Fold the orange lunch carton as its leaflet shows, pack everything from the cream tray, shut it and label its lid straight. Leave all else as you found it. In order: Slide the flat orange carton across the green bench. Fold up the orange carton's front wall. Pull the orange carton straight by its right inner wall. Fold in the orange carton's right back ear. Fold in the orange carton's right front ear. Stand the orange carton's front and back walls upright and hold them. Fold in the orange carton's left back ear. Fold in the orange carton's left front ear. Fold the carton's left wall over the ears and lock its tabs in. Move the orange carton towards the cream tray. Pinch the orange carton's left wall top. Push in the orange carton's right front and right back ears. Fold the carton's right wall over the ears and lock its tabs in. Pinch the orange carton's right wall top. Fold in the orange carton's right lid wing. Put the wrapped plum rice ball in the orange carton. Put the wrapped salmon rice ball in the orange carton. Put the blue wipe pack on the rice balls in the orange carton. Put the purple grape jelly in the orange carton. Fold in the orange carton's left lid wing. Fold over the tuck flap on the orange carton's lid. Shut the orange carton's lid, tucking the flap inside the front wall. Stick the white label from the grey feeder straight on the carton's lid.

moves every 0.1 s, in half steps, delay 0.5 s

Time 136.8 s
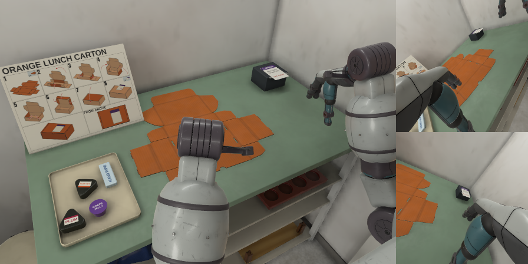C541 R600641440500600500496500600119t521486652i530630654m506630655e638677356 L505653382499600500505500400119t521513652i530370654m506370654e497671269

hold
B500501501
B500504502
B500508504
B500513507
B500517510
B500521511
B499524513
B499527515
B500530517
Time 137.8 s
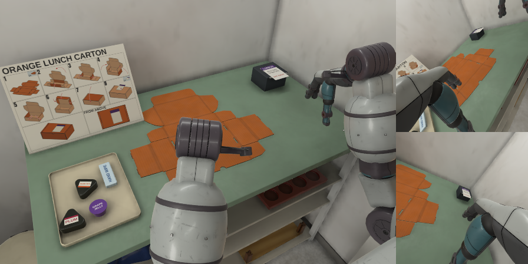C541 R599641439499600500496500600119t521486652i530630654m506630655e636677355 L504652382499600500505500400119t521513652i530370654m506370654e496671268

B500533518
B499535519
B499536519
B499537520
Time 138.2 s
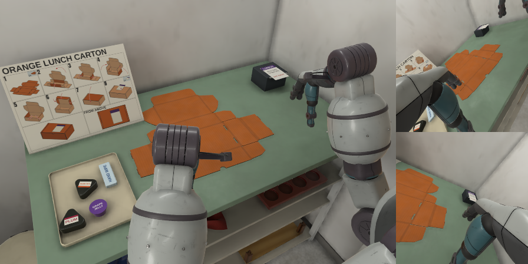C541 R584641437499600500493500600119t521486652i530630654m506630655e624677355 L491653377499600500508500400119t521513652i530370654m506370654e487671263

B499538521
B499538521
B499538521
B499538521
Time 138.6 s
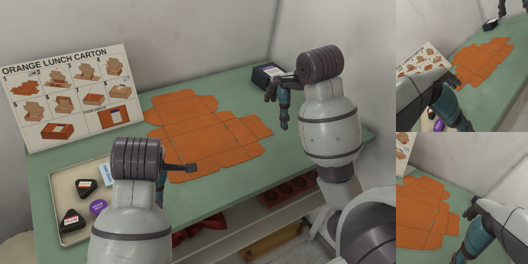C541 R561641433500600500487500599119t521486652i530630654m506630655e606677353 L471653368499600500514500401119t521513652i530370654m506370654e474671254

B499536520
B500534519
B500533518
B499530517
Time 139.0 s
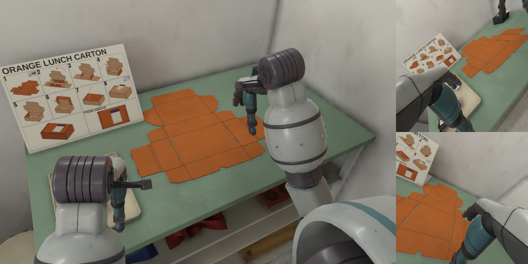C541 R534641427500600500481500598119t521486652i530630654m506630655e584677350 L449653356499600500520500402119t521513652i530370654m506370654e459671243

B499527515
B500524513
B500521511
B500517509
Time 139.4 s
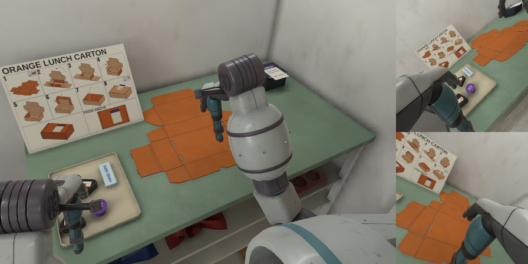C541 R509641419500600500475500597119t521486652i530630654m506630655e564677345 L428653343499600500526500403119t521514652i530370654m506370654e445671231

B500513507
B500509505
B500505503
hold
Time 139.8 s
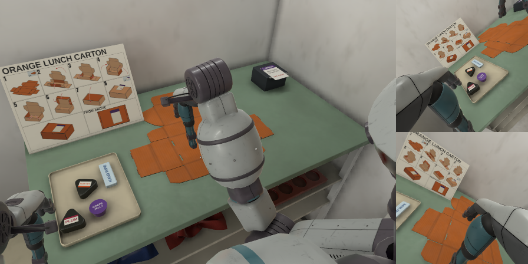C541 R490641412500600500471500596119t521486652i530630654m506630655e548677341 L413653332499600500530500405119t521514652i530370654m506370654e435671221

hold
hold
hold
hold
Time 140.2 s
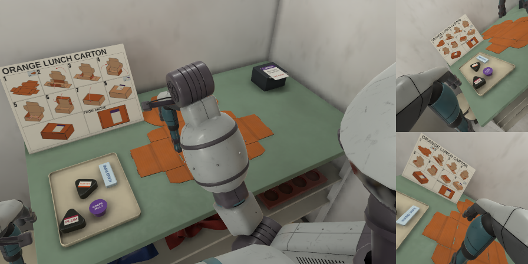C541 R481641408500600500469500595119t521486652i530630654m506630655e541677338 L406653327500600500532500405119t521514652i530370654m506370654e430671216

R500498500
R500488500e495490496 L500490500e495482491
R500472500e494474494 L500474500e491460482
R500456500503500501500e497458495 L500456500503500501500e488442482
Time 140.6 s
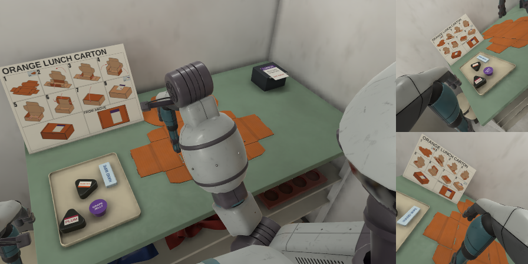C541 R481641408500600500468500595119t521486652i530630654m506630655e540677338 L406652327499600500533500405119t521513652i530370654m506370654e430671216

R500446500e497450499 L501446502e487436484
R500444500e497446499 L500444500e487438489
R500448500e499448498 L500450500e491442491
R500456500e503452494 L500458500e495450491
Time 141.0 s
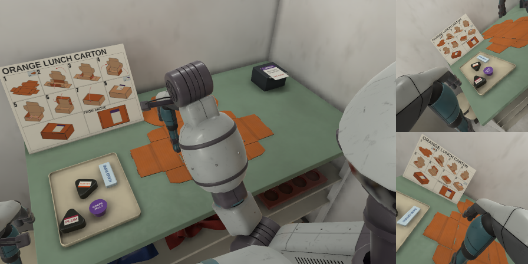C541 R480640408500600499468500595119t521486652i530630654m506630655e540676338 L405652327499600500533500405119t521513652i530370654m506370654e430669215

R500456500e502452492 L500458500e498450492
R500458500e503452489 L500458500e498450492
R499460498e507452487 L500458500e500450491
R500464500e508454485 L500464500e501448488
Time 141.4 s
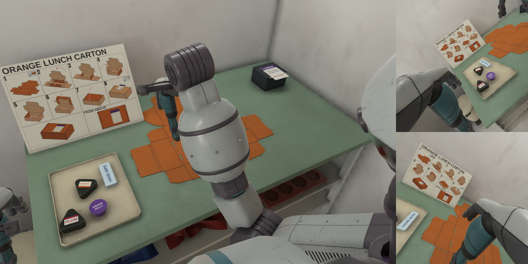C541 R480629408499600501468499595119t521486652i530630654m506630655e539665338 L405641327499600501533502405119t521514652i530370654m506370654e426656212

R500476500e512458480 L500472500e503450485
R500496500497500499500e514472479 L501490497497500499500e505462484
R500508500 L501504497e503480489
hold
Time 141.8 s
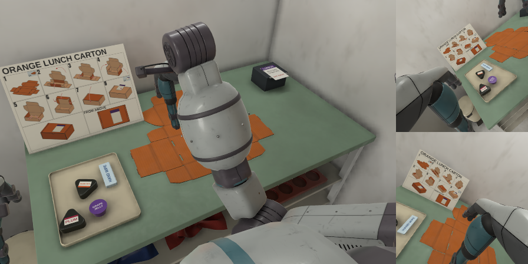C541 R480619408499600501468499595119t521486652i530630654m506630655e539654336 L405631327499600501533502405119t521513652i530370654m506370654e425645210

hold
hold
hold
R502498499 E493501
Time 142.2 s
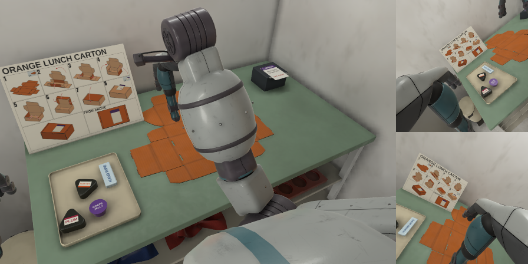C541 R480613408500600500468500595119t521486652i530630654m506630655e541646333 L405625327499600500533501405119t521513652i530370654m506370654e426634208

E471503
E439506
E406509
E383511
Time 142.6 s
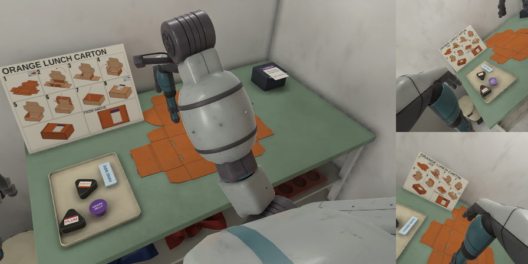C541 R480615408500600499468500595119t521486652i530630654m506630655e542646332 L405626327499600500533500405119t521513652i530370654m506370654e426634207

E377512
E390510
E420508
hold
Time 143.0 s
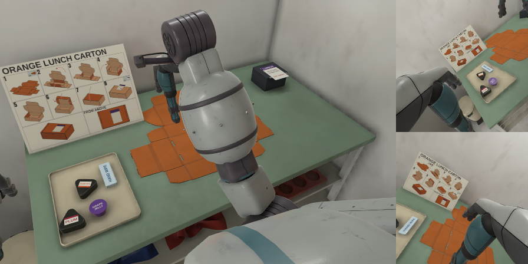C541 R480615408500600500468500595119t521486652i530630654m506630655e542646332 L405626326499600500533500405119t521513652i530370654m506370654e426634207

hold
hold
hold
hold
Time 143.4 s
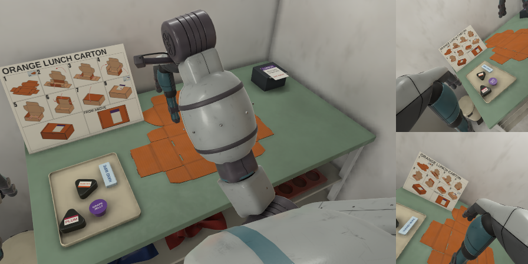C541 R480615408500600500468500595119t521486652i530630654m506630655e542646332 L405626326499600500533500405119t521513652i530370654m506370654e426634207

hold
hold
hold
R501502504
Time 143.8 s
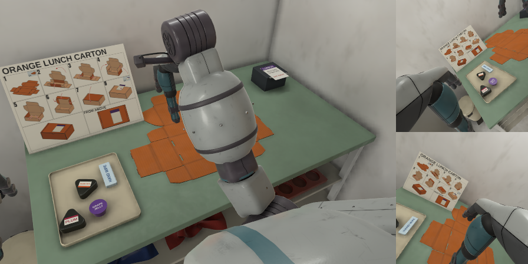C541 R480615408500600500468500595119t521486652i530630654m506630655e542646332 L405626326499600500533500405119t521513652i530370654m506370654e426634207

R503510510501498498500
R508518520e518506515
R512524527501496498500e530510525
R515530537501494496500e537510529
R521538543499494496500e542510531
R528542549499494496500e549512536
R534548556499494496500e559514539
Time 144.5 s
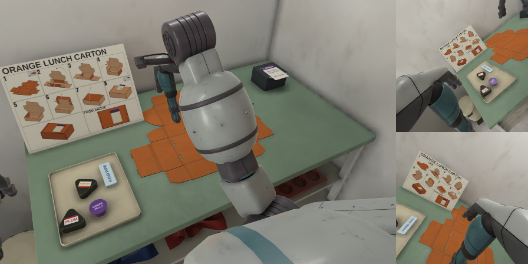C541 R481615409500600500468500595119t521486652i530630654m506630655e542646332 L405626326499600500533500405119t521514652i530370654m506370654e426634207

R540550562499494496500e566512543
R547550567499494496500e571508545
R555556567497494497500e578508543
R563556570496494499500e582506545
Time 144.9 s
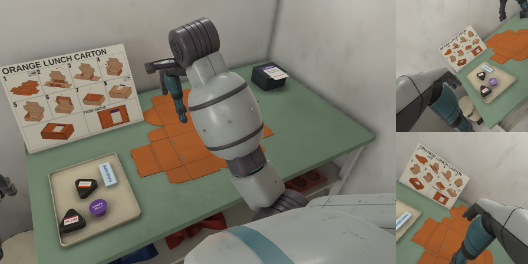C541 R485623418504600500464502593119t521486652i530630654m506630655e550648338 L405626326499600500533500405119t521514652i530370654m506370654e426634207

R570552572496494499500e586502544
R577550572496496499500e589498543
R581544572496498499500e590494541
R586542569496498501500e589492537
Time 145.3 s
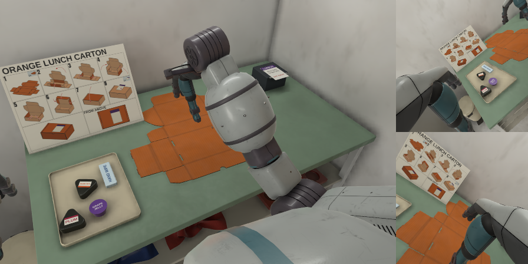C541 R494634431508600499460504591119t521486652i530630654m506630655e563651348 L405626326499600500533500405119t521513652i530370654m506370654e426634207

R588536566495500503500e588490534
R589530562495502503500e585486531
R588526557495502503500e580486525
R586516552497502503500e575484523
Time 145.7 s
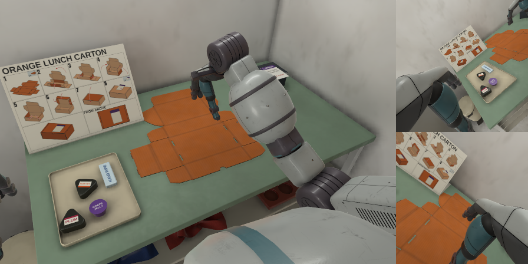C541 R510645447510599496457508590119t521486652i530630654m506630655e582651357 L405626326499600500533501405119t521514652i530370654m506370654e426634207

R579514546499502504500e570484517
R571512539499502504500e561484514
R562506534497504503500e551484513
R554504527497504503500e543486510
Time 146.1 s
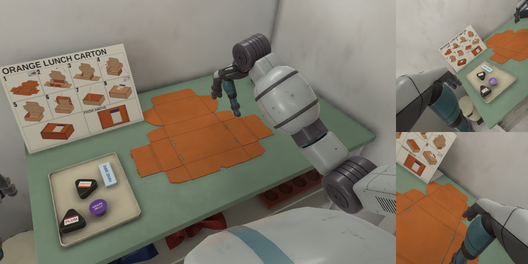C541 R529653461510599492457511589119t521486652i530630654m506630655e600648365 L405626326499600500533500405119t521513652i530370654m506370654e426634207

R544502521e536490506
R531500515499502502500e524492504
R516502508e512496502 L500500500
hold
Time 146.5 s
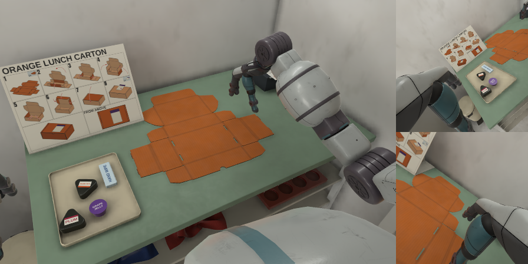C541 R544656469507599491457512590119t521486652i530630654m506630655e615644370 L405626327499600500533500405119t521513652i530370654m506370654e426634207

hold
hold
R500500500
L501500503
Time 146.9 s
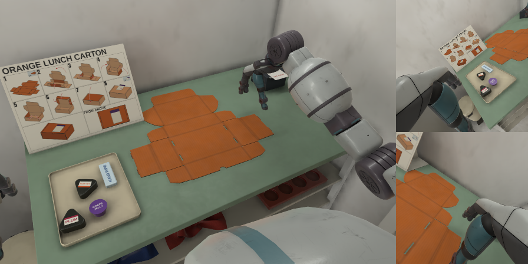C541 R554656474505599488459513590119t521486652i530630654m506630655e623642371 L405626326499600500533500405119t521513652i530370654m506370654e426634207

L506502513
L512506527
L523514552498498499500
L533518572
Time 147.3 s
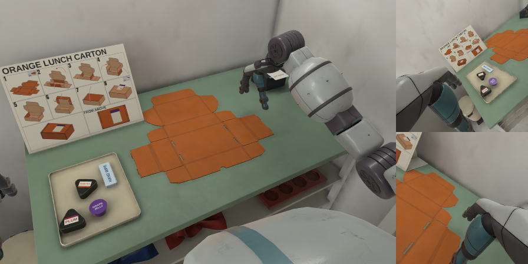C541 R554656474505599489459512591119t521486652i530630654m506630655e623642371 L405626326499600500533500405119t521513652i530370654m506370654e426634207

L538522587498498499500
L542524594497498497500
L544524595e472496588
L546524596499498497500e487512595
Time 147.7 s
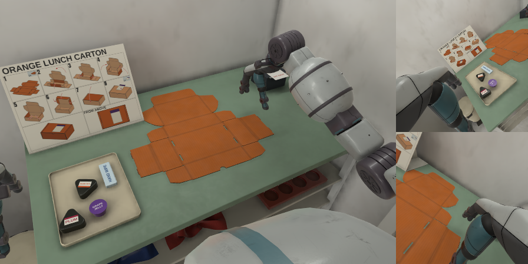C541 R554656474505599489459512591119t521486652i530630654m506630655e623642371 L407627331499600500533500406119t521514652i530370654m506370654e424633208

L546524596e497520602
L545522598500498500500e506526606
L546526596498498499500e517532607
L545522598
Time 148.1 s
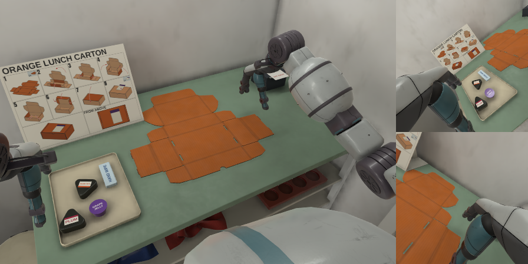C541 R554656474505599489459512591119t521486652i530630654m506630655e623642371 L415632349501600496535497406119t521514652i530370654m506370654e416628221

L546524596499498497500
L546524596
L546524596499498497500
L546524596
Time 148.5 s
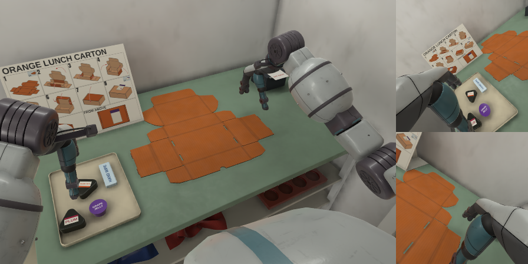C541 R554657474505599489459513591119t521486652i530630654m506630655e623642371 L425637369501600495536495407119t521514652i530370654m506370654e414632243

L544524593500498500500
L544524593498498499500
L546524596
L544526595500498500500
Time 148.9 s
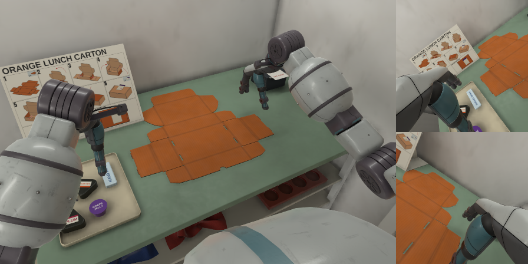C541 R554656474505599489459512591119t521486652i530630654m506630655e623642371 L434643390503600493538492408119t521514652i530370654m506370654e420637266

R498512499 L543532586498498499500
R496524499 L540540575
R495546496 L532558555
R494560494 L523576533503498499500
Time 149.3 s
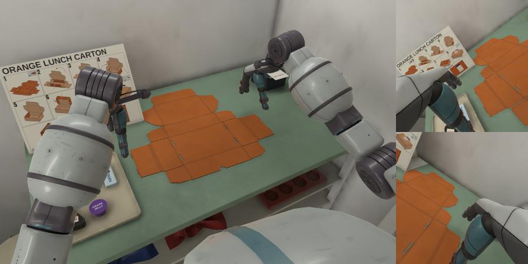C541 R554656474505599489459512591119t521486652i530630654m506630655e623642371 L443648410504599490539489409119t521514652i530370654m506370654e428640287

R492568491 L515586511
R495566490 L511582499
R499558489 L510572495
R501546492 L509558492
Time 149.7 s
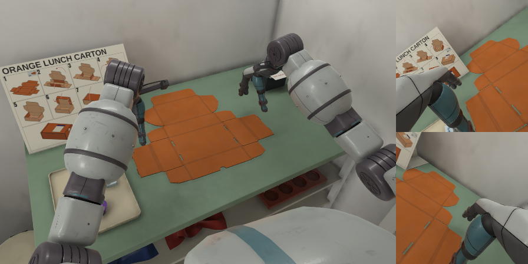C541 R553660474505599489459512591119t521486652i530630654m506630655e623642371 L452656427505599488540487409119t521514652i530370654m506370654e438640304

R499530496 L506538494
R500518494 L504522493
R511506474 L520510477
R523506451500498500500 L543508455498498499500
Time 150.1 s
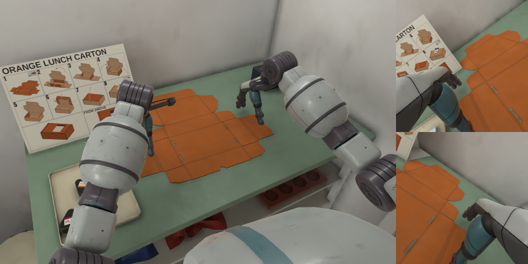C541 R552675472505599488459513591119t521486652i530630654m506630655e623647366 L455673430505599489541488409119t521514652i530370654m506370654e444645303

R537504434 L560506436e503524459
R547504429498498499500 L567506428496498499500m501504501e503526454
R551502431m500497501 L565504427496498499500m501505501
R551502437496496499500 L560504429m501505501
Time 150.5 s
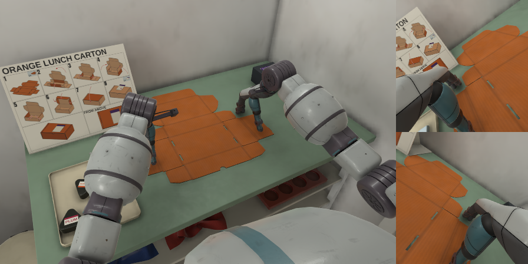C541 R553680471505599489459512591119t521486652i530630654m506631654e624650363 L456679429505599490541489409119t521514652i530370654m505369654e446648300

R548502445m500497501 L553504438494498498500m501505502
R546502452 L548504445m501504501
R543504460496498499500m501497501 L546504450496498499500
R539504465 L544504456496498499500m500504501
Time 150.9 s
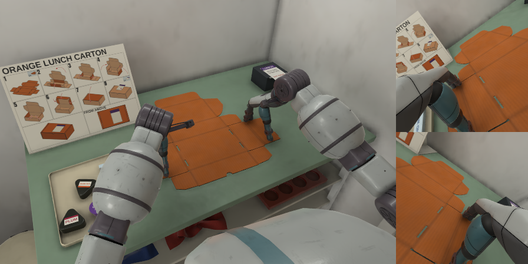C541 R561680457505599491458511590119t521486652i530630653m506632654e634655354 L469680415504600491542490410119t521514652i530370653m505367654e447653291

R538504469496498499500 L540504463m500504501
R536504474496496499500 L538504469495498496500
R532504481m500497500 L536504474
R528504486m499497500 L532504481496498499500e509506499
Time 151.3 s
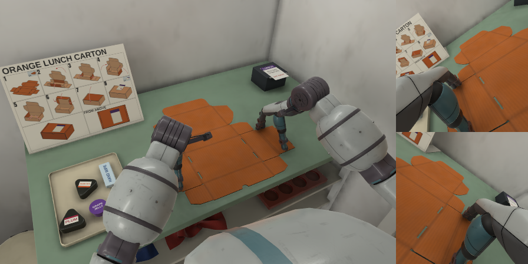C541 R571680446505599491457511590119t521486652i530630653m506631654e646658344 L480680403504600491544490411119t521514652i530370654m506369654e449658283

R523504495m499497500 L525506489m501502501
R516504501 L518504496
R510504501 L511504498
hold
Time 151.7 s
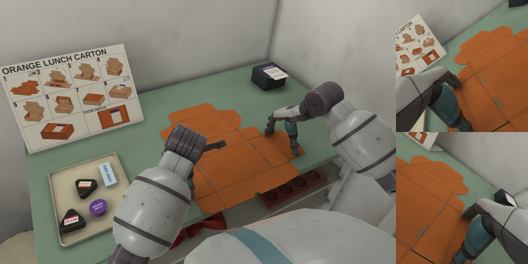C541 R579680440506599491455511589119t521486652i530630653m507631655e654659338 L488680395505599491545490411119t521514652i530370654m506370655e452661278

R502504501498500499500
hold
R502502501t500501500i500499500m499497500 Lm501502500
R503488497502502501500t500504501i500495501m500494500 L500502500497504495500
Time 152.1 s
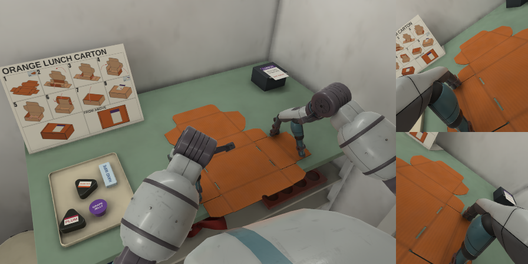C541 R583680439505599490455511588119t521486652i530630654m506629654e658658336 L493680393505599491546490412119t521514652i530370654m505370655e453662278

R506470494509504503500t500508501i500492501m500491500 L499496502496510492500
R505450480519510506500t500510501i500490501m500490500 L497486501495518490500m501500500
R502444463527514507500t500511500i500490500m500490500 L495476503496524486500
R495460435533514509500t500511500i500490500m500489500 L492468506498528482500m500499500
R485482415535514510500t500511500i500490500m500489500 L490468505498530482500m500498500
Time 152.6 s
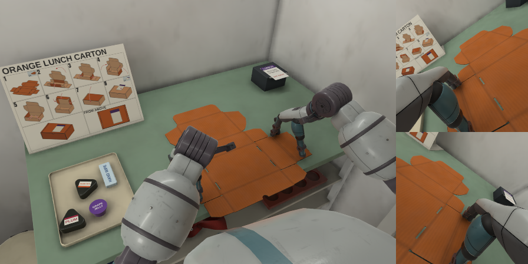C541 R583680439505599490455511588119t521487652i530629654m506628654e658658336 L493680393505599491546490412119t521514652i530370654m506371655e454663278

R478496402533514509500t500507500i500490500m500489500 L492474510498530482500m499498500
R476500397533516509500t500506500i500496500m500495500 L494480517498530482500
R473508398534516512500t500505500i500496500m500496500 L498488525498530480500
R472514402534516512500t500505500i500497500 L500496530498530480500
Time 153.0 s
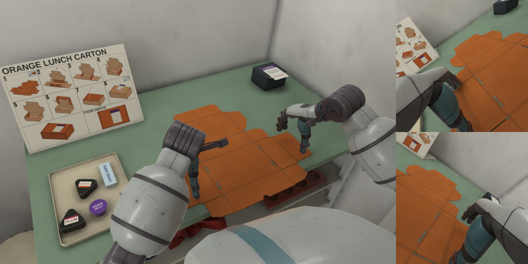C541 R584670434500600507462494592096t522499653i530616655m506616654e662660328 L493676394511599487531484406119t521514652i530370654m506371655e451661278

R469526405535516510500t500505500i500496500m500497500 L504498533498530482500
R464538412535516510500t500501500i500499500m500499500 L505498535499530483500
R462550424531516508500i500499500e415488321 L505502535499530483500
R462558438529514508500m500501500e429478360 L503502535498530482500
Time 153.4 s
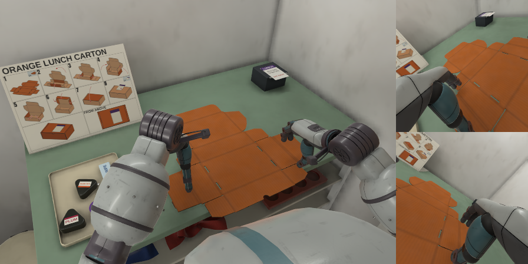C541 R580668417496596528472472592077t522508653i530606655m506605654e662668300 L492671396519597482510480403119t521514652i530370654m506370655e445657281

R465562473521508505500e460488431 L504502537498530482500
R470564509510502501500e492504504 L506504538498532482500
R475546538504500501500t500501500e523516563 L508502539498532482500
R481526550e541518592 L506502538498530482500
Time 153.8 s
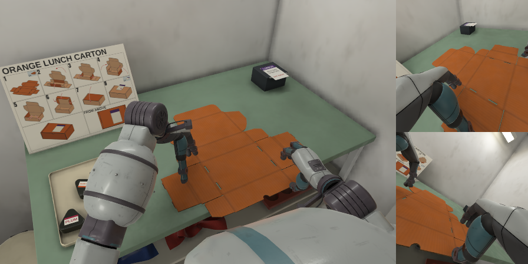C541 R572674396493584554487445583070t522513653i530603655m506603654e648672259 L493670403527593474482479404119t521514652i530370654m506370655e445654288

R486512542e531514576 L507504536498530482500
R490502528e510508546 L507500536498532482500
R494498513500500500500e500504519 L506500534499532483500
L507500534499530483500
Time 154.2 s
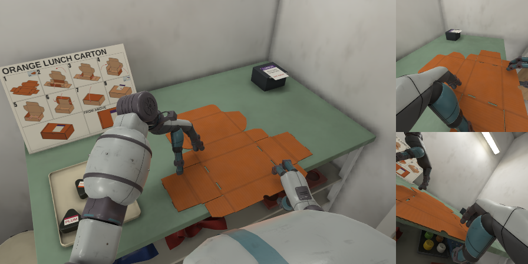C541 R565685392494576565493435575071t522512653i530603655m506603654e639670243 L494670410532588465457481412119t521514652i530370654m506370655e447650299

L509502537498530482500
L508500539498530482500
L509504535499530485500e532436579
L511508531500526487500e527430575
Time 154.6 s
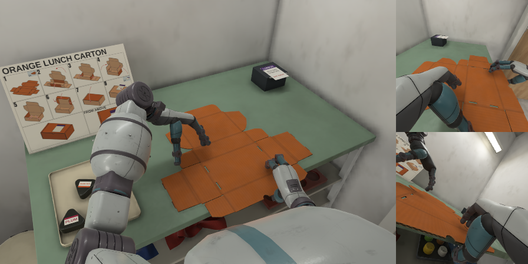C541 R563687401494575565493434575070t522513653i530603655m506603654e644673258 L495670418534583455435487426119t521514652i530370654m506370655e452644313

L509516524499520491500e526436561
L509526518500512494500e528448549
L507534511501506498500e525470532
L508534509e523486520
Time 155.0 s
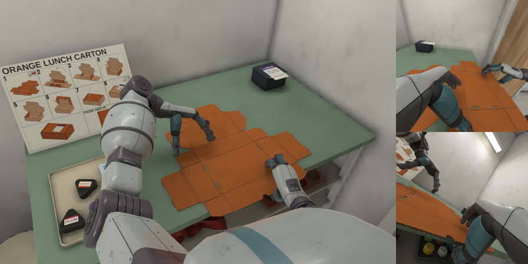C541 R562687401494575565493434575070t522513653i530603655m506603654e644673259 L496670424534578447420495440119t521514652i530370654m506370655e460635329

L507532504
R500500500 L506520502
L502508501
hold
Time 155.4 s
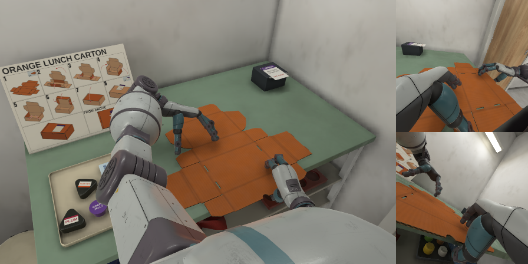C541 R562687401494575565493434575070t522513653i530603655m506603654e644673259 L498674430532574441411502454119t521514652i530370654m505369655e466621343

hold
hold
R504468501494500498500 L500506500
R508434503489500494500 L500510500
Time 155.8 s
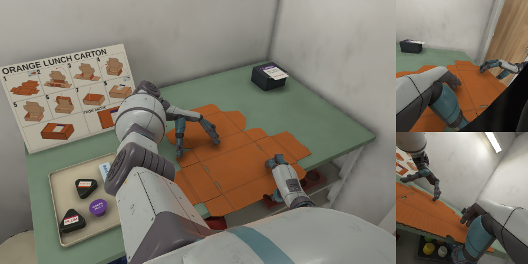C541 R562687401494575565493434575070t522513653i530603655m506603654e644673259 L499680431531574441411501454119t521514652i530370654m506370655e470619347

R502410507485500493500e523506575 L503508499497500501500m499500500
R495402515482500490500e505512599 L503508499
R487400527480498489500e475518616 L501508498m498500500
R479402537479498489500e448518628
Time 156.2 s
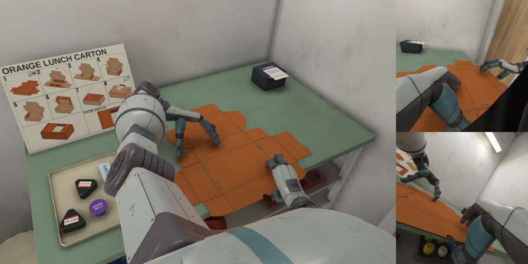C541 R562687401494575565493434575070t522513653i530603655m506603654e644673259 L499680431532575442411502454119t521514652i530370654m506370654e470619346

R474410546479500489500e429514641 Lm497500501
R471412556480500491500e414504646 Lm496500501
R468424563478500490500t500501500e406494646
R464430570479500489500e402482646 Lm495500501
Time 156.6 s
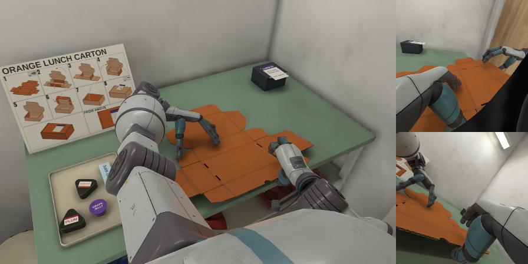C541 R563667403499582557490444582070t522512653i530603655m506603654e647675273 L499680431533575442411503454119t521514652i530370654m508370654e471619347

R461438578480502489500e404470641
R458448581480502489500e416458634 Lm495500501
R457456585480500491500e455436645 Lm494500501
R455466588480500491500e490420649
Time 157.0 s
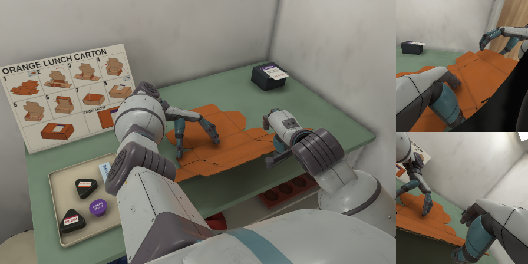C541 R558649412505590544485457589071t521512653i530603655m506603654e634677301 L499680431533575442411504454119t521514652i530370654m508370654e471619347

R458480591480500491500t501502501e479424624 Lm494501501
R456490593482500492500e458434593
R450500591482500492500e466430588
R452508591482500492500t500503500e470426581
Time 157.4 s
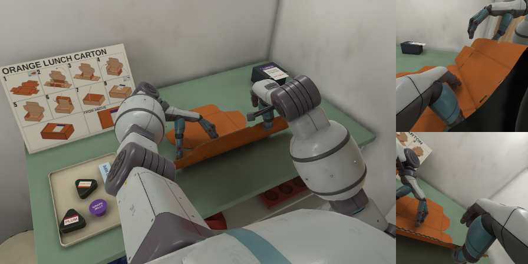C541 R549637428513595529483473595071t521512653i530603655m506603654e615671331 L499680431533575442411504454119t521514652i530370654m507370654e471619347

R457520591482500492500e477424575
R455532588482500492500t500503499e472428564
R458540587484500492500e473426561
R458548581484498492500e463434547
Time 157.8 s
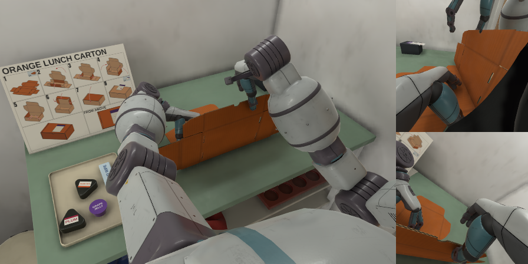C541 R540633446520597515481489598071t521511654i530603655m506603654e609655358 L500680431533574442411504454119t521514652i530370654m506370655e471619347

R468548569487500494500t500503500 Lm498501500
R476544551491500497500
R487528527 Lm499503501
R498508506
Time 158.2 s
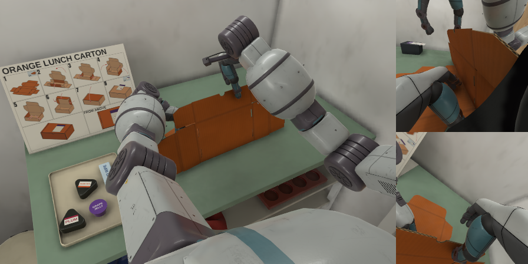C541 R532637462527596502481503598071t521512654i530603655m506603654e602638375 L499680431533575442411504454119t521514652i530370654m504369655e471619347

R510488482507498504500 Lm498505501
R521472463511498506500e532538479 Lm498505501
R530460443516500508500e546552469 Lm498505501
R538456426518500508500t501501500 Lm499505501
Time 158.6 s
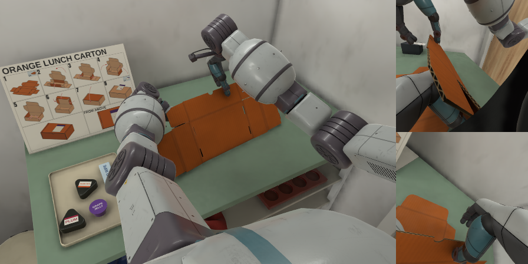C541 R524646477533594489482517597070t521513653i530603655m506603654e592625383 L499680431533575442411504454119t521514652i529370653m505367654e471619347

R543460415518500508500 Lm499506501
R546468414518500510500t501500500
R545480412518500510500
R545488410518502508500t501499500 L499506496m499506502
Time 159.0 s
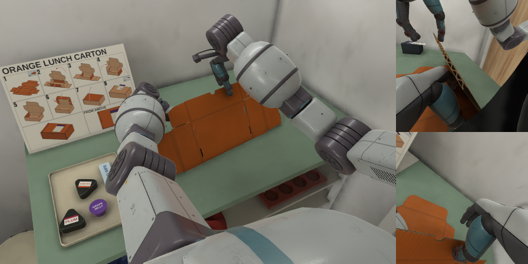C541 R526644473531595494481512597069t521514653i530603655m506603654e595629381 L500680431533575442411504454119t521514652i530370654m505368654e471619347

R545498410516502508500 L499498496502500507500
R547508410516500508500t500499500e574546438 L501488492508500509500m499506502
R545520410516500508500t500499500e581546430 L502470488517500512500
R545528412518500510500e581544422 L506454487525500515500m501500500
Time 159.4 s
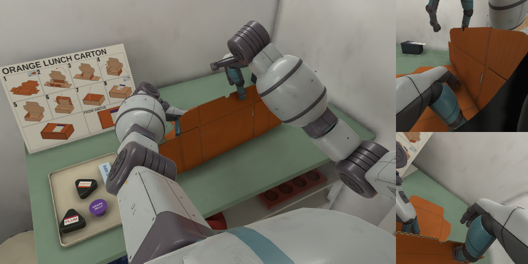C541 R536634455522597510480494598068t521514653i530603655m506603654e609641372 L500680431533575442411503454119t521514652i530370654m505368654e471619347

R544538414518502510500e585542411 L515450482528500516500m501497499
R543548415518502510500 L527458475530498517500m501496499
R539558422518500508500 L542466470531498515500m501497499
R537568428518500508500 L550478464530500512500
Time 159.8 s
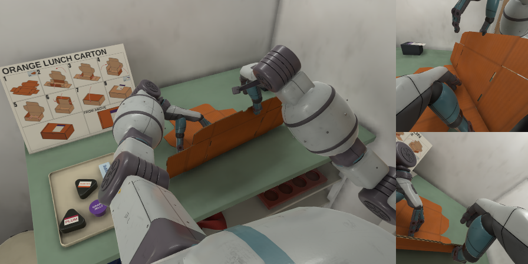C541 R545634436515596524481479596069t522513653i530603655m506603654e624652360 L500678430530578446411502454119t521514652i530370654m504374656e467622343

R533576435518500510500e592512385 L555492462529500514500
R530582443518500510500e587502388 L557506462529498514500
R525590451520500509500e575496390 L556522460529500514500
R520598460520500509500e563494397 L551534460528500512500
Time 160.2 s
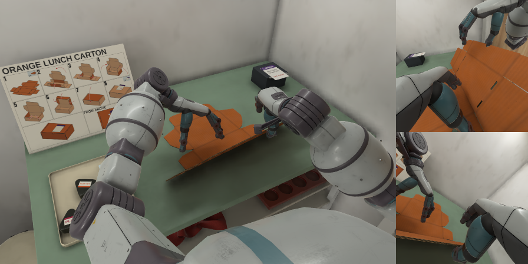C541 R554642419508592538484464592070t522513653i530603655m506603654e643661341 L504669427519592465411500454119t521514652i530370654m505371655e455631330

R514604471520500511500e545494405 L540540469520500509500
R511604480518500510500e528496419 L525542481513500504500
R506590489516500508500e512500441 L515542492506500502500
R501574496513500506500e501502460 L507546498
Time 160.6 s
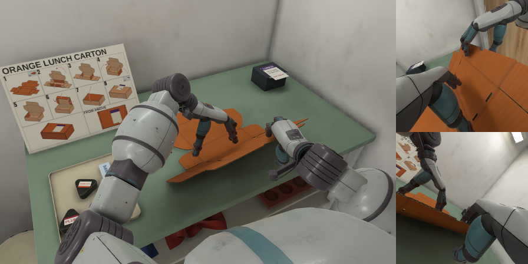C541 R561658406502586550488450586070t522513653i530603655m506604654e662664317 L515668420507599487411500454119t521514652i530370654m506370655e450639318

R498548499 L504536501
R499524502 L501520503
R500510500 L500510500
R502504501500500500500 L501510498
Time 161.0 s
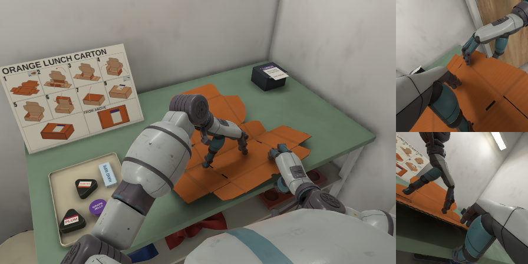C541 R564679401496578562492438578070t522513653i530603655m506603654e672663296 L523677415501600501411501454119t521514652i530370654m506370655e450646309

Lm499499500
hold
Lm500498500
hold
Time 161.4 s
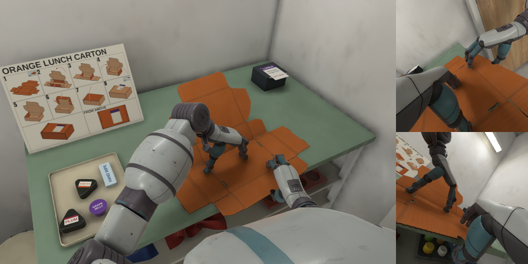C541 R563687401494575565493434575070t522513653i530603655m506603654e672664291 L524682415501600501411502454119t521514652i530370654m506371654e451648307

R499500502
Lt501498501
hold
Lm500497501
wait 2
R510474514498488499500 L504516495497488501500m500497500
R518446523495478496500 L510522491497478501500
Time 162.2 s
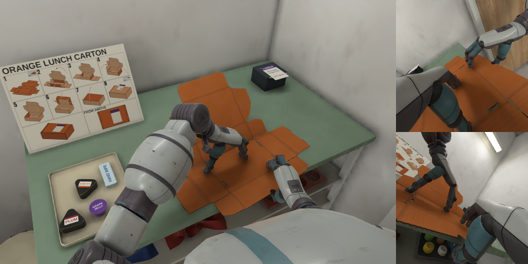C541 R564688401494575565493434575070t522513653i530603655m506603654e672664291 L524682415501600501411502454119t521514652i530370654m506371654e451648307

R518438523493484496500e557454562 L510522491497484501500t503498501
R513446517491494495500 Lt507498501
R507450522489498494500t500502500 Lt509498501m499499500
R502454524489500494500 L499520497496498501500t510498501
R502460530489500494500t499505500 Lt510499501
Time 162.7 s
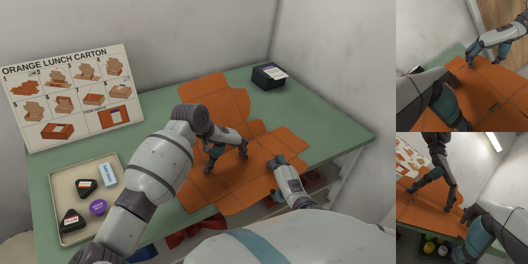C541 R564686401492576565490435575070t522513653i530603655m506603654e675662292 L524682415502600502413502451119t519514652i530370654m507370655e451649306

R499468535489500494500 Lt510499501m500501501
R492474537491500495500t499506500e485494556 Lt510499501
R485482537492500493500t498507500 Lt509500501m502502501
R481488536490500492500t498508500 Lm502503501
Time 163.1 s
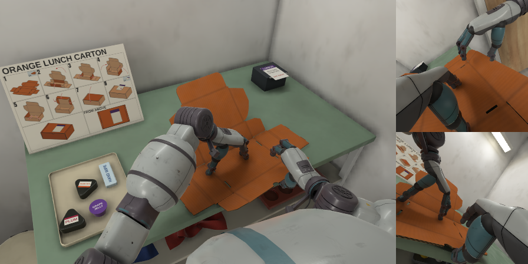C541 R567674405490580560482440578073t522509653i530603655m506603654e683655304 L525682414501600502416502446119t517514651i530370654m506368654e452650304

R480492535489500494500t499509500 Lt508501500m503504501
R480498533491500495500
R480504533492500493500t501509500 Lt506501499m503505501
R480510533491500495500t501509500 Lt505501499m503505501
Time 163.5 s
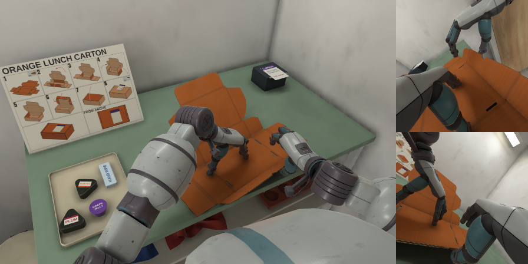C541 R567668412494584554480446582074t522509653i530603655m506603654e681653314 L525682414501600502416502445119t521513652i530370654m504367654e452650304

R480516533491500495500t502508500e471502537 Lm503505502
R481520532491500495500 Lt507500500m503505502
R484522528492500493500 Lt508499501m503506502
R486520523493500496500t502504501
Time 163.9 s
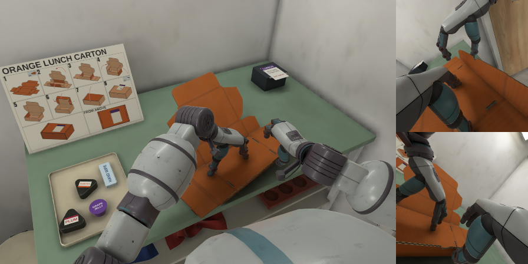C541 R563666418498588548478453585072t520511653i530603655m506603654e675654323 L525682414501600502416502445119t523513652i530370654m504367654e452650304

R490518518495500496500t502503501 Lt507498500
R496514511t502502501 Lt506496500
R499510508500502500500t502500500 Lt507496500m501505501
Rt501499500 Lt505495501
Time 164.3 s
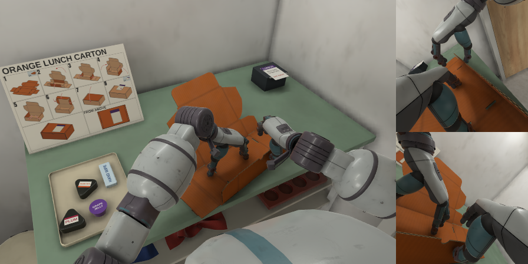C541 R559668424502591542475460588068t520515653i530603655m506603654e668655331 L525682414501600502416502445119t523513651i530370654m506368654e452650304

R499506502t501498500 Lt504497501m500506501
R503496499t501498500 Lt505496501
R510480497t501498500 Lt505497501
R519458494t501498500 Lt506497501m500507502
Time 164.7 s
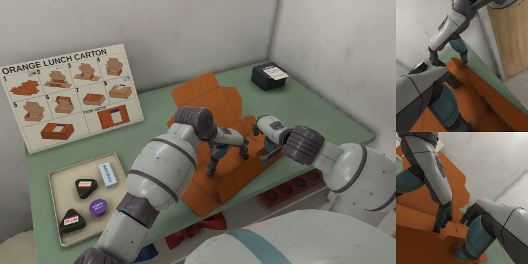C541 R557670427505592538474465590066t522517654i530603655m506603654e664655335 L525682414501600502416502445119t524513651i530370654m507369654e452650304

R529438495e528474516 Lt505497501
R537430502 Lt504496501
R542434508 Lt503496500m499507501
R533450509t500501500
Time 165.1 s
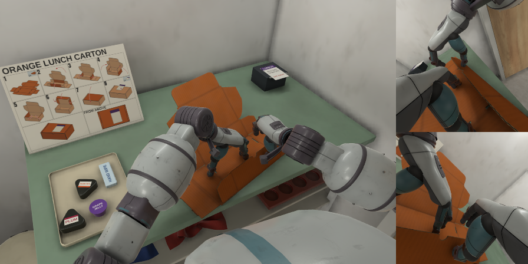C541 R557670427505593538475465590068t522515653i530603655m506603654e664656335 L525682414501600502416502445119t523512651i530370654m507369654e452650304

R523468508t499500500 Lt504496500
R511488506 L499522497t505495502
Lm500507502
Lt504494502
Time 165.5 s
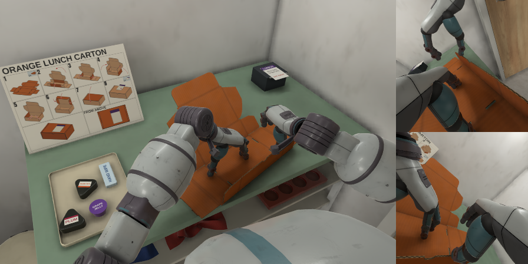C541 R563657426504592538475464590071t522512653i530603655m506603654e670651337 L525682414501600502416502446119t524513651i530370654m507369655e452650304

R499502502 Lt503494501m500507502
hold
hold
hold
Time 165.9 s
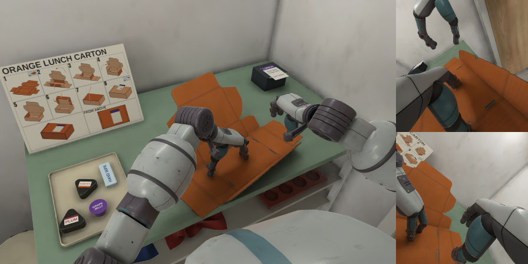C541 R568649427504592538475464590070t522513653i530603655m506603654e674647339 L525682414501600502416502446119t523513651i530370654m506369654e452650304

R499504504
hold
hold
hold
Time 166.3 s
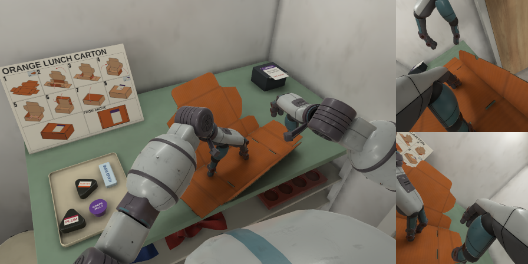C541 R569649427504592538475464590070t521512653i530603655m506603654e674647339 L525682414501600502416502446119t523513651i530370654m506369655e452650304

Lm500508501
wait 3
Lm500508502
hold
hold
Lt502494502
Lm500509502
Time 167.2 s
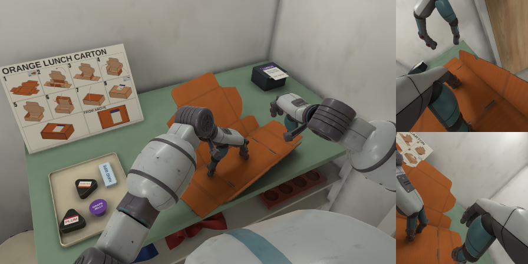C541 R568649427504592538475464590070t521512653i530603655m506603654e674647339 L525682414501600502416502446119t523513651i530370654m506369654e452650304

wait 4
Lm500508501
hold
hold
hold
Re497504495
Re481524481
Re463544466 Lt502494501
R497502501e454552461
Re450550460
Re448548459 Lm500508502
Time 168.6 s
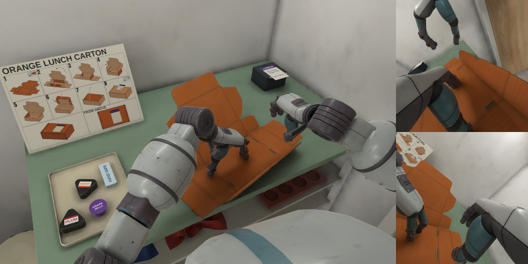C541 R569649427504592538475464590070t521512653i530603655m506603654e674647339 L525682414501600502416502445119t523513651i530370654m506370654e452650304

Re444546460
Re442546459
R499500504e439542460
Re435540461
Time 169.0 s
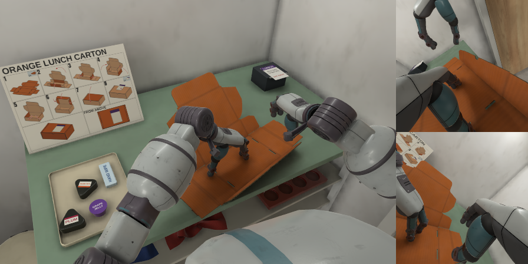C541 R568649427504592538475464590070t521512653i530603655m506603654e667654333 L525682414501600502416502445119t523512651i530370654m506370654e452650304

Re433536460
R499504502e446528467
Re472514482
hold
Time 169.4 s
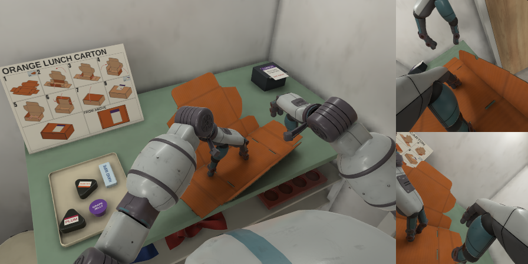C541 R568649427504593538475464590070t521512653i530603655m506603654e655664325 L525682414501600502416502445119t523512651i530370654m506370654e452650304

R501502504
hold
hold
hold
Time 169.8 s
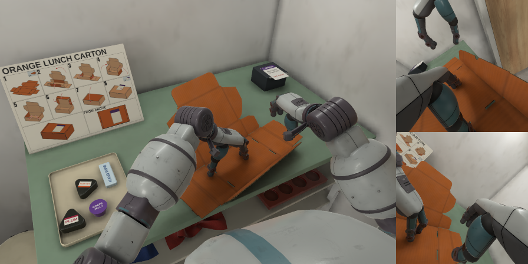C541 R568649427504593538475464590070t521512653i530603655m506603654e642672317 L525682414501600502416502445119t523512651i530370654m506369654e452650304

hold
Lm501508502
R503504503497500501500t500503500i500496500m500496500 L497518497498502499500
R504504506497500503500t500507500i500493500m500493500 L495516496498508499500
R509506510494502506500t500510500i500490500m500490500 L492516493498512499500
R515508511490504511500t500511500i500489500m500489500 L490516492498514499500
R520508511489504513500t500510500i500490500m500489500 L490516492498516499500t499497501
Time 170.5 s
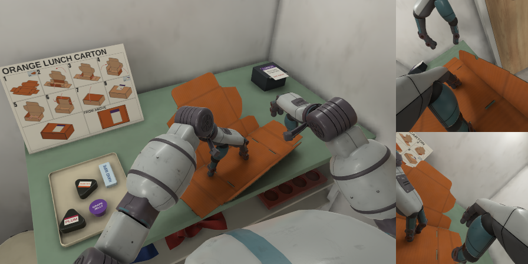C541 R569649427504592538475464590070t521512653i530603655m506603654e641672316 L525682414501600502416502445119t523512651i530370654m506369654e452650304

R519508513487504513500t500508500i500495500m500495500 L487516494498518499500t498498501m501505500
R519510513487504513500t500503500i500496500m500496500 L487518494498518499500t496499500m501504500
R518510515487504513500t500499500i500499500m500500501 L487518494500518500500m501502500
R517512512487504513500t500504499i500495499m500497500 L487518496500516500500t494501500m501500500
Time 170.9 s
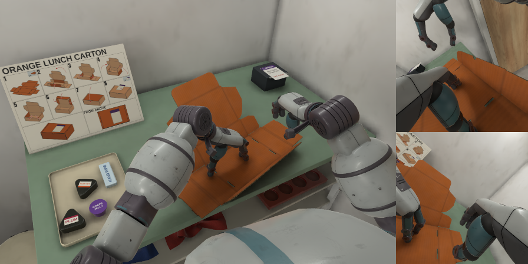C541 R570650428501594535477467591055t521520654i530595655m506595654e641672317 L524682413501600501413502451117t526509652i530370654m505372655e451649304

R517510512487506513500t500502500i500499500m500499500 L489518496499514497500t494501500m501499500
R519510513489506513500
R517510512490504511500i500502500 L492518497t495500500m500499500
R512508508491502508500 L494518498t495500500m500498500
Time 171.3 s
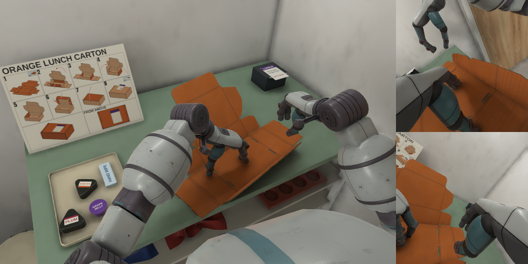C541 R574652430492596526483473595039t522528654i530587655m506587654e641672317 L523682412500600501408501461113t528505653i530370654m506375655e450647306

R506504506494502504500 Lt495500500
R503504505 Lm500498500
Lt495501499m500497500
hold
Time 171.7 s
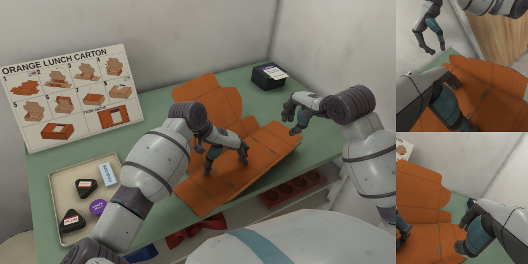C541 R578654432484597518489480597035t522530653i529585655m506586655e640672317 L522682411500600501406501467113t526505653i530370654m506373655e449646307

hold
Lt496499500m501496500
hold
Lt496500500
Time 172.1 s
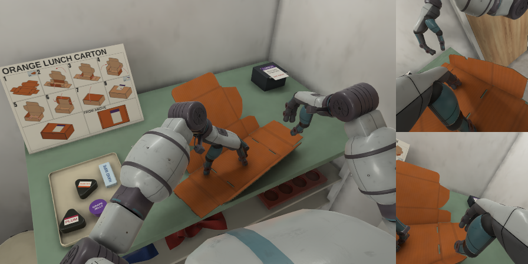C541 R579654433481597515490483598036t522529654i530586654m506586655e640672318 L522682411500600501406500467114t524505653i530370654m506372655e449646307

hold
Lm500498500
Lt495500500
hold
Lm499498499
Lt495500499
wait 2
Lt495499500m500500501
hold
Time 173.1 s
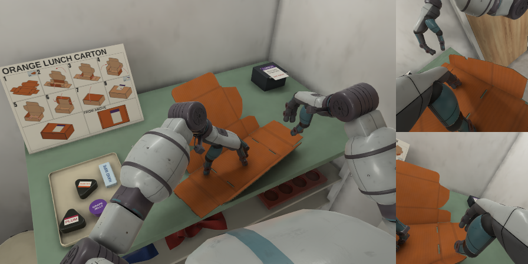C541 R579654433481597515490483598036t522529654i530586654m506586655e640672318 L522682411500600500406500467115t524505653i530370654m506369655e449646307

hold
Lm500501500
Lm500501500
Lt494499500
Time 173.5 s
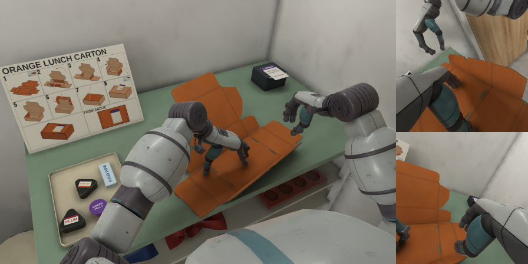C541 R579654433481597515490483598036t522529654i530586654m506586655e640672318 L522682411500600500406500467116t523506652i530370654m506368654e449646307

hold
R497504509499498497500 Lm500501501
R494508523495494496500 Lm500502501
R488512547488488492500
R483518568484482486500
R481522582480478483500
R479522586480478483500
R479520586480478483500 Lm500503501
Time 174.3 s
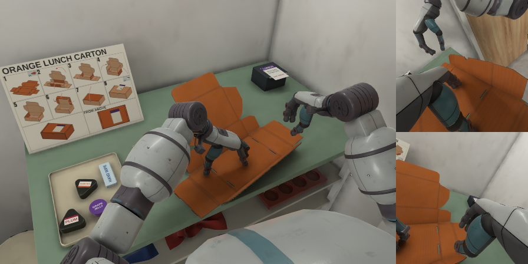C541 R579655433481597515490483598036t522529654i530586654m506586655e640672319 L522682411500600500406500467116t523505653i530370654m506369654e449646307

R479522586480476483500
R481526582482478483500 L499516504501500498500
R481530574484480486500 L506514508499496497500t497499500
R481544555487486489500 L511512510499492497500
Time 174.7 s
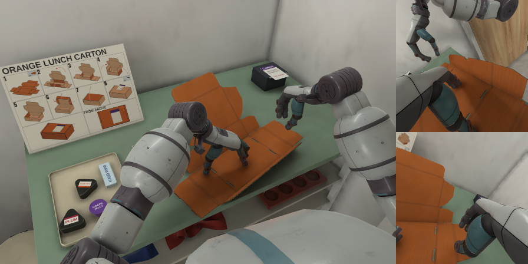C541 R576658445490599502476496597036t522529654i530586654m506586655e639665336 L522682411500600501406500467116t522506653i530370654m506369654e449646307

R484562535494492494500 L514510513498490499500m498501500
R489572513499496497500 L517508512500490500500t500497500
R494564500 L517506512500490500500m498500500
R496548494 L518504510500490500500t502497501
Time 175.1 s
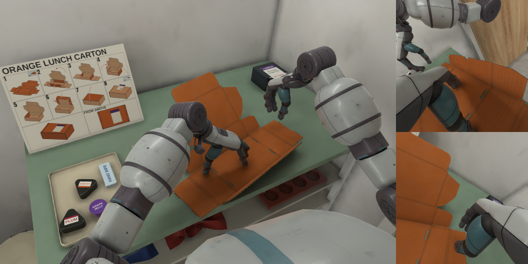C541 R573663462504599486461514591036t522529654i530586654m506586655e634652358 L522682411500600501406501467116t521507653i530370654m507369655e449646307

R497532495 L517504512498488499500t503498501m499499500
R506516489 L512502508t503498501
R521510475 L505502504500496500500t503499500m500498500
R532510467m500502501
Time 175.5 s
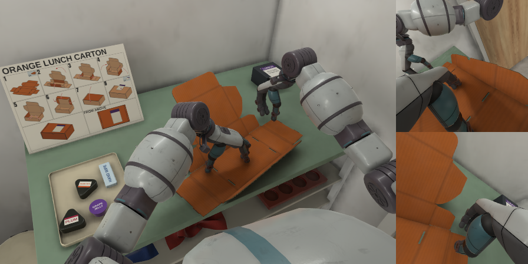C541 R570673470511597479455523586036t522530654i530586654m506586655e628648364 L524682413501600501408501462118t518509652i530370654m507372655e451647308

R535510465 Lt502499500
R532510469
R529510472m500503502 Lt502499501
R526510473 Lt501498501m501500500
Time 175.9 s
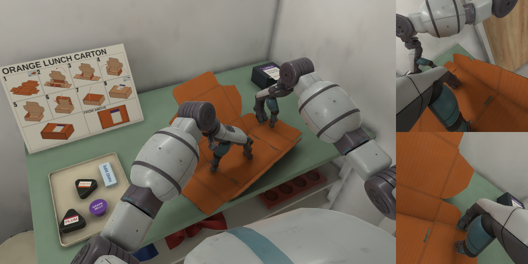C541 R570680469511598481455522587036t522530654i530586654m506585654e629650361 L528682416501600500411501454117t520508652i530370654m505371655e454648309

R526510473i501498501
R527510471m499504502 Lt500499500
R525510470
R522512474i500496500 Lt500499500
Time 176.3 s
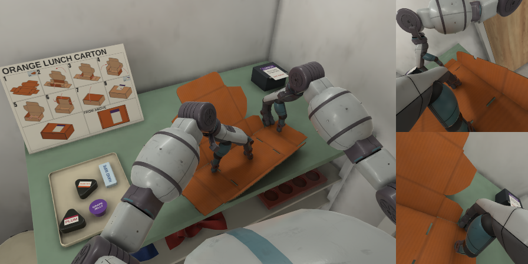C541 R576680462510598482455521587036t522530654i530587654m506585654e635654356 L528682416501600501411501454117t522508652i530370654m505370655e454648309

R516512478i500496499
R512512483i500495499 L499508502
L499516502
Rm500504501 L500518500t499498500m499500500
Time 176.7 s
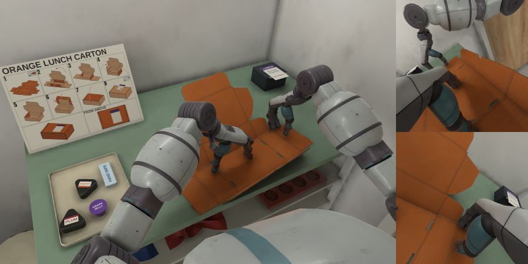C541 R581680457510598482455521587037t522530654i530588655m506586655e641656351 L528682416501600501411501454117t523507653i530370654m506370655e454648309

Ri499495499 L500518500m499500500
Ri499494499
L499518502
hold
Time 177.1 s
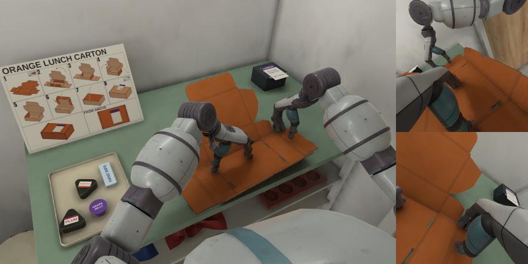C541 R584680453510598482455521587037t522530654i530588655m505586655e644657348 L528682416501600501411501454117t523508653i530370654m506370655e454648309

Ri500493498m500503500
Lt499498501
Ri500492498 Lm499501501
Rm501503501
Lt499498500
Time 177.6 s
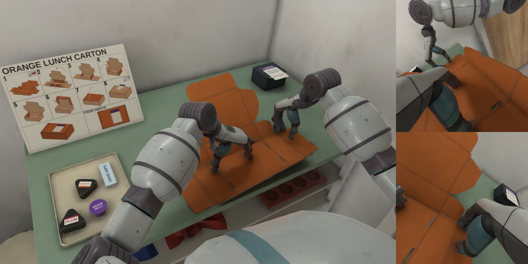C541 R584680453510598482455521587037t522530654i530588655m505586655e644657347 L528682416500600501411501454118t523508652i530370654m506369654e454648309

Ri500492499 Lt499499499
hold
Rm500503502 Lt499497501
Ri500491499 Lt499498500
hold
Rm499503502
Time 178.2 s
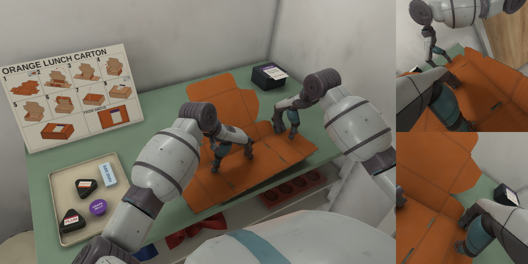C541 R584680453510598482455521587037t522530654i530588654m506587654e644657347 L528682416501600501411501454118t522508653i530370654m506370654e454648309

hold
Ri500492498 Lt498498501
Lm498500501
hold
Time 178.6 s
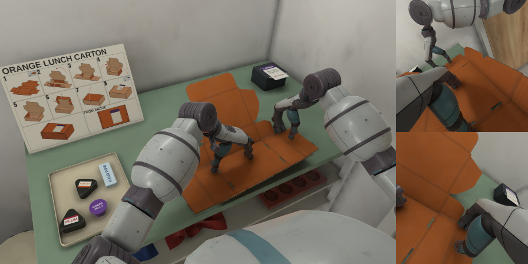C541 R584680453510598482455521587037t522530654i530587655m506587654e644657347 L528682416501600501411501454119t522509652i530370654m506370654e454648309

Lm498499500
Lm498499500
R504506501497502503500i500492498
R507500504499506508500
R508492509505512516500
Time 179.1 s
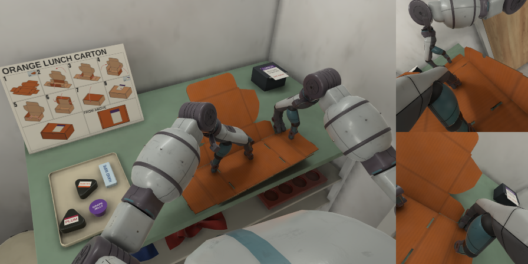C541 R584680453510598482455521587036t522530654i530586655m506586654e644657347 L528682416501600501411501454119t522509652i530370654m506370655e454648309

R505484516509518524500i499495499m499504501
R496488524509522529500i500505501m500499499e478524471
R483498532511522529500i500507502m500497499 Lt499498500
R475508536511522529500m501497499 Lm499499500
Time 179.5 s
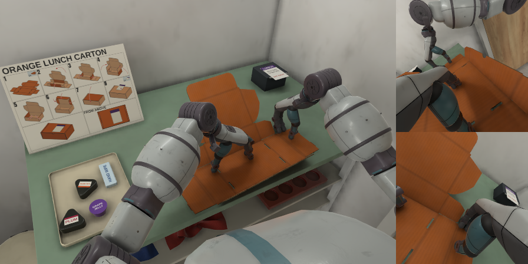C541 R584680453508598481456520587035t522530654i530585655m506585655e644657347 L528682416501600501411501454119t522509652i530370654m506370654e454648309

R472514539511522529500
R474514533509518522500i500501500 Lt499497501
R480512523508514515500
R477510505506508508500
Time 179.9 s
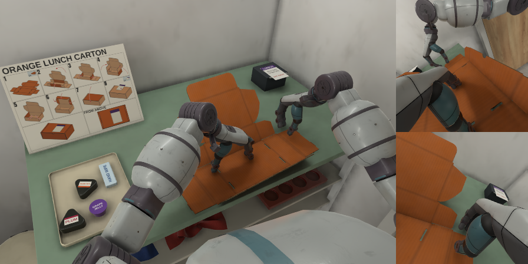C541 R584677457488599488466507594035t522529654i530582654m505589655e642661342 L529682416501600501411501454119t522509652i530370654m505370654e454648309

R469514485 Lt498498500
R461510472500500500500 Lm499499501
R460504468
R472492465497500508500 Lt499496501
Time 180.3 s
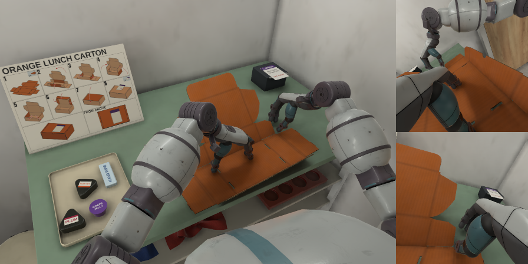C541 R577679464469595498479495598036t522530654i530586655m506587655e634665338 L528682416501600501411501454119t522509652i530370654m505369654e454648309

R486482461497500516500 Lt498498500
R507478462494498523500
R522480465494494525500 Lt498499500m499500501
R528484474494492525500 Lt498498500
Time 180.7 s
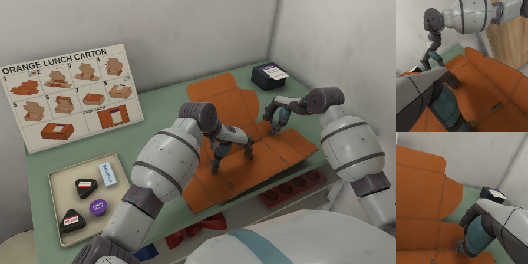C541 R571680461466594500482493598036t522530654i530586655m506587655e630668334 L528682416501600501411501454119t522509652i530370654m506369654e454648309

R522490480494492523500 Lt498497501
R511490480496492518500
R503488480499492508500i500498499 Lt498497501
R493486478499494502500 Lt498498500m499500500
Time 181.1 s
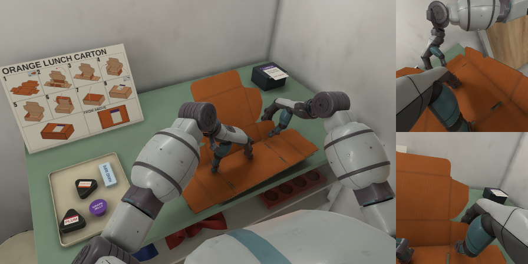C541 R569675452455589498482493598037t522530654i530587655m506586655e630671328 L528682416501600501411501454119t522508652i530370654m506369655e454648309

R484486478500494500500
R478488478500492500500i501496500e493504496
R470490477502492501500i501496500 Lt498496501m500499500e496500499
R463492477502492501500 Lt498498500
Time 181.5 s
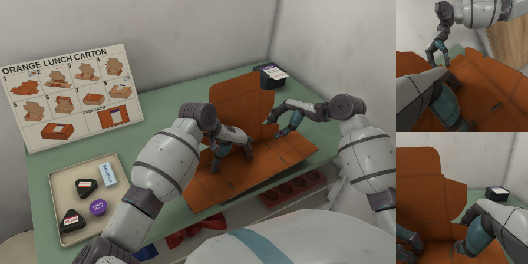C541 R572672447443582493477493597037t522530654i530588655m506586655e634672323 L528682416501600501411501454119t522509652i530370654m506370655e454648309

R458496475502490501500i502494499 Lt498498500
R468500481i502492498 Lt498496500m500498500
R482502490499494502500t498501499i502490498 Lm500497500
R503486499t498502499i503488498
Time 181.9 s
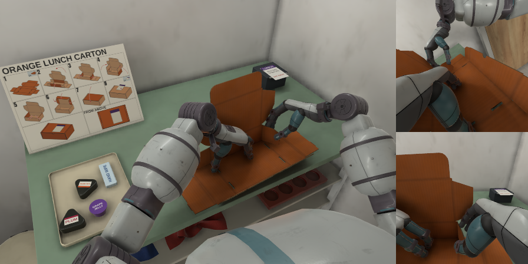C541 R569669442443582491473492596038t522529654i529588655m506586655e634672321 L528682416501600501411501454119t522509652i530370654m505370655e454648309

R523468506 Lt499497501m500497500
R535466503500500500500
R536480493501502503500i500501500 Lm500497500
R550490483504504506500t501499500i499505501 Lt500497501
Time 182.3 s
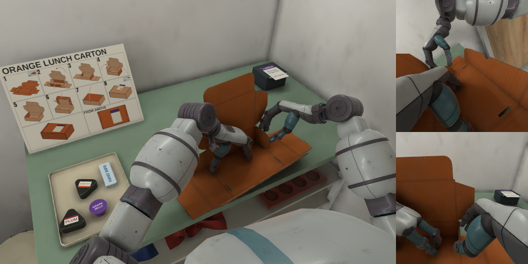C541 R563668438443582490470491595039t522529654i529590655m506586655e632673320 L528682416501600501411501454119t521511652i530370654m506371654e453648309

R570492480506506508500e527508450
R586502483508508509500i499504501e529508444 Lm500496501
R592512489509508510500e530506443
R592524491508508509500e528506442
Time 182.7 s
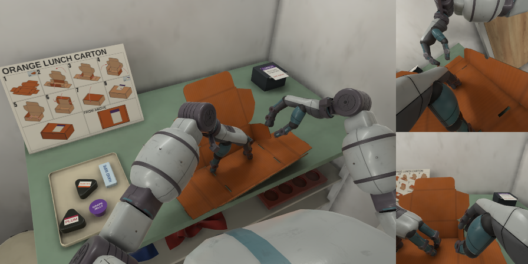C541 R567662438443582490469491595033t521530653i531581653m506586655e635672322 L528682416501600501411501454119t521511652i530370654m506371654e453648309

R589528488508508509500e522504440 Lm500496500
R569538477508508509500 Lt500498500
R543546468508508509500
R507548462504506506500 Lt500497500
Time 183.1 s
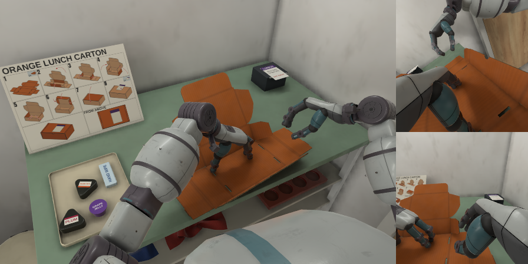C541 R584661434438578497475484595036t522529653i530586655m506586655e641673312 L528682416501600501411501454119t521510652i530370654m506370654e453648309

R479538461503504503500 Lt501496501
R470526471
R474514483e503500478 Lt501497501
R476500502e527492501
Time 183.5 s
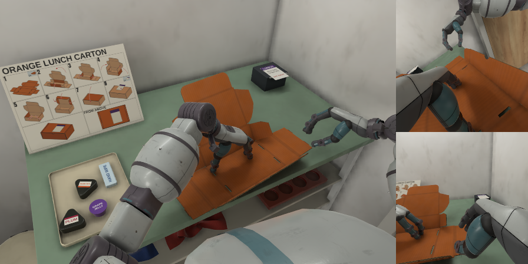C541 R599665431433574505482477595036t522529653i530586655m506586655e646675299 L528682416501600501411502454119t521511652i530370654m506370655e453648309

R475488519e522494522
R475486538496502499500 Lm501498500
R471492547492506497500
R473496543492508497500
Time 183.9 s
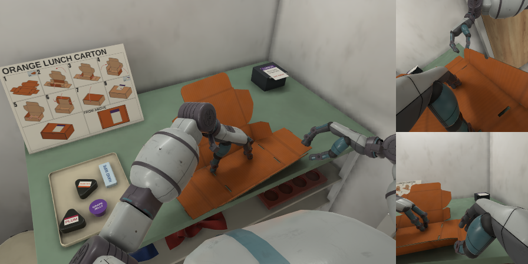C541 R597673422431572510486473595036t522529653i530586655m506586655e641677286 L528682416501600501411501454119t521510652i530370654m506369654e453648309

R475500531492508497500t500502501 Lt501497501m500499500
R475500519492510497500 Lm500499500
R471498511492510497500t500503500
R469494504492508497500 Lt501497500
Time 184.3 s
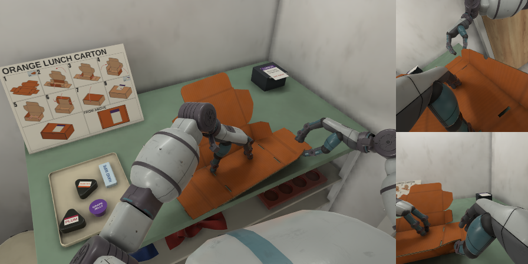C541 R592671427432573509486475596037t522528653i530586655m506586655e644676289 L528682416501600501411501454119t521511652i530370654m506369654e453648309

R470494496490508499500e490502505
R468496489490508499500e509498499
R469496485492508499500e504500495 Lt501497501m500500501
R468500481492508499500e487504489
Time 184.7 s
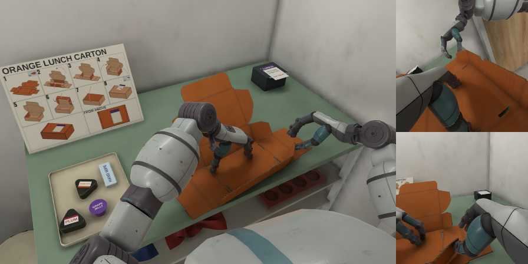C541 R586671433434574509492481598037t521529654i530586655m506586655e639677297 L528682416501600501411501454119t522511652i530370654m506369654e453648309

R469506479490508499500t501499500e491504489
R479506487e503500492 Lm500500501
R493502496498502499500t501498500e507498498
R507488511e526492515
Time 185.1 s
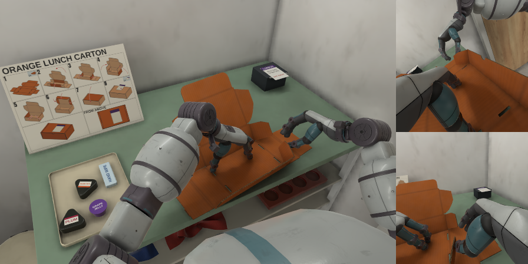C541 R579669431435576508498488599035t521531653i530586655m506586655e637677298 L528682416501600501411501454119t522511651i530370654m506368654e453648309

R518472523e535488533
R523462531t501499500e528486541
R524464529t501499500e518488540 Lm500501500
R516476520
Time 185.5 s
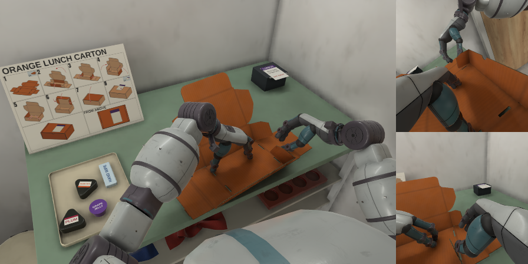C541 R574669427436576507502493600035t521531653i530586655m506586655e636678297 L528682416501600501411501454119t522511652i530370654m506369655e453648309

R506492508
Rt499500500
hold
Lt502496501
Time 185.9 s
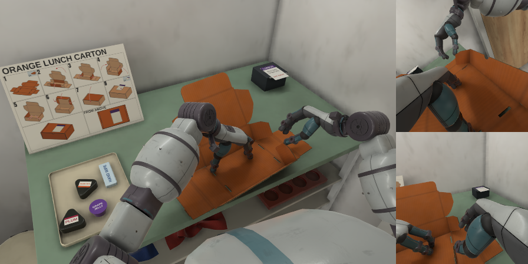C541 R578663432436576507502493600036t521530653i530586655m506586655e641675302 L528682416501600502411502454119t522511652i530370654m506369655e453648309

hold
hold
hold
Lt502498500m500502501
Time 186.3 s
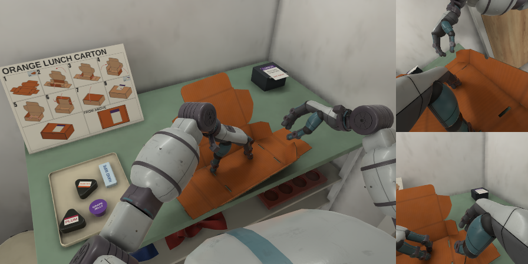C541 R579661433436576507502493600037t521529653i530586655m506586655e643674306 L528682416501600501411501454119t522511652i530370654m506369654e453648309

hold
hold
Lt502497501
hold
hold
Lt501496501m500502501
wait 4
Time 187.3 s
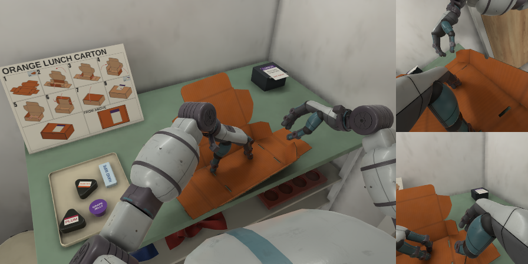C541 R579661433436576507502493600037t521529653i530586655m506586655e643674306 L528682416501600501411501454119t522511652i530370654m506369654e453648309

hold
Lm500503501
Lt502496501
Ri500502500
Rt500488502i500517500m499508500
Rt499464500i500541494m499525498
Rt499442489i500559483m499554489
Rt499443480i500553479m500560480
Rt500459477m501543482
Rt500480485i500517489 Lt503496501m501503502
Rt502492493m500511493
Rt501498497i500504497
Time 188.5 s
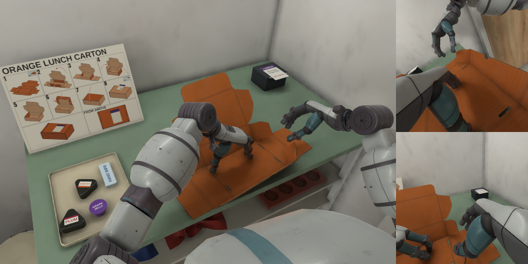C541 R579661433436576507502493600062t521517655i530603654m505595655e643674306 L528682416501600501411501454119t522511651i530370654m506369654e453648309

Rt501499498 Lm500503501
hold
hold
Rt500504503i500495504m500496504 L505504491497486501500m500503500
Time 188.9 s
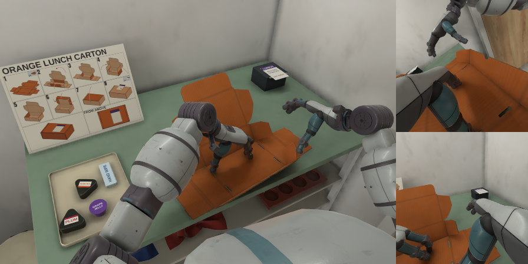C541 R579661433436576507502493600119t520460636i530655635m506652637e643674306 L528682416501600501411501454119t522511651i530370654m506369654e453648309

Rt500507506i500492507m500492507 L511494487496474501500
Rt500510510i500489510m500489510 L512490489494476504500
Rt500510509i500495505m500494505 L511488493491484508500t500501501m500500499
Rt500504504i500495504m500495504 L511488493485482514500t498504500m500498499
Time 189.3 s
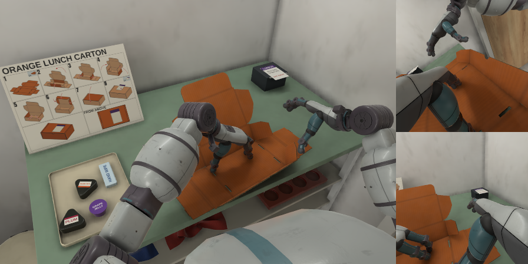C541 R579661433436576507502493600119t521455630i530660631m505660632e643674306 L528682416501600502411502454119t522512651i530370654m506370655e453648309

Rt500502501i500497502m500497502 L515486492482478517500t497505500
Rt500501500 L518484491479476518500t498504499m500498500
Rt500502501 L516488491478476520500
Rt500500501 L515486492478476520500
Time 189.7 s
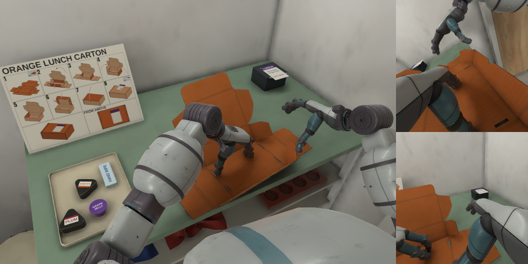C541 R579661434436576507502493600119t521463637i530651639m506652640e643675306 L530680414499600499419499442116t524508652i530370654m506372655e453650307

Rt500504502i500495502m500497501 L516486491478476520500
Rt500499499i500500501m500500501 L518484491479476518500
Rt500500499i500499501m500499501 L518488491479476518500e524472546
R501504504495496503500t500499499i500502499m500502499 L515488492482476517500e508462545
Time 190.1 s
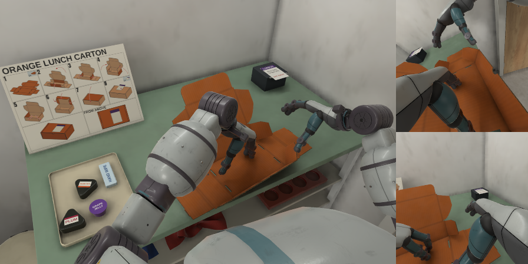C541 R579661434436576507502493600119t522467640i530648641m506648643e643674306 L532677412489598484431480430119t522514652i530370654m506370654e457647313

R502504511492490504500m500501499 L517490493485474512500e500462538
R506506521487482506500 L520498492492468506500e494472523
R506508527482478511500i500501500 L520500490495464503500e489480513
R506506532479474512500 L521500488498464499500e489486507
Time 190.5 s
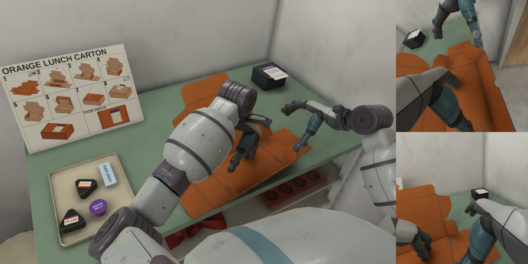C541 R579661434436576507502493600119t521469641i530646643m506647644e643674306 L536674409480592466449461424119t522514652i530370654m506370654e464644323

R506506532477472511500 L523502489500464500500e497498501
R506506532477472513500 L523500489500462500500e494492504
R506508532477474513500 L523500489498462499500e497494503
R506506532479474512500 L521500488500464500500e503504499
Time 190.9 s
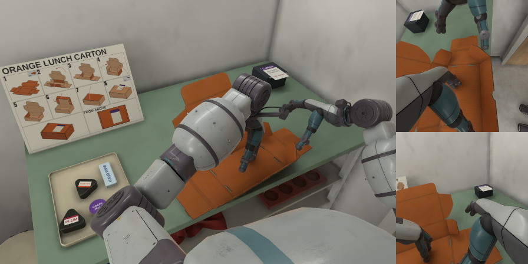C541 R580661436433574495493500600119t520469641i530647642m506648643e645672311 L539672407483587454470450418119t522514652i530370654m506370654e465636331

R504508531479472512500 L522504486503468499500e501504496
R504510531477472511500 L515508486512476502500e483494494
R504506533479474512500 L509510486522484503500e475498485
R502508530479474512500 L505520485528492503500e474512472
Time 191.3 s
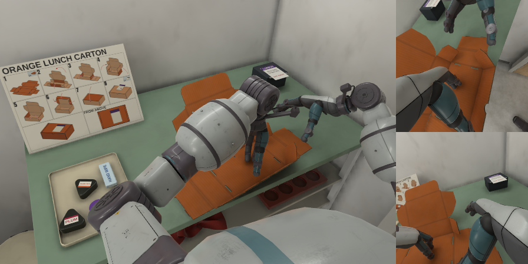C541 R580663442430564469472515595119t520469641i530647642m506648643e649666328 L545672404496587451494450413119t522514652i530370654m506370654e463634332

R503510528479472512500 L503522484532498505500
R502508530480472510500 L502516488528500503500
R500512530480476510500 L501516490520500503500t500499500i500502500m500502500
R494522530483480507500 L502520494514500503500t500496501i500502501
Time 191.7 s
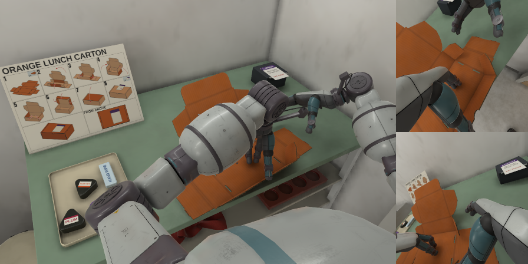C541 R581663447433550445451526583119t520469641i530647642m506648643e646658345 L549673402506590457513456411119t522514652i530370654m506370654e462634332

R487534525488484504500 L501524498510500501500t500499500i500501500
R482538517493490502500 L497522501t499497501i500502501
R482536509 L497520503t499496501i500504501m500503501
R491522508 L498518506t499494501
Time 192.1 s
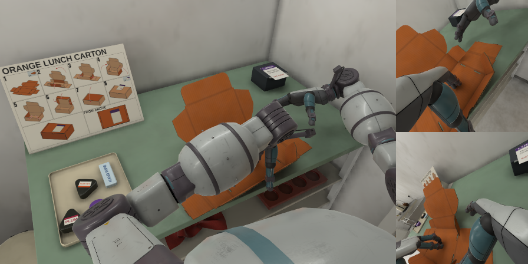C541 R582664453443533425432532566119t520469641i530647642m506648643e640646363 L550677400504597477516477404119t522514652i530370654m506370654e457636326

R498508506 L498516506492500499500t500487502i500506501m500504501
L498516506t500479503i500510502m500506501
R499502502500500500500 L497516508t501472503i500516503m500509501
L498516506491502497500t500477502
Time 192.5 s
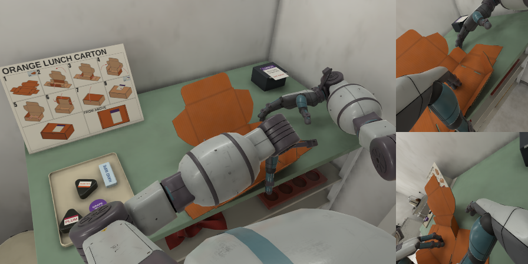C541 R580669456450524417424534556119t520469641i530647642m506648643e631633377 L550679400503599485516485402118t522512652i530372654m506374654e456638323

L499516504488502498500t501481500i500515501m500509501
L499516502t500489499i500514500
L499518504487500500500t501492499i500514500m500505500
L497518503t500492497i500516499m500506499
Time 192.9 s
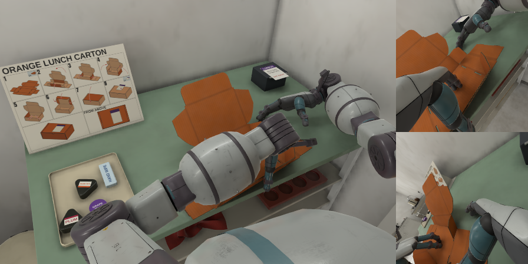C541 R578672457450525417425535556119t520469641i530647642m506648643e629632378 L550679402502599485516485402098t522498655i530380656m506379654e456638323

L497518501487500500500t501488495i500522497m500515498
L497518501487500500500t500494497i500517498m500512499
L499516504487500500500t500497499i500510499m500507500
L498512506487502500500t500502500i500499500m500499501
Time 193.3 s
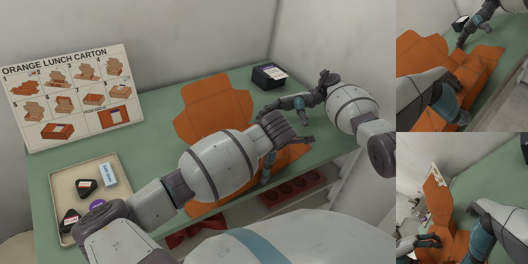C541 R578672457450525417425535556119t520469641i530647642m506648643e629632378 L549679404503599484516484403069t522477655i529387656m506388655e456638324

L498512506t499510501i501493501m500493501
Lt499514500i501488500m500491500
Lt499513500i501486501m500490501
L499512502494500500500t499511499i501484500m500490501
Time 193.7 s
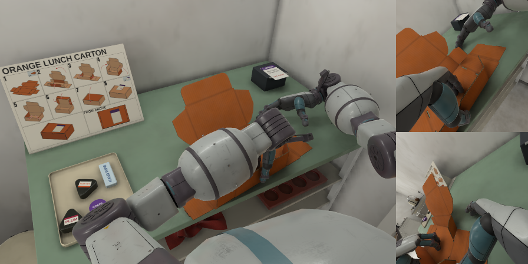C541 R578672457450525417425535556119t520469641i530647642m506648643e629632378 L549680404504598482516482403053t522475653i529402654m506400653e457638324

L499514504t499507499i501484500m500491501
Li501483500m500491501
Li501483500m500491501
R499504504 Lt500500501i501483500
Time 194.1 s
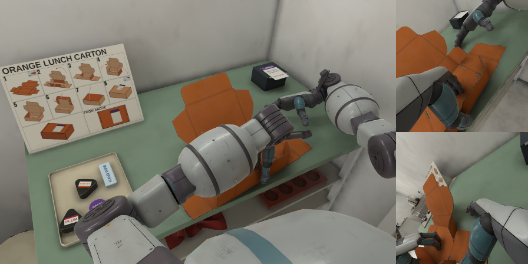C541 R578672457450525417425535556119t520469641i530647642m506648643e629632378 L549680405504598479515479404066t522487653i529403654m506398653e458637325

R501506504 Lt500499500i500483499m500493501
Lt500498501
R501504504 Li500492499m500497501
Lt500494501i500501500m500501501
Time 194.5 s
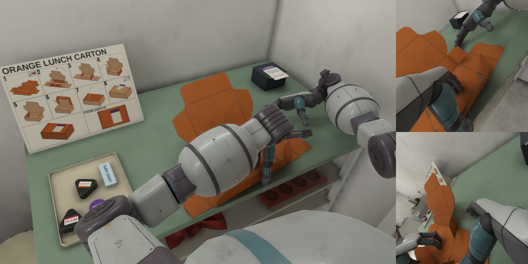C541 R578672457450525417425534556119t520469641i530647642m506648643e629632378 L549679405504598479515478404079t521496653i530398654m506394654e458637326

L497518503t500490500i500505500m500503500
R481502494 Lt501485500i500509500m500504500
R449502476 Lt500489500i500506500
R436502466 Lt500493500i500507500m500504500
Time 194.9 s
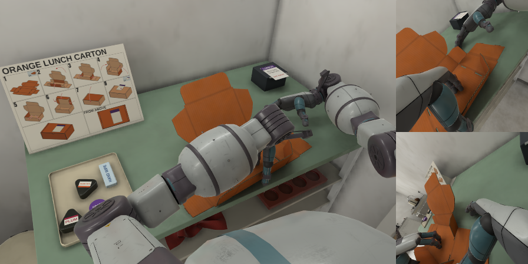C541 R578672457450525417424534556119t520469641i530647642m506648643e629632379 L549679405504598479515479403083t521495653i530394655m506390654e458637325

R450500466 Lm500504501
R466500469 Lt500499500
R468502470 Lm500503500
R477502473503498503500 Lt500501500
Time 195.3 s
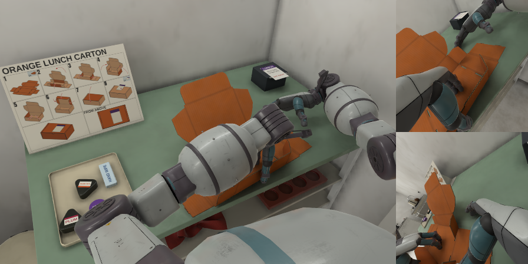C541 R576673456450525417425535556119t520469641i530647642m506648643e629633378 L549679406504598480515479403070t522486653i530397654m506394654e458637326

R493504478508498507500
R503504478514496513500 Lt500501500
R509506473523494520500 Li500501501
R510508470528494522500 L501514498t500501500i500500501m500499501
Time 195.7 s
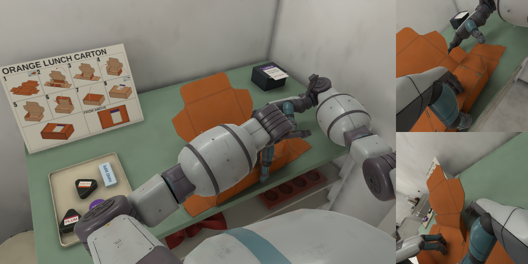C541 R565673448450525417425535556119t520469641i530647642m506648643e627643369 L549679406504598479516479403063t522483653i530401654m506398654e458637326

R507512467532498519500 L500514500491500501500t500502500i500497501m500497501
R505514466530502517500 L499514502489500501500i500495500
R503516465525508515500i501499500 L499514504i500494500
R500512470518512510500 L498516506490500499500t500497500i500496500m500500501
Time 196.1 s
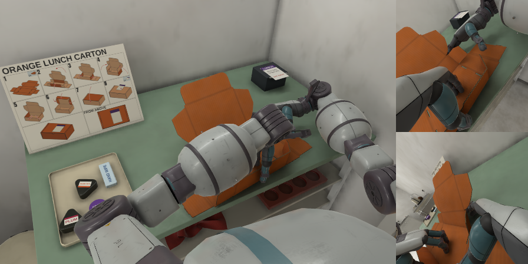C541 R564673443450529418421524557119t520469641i530648642m506648643e627649363 L549679406504598479516479404063t522485653i530402654m506400654e458637326

R497506478509516505500 L497516508490500499500i500495501m500499501e504494512
R496502488503512503500 L497516508t500496500i500493501e505494510
Ri502499501 L499514504t500496500i500491501
L499514502494500500500i500489501m500495501
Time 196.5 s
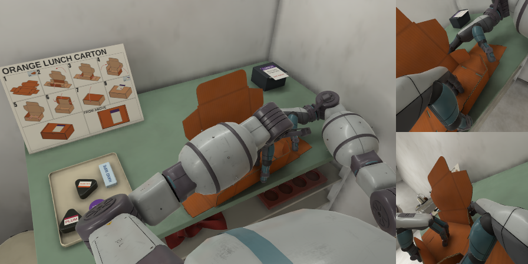C541 R566676436445540427420500560119t520469641i529648642m506648643e630657353 L549679406504597477516477404065t522487653i530403654m506400654e458637326

Lt499497500i500488501m500495501
R498502499 Li500487500m500494501
R496502494500504500500i502499501 Li501486500
R489502488499514502500 Li501485500m500494501
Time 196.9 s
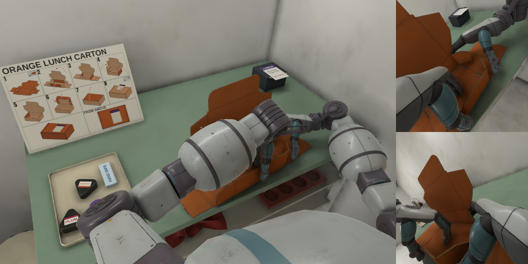C541 R565677432436543436427493568119t520469641i529648641m506648643e631665341 L549679407505597475516475405061t522486653i530406654m506403654e459636328

R485502482499520502500 Li501485501
R483502482500522500500 Li501484501m500493502
R485502489500516500500t501503502i501499501m500497503 Li501483501
Rt501505503i501499501m500495504 L499516502494502500500
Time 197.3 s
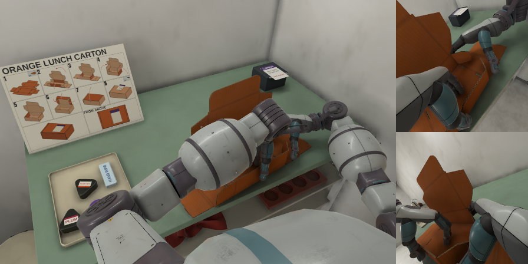C541 R565677432436542436427493568119t520469641i529647642m506648643e631665340 L549679407505597475516474405060t521484653i529405654m506402654e459636328

R491502501i501498501m500495504 Lt500500499i501484500
Rt501499500m500494504 Li501484500
Rt501498499m500495504 Li501484500
R493502502m500495504 Lt500501500i502484500
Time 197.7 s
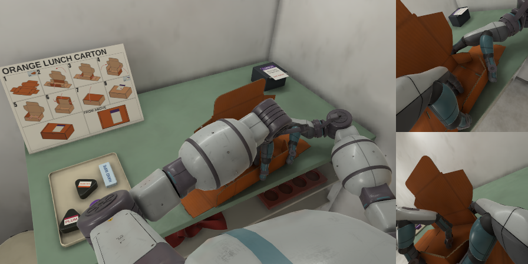C541 R563677430427541445437493578119t520469641i529648642m506648643e631670330 L549679407505597475516474405061t521483653i529403654m506400654e459636328

Rt500503502i501496502m500499500 L498520499t500501501
Rt500512505i501492504m500497499 L498520499t500501501m501496501
Rt500520508i501487506m500494500 Lt500501501
Rt501521507i501487505m500493500
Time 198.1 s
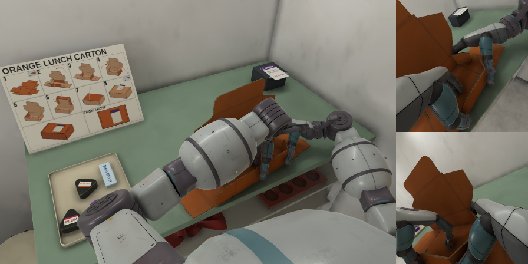C541 R562677430425541447440493580119t521470642i529649641m506642648e630671327 L549679407505597475516474405063t521483653i529400654m506399655e459635328

Rt501519507i501486506m500491502 Li501487500m500497500
hold
Ri501489505m500491502
Lm500498500
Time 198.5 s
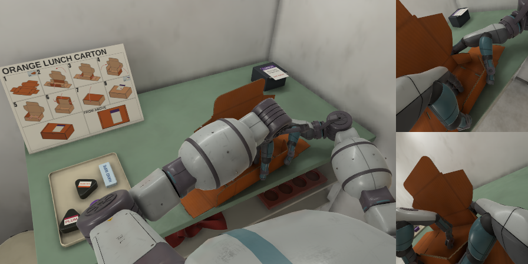C541 R562677430425541447440493580119t521472644i528646642m506640648e630671328 L549679407505597475516475405066t521484653i530399655m506398655e459635328

Rt500513504i500493503m500494501 L500520500t500502499i501484499m500496500
Rt498504501i500498501m500498500 L501512498494500500500t500503499i501482499m500494500
Rt499499500i500501500m500501500 L500498494494498498500t500503500
Rt503498499i500501499m500501499 L496470492497498497500t500502500i501483499
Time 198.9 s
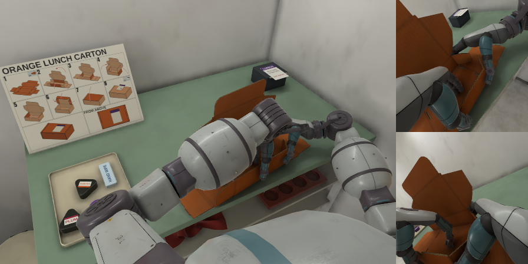C541 R562676430425541448440493580119t521476645i529642644m506639649e630671328 L549678407505597475516475404066t521485654i530399655m506398655e459635328

R496504501t501498499m500501499 L489442488500498494500m500501500
Rt503499499i500500499m500501499 L476426483503496492500i500508501m500503500
Rt497499499m500501499 L460434476503496492500t500498500i499505501m500502500e455480483
R501502498500502500500m500501499 L436460470503496492500t500494500i499508501m500504500e435486461
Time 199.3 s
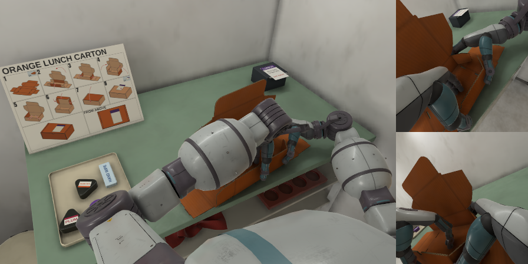C541 R562677430425541448440492580119t521476645i529644643m506640649e630671328 L549678407505597475516475405073t521487653i530394655m506394655e458636328

R501502498500504500500t495499499 L419484466503496492500t500491500i499507500m500507500e424494438
R500502494498504499500t495500499 L408502460503496492500t500490500i500510500m500510500e419500422
R500500494500504500500i499499500 L404504459504496493500t500492500i500511500m500511500e418494413
R501504492500506500500t498501499 L404508459504496493500t500499500i500511500m500505500
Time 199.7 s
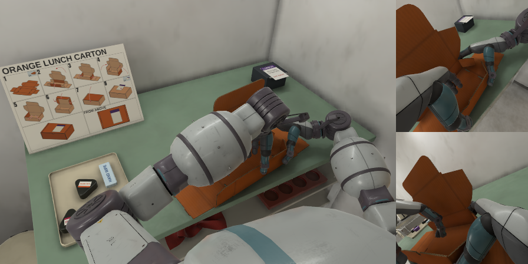C541 R561677430426541447439493579119t524474644i529645642m506642647e630671328 L546666404511597477517476405078t521488653i531385654m506394655e455634326

R501502492500506500500t500501500m499499500 L405506462505496491500t500499500i500511500m500505500
R501504492500506500500t502501500i500498501 L412508468508494488500t500499500i500505500
R502502494502506501500 L420508475511492485500i500505500
R502502494502506501500t501501500 L431510481513488479500i500502500e447484395
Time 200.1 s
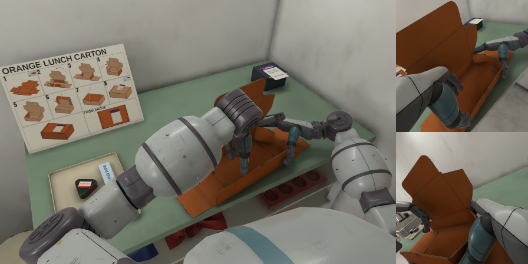C541 R561677429425541449441493581119t519472643i529646641m506643647e630671326 L528662396516597481519478404060t521479653i530395655m506402655e439632314

R502502494499506502500 L435510486517486476500t501491499i500508499m500504499
R500500494499506502500t501502501i501498502 L438512490519486475500t500499500i500502500m500501500
R500500494500506500500 L440514490519486475500t500494499i500505499m500502499
R500502494500506500500t501502502m501499501 L443514506520486473500t499503500i500498500m500498500
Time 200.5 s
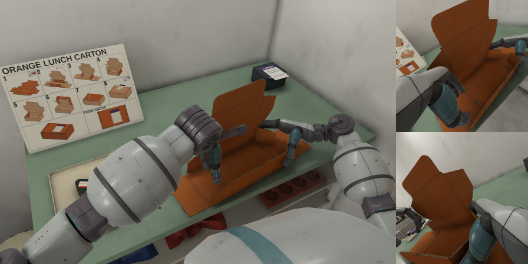C541 R561677428423541452445493583119t520473643i528646641m505643646e630673323 L509663389524596488521482404050t521477653i530406655m506408655e423630293

Rt500503502 L449514527520484473500
R501502498i500498501m501499501 L457518553519484475500
Rt500504501 L464518570517486476500e513522498
Rt500504501 L474516563513490481500
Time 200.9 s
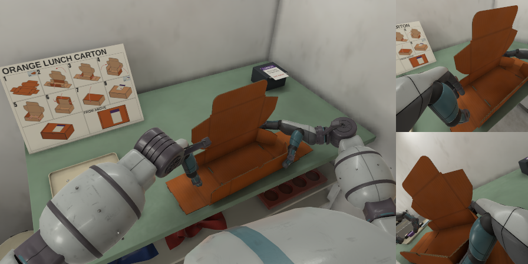C541 R562677427421541455448493585119t521474643i528646641m505642646e630674319 L497664387539592501526489404040t522472653i530411654m506411654e413627270

Rt500504501 L483510545510492489500
Rt500505502m500499500 L493506521
Ri499497500 L498504506503498499500
hold
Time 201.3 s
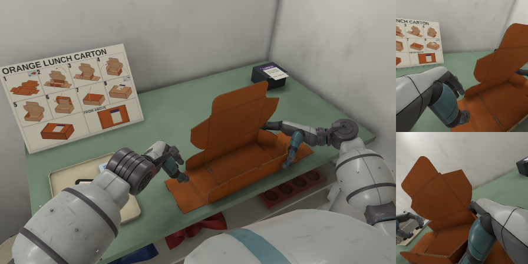C541 R562677426419541457450493587119t522474643i529646642m506642647e629675317 L487667392555582518535497406044t521474653i530410654m506409654e411627257

Rt499505501
Rt498505501m499498499
Ri500499500
R499500497t498504501i500499501m499498500 L502500501
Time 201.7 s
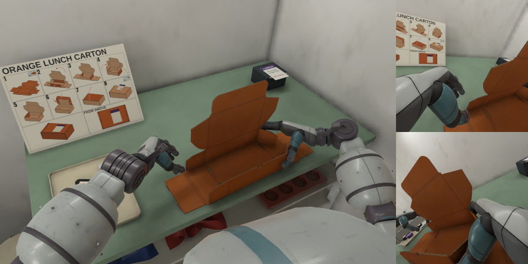C541 R562677426419541457450493587119t522476644i529646642m506642647e629675317 L483669403561574527540500408045t521474653i530409654m506409654e413631259

Rt497504501i500499501
Rt496505501i500499501
R501500498t498505501
hold
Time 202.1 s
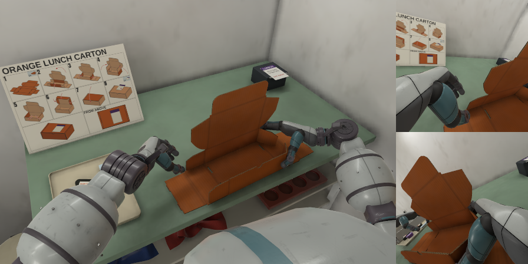C541 R562677426419541457450493587119t521478644i529644641m506642646e629675317 L483669403561574527540501408045t521474653i530409654m506409654e414631258

Ri500498502m500497502
hold
Rt498504501i500499500m501498500 L511508504500498500500
Ri501499500 L532520511500494500500
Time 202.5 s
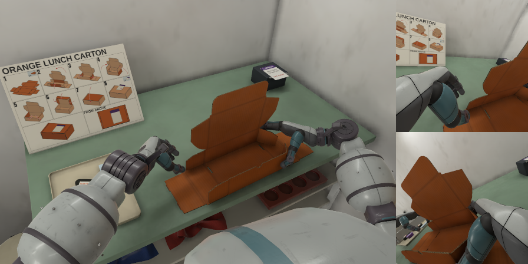C541 R562677426419541457450493587119t520480645i528646641m505643646e629675317 L483669403561574527540501408045t521474653i530409654m506409654e414631259

Rt499504501 L549526519500494500500
R499502502502500501500 L554522522
Rt499504501i500499500m500498500 L551514505
Rt499505501 L543506472
Rt498505501i500499500 L541500455e510512472
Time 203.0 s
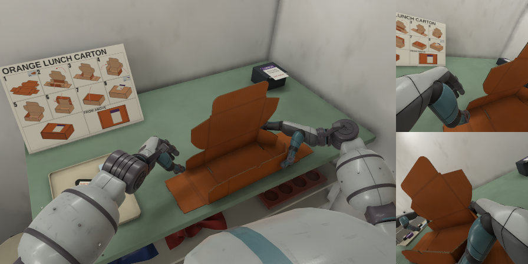C541 R562677426419541457451493587119t520481645i528647641m505643647e630675316 L484669403561574527540501409045t521474653i530409654m506409654e415632259

Rt496505501 L544500456e512514477
R500500500t496505501 L553502469e522522491
L563504483498500499500i500503500e530532504
Rt497506502i500499501 L565502501
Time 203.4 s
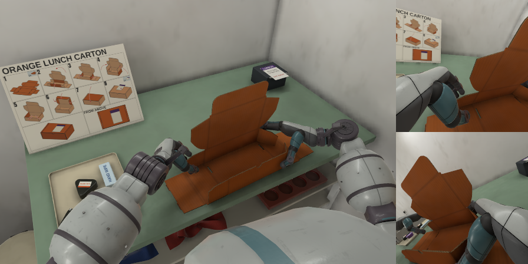C541 R562677426419541457451493587119t521481645i529647640m506644645e629675316 L495674406561574529543500410045t521474653i530409654m506409654e423642263

Rm500498501 L565504514i502505500
L540504507i502506500
L487500487i503507500
Rt500507502i501495503m500497501 L450498474500500500500
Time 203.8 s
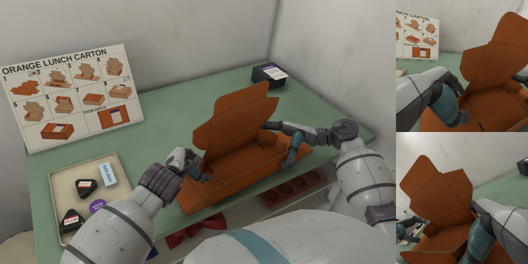C541 R562677426420541457450493586119t519481644i529647640m506644645e630675317 L504674398560574530543501410046t521474653i529407654m506409654e426645258

Rt500507502i501495503 L450494474501492503500i501499500
Rt502507502i501494503 L458496473501482504500i500498500e500500458
Rt503507502i501494503 L458496467501472509500i500497500e511510449
Rt503506502m500497501 L455496459501468509500
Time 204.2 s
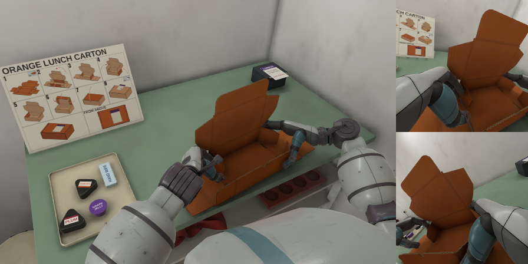C541 R563677426420541457450493587119t517480644i528650638m506645645e630675317 L514674399560574530544500410045t521475653i529410654m506409654e433652261

Ri501494504 L454498455501468509500
Ri500493504m499497501 L458498456501470509500
Rt501505502m499497501 L467498466501474509500
L491502463500484506500
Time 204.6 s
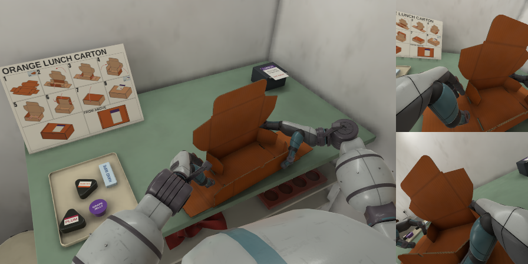C541 R561677426420541457450493587119t518479643i529650639m506644645e629675316 L505673394558575533548501412044t521475653i530412654m506409654e429649253

Ri500493503 L526504448e520510460
Rt501505501 L548508457500498500500e528518474
Rt500505501m499498500 L558510492500498500500e542534508
Ri499494503 L554512521e546538532
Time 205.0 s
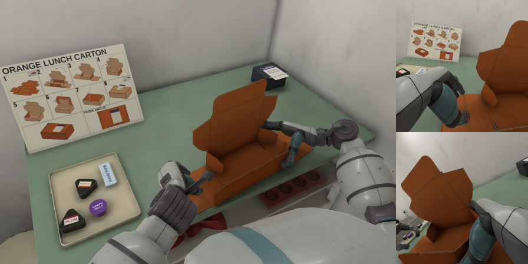C541 R562677426419541457451493587119t521479643i529649640m506644646e629675316 L494672385543578546568506427045t521475653i530409654m506409654e433652240

Rt499505501 L545510528e540532537
Rt497505501m499499500 L522506535500494500500
Rt496505501 L496504549500482500500t504503501
Rt498505501 L483502557500474500500t503501501
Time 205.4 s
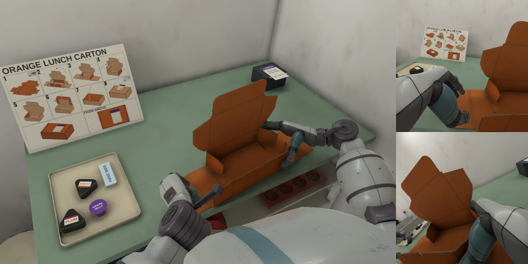C541 R562677426419541458451492587119t521479644i530647640m506643646e629675316 L496672376538578549573508432045t521475653i530409654m506409654e438655233

Rt496505502 L491502558500470500500e569538559
Rt498505501i500492504 L506502557500480500500t503499501e555528561
Rt496505502 L521502556500500500500t504497500e523510556
Rt499505501 L526502549498516506500
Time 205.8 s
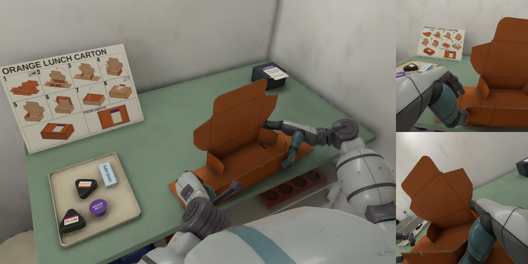C541 R562677426419541457450492587119t521480644i529648640m506643645e629675317 L507674381536578550574509434045t519474653i530409654m506409654e447662240

Rt498506502i502491505m501497501 L525502532493524515500t505496500
Ri502490505 L525502519489524520500t506496500
Rt500506501 L526502515487524521500
Ri502489505 L529502514487526521500t506499500
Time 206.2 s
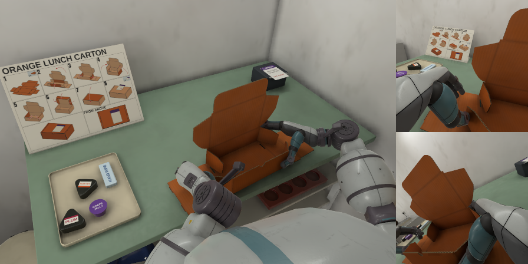C541 R562677426419540458452493587119t519480644i527649639m505644645e629675316 L505674393528578556584508447049t519478653i530409654m506409654e459669251

Rt501506501m501496501 L531502515487526521500
Rt502503505i502497502m501497501 L532504517489520515500t508503501
Rt502509507i501495503m500495502 L537504521496510507500t507504501e511498542
Rt502517508i501491505m500493502 L537502517t506505501
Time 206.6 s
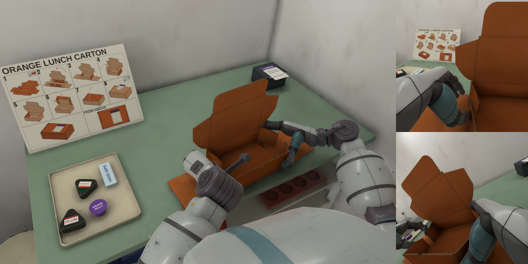C541 R562677426418540459452493587119t518479643i528649639m505645645e629675316 L510675400528584547575512435045t520474653i530409654m506409654e457667262

Rm500494502 L522500510
Rm500493502 Lt502505501
Rt503518506 Lt502505501i502498501
Lt501506500
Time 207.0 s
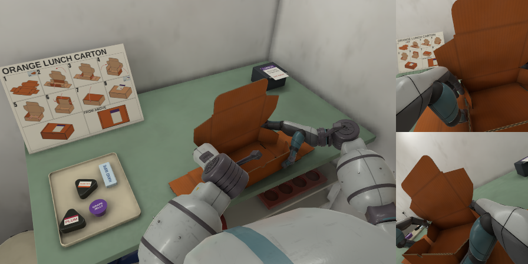C541 R563677426419541458452493587119t520479643i528649639m506644645e630675316 L515675402522591534561515422042t521471653i529409654m506409654e454664273

L508502503i502497501
L497500497t500506500
L479498487i503496500
L452494473
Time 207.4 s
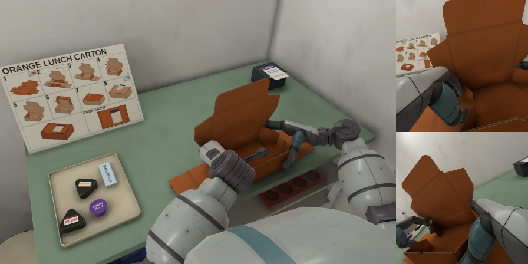C541 R563677427419540458452493587119t519477645i528650638m505645645e630675316 L519675404522591534560515421042t524472653i529411654m506409654e456664276

Rt501517506i500489505m500492502 L424488457t500502500i501497500e433470448
L429490459t498498500i499500500
L465494480t498497500i498501500
Lt498497500
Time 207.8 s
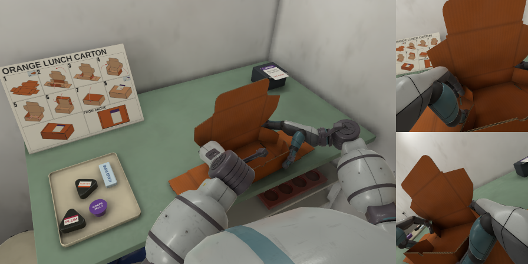C541 R563677427419540458452493587119t519477644i528650638m505646645e630675316 L518675404522591535560515421043t523474653i529412655m506409654e455664275

Li499501500
hold
hold
Rt500516506 L498500499
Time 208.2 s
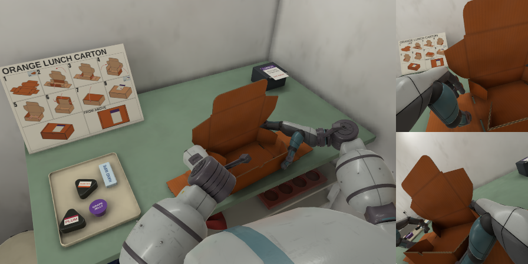C541 R561677426419541457451493587119t520477645i529649639m506646645e629675316 L505673396522591534559515421050t523478654i531408655m506409654e445660266

R499498497 L496500499
hold
hold
hold
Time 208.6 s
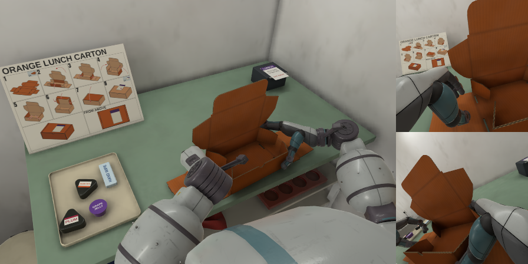C541 R562677426419541457451493587119t520477645i529649639m506645645e629675316 L505673396522591534559515421046t521475654i530409655m506409654e444659265

Rt500516505i501489505m500492502 Le512508496
Le539526486
Le561540476
R500500500 Le570544475
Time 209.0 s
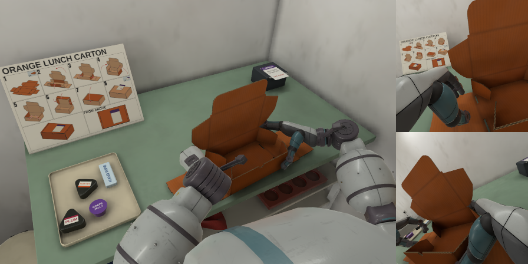C541 R562677426419541457451493587119t520477645i529649639m506645645e629675316 L504673396522591534559515421046t521475654i530409655m506409654e444659265

L498500499e573542476
Le577538478
Le581536479
L500502500e584532482
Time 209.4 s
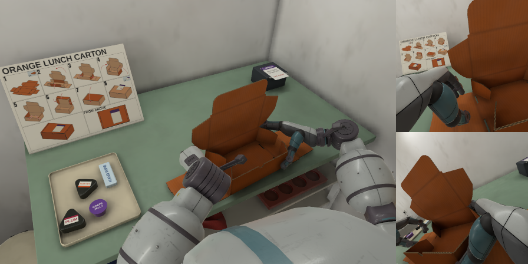C541 R561677426419541457451493587119t519478645i530648639m506645645e629675316 L504673396522591534559515421046t521475654i530409655m506409654e447662263

Le586530483
L500500500e589526486
L498500499e591524488
Rt501513505i499489505m500491502 Le592520491
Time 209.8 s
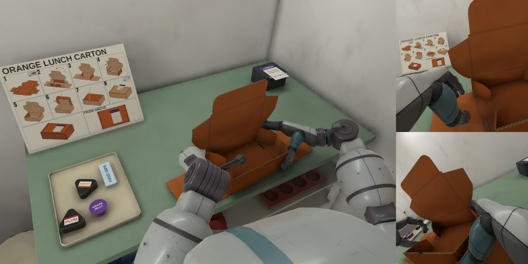C541 R561676426419541457451493587119t519478645i530648639m506645645e629675316 L504673396523591534559515421046t521475654i530409655m506409654e462670258

Le595516494
L500500500e587510498
Le556506498
hold
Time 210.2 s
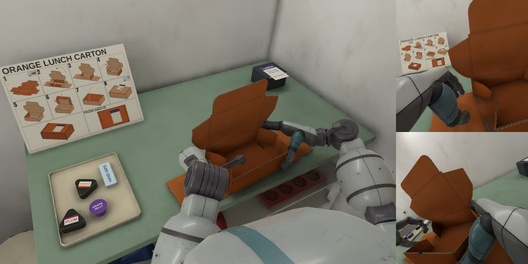C541 R561677426419541457451493587119t519479645i530648639m506645645e629675316 L504673396523591534559515420046t521475654i530409655m506409654e481677255

hold
L490498492501504503500t500498500i500501500e467496491
Rt500516505i500489505 L480492485503512505500t500495500i500505500m500504500e432492481
L464486475505520510500t500494500i500505500e408488467
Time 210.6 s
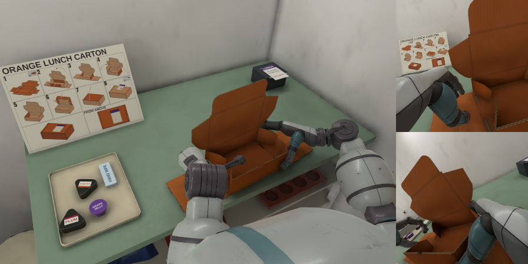C541 R561677426419541457451493587119t520478645i529647639m506644645e629675316 L504673396523591534559515421046t521475654i530409655m506409654e500680253

L452484467508526513500t500495500i500505500m500504500e393480453
L445482462509530516500t500496500i500504500m500504500
L446482461509532516500t500498499i500502499m499500500
L453486463510532514500t501490498i500507499m500503500
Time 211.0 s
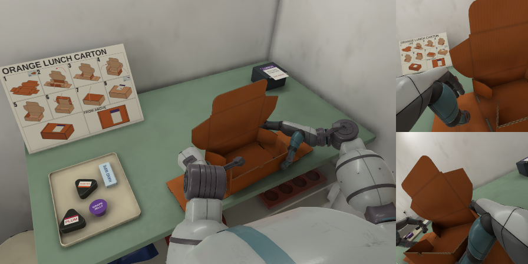C541 R562677426419541457451493587119t520478645i529647639m506644645e629675316 L503673395522592534557516419045t521475654i530410655m506409654e500680252

L462492468510532514500t500499500i500501500m500502500
L468496470509532516500t500496500i500502500m500502500
L472498471509532516500t499504501i500497501
L474500472510532514500m500501500
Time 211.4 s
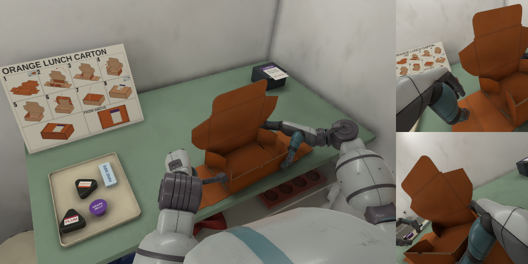C541 R561677426419541457451493587119t520479645i529647639m506644645e629675316 L494670389519592535541525412035t521469654i530415655m506413654e478676243

L474500472510534514500
R502494501499500502500 L474502470509534516500
R502488501496500505500 L475500473508532515500
R504482501496500507500 L479502476508532513500
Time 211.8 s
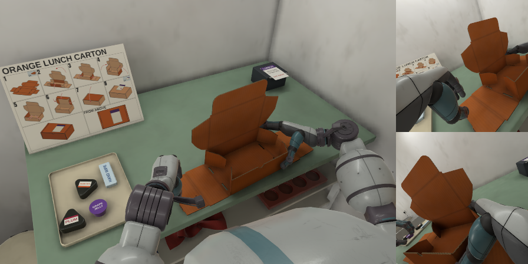C541 R561677426419541457451493587119t520479645i529647640m506644646e629675316 L485668381516592537512535407027t522464653i530419654m506416654e456666232

R505478504495500509500 L481506481510532514500
R505476504494500511500 L487512489509532516500
R504476501494500511500 L493518496508532515500
R504478501494500511500e503498505 L496520501508534515500
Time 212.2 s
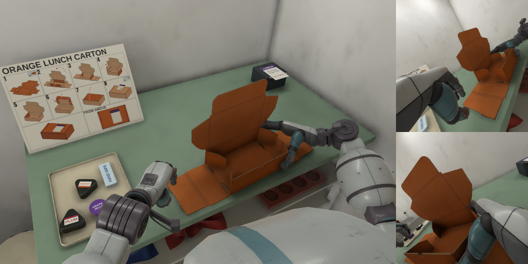C541 R562676426419539457451493587119t519479645i530646640m506644646e629675316 L479668374514591539485541410030t521467653i530417655m506417654e434649223

R503478503494500513500e511496506 L497520501510534514500
R505478504492500512500e517496506 L497520501510532514500
R506478502492500510500e516498503 L498520499508532515500
R506478502494500511500t502514505i498490505m500492502e508498503 L496518499508532515500
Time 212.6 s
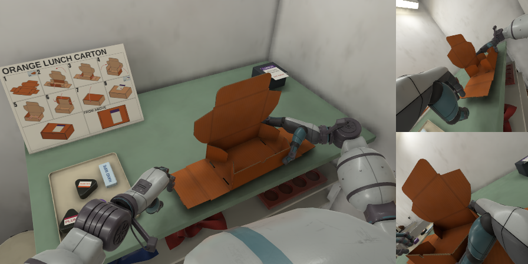C541 R562671426416532456451493587119t519479645i530646640m506644645e629675317 L476669371513590542459544420030t521467653i530417655m506417654e416629222

R504478501494500511500 L496516501508530515500
R504482501495500509500 L499514502507524511500
R502486501496500507500m501492502 L502508501504516506500e504510508
R502490501498500506500 L500504500501508503500
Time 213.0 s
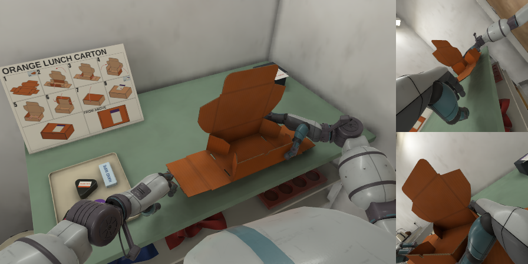C541 R563666427414523454452494587119t519479645i530646640m506644645e630674318 L475674371513588545437542435030t521467653i530417655m506417654e404611231

hold
hold
hold
hold
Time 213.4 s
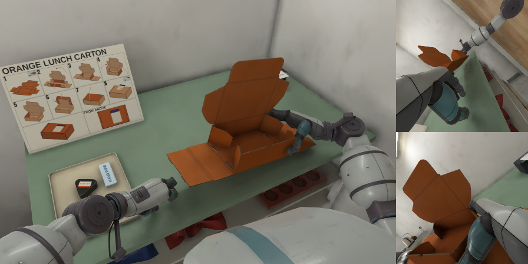C541 R564661427413516454452494588119t520478645i529646641m505643646e631674318 L474677371513587548422539451030t521467653i530417655m506417654e401608236

hold
hold
L502500501
hold
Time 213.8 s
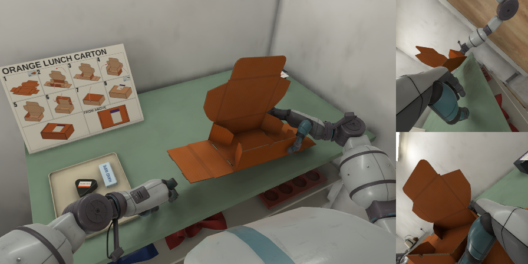C541 R564660427413514454452493588119t520478645i529646641m505643646e631674319 L474677371514587547420538453030t521467653i530417655m506417654e402609237

hold
Rt500514505m502492502
hold
R498504499501500498500 L503502503t500503500i500497500m500497501
R498512499502500494500 L511504512t500507500i500494500m500493501
R498514499504500495500 L518506517t500507500i500493500m500493500
L522504516
R500506500501500498500 L518502510
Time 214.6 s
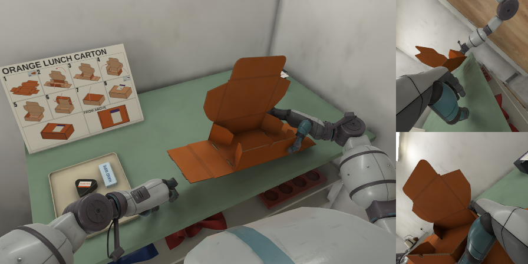C541 R564660427413514453452493588119t520478645i529646641m505643646e631674319 L474677371514587547420538453030t521467653i530417655m506417654e402609237

R498512499502500494500 Lm500499500
R497520497505500491500 L504500501
R497524497508500490500 L506500502
R495526496508500490500 L509500505
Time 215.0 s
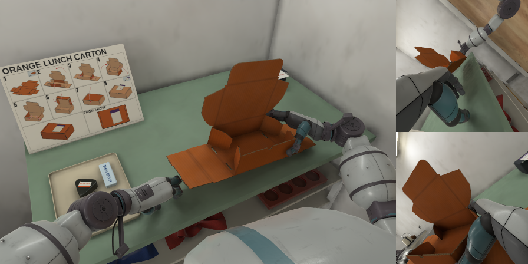C541 R564662427413518454452493587119t519478645i529646641m506643646e631674318 L477678374514587547420538453043t521473653i530410655m506411655e402611239

R494528498506500489500 L513500506
R494528498506500487500 L516500508
R494524498508500488500 L521498511
R495522496508500488500 L525498515
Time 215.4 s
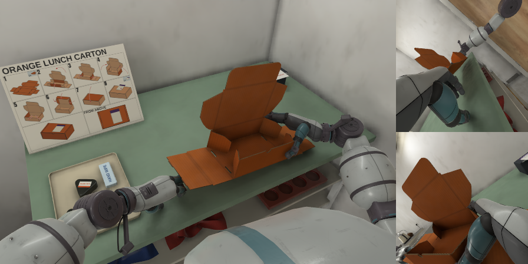C541 R563666427414523454452493587119t520477645i529646641m506643646e632674318 L479678375514587547420538453045t521474653i530409655m506410654e403612241

R497522497506500489500 L525500515
R497518497505500491500 L523500514499500502500m500499500
R496514499505500491500t498514504 L520500511
R498508499 L520498511
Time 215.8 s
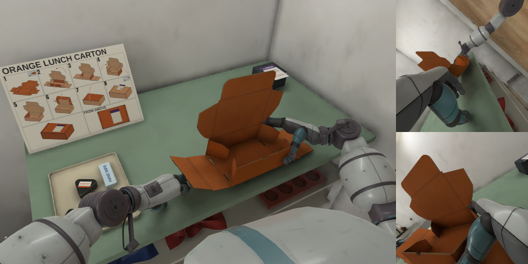C541 R562672426416532455451493587119t520477645i528646641m507642646e633674317 L482678376514587547420538453045t521475653i530409655m506410654e403614243

R500502500 L523498514498502499500
R500498500 L521498513
R500498500
Lm499499501
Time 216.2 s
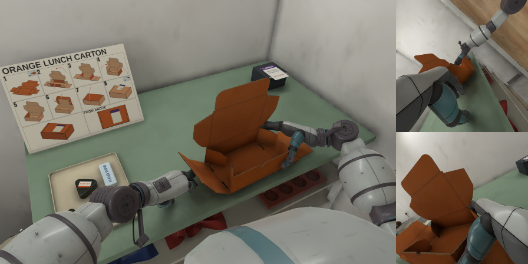C541 R562677426419539457451493587119t520477645i528646641m507642646e635674317 L487678380513587547420538453045t521475653i530409655m506410654e405617247

hold
L500500500m499499500
hold
L497484497497500497500t500496500i500505500m500505500
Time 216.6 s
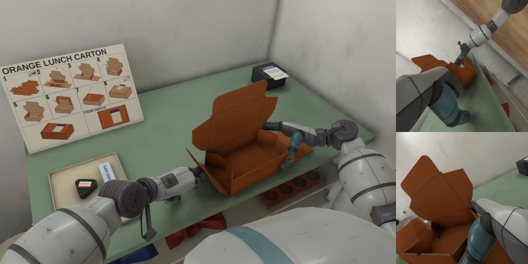C541 R561677426419541457451493587119t519478645i529645641m507642647e635674317 L491678382514588546420537453045t521475653i530409655m506409654e407621251

L489456488489502494500t500494500i500507500m501505500
Rt501514505i500491504m500493502 L487438487489504494500m501506500
L492434493i500503499m500502499
Rt500507503i500495502m500497501 L497444497t501491498i500507498m500504499
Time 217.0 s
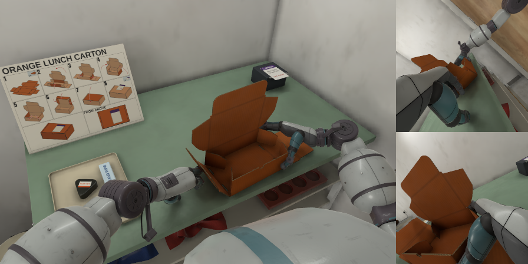C541 R561677426419541457451493587119t519478645i529645641m507642646e635674316 L491678382514587546420538453045t521475653i530409655m505409655e407621251

Rt499500500i499500500m500500499 L502458501t500499500i501500500m500501500
Rt498500499i500501499m500501499 L501474503i500499500
Rt500500499i500501499m500501499 Lm500498501
Rt502499499i500501499m500501499 L500498500
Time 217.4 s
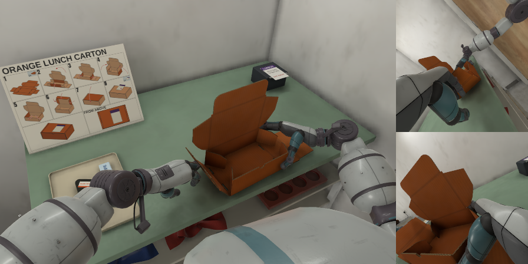C541 R561677426419541457451493587119t519477645i529645641m507642647e635674317 L489669380517589542421538452034t521469653i530416655m506415655e404616250

Rt500498499 Lt500501500m500498500
Rt497498499i500501499m500502498 Lm500498500
Rt497498499i500501499
Rt499498499m501501498 Lm500498501
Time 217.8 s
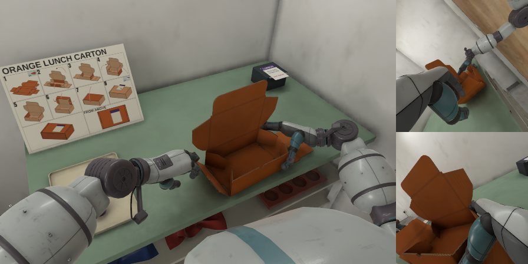C541 R561677426419541457451493587119t518476644i528647640m506643646e635674316 L490661380518589541421538452029t521466653i530417654m506417654e403613250

Rt501499499
Rm500499500
Ri501500499m499500500 L502500501
Rt502498499i501501498m500501499 L508498507
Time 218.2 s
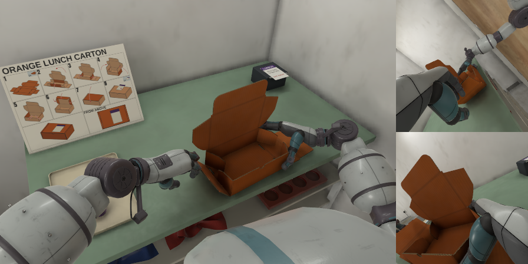C541 R561677426420541457450493587119t518474643i528649638m506646644e635674317 L489661380518589541421538452032t521468653i530416654m506416654e402612250

Rm500502499 L516494514m500499500
Rt503497498 L522490516e504508527
L528490518
L537490523m500499500
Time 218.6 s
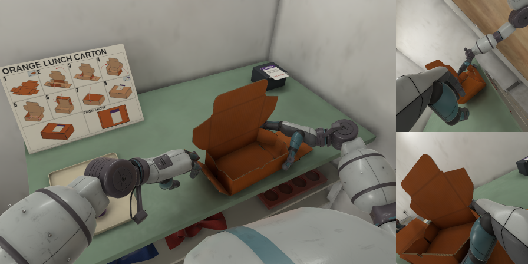C541 R561677426420541457450493587119t517473642i528650637m507646643e635674317 L489661380518589541421538452032t521468653i530416654m506415655e403612250

Rt501497498m500499500 L545492528498500499500
Rt501497498i500500501 L559494537493504496500
L569498545486506491500
Rt503498498i500499501 L569500538492506487500
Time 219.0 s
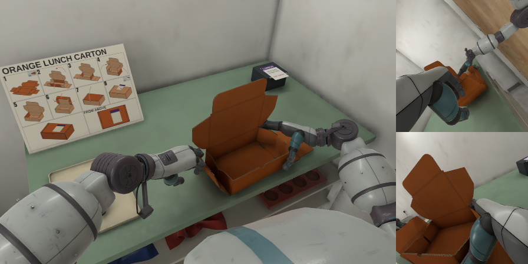C541 R562677426420541457450494587119t518473642i529651635m507648642e635674317 L493659383518589541421538452032t521468653i530416654m506415655e403614253

Rt504498499 L561506525501504485500
Rt505498499i500498502m500499501 L552516515503502486500
Rt506499499 L544526515501502490500i500499500
Rt507500499 L531538515495502503500i500495502
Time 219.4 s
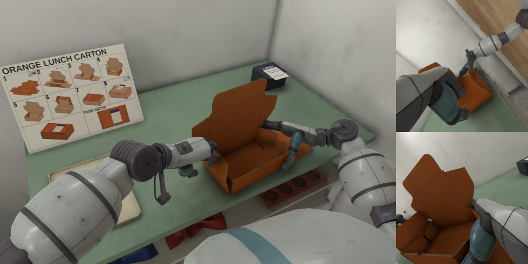C541 R561677426420541457450493587119t516474642i529652635m507648642e635674317 L504658389521590538421538452032t521468653i530416654m506415655e407620263

Rt508500499i501498501 L519542513490500518500m500501500
Rt508499499 L509534510487500525500i501495502
Rt508499499 L507522504485500526500
Rt508499499 L505516504485500526500
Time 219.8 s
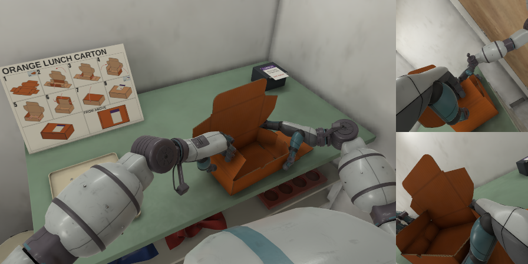C541 R562677426420541457450493586119t515473642i528652636m507648642e635674317 L517660395531588535424545454030t521468653i529421653m506415655e415629273

Rt507500499i500498500 L507516504485500525500
L503512503490500516500
Rt506500499 L502506501i500501499
Lt501498500
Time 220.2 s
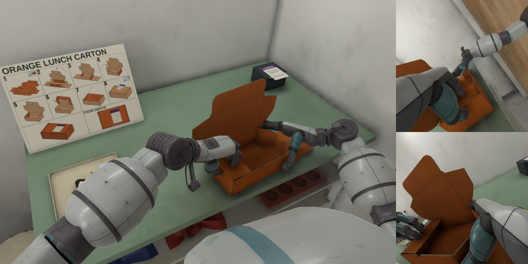C541 R562677426420541457450493586119t518474642i529651637m507647643e635674317 L520668397520594528419532451033t521469653i530415655m506415655e419632281

Rt505500499i499500500
Li499502500
Rt503500499i499501500 L500504500499500502500
R498500499500500500500 L501510498495498509500t501497500
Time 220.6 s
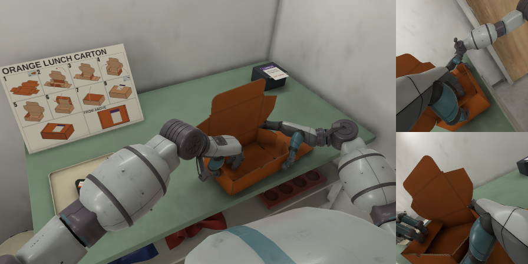C541 R562677426420541457450493586119t520476643i529650636m507647643e635674317 L521670397506598520415516449034t521469653i530414655m506416654e422631290

R496500499500498500500t502500499 L499518497488498517500i500502499
R496500501500496500500t501500499m500500499 L501524498483500526500i500502499
Rt502498502i502505498m499501500 L504528501481500532500
R500500500500498500500t502498503i502503499m499499501 L507530504481500532500t500499499
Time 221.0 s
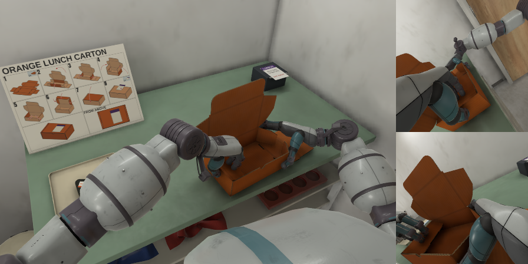C541 R561677426420541457450493586119t521478643i528650636m507647643e635674317 L521670397506598520415516449034t521469653i530414655m506416654e422631290

Rt501502504i501500501m500497502 L507528504482500530500
Rt500507504i500496502 L504520501485500525500t500500499i501501501
Ri500497502m500497501 L502516501489500521500i501498501m500502500
Rt500510504i500497502m500496501 L500510500491500514500t500501500m500505500
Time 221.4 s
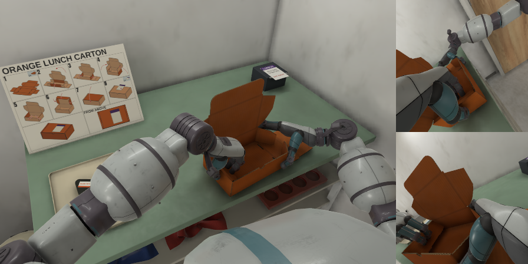C541 R561677425420541456449493585119t520479643i528652636m506648642e635674317 L520674396492599511415499448031t522467654i529416654m506416655e424630296

Rt500514505i500495503m500493502 L499504497495500509500i500498500m500505500
Rt501517506i500492504m500492502 L495502496499502502500i500501500m500501500
L493502496501502498500t500495499i500504499m500502498
L492502493501500496500
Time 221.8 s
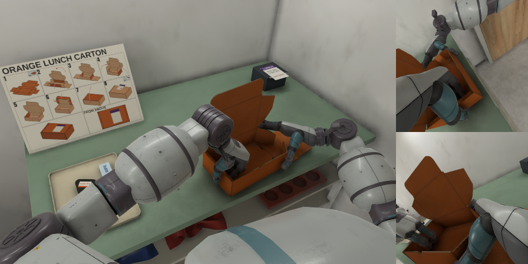C541 R561677425421541455448493585119t521475645i529653635m506649643e635673318 L520679397472596499418476449032t522468653i530416654m506416655e431628309

Ri500494503 L492500493501500496500m500502499
Rt500514505 L491500495503500497500
L493500496503500497500i500505499m500503499
L495500496502500494500
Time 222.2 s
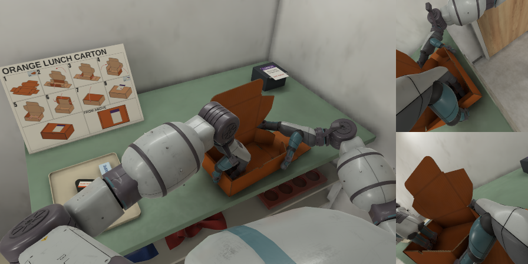C541 R561677425421541455448493585119t521477645i529653636m506649643e635673318 L520679397467594496419470450032t522469653i530415655m506418655e433627313

Rt500511504i500497502 L495498496502500494500
Rt500509503
Rt500508503i500498501 L497500497501500496500t501499500
R503500503t499507502m499494501
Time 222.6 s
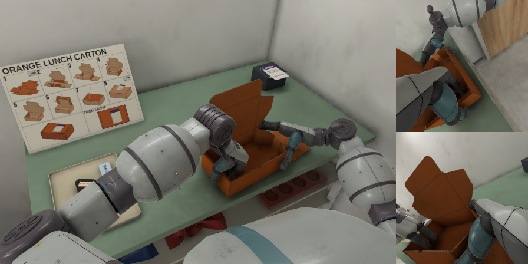C541 R560677425421541454447493585119t522479646i529652636m506648643e635673318 L519679396470595498418473449029t521466652i530415654m505417655e431628310

Rt499505502i500499501
Rt499505502m500495501
Rt499504502i501500500m500496501 Lt500499500
hold
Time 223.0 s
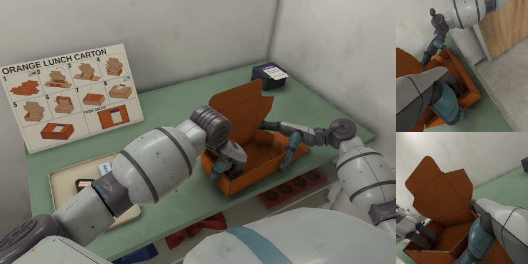C541 R560677425421541454447493585119t522480646i529651637m506648643e635673318 L518679395473596500417477449029t521465652i530416654m505417654e430628308

Rt499503502
Rt499503501i500501500 L498500499i500504500
Rt499504501 L502500501503500499500i500501500m500501500
Rt499506502i500499500 L505500504503500497500t500501500i500499500m500499500
Rt499505502i500498501
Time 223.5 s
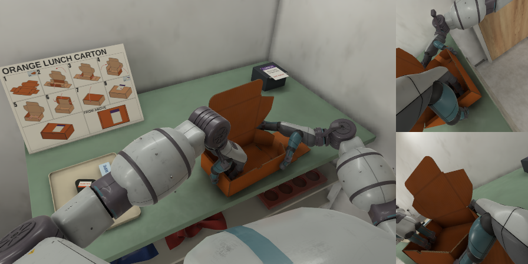C541 R560677425421541454448493585119t522478646i530651637m506647643e635673318 L518679395474597500417477449028t522465652i530416654m505417654e429628307

Lt500501500i500499500m500498500
Rt500505502 L504500501495500509500i500499500
L504504501490500518500t500502501m500501500
L502504501491500514500m500504500
L497502497497500503500t500498500i500502500m501500500
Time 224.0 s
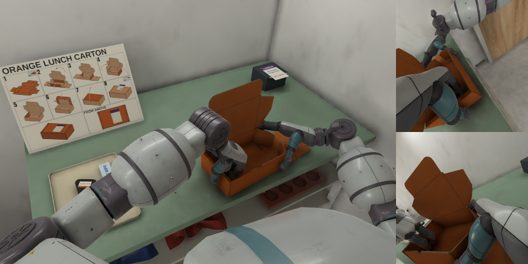C541 R561677425421541455448493585119t522478646i530652636m506647643e635673318 L519679396475597501417479449029t522466652i530416655m505418654e429628307

L491502495t500493499i500504500m501501500
L489502494501500498500t500494499
Rt500504502 L491502495501500498500t500495499i500504499m500502499
L491502495501500498500i500505499m500503499
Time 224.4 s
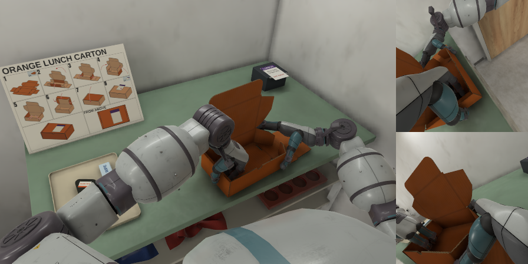C541 R561677425421541455448493585119t521478646i530651637m506647643e635673318 L519679396469595498418472449033t522468653i530414655m505416654e432628311

L491502495501500498500
Rt500504501 L491500495501500498500t500498500
L491500495501500498500
L491500495503500499500m500503499
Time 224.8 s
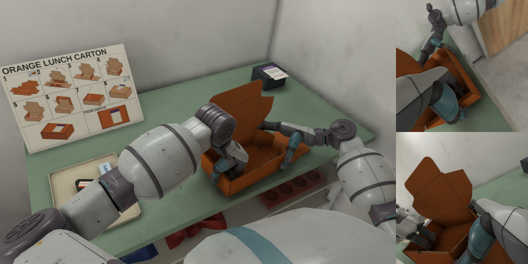C541 R560677425421541455448493585119t521478646i530651637m506647643e635674318 L518679395469595497419471449030t522465653i530415655m506416655e431627311

Rt499503501 L493500496
Rt498502501
Lt501498499
Rt499501500i500501499 Lt501496499i500506499m500504499
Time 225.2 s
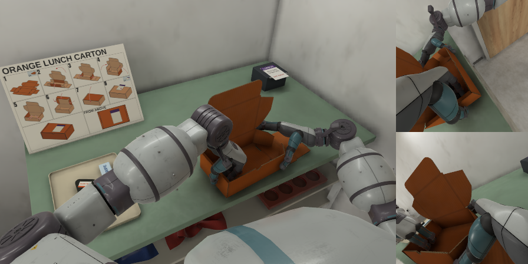C541 R560677425421541455448493585119t522478646i530651637m506647644e635674318 L517679395470595498418473449028t521464652i530415655m506416654e430627308

Rm500498500 Lt501495499i500507499
Lm500504499
Lt501493498i500507498m500504499
Rt499502501 Lt501491498i500508498m500504499
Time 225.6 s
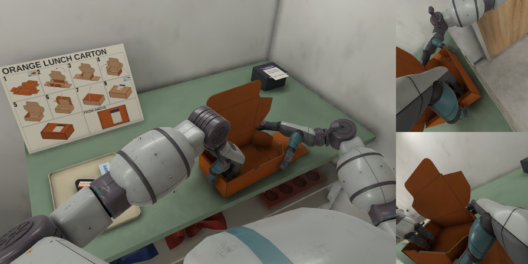C541 R561677425421541455448493585119t522479646i530650637m506646644e635674318 L516679394471596499418474449027t521464653i530415655m506417654e429627307

Rt499503502i500499501m500498501 Lt501492498i500506498
Lt500497500i500502500m500501500
Rt500504502m500497501 Lt500499500
L498500499501500498500t501489498i500508498m500503499
Rt500503501 L498500499502500494500t502480494i499515496m500506498
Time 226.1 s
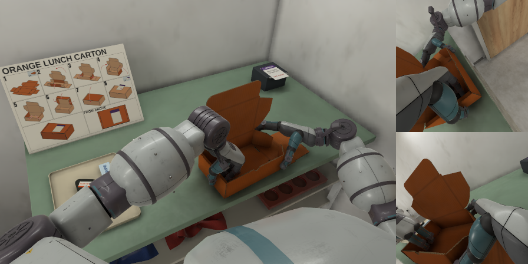C541 R561677425421541455448493585119t522478646i530651636m506646644e635673318 L516679394471596499418474449026t522464653i530417655m506418654e429627307

L499498497t502475492i499517495m500508497e492494493
Rt499502500 L499498497i499517495m500509497
Rt500501500m500498501 Li500516495
Rt501500500i500501499 L502502501t503480493i500515495
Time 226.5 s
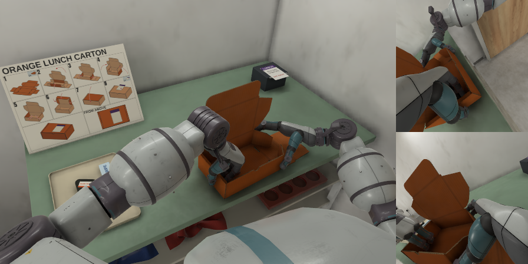C541 R561677425421541455448493585119t522479647i530650637m506646644e635673318 L516679394471596499418475449027t521465653i530417655m506418654e429627307

Rt501500500 Lt502481494m501504499
Lm501503499
Rt500501500 Lm500503500
Lt501484495i500510497m500503500
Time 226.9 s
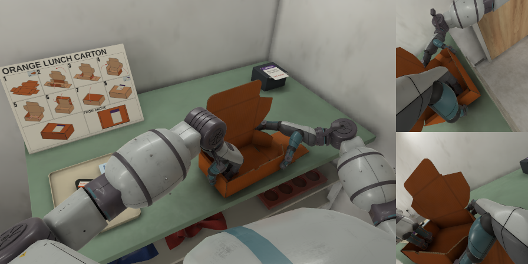C541 R561677426421541455448493585119t521479646i530650637m506646644e635673318 L515679394473596500417477449015t521458651i529422654m506423653e427626305

Rt500503501 Lt501487496i500509498
Rt501504502i500499501m501496501 L501498503501500498500t500495498i500503499m500501499
Rt501506502i500498501 L501498504504500495500t500500499i500500499m500499499
Rt501506503m501495502 L501490504504500495500t500500499
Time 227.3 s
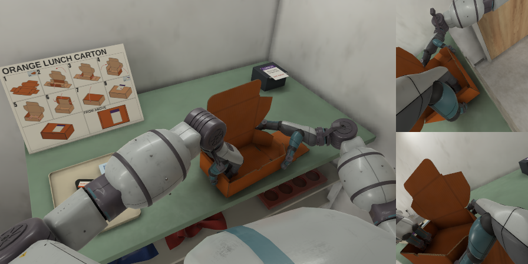C541 R561677426420541456449493585119t521477645i530651636m505647643e635673318 L515679393473596500417477449006t522453651i530427652m506427652e427627305

Ri500498501 L501480503
L501456504496500505500
L503436505491500514500t500496499
Rt499504502 L503428510484500522500t500495499i500501500
Rt498504501 L501436509476500526500t499495499
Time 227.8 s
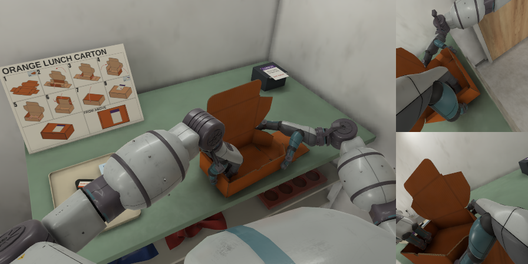C541 R561677426420541456449493585119t521478646i530651637m505647643e635673318 L515679394475597501417479448008t522456651i530427652m506427652e427627304

Rt498503501m499495501 L491452501475498530500t499495499i500502500
L480470491477498530500t499495499i500503500
Rt499501501m499500500 L479490489487500521500i499504499m500501500
Rt500488494i500501502m500505498 L482506490495500509500t500494498i499505499
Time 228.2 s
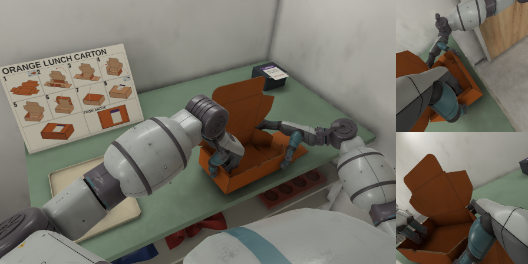C541 R561677426420541456449492585119t523479646i530650637m506647644e635673318 L515670394471596499418475449010t523457651i530427652m506427652e427623308

Ri500498505 L490520492
L497524497i500505499m501501500
Ri500497503m500501500 L502524501t500493497
L501524503t500492497i500505498
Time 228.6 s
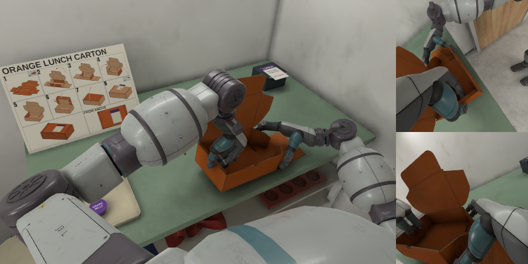C541 R561677425420541455448493585119t521481647i530649638m506642645e635673318 L512660394453587483426451454009t522455651i530426653m506426652e432615323

L500516500i500505498
Rt500498499i500501499m500501499 Lt501490497i500505498
Rt501494497i500504496m500505496 L500486500
Rt501493494i500508493m500508493 L500472500500500500500t501489496i501506498m499500500
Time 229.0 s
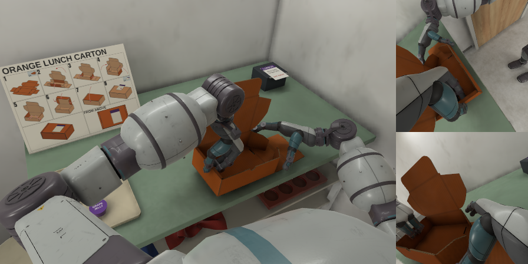C541 R561677425421541455448493585119t521470642i530648642m506647643e635673318 L510664392450585481428448455009t522456652i529427653m507427652e432615322

Rt501491491i500510491m500510491 L500466500506500489500t501489496
Rm500507494 L502468501515500475500t501489496
L503478503518500470500t501489496m500501500e464508450
Ri500501499 L509488505518500470500i499507498e470512452
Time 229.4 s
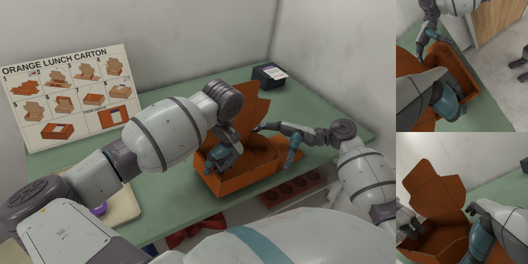C541 R561677425421541455448493585119t521468641i530648642m506648643e635673318 L510666392450585481428448455009t522456651i529428653m507427652e432617321

L508494507511500479500
L505500504i499508498m500502499
hold
Li500509497m500503499
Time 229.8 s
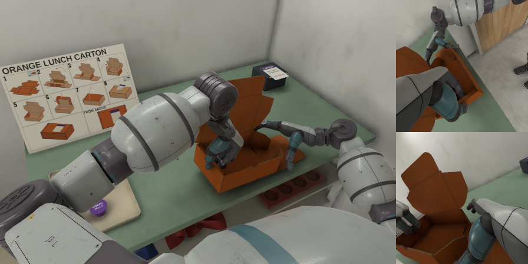C541 R561677425420541455448493585119t521458632i530658633m506658634e635673318 L511660393461591488422460452007t522454651i531427653m506426652e429616318

hold
Lt501491498m500503499
Li499509496m500503498
Lt502491498
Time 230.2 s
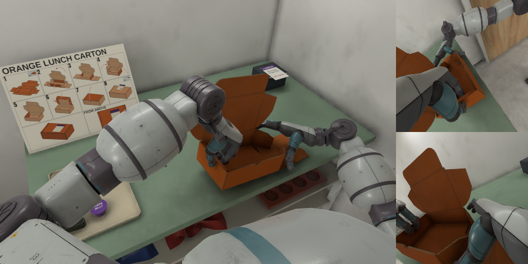C541 R561677425421541455448493585119t521458632i530658633m506658634e635673318 L512659394472596495418473449006t522453650i530427653m506426653e425618311

R517496512t500497498i500502498m500502498 Lt501498500i499503499m500500501
R552488534 Lt501490497i500507498m500502500
R569482547 L494502500t502482494i500513496m500505499
R559484537 L482506498503500499500
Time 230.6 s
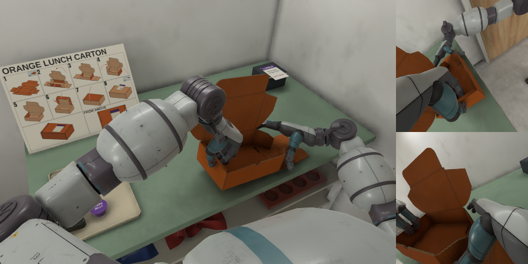C541 R561677425421541455448493585119t521458632i530658633m506658634e635673318 L512659394472596494418473449006t522453650i530427653m506426653e425618311

R533486520t500504503i500496504m500496504e510490520 L468512495503500497500t502482493i500514495m500506497
R513492506t500507507i500492507m500493507e501496509 L454514493504500495500i500514495m500507498
R500496500t500510510i500489510m500490509e499500504 L448514493504502495500
R497498501t500511509i500488509m500489509 L447516495504502495500i499514495
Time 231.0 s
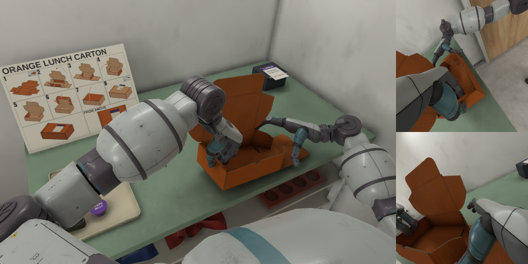C541 R568675430420541455448492585119t521456630i530660631m506660632e637672321 L512659394472596494418473449006t521453651i529427653m506426653e425618311

R497498508t500511508i500488509m500488509 L449518495504500495500
R496494511t500510506i500489509m500488509 L449518495504500495500
R492492512i500490508m500489508 L447518495504500493500
R489490513t500504502i500489507m500489507 L447518495504500493500
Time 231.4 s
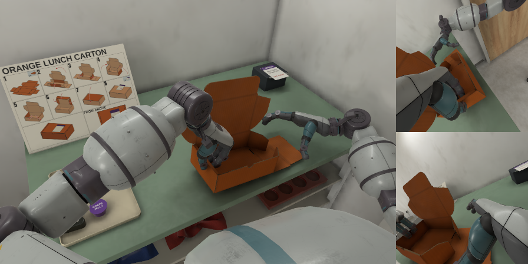C541 R574673434420541455448492585119t521458632i530657634m506657635e640669326 L506661393474596496418476449005t521452651i530428654m506426653e421618305

R489490515t500503501i500488505m500489505 L447518495506500496500
R490490516t500503502i500489504m500488503 L449518495504502495500
R493492515t500506503i500489502m500488501 L453516497504502495500
R493492515t500508505i500492501m500490500 L460514495503500497500
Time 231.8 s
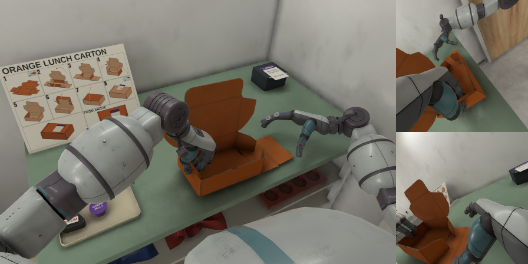C541 R573672436420541455448493585119t521473644i530641647m506641648e640669327 L494665392478598500416481449005t521452651i530428654m505427654e415617295

R491492514t500510505i500492500m500490500 L472510497t501489497i500508498m500504499
R491490514t500510504i500492500m500490500 L487504500501500498500t500499500i500501500m500501500
R494492513t500511502i500490500m500489500 L498502499t500501500i500499500m500499500
R495496509t500509501i500490500m500489500 L500502500
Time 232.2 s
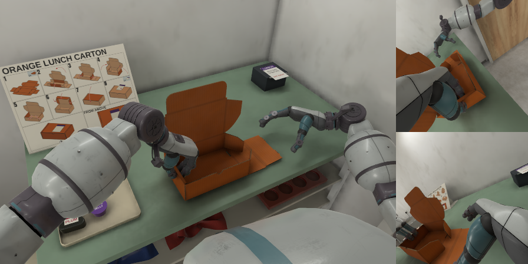C541 R571670439421541455448493585119t521478647i530627654m506627654e639668330 L483669391483598504415487449005t521452651i530428654m505427654e410616285

R496498505t500508500i500494500m500495500 Lt500500499i500499500m500499500
Rt500509500i500494500m500495500 Lt500501500i500499500m500499500
Rt500510500i500494500m500497500 Lt500504500i500495500m500495500
Rt500511500 Lt501510501i500491500m500491500
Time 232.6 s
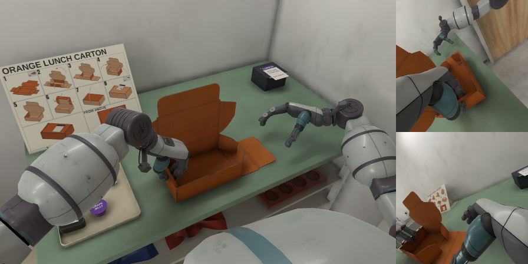C541 R569668442421541455448493585106t521489652i530616654m506614654e638667334 L478670390485599505414490449007t521454652i530427654m505426654e408616280

Rt500506500 Lt501511501m500493500
Rt500506500m500499500 Li500496500
Rt500502500i500499500 Lt500504501
Rt500508500i500495500m500497500
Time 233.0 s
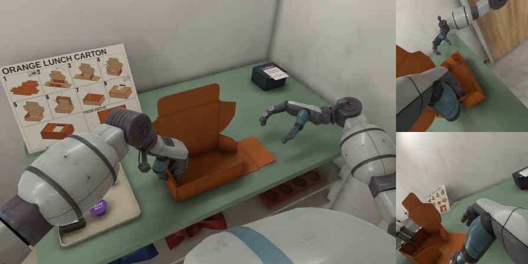C541 R569667443421541455448493585085t521501653i530607654m506606654e637666335 L478671390485599505414489449010t521455651i530426654m505424654e408616280

Rt500503500i500500501m500499500
R502502501i500501500
Rm500501500
R502500501
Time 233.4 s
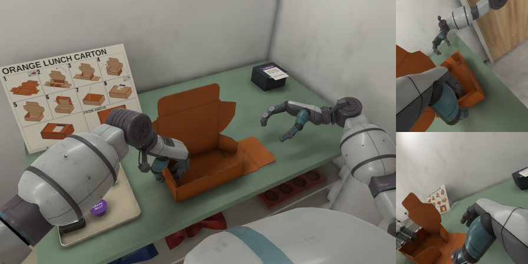C541 R569667443421541455448493585073t521509653i530603654m506604654e637666335 L478671390485599505414489449028t522466652i530418654m505417654e408616280

Ri500501500
hold
L500500500499500502500t500498500
L502492501497504508500t500496500i500503500m501504500
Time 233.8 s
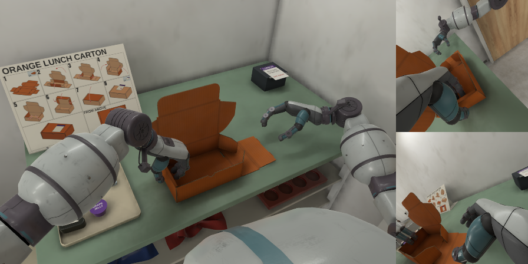C541 R569668443421541455448493585068t521513653i530602655m506602654e637666335 L478671390485599505414489449029t521467653i530418654m505417654e408616280

L506484502495508515500t500494499i500502500m501501500
L509478505494510519500t500499500i500499501m500500501
L509478505492510518500t500499500i500501500m500501500
L504480506490506518500t500498500m500501500
L501480504488502517500t501490498i500507498m500504499e509480547
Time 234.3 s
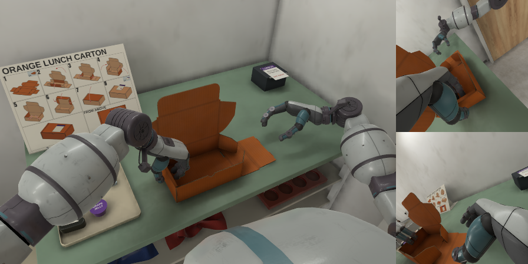C541 R569668443421541455448493585069t521513653i530603654m506603654e637666335 L478671390484599505415489449029t521467653i530418654m505417654e408616280

L501480504486500516500t500500501i500502500m500502500
L496478505485498518500t500497499i500502500m500501500
L488480498485498525500t500492498i500505499m500503499
L479482493484500528500t500503500i500499500m500501500
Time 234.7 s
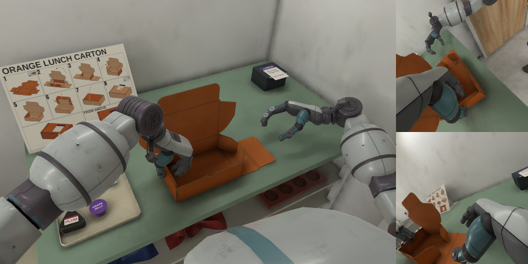C541 R569668443421541455448493585069t521513653i530603654m506603654e637666335 L479667391473596502413476456024t521463653i530418655m506418654e410614288

R497500497501502496500 L478494490489500520500i500498501
R489500494504504493500 L484510492m500499501
R481500487508506488500 L490520492499500502500
R474500483510508482500 L497522497
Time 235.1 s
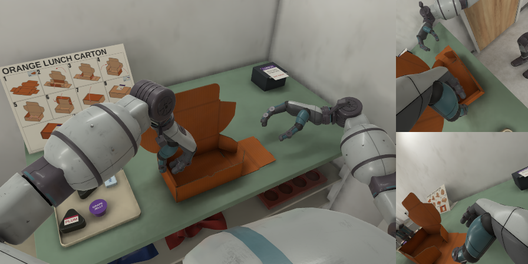C541 R569668443421541455448493585069t521513653i530603654m506603654e637666335 L478662391461592493417461459017t522459653i530422654m506421654e412610298

R470502482511508479500 L500524500
R470504482514510477500 L498532499
R468504483514510477500 L496532499m500495502
R466502482514510477500 L494524498i501491502m500491504
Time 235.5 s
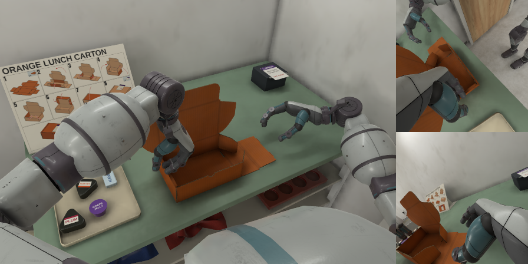C541 R568668442421543457449493586070t521513653i530603654m506603654e638667334 L473661390449585486424447462019t522461653i530422655m506422654e413607302

R463502483514510477500 L492510497i501488503m500488505
R465502484514510477500e493510478 L493496496497500501500i501486503m500486506
R466502482514510477500 L495484496503500491500i501486503m499486506
R467500480515510475500 L498476499510500476500i500489503m499489505
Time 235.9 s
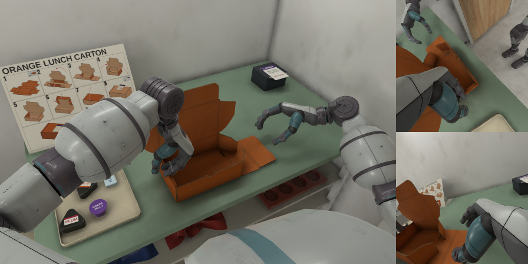C541 R563669439426558466453493588070t521513653i530603654m506603654e639669328 L474663390449585487424448462013t522462653i529429653m506429651e414608302

R467500478515510475500 L506478502515500467500i500495501
R467500478514510477500 L513486506516500465500t500502501i500502500m500501499
R468504481513510479500 L511506506511500468500t500502500i500505498m501505497
R470504483513510481500 L508518507508498469500i500505499
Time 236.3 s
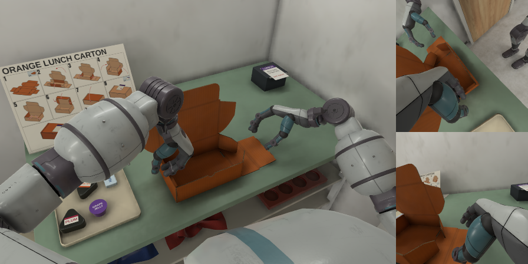C541 R556671435436573478459491591070t521513653i530603654m506603654e639671323 L473662389449585487423448462017t522462653i530425654m506424653e413608301

R477504488510506484500 L504524508508498469500m500503498e493516459
R484502490506504489500 L503524505510498470500
R493500496504502495500 L505532491517498476500
L508542477524500485500i500502500m500501500
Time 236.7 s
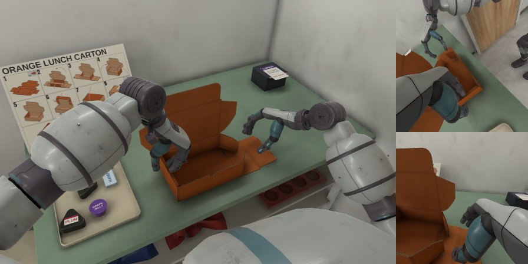C541 R550671431449585491464488593070t521513653i530603654m506603654e637673319 L475659390468595496415469458028t522463653i530415656m505414658e409609292

L508538477520500492500t500497500i500505500m500505500
L505530485i500505500
L504518495t500496500i500506500m500505500
L503508499t500497500i500506500m500505500
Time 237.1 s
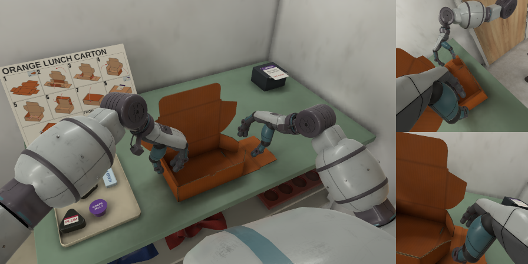C541 R545672429459591500468485593070t521513653i530603654m506603654e633674317 L478663392490599502411492456024t522464653i530420655m506419654e408613284

Lt500497500i500500499m500505500
Lt500497500m500505500
Lt500497500i500497500m500505500
Lt499497501m500505500
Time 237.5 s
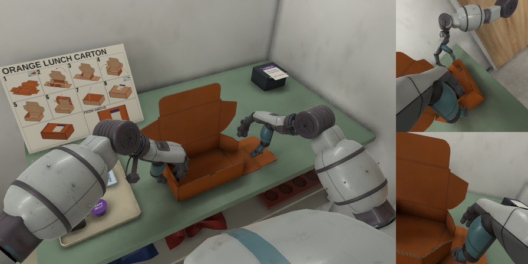C541 R545672429459591501468485593070t521513653i530603654m506603654e633674317 L479670389497599514411504455020t522463653i530423655m506422654e407617273

Lt499500500i500499500m500501499
Lt500492497i499505498m500503498
Lt502482493i499511496m501505496
Lt503475491i499515495m501508496
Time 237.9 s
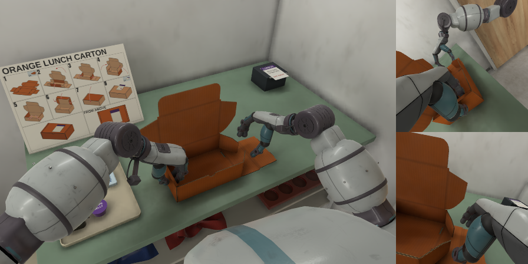C541 R545672429459591501468485593070t521513653i530603654m506603654e633674317 L480672388497599514411504456011t522459653i530426654m506428655e407617272

R500502500t500499500i500501500m500501500 Lt502479492i500511496m501509496
R509512505t500498500m500502500
R513522506 Li500512495m500509496
R482518490500498500500i500501500
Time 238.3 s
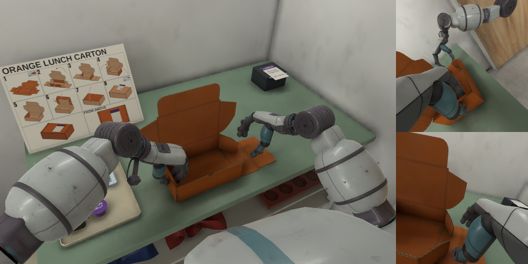C541 R545672429459591501468485593070t521513653i530603654m506603654e633674317 L480672388497599514410504456009t521458653i530426654m505430655e407617272

R441508469
R422502461
R428500463e465506492
R444500471e496498507
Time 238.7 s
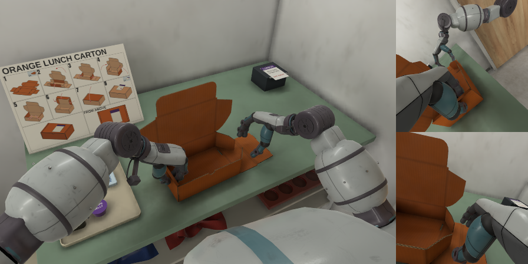C541 R545673429459591501468485593071t521512653i530604654m506604654e633674317 L480672388497599514411504456004t522454652i530429653m506430654e407617272

R461502478e501498509
R469502485t505499500e489502502
R466502488t508499501i501501500m500501500e477502499 Lt502477492i500508497m501507497
R462504487500502500500t511494501i501506500m500504500e490498505 Lm501506497
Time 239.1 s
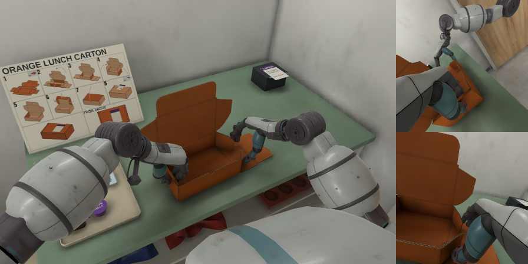C541 R536675425459591500467485593073t521511653i530604654m506605654e628676314 L480672388497599514411504456004t522454652i530429653m505431654e407617272

R465506486t508491501i501510500m500507500e508494515 Lm501507497
R469508485t506490500i501510500m500508500e503498510
R475506487t503492500i501508500m500505500e490502499 Li499510496m501509496
R482504490t501494500i500503500e489502496
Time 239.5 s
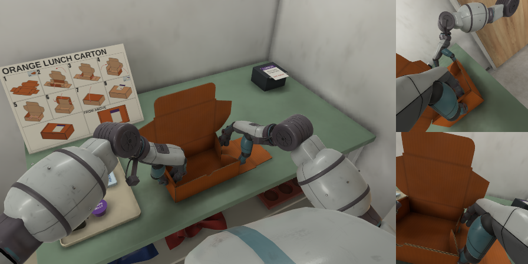C541 R528675420460592500466485593072t514512652i529604654m506605654e627676315 L479672388497599514411503455004t522457652i530432652m505432653e407617272

R491502495i500498500m501504500
Rt499495499i499500500m501503500
R502502501t498504499i499496500m501498500
R535496516t498514500i499491501m501495500
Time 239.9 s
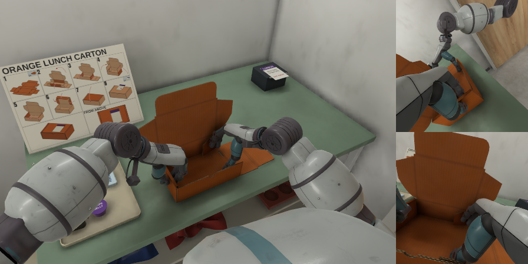C541 R520676417460592500467485593084t524506654i530612655m506609654e626675318 L479672388497599514410503456004t522455652i530430653m506431654e407617272

R573488533t499523499i500484501m501491500
R594484547t500526498i500483500m500489499
R590486545t501520497i500486499m500491499
R559492531t499485500i500506499m500503500
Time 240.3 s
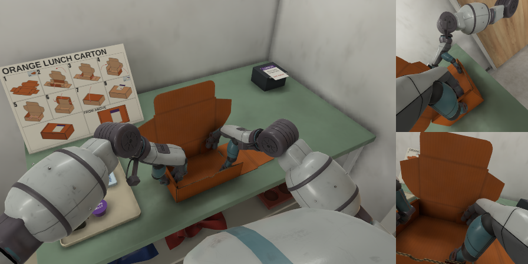C541 R518677416460592500467485593086t524505654i530614655m505610654e625675317 L479672388497599514410503456004t522455652i529430653m506431654e407617272

R521496511
hold
Ri500503500
hold
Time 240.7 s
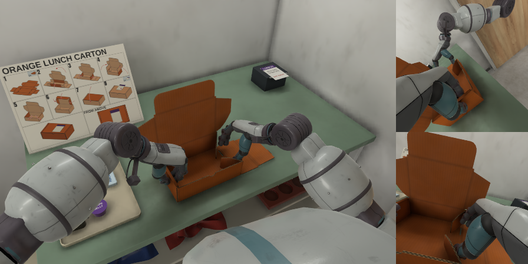C541 R531674422460592500467485593054t522526653i530599655m506602654e634673320 L480672388497599514410504456004t522455652i529430653m506431654e407617272

hold
hold
R500500500 L498502499
R502498501 L498504499
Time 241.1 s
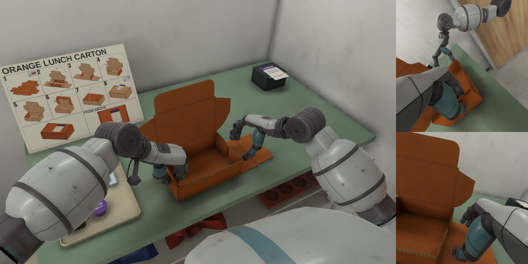C541 R538673426460592500467485593070t521513653i530604655m506604654e639671322 L480672388497599514410504456004t522455652i529430653m506431654e407617272

hold
hold
hold
R509498503502494501500t500505500i500497500m500497501
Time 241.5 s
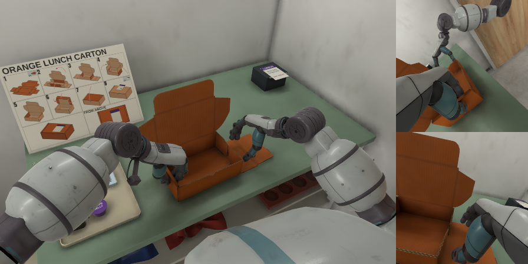C541 R538673426460592500467485593073t521511653i530605655m506604654e639671322 L480672388497599514410504456004t522455652i529430653m506431654e407617272

R522494510506488500500t500508500i500493500m500493501
R542486520511480499500t500511500i500490500m500490500
R554482527515472499500t500511500i500489500m500489500
R560482529517468499500t500510500i500489500m500489500
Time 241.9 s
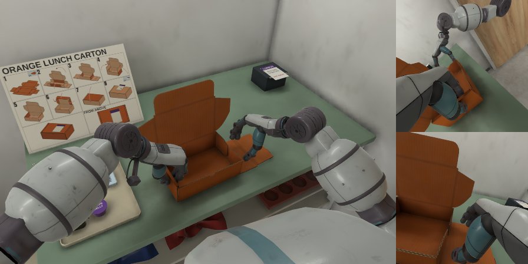C541 R539673426460592500467485593073t521511653i530605655m506604654e639671322 L480672388497599514410504456004t522454652i529430653m506431654e407617272

R559484526516466501500t500509500i500489500m500489500
R550488526518466502500t500508500i500495500m500495500
R543492523519466500500t500502500i500495500m500495500
R538498519517466499500t500503500
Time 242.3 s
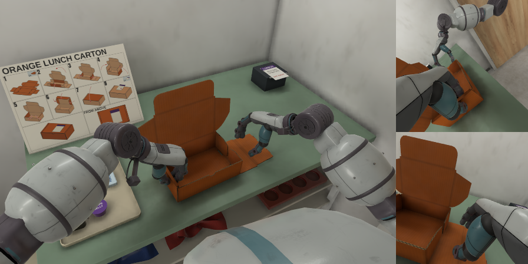C541 R545671429461592501456480588056t521520653i530597655m506596655e647668324 L479672388497599514410504456004t522454652i529430653m506431654e407617272

R534498518517466499500t500502499i500497499m500498499e533468520
R532500517517466499500t501510498i500493499m500496499
R533500515517466499500t500501500i501500500m499500500 L498502499
R533500515519466500500t500503500i500498500m500499500 L497502497501500496500
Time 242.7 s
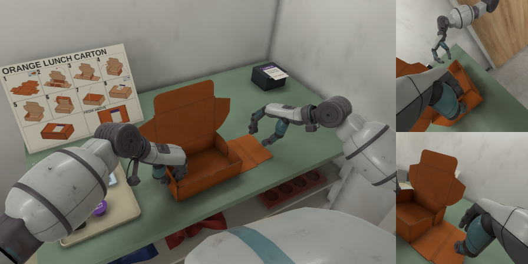C541 R555668434460592504439470573036t522529653i530586655m506586655e664658330 L479672388497599514410504456004t522454652i529430653m506431654e407617272

R530500517519466500500t499496501i500503500m500502500 L493502496504500493500
R528502516517466499500i500502500m500501500 L489504494508500488500
R523506512517468499500 L487504494510498484500
R514512509518468498500 L487504494508498484500
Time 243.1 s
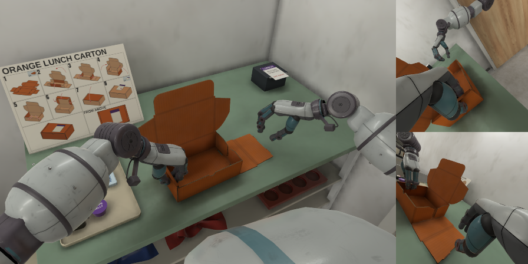C541 R563668438460591507423462551028t522534653i529582654m506583654e672650335 L479672388497599514410504456004t522454652i529430653m506431654e407617272

R506516506518466498500 L487506494508500482500
R504518506518466498500 L487508496510500482500
R503520505517466499500 L487508496510500484500
R501520504517466499500 L487508494510500484500
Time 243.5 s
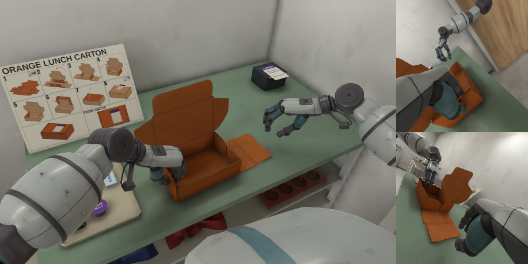C541 R570668442457590509412456521029t521533653i530582654m506583654e673647339 L478672387504598518411511456004t522454652i529429653m506431654e406617269

R501520504518468498500 L487510494508500482500
R503518505518468498500 L487512494508500482500
R503520505516470497500 L487512496510500484500
R501514504513476498500 L491512497509498486500
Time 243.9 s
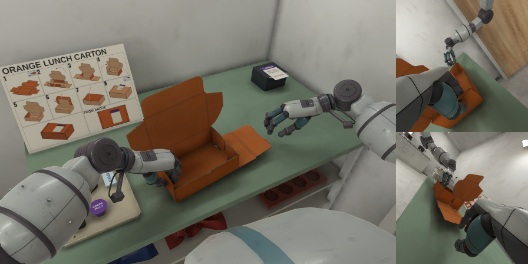C541 R572671443456589511410456492030t521533653i530583654m506583654e670646344 L477672386515596525413525457004t522454652i529429653m506430654e406618261

R499510502509484499500 L492512497506498489500e508512484
R499506502503492499500 L496510499502500494500t501481493i501512496e503506492
L497508501501500498500e503504499
L499508502e502504501
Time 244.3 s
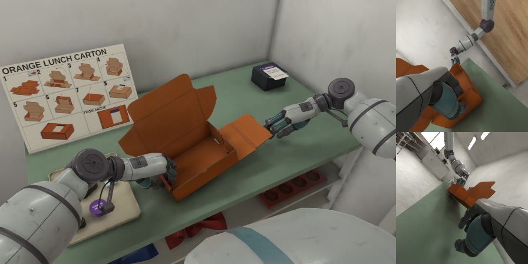C541 R572675444453587512416460465030t521533653i530583654m506583654e665645350 L475673385527591531417538460004t522454652i529429653m506430654e407621255

Le502502501
hold
hold
R497500501
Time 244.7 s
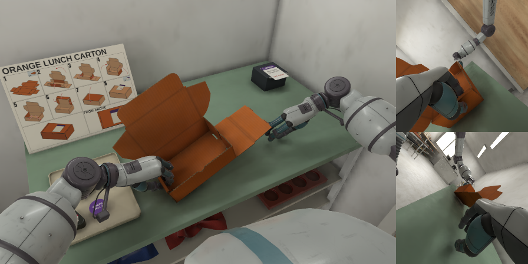C541 R572677444452587512419462454030t521533653i530583654m506583654e662644353 L474673385533588535420545461004t522454652i530429653m506430654e408623252

R497500503
hold
hold
hold
R485504506500496500500t500496500i500504500m500504500
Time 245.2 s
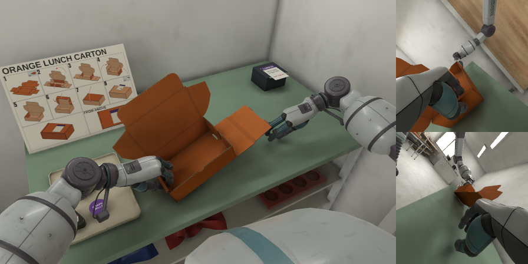C541 R572677444453587512419462454030t521533653i530583654m506583654e662644353 L474673385533588535420545461004t523454652i531429653m506430654e409623251

R470506507500494500500t500493500i500508500m500508500
R461506495t500493500
R460504482
R458500475
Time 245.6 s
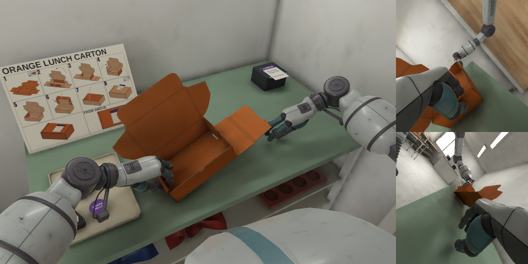C541 R572677445453587512419462454030t521533653i530583654m506583654e662644354 L474673385533588535420545461004t523454652i531429653m506430654e409623251

R456500474
R455502472
R453502471
R452500473
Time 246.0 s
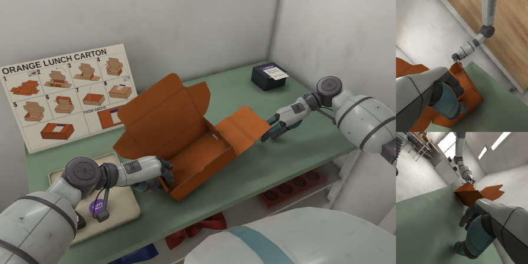C541 R566678444452587510421462452043t521526653i530590654m506590654e658644356 L474673385533588535420545461004t523454652i531429653m506430654e409623251

R452500473
R458502475
R465500480 Lt501486495i499509497m500507497
R477500486501500498500 Lt500495499i500503499m500502499
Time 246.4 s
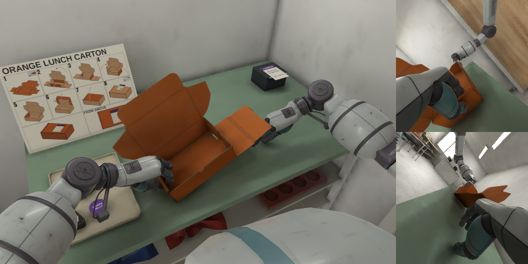C541 R557678439453587511420463452045t521525653i530591654m506591654e656647353 L474673385533588535420545461004t523454652i531429653m506430654e409623251

R489500494500498494500 Lt500500499i500499500m500499500
R496500501501498492500 L507508504t500500499
R496498501500498494500 L511510506t500500499i500499500m500499500
R496498499498498493500 L511508506t500501500i500499500m500499500
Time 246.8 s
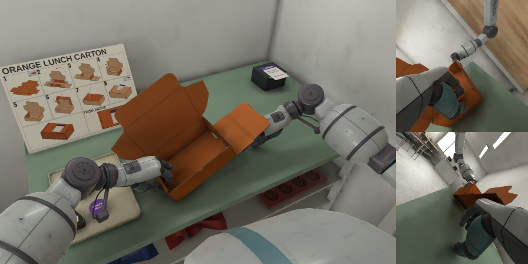C541 R546678432453587511420463452045t521525653i530591654m506591654e653650352 L473673385533588535420545461004t523454652i531429653m506431654e408623251

R496498499498498493500 L509504505t500503500i500497500m500497500
L507502504t500508501i500492500m500491500
R498502499501500498500 L507504504497500501500t499513501i500487501m500487500
R500500500 L511506506492500510500t499514501i500486501m500486500
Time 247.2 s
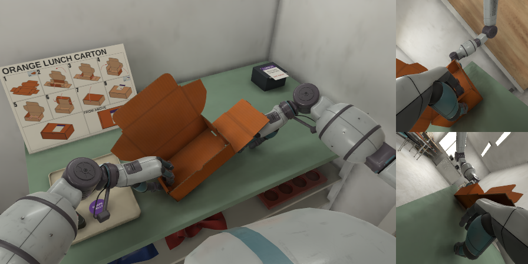C541 R544678431456589511419466451045t521525653i530591654m506591654e651650353 L474674385533588535420545461007t523456652i530427654m506429654e409624252

L513510504489498520500t499512501i499488501m500488500
L513512504485496525500
L513512504485496526500i500498500
L511510506485496526500
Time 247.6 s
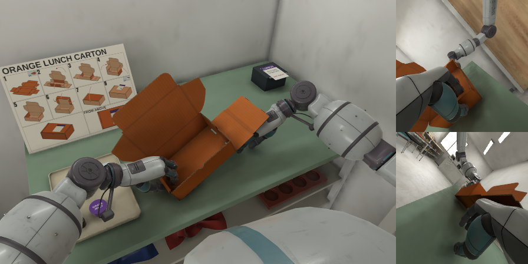C541 R543678431459591509419469451045t521525653i530591654m506591654e651649355 L476675386532588534420545461017t522461652i530422654m506424654e409625253

L513512504485496526500i500501500
L513512504483496526500
L515516505483496526500
L515524507485496526500
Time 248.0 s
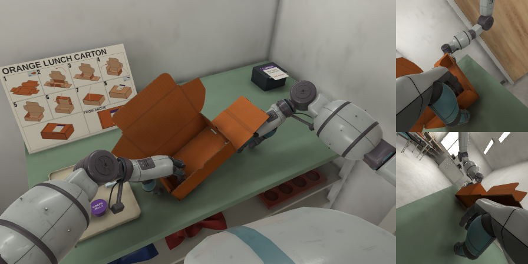C541 R543678431460591510419469451045t521525653i530591654m506591654e651649355 L478677387519595527415529456045t521474653i530409655m506410654e408621258

L511530506485496526500i500497501
L506530502488498517500i501495502
Li501491503
L495530496496500505500i501488503m499498501
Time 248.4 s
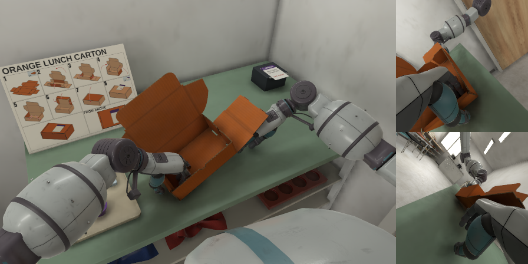C541 R544678431460591510419469451045t521525653i530591654m506591654e651649355 L480678388500599516413508451045t521475653i530411654m506409654e407618268

Rm500503501 Li501487504
Li501485504
Li501484504
Rm500503500 L497528497i501483503
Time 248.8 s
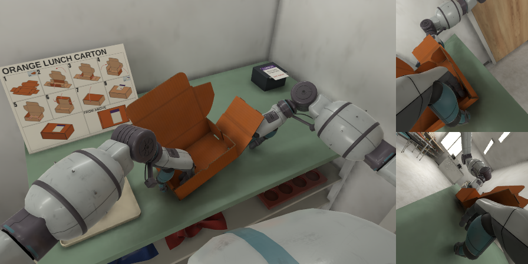C541 R544678431460591510419469451044t521525653i530591654m506589654e651649354 L482679389488599509415494448041t521475653i529417652m506411654e409619277

L497514497503496499500t500503500i502479502m500497500
L497500497506492494500t500499500i502480502m501500500
Rm499503500 L500496500507494492500t500503500i502476502m500497500
L503498503505498491500t500499500i501481501m500501500
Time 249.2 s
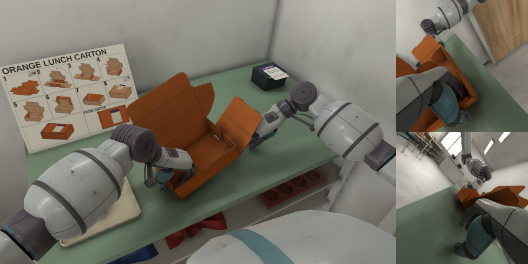C541 R544678431460591510419469451045t521525653i530591654m506590655e651649354 L482678389488599509415494448042t521475654i529416653m505409655e409619277

L505504504504500493500t500504500i500485499m500497500e496498492
L505504504504500493500i500492499
Rm500499500 L503504503505500491500t500506500i499492499m500494500
L501504503505500491500i499496499
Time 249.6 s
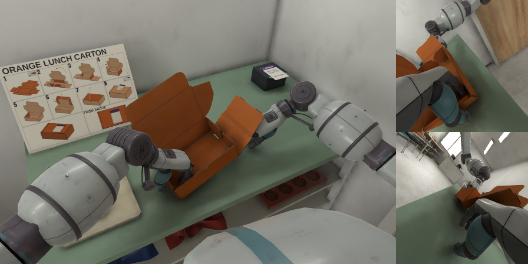C541 R544678431460591510419469451045t521525653i530591654m506591655e651649355 L481678388491599510416498446047t521476654i530411655m506407655e408619274

Rm501498500 L501504503507500492500t500507500i499495499m500494500
L501504503507500492500t500504500i499498499
L501504503505500491500t500506500i500497499m500494500
Rm500499500 L501504503505500491500i500500499m500497500
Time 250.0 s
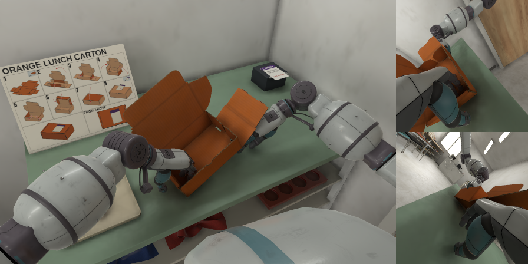C541 R544678431459591510419469451046t521525653i530591654m505593655e651649355 L482677389497599515417506445060t521479654i531392655m506405655e408618272

L501504503504500493500t501506500i500498500m500494500
L503504503504500493500t501503500i500503501m500498500
L503504503505500491500t500505500i500502501m500495500
L503506503505500491500t500503500i500503501m500498500
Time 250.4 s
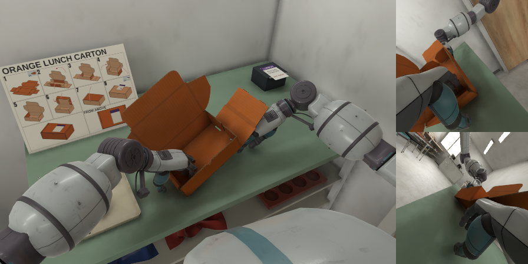C541 R543677431460591510419469451046t521525653i530591654m506591655e651649355 L483677390503598519417514445071t521485654i530389654m506399655e408619269

R501502503 L503504503t500506499i500497500m500494499
R504502508500498500500 L505502504t500502500i500498500m500498500
R505500510 L505500504500500500500t500505500i500494500m500495500
R505500510500498500500 L505500504t500507500i500490500m500493500
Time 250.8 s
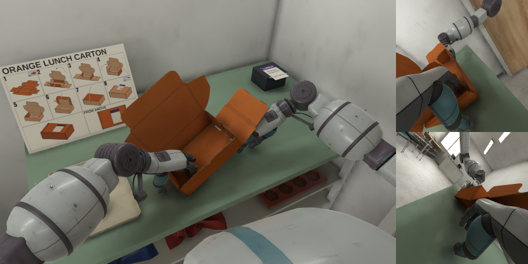C541 R543677431460591510419469451045t521525653i530591654m506591655e651649355 L483678391509597523418520446078t522490654i530389654m506394655e408620267

R505500510 L505502504499500504500t500507500i500489500m500493500
R505500510500498500500 L505506504496500507500i500491499
R506502508 L507508504494500511500
R505502510501498498500 L507508504492500512500
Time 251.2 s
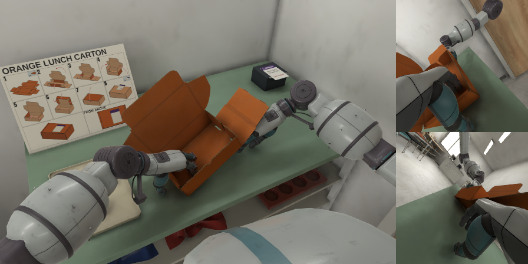C541 R544678432459591509419469450045t521525653i530591654m506591655e651649355 L484678392512596525419524447086t521495653i530389655m506389655e408622266

R503500510 L508508503492500512500
R503498510500498500500m500502499 L508512503492500512500i501500500
L506514502492500510500
Li501501500
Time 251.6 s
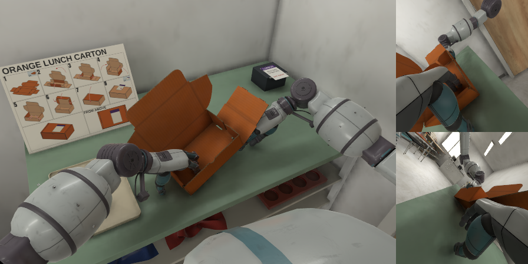C541 R545677434459591509420469449045t521525653i530591654m506591655e650648357 L485678392510597523418521446102t521502653i530378655m505382655e409622268

Rm499504500
Rm499505501 Li502501500
L500516500
Li502502501
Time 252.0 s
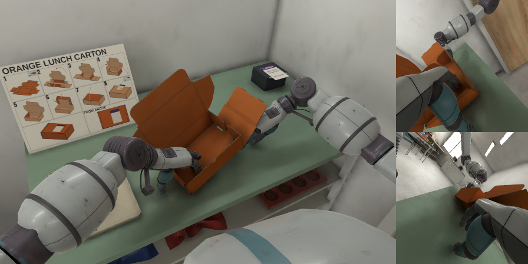C541 R546678436459591508420469448044t521525653i530591654m506588654e649647358 L486678393504598519417514446102t521503653i529379654m505382655e409621272

R498498506499498502500m500504501 Li502502501
R497498520499492510500 L502512501495500509500i502503501
R497498535499486516500m500504501 L504508501494500511500i503503501
R504500533500490513500 L503508503494500511500i503504501
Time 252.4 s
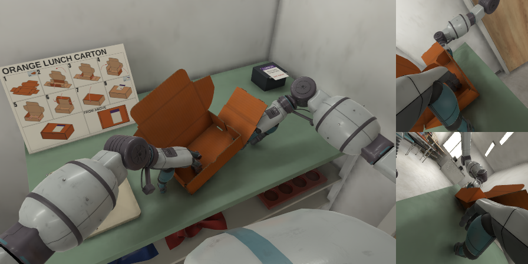C541 R546678436459591508420469448045t521525653i530591654m506590654e649647358 L486678393504598519417514446102t521503653i529379654m506382655e410621272

R511500525 L503510503492500510500
R522498522 L504512499i502504501
R528496524m499501500 L504514499495498509500
R531500527 L504516499495498509500i501504501
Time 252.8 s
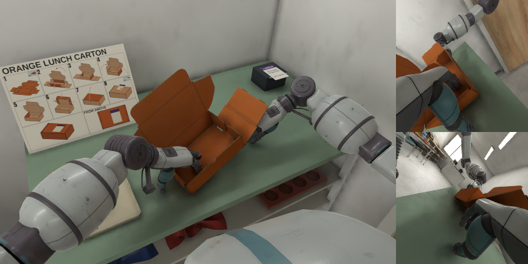C541 R546678438455589506424465445046t521525653i530591654m506592655e647647359 L486678393503598518417513445102t521503653i529379654m505382655e410621272

R532500530e508480515 L504514501495500509500
R532500530m500500499 L504514501495500509500
R529500527 L504514501496500507500i500504500
R520500517m501499499 L503514499496500507500
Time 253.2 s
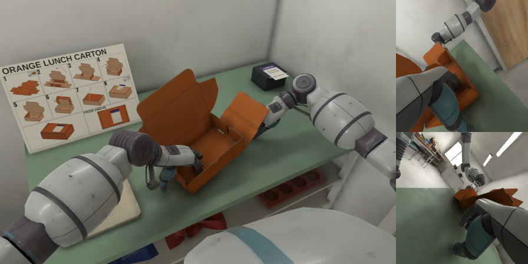C541 R549678444451587505427463442046t521525653i530591654m506593655e644645363 L486678394499599516417508445101t521503653i531380655m506382655e410621275

R509498511 L502512501496500507500
R501500504 L502510501496500507500
R494502500 L502510501496500507500
R491500497 L500510500496498507500
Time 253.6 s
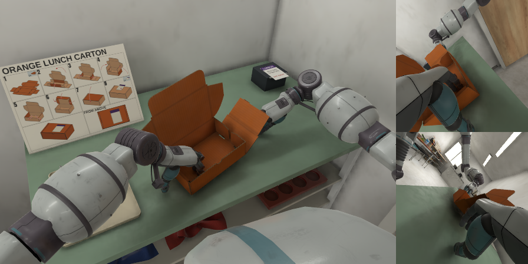C541 R556678450451587505427462443046t521525653i530591654m505592655e645641366 L487679394495599514418504443101t521503653i531382655m506382655e411622277

R487500494m500500501 L500508500
R484500490 L501508498496500505500
R479502487 L501510498496500507500i500501501
R474500483499500496500
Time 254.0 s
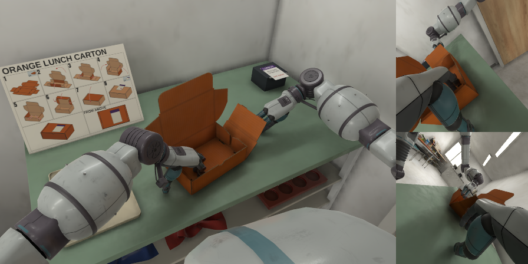C541 R557678452451587505427463443045t521525653i530591654m506591654e645640367 L488681394492599512418500443100t521503653i530382654m506382655e412623279

R471500480501498492500m499501500
R471498480501498492500
R474498483501498492500 Li501500500
R479500487500498494500
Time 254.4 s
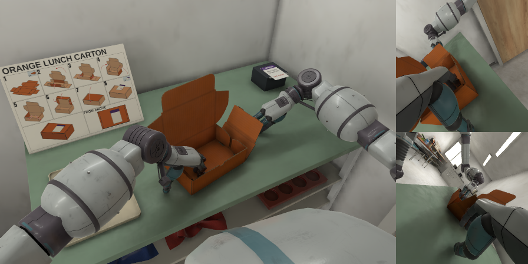C541 R554677450451587505427463443045t521525653i530591654m506591655e644641367 L488681394490599510418497443100t521503653i530383654m506382655e413623281

R484500490500498494500 Li500499500
R491500495
hold
Rm501500499 Li501499499
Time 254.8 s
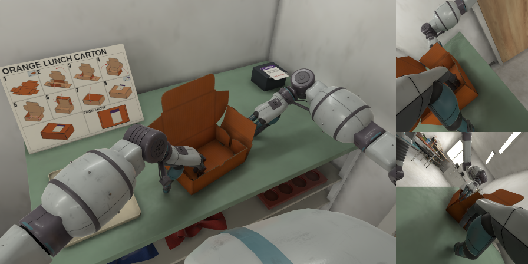C541 R549677446456589505426466442045t521525653i530591654m505591655e643642366 L488681394490599510418497442100t521503653i530383655m506382655e413623281

hold
R499496502t500502500m501498500 L499512502i501499499
R495474496500500494500t500505500i500496500m500496500 L500514500i501499500
R489450490499498489500 L500516500i501498500
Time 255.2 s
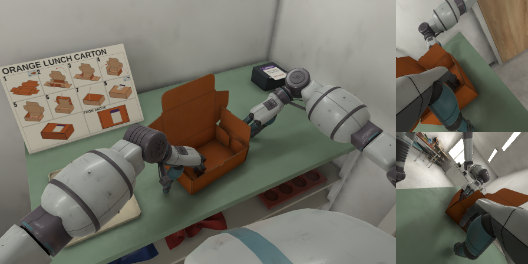C541 R546677444459591504425469441046t521525653i530591654m505591655e642642367 L488681394490599510418497443100t521503653i529383655m506382655e413623281

R484436490492496491500t500504500m500496500
R482436492486496497500t500503500i500496500
R478442490482496502500t500505499i500498500m500499500
R472452482480496508500t501514497i500492498m500496499 Li501497501
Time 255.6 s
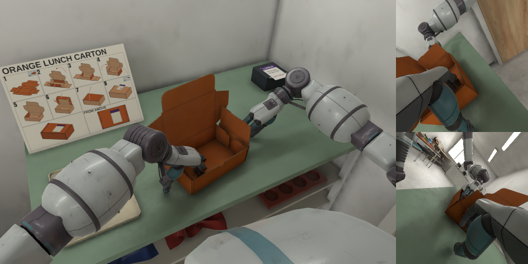C541 R546676444459591504425469441044t521526653i530591654m506590654e642642367 L488681394490599510418497443100t521503653i530383654m506382655e413623281

R469476468482498511500t502522494i500487497m500493498e486508497
R465500459485498512500t501516496i500489498
R465520461489498509500t499489503i500505502m500505502
R467534468490498505500m500509503 Li501496499
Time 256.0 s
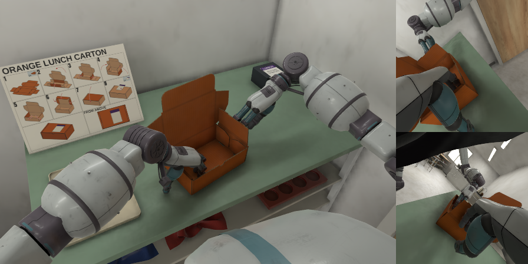C541 R543662441463593498425469441034t521531653i530586654m506584654e641638371 L488681394490599510418498443100t521503653i530383654m506382655e413623281

R474540483503498492500t499484504
R480544491513498481500i500510503m500502501 Li501495499
R487532496518500477500i500508502m500499500 Li501495499
R492524497518500477500 L500516500i501495499
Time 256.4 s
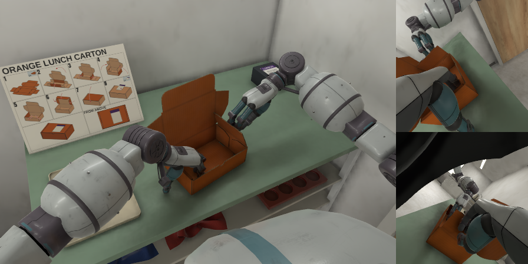C541 R536658433457589486429457444005t523550648i530574652m506577652e637639371 L488681394490599511418498443100t521503653i530383656m506382655e413623281

R494518498518500479500i500503500 Li501495499
R496516499517500480500i500501500 Li501495499
R497512501511500487500i500498499
Ri500496499
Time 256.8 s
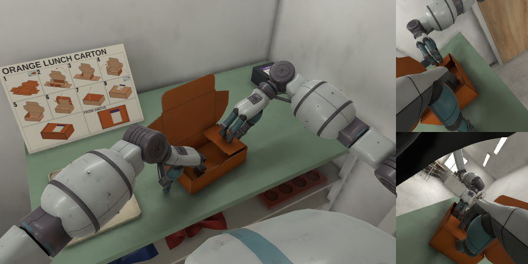C541 R531665429462591487428462443032t521532653i530583654m506586655e635642369 L488681394490599511418498443100t521503653i530383655m506382655e413623281

Rt500502499 Li501495499
hold
R501506503501502498500
R499514504508500490500i500498500
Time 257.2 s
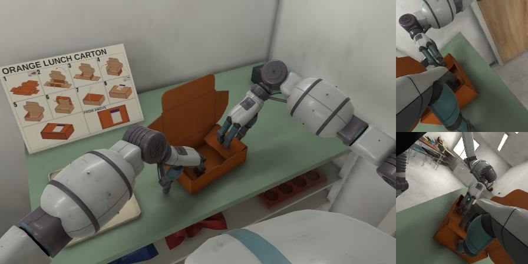C541 R531669429478598501423483439035t521531653i530588655m506584654e636640371 L488681394490599510418498443100t521503653i530382655m506382655e413623281

R497522503513500481500t500502500m500499500
R496526501518500477500t501505499i500496499m500498499
R496530501522500474500i500497499
R496532501522500472500
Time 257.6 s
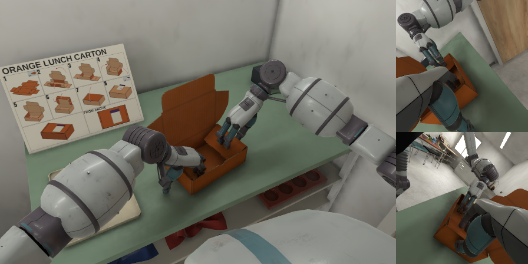C541 R531669429479598502423485439033t521531653i530586655m506584654e636639371 L488681394490599510418498443100t521503653i530382655m506382655e413623281

R494530498520500473500t500504500m500499500
R496524499518500477500t500505500i500498500m500499500
R497518501515500482500t500506499
R499512502508500488500t500507499i500497500m500498500
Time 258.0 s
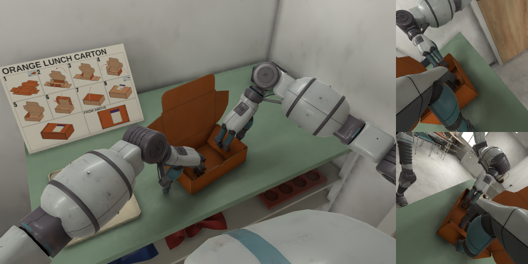C541 R530673429491599510421499438031t521532653i530583654m506583654e636638372 L488681394490599510418498443100t521503653i530382654m506382655e413623281

R503510503504500493500t500509498i500496500m500497500
R506510506501500498500t500510498 Li502495499
R509508510499500502500t501512497
R511508512497500501500i500495499m500497499
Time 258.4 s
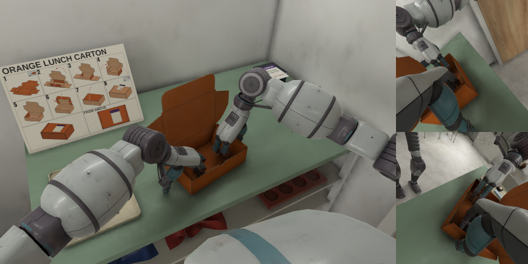C541 R530678429511596527424526440027t522534653i530581654m506582654e633636374 L488681394490599510418498443100t521503653i530382654m506382655e413623281

R511508512497500501500t501513497i500494499m500496499 Li502497500
R509508510499500502500
R509508510499500504500t501513496i500493498m500495498 Li501500501
R508506507497500503500
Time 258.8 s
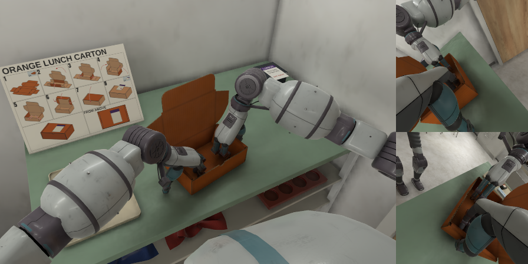C541 R530678429514595529425529441027t521534653i530581654m506581654e632635375 L488681394490599510418498443101t521503653i530381654m506382655e413623281

R506506506497500501500t501514497i500491498m500494498 Li501501501
R504506506497500501500 Li501503500
R504506506497500503500t501515496i500490498 Li501503500
Li501504500
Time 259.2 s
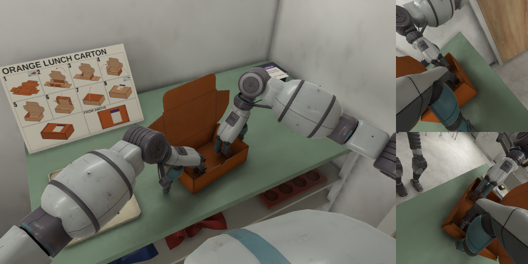C541 R531678430512595527424527440025t521536653i530581654m506581654e634635375 L488681394490599510418498442102t521503653i530378654m506382655e413623281

Rt501516495i500488497m501493497
Li501505501
Li501505501
Rt501519494i500485496m500491497 Li501506502
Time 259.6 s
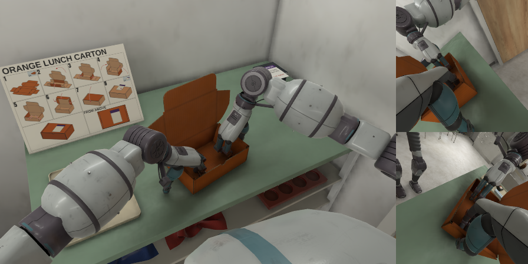C541 R532678431510596525424523440023t521537652i530581654m506581654e634635375 L488681394490599510418498442102t521503653i530378654m506382655e413623281

hold
Rt502520494i499486496 Li501507502
Rt502520494
Ri499489496m500496499 Li501507501
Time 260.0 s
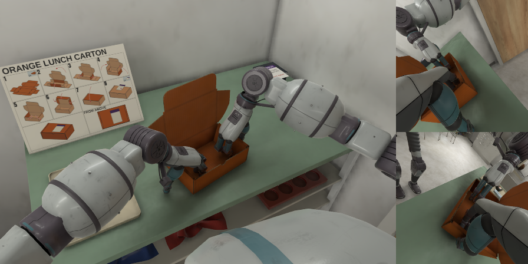C541 R532678431509597524424522439020t521539652i530580654m506579653e635636374 L488681395490599510418498442102t521503653i530379654m506382655e413623281

Ri500489496m500496499
Rt503517495i500490497m500496500 Li501506500
hold
Rt502514496i500493498
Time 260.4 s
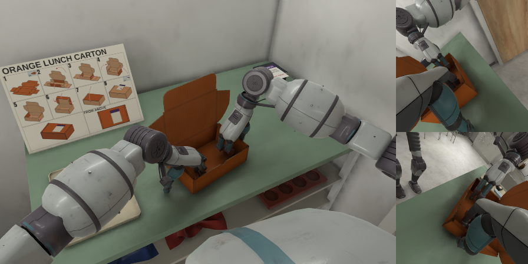C541 R533678431509596525423523440011t521543651i530575653m506574652e635636374 L489681395490599510418498442101t521503653i530380655m506382655e413623281

Rt501505498i500497499m500500499 Li501506501
Rt500500499i500500499m500501499
Rt500500499i500501499
Rt500500499i500502500m500502500
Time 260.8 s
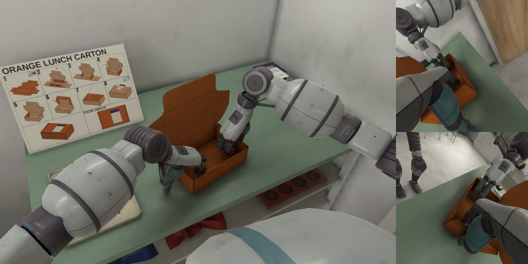C541 R533678431509596525424523440005t521545651i529572653m506571652e635635374 L489681395490599510418498442101t521503653i530381654m506382655e413623281

Rt500501500i500502500m500502500
Rt500499500i500503501m500504501 Li501507502
Rt500499500i500503500m500504500
hold
Li501507501
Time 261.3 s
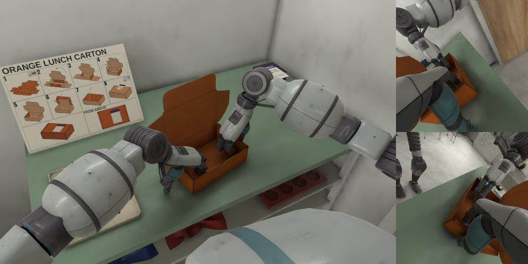C541 R533678431509596525424523440009t521543651i530572652m506572651e635636374 L489681395490599510418498442101t521503653i530381654m506382655e413623281

Rt501495502i500505502m500504503
R499502502499500502500i500502502m500501503 Li500508501
R501500503497500503500
R503500503497500503500i500497501m500496501
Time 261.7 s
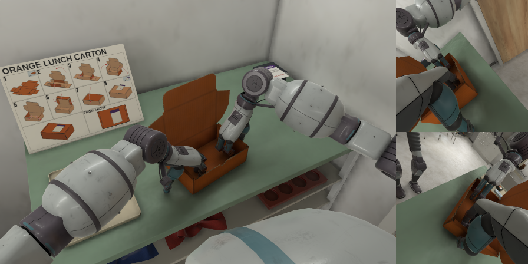C541 R533678431509596525424523439014t521540651i530575653m506575652e635636374 L489681395490599510418498442101t521503653i530381655m506382655e413623281

Ri500496500m500495500
Ri500495500m500495500
R499502502i500494500m500494500
Ri500495500m500495500
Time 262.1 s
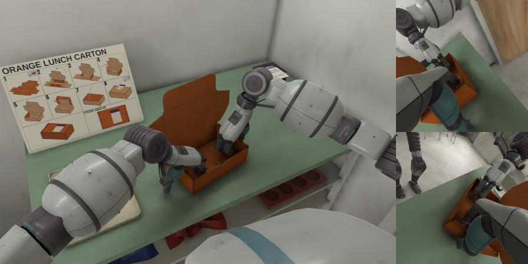C541 R532678431508597524424522439022t521536653i530579654m506579654e635636374 L489681395490599510418498442101t521503653i530381655m506382655e413623281

Ri500495500m500495500
Rt500503499i500498499m500499499
Rt501510498i500494498m500497498
Rt502519495i500489495m500495497
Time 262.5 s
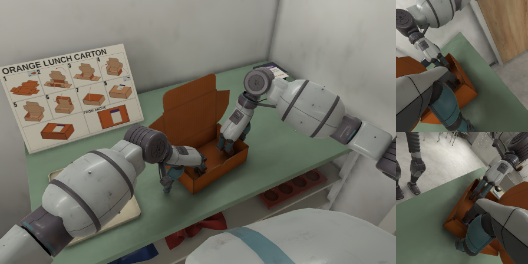C541 R533678431507597523423520439019t521535653i530575655m506574655e635636374 L489681395490599510418498443101t521503653i530381655m506382655e413623281

Rt502524492i500485493m500492496
Rt501515495i500488495m500494497
Rt500504499i500496499m500499499 L496504499
Rt500498501i499501501m500501501 L496494499t500499500i501506500m500501500
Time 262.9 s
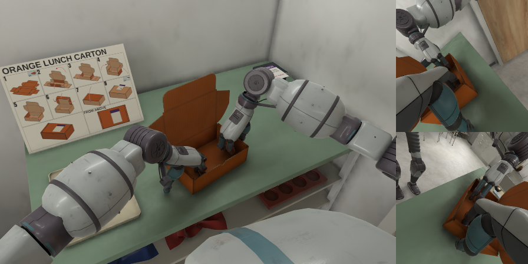C541 R533678431507597523423520439015t521535653i530571655m506570655e635636374 L489681395490599511418498443101t521503653i530381655m506382655e413623281

Rt500497500i499501500m500502500 L498484499t500495500i500504500m500505500
Rt499500501i500499500m501500500 L501480503t500492500i500503499m500508500
Rt500511498i500493498m501496499 L501486509497498501500t500490500i500505500m500510500
Rt502520494i500487495m501493497 L498494512t500489500i500509500m500511500
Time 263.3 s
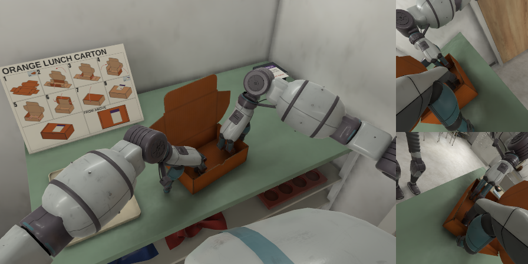C541 R533679431507597523423520439005t522544651i530569654m505569654e635636374 L489681395490599511418498443101t521503653i530381655m506382655e413623281

Rt502524492i499484494m500492497 L493500515496498501500t500489500i500510500m500511500
Ri499484493m500492496 L493502515t500490500i500511500m500511500
Rt502523492 L495502515t500490500i500511500m500511500
L493502515498498499500t500491500i500510500m500505500
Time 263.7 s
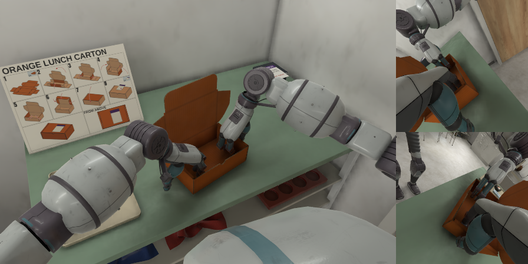C541 R533678432507597523423520439009t522540652i530571654m506570654e635636374 L488678395488599509418495443091t521498653i530388655m506386655e413622282

Ri500485494 L493500515496498499500t500492500i500505500m500505500
L493500515t500498500i500503500m500504500
R498502493500502500500 L490502511498500499500t500497500
R496502486500506500500 L487502506498504499500t500497499i500505499m500502499
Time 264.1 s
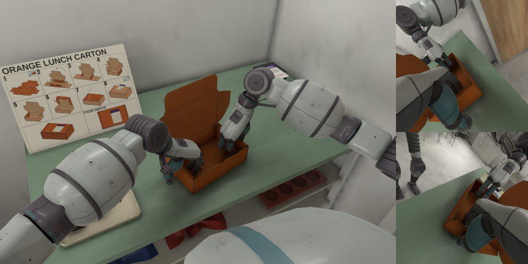C541 R533678431507597523423520439004t522544652i529569654m506568654e635636374 L487677398488599507419494442066t521486653i530399655m506400655e414622285

R495502477500508500500 L482502502498506499500t500500499i500501500
R494502473500510500500 L480502502498508499500t500499500
R495502471500512500500 L480500502498510499500
R494502473500512500500 L482500502496510499500m500500501
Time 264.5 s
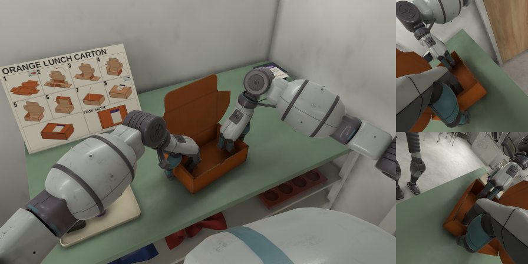C541 R533678431507597523423520439004t522544652i530569654m506568654e635636374 L486677401488599505420493441049t521476653i530408655m506407655e415622288

R493502472500510500500 L482500504496510499500e495488509
R493502472500510500500 L482500504498510499500
R493502470500512500500 L482502504497508501500
R493502470501512498500 L484502503497508501500
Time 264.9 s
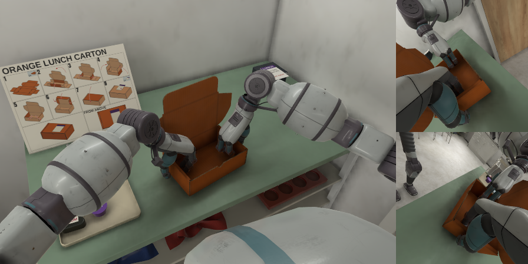C541 R532678427508597523420520444004t522544652i530569654m506568654e637638372 L482677402489599504417493444045t521475653i530410655m506409654e414621289

R494502475501510498500 L486500504498508499500
R496502482500506500500 L486500504498506499500
R498502489 L492500504
hold
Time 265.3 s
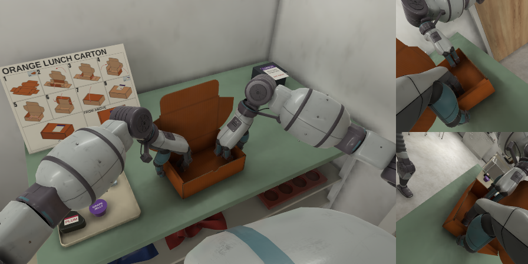C541 R530678421510597522415520451004t522544652i530569654m506568654e639640369 L478677402490599503413492451045t522474653i530410655m506409655e413619290

hold
hold
hold
L498500499
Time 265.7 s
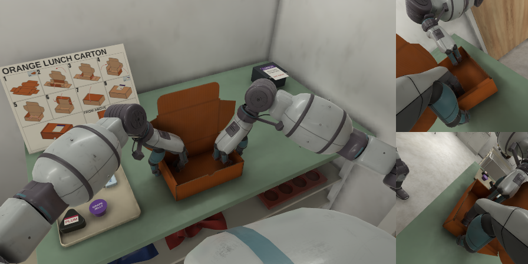C541 R529678416512597522412520457004t522544652i530569654m506568654e640642367 L475677403490599502411492456045t522474653i530410655m506409655e414618291

L498502499
Rt503523491m501493497 L498502499
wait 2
R502500501501502498500t501513496i499491497m500496499 L500510513498502499500
R504500501t500501500i500499500m500499500 L499518521498504499500
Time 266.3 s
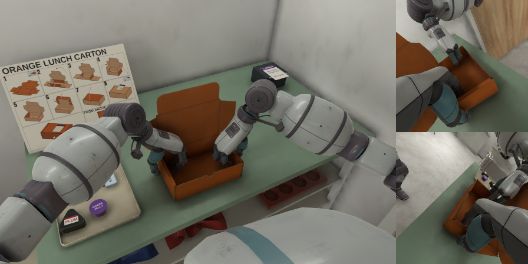C541 R529678415511597521412520457004t522544652i530569654m506568654e640643367 L475677403490599501411491456045t522474653i530410655m506409655e414618292

R503502503501502498500t500499500i500501500m499500500 L500522519
R503500503m500501500 L499520510
R502492501499500502500t500500499i500501499m500501499 L497516503
R501480503t500499499m500501499 L496520501
R497456503503500492500t500496500i500504500m500504499 Li499497500
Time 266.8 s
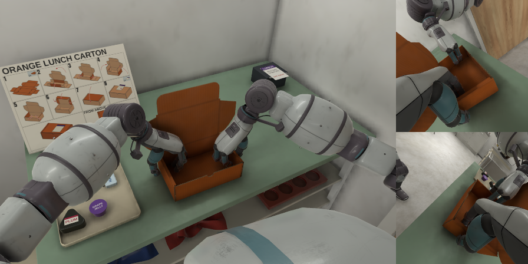C541 R529678415512597521412520458004t522544652i530569654m506568654e640643367 L474678404490599501410491456045t522474653i530410655m506409655e414618292

R494436506506500481500t500497501m500505500
R491432508509502473500t500496501i500506500m500508500 Li499495501
R495442509509502467500t499498501i500504500m500505501
R504458512510502463500t499500500i500502500 Li499494502
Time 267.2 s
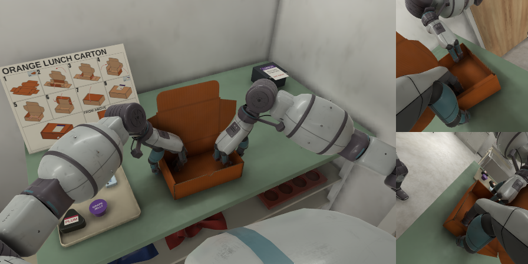C541 R530678415513597521411521459008t522542653i530571655m506570655e640642367 L475681407491600501410492458044t522474653i530411654m506409655e416620295

R518474517512502466500
R521496513507500479500 Li499494502
R516512510503500492500 Li499493502
R508522507
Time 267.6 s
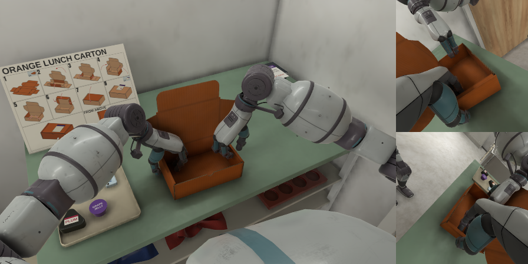C541 R530666416523594525414532460017t522538653i530576654m506575654e636636374 L475681407492600501410493458044t522474653i530412653m506409655e416620294

R503526505
R499528504 Li500492501
R501532504 Li500491501
R503530505i500505501m500506502
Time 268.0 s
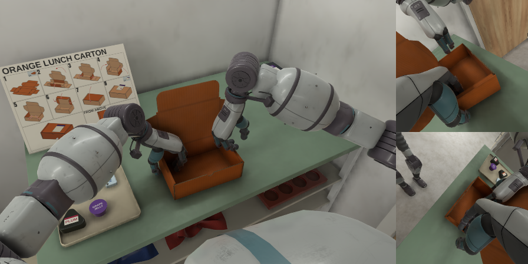C541 R534659418543585532423552464020t521538653i530578654m506578655e630629380 L475681406492600501410493458044t522475653i530411654m506409655e416620294

Ri500508502m500510504
R506524508i500511503m500512505
Ri500513504m500514506 Li500492501
Ri500515504m500515506
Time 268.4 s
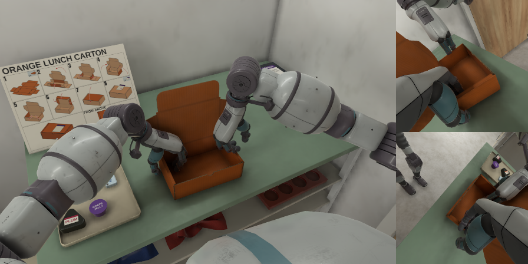C541 R534662419543585532423552464015t521538653i530574653m506573652e631630379 L474681406492600501410493458044t522475653i529411655m506409655e416620294

Ri500516504m499516506 Li500491501
Ri500516504m499517507
R504512508i500517504m499518507
R504498508t500502500i500509503m500510505
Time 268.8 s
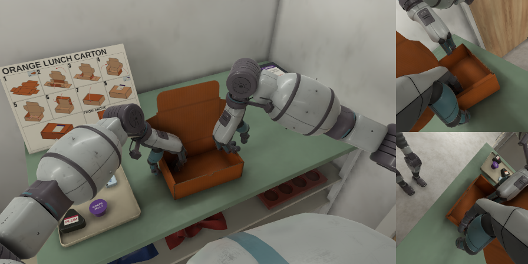C541 R534663418542585532422552464012t521538653i530570652m506571651e631631379 L474681406492600502410493458044t522475653i530410654m506409655e416620294

R506494508497500501500t500505500i500499501m500500502
R506490508493500508500i500494499m500495500 Li501490502
R509478511487502519500t500504500i500491499m500493499
R516470516485502526500t500504500i500493499m500493499 Li500489502
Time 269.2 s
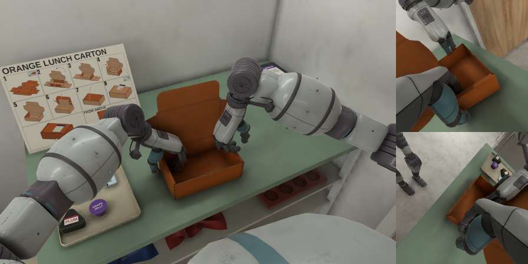C541 R534663418542585532422551464014t521538653i530572653m506573652e631631379 L474681406492600502410493458044t522475653i529410654m506409655e416620294

R526474522483502532500i500495500m500494499
R531482527481502532500t500503500i500495500m500495500 Li499490501
R533486534481502532500t500503500i500495500m500495500
R532490536480502533500t500504500m500496500
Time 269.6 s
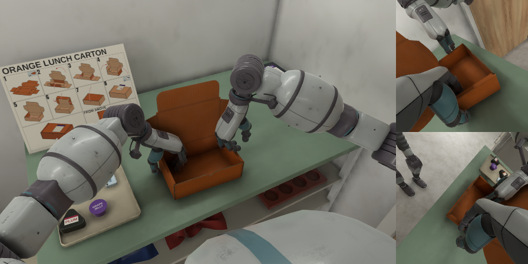C541 R535661419539587530421549463014t521542653i529576655m506576655e633631379 L474681406492600501410493458044t522475653i530411654m506409655e416620294

R525496538482502534500t500504500 L499520502
R519502542483500532500t500504500 Li499489501
R514506545481500532500t500502499i500497499m500499500
R509508547481502532500t501510496i500492497m500496498
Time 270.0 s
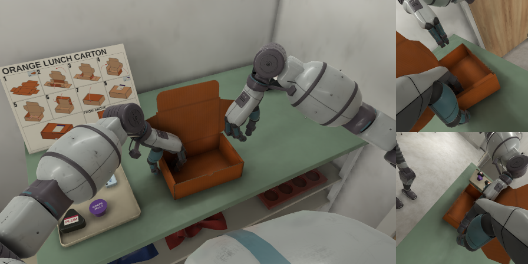C541 R539655422519596518412525459002t521546653i529568655m506568654e641632376 L474681406492600501410493458045t522475653i530410655m506409655e416620294

R509512549483502532500t501512495i500490496 Li498489501
R509512549483502532500t501505499i500496499m500499500
R507512547483502532500t501501500i500498499m500501501
R507512549483502532500t501500500
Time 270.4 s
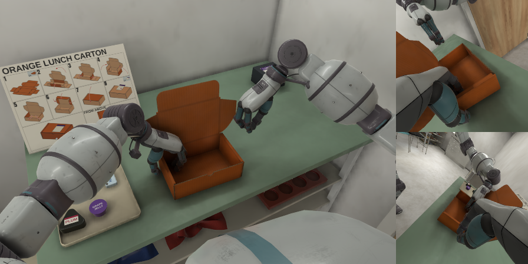C541 R544653430495600505409497458000t521549653i529565655m506565654e647634372 L474681406492600501410493458045t522475653i530410655m506409655e416620294

R505514548483502532500t500501499i500498499
R500514551484502528500
R478514552489500521500
R454516550491500514500
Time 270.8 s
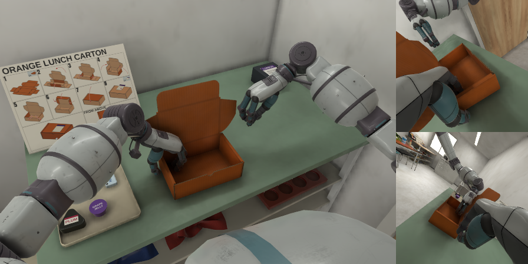C541 R545654438473596493412473461000t521551652i530564654m506562653e644637370 L474681406492600501409493458045t522475653i530410654m506409655e416620294

R430514531 Li500488502
R423512510i500497499
R436508491
R457506483e492512491
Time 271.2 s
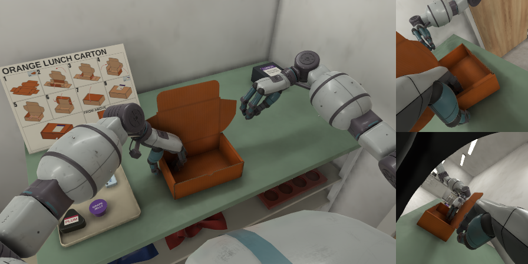C541 R546655448448583480423445469000t521549652i530565654m506563654e636639372 L474681406492600501409493458045t522475653i529410654m506409655e416620294

R481506487e505510491 Li499489501
R494502498t501503500
hold
hold
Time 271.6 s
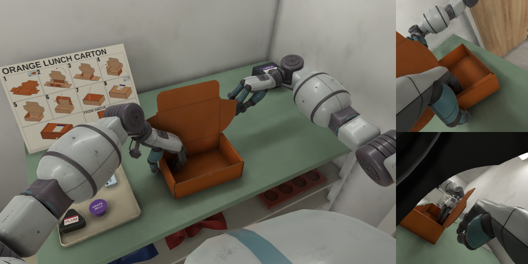C541 R533657454443579476427438471000t521549652i530564654m506563654e622636377 L474680407492600501409493458045t522475653i530409655m506409655e416620294

hold
hold
R501506504 Li499489500
hold
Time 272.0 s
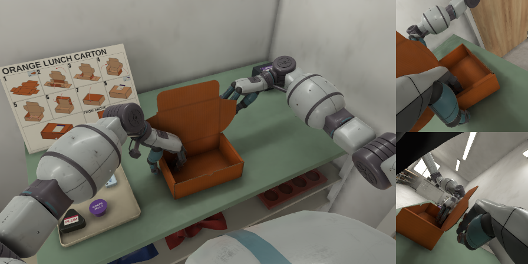C541 R527657451443579477426439471000t521549652i530564654m506563654e621637376 L474680407492600501409493458045t522475653i530409655m506409655e416620294

R498506506
R499504504
hold
Li500489502
R503504499 L499520502
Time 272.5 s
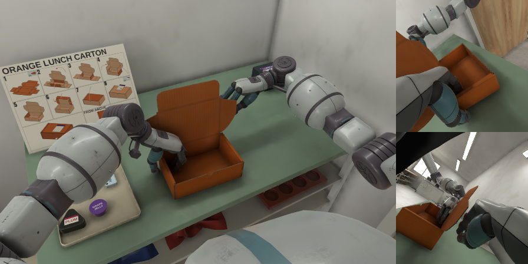C541 R527658451443579477427439471000t521550653i530564654m506563654e621637376 L474681406492600501409493458045t522475653i530409654m506409655e416620294

R508504488499502502500 L499524502
R517504474507504504500
R525504464518504508500 L500526500
R526504456522504510500
R520506454516504508500
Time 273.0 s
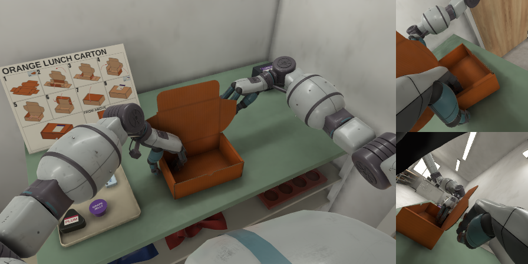C541 R527658452443579477427439471000t521550653i530564654m506563654e620637376 L474681407492600501409493458045t522475653i530409654m506409655e416620294

R510506453511504504500 Li499488502
R502504452509504503500t500502499i500498499
R491500451509504505500
R478498452509506505500 L497526501
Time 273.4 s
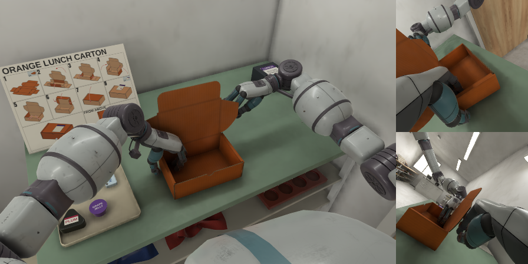C541 R530658446441579484428439468000t521550653i530564654m506563654e628643369 L474681407492600502409494458045t522475653i530410654m506409655e416620294

R470494458507506504500t501502499e512522464
R463490466505504504500e503514478 Li500487502
R458488475504504501500
R452490480502504501500i499498500 Li500487501
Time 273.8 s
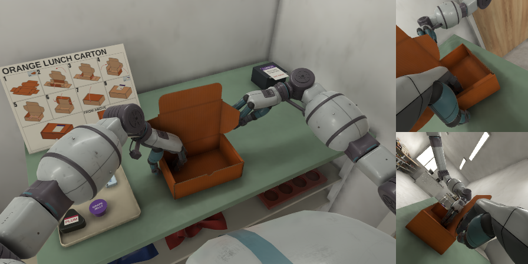C541 R533658436438578495428440464000t521550653i530564654m506563654e637651358 L475681407492600502410494458044t522475653i530410654m506409655e416620294

R449490487501506503500 Li500486501
R446494497503506503500
R449498506506506502500
R454502516506504502500t501503500
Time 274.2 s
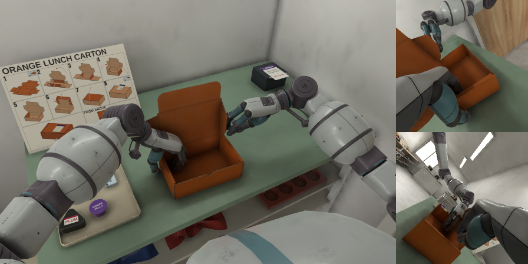C541 R528656427435576502428440464000t521549652i531564654m506561653e640656350 L474681407493600502410494458044t522475653i530410655m506409655e416620294

R462506525507504504500
R466506531507504504500
R478506526506504502500
R490504518
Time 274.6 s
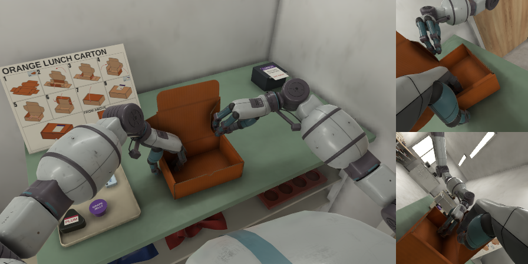C541 R519654423435576506428440466000t521549652i530564655m506561653e636659349 L474681407493600502409494458045t522475653i530410655m506409655e416620294

Ri500497499
hold
R500502500
R504502493498500499500
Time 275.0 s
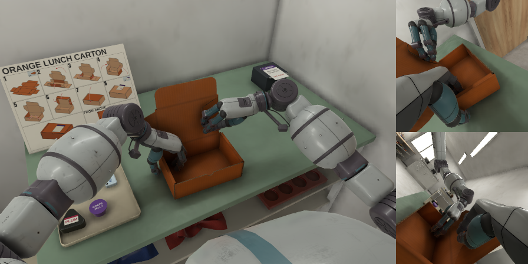C541 R509653427433573512428440465000t521549653i530564655m506562653e629659350 L474681407493600501409494458045t522475653i530409655m506409655e416620294

R520502486494498498500
R537500477491494497500 Li501489501
R555502481489492496500
R567510495491492495500
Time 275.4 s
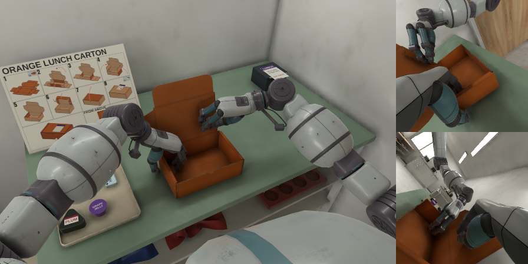C541 R508654429433573514428441465000t521549653i530564655m506562653e628659351 L474681407493600502410494458045t522475653i529408655m506409655e416620294

R575516515493492496500
R584518533494492498500
R569516534i500498499 Li501490502
R533510520
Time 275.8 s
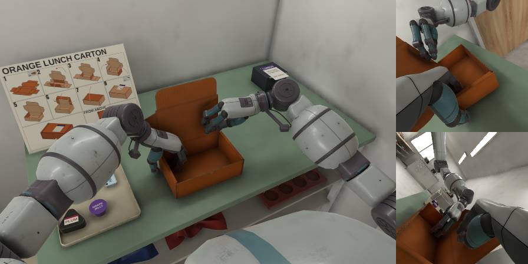C541 R512653425434574510428440466000t521550653i530564655m506563654e632659349 L474681407493600502410494458046t522475653i530408655m506409655e416620294

hold
Rt500502499 Li500490501
R497502503500498500500
hold
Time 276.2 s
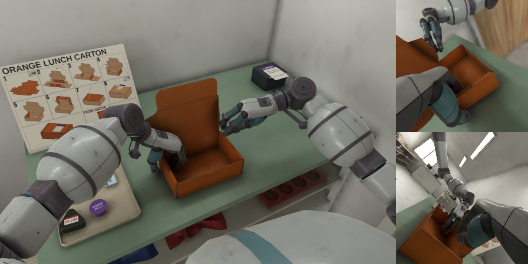C541 R526655425435576504428440465000t521550653i530564655m506563654e641657349 L474681407493600502410494457045t522475653i530408654m506409655e416620294

hold
R504502501500500494500t501500500i500501500m500502500 L506508489
R509500499502500488500t501490501i500511501m500513501 L511492479t500502500i501489501m500498500
R514494496505500480500t501480501i500518501m500524501 L511476480500498506500t500505500i501487501m500495500
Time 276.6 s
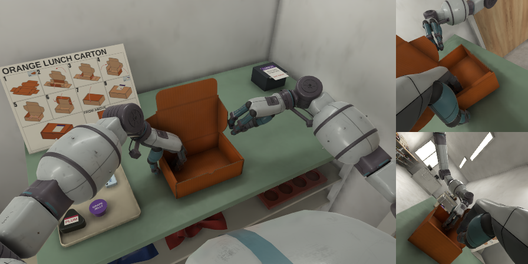C541 R533656428435576502428440464000t521550653i530565655m506563654e642656350 L474681407493600502410494457045t522475653i530409655m506409655e416620294

R520492492507500473500t500477500i500520500m500520500 L506460483503494505500t500509500i500492500m500492500
R523492489507498467500i500517500m500515500 L503438480503490503500t500511500i500497499m500490500
R525494487508498465500i500511499m500509499 L499424472504486501500t500511500i500499499m500490500e470466471
R525494489508498465500t500497500m500505500 L486422466506484500500i500501499e464460456
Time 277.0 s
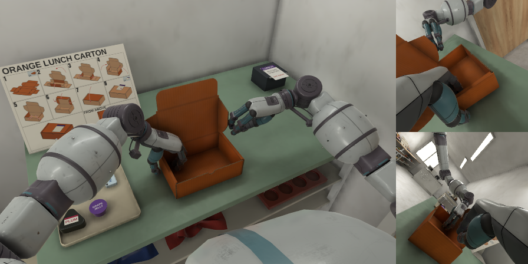C541 R533656428436577502428441464000t521549653i530565655m506563654e643655350 L475680406492600502410494457046t521475653i529406655m506409655e416620294

R525494489508498463500 L468434457506482500500e461462440
R523494489508498463500 L443454451506482500500e460462425
R523496487508498465500 L424472445506482500500
R523494489507500467500 L414480443506482500500
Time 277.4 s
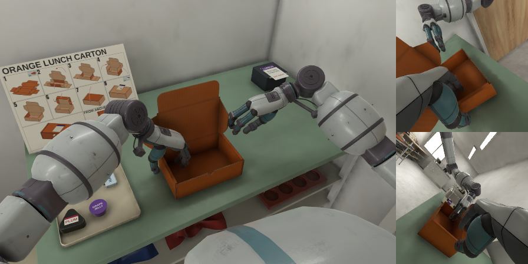C541 R538655427452587505418457461037t521528653i530585655m506586655e649650355 L476672402489599503412492454064t521482653i530394656m506402655e413617290

R522494491506500468500 L411484440506482500500
R517496493504498476500 L411484440506482502500
R511498498501498484500 L412482443506482502500
L415484446506484500500
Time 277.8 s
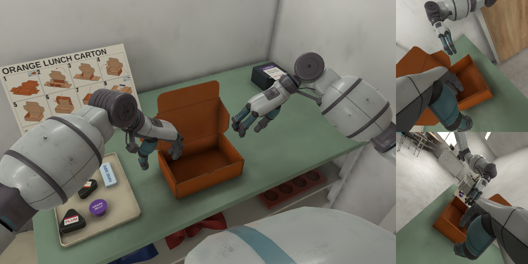C541 R543654426474596510411480458046t521525653i530591654m506591654e654641362 L472658395488599506418494443074t521489653i530395655m506395655e404608278

L422486450506484500500
L441492461504488501500
R501502498 L462494475502492501500
L480498489
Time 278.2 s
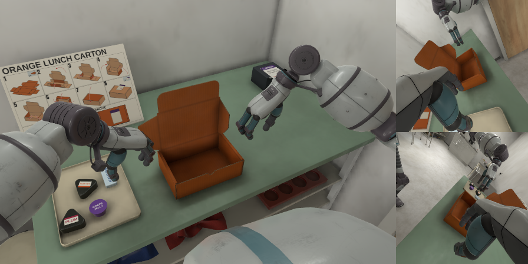C541 R549652423498599516410506457046t521525653i530591654m506591654e655635367 L450652381486598510428497431074t521489653i530395655m506395655e397597256

hold
hold
hold
hold
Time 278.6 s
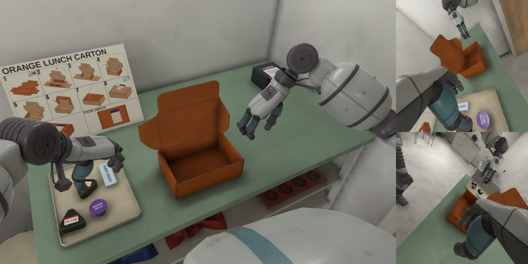C541 R550652423502599516410509456046t521525653i530591654m506591654e654634368 L434649370484598513436500423074t521489653i530395655m506395655e394585238

hold
hold
R499500496
hold
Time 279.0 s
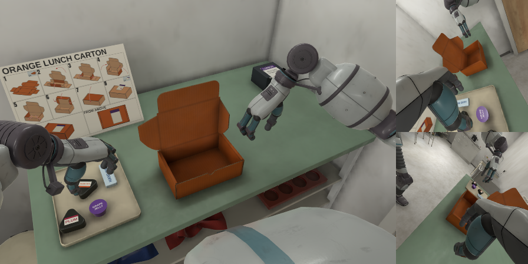C541 R550652423502599516410509456046t521525653i530591654m506591654e655634368 L432648369484598513437500422074t521489653i530395655m506395655e394583236

hold
L496504499500494500500t500499500
L492506497500488500500
L487512494500478500500
R500500500 L482514492500470500500
L478516490500466500500
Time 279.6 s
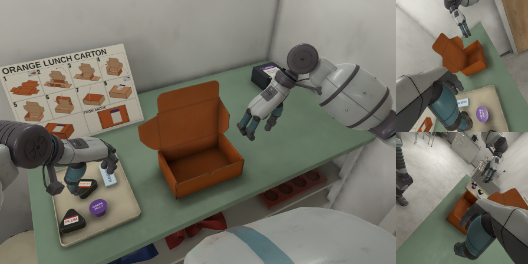C541 R550652423502599516410509456046t521525653i530591654m506591654e655634368 L432648369484598513437500422074t521489653i530395655m506395655e394583236

L478518490500466500500
L478518490499464502500
L476518490499464502500e500492494
L478518490500464500500
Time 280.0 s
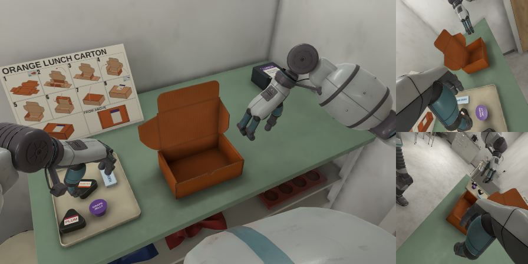C541 R550652423502599516410509456046t521525653i530591654m506591654e655634368 L430649368483598512444500417073t521489653i530395655m506395655e394582235

L478516490500464500500
L479518489499464502500
L476516490499464502500
L476518490500464500500
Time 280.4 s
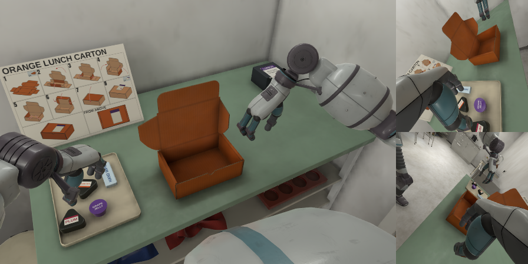C541 R550652423502599516410509456046t521525653i530591654m506591654e655634368 L425653366480598507468500405073t521489653i530395655m506395655e394581232

L478518490500464500500
L480516491499466502500
L480516491499468502500
L484512492499476502500
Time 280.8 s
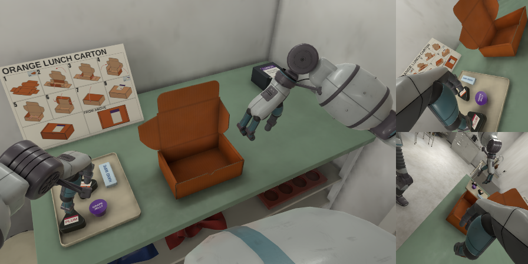C541 R550652423502599516410509456046t521525653i530591654m506591654e655634368 L420657364479598501494500400073t521489653i530395655m506395655e394581231

L489508496499484502500
hold
hold
hold
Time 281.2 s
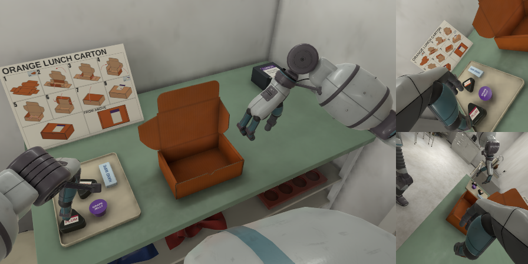C541 R550652423502599516410509456046t521525653i530591654m506591654e655634368 L415660361480598496521500402073t521489653i530395655m506395655e394583231

hold
hold
L500514500500498500500i500501500
L497530501t500496500i500503500m500502500
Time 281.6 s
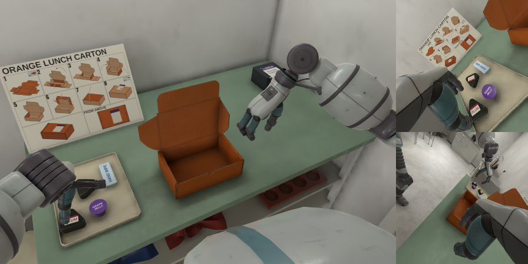C541 R550652423502599516410509456046t521525653i530591654m506591654e655634368 L413662360480598493534500406073t521489653i530395655m506395655e395586232

L497552501t500499500i500502500
L495562503500498500500t500498500m500501500
L497562501m500501500
L499550502500498500500e503520510
L500534500
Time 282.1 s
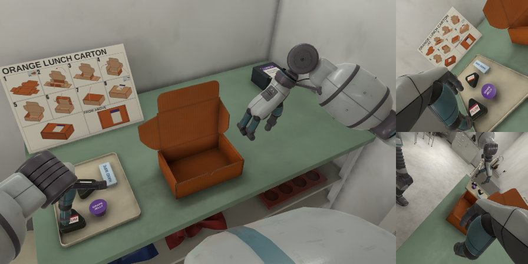C541 R550652423502599516410509456046t521525653i530591654m506591654e655634368 L413664360480598493534500406073t521489653i530395655m506395655e395586233

L500518500
L500508500
hold
hold
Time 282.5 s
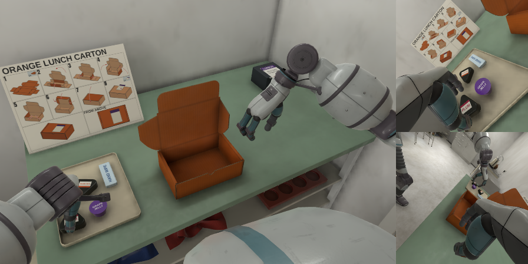C541 R550652423502599516410509456046t521525653i530591654m506591654e655634368 L412675361481598493535500406069t521487653i530397655m506396655e396592234

Lt500499500i500502500m500502500
Lt500495500i500505500m500505500
Lm500506500
Li500505500m500506500
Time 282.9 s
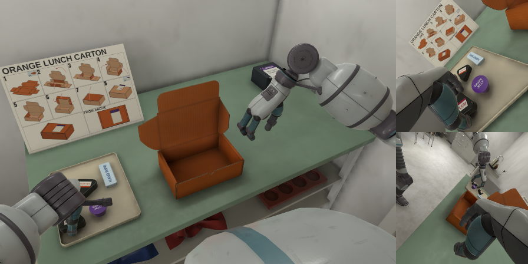C541 R550652423502599516410509456046t521525653i530591654m506591654e655634368 L412680361480598493536500407069t521486653i530398654m506397655e396594235

Lt500496500i500505500m500506500
Lt500496500i500505500m500506500
Li500505500m500506500
Lt500501500i500500501m500506500
Lt500499499i500501500m500501499
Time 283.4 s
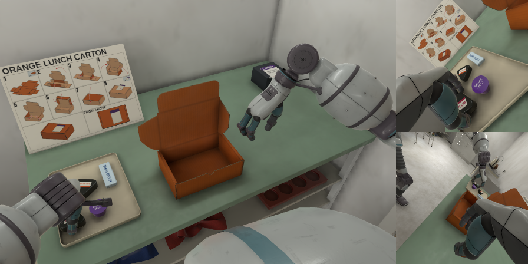C541 R550652423502599516410509456046t521525653i530591654m506591654e655634368 L412680361480598493536501407063t521484653i530399654m506401655e396594235

Lt500495499i500503500m500501499
Lt500492499i500504499
hold
Li500505500m500502500
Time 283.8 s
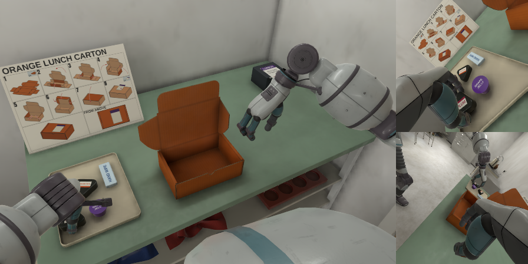C541 R550652423502599516410509456046t521525653i530591654m506591654e655634368 L412680361480598493536501407056t522481653i530401655m506408655e396594235

Lt500495500
hold
hold
L501498498
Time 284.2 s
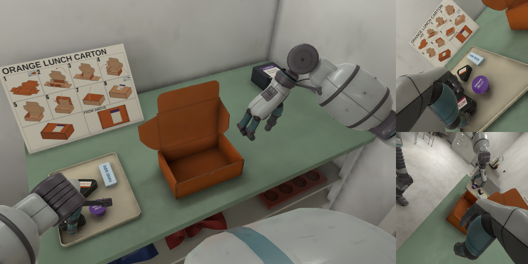C541 R550652423502599516410509456046t521525653i530591654m506591654e655634368 L412680361480598493536501407055t522480653i530401655m506409654e396594235

L501488498
L501476498498506499500
L502464501500512500500
L504448501500522500500
L511434504500530500500
L530436510500534500500
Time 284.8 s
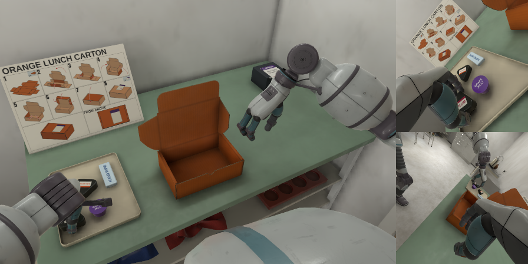C541 R550652423502599516410509456046t521525653i530591654m506591654e655634368 L412679361480598493536500407054t522480653i530402655m505409655e396594235

L550450519501536498500
L569464528501538498500
L580474533500538500500
L587480536500538500500
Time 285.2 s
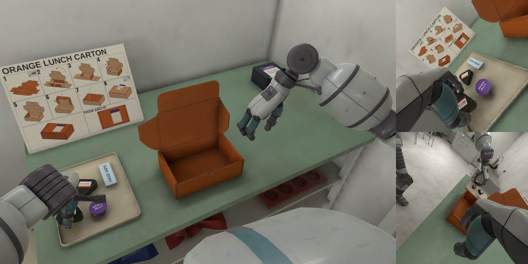C541 R550652423502599516410509456046t521525653i530591654m506591654e655634368 L413670361479598495524500403054t521480653i530402655m505409655e395589233

L587482536499538497500
L585482535499538497500
L585482535501538498500e505526553
L585484537500538500500
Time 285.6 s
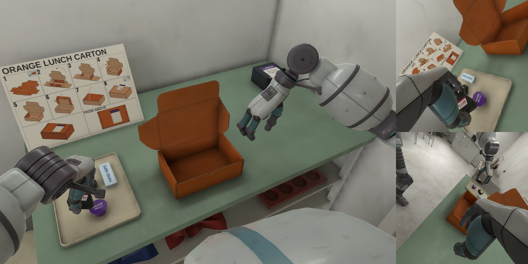C541 R550652423502599516410509456046t521525653i530591654m506591654e655634368 L425660366479598501497500400054t521480653i530402655m505409655e394585233

L584486539500538500500
L583496541501538498500
L582496545501538498500
L582496545501538498500
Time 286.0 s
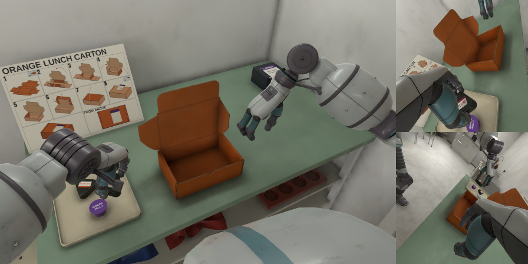C541 R550652423502599516410509456046t521525653i530591654m506591654e655634368 L443657374480598506469499405054t521480653i530402655m505409655e395593243

L581498547501536498500
L581498547500536500500
L582498545500538500500
L584498545501536498500e532520585
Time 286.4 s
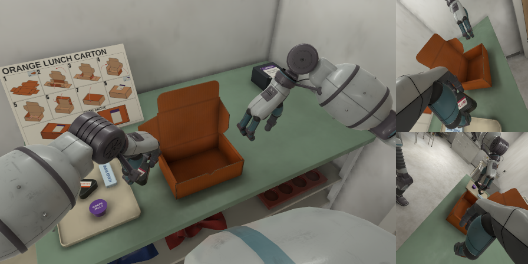C541 R550652423502599516410509456046t521525653i530591654m506591654e655634368 L462655383482598512443500418054t521480653i530402655m505409655e398600257

L582502545501532498500e536518586
L580506544500524500500e541522579
L578510539500516500500e542524569
L560510529500508500500e534518550
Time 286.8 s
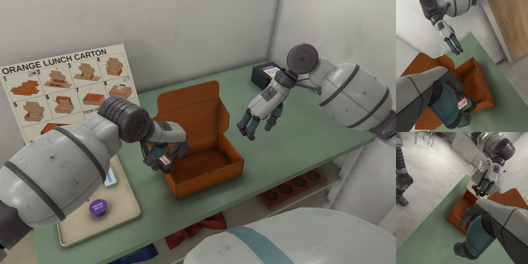C541 R550652423502599516410509456046t521525653i530591654m506591654e655634368 L480654393486598516422499437054t521480653i530402655m505409655e403608274

L540510518e522514529
L518504508503500499500
L506502502
hold
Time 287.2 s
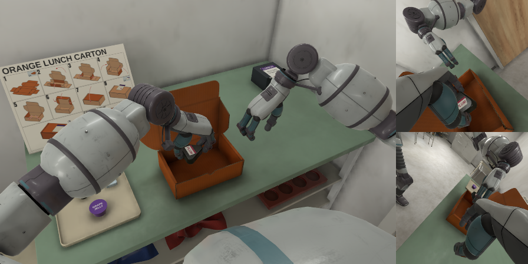C541 R550652423502599516410509456046t521525653i530591654m506591654e655634368 L497655403490598518411499455054t521480653i530402655m505409655e411612293

hold
L501512498
L501526496
L499548496
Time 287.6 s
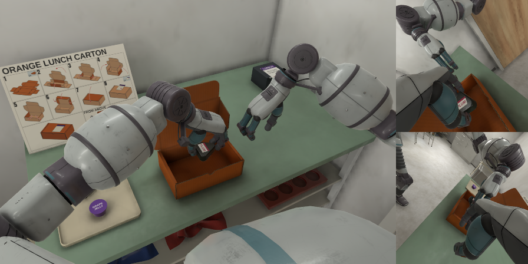C541 R550652423502599516410509456046t521525653i530591654m506591654e655634368 L505657407491598519410500457054t521480653i530402655m505409655e417615301

L499562496
L500570494
L502566494
L501554496
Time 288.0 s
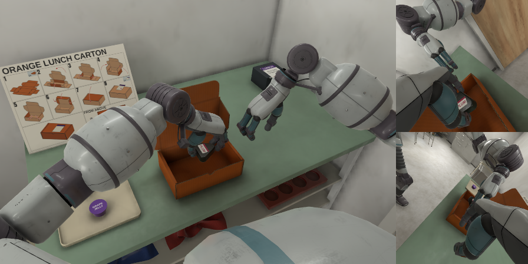C541 R550652423502599516410509456046t521525653i530591654m506591654e655634368 L505659407491598519410500457054t521480653i530402655m505409655e417616300

L501540498
L500526500
L500516500t500496500i500503500
L500506500t500499500i500501500m500501500
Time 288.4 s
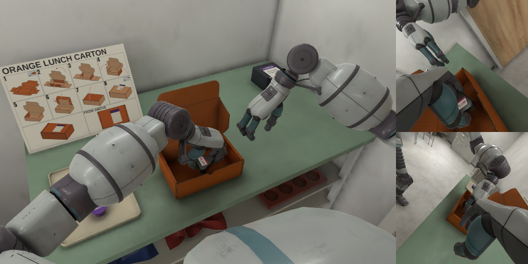C541 R550652423502599516410509456046t521525653i530591654m506591654e655634368 L505670405491598519410500457054t521480653i530402655m505409655e419621298

Lt500501500i500499500m500499500
hold
Lt500501500i500499500m500498500
Lt500501500i500499500
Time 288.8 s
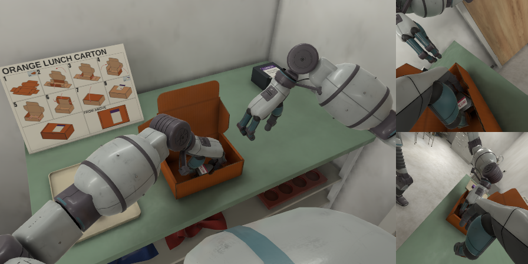C541 R550652423502599516410509456046t521525653i530591654m506591654e655634368 L505680405491598519410500457054t521480653i530402655m505409655e420625296

Lt500503500i500496500m500497500
Lt500506500i500493500m500492500
Lt500505500i500495500m500490500
Lt500503500i500499500
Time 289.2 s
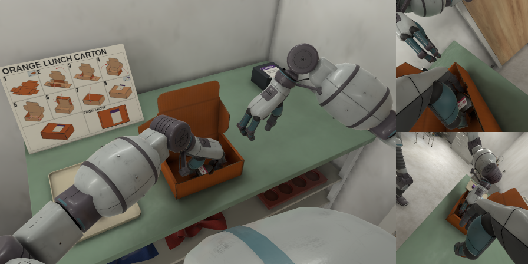C541 R550652423502599516410509456046t521525653i530591654m506591654e655634368 L505681405491598519410500457057t521481653i530400655m505408655e420625296

Li500502500
Li500503500
hold
hold
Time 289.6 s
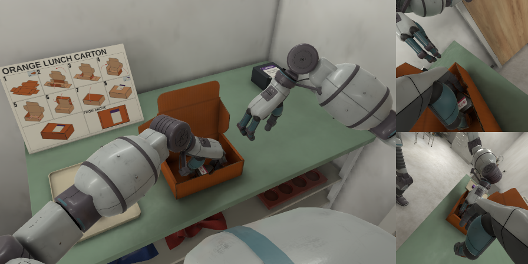C541 R550652423502599516410509456046t521525653i530591654m506591654e655634368 L505680405491598519410500457066t521485653i530395655m505403655e420625296

L500490500
L501480498
L501470498
L499462497e489480507
L497440497
L490420492
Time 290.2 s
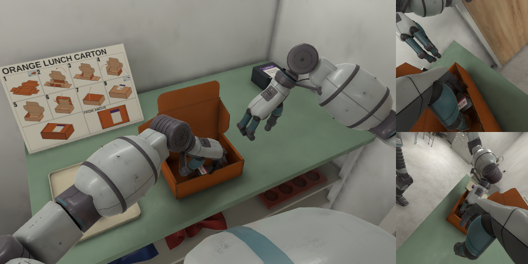C541 R550652423502599516410509456046t521525653i530591654m506591654e655634368 L505680405491598519410500457070t521487653i530397655m505397655e420625296

L474418483
L454430474498498499500t500502500i500498500m500498500
L431452468498490499500t500505500i500495500m500496500
L414470467500482500500
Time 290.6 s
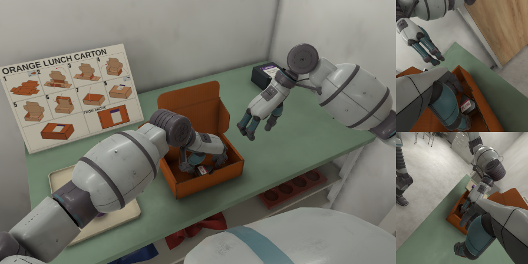C541 R550652423502599516410509456046t521525653i530591654m506591654e655634368 L505674405491598519410500457070t521487653i530397655m505397655e419622296

L408488467500474500500t500503500
L407496470498466499500e462466424
L406500472497462501500
L406500472499462502500
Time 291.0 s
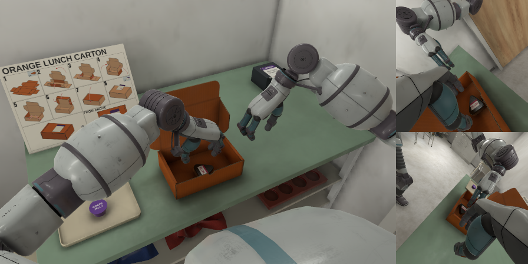C541 R550652423502599516410508456046t521525653i530591654m506591654e655634368 L500658401491598519410500457070t521487653i530397655m505397655e413615294

L406504472500462500500
L406500472500462500500
L405500474500462500500
L406506479499462502500
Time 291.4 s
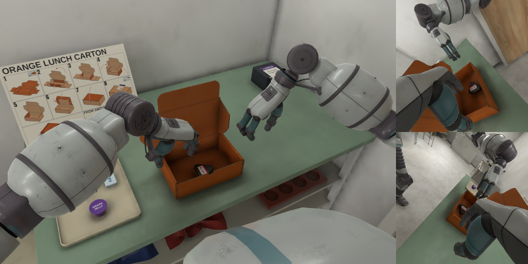C541 R550652423502599516410509456046t521525653i530591654m506591654e655634368 L480654394488598517420500440078t521491653i530393655m505393655e404608278

L406512489499462502500
L407518500499462502500
L404522510500462500500e495490484
L406524515500464500500
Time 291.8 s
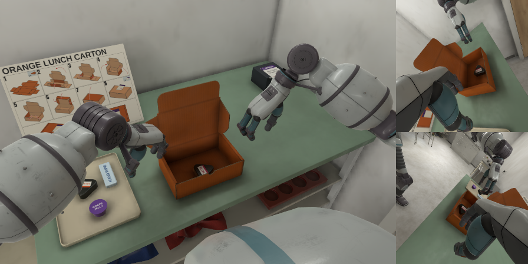C541 R550652423502599516410508456046t521525653i530591654m506591654e655634368 L460654388484598513440500420078t521491653i530392655m505393655e399602262

L409524513499464502500
L418522512499466502500
L437518510499476502500
L459512507501484503500
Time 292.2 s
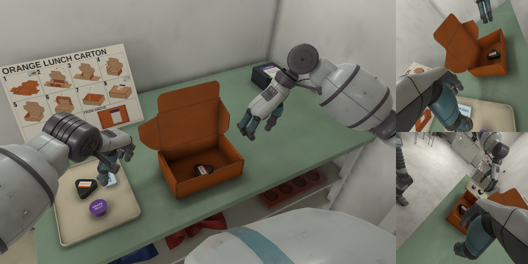C541 R550652423502599516410509456046t521525653i530591654m506591654e655634368 L439656385481598507465500406078t521491653i530392655m505393655e397597252

L482504504501492503500
hold
hold
hold
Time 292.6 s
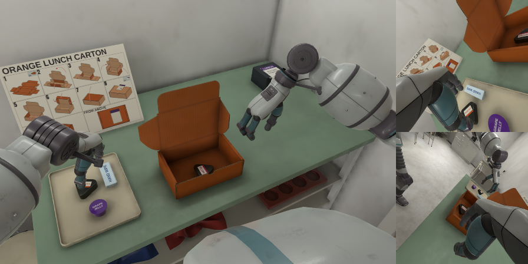C541 R550652423502599516410509456046t521525653i530591654m506591654e655634368 L419661387480598501491500400078t521491653i530392655m505393655e396598251

L500502500
hold
L500508500i500499500
L501520498t500496500i500501500m501502500
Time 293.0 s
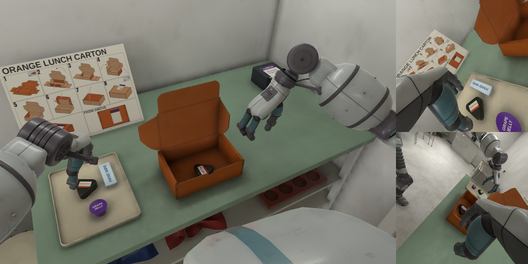C541 R550652423502599516410509456046t521525653i530591654m506591654e655634368 L414662388479598500499500400078t521491653i530392655m505393655e397598252

L501538498t500499500i500500499m501500500
L499556497t500499500m500501500
L499564496t500501500i500501500m500499500
L499558496
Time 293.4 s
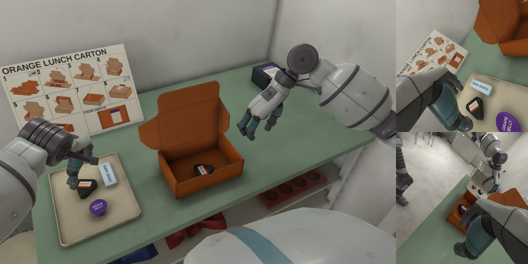C541 R550652423502599516410509456046t521525653i530591654m506591654e655634368 L414662388479598500499500400078t521491653i530392655m505393655e397599252

L499542497
L500526500
L502514501
hold
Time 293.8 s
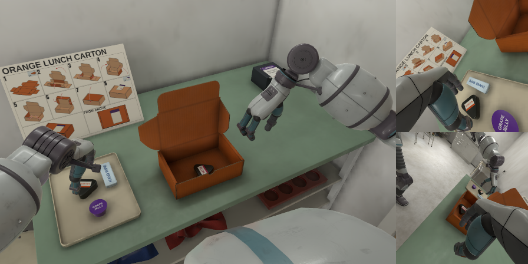C541 R550652423502599516410509456046t521525653i530591654m506591654e655634368 L414670387479598500499500400076t521490653i530393654m506394655e398601252

hold
hold
Lt500497500i500503500m500504500
Lt500496500i500505500m500505500
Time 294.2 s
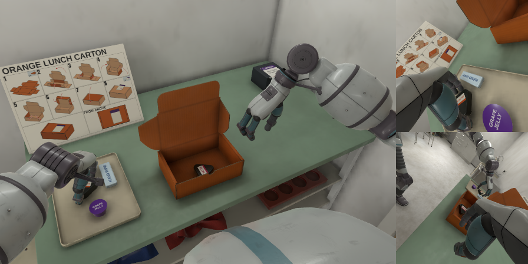C541 R550652423502599516410509456046t521525653i530591654m506591654e655634368 L414680387479598500499500400076t521490653i530394655m506393655e399605252

Lm500505500
Lt500496500m500505500
Lt500496500i500505500m500506500
Lm500506500
Lt500496500i500505500m500506500
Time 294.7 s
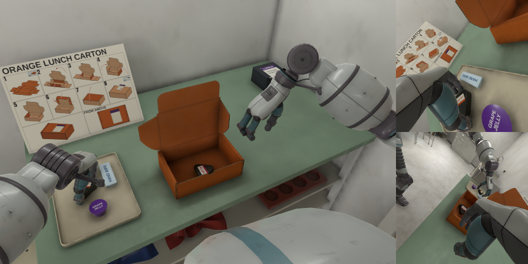C541 R550652423502599516410509456046t521525653i530591654m506591654e655634368 L414680387479598501498501400075t521490653i530394655m506394655e399605251

Lt500496500i501505500m500502500
Lt500501500m500500499
Li501505500
Li500505500
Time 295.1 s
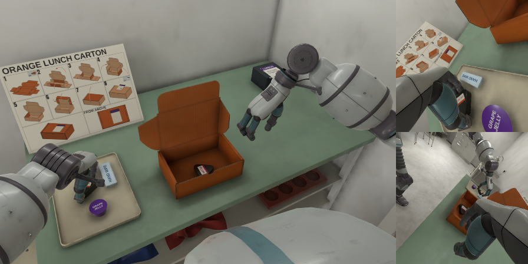C541 R550652423502599516410509456046t521525653i530591654m506591654e655634368 L414680387479598501498501400066t521485653i529397655m506401655e399605251

L499504497i500505500
Li500505500
Li500505500
Li500505500
Lt500497500i500501500
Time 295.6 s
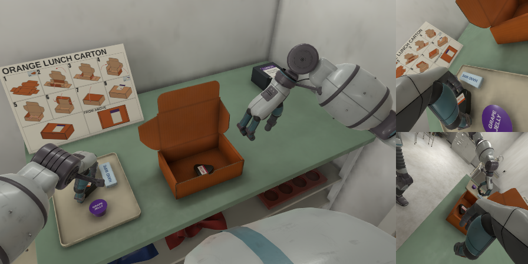C541 R550652423502599516410509456046t521525653i530591654m506591654e655634368 L414680387479598501498501400062t521485654i530401655m506403655e399605251

Lt500493499i500503499m500502500
hold
Lt500493500i500505500
Li500505500m500503500
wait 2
L500496500e497490503
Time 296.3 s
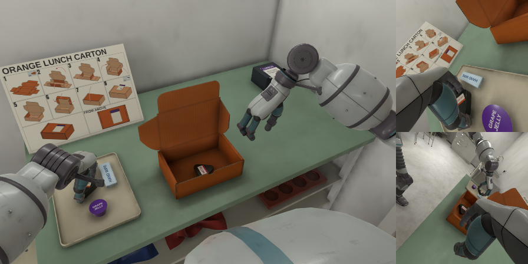C541 R550652423502599516410509456046t521525653i530591654m506591654e655634368 L414680387479598501498501400060t521484653i530404655m506404654e399605251

L500488500
L500474500498504499500
L501464498500510500500
L505444497500518500500
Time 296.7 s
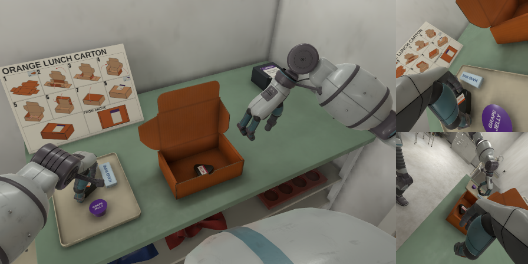C541 R550652423502599516410509456046t521525653i530591654m506591654e655634368 L414680387479598501498501400059t521483654i530404655m506404655e399605251

L516432497500524500500
L540434495500528500500
L562446491500532500500
L584460490500532500500
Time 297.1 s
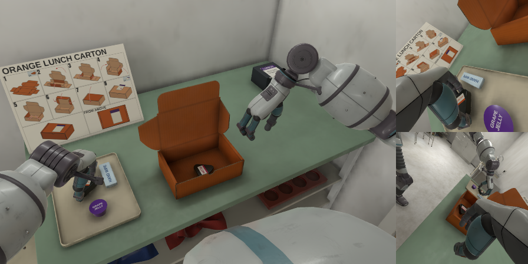C541 R550652423502599516410509456046t521525653i530591654m506591654e655634368 L414677387479598500497500400059t521484654i530404655m506404655e398603252

L596470490499532497500
L600476492499532497500
L599476495500532500500
L598482504500532500500e506512538
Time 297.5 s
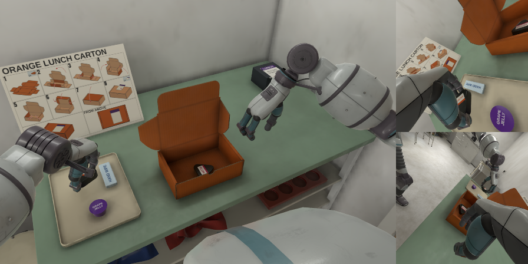C541 R550652423502599516410509456046t521525653i530591654m506591654e655634368 L418664386479598504481500402059t521484654i530404655m506404655e396597250

L597486518499532497500
L595492532499532497500
L593498542498532499500
L592498546500532500500
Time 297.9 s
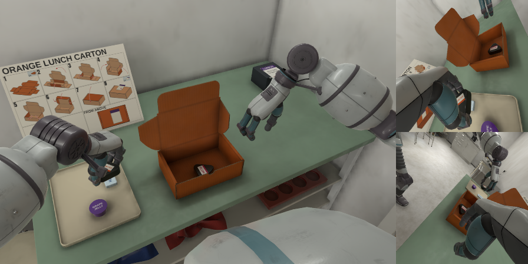C541 R550652423502599516410509456046t521525653i530591654m506591654e655634368 L437657385481598509458500409059t521484654i530404655m506404655e396596252

L591496548501532498500
L592498546501532498500
L592500546501532498500e536522588
L589500549500530500500
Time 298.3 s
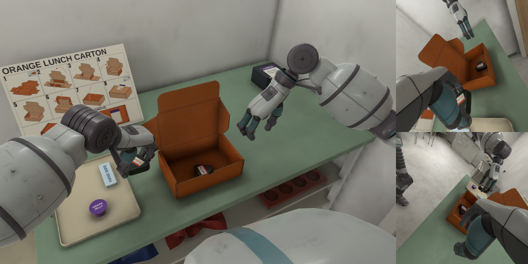C541 R550652422502599516410509456046t521525653i530591654m506591654e655634368 L458654388483598513437500422059t521484654i530404655m506404655e398601262

L583502554500526500500
L573506559501518498500
L561512557501510498500
L543512546
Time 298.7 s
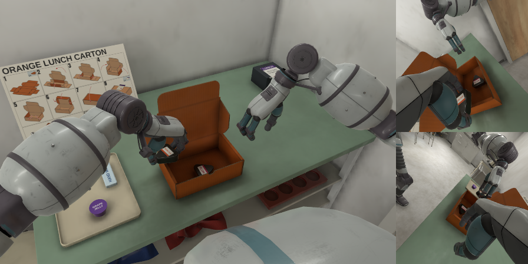C541 R550652423502599516410509456046t521525653i530591654m506591654e655634368 L479654399487598516421500439059t521484654i530404655m506404655e405609281

L525508532
L509502516
L503500505502500501500
hold
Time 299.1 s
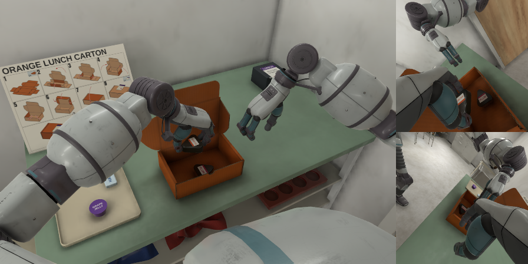C541 R550652423502599516410509456046t521525653i530591654m506591654e655634368 L497655411491598518410500456059t521484654i530404655m506404655e415613300

hold
L500512500
L502526501
L502548501
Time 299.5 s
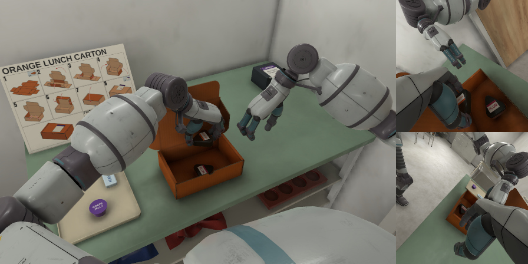C541 R550652423502599516410509456046t521525653i530591654m506591654e655634368 L503657418491598518410500457059t521484654i530404655m506404655e421615308

L501562503
L501570503e511522493
L501566503e510520495
L501554503e510520495
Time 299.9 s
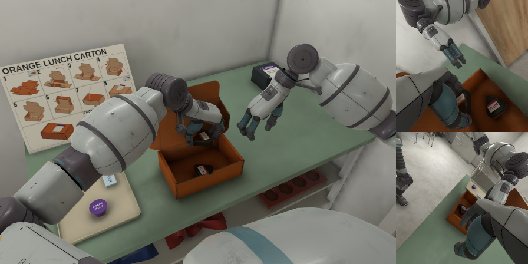C541 R550652423502599516410509456046t521525653i530591654m506591654e655634368 L503658418491598519410500457059t521484654i530404655m506404655e421615308

L502544501e510516495
L502524501e505508497
L501514498t501495499i500503499m500502499
L501508498t500498500i500501500m500501500
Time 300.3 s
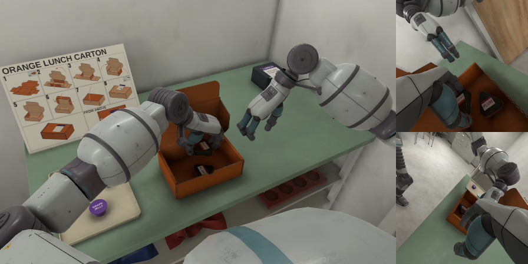C541 R550652423502599516410509456046t521525653i530591654m506591654e655634368 L503670419491598519410500457059t521484654i530404655m506404655e423620307

L499500502t500501500i500499500m500499500
hold
Lt500501500i500499500m500499500
Lt500501500i500499500m500498500
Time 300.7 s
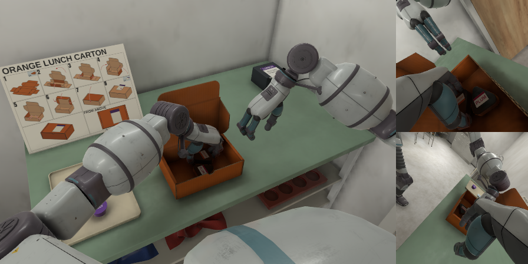C541 R550652423502599516410509456046t521525653i530591654m506591654e655634368 L504680419491598519410500457059t521484654i530404655m506404655e425623306

Lt500503500i500497500m500497500
Lt500506500i500492500m500492500
Li500492500
Lt500503500
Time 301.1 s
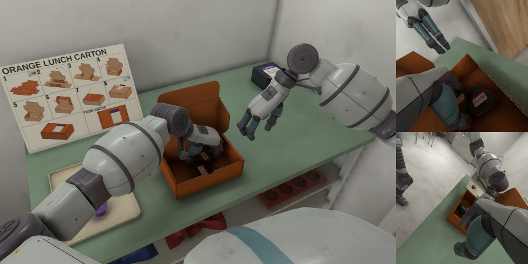C541 R550652423502599516410509456046t521525653i530591654m506591654e655634368 L504681419491598519410500457061t521485654i530403655m506403655e425624306

Lt500500499m500498500
Lt500499500
hold
hold
L500490500
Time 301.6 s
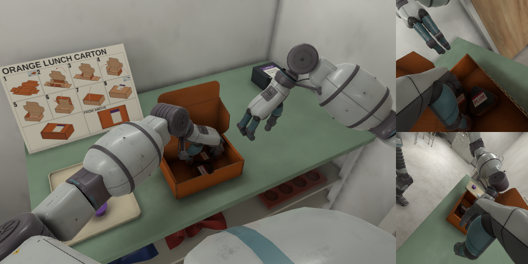C541 R550652423502599516410509456046t521525653i530591654m506591654e655634368 L504681419491598519410500457073t521490654i530397655m506397655e425624306

L500480500
L501472498
L501466496
L499444496
L497426490
L487422475
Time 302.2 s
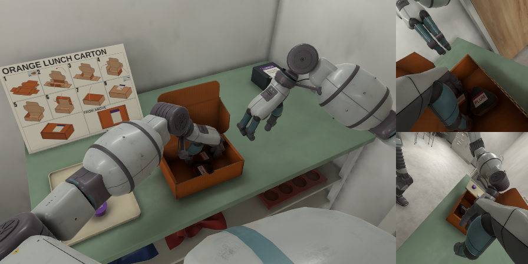C541 R550652423502599516410509456046t521525653i530591654m506591654e655634368 L504679419491598519410500457075t521490654i530395655m506395655e425624306

L476432458
L457448445
L441464438i500502500m500502500e449468438
L427480441t500496500i500505500m500505500e450468428
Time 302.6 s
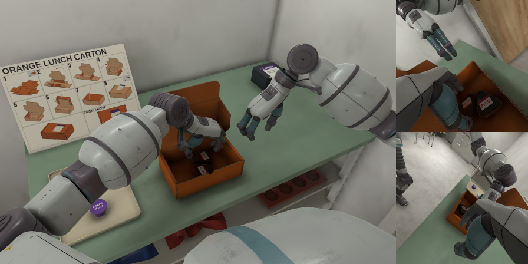C541 R550652423502599516410509456046t521525653i530591654m506591654e655634368 L504671418491598519410500457075t521490654i530395655m506395655e423621306

L416492450t500493500i500508500m500509500e455470426
L409498457t500489500i500510500m500510500e460472425
L406502460t500490500i500505500m500505500e464472426
L405500462t500497500i500505500m500504500e467470430
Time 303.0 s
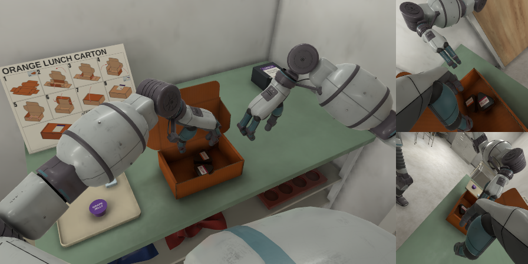C541 R550652423502599516410508456046t521525653i530591654m506591654e655634368 L497656409491598519410500457075t521490654i530395655m506395655e416614300

L403502461t500498500e471468431
L405504462
L406502466500498500500t500495499i500504499m500503499
L409508482t500498500i500501500m500501500
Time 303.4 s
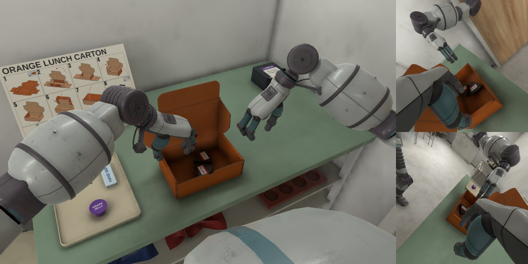C541 R550652423502599516410508456046t521525653i530591654m506591654e655634368 L479654398491598519410500457057t521482654i530404655m506404655e406608284

L412514504
L418522529i500498500m500499500
L423530548i500499500
L429532554e511514542
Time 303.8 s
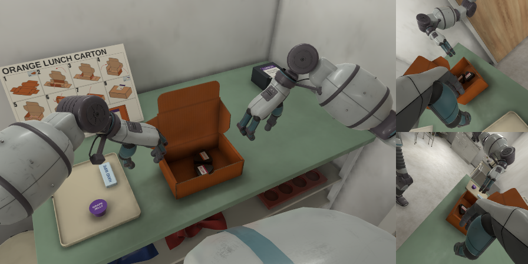C541 R550652423502599516410509456046t521525653i530591654m506591654e655634368 L458654389491598519410500457051t521479654i530407655m506407655e399601269

L436528552499498502500e511512544
L452520541e509510535
L470514526
L487502513
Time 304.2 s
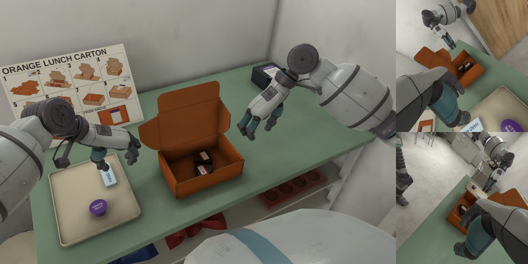C541 R550652422502599516410509456046t521525653i530591654m506591654e655634368 L440657391491598519410501457049t521477654i530408654m506408654e398600264

L497500503
hold
hold
L501514498i500501500
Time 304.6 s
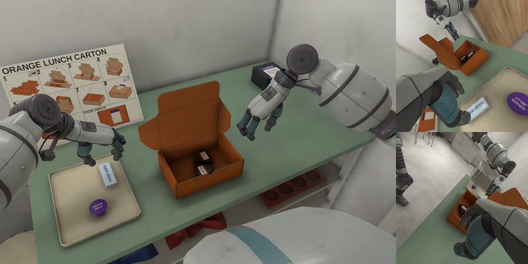C541 R550652423502599516410509456046t521525653i530591654m506591654e655634368 L427663401491598518410500456049t521477654i530407655m506407654e401603272

L501530498500498500500
L501550496
L502562494500496500500
L502562494
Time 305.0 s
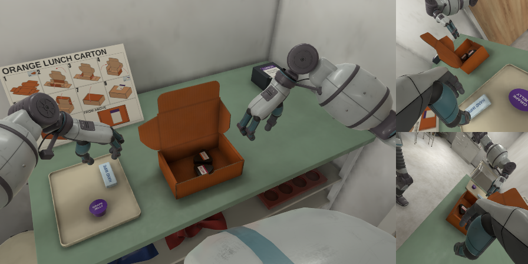C541 R550652423502599516410509456046t521525653i530591654m506591654e655634368 L426663402491598518410500456049t521477654i530407655m506407654e401603274

L503550497
L503532499
L500520500
hold
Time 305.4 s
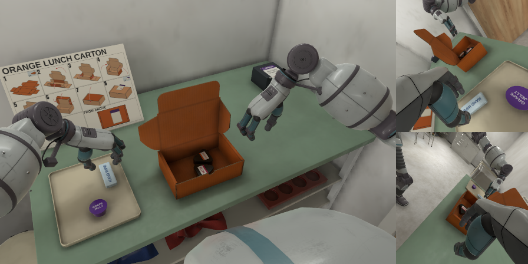C541 R550652423502599516410509456046t521525653i530591654m506591654e655634368 L426671401490598518411500455049t521477654i530408655m506407654e402606273

hold
hold
L500506500t500495499i500503500m500503500
Lt500494499i500504500m500505500
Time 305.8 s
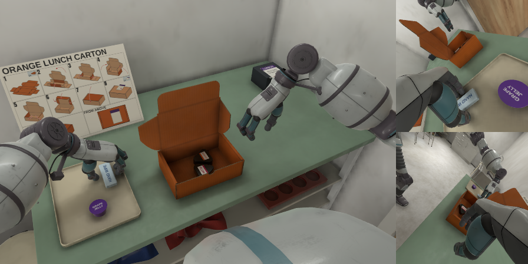C541 R550652423502599516410509456046t521525653i530591654m506591654e655634368 L427680401490598518411500454049t521477654i530408654m506407654e404610273

Lt500494500i500504500
Li500504500m500504500
Lt500497500i500505500m500504500
Lt500496500m500504500
Lt500496500i500505500m500504500
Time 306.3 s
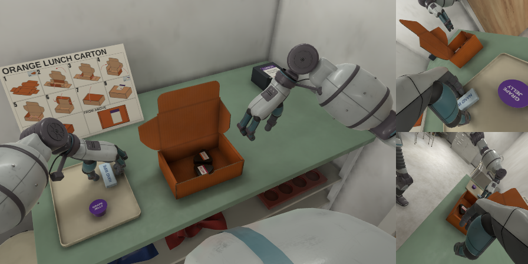C541 R550652423502599516410509456046t521525653i530591654m506591654e655634368 L427680401491598518411500454048t521476654i530408654m506408654e404610273

Lt500496500i500505500m500505500
Lt500501500i500506500m500499500
Li501506500m500499500
Li501507500
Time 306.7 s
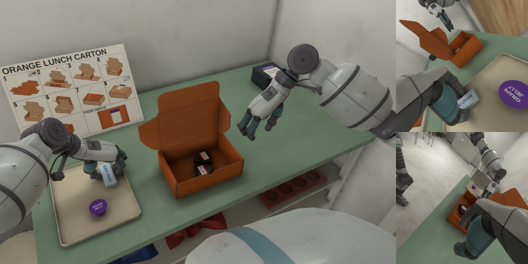C541 R550652423502599516410509456046t521525653i530591654m506591654e655634368 L427680401491598518411500454038t521471653i529411655m506414654e404610273

Lt500501500i501507500
Lt500498500i500503499m500501500
L497508497499500502500t500494499i500504498m500502499
Lt501492498i500505498
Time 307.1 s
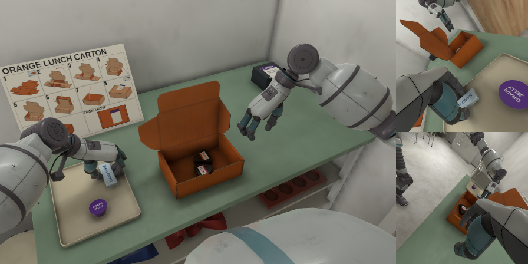C541 R550652423502599516410509456046t521525653i530591654m506591654e655634368 L427680401491598519411501454033t522468654i529414655m506416655e404610273

L496508499
Li500506499
Lt500495499m500502500
hold
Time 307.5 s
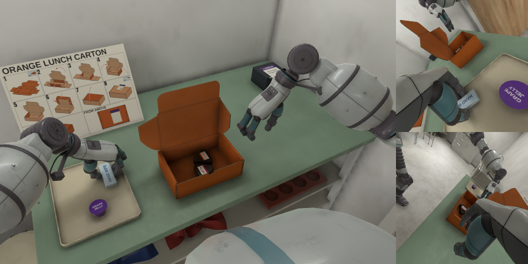C541 R550652423502599516410509456046t521525653i530591654m506591654e655634368 L427680401491598519411501454034t521470654i530416656m506415655e404610273

hold
L496500499
L496490499e494486498
L498476499
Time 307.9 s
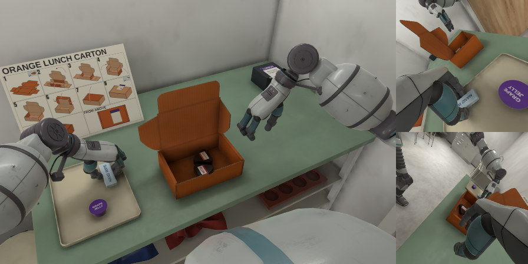C541 R550652423502599516410509456046t521525653i530591654m506591654e655634368 L427680401491598519411501454031t522467653i530416655m506416654e404611273

L501462498t501497500i500503500
L506448494
L514430490
L531430477500502500500i500503499
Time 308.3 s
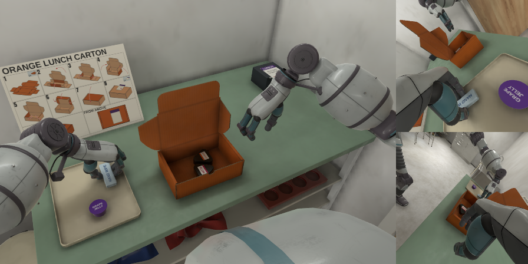C541 R550652423502599516410509456046t521525653i530591654m506591654e655634368 L427680401491598519411501454030t521467653i530417655m506417654e404610273

L550444460
L564456448t501495499i500505499e484472461
L574464445498502499500t501494499e485472463
L580472457t501493499m500502500
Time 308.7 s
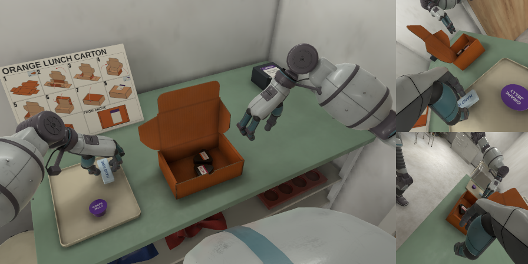C541 R550652423502599516410509456046t521525653i530591654m506591654e655634368 L427673400490598519411500454030t521468653i530418655m506417654e402607272

L584478478
L589488505
L592494529501502498500t501494499m500501499
L593498542t501495499
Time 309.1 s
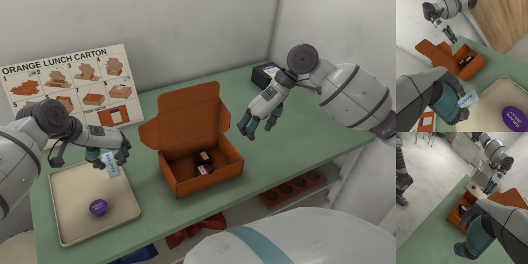C541 R550652423502599516410509456046t521525653i530591654m506591654e655634368 L437659393490598519411500454030t521468653i530418655m506417654e398600265

L594498547500502500500t501496499
L594498547e530526580
L594498547500502500500e534522579
L592500546e539526579
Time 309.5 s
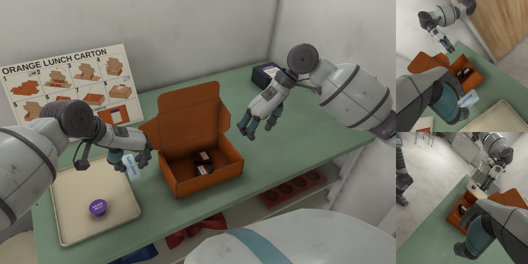C541 R550652422502599516410509456046t521525653i530591654m506591654e655634368 L455654388490598519411499455029t521467653i530418655m506418655e398600265

L592502546501502498500e544526576
L586510544t501495499e545528572
L579508542e544522563
L560514529
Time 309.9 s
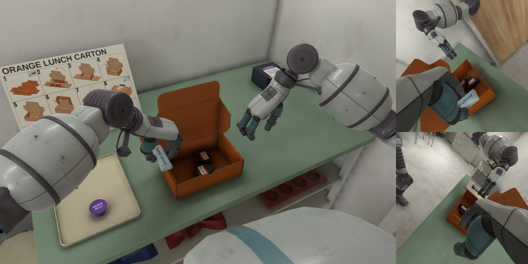C541 R550652423502599516410509456046t521525653i530591654m506591654e655634368 L475654397490598518410499456029t521468653i530418655m506418654e404607281

L538508519t501494499
L516506508
Lt501496499i499504499
hold
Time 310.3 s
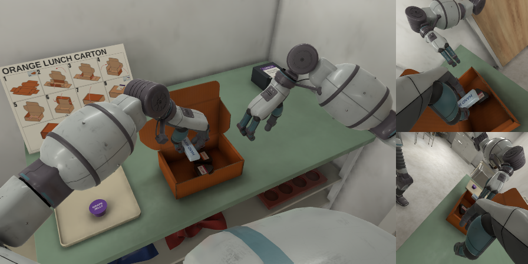C541 R550652423502599516410509456046t521525653i530591654m506591654e655634368 L495655408491598518410500457029t521468653i530418655m506418654e413612297

hold
L502516501
L502532501i500503499
L502552501
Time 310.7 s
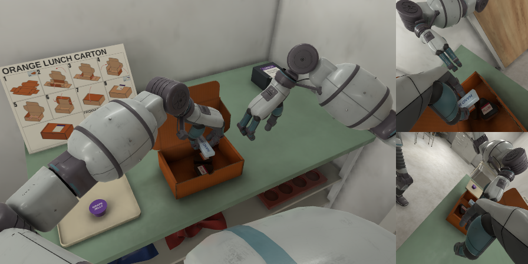C541 R550652423502599516410509456046t521525653i530591654m506591654e655634368 L504657412491598518410500457029t521467653i530418655m506418654e419615305

L502562501
L502562501i500504499
L501550503
L502532501
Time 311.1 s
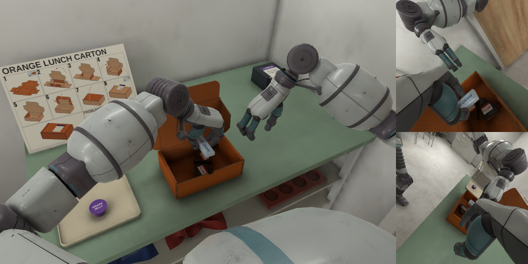C541 R550652423502599516410509456046t521525653i530591654m506591654e655634368 L504657412491598519410500457029t521468653i529418655m506418654e419615304

L501520498t501497499i500503499
L500508500t500499500i500501500
Lt499500500i500499500m500499500
Lt500501500
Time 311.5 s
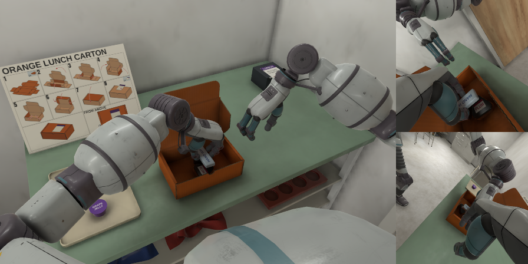C541 R550652423502599516410509456046t521525653i530591654m506591654e655634368 L505669412491598518410500457030t522468653i529418655m506418654e421621303

Li500498500m500498500
Lt500501500i500498500m500498500
Lt500503500i500496500m500497500
Lt500505500i500492500m500495500
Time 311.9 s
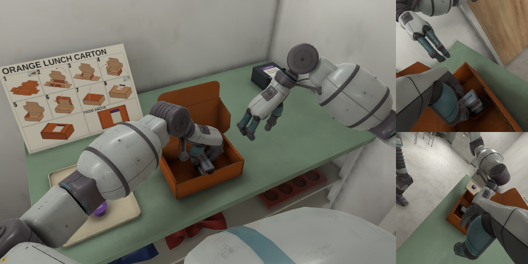C541 R550652423502599516410509456046t521525653i530591654m506591654e655634368 L505675413491598519410500457030t522469653i530418655m506418654e422623302

Lt501506500i500492500
Lt501506501i500496500m500497501
Lt501505501i501500500
Lt501505501i500502500
hold
Lt501503500
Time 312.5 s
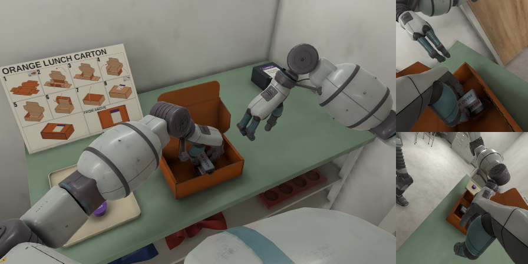C541 R550652423502599516410509456046t521525653i530591654m506591654e655634368 L505675413491598519410500457037t521471653i530413655m506414654e422623302

Lt501502500
L500502500
L500492500t501501500
L500482500500500500500
L500472500t500498500
L499466497t500497500
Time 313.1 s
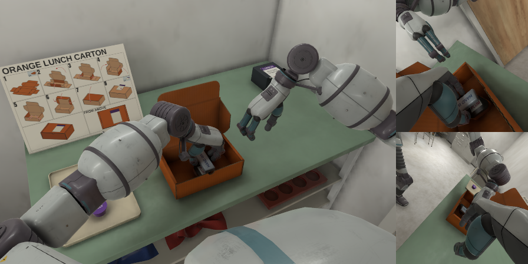C541 R550652423502599516410509456046t521525653i530591654m506591654e655634368 L505675413491598519410500457045t521476653i530411655m506411655e422623302

L492450491e481474500
L485434482t499498500
L465436471
L446446461500498500500t499501500i500498500m500497500
L429464453500492500500t500505500i500494500m500494500
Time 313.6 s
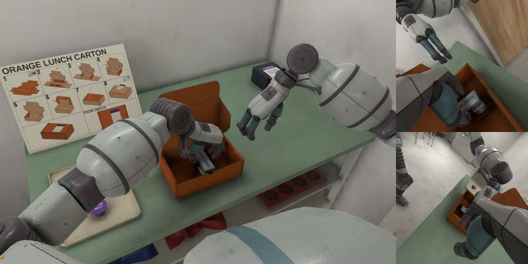C541 R550652423502599516410509456046t521525653i530591654m506591654e655634368 L505672413491598519410500457046t522477653i530411655m506411655e422621302

L419478452498488499500t500509500i500491500m500491500
L416494450498486499500t500510500i500491500m500491500
L412498453498482499500e457466416
L410502453498480499500
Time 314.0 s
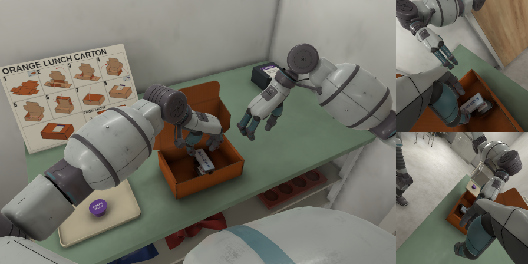C541 R550652423502599516410509456046t521525653i530591654m506591654e655634368 L501659409491598519410500457043t521474653i530411655m506411655e416615300

L410502453500482500500
L411502451499482502500
L410500453499480502500
L410504453500480500500
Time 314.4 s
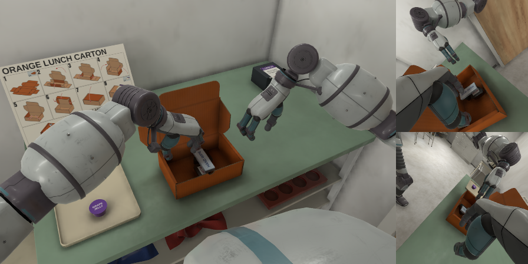C541 R550652423502599516410508456046t521525653i530591654m506591654e655634368 L485654398490598518413500450059t521481653i530402655m506402655e407609285

L412510455498480499500
L414516456498482499500
L413522458500482500500e489452433
L419528460499482502500
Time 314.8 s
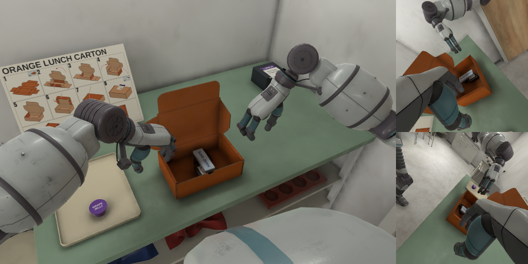C541 R550652423502599516410508456046t521525653i530591654m506591654e655634368 L465654388487598517421500438065t521485653i530400655m506399655e399602266

L427528465499482502500
L446526473500488500500
L463514483500492500500
L484506492
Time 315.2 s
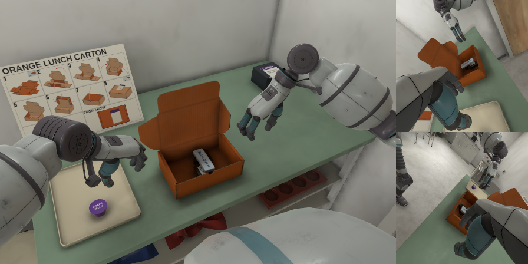C541 R550652423502599516410508456046t521525653i530591654m506591654e655634368 L446655378485598514431500428065t521485653i530400655m506399655e395593249

hold
hold
hold
hold
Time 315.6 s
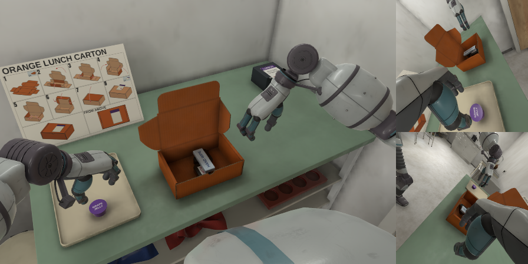C541 R550652423502599516410509456046t521525653i530591654m506591654e655634368 L430661370483598513440500420065t521485653i530400655m506399655e394585238

L501514498
L501530498
L503552499
L502562501
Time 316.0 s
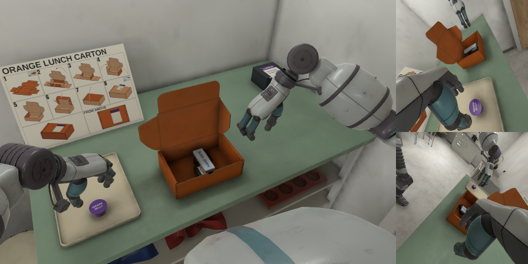C541 R550652423502599516410509456046t521525653i530591654m506591654e655634368 L428662369483598512442500419065t521485653i530400655m506399655e394584236

L502560501
L501550498
L501534498
L501520498
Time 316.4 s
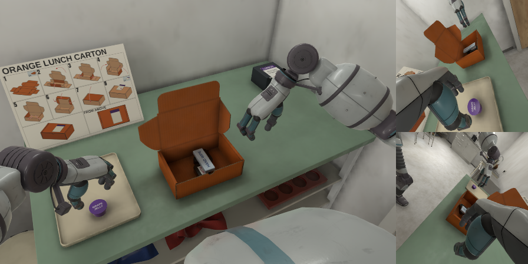C541 R550652423502599516410509456046t521525653i530591654m506591654e655634368 L428665368483598512441500419065t521485653i530400655m506399655e394585237

L500508500
hold
hold
Lt500494500i500504500m500504500
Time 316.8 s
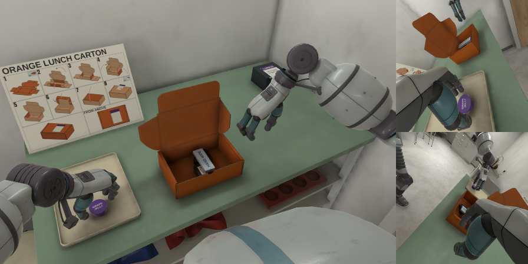C541 R550652423502599516410509456046t521525653i530591654m506591654e655634368 L429677368483598512441500419065t521485653i530400655m506399655e395590238

Lt500493500i500505500m500505500
Li500505500m500505500
Lt500496500i500505500m500505500
Lt500497500i500505500m500505500
Lt500497500i500505500m500505500
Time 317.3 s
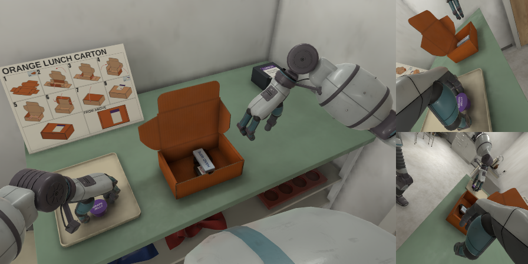C541 R550652423502599516410509456046t521525653i530591654m506591654e655634368 L429680368483598512441500419065t521485653i530400655m506399655e395592239

Lt500496500i500505500m500505500
Lt500496500i500505500m500505500
Lt500496500i500505500m500505500
Lt500501500i501500500m500505500
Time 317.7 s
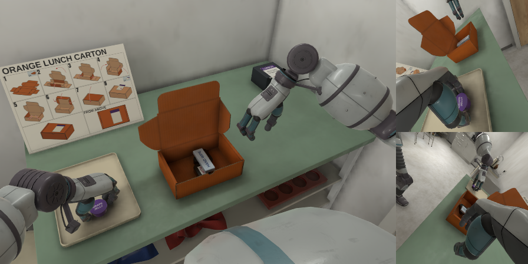C541 R550652423502599516410509456046t521525653i530591654m506591654e655634368 L429680368483598512441500419053t521478653i530405655m506405655e395592239

Lt500499500i500501500m500501500
Lt501495499i500503499m500501499
Lt501492499i500504499
Lt501494499
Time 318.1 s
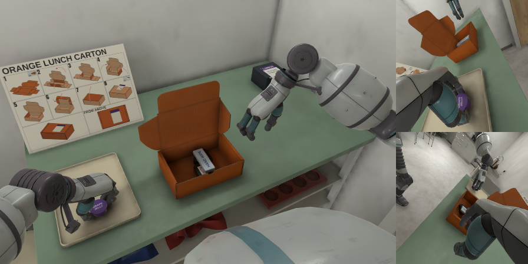C541 R550652423502599516410509456046t521525653i530591654m506591654e655634368 L429680368483598512441500419043t521475653i530411655m506411655e395592239

Lt500494499i500504499m500502499
Lt500494499
Lm500502500
hold
hold
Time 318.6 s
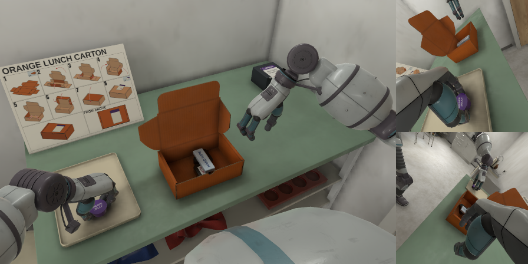C541 R550652423502599516410509456046t521525653i530591654m506591654e655634368 L429680368483598512441500419041t521475653i530413654m506414655e395592239

L500492500
L500484500
L500472500500496500500
L502464501500492500500
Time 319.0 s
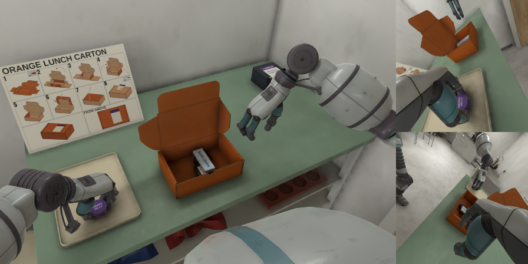C541 R550652423502599516410509456046t521525653i530591654m506591654e655634368 L429680368483598512441500419039t521473653i530413654m506414654e395592239

L507444504500488500500
L516428508500482500500
L540430518500480500500e497492516
L564444528500478500500
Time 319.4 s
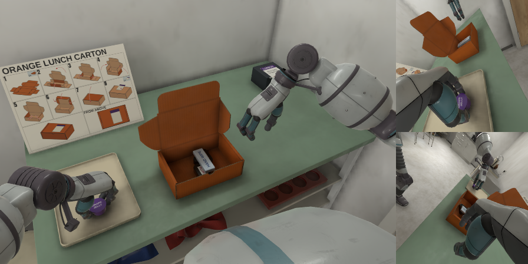C541 R550652423502599516410509456046t521525653i530591654m506591654e655634368 L429677368483598512442500419039t521473653i530413654m506414655e395591238

L580456538498478499500
L589466543498478499500
L591476548500478500500
L592484552499478502500
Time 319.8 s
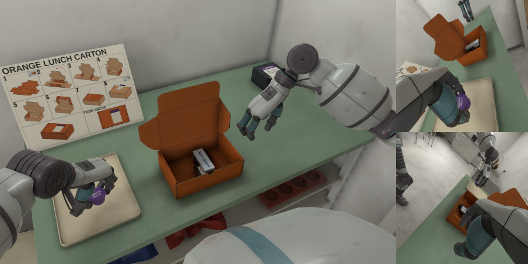C541 R550652423502599516410509456046t521525653i530591654m506591654e655634368 L431665369482598510451500413039t521473653i530413654m506414655e394587237

L591490556499478502500
L592496559500478500500
L592502559500480500500e551566610
L592502559501482503500e558556610
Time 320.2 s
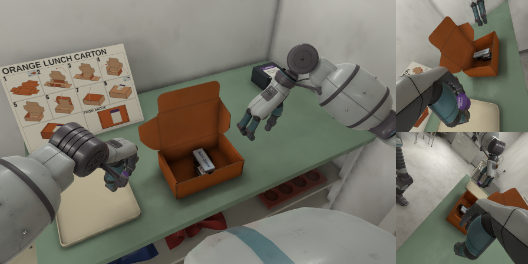C541 R550652423502599516410509456046t521525653i530591654m506591654e655634368 L446656377481598507464500407039t521473653i530413654m506414655e396595248

L588506553501486503500
L582510545500490500500
L564514530500496500500
L540510518
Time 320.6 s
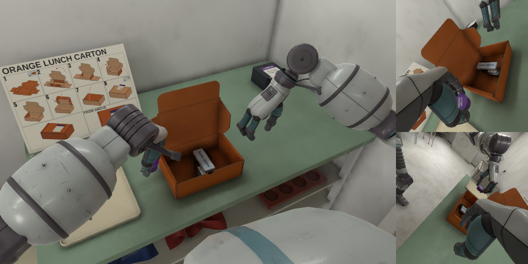C541 R550652423502599516410509456046t521525653i530591654m506591654e655634368 L469654390480598503482500402039t521473653i530413654m506414655e404611269

L518506508
hold
L500500500
hold
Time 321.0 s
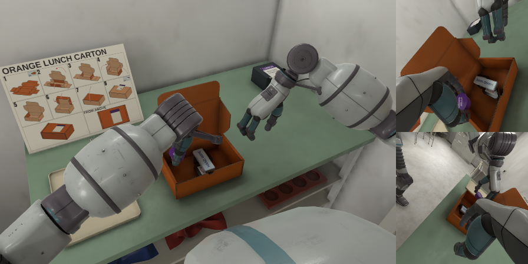C541 R550652423502599516410509456046t521525653i530591654m506591654e655634368 L487656401480598501492499400039t521473653i530413654m506414655e416622291

hold
hold
L500512500
L500526500
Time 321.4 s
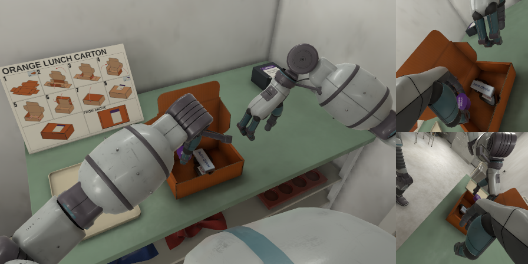C541 R550652423502599516410509456046t521525653i530591654m506591654e655634368 L490657403479598502492500400039t521473653i530413654m506414655e420625295

L499546502
L499562504e506516487
L501570503e507518485
L501566503
L500554500
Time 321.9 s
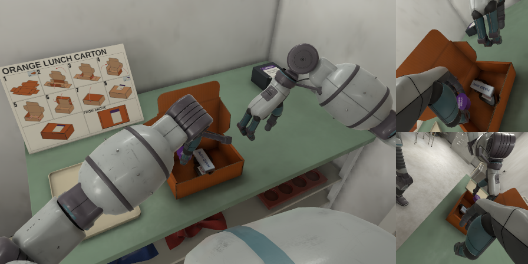C541 R550652423502599516410509456046t521525653i530591654m506591654e655634368 L490659403479598502492500400039t521473653i530413654m506414655e420625295

L500540500
L500526500
L500514500t500496499i500503500
L500504500t500499500i500501500m500501500
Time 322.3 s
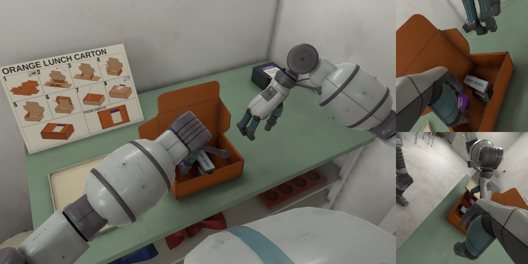C541 R550652423502599516410509456046t521525653i530591654m506591654e655634368 L490670403479598501492500400039t521473653i530413654m506414655e422629292

L500502500t500501500i500499500m500499500
hold
Lt500501500i500499500m500499500
Lt500501500i500499500m500498500
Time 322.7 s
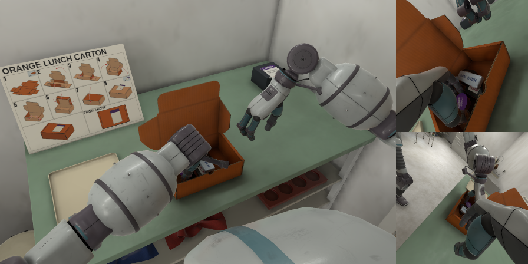C541 R550652423502599516410509456046t521525653i530591654m506591654e655634368 L490680403479598502492500400039t521473653i530413654m506414655e424633290

Lt500503500i500497500m500497500
Lt500507500i500493500m500491500
Lt500508500i500491500m500490500
Lt500505500
hold
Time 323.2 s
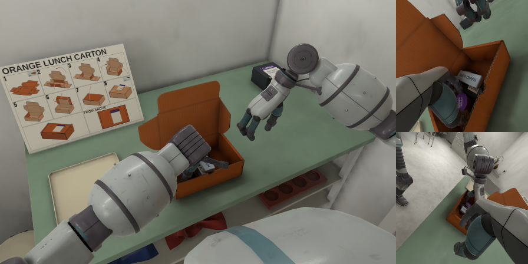C541 R550652423502599516410509456046t521525653i530591654m506591654e655634368 L490680403479598502491500400042t521475653i530412654m506413655e424633290

Li500498500
hold
Li499498500
hold
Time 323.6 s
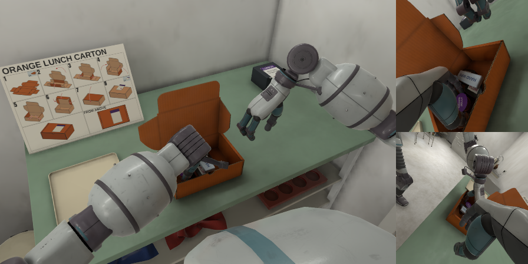C541 R550652423502599516410509456046t521525653i530591654m506591654e655634368 L490680403479598502492500400058t521482653i530404654m506403655e424633290

hold
L500490500i500500501
L500480500i501501500
L500474500
L501470498
L499454497
R498500499 L497438495e485474514
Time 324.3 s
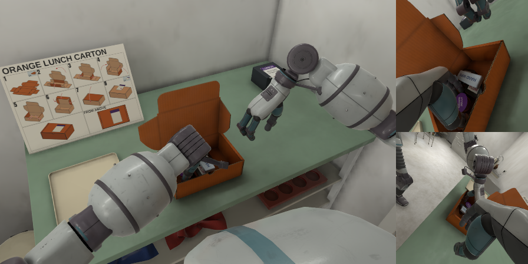C541 R550652423502599516410509456046t521525653i530591654m506591654e655634368 L490680403479598502492500400061t521483653i529401654m506401655e424633290

R485502493498502499500 L489430490e478466509
R469508485495502496500 L475432485
R446514473491502495500 L460444480
R427522465487502494500 L455458478
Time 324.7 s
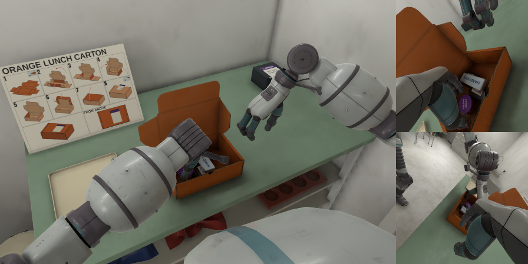C541 R550652423502599516410509456046t521525653i530591654m506591654e655634368 L490675403479598502492500400061t521483653i530402654m506401655e423631291

R427534467487502494500 L460474480
R438544477489502494500 L473484487t501498500i500502500m500502500
R463564492492502497500 L480494491501506498500t501495500i500505500m500506500
R482576504 L479496493504512493500
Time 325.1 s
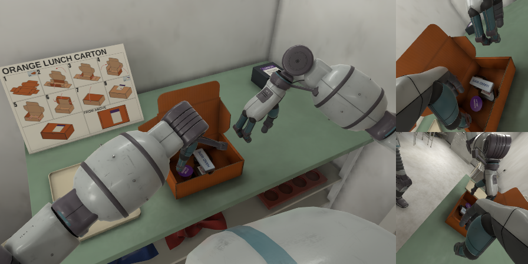C541 R546653420504599513410509457046t521525653i530591654m506591654e652635369 L487659401479598502492500400061t521483653i530402654m506401655e419625292

R493576508 L470498488508520488500t500496500i500505500m500506500
R495566509 L459498484511526485500t500496500i500505500m500506500e456458418
R496552507 L451498481515530482500m500506500
R496540505 L451500481515532482500t500496500i500504500m500506500
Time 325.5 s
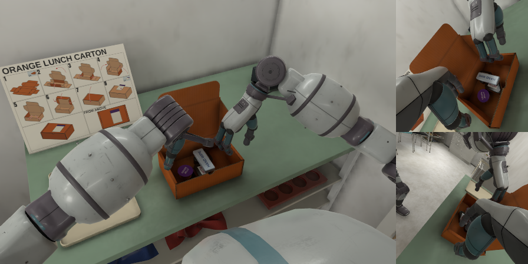C541 R531662414508600504410509458046t521525653i530591654m506591654e639639371 L479654397480598502491500400059t521482653i530403654m506402655e413620286

R499526504 L451502481515532482500t500496500i500504500m500506500
R501518503 L453500484515532480500t500496500i500504500m500506500
L453502490515530482500t500496500i500504500m500506500
Ri499501501 L452504498513528481500t499496500i500504500m500506500
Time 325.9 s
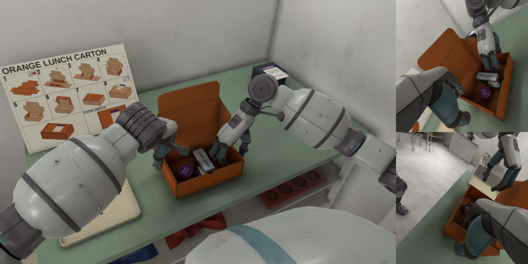C541 R530677416508600503410509458046t521525653i530591654m506591654e637643367 L473653395489599511475508403047t522477653i530409654m506410655e406615274

L454506510512528483500t499496500i500504500m500506500e501506479
Ri499502501 L458506519512528483500t500496500i500504500m500506500e512534496
Ri499503501 L460510524513530481500t500495500i500504500m500506500
L458506530515530482500t500495500i500504500m500506500
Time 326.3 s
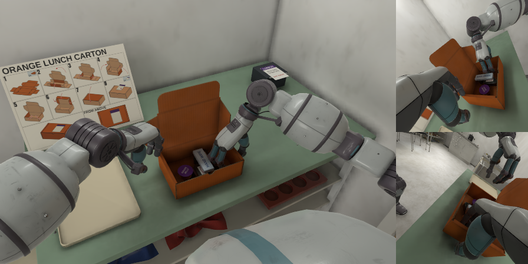C541 R529680416507600503410507458044t521525653i530590654m506590654e636644366 L464653391505597522455522414036t522472653i530414654m506418655e399604257

Ri499503502m500502501 L459508533515532482500t500495500i500504500m500506499
Ri499504502 L459508533514532484500t500495500i500504500m500506499
L459510533514532484500t500495500i500504500m500506500
Rm501501500 L459510535514530484500t500495500i500505500
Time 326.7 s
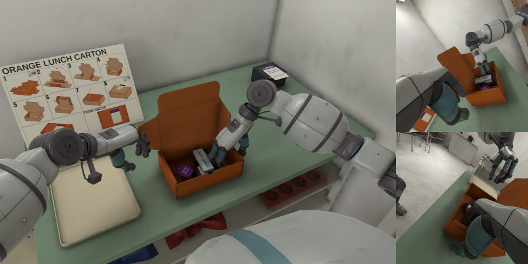C541 R529680416506600503410507458044t521525653i530589654m506590654e636644366 L455654392522593528442536427026t521468653i530419654m506425655e399603252

Ri500505501 L469512547511526487500t500495500i500505500
L484514566507520492500t500495500i500505500e535518603
Ri500506501m500499500 L510514575502512494500t500495500i500505500e532510598
L539512572t500495500i500505500e531508576
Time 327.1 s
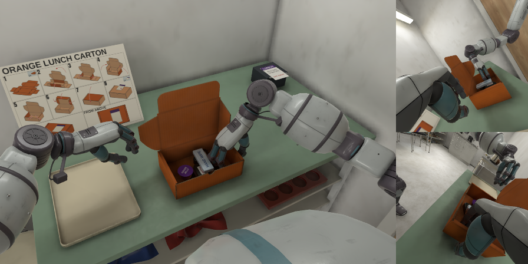C541 R529680416506600503410507457045t521525653i530589655m506591655e636644366 L447655399541586531432551447014t522462653i530424654m506432654e405616259

Ri499507501 L552508553t500495500i500505500
L549500531t500495500i500504500
Ri499506500 L532504511t500498499i500502499m500501499
L513502504t500495498i500504498m500502499
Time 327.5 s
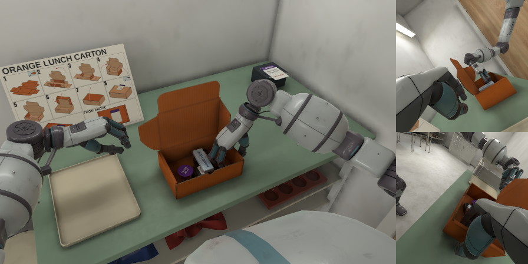C541 R529680416506600503410507457045t521525653i530589655m507592655e636644366 L442657409555579529430562464003t522456653i530430655m506436655e413624278

L501502504t500494498i499505498
Ri499506501m499500500
Ri499507501 Lt500497500i500502500
Rm499501500
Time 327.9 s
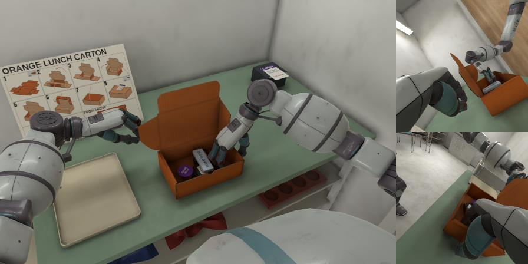C541 R529680416506600502410507457045t521525653i530590655m506591655e636644366 L452658418555579528430562464000t522451654i530434655m506436655e418626289

Ri499507502
L499504504t501498499m500499500
hold
hold
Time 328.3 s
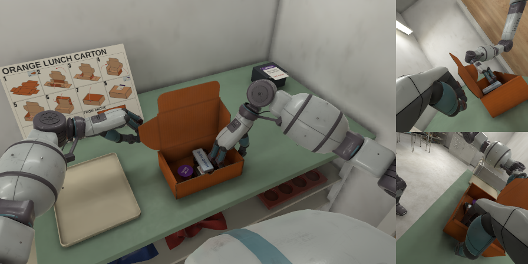C541 R529680416506600503410507457045t521525653i530590654m506590654e636644366 L453658419555579528430562464000t521450653i530435655m506437654e418626289

Ri500507501 L499502504t500497499i499503499m500501500
Lm500501500
Ri500508501 L500502500
R501522503 L508502490i500503499
R501524503 L511502479504498501500
L512502464515496507500
Ri499508501 L512502453521494511500e476506420
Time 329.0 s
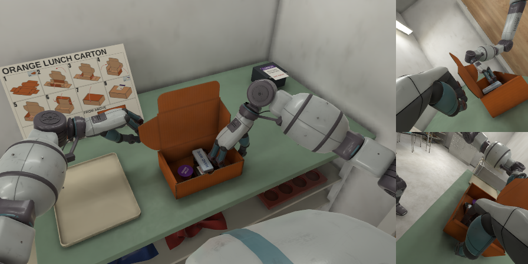C541 R529680416506600503410507457045t521525653i530590655m505591654e636644366 L453658419555579528430562464000t521450653i530435655m506437654e419626289

L518502453518494510500e478502421
L525504458513494506500e486504434
L533504465511496504500e492506442
Rm501500500 L539502471509496503500
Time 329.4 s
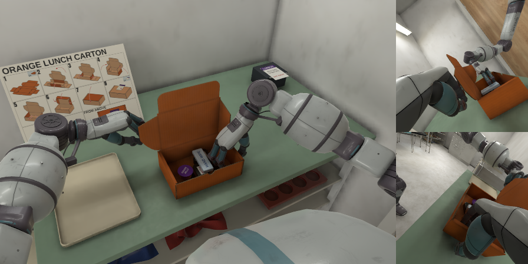C541 R529680416506600502410506457045t521525653i530590654m505591654e636644366 L455658415554579530430562465000t521450653i530435655m506437654e418627286

Ri499509502 L547498480509494503500
L550494490509494503500
L550490502506494502500
L549486512504496501500
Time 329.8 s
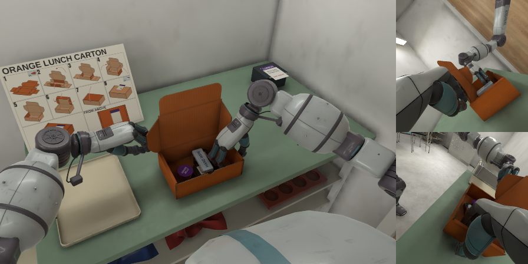C541 R529680416505600503410506457045t521525653i530590654m505591654e636644366 L459658406546578542426560469000t521450653i530435655m506437654e414628270

Ri499510501 L548486520502496501500t501497499i500502499e499496515
L546488526502494501500
L541490535502494501500
L535498539503494503500m500498501
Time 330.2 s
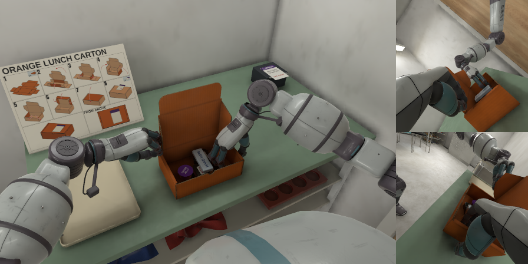C541 R529680416506600502410506457045t521525653i530590655m506591654e636644366 L469657402542576549426560470000t521450653i530436655m506438654e413629261

Ri499510502 L523500546507494504500
L514504545508496503500
L502506545508496503500
L495506540508496503500
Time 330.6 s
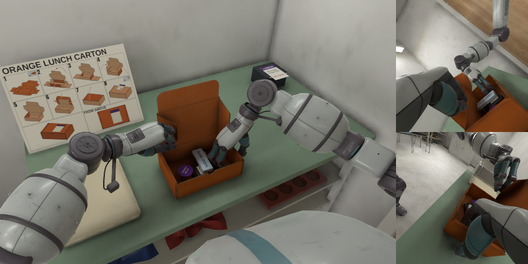C541 R529680416506600502410506457045t521525653i530590654m506591654e636644366 L479654406539576553427560468000t521450653i530435654m506439653e413629263

L494504525
hold
hold
Ri500509501 L499504504
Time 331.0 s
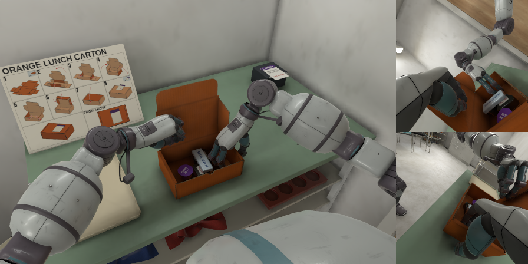C541 R529680416506600502410506457045t521525653i530590655m506591654e636644366 L484653415535574557426560468000t521450653i530435654m506438653e416632270

L499504496498500499500
L499504485494502498500
Ri501509501 L495502465492504497500e481482477
L488502449491506497500
L467506447491508497500
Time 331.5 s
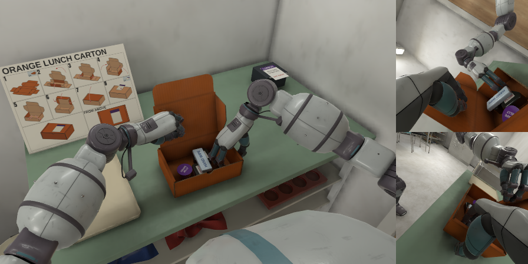C541 R529680416506600502410506457046t521525653i529591655m506591654e636644366 L483653418534573560426560469000t521450653i530435654m506439653e418634273

L447512450493508496500
L429518455495508496500e487488458
L424518464496508499500e487486464
L450512481t500498499e492492480
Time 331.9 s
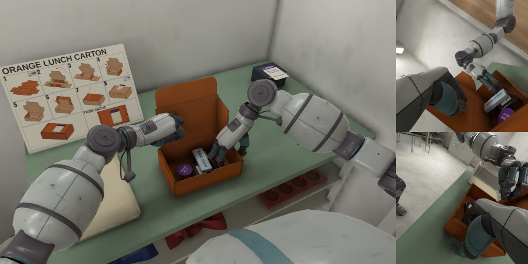C541 R529680416505600502410506457046t521525653i530591655m506591654e636644366 L483653414535574557426560468000t521450653i530435655m506437654e416632270

Ri500508501
L497504501
hold
hold
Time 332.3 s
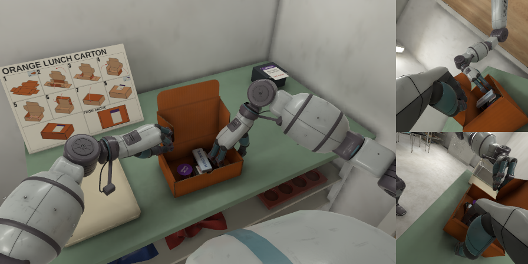C541 R529680416505600502410506458046t521525653i530591655m506591654e636644366 L473655402540576552426560469000t521450653i530435655m506437654e413629260

hold
R503506499 L483508511497502497500
R503488499 L467514523494506494500
R501472496505500497500i500506501 L453524539488510492500
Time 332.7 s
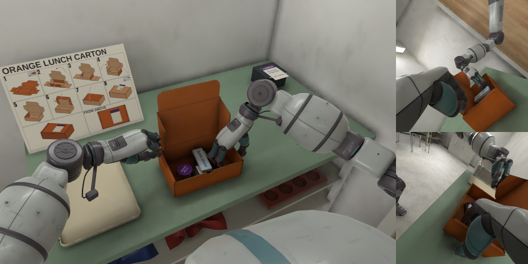C541 R529680416506600502410506458046t521525653i530591655m506591654e636644366 L467656399541576550426560470000t521450653i530435654m506437654e412628258

R504454495508500501500i500497500 L445534555482514490500
R510432489511500504500i500493499 L459546573481516487500e535506622
R512414483513502504500i500493499 L479552586481514487500t501497500
R510412484513508506500 L510550582484512490500
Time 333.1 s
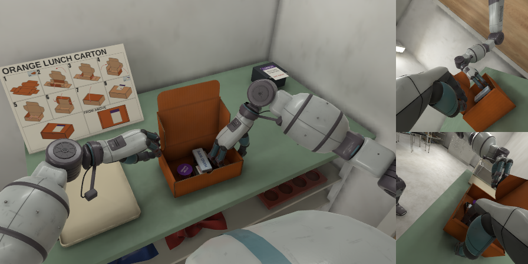C541 R529680416506600503410507458047t521525653i530593655m506591654e636644366 L466657400542576549426560470000t521450653i530435654m506437654e412629258

R503422486508514509500t500501500i500497500m499499500 L536548567487508496500
R494440487501522509500t500504500i500495500m499495500 L561542550492504499500t501497499
R488452492497530509500i500494500 L575534534e535514535
R485462493495534509500t500504500i500494500m500495500 L567528521e522514516
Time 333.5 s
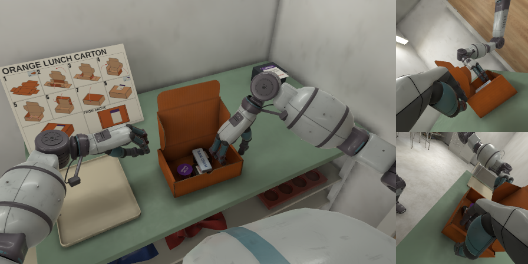C541 R530670415506599508410509458048t521525653i530595655m506591654e639642367 L456663411552577537428563470000t521450653i530435654m506437654e417631277

R485464495494536511500t500504500i500495500m500495500 L546518514
R483466494492536510500t500504500 L523510506
R483464494492536510500t500504500 L506504502
R483464494495536509500i500497500
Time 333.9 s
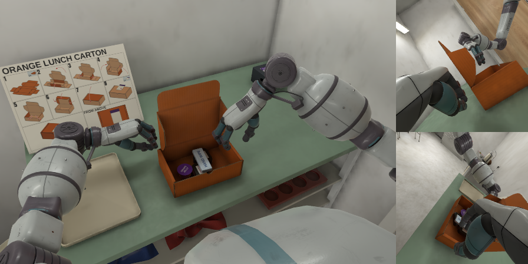C541 R530653413501599515405506469043t521526653i530590655m506590654e644640368 L462673425559576526430565469000t521450653i530435654m506437654e429633300

R483464494495538509500t501507498i500494498m500497499
R485462495494538511500t500500499i500500499m501500500
R485464495497536509500t500500501i500502500
R482462498497534508500t499498501m500501501
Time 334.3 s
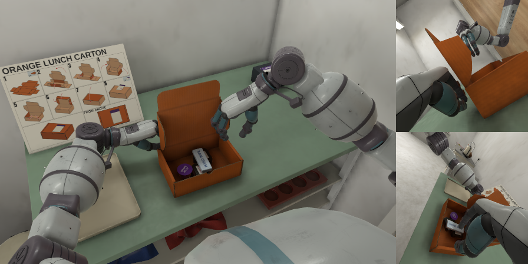C541 R527644411498599510400498495032t521531653i530583655m505583654e643642366 L473677429559577526430564469000t521450653i530435654m506437654e432635302

R480456502497534508500
R475450511501536504500e449500514
R470444519504536499500 Lt500498499
R464438526508536496500
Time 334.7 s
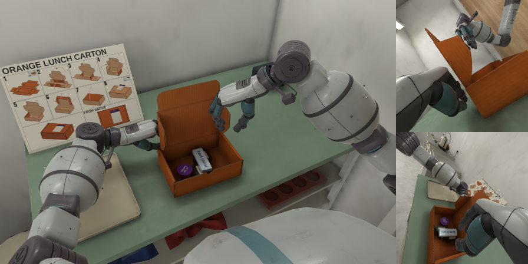C541 R523636410493600506403491523023t522536652i530578654m506581654e640644365 L473677429559577526430564469000t521450653i530435654m506437654e432635302

R463434530508538494500 L500502500
R463434530508538494500
R464434530510536495500
R463442534510536495500
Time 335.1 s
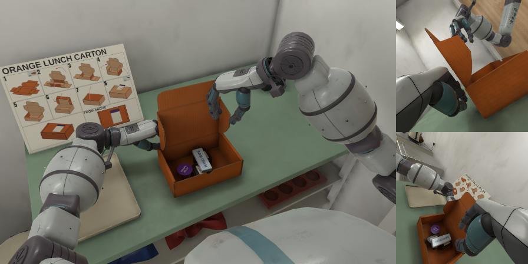C541 R519626411489599507413487548028t521534653i530582654m506582655e632646366 L473677429559577526430564469000t521450653i530435654m506437654e432635302

R462454538508536494500
R462482544508534494500
R463510547510532497500
R473538537509524499500
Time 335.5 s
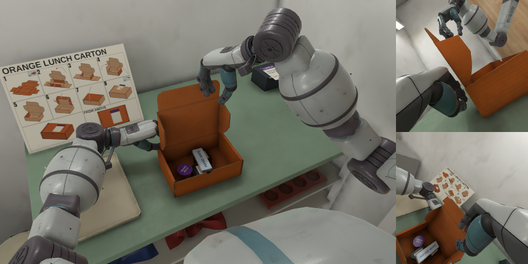C541 R512614416494599513427487567028t521534653i530582654m506582655e616638375 L473677429559577526430564469000t521450653i530435654m506437654e433635302

R482552521511514499500
R491564508510506501500 Lt501497500
R494564498509500503500
R497552495508498503500e530530481
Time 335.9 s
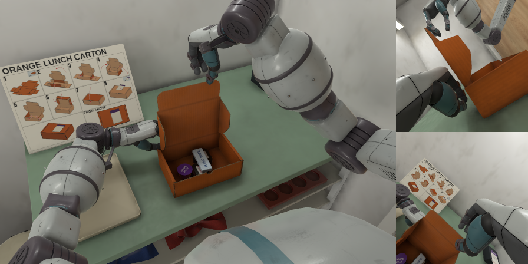C541 R504602425503598520450484585028t521534653i530582654m506582655e601629382 L473677429559577526430564469000t521450653i530435654m506437654e433635302

R497536495506500502500e523518487 Lt501497499
R498518499
hold
hold
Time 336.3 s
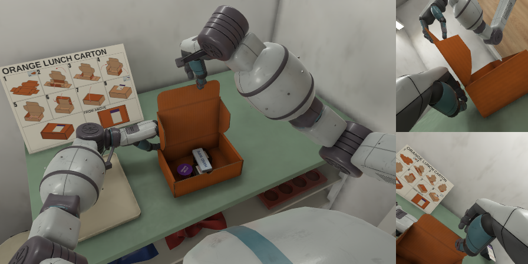C541 R499612431506597525461479590028t521534653i530582654m506582655e599632379 L473677429559577526430564469000t521450653i530435654m506437654e433635302

Rt500502500i500499500m500497500
Rt500505500i500495500m500494500
hold
Rt500505500i500495500m500494500
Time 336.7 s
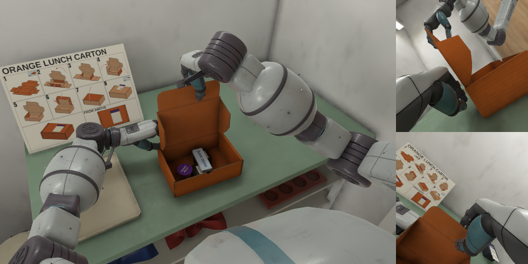C541 R499620430504595529461474589028t521534653i530582654m506582655e603636376 L473677429559577526430564469000t521450653i530435655m506437654e433635302

Rt500504500i500495500m500494500 Lt501498499
Rt500504500i500495500m500494500
Rt500504500i500495500m500494499
Rt500504500i500495500m500494499
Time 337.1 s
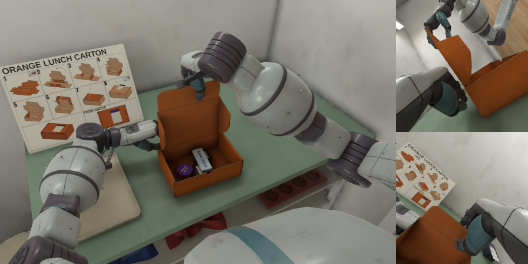C541 R499620430504596529461474589024t521536653i530581655m506580655e603637376 L473677429559577526430564469000t521450653i530435654m506437654e433635302

Rt500504500i500495500m500494500
Rt500504500i500495500
Rt500499500i500494500m500501500
Rt500504499i500497499m500498499
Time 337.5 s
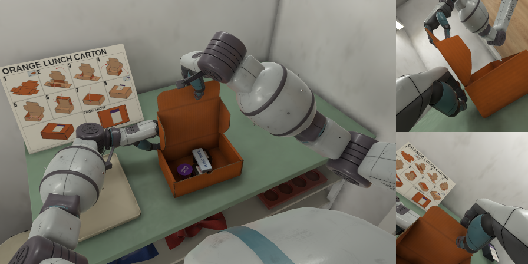C541 R499620430504596529461475589011t521541653i530574655m506572655e603637376 L473677429559577526430564469000t521450653i530435654m506437654e433635302

Rt501512496i500494497m501495497 L500500500
Rt502520493i499491495m501492496
Rt502520492i499490495
Rt502520493i499489496m500492497
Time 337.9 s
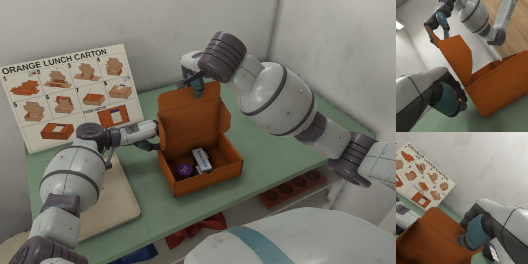C541 R499620430504596529461475589002t521545653i530568655m505567655e603637376 L473677429559577526430564469000t521450653i530435654m506437654e433635302

Rm500492496
hold
Ri500489495
hold
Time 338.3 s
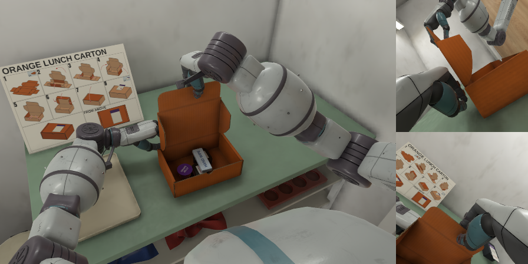C541 R499620430504596529461475589000t522547653i530565654m506566654e603637376 L473677429559577526430564469000t521450653i530435654m506437654e433635302

R501498498502500501500
R504500495509500505500
R506502489518500508500
R508504484526500511500
R509504480531500515500 Lt501497500
R509508480533500515500
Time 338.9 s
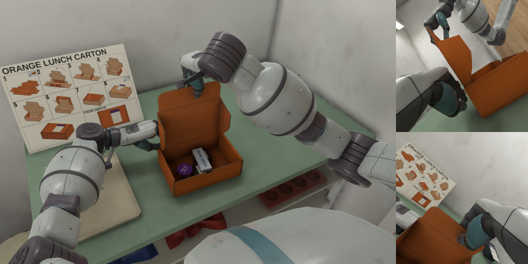C541 R499620430504596529461475589000t521547653i529565654m505566654e603637376 L473677429559577526430564469000t521450653i530435654m506437654e433635302

R509510480533500515500
R508514482535500516500e553530469
R508516482535500516500e551528467
R508520484533500515500e546528463
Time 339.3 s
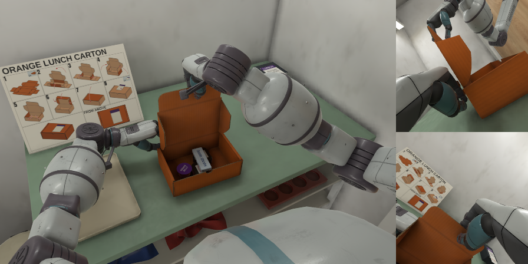C541 R499620429500592540463462585000t521547653i529565654m505566654e608640374 L473677429559577526430564469000t521450653i530435654m506437654e433635302

R506522487533500515500t503518493m501489495e545528460
R506526489535500516500e541528461
R505530491535500514500e537526460 Lt500498499
R504532493535500514500e532524462
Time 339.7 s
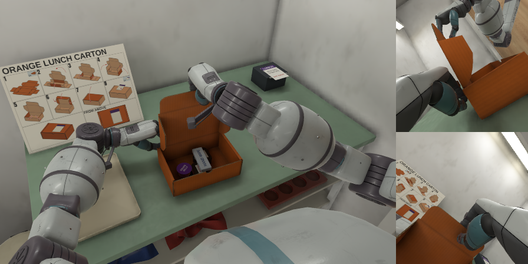C541 R501621425490578561468439573000t521548653i529566654m505567655e619647367 L473677429559577526430564469000t521450653i530435655m506437654e433635302

R504532495533500515500e526520467
R503536497533500515500t503516495e520518471
R503534499533500515500e512512477
R500534500533500515500e506510483
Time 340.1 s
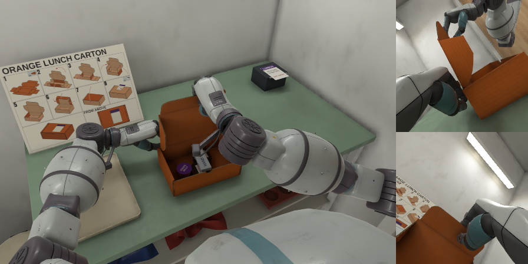C541 R502622422482559579476420555000t521549652i529567654m505568655e628652359 L473677428559577526430564469000t521450653i530435655m506437654e433635302

R501532503533500515500e498506489
R499532502533500515500e491504497
R499530504533500515500e484502503
R499528504527500513500e481502506
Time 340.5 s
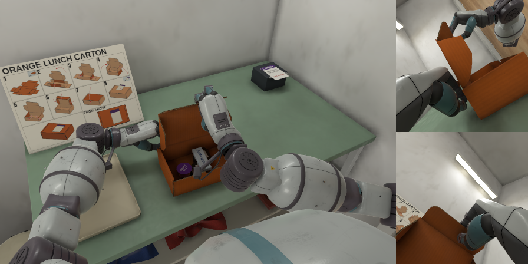C541 R503626420477535591485407533000t521549652i529567654m505568655e634657352 L473677428559577526430564469000t521450653i530435654m506437654e433635302

R498520506522500510500
R498512506
R499508504503500503500 Lt501497499
hold
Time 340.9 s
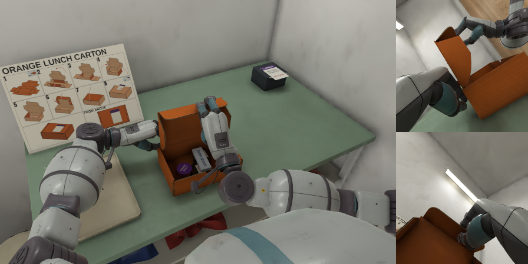C541 R504630419474509596496400508000t521549653i529567654m505567655e634658350 L473677429559577526430564469000t521450653i530435654m506437654e433635302

hold
hold
hold
hold
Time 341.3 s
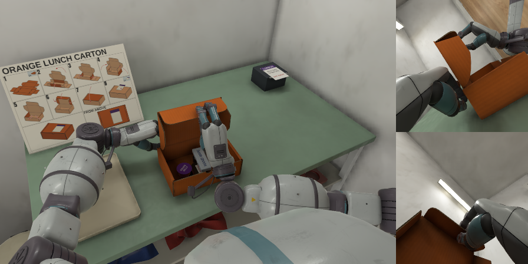C541 R503633419474491596503400492000t521548653i529566654m505566654e631658351 L473677429559577526430564469000t521450653i530435654m506437654e432635302

L500500500
Lt501498499
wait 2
Rt501509497i500494498m501495498
Rt500499500i500499500m500499500
Ri500501500m500501500
Rt500499500
Ri500501499m500501499 Lt501497500
Rt500499500
Rt500495500i500504499m500504499
Rt500491500i500508500m501510499
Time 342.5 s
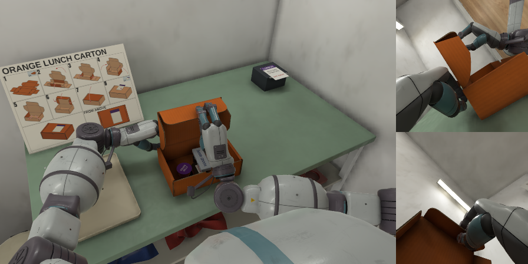C541 R504633419474491596504400491000t521548653i529567654m505567655e631658351 L473677428559577526430564469000t521450652i530435654m506437654e432635302

Rt500489500i500513500m501512499
Ri500512500m501511499
Ri501509499m501507499
Ri501504500
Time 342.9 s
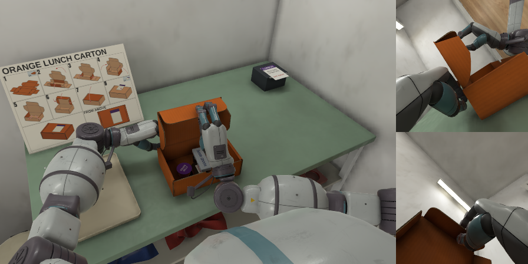C541 R503633419474491596504400491002t521547653i529570654m505570655e631658351 L473677429559577526430564469000t521450653i530435654m506437654e432635302

Ri500498501m501500500
Ri500495501m501497500
R501498498494502498500m501495500
R504494495484502492500i500495500m500495500
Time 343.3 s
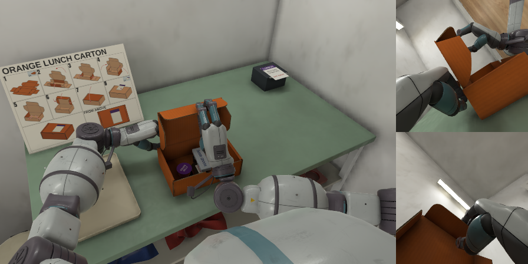C541 R503633420474491596504400492026t521536653i529583654m505584654e631658351 L473677429559577526430564469000t521450653i530435654m506437654e432635302

R508490490478500490500i500496500m500495500
R508490488476500490500m499495500 L501500498
R511484480474500489500i500497499
R516472465471500486500e525504483
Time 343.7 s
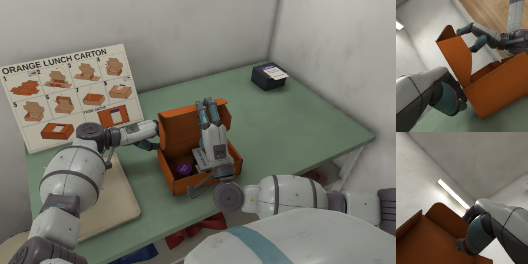C541 R503633420474491596504400492031t521535653i530586655m506587654e631658351 L473677429559577526430564469000t521450653i530435654m506437654e432635302

R519456458469500485500t501498501i500502500m500500499e519502487
R517442463467500487500t501498500i500504500m500502500e503500497 Lt500498499
R510446476470498488500t500496500i500506500m500504500e492498506
R503462492479498493500t500494500i500507500m500508501e489494513 Li500502500
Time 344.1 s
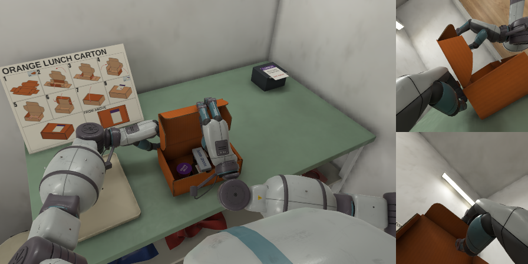C541 R505632418475507597498400506027t521535653i530581655m507583654e634659348 L473677428559577526430564469000t521450653i530435654m506437654e432635302

R496470505480496495500t500491500i500509500m500510500 Lt501498499
R494460513476494496500t500489500i500511500m500511500 Li500502499
R494450517470492496500t500491500i500509500m500509500
R492448516466490495500t500494500e467470552
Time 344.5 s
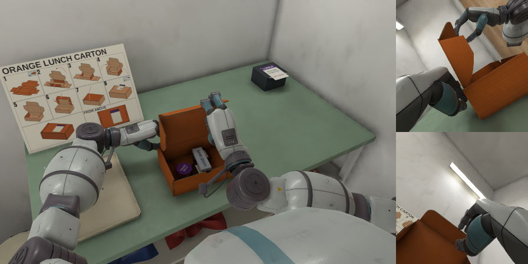C541 R508626411476528593489404526027t521534653i530581655m506581654e638660346 L473677428559577526430564469000t521450653i530435654m506437654e432635302

R489452521467492493500e459464558
R482462530467494491500e448464554
R476476538465498490500e436466550
R471484547466502488500e429464548
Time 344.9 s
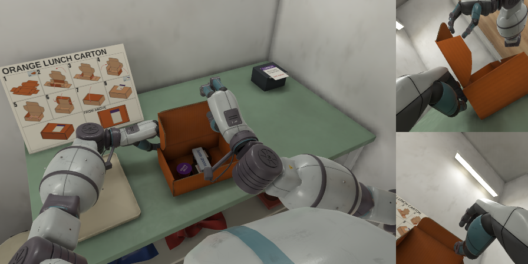C541 R508617410476548585482412544046t521525653i530592654m506592654e634658350 L473677428559577526430564469000t521450653i530435655m506437654e432635302

R466492552466504488500e424464544
R465498554466504488500e425462540
R467512552468502487500
R470526551468500487500
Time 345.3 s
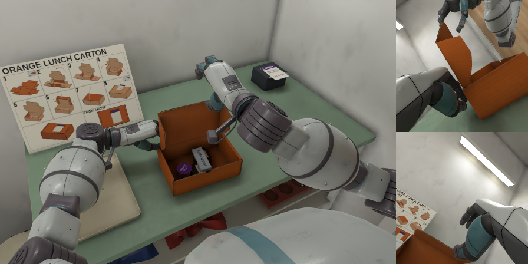C541 R505607415474568569475427563057t521519653i530597654m506597655e625651361 L473677428559577526430564469000t521450653i530435654m506437654e432635302

R476532545473502491500 Lt501497500
R483530532481502494500e480480514
R490520518489500496500e501480517
R497506508e507488511 Li500503499
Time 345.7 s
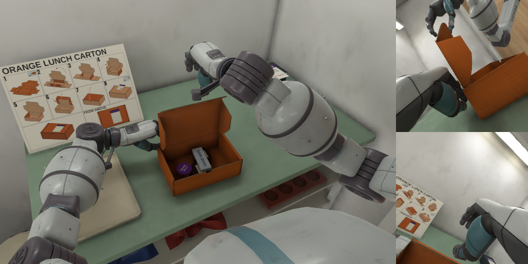C541 R499607425482585549471448580057t521519653i530597654m506597655e609643371 L473677428559577526430564469000t521450653i530435654m506437654e432635302

hold
hold
hold
hold
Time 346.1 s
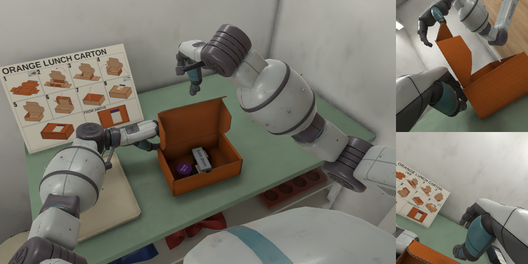C541 R493613433489595530468468589057t521519653i530597654m506597655e600638375 L473677428559577526430564469000t521450653i530435654m506437654e432635302

hold
R499500502
hold
hold
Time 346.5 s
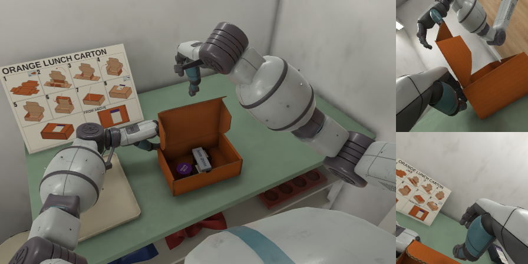C541 R493614434490595529468469590057t521519653i530597654m506597655e601636376 L473677428559577526430564469000t521450653i530435654m506437654e432635302

Li499502500
hold
R503502499
R508512482 L504500493500502500500t501498499i500503499
R514524465500502500500 L510500489t501499499i500502499
R519526456498502499500 L508500490
R520522454496500499500 Lt501497499i500502499
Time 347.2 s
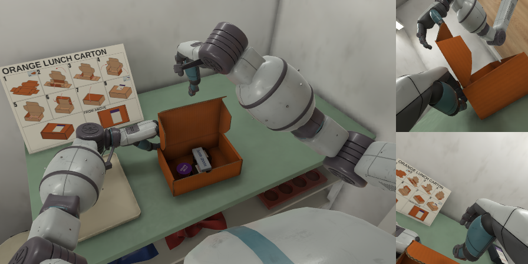C541 R493614434490595529468469590057t521519653i530597654m506597655e601636376 L473677428559577526430564469000t521450653i530435655m506437654e432635302

R520524454 L500498500
R520528454494500498500t500499500e520520484 L502500501
R520532454
R519532456t500498500
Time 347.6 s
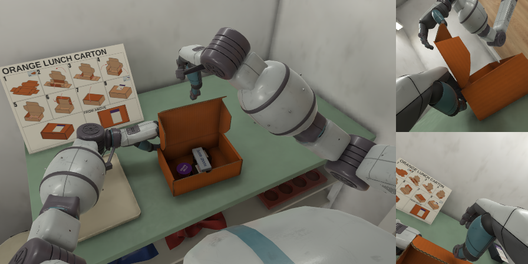C541 R495617430490595529468469590057t521519653i530597654m506597655e603639374 L474677427559577525430564469000t521450653i530435655m506437654e432636301

R519542458t500497500 Li500503499
R515546461 Li500502499
R510534476t500496501
hold
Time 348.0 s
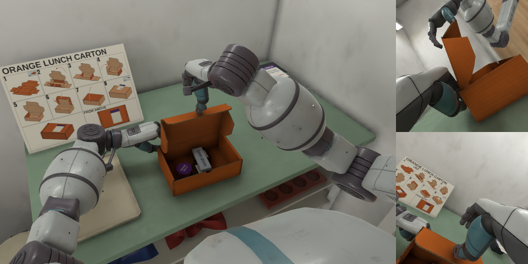C541 R499622420490596526468472591056t521520653i530597654m506597655e607644370 L474677427559577525430564469000t521450653i530435655m506437654e432636300

hold
hold
R502520494
R504540489t500502500i500498500m500498500e523514482
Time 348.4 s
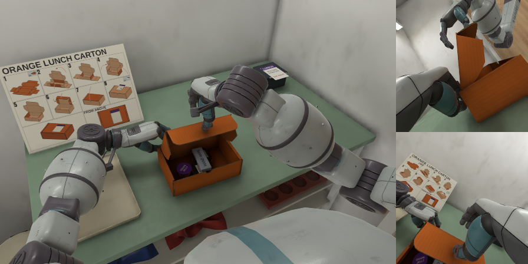C541 R503630411490596526468472591057t521520653i530597654m506597655e612650364 L475677426559577525430564469000t521450653i530435655m506437654e432636300

R506550483504500501500t500504499m500499500e532518475
R506548483509500503500t501510499i500495500m500497500e537522470
R505548485517500506500t501518498i500490499m500495499e546524465
R504546489523500508500t502519497i500489498m500493498
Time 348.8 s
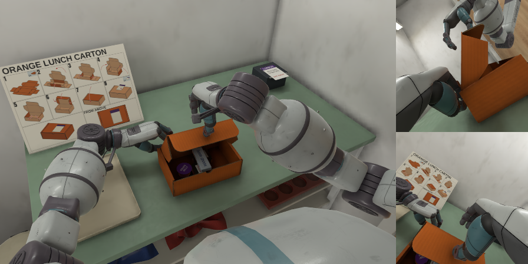C541 R503632410491596525468473591059t521517654i530597654m506597655e613651363 L474677427559577525430564469000t521450653i530435654m506437654e432636300

R503538492527500509500t502522495i500486497m500491498
R502532494525500508500t502511498i500494499m500495499
R502522494521500507500t502503500m500497500
R502512494515500505500t501495502i500502501m500500501
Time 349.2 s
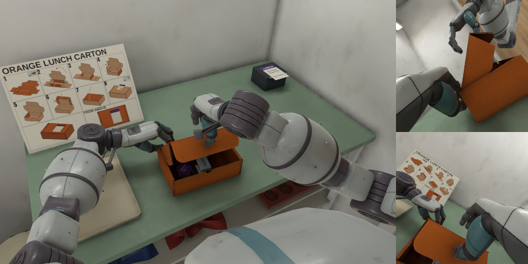C541 R504639407490596527468471590057t521519653i530596655m506596655e618654359 L475677427559577525430564470000t521450653i530435654m506437654e432636300

R501508498t501493502i500503501
R499506502504500501500m500501501
hold
Rt501493502i500502501 Lt500498500
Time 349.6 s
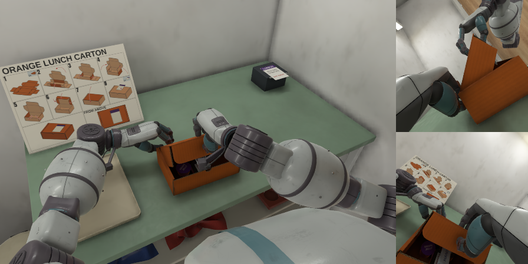C541 R505647405485589544471454584025t521539650i530582652m506587653e627659351 L474677427559577525430564469000t521450653i530435654m506437654e432636300

Rt501493502i500502501m500500501 Li500501500
Lt500498499
Rt501496501
R499504502t502498501
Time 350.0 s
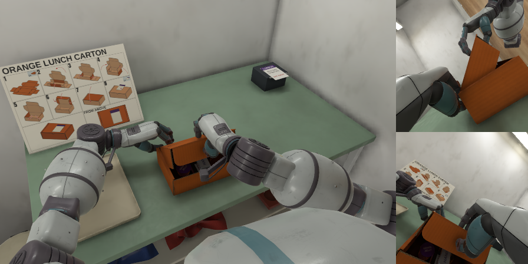C541 R505648404483585550472447580031t521534651i530585653m506587654e630660349 L474677427559577525430564469000t521450653i530435654m506437654e432636300

Rt502499501 Lt501498499
Rt502501501
hold
R499510502506500502500t502503500
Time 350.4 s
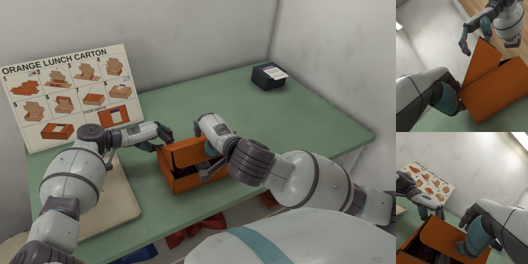C541 R505648404483585550472447580039t520527653i530587654m506587655e630660349 L474677427559577525430564469000t521450653i530435655m506437654e432636300

R503526499515496507500
R504538493522496510500t503504499e548508472
R506538489528498512500
R506538481523498508500t502500499i500503500m500503499
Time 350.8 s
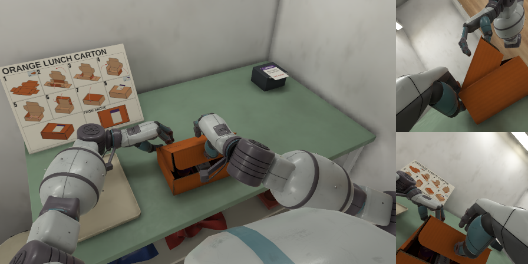C541 R505648404483585550472447580042t521525654i530587654m506587655e630660349 L474677427559577525430564469000t521450652i530435655m506437654e432636300

R505542466508500503500t502495500i500506500m500506500
R504540463494500498500t501492500i500508500m500508500
R501532477483500494500t501492500m500507500e496504494 Lt501497500
R500528494476500490500t499496500i500503500e488498511 Li500502500
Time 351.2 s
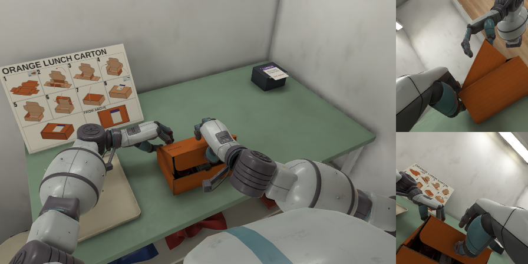C541 R506651404480581555472441576040t521526654i530587655m506587655e636661345 L474677427559577525430564469000t521450652i530435655m506437654e432636300

R498524499472500488500t499499500e482496515 Li500502500
R498522499473500491500t499501500e480498514 Li500503499
R498518499475500492500t499501500
R501520498480500491500m500499500
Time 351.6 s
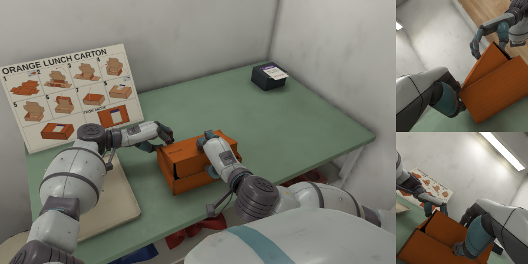C541 R507659397477575562474434570049t523524653i530593655m506594655e640664338 L474677427559577525430564469000t521450652i530435655m506437654e432636300

R500518500487500494500i500499500m500498500 Lt501497499
R500518500m500497500
R503516499m500496500 Li499502499
R503516499
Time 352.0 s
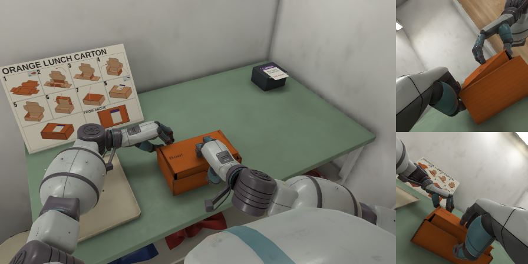C541 R507664396482585549470447580057t522520653i530596655m506598654e637663340 L475677427559577525430564469000t521450653i530435655m506437654e432636300

Rm500495500
R499514502496500499500i500498500m500493500 Lt501498499i500502499
Ri500497500
Rm500492500
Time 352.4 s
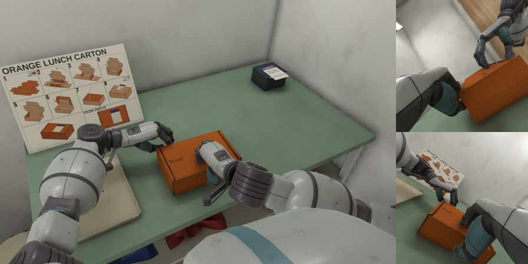C541 R507668395486591539468459585056t522521653i530596655m506598654e635664341 L474677427559577525430564469000t521450653i530436655m506437654e432636300

Rm500492500
R502508501m500491500
R503498499m500491499
R503486499i499498500m500490499
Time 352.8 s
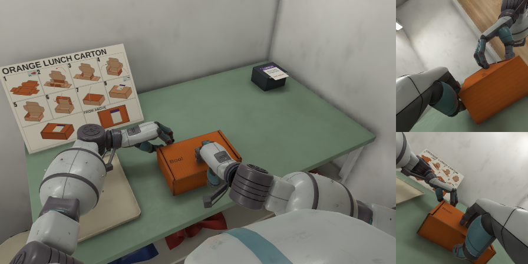C541 R507669395485590540468457585057t522521653i530596655m506599654e635664340 L475677426559577525430564469000t521450653i530435654m506437654e432636300

R501472496i499500500e494492513
R502454494499500502500i500501500m501500500e492490516
R503438491503500503500m500505500e490492516
R505446491504500501500m500506501
R501468496
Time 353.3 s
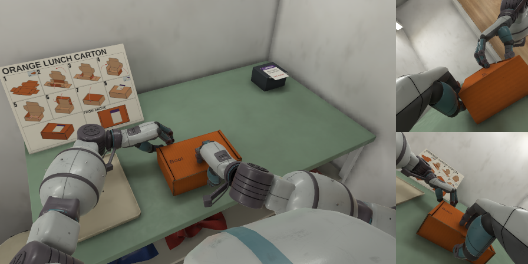C541 R508668395486591539468458585053t522521653i530594655m506594655e635664341 L475677427559577525430564469000t521450653i530435654m506437654e432636300

R500492500502500501500m500502500
hold
hold
Rt500499500i500502500
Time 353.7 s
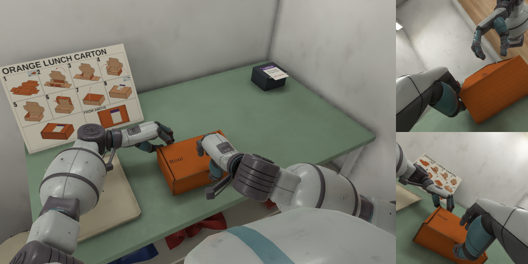C541 R508657393484590540468457585052t521521653i530595655m506592654e634662343 L475677427559577525430564469000t521450653i530435654m506437654e432636300

Rt500493501i499509501m500488494 Li500501500
Rt500481502i496520502m501473479
Rt500472500i493529499m502463456
Rt501477499i493521498m502471451 Li500502499
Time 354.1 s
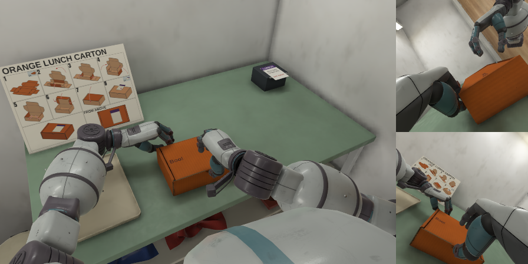C541 R508655393484590541468456584054t521521653i530595655m506595654e633662344 L475677427559577525430564469000t521450653i530435654m506437654e432636300

Rt500483497i495514496m502487462
Ri498506498m501496484
Rm500499493
Rm500500497
hold
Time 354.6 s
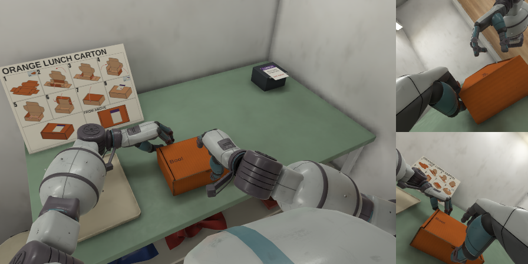C541 R508655393484590541468456584068t521503655i526616657m507568632e633662344 L474677427559577525430564469000t521450652i530435655m506437654e432636300

R501496503t500507501i500497501 L497498503499500502500t501499500i500501500m500499500
R506484506t500510501i500494502 L487490506496498505500t500506501i500494501m500492501
R512468515t500512501i500491502 L476478509492494512500t500514501i500486501m500483501
R521450526t500511500i500489501e505480529 L468466508489492520500t501517501i500483500m500483500
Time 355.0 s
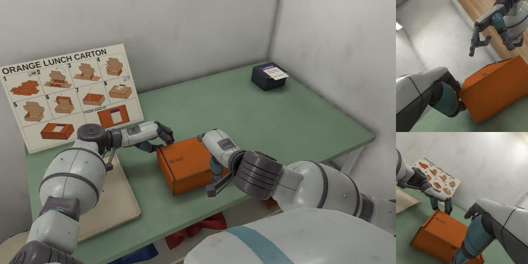C541 R508655393484590541468456584084t521487652i522630653m508554596e633662344 L474677427559577525430564469000t521450652i530435654m506437654e432636300

R532442536t500511500i500489500e515472537 L461454502485490525500m500487500
R543446546t500511500i500490500e530468536 L458444494484488528500
R554460558t500511500i500490500e545466528 L463444483484486528500
R562474565t500512500i500490500e559466520 L477446475482486528500
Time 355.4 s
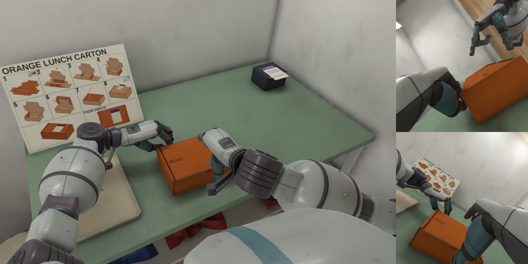C541 R509654394484590541469456584078t522493653i522627654m508554593e633662345 L473676427557578525429563468000t521451653i530434655m506435654e431635301

R564484566t500511500i500490500e565466514 L499454466482488528500
R561488563t500510500i500490500e564466509 L522460459482488528500
R552490553t500509500i500489500 L537468453485488526500
R535494539t499508500i500489500 L544470452485488526500
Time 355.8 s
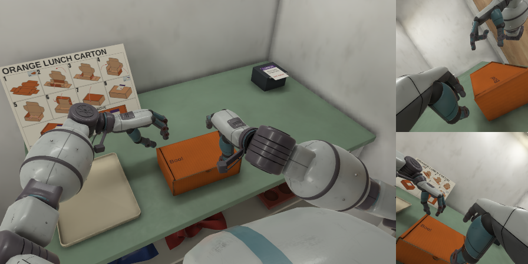C541 R515642402484590541468456584057t522506653i522613655m508554593e637657351 L464667428541589520422546457029t522467654i530418655m506417655e421624299

R520498522t500508500i501489500 L540478457484490522500
R509498510t500499500i500497500 L529482470489492515500
Rt501508498i501490498m500500497 L517490480493496508500
Rt500499500i500497500m500500499 L507496492
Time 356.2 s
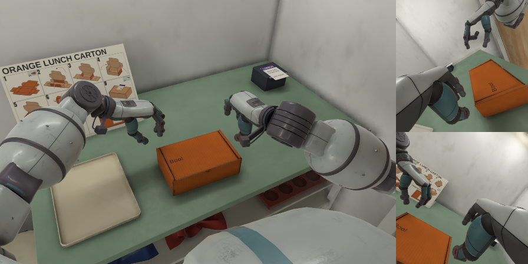C541 R529638416484590541468456584038t522519653i522601655m508554593e650649355 L463657420520597511420523444030t522468654i530417655m506417655e411611293

Rt500503500i500496500
Rt500501501i500500501m500500502
Rt500508499i501492499m500500499 L502500501500500500500
Rt499500500i500499500m500500501
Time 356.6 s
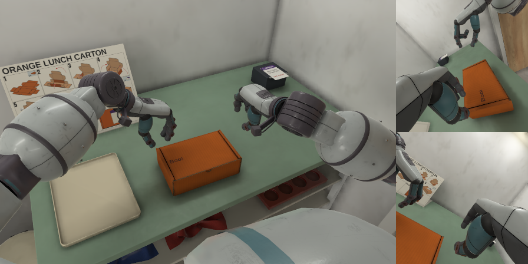C541 R534637421484590541469456584023t521528653i522588655m509554593e656646355 L470652411503600502423504437030t522468654i530417655m506417655e407603292

Rt500501500i500499500 L500500500
Rt500498501i500504501
Ri500502500
R500502506499500497500
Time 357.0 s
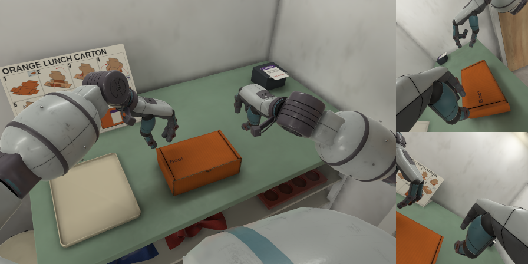C541 R534637421484590541469456584019t522530653i523585655m509554592e656646355 L471652410501600501423502436030t522468654i530417655m506417655e407603292

R502504520499498496500e497498503
R506504538500496494500e495500503
R514508560498496493500e495500503
R521508581497494490500e492500506
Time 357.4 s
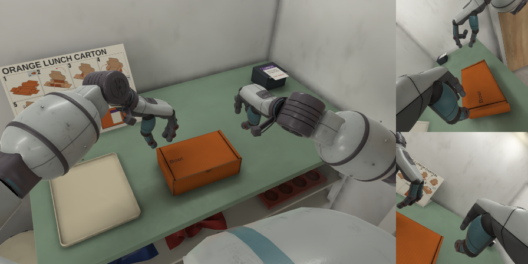C541 R534637421484590541469456584016t521532653i523583655m509554593e656646355 L471652410501600501423502436030t522468654i530417655m506417655e407603292

R530508599498492489500e489500507
R538508612499490491500e487502506
R549506624498490493500e487502506
R563504633499490496500e485500506
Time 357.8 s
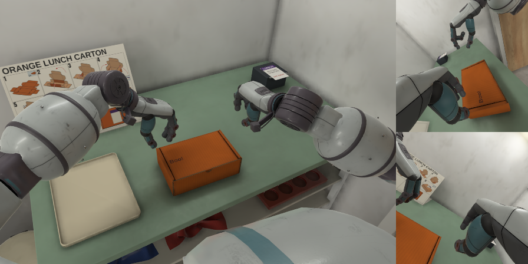C541 R535638427487591540465458584017t521531654i523584655m509554593e655646356 L471652410501600501423502436030t522468654i530417655m506417655e407603292

R576504636500490500500e485502506
R587506635503490503500e485504506
R597508632506492506500e484504505 Le497494501
R604506624507496511500e484502505
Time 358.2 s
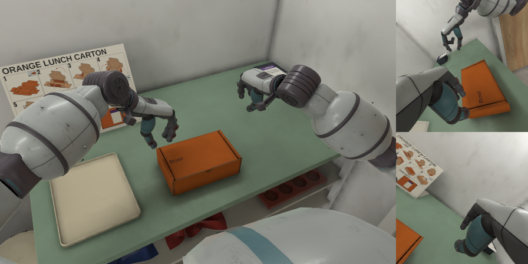C541 R542640449491592537457463582017t521531654i523584655m509554593e653646357 L471652410501600501423502436030t522468654i530417655m506417655e407603292

R609510613509498511500e484502503
R610516600513500513500e485506501
R605516588513504513500e485504501
R600520574513508511500e487504502
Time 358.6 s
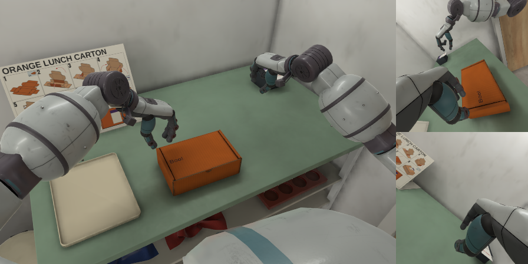C541 R557641474489593536451464580017t521532654i523584655m509554593e649646359 L471652410501600501423502436030t522468654i530417655m506417655e407603292

R588520559511508510500e487504500
R574522544510508508500e490504499
R557516532509506505500e492504499
R538512519505506504500e494504500
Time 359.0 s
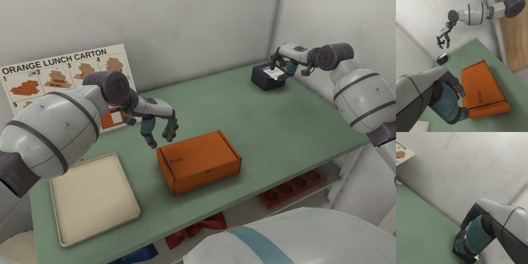C541 R582644501479589541454454576017t521532654i523584655m509554593e646646361 L471652410501600501423502436030t522468654i530417655m506417655e406602292

R518506508
R505500504
hold
hold
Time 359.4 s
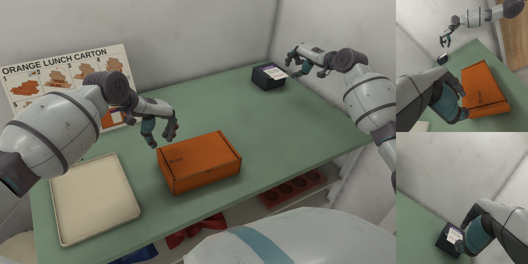C541 R599648513475584548461446574017t521532654i523584655m509554593e644646362 L471652410501600501423502436030t522468654i530417655m506417655e406602292

hold
R498506499506500502500
R497514501511500506500
R497526503518500508500
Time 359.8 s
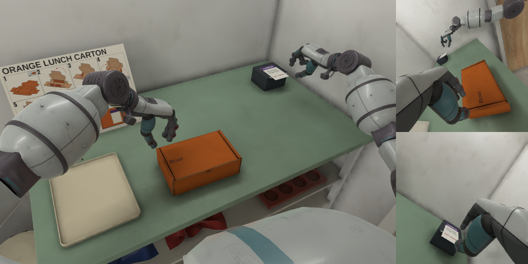C541 R603649515475583550463444574017t521532654i523584655m509554593e643646362 L471652410501600501423502436030t522468654i530417655m506417655e406602292

R496532505525500513500
R494540504527500513500
R496538507529502514500
R497536508527502513500
R498536512525502513500
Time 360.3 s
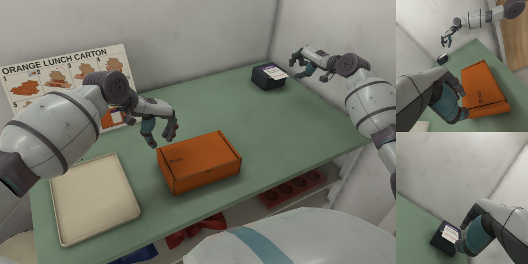C541 R602651515474581553464441572017t521532654i523584655m509554593e643648360 L471652410501600501423502436030t522468654i530417655m506417655e406602292

R493532521521502511500
R484530535516502508500
R478522545511502504500
R476512551
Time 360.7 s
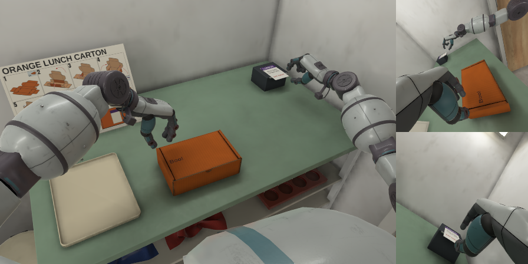C541 R601657517467566567470425559017t521532654i523584655m509554593e641652355 L471652410501600501423502436030t522468654i530417655m506417655e406602292

R481506544
R485500531500502500500
R492500516t500505500i500498500
Rt500506499i500496500
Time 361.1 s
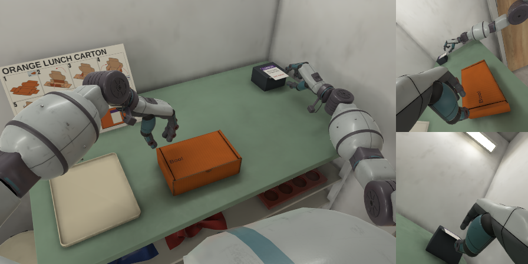C541 R599664522463552577478415547017t521532654i523584655m509554593e624654358 L471652410501600501423502436030t522468654i530417655m506417655e406602292

R503498499t500506499i500496500
Rt500505500i500496500
R503500497i501496500
R501496498t500503500i501496500
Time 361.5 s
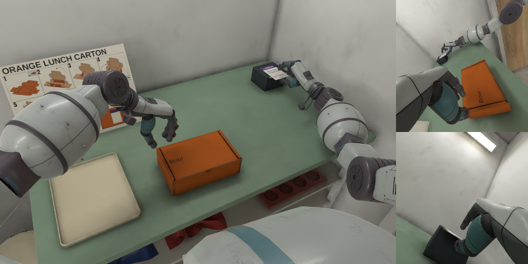C541 R595665531463550578479413545017t521532654i523584655m509554593e616646368 L471652410501600501423502436030t522468654i530417655m506417655e406602292

R501498496t500504500i501496500
Rt500505500i500496500
R501500496i500496500
Rt500504500i500496500
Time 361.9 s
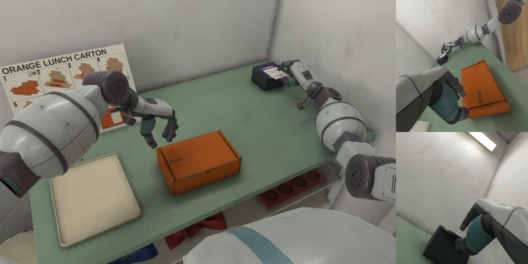C541 R595666531463550578479413545009t522538653i523580655m509554593e615646368 L471652410501600501423502436030t522468654i530417655m506417655e406602292

R501500496t499505500i500496500
Ri500496500
Rt500505500i501495500
Rt500504500i500495500
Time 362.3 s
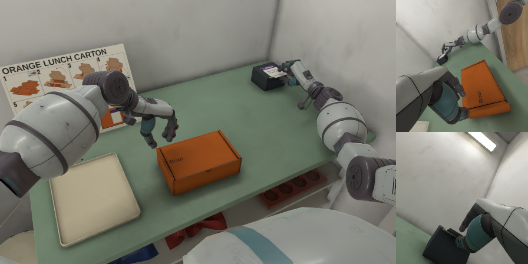C541 R595665531463550578479413545003t522541653i524576655m509554593e616646368 L471652410501600501423502436030t522468654i530417655m506417655e406602292

Rt500501500i500497500
Rt501504498i501496498m500500499
Rt501509496i501492496m500499496
R499500502t501512496i502490496
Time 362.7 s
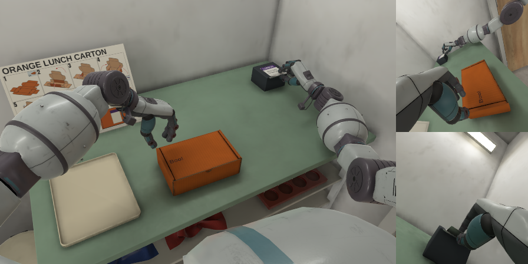C541 R595665530463550578479413545000t521547653i524570655m509554593e616647367 L471652410501600501423502436030t522468654i530417655m506417655e406602292

R500494500m500500496
R501488496t501510497m500500496
R503478492m500500496
R503468491m500500496
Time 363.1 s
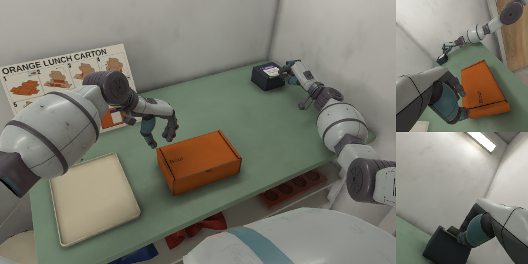C541 R595665530463550578479413545000t521549654i525567655m509554593e616647367 L471652410501600501423502436030t522468654i530417655m506417655e406602292

R504458487m500500496
R506450481
R506446468m500500496
R508444458
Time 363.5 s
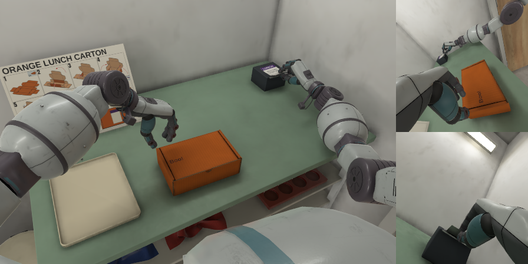C541 R595664530463550579479413545000t522551653i525567655m509554588e616647367 L471652410501600501423502436030t522468654i530417655m506417655e406602292

R505450449500498500500
R504458451m500501498
R502470463
R501484477
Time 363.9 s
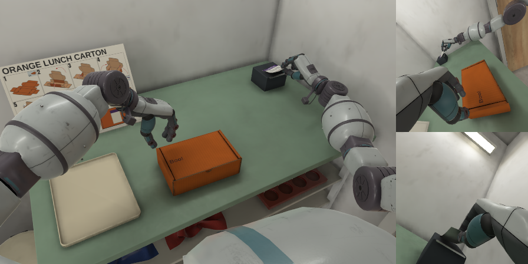C541 R596655527463550578479413545000t521552653i525567655m509554583e621651363 L471652410501600501423502436030t522468654i530417655m506417655e406602292

R501494492
hold
Re506498500
hold
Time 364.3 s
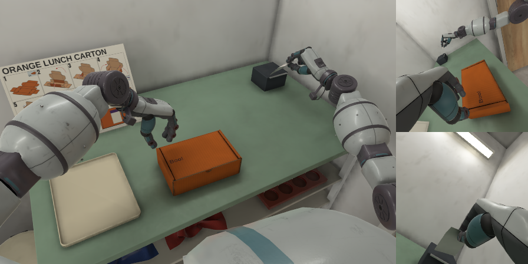C541 R598644518464550578479414546000t521552653i525567655m509554580e633656354 L471652410501600501423502436030t522468654i530417655m506417655e406602292

hold
R489498490501500503500
R474498476503500505500
R451500458504502508500
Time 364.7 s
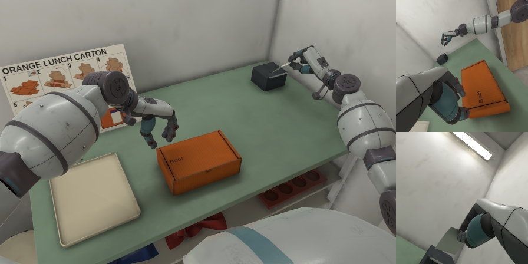C541 R598642515463550578479413545000t521552653i525567655m509555579e635657351 L471652410501600501423502436030t522468654i530417655m506417655e406602292

R433498441506502513500
R424498432508502515500
R421498429508504515500
R421496427508504513500
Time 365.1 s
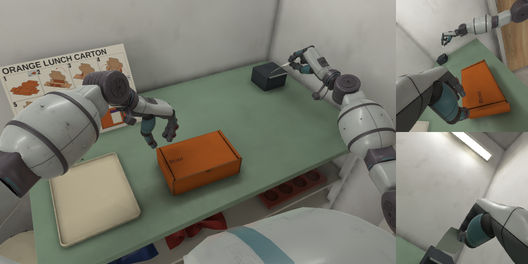C541 R598642514463549579479413545000t521552653i525567655m509555579e636657351 L471652410501600501423502436030t522468654i530417655m506417655e406602292

R422498425507502511500
R428498421506502508500
R431500416506502506500
R435500412505502504500
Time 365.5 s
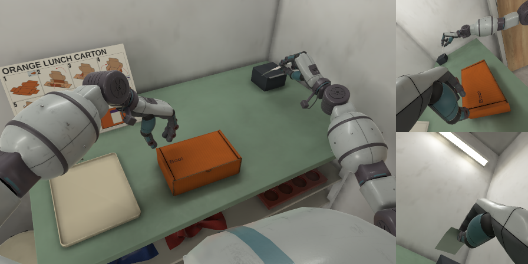C541 R585641503460543581487410542000t521552653i525567655m509555579e629665340 L471652410501600501423502436030t522468654i530417655m506417655e406602292

R437500413503502503500e459522421
R437498413503502503500e474518426
R435500410505502504500
R437502411505502504500
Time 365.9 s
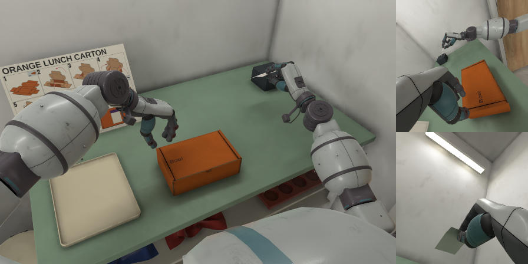C541 R568641487459536584496408538000t521552653i525567655m509555579e618673326 L471652410501600501423502436030t522468654i530417655m506417655e406602292

R437500413505502504500
R435498412503502503500
R435502410503502503500
R435500410506502502500e525504451
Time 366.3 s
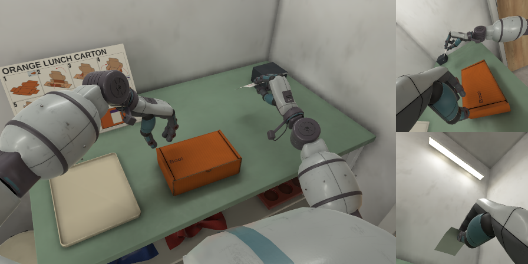C541 R556641470460533585499407536000t521552653i525567655m509555579e609678308 L471652410501600501423502436030t522468654i530417655m506417655e406602292

R438502414506502502500e542502464 L502500501
R438504414503502503500e529500463 L508498509
R437502413503502503500 L514498515
R438506416503502503500 L518502521
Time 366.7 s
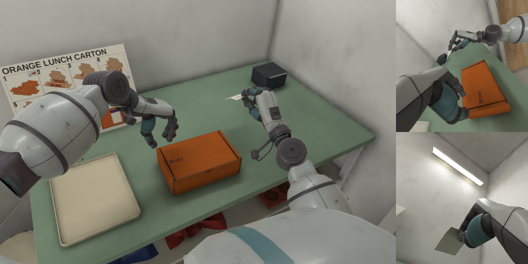C541 R540641448461529587502405533000t521552653i525567655m509555579e603680292 L471652410501600501423502436030t522468654i530417655m506417655e406602292

R439506418e513500473 L519500525
R449514432e530500493 L517500525
R463526447498500499500e537500508 L516500520
R479536470494500498500e535500514 L509498511
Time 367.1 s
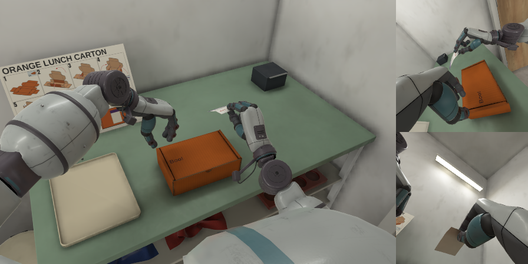C541 R528641431463526589504405529000t521552653i525567655m509555579e607681281 L471652410501600501423502436030t522468654i530417655m506417655e407602293

R487542483491500497500e529500514
R492536491491500495500e523500512
R496524494495500496500t502509497m500501499e516500510
R499512497e507500504
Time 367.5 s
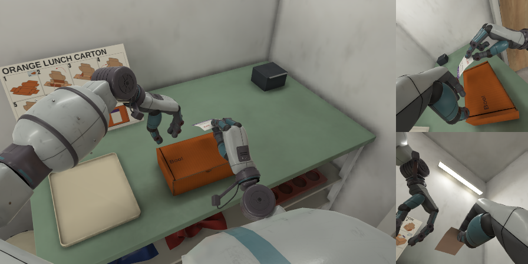C541 R514642411464524590506404528000t521552653i525567655m509555579e609680274 L475652415501600501423502436030t522468654i530417655m506417655e409603298

R500504500e502500501
Re498500499
hold
hold
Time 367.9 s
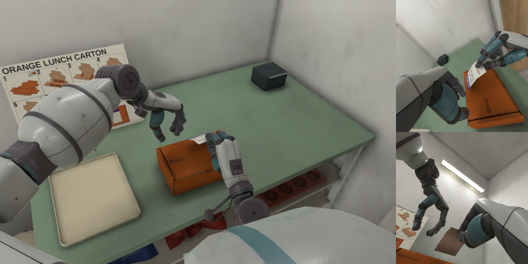C541 R511650406465529589504406533000t521552653i525567655m509555579e616680277 L476651417501600501423502436030t522468654i530417655m506417655e410603300

R503506503497500503500e509500511 L500500500
R506514506496502505500e516500520
R505516504497502503500e520500522
R503516499497500501500e520500515
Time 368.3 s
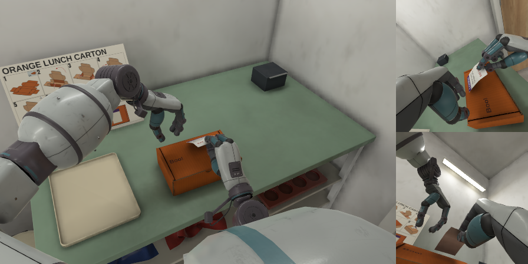C541 R510652406465530589503406534000t522552653i525567655m509556578e617680278 L476652417501600501423502436030t522468654i530417655m506417655e410603300

R504514493498500499500e521498511
R503516491496500499500e522498510
R503516491e521498511
R504518493498500499500e521498513
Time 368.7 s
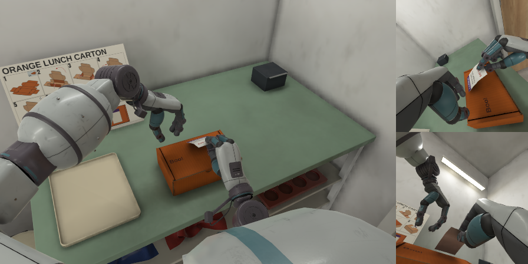C541 R511653407465531588505406535000t522552653i525567655m509556578e619681280 L476652417501600501423502436030t522468654i530417655m506417655e410603300

R502518494497500497500e521498513
R502516494t502507498i501492497e520496515
R501510496t500502499i500497499e519496519
R502502501t500499500i500501500e516498522 L504500501500502500500
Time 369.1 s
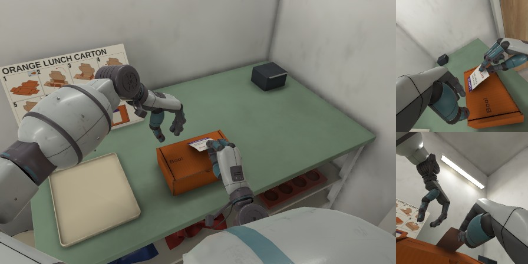C541 R512657406465533588506407537000t522552653i525567655m509556578e623680283 L476651417501600501423502436030t522468654i530417655m506417655e410603300

R501496504e513498523 L521504507500506500500
R499494502t500499500i500501500e512498521 L542508514500510500500
R501494503i500501500e506498513 L569512521500518500500
R501496503t500497500i499503500e503500505 L587518525500522500500
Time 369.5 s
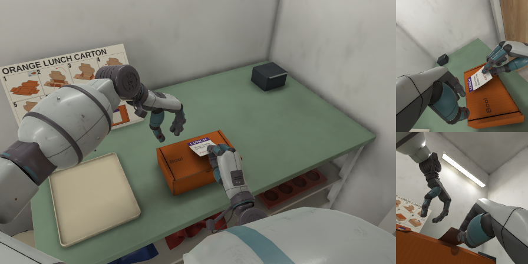C541 R513660404466535587504408538000t522551653i525567655m509556578e628680286 L476652417501600501423502436030t522468654i530417655m506417655e410603300

R501494504t500491500i499507500m500498503 L585526523500518500500
R501494503t500489500i499506500m500499505 L571534516500512500500
Rt500490500m500499510 L544540507
R498498499t501493500 L523538501
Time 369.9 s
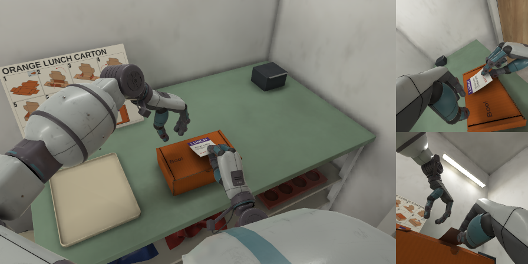C541 R513660404466535587504408538000t521550653i525568655m509556578e631679291 L481652418501600501420502439030t522468654i530417655m506417655e412604303

Rm500500505 L507532498
Rm500500503 L503520499
Rt500500501m500500503 L500514500
Rt500502500 Lt499500500
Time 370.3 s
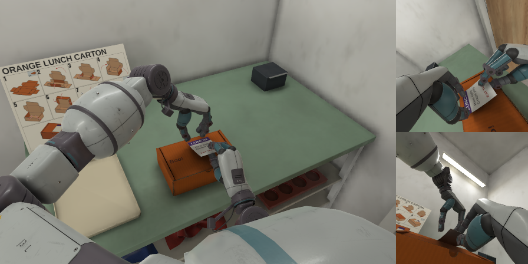C541 R513659405466535587504408539001t521543653i524574655m509554581e631679291 L498658423502600500413502451030t522468654i530417655m506417655e422609314

Rt500503500m500500503
Rt500503500
Rt500504500
Rt499503500 Lt499500500
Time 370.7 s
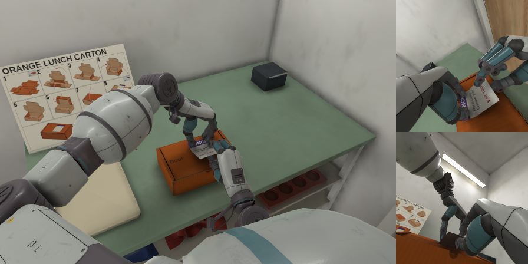C541 R513659405466535587504408538008t522536653i524575655m509554589e631679292 L501663423501600501413502451030t522467654i530417655m506417655e424612315

R503500497t499503500
R505500491
R506498487
R506496487t499505499 Lm500500499
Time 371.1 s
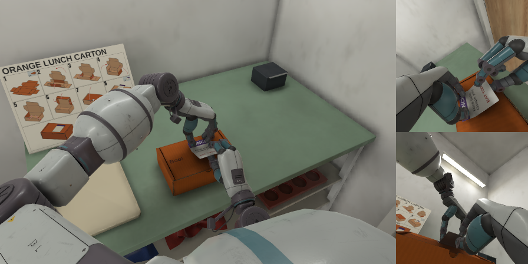C541 R513659405466535587504408538006t522538653i524575655m509554592e631679291 L501664423501600500413501451030t522467653i530417655m506417655e424612315

R506496489
Rt499506498 Lt496500500
Rt498506498
Rt498506498 Lt495501500m500500501
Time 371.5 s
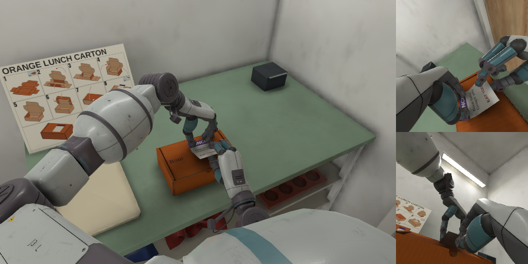C541 R513659404466535587504408539006t522538654i524575655m509554593e631679291 L501664423501600500413501451030t522467653i530417655m506417655e424612315

Rt498506498
Lt494501500
hold
R505500491 Lt493502500
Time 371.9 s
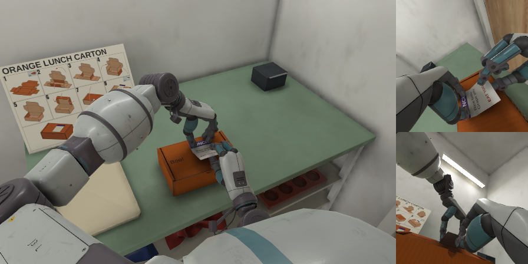C541 R514659403466535587505408538005t522539654i524575655m509554593e632679290 L501664423501600500413501451029t524467653i530417655m506417654e424612315

R510498476
R525492458t500502499 Lt493502500
R542488445t501497500 Lt493502500
R557478443t501493501i499504500e565484457 L501506496t493502500
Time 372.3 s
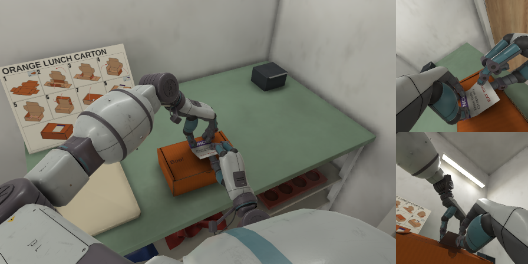C541 R514659402466535587504408538003t521541653i524575655m509554593e632679290 L501664423501600500413501451029t524467653i530417655m506417655e424612315

R570468454t501491501i499507500e576478462 L506496487503504499500
R568464466t500489501i498510500e572476469 L515486469m500500499
R555470476t500488500i499511500 L524480447t499501500
R535480484t500488500i499511500 L530484430500502500500t504500500e475492468
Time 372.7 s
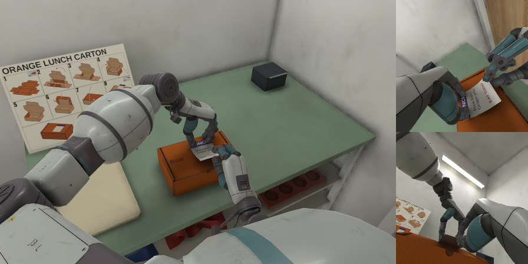C541 R516658397466535587504408538000t520544652i524575655m509554593e635678286 L501664423501600500413501451030t522467653i530417655m506417655e424612315

Rt500488500i499511500 L529502426t505499500
R502500501t500490500i499510500 L522514442
L513526468
L506522489
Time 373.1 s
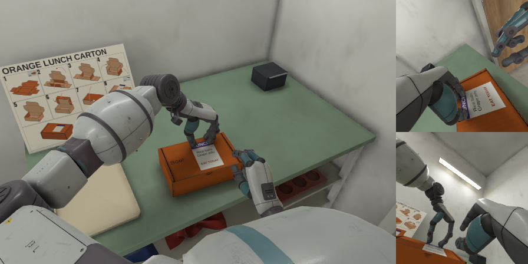C541 R530652387466535587504408539012t521535653i523581655m509554593e650674277 L503662420501600501412501452031t516468653i530417655m506416655e422612313

hold
L499504496
L496504488
L486504487t502500501
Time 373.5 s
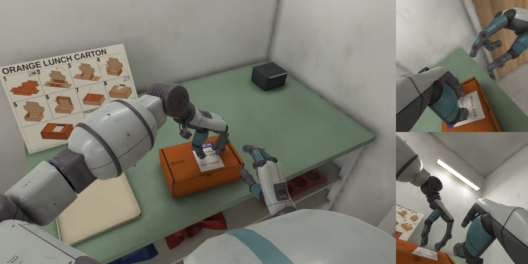C541 R535649385466535587504408538033t521521653i522595655m509554593e654672275 L509662406501600501412501452031t520468653i530417655m506417654e418612306

L470504494
L461504514
L463504540
L469504559t499503500
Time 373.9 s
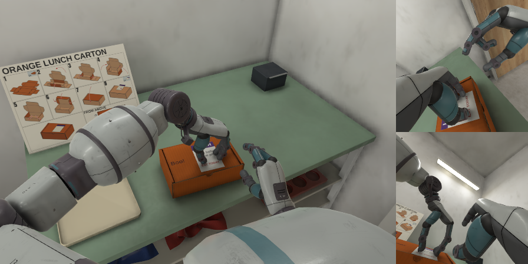C541 R535649385466535587504408538037t521518653i521598655m509554593e654672275 L510664404501600501412501453030t520467653i530417655m506417654e418613305

L471506566e518494536
L472506562t497503500e518492536
L478506554t495503500
L483506538t494503500
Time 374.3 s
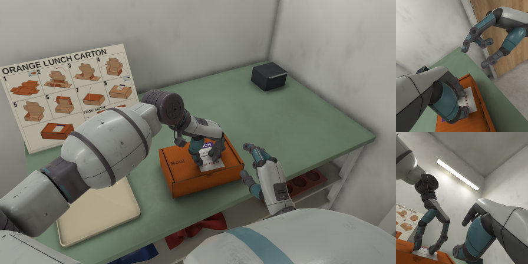C541 R535649385466535587504408538037t521518653i521598655m509554593e654672275 L505664403501600501412501453028t523465653i530417655m506417654e416612302

L489508521
Lt493502500
L497508503
Lt493502500
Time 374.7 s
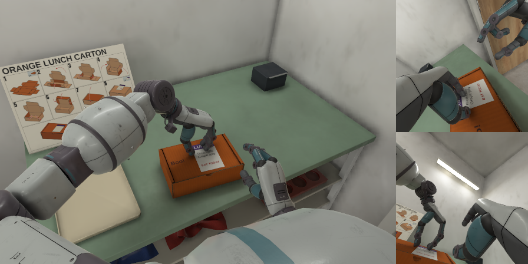C541 R535649385466535587504408538037t521518653i521598655m509554593e654673275 L499664414501600500412501453029t525466653i530417655m506417654e419611309

L495502503t493506500i499495499m500496500
L489490501t494510500i500492499m500493500
L477472494t496515500i500490500m500490500
L460452482t502512500i500489500m500489500
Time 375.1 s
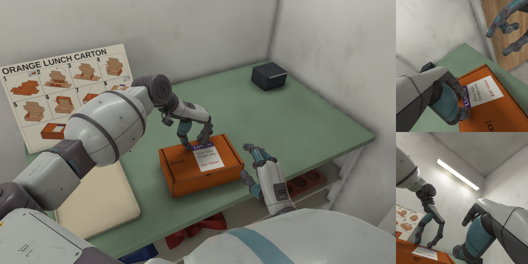C541 R535649385466535587504408538037t521518653i521598655m509554593e654672275 L497664420501600500412501452031t524468653i530417655m506417654e421611312

L441444467t504507500m500492500
L426446458t505502500i500495500e454466449
L419452453e454464442
L414454454e457466441
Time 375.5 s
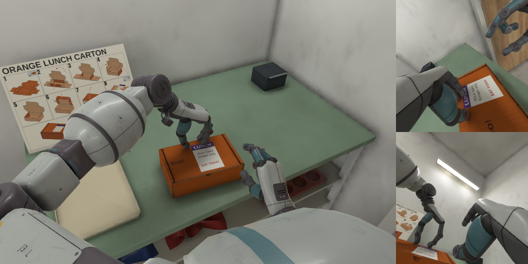C541 R535649385466535587504408538037t521518653i521598655m509554593e654673275 L497663420501600500412501452035t518470653i530415654m506415654e421610312

L415454457e460470442
L422456457e466472444
L434462463e474474453
L451472475e483480469
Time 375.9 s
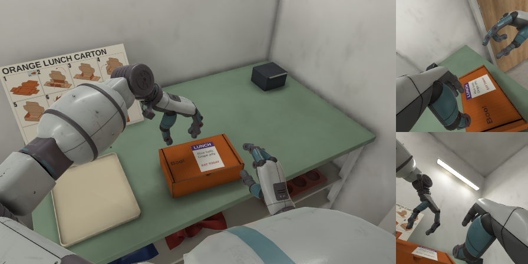C541 R535649385466535587504408538037t521518653i521598655m509554593e654672275 L487653415501600501412501453060t519483653i530403654m505403654e413604303

L471488486e491490484
L489494496
hold
L502500501
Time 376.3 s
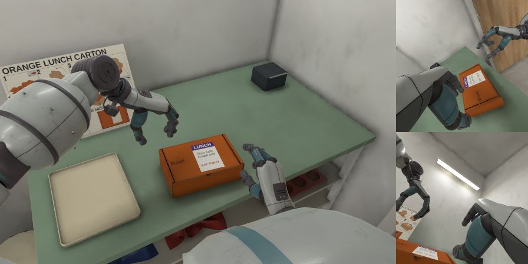C541 R535649385466535587504408538037t521518653i521598655m509554593e654673275 L467642404501600501412502452060t521483653i530402654m505402654e404598290

hold
hold
hold
hold
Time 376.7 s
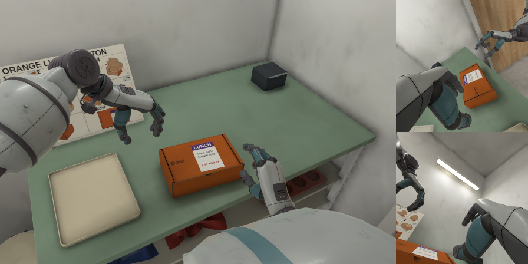C541 R535649385466535587504408538037t521518653i521598655m509554593e654673275 L460638400501600501412502452060t521483653i530402654m505402654e401595285

hold
hold
hold
hold
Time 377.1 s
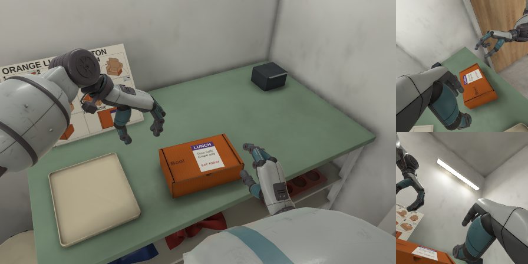C541 R535649385466535587504408538037t521518653i521598655m509554593e654673275 L460638400501600501412501452060t521483653i530402654m505402654e401595286

hold
hold
hold
hold
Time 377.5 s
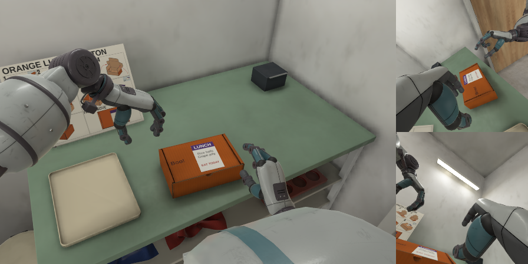C541 R535649385466535587504408538037t521518653i521598655m509554593e654673275 L460638400501600501412501452060t521483653i530402654m505402654e401595286

done
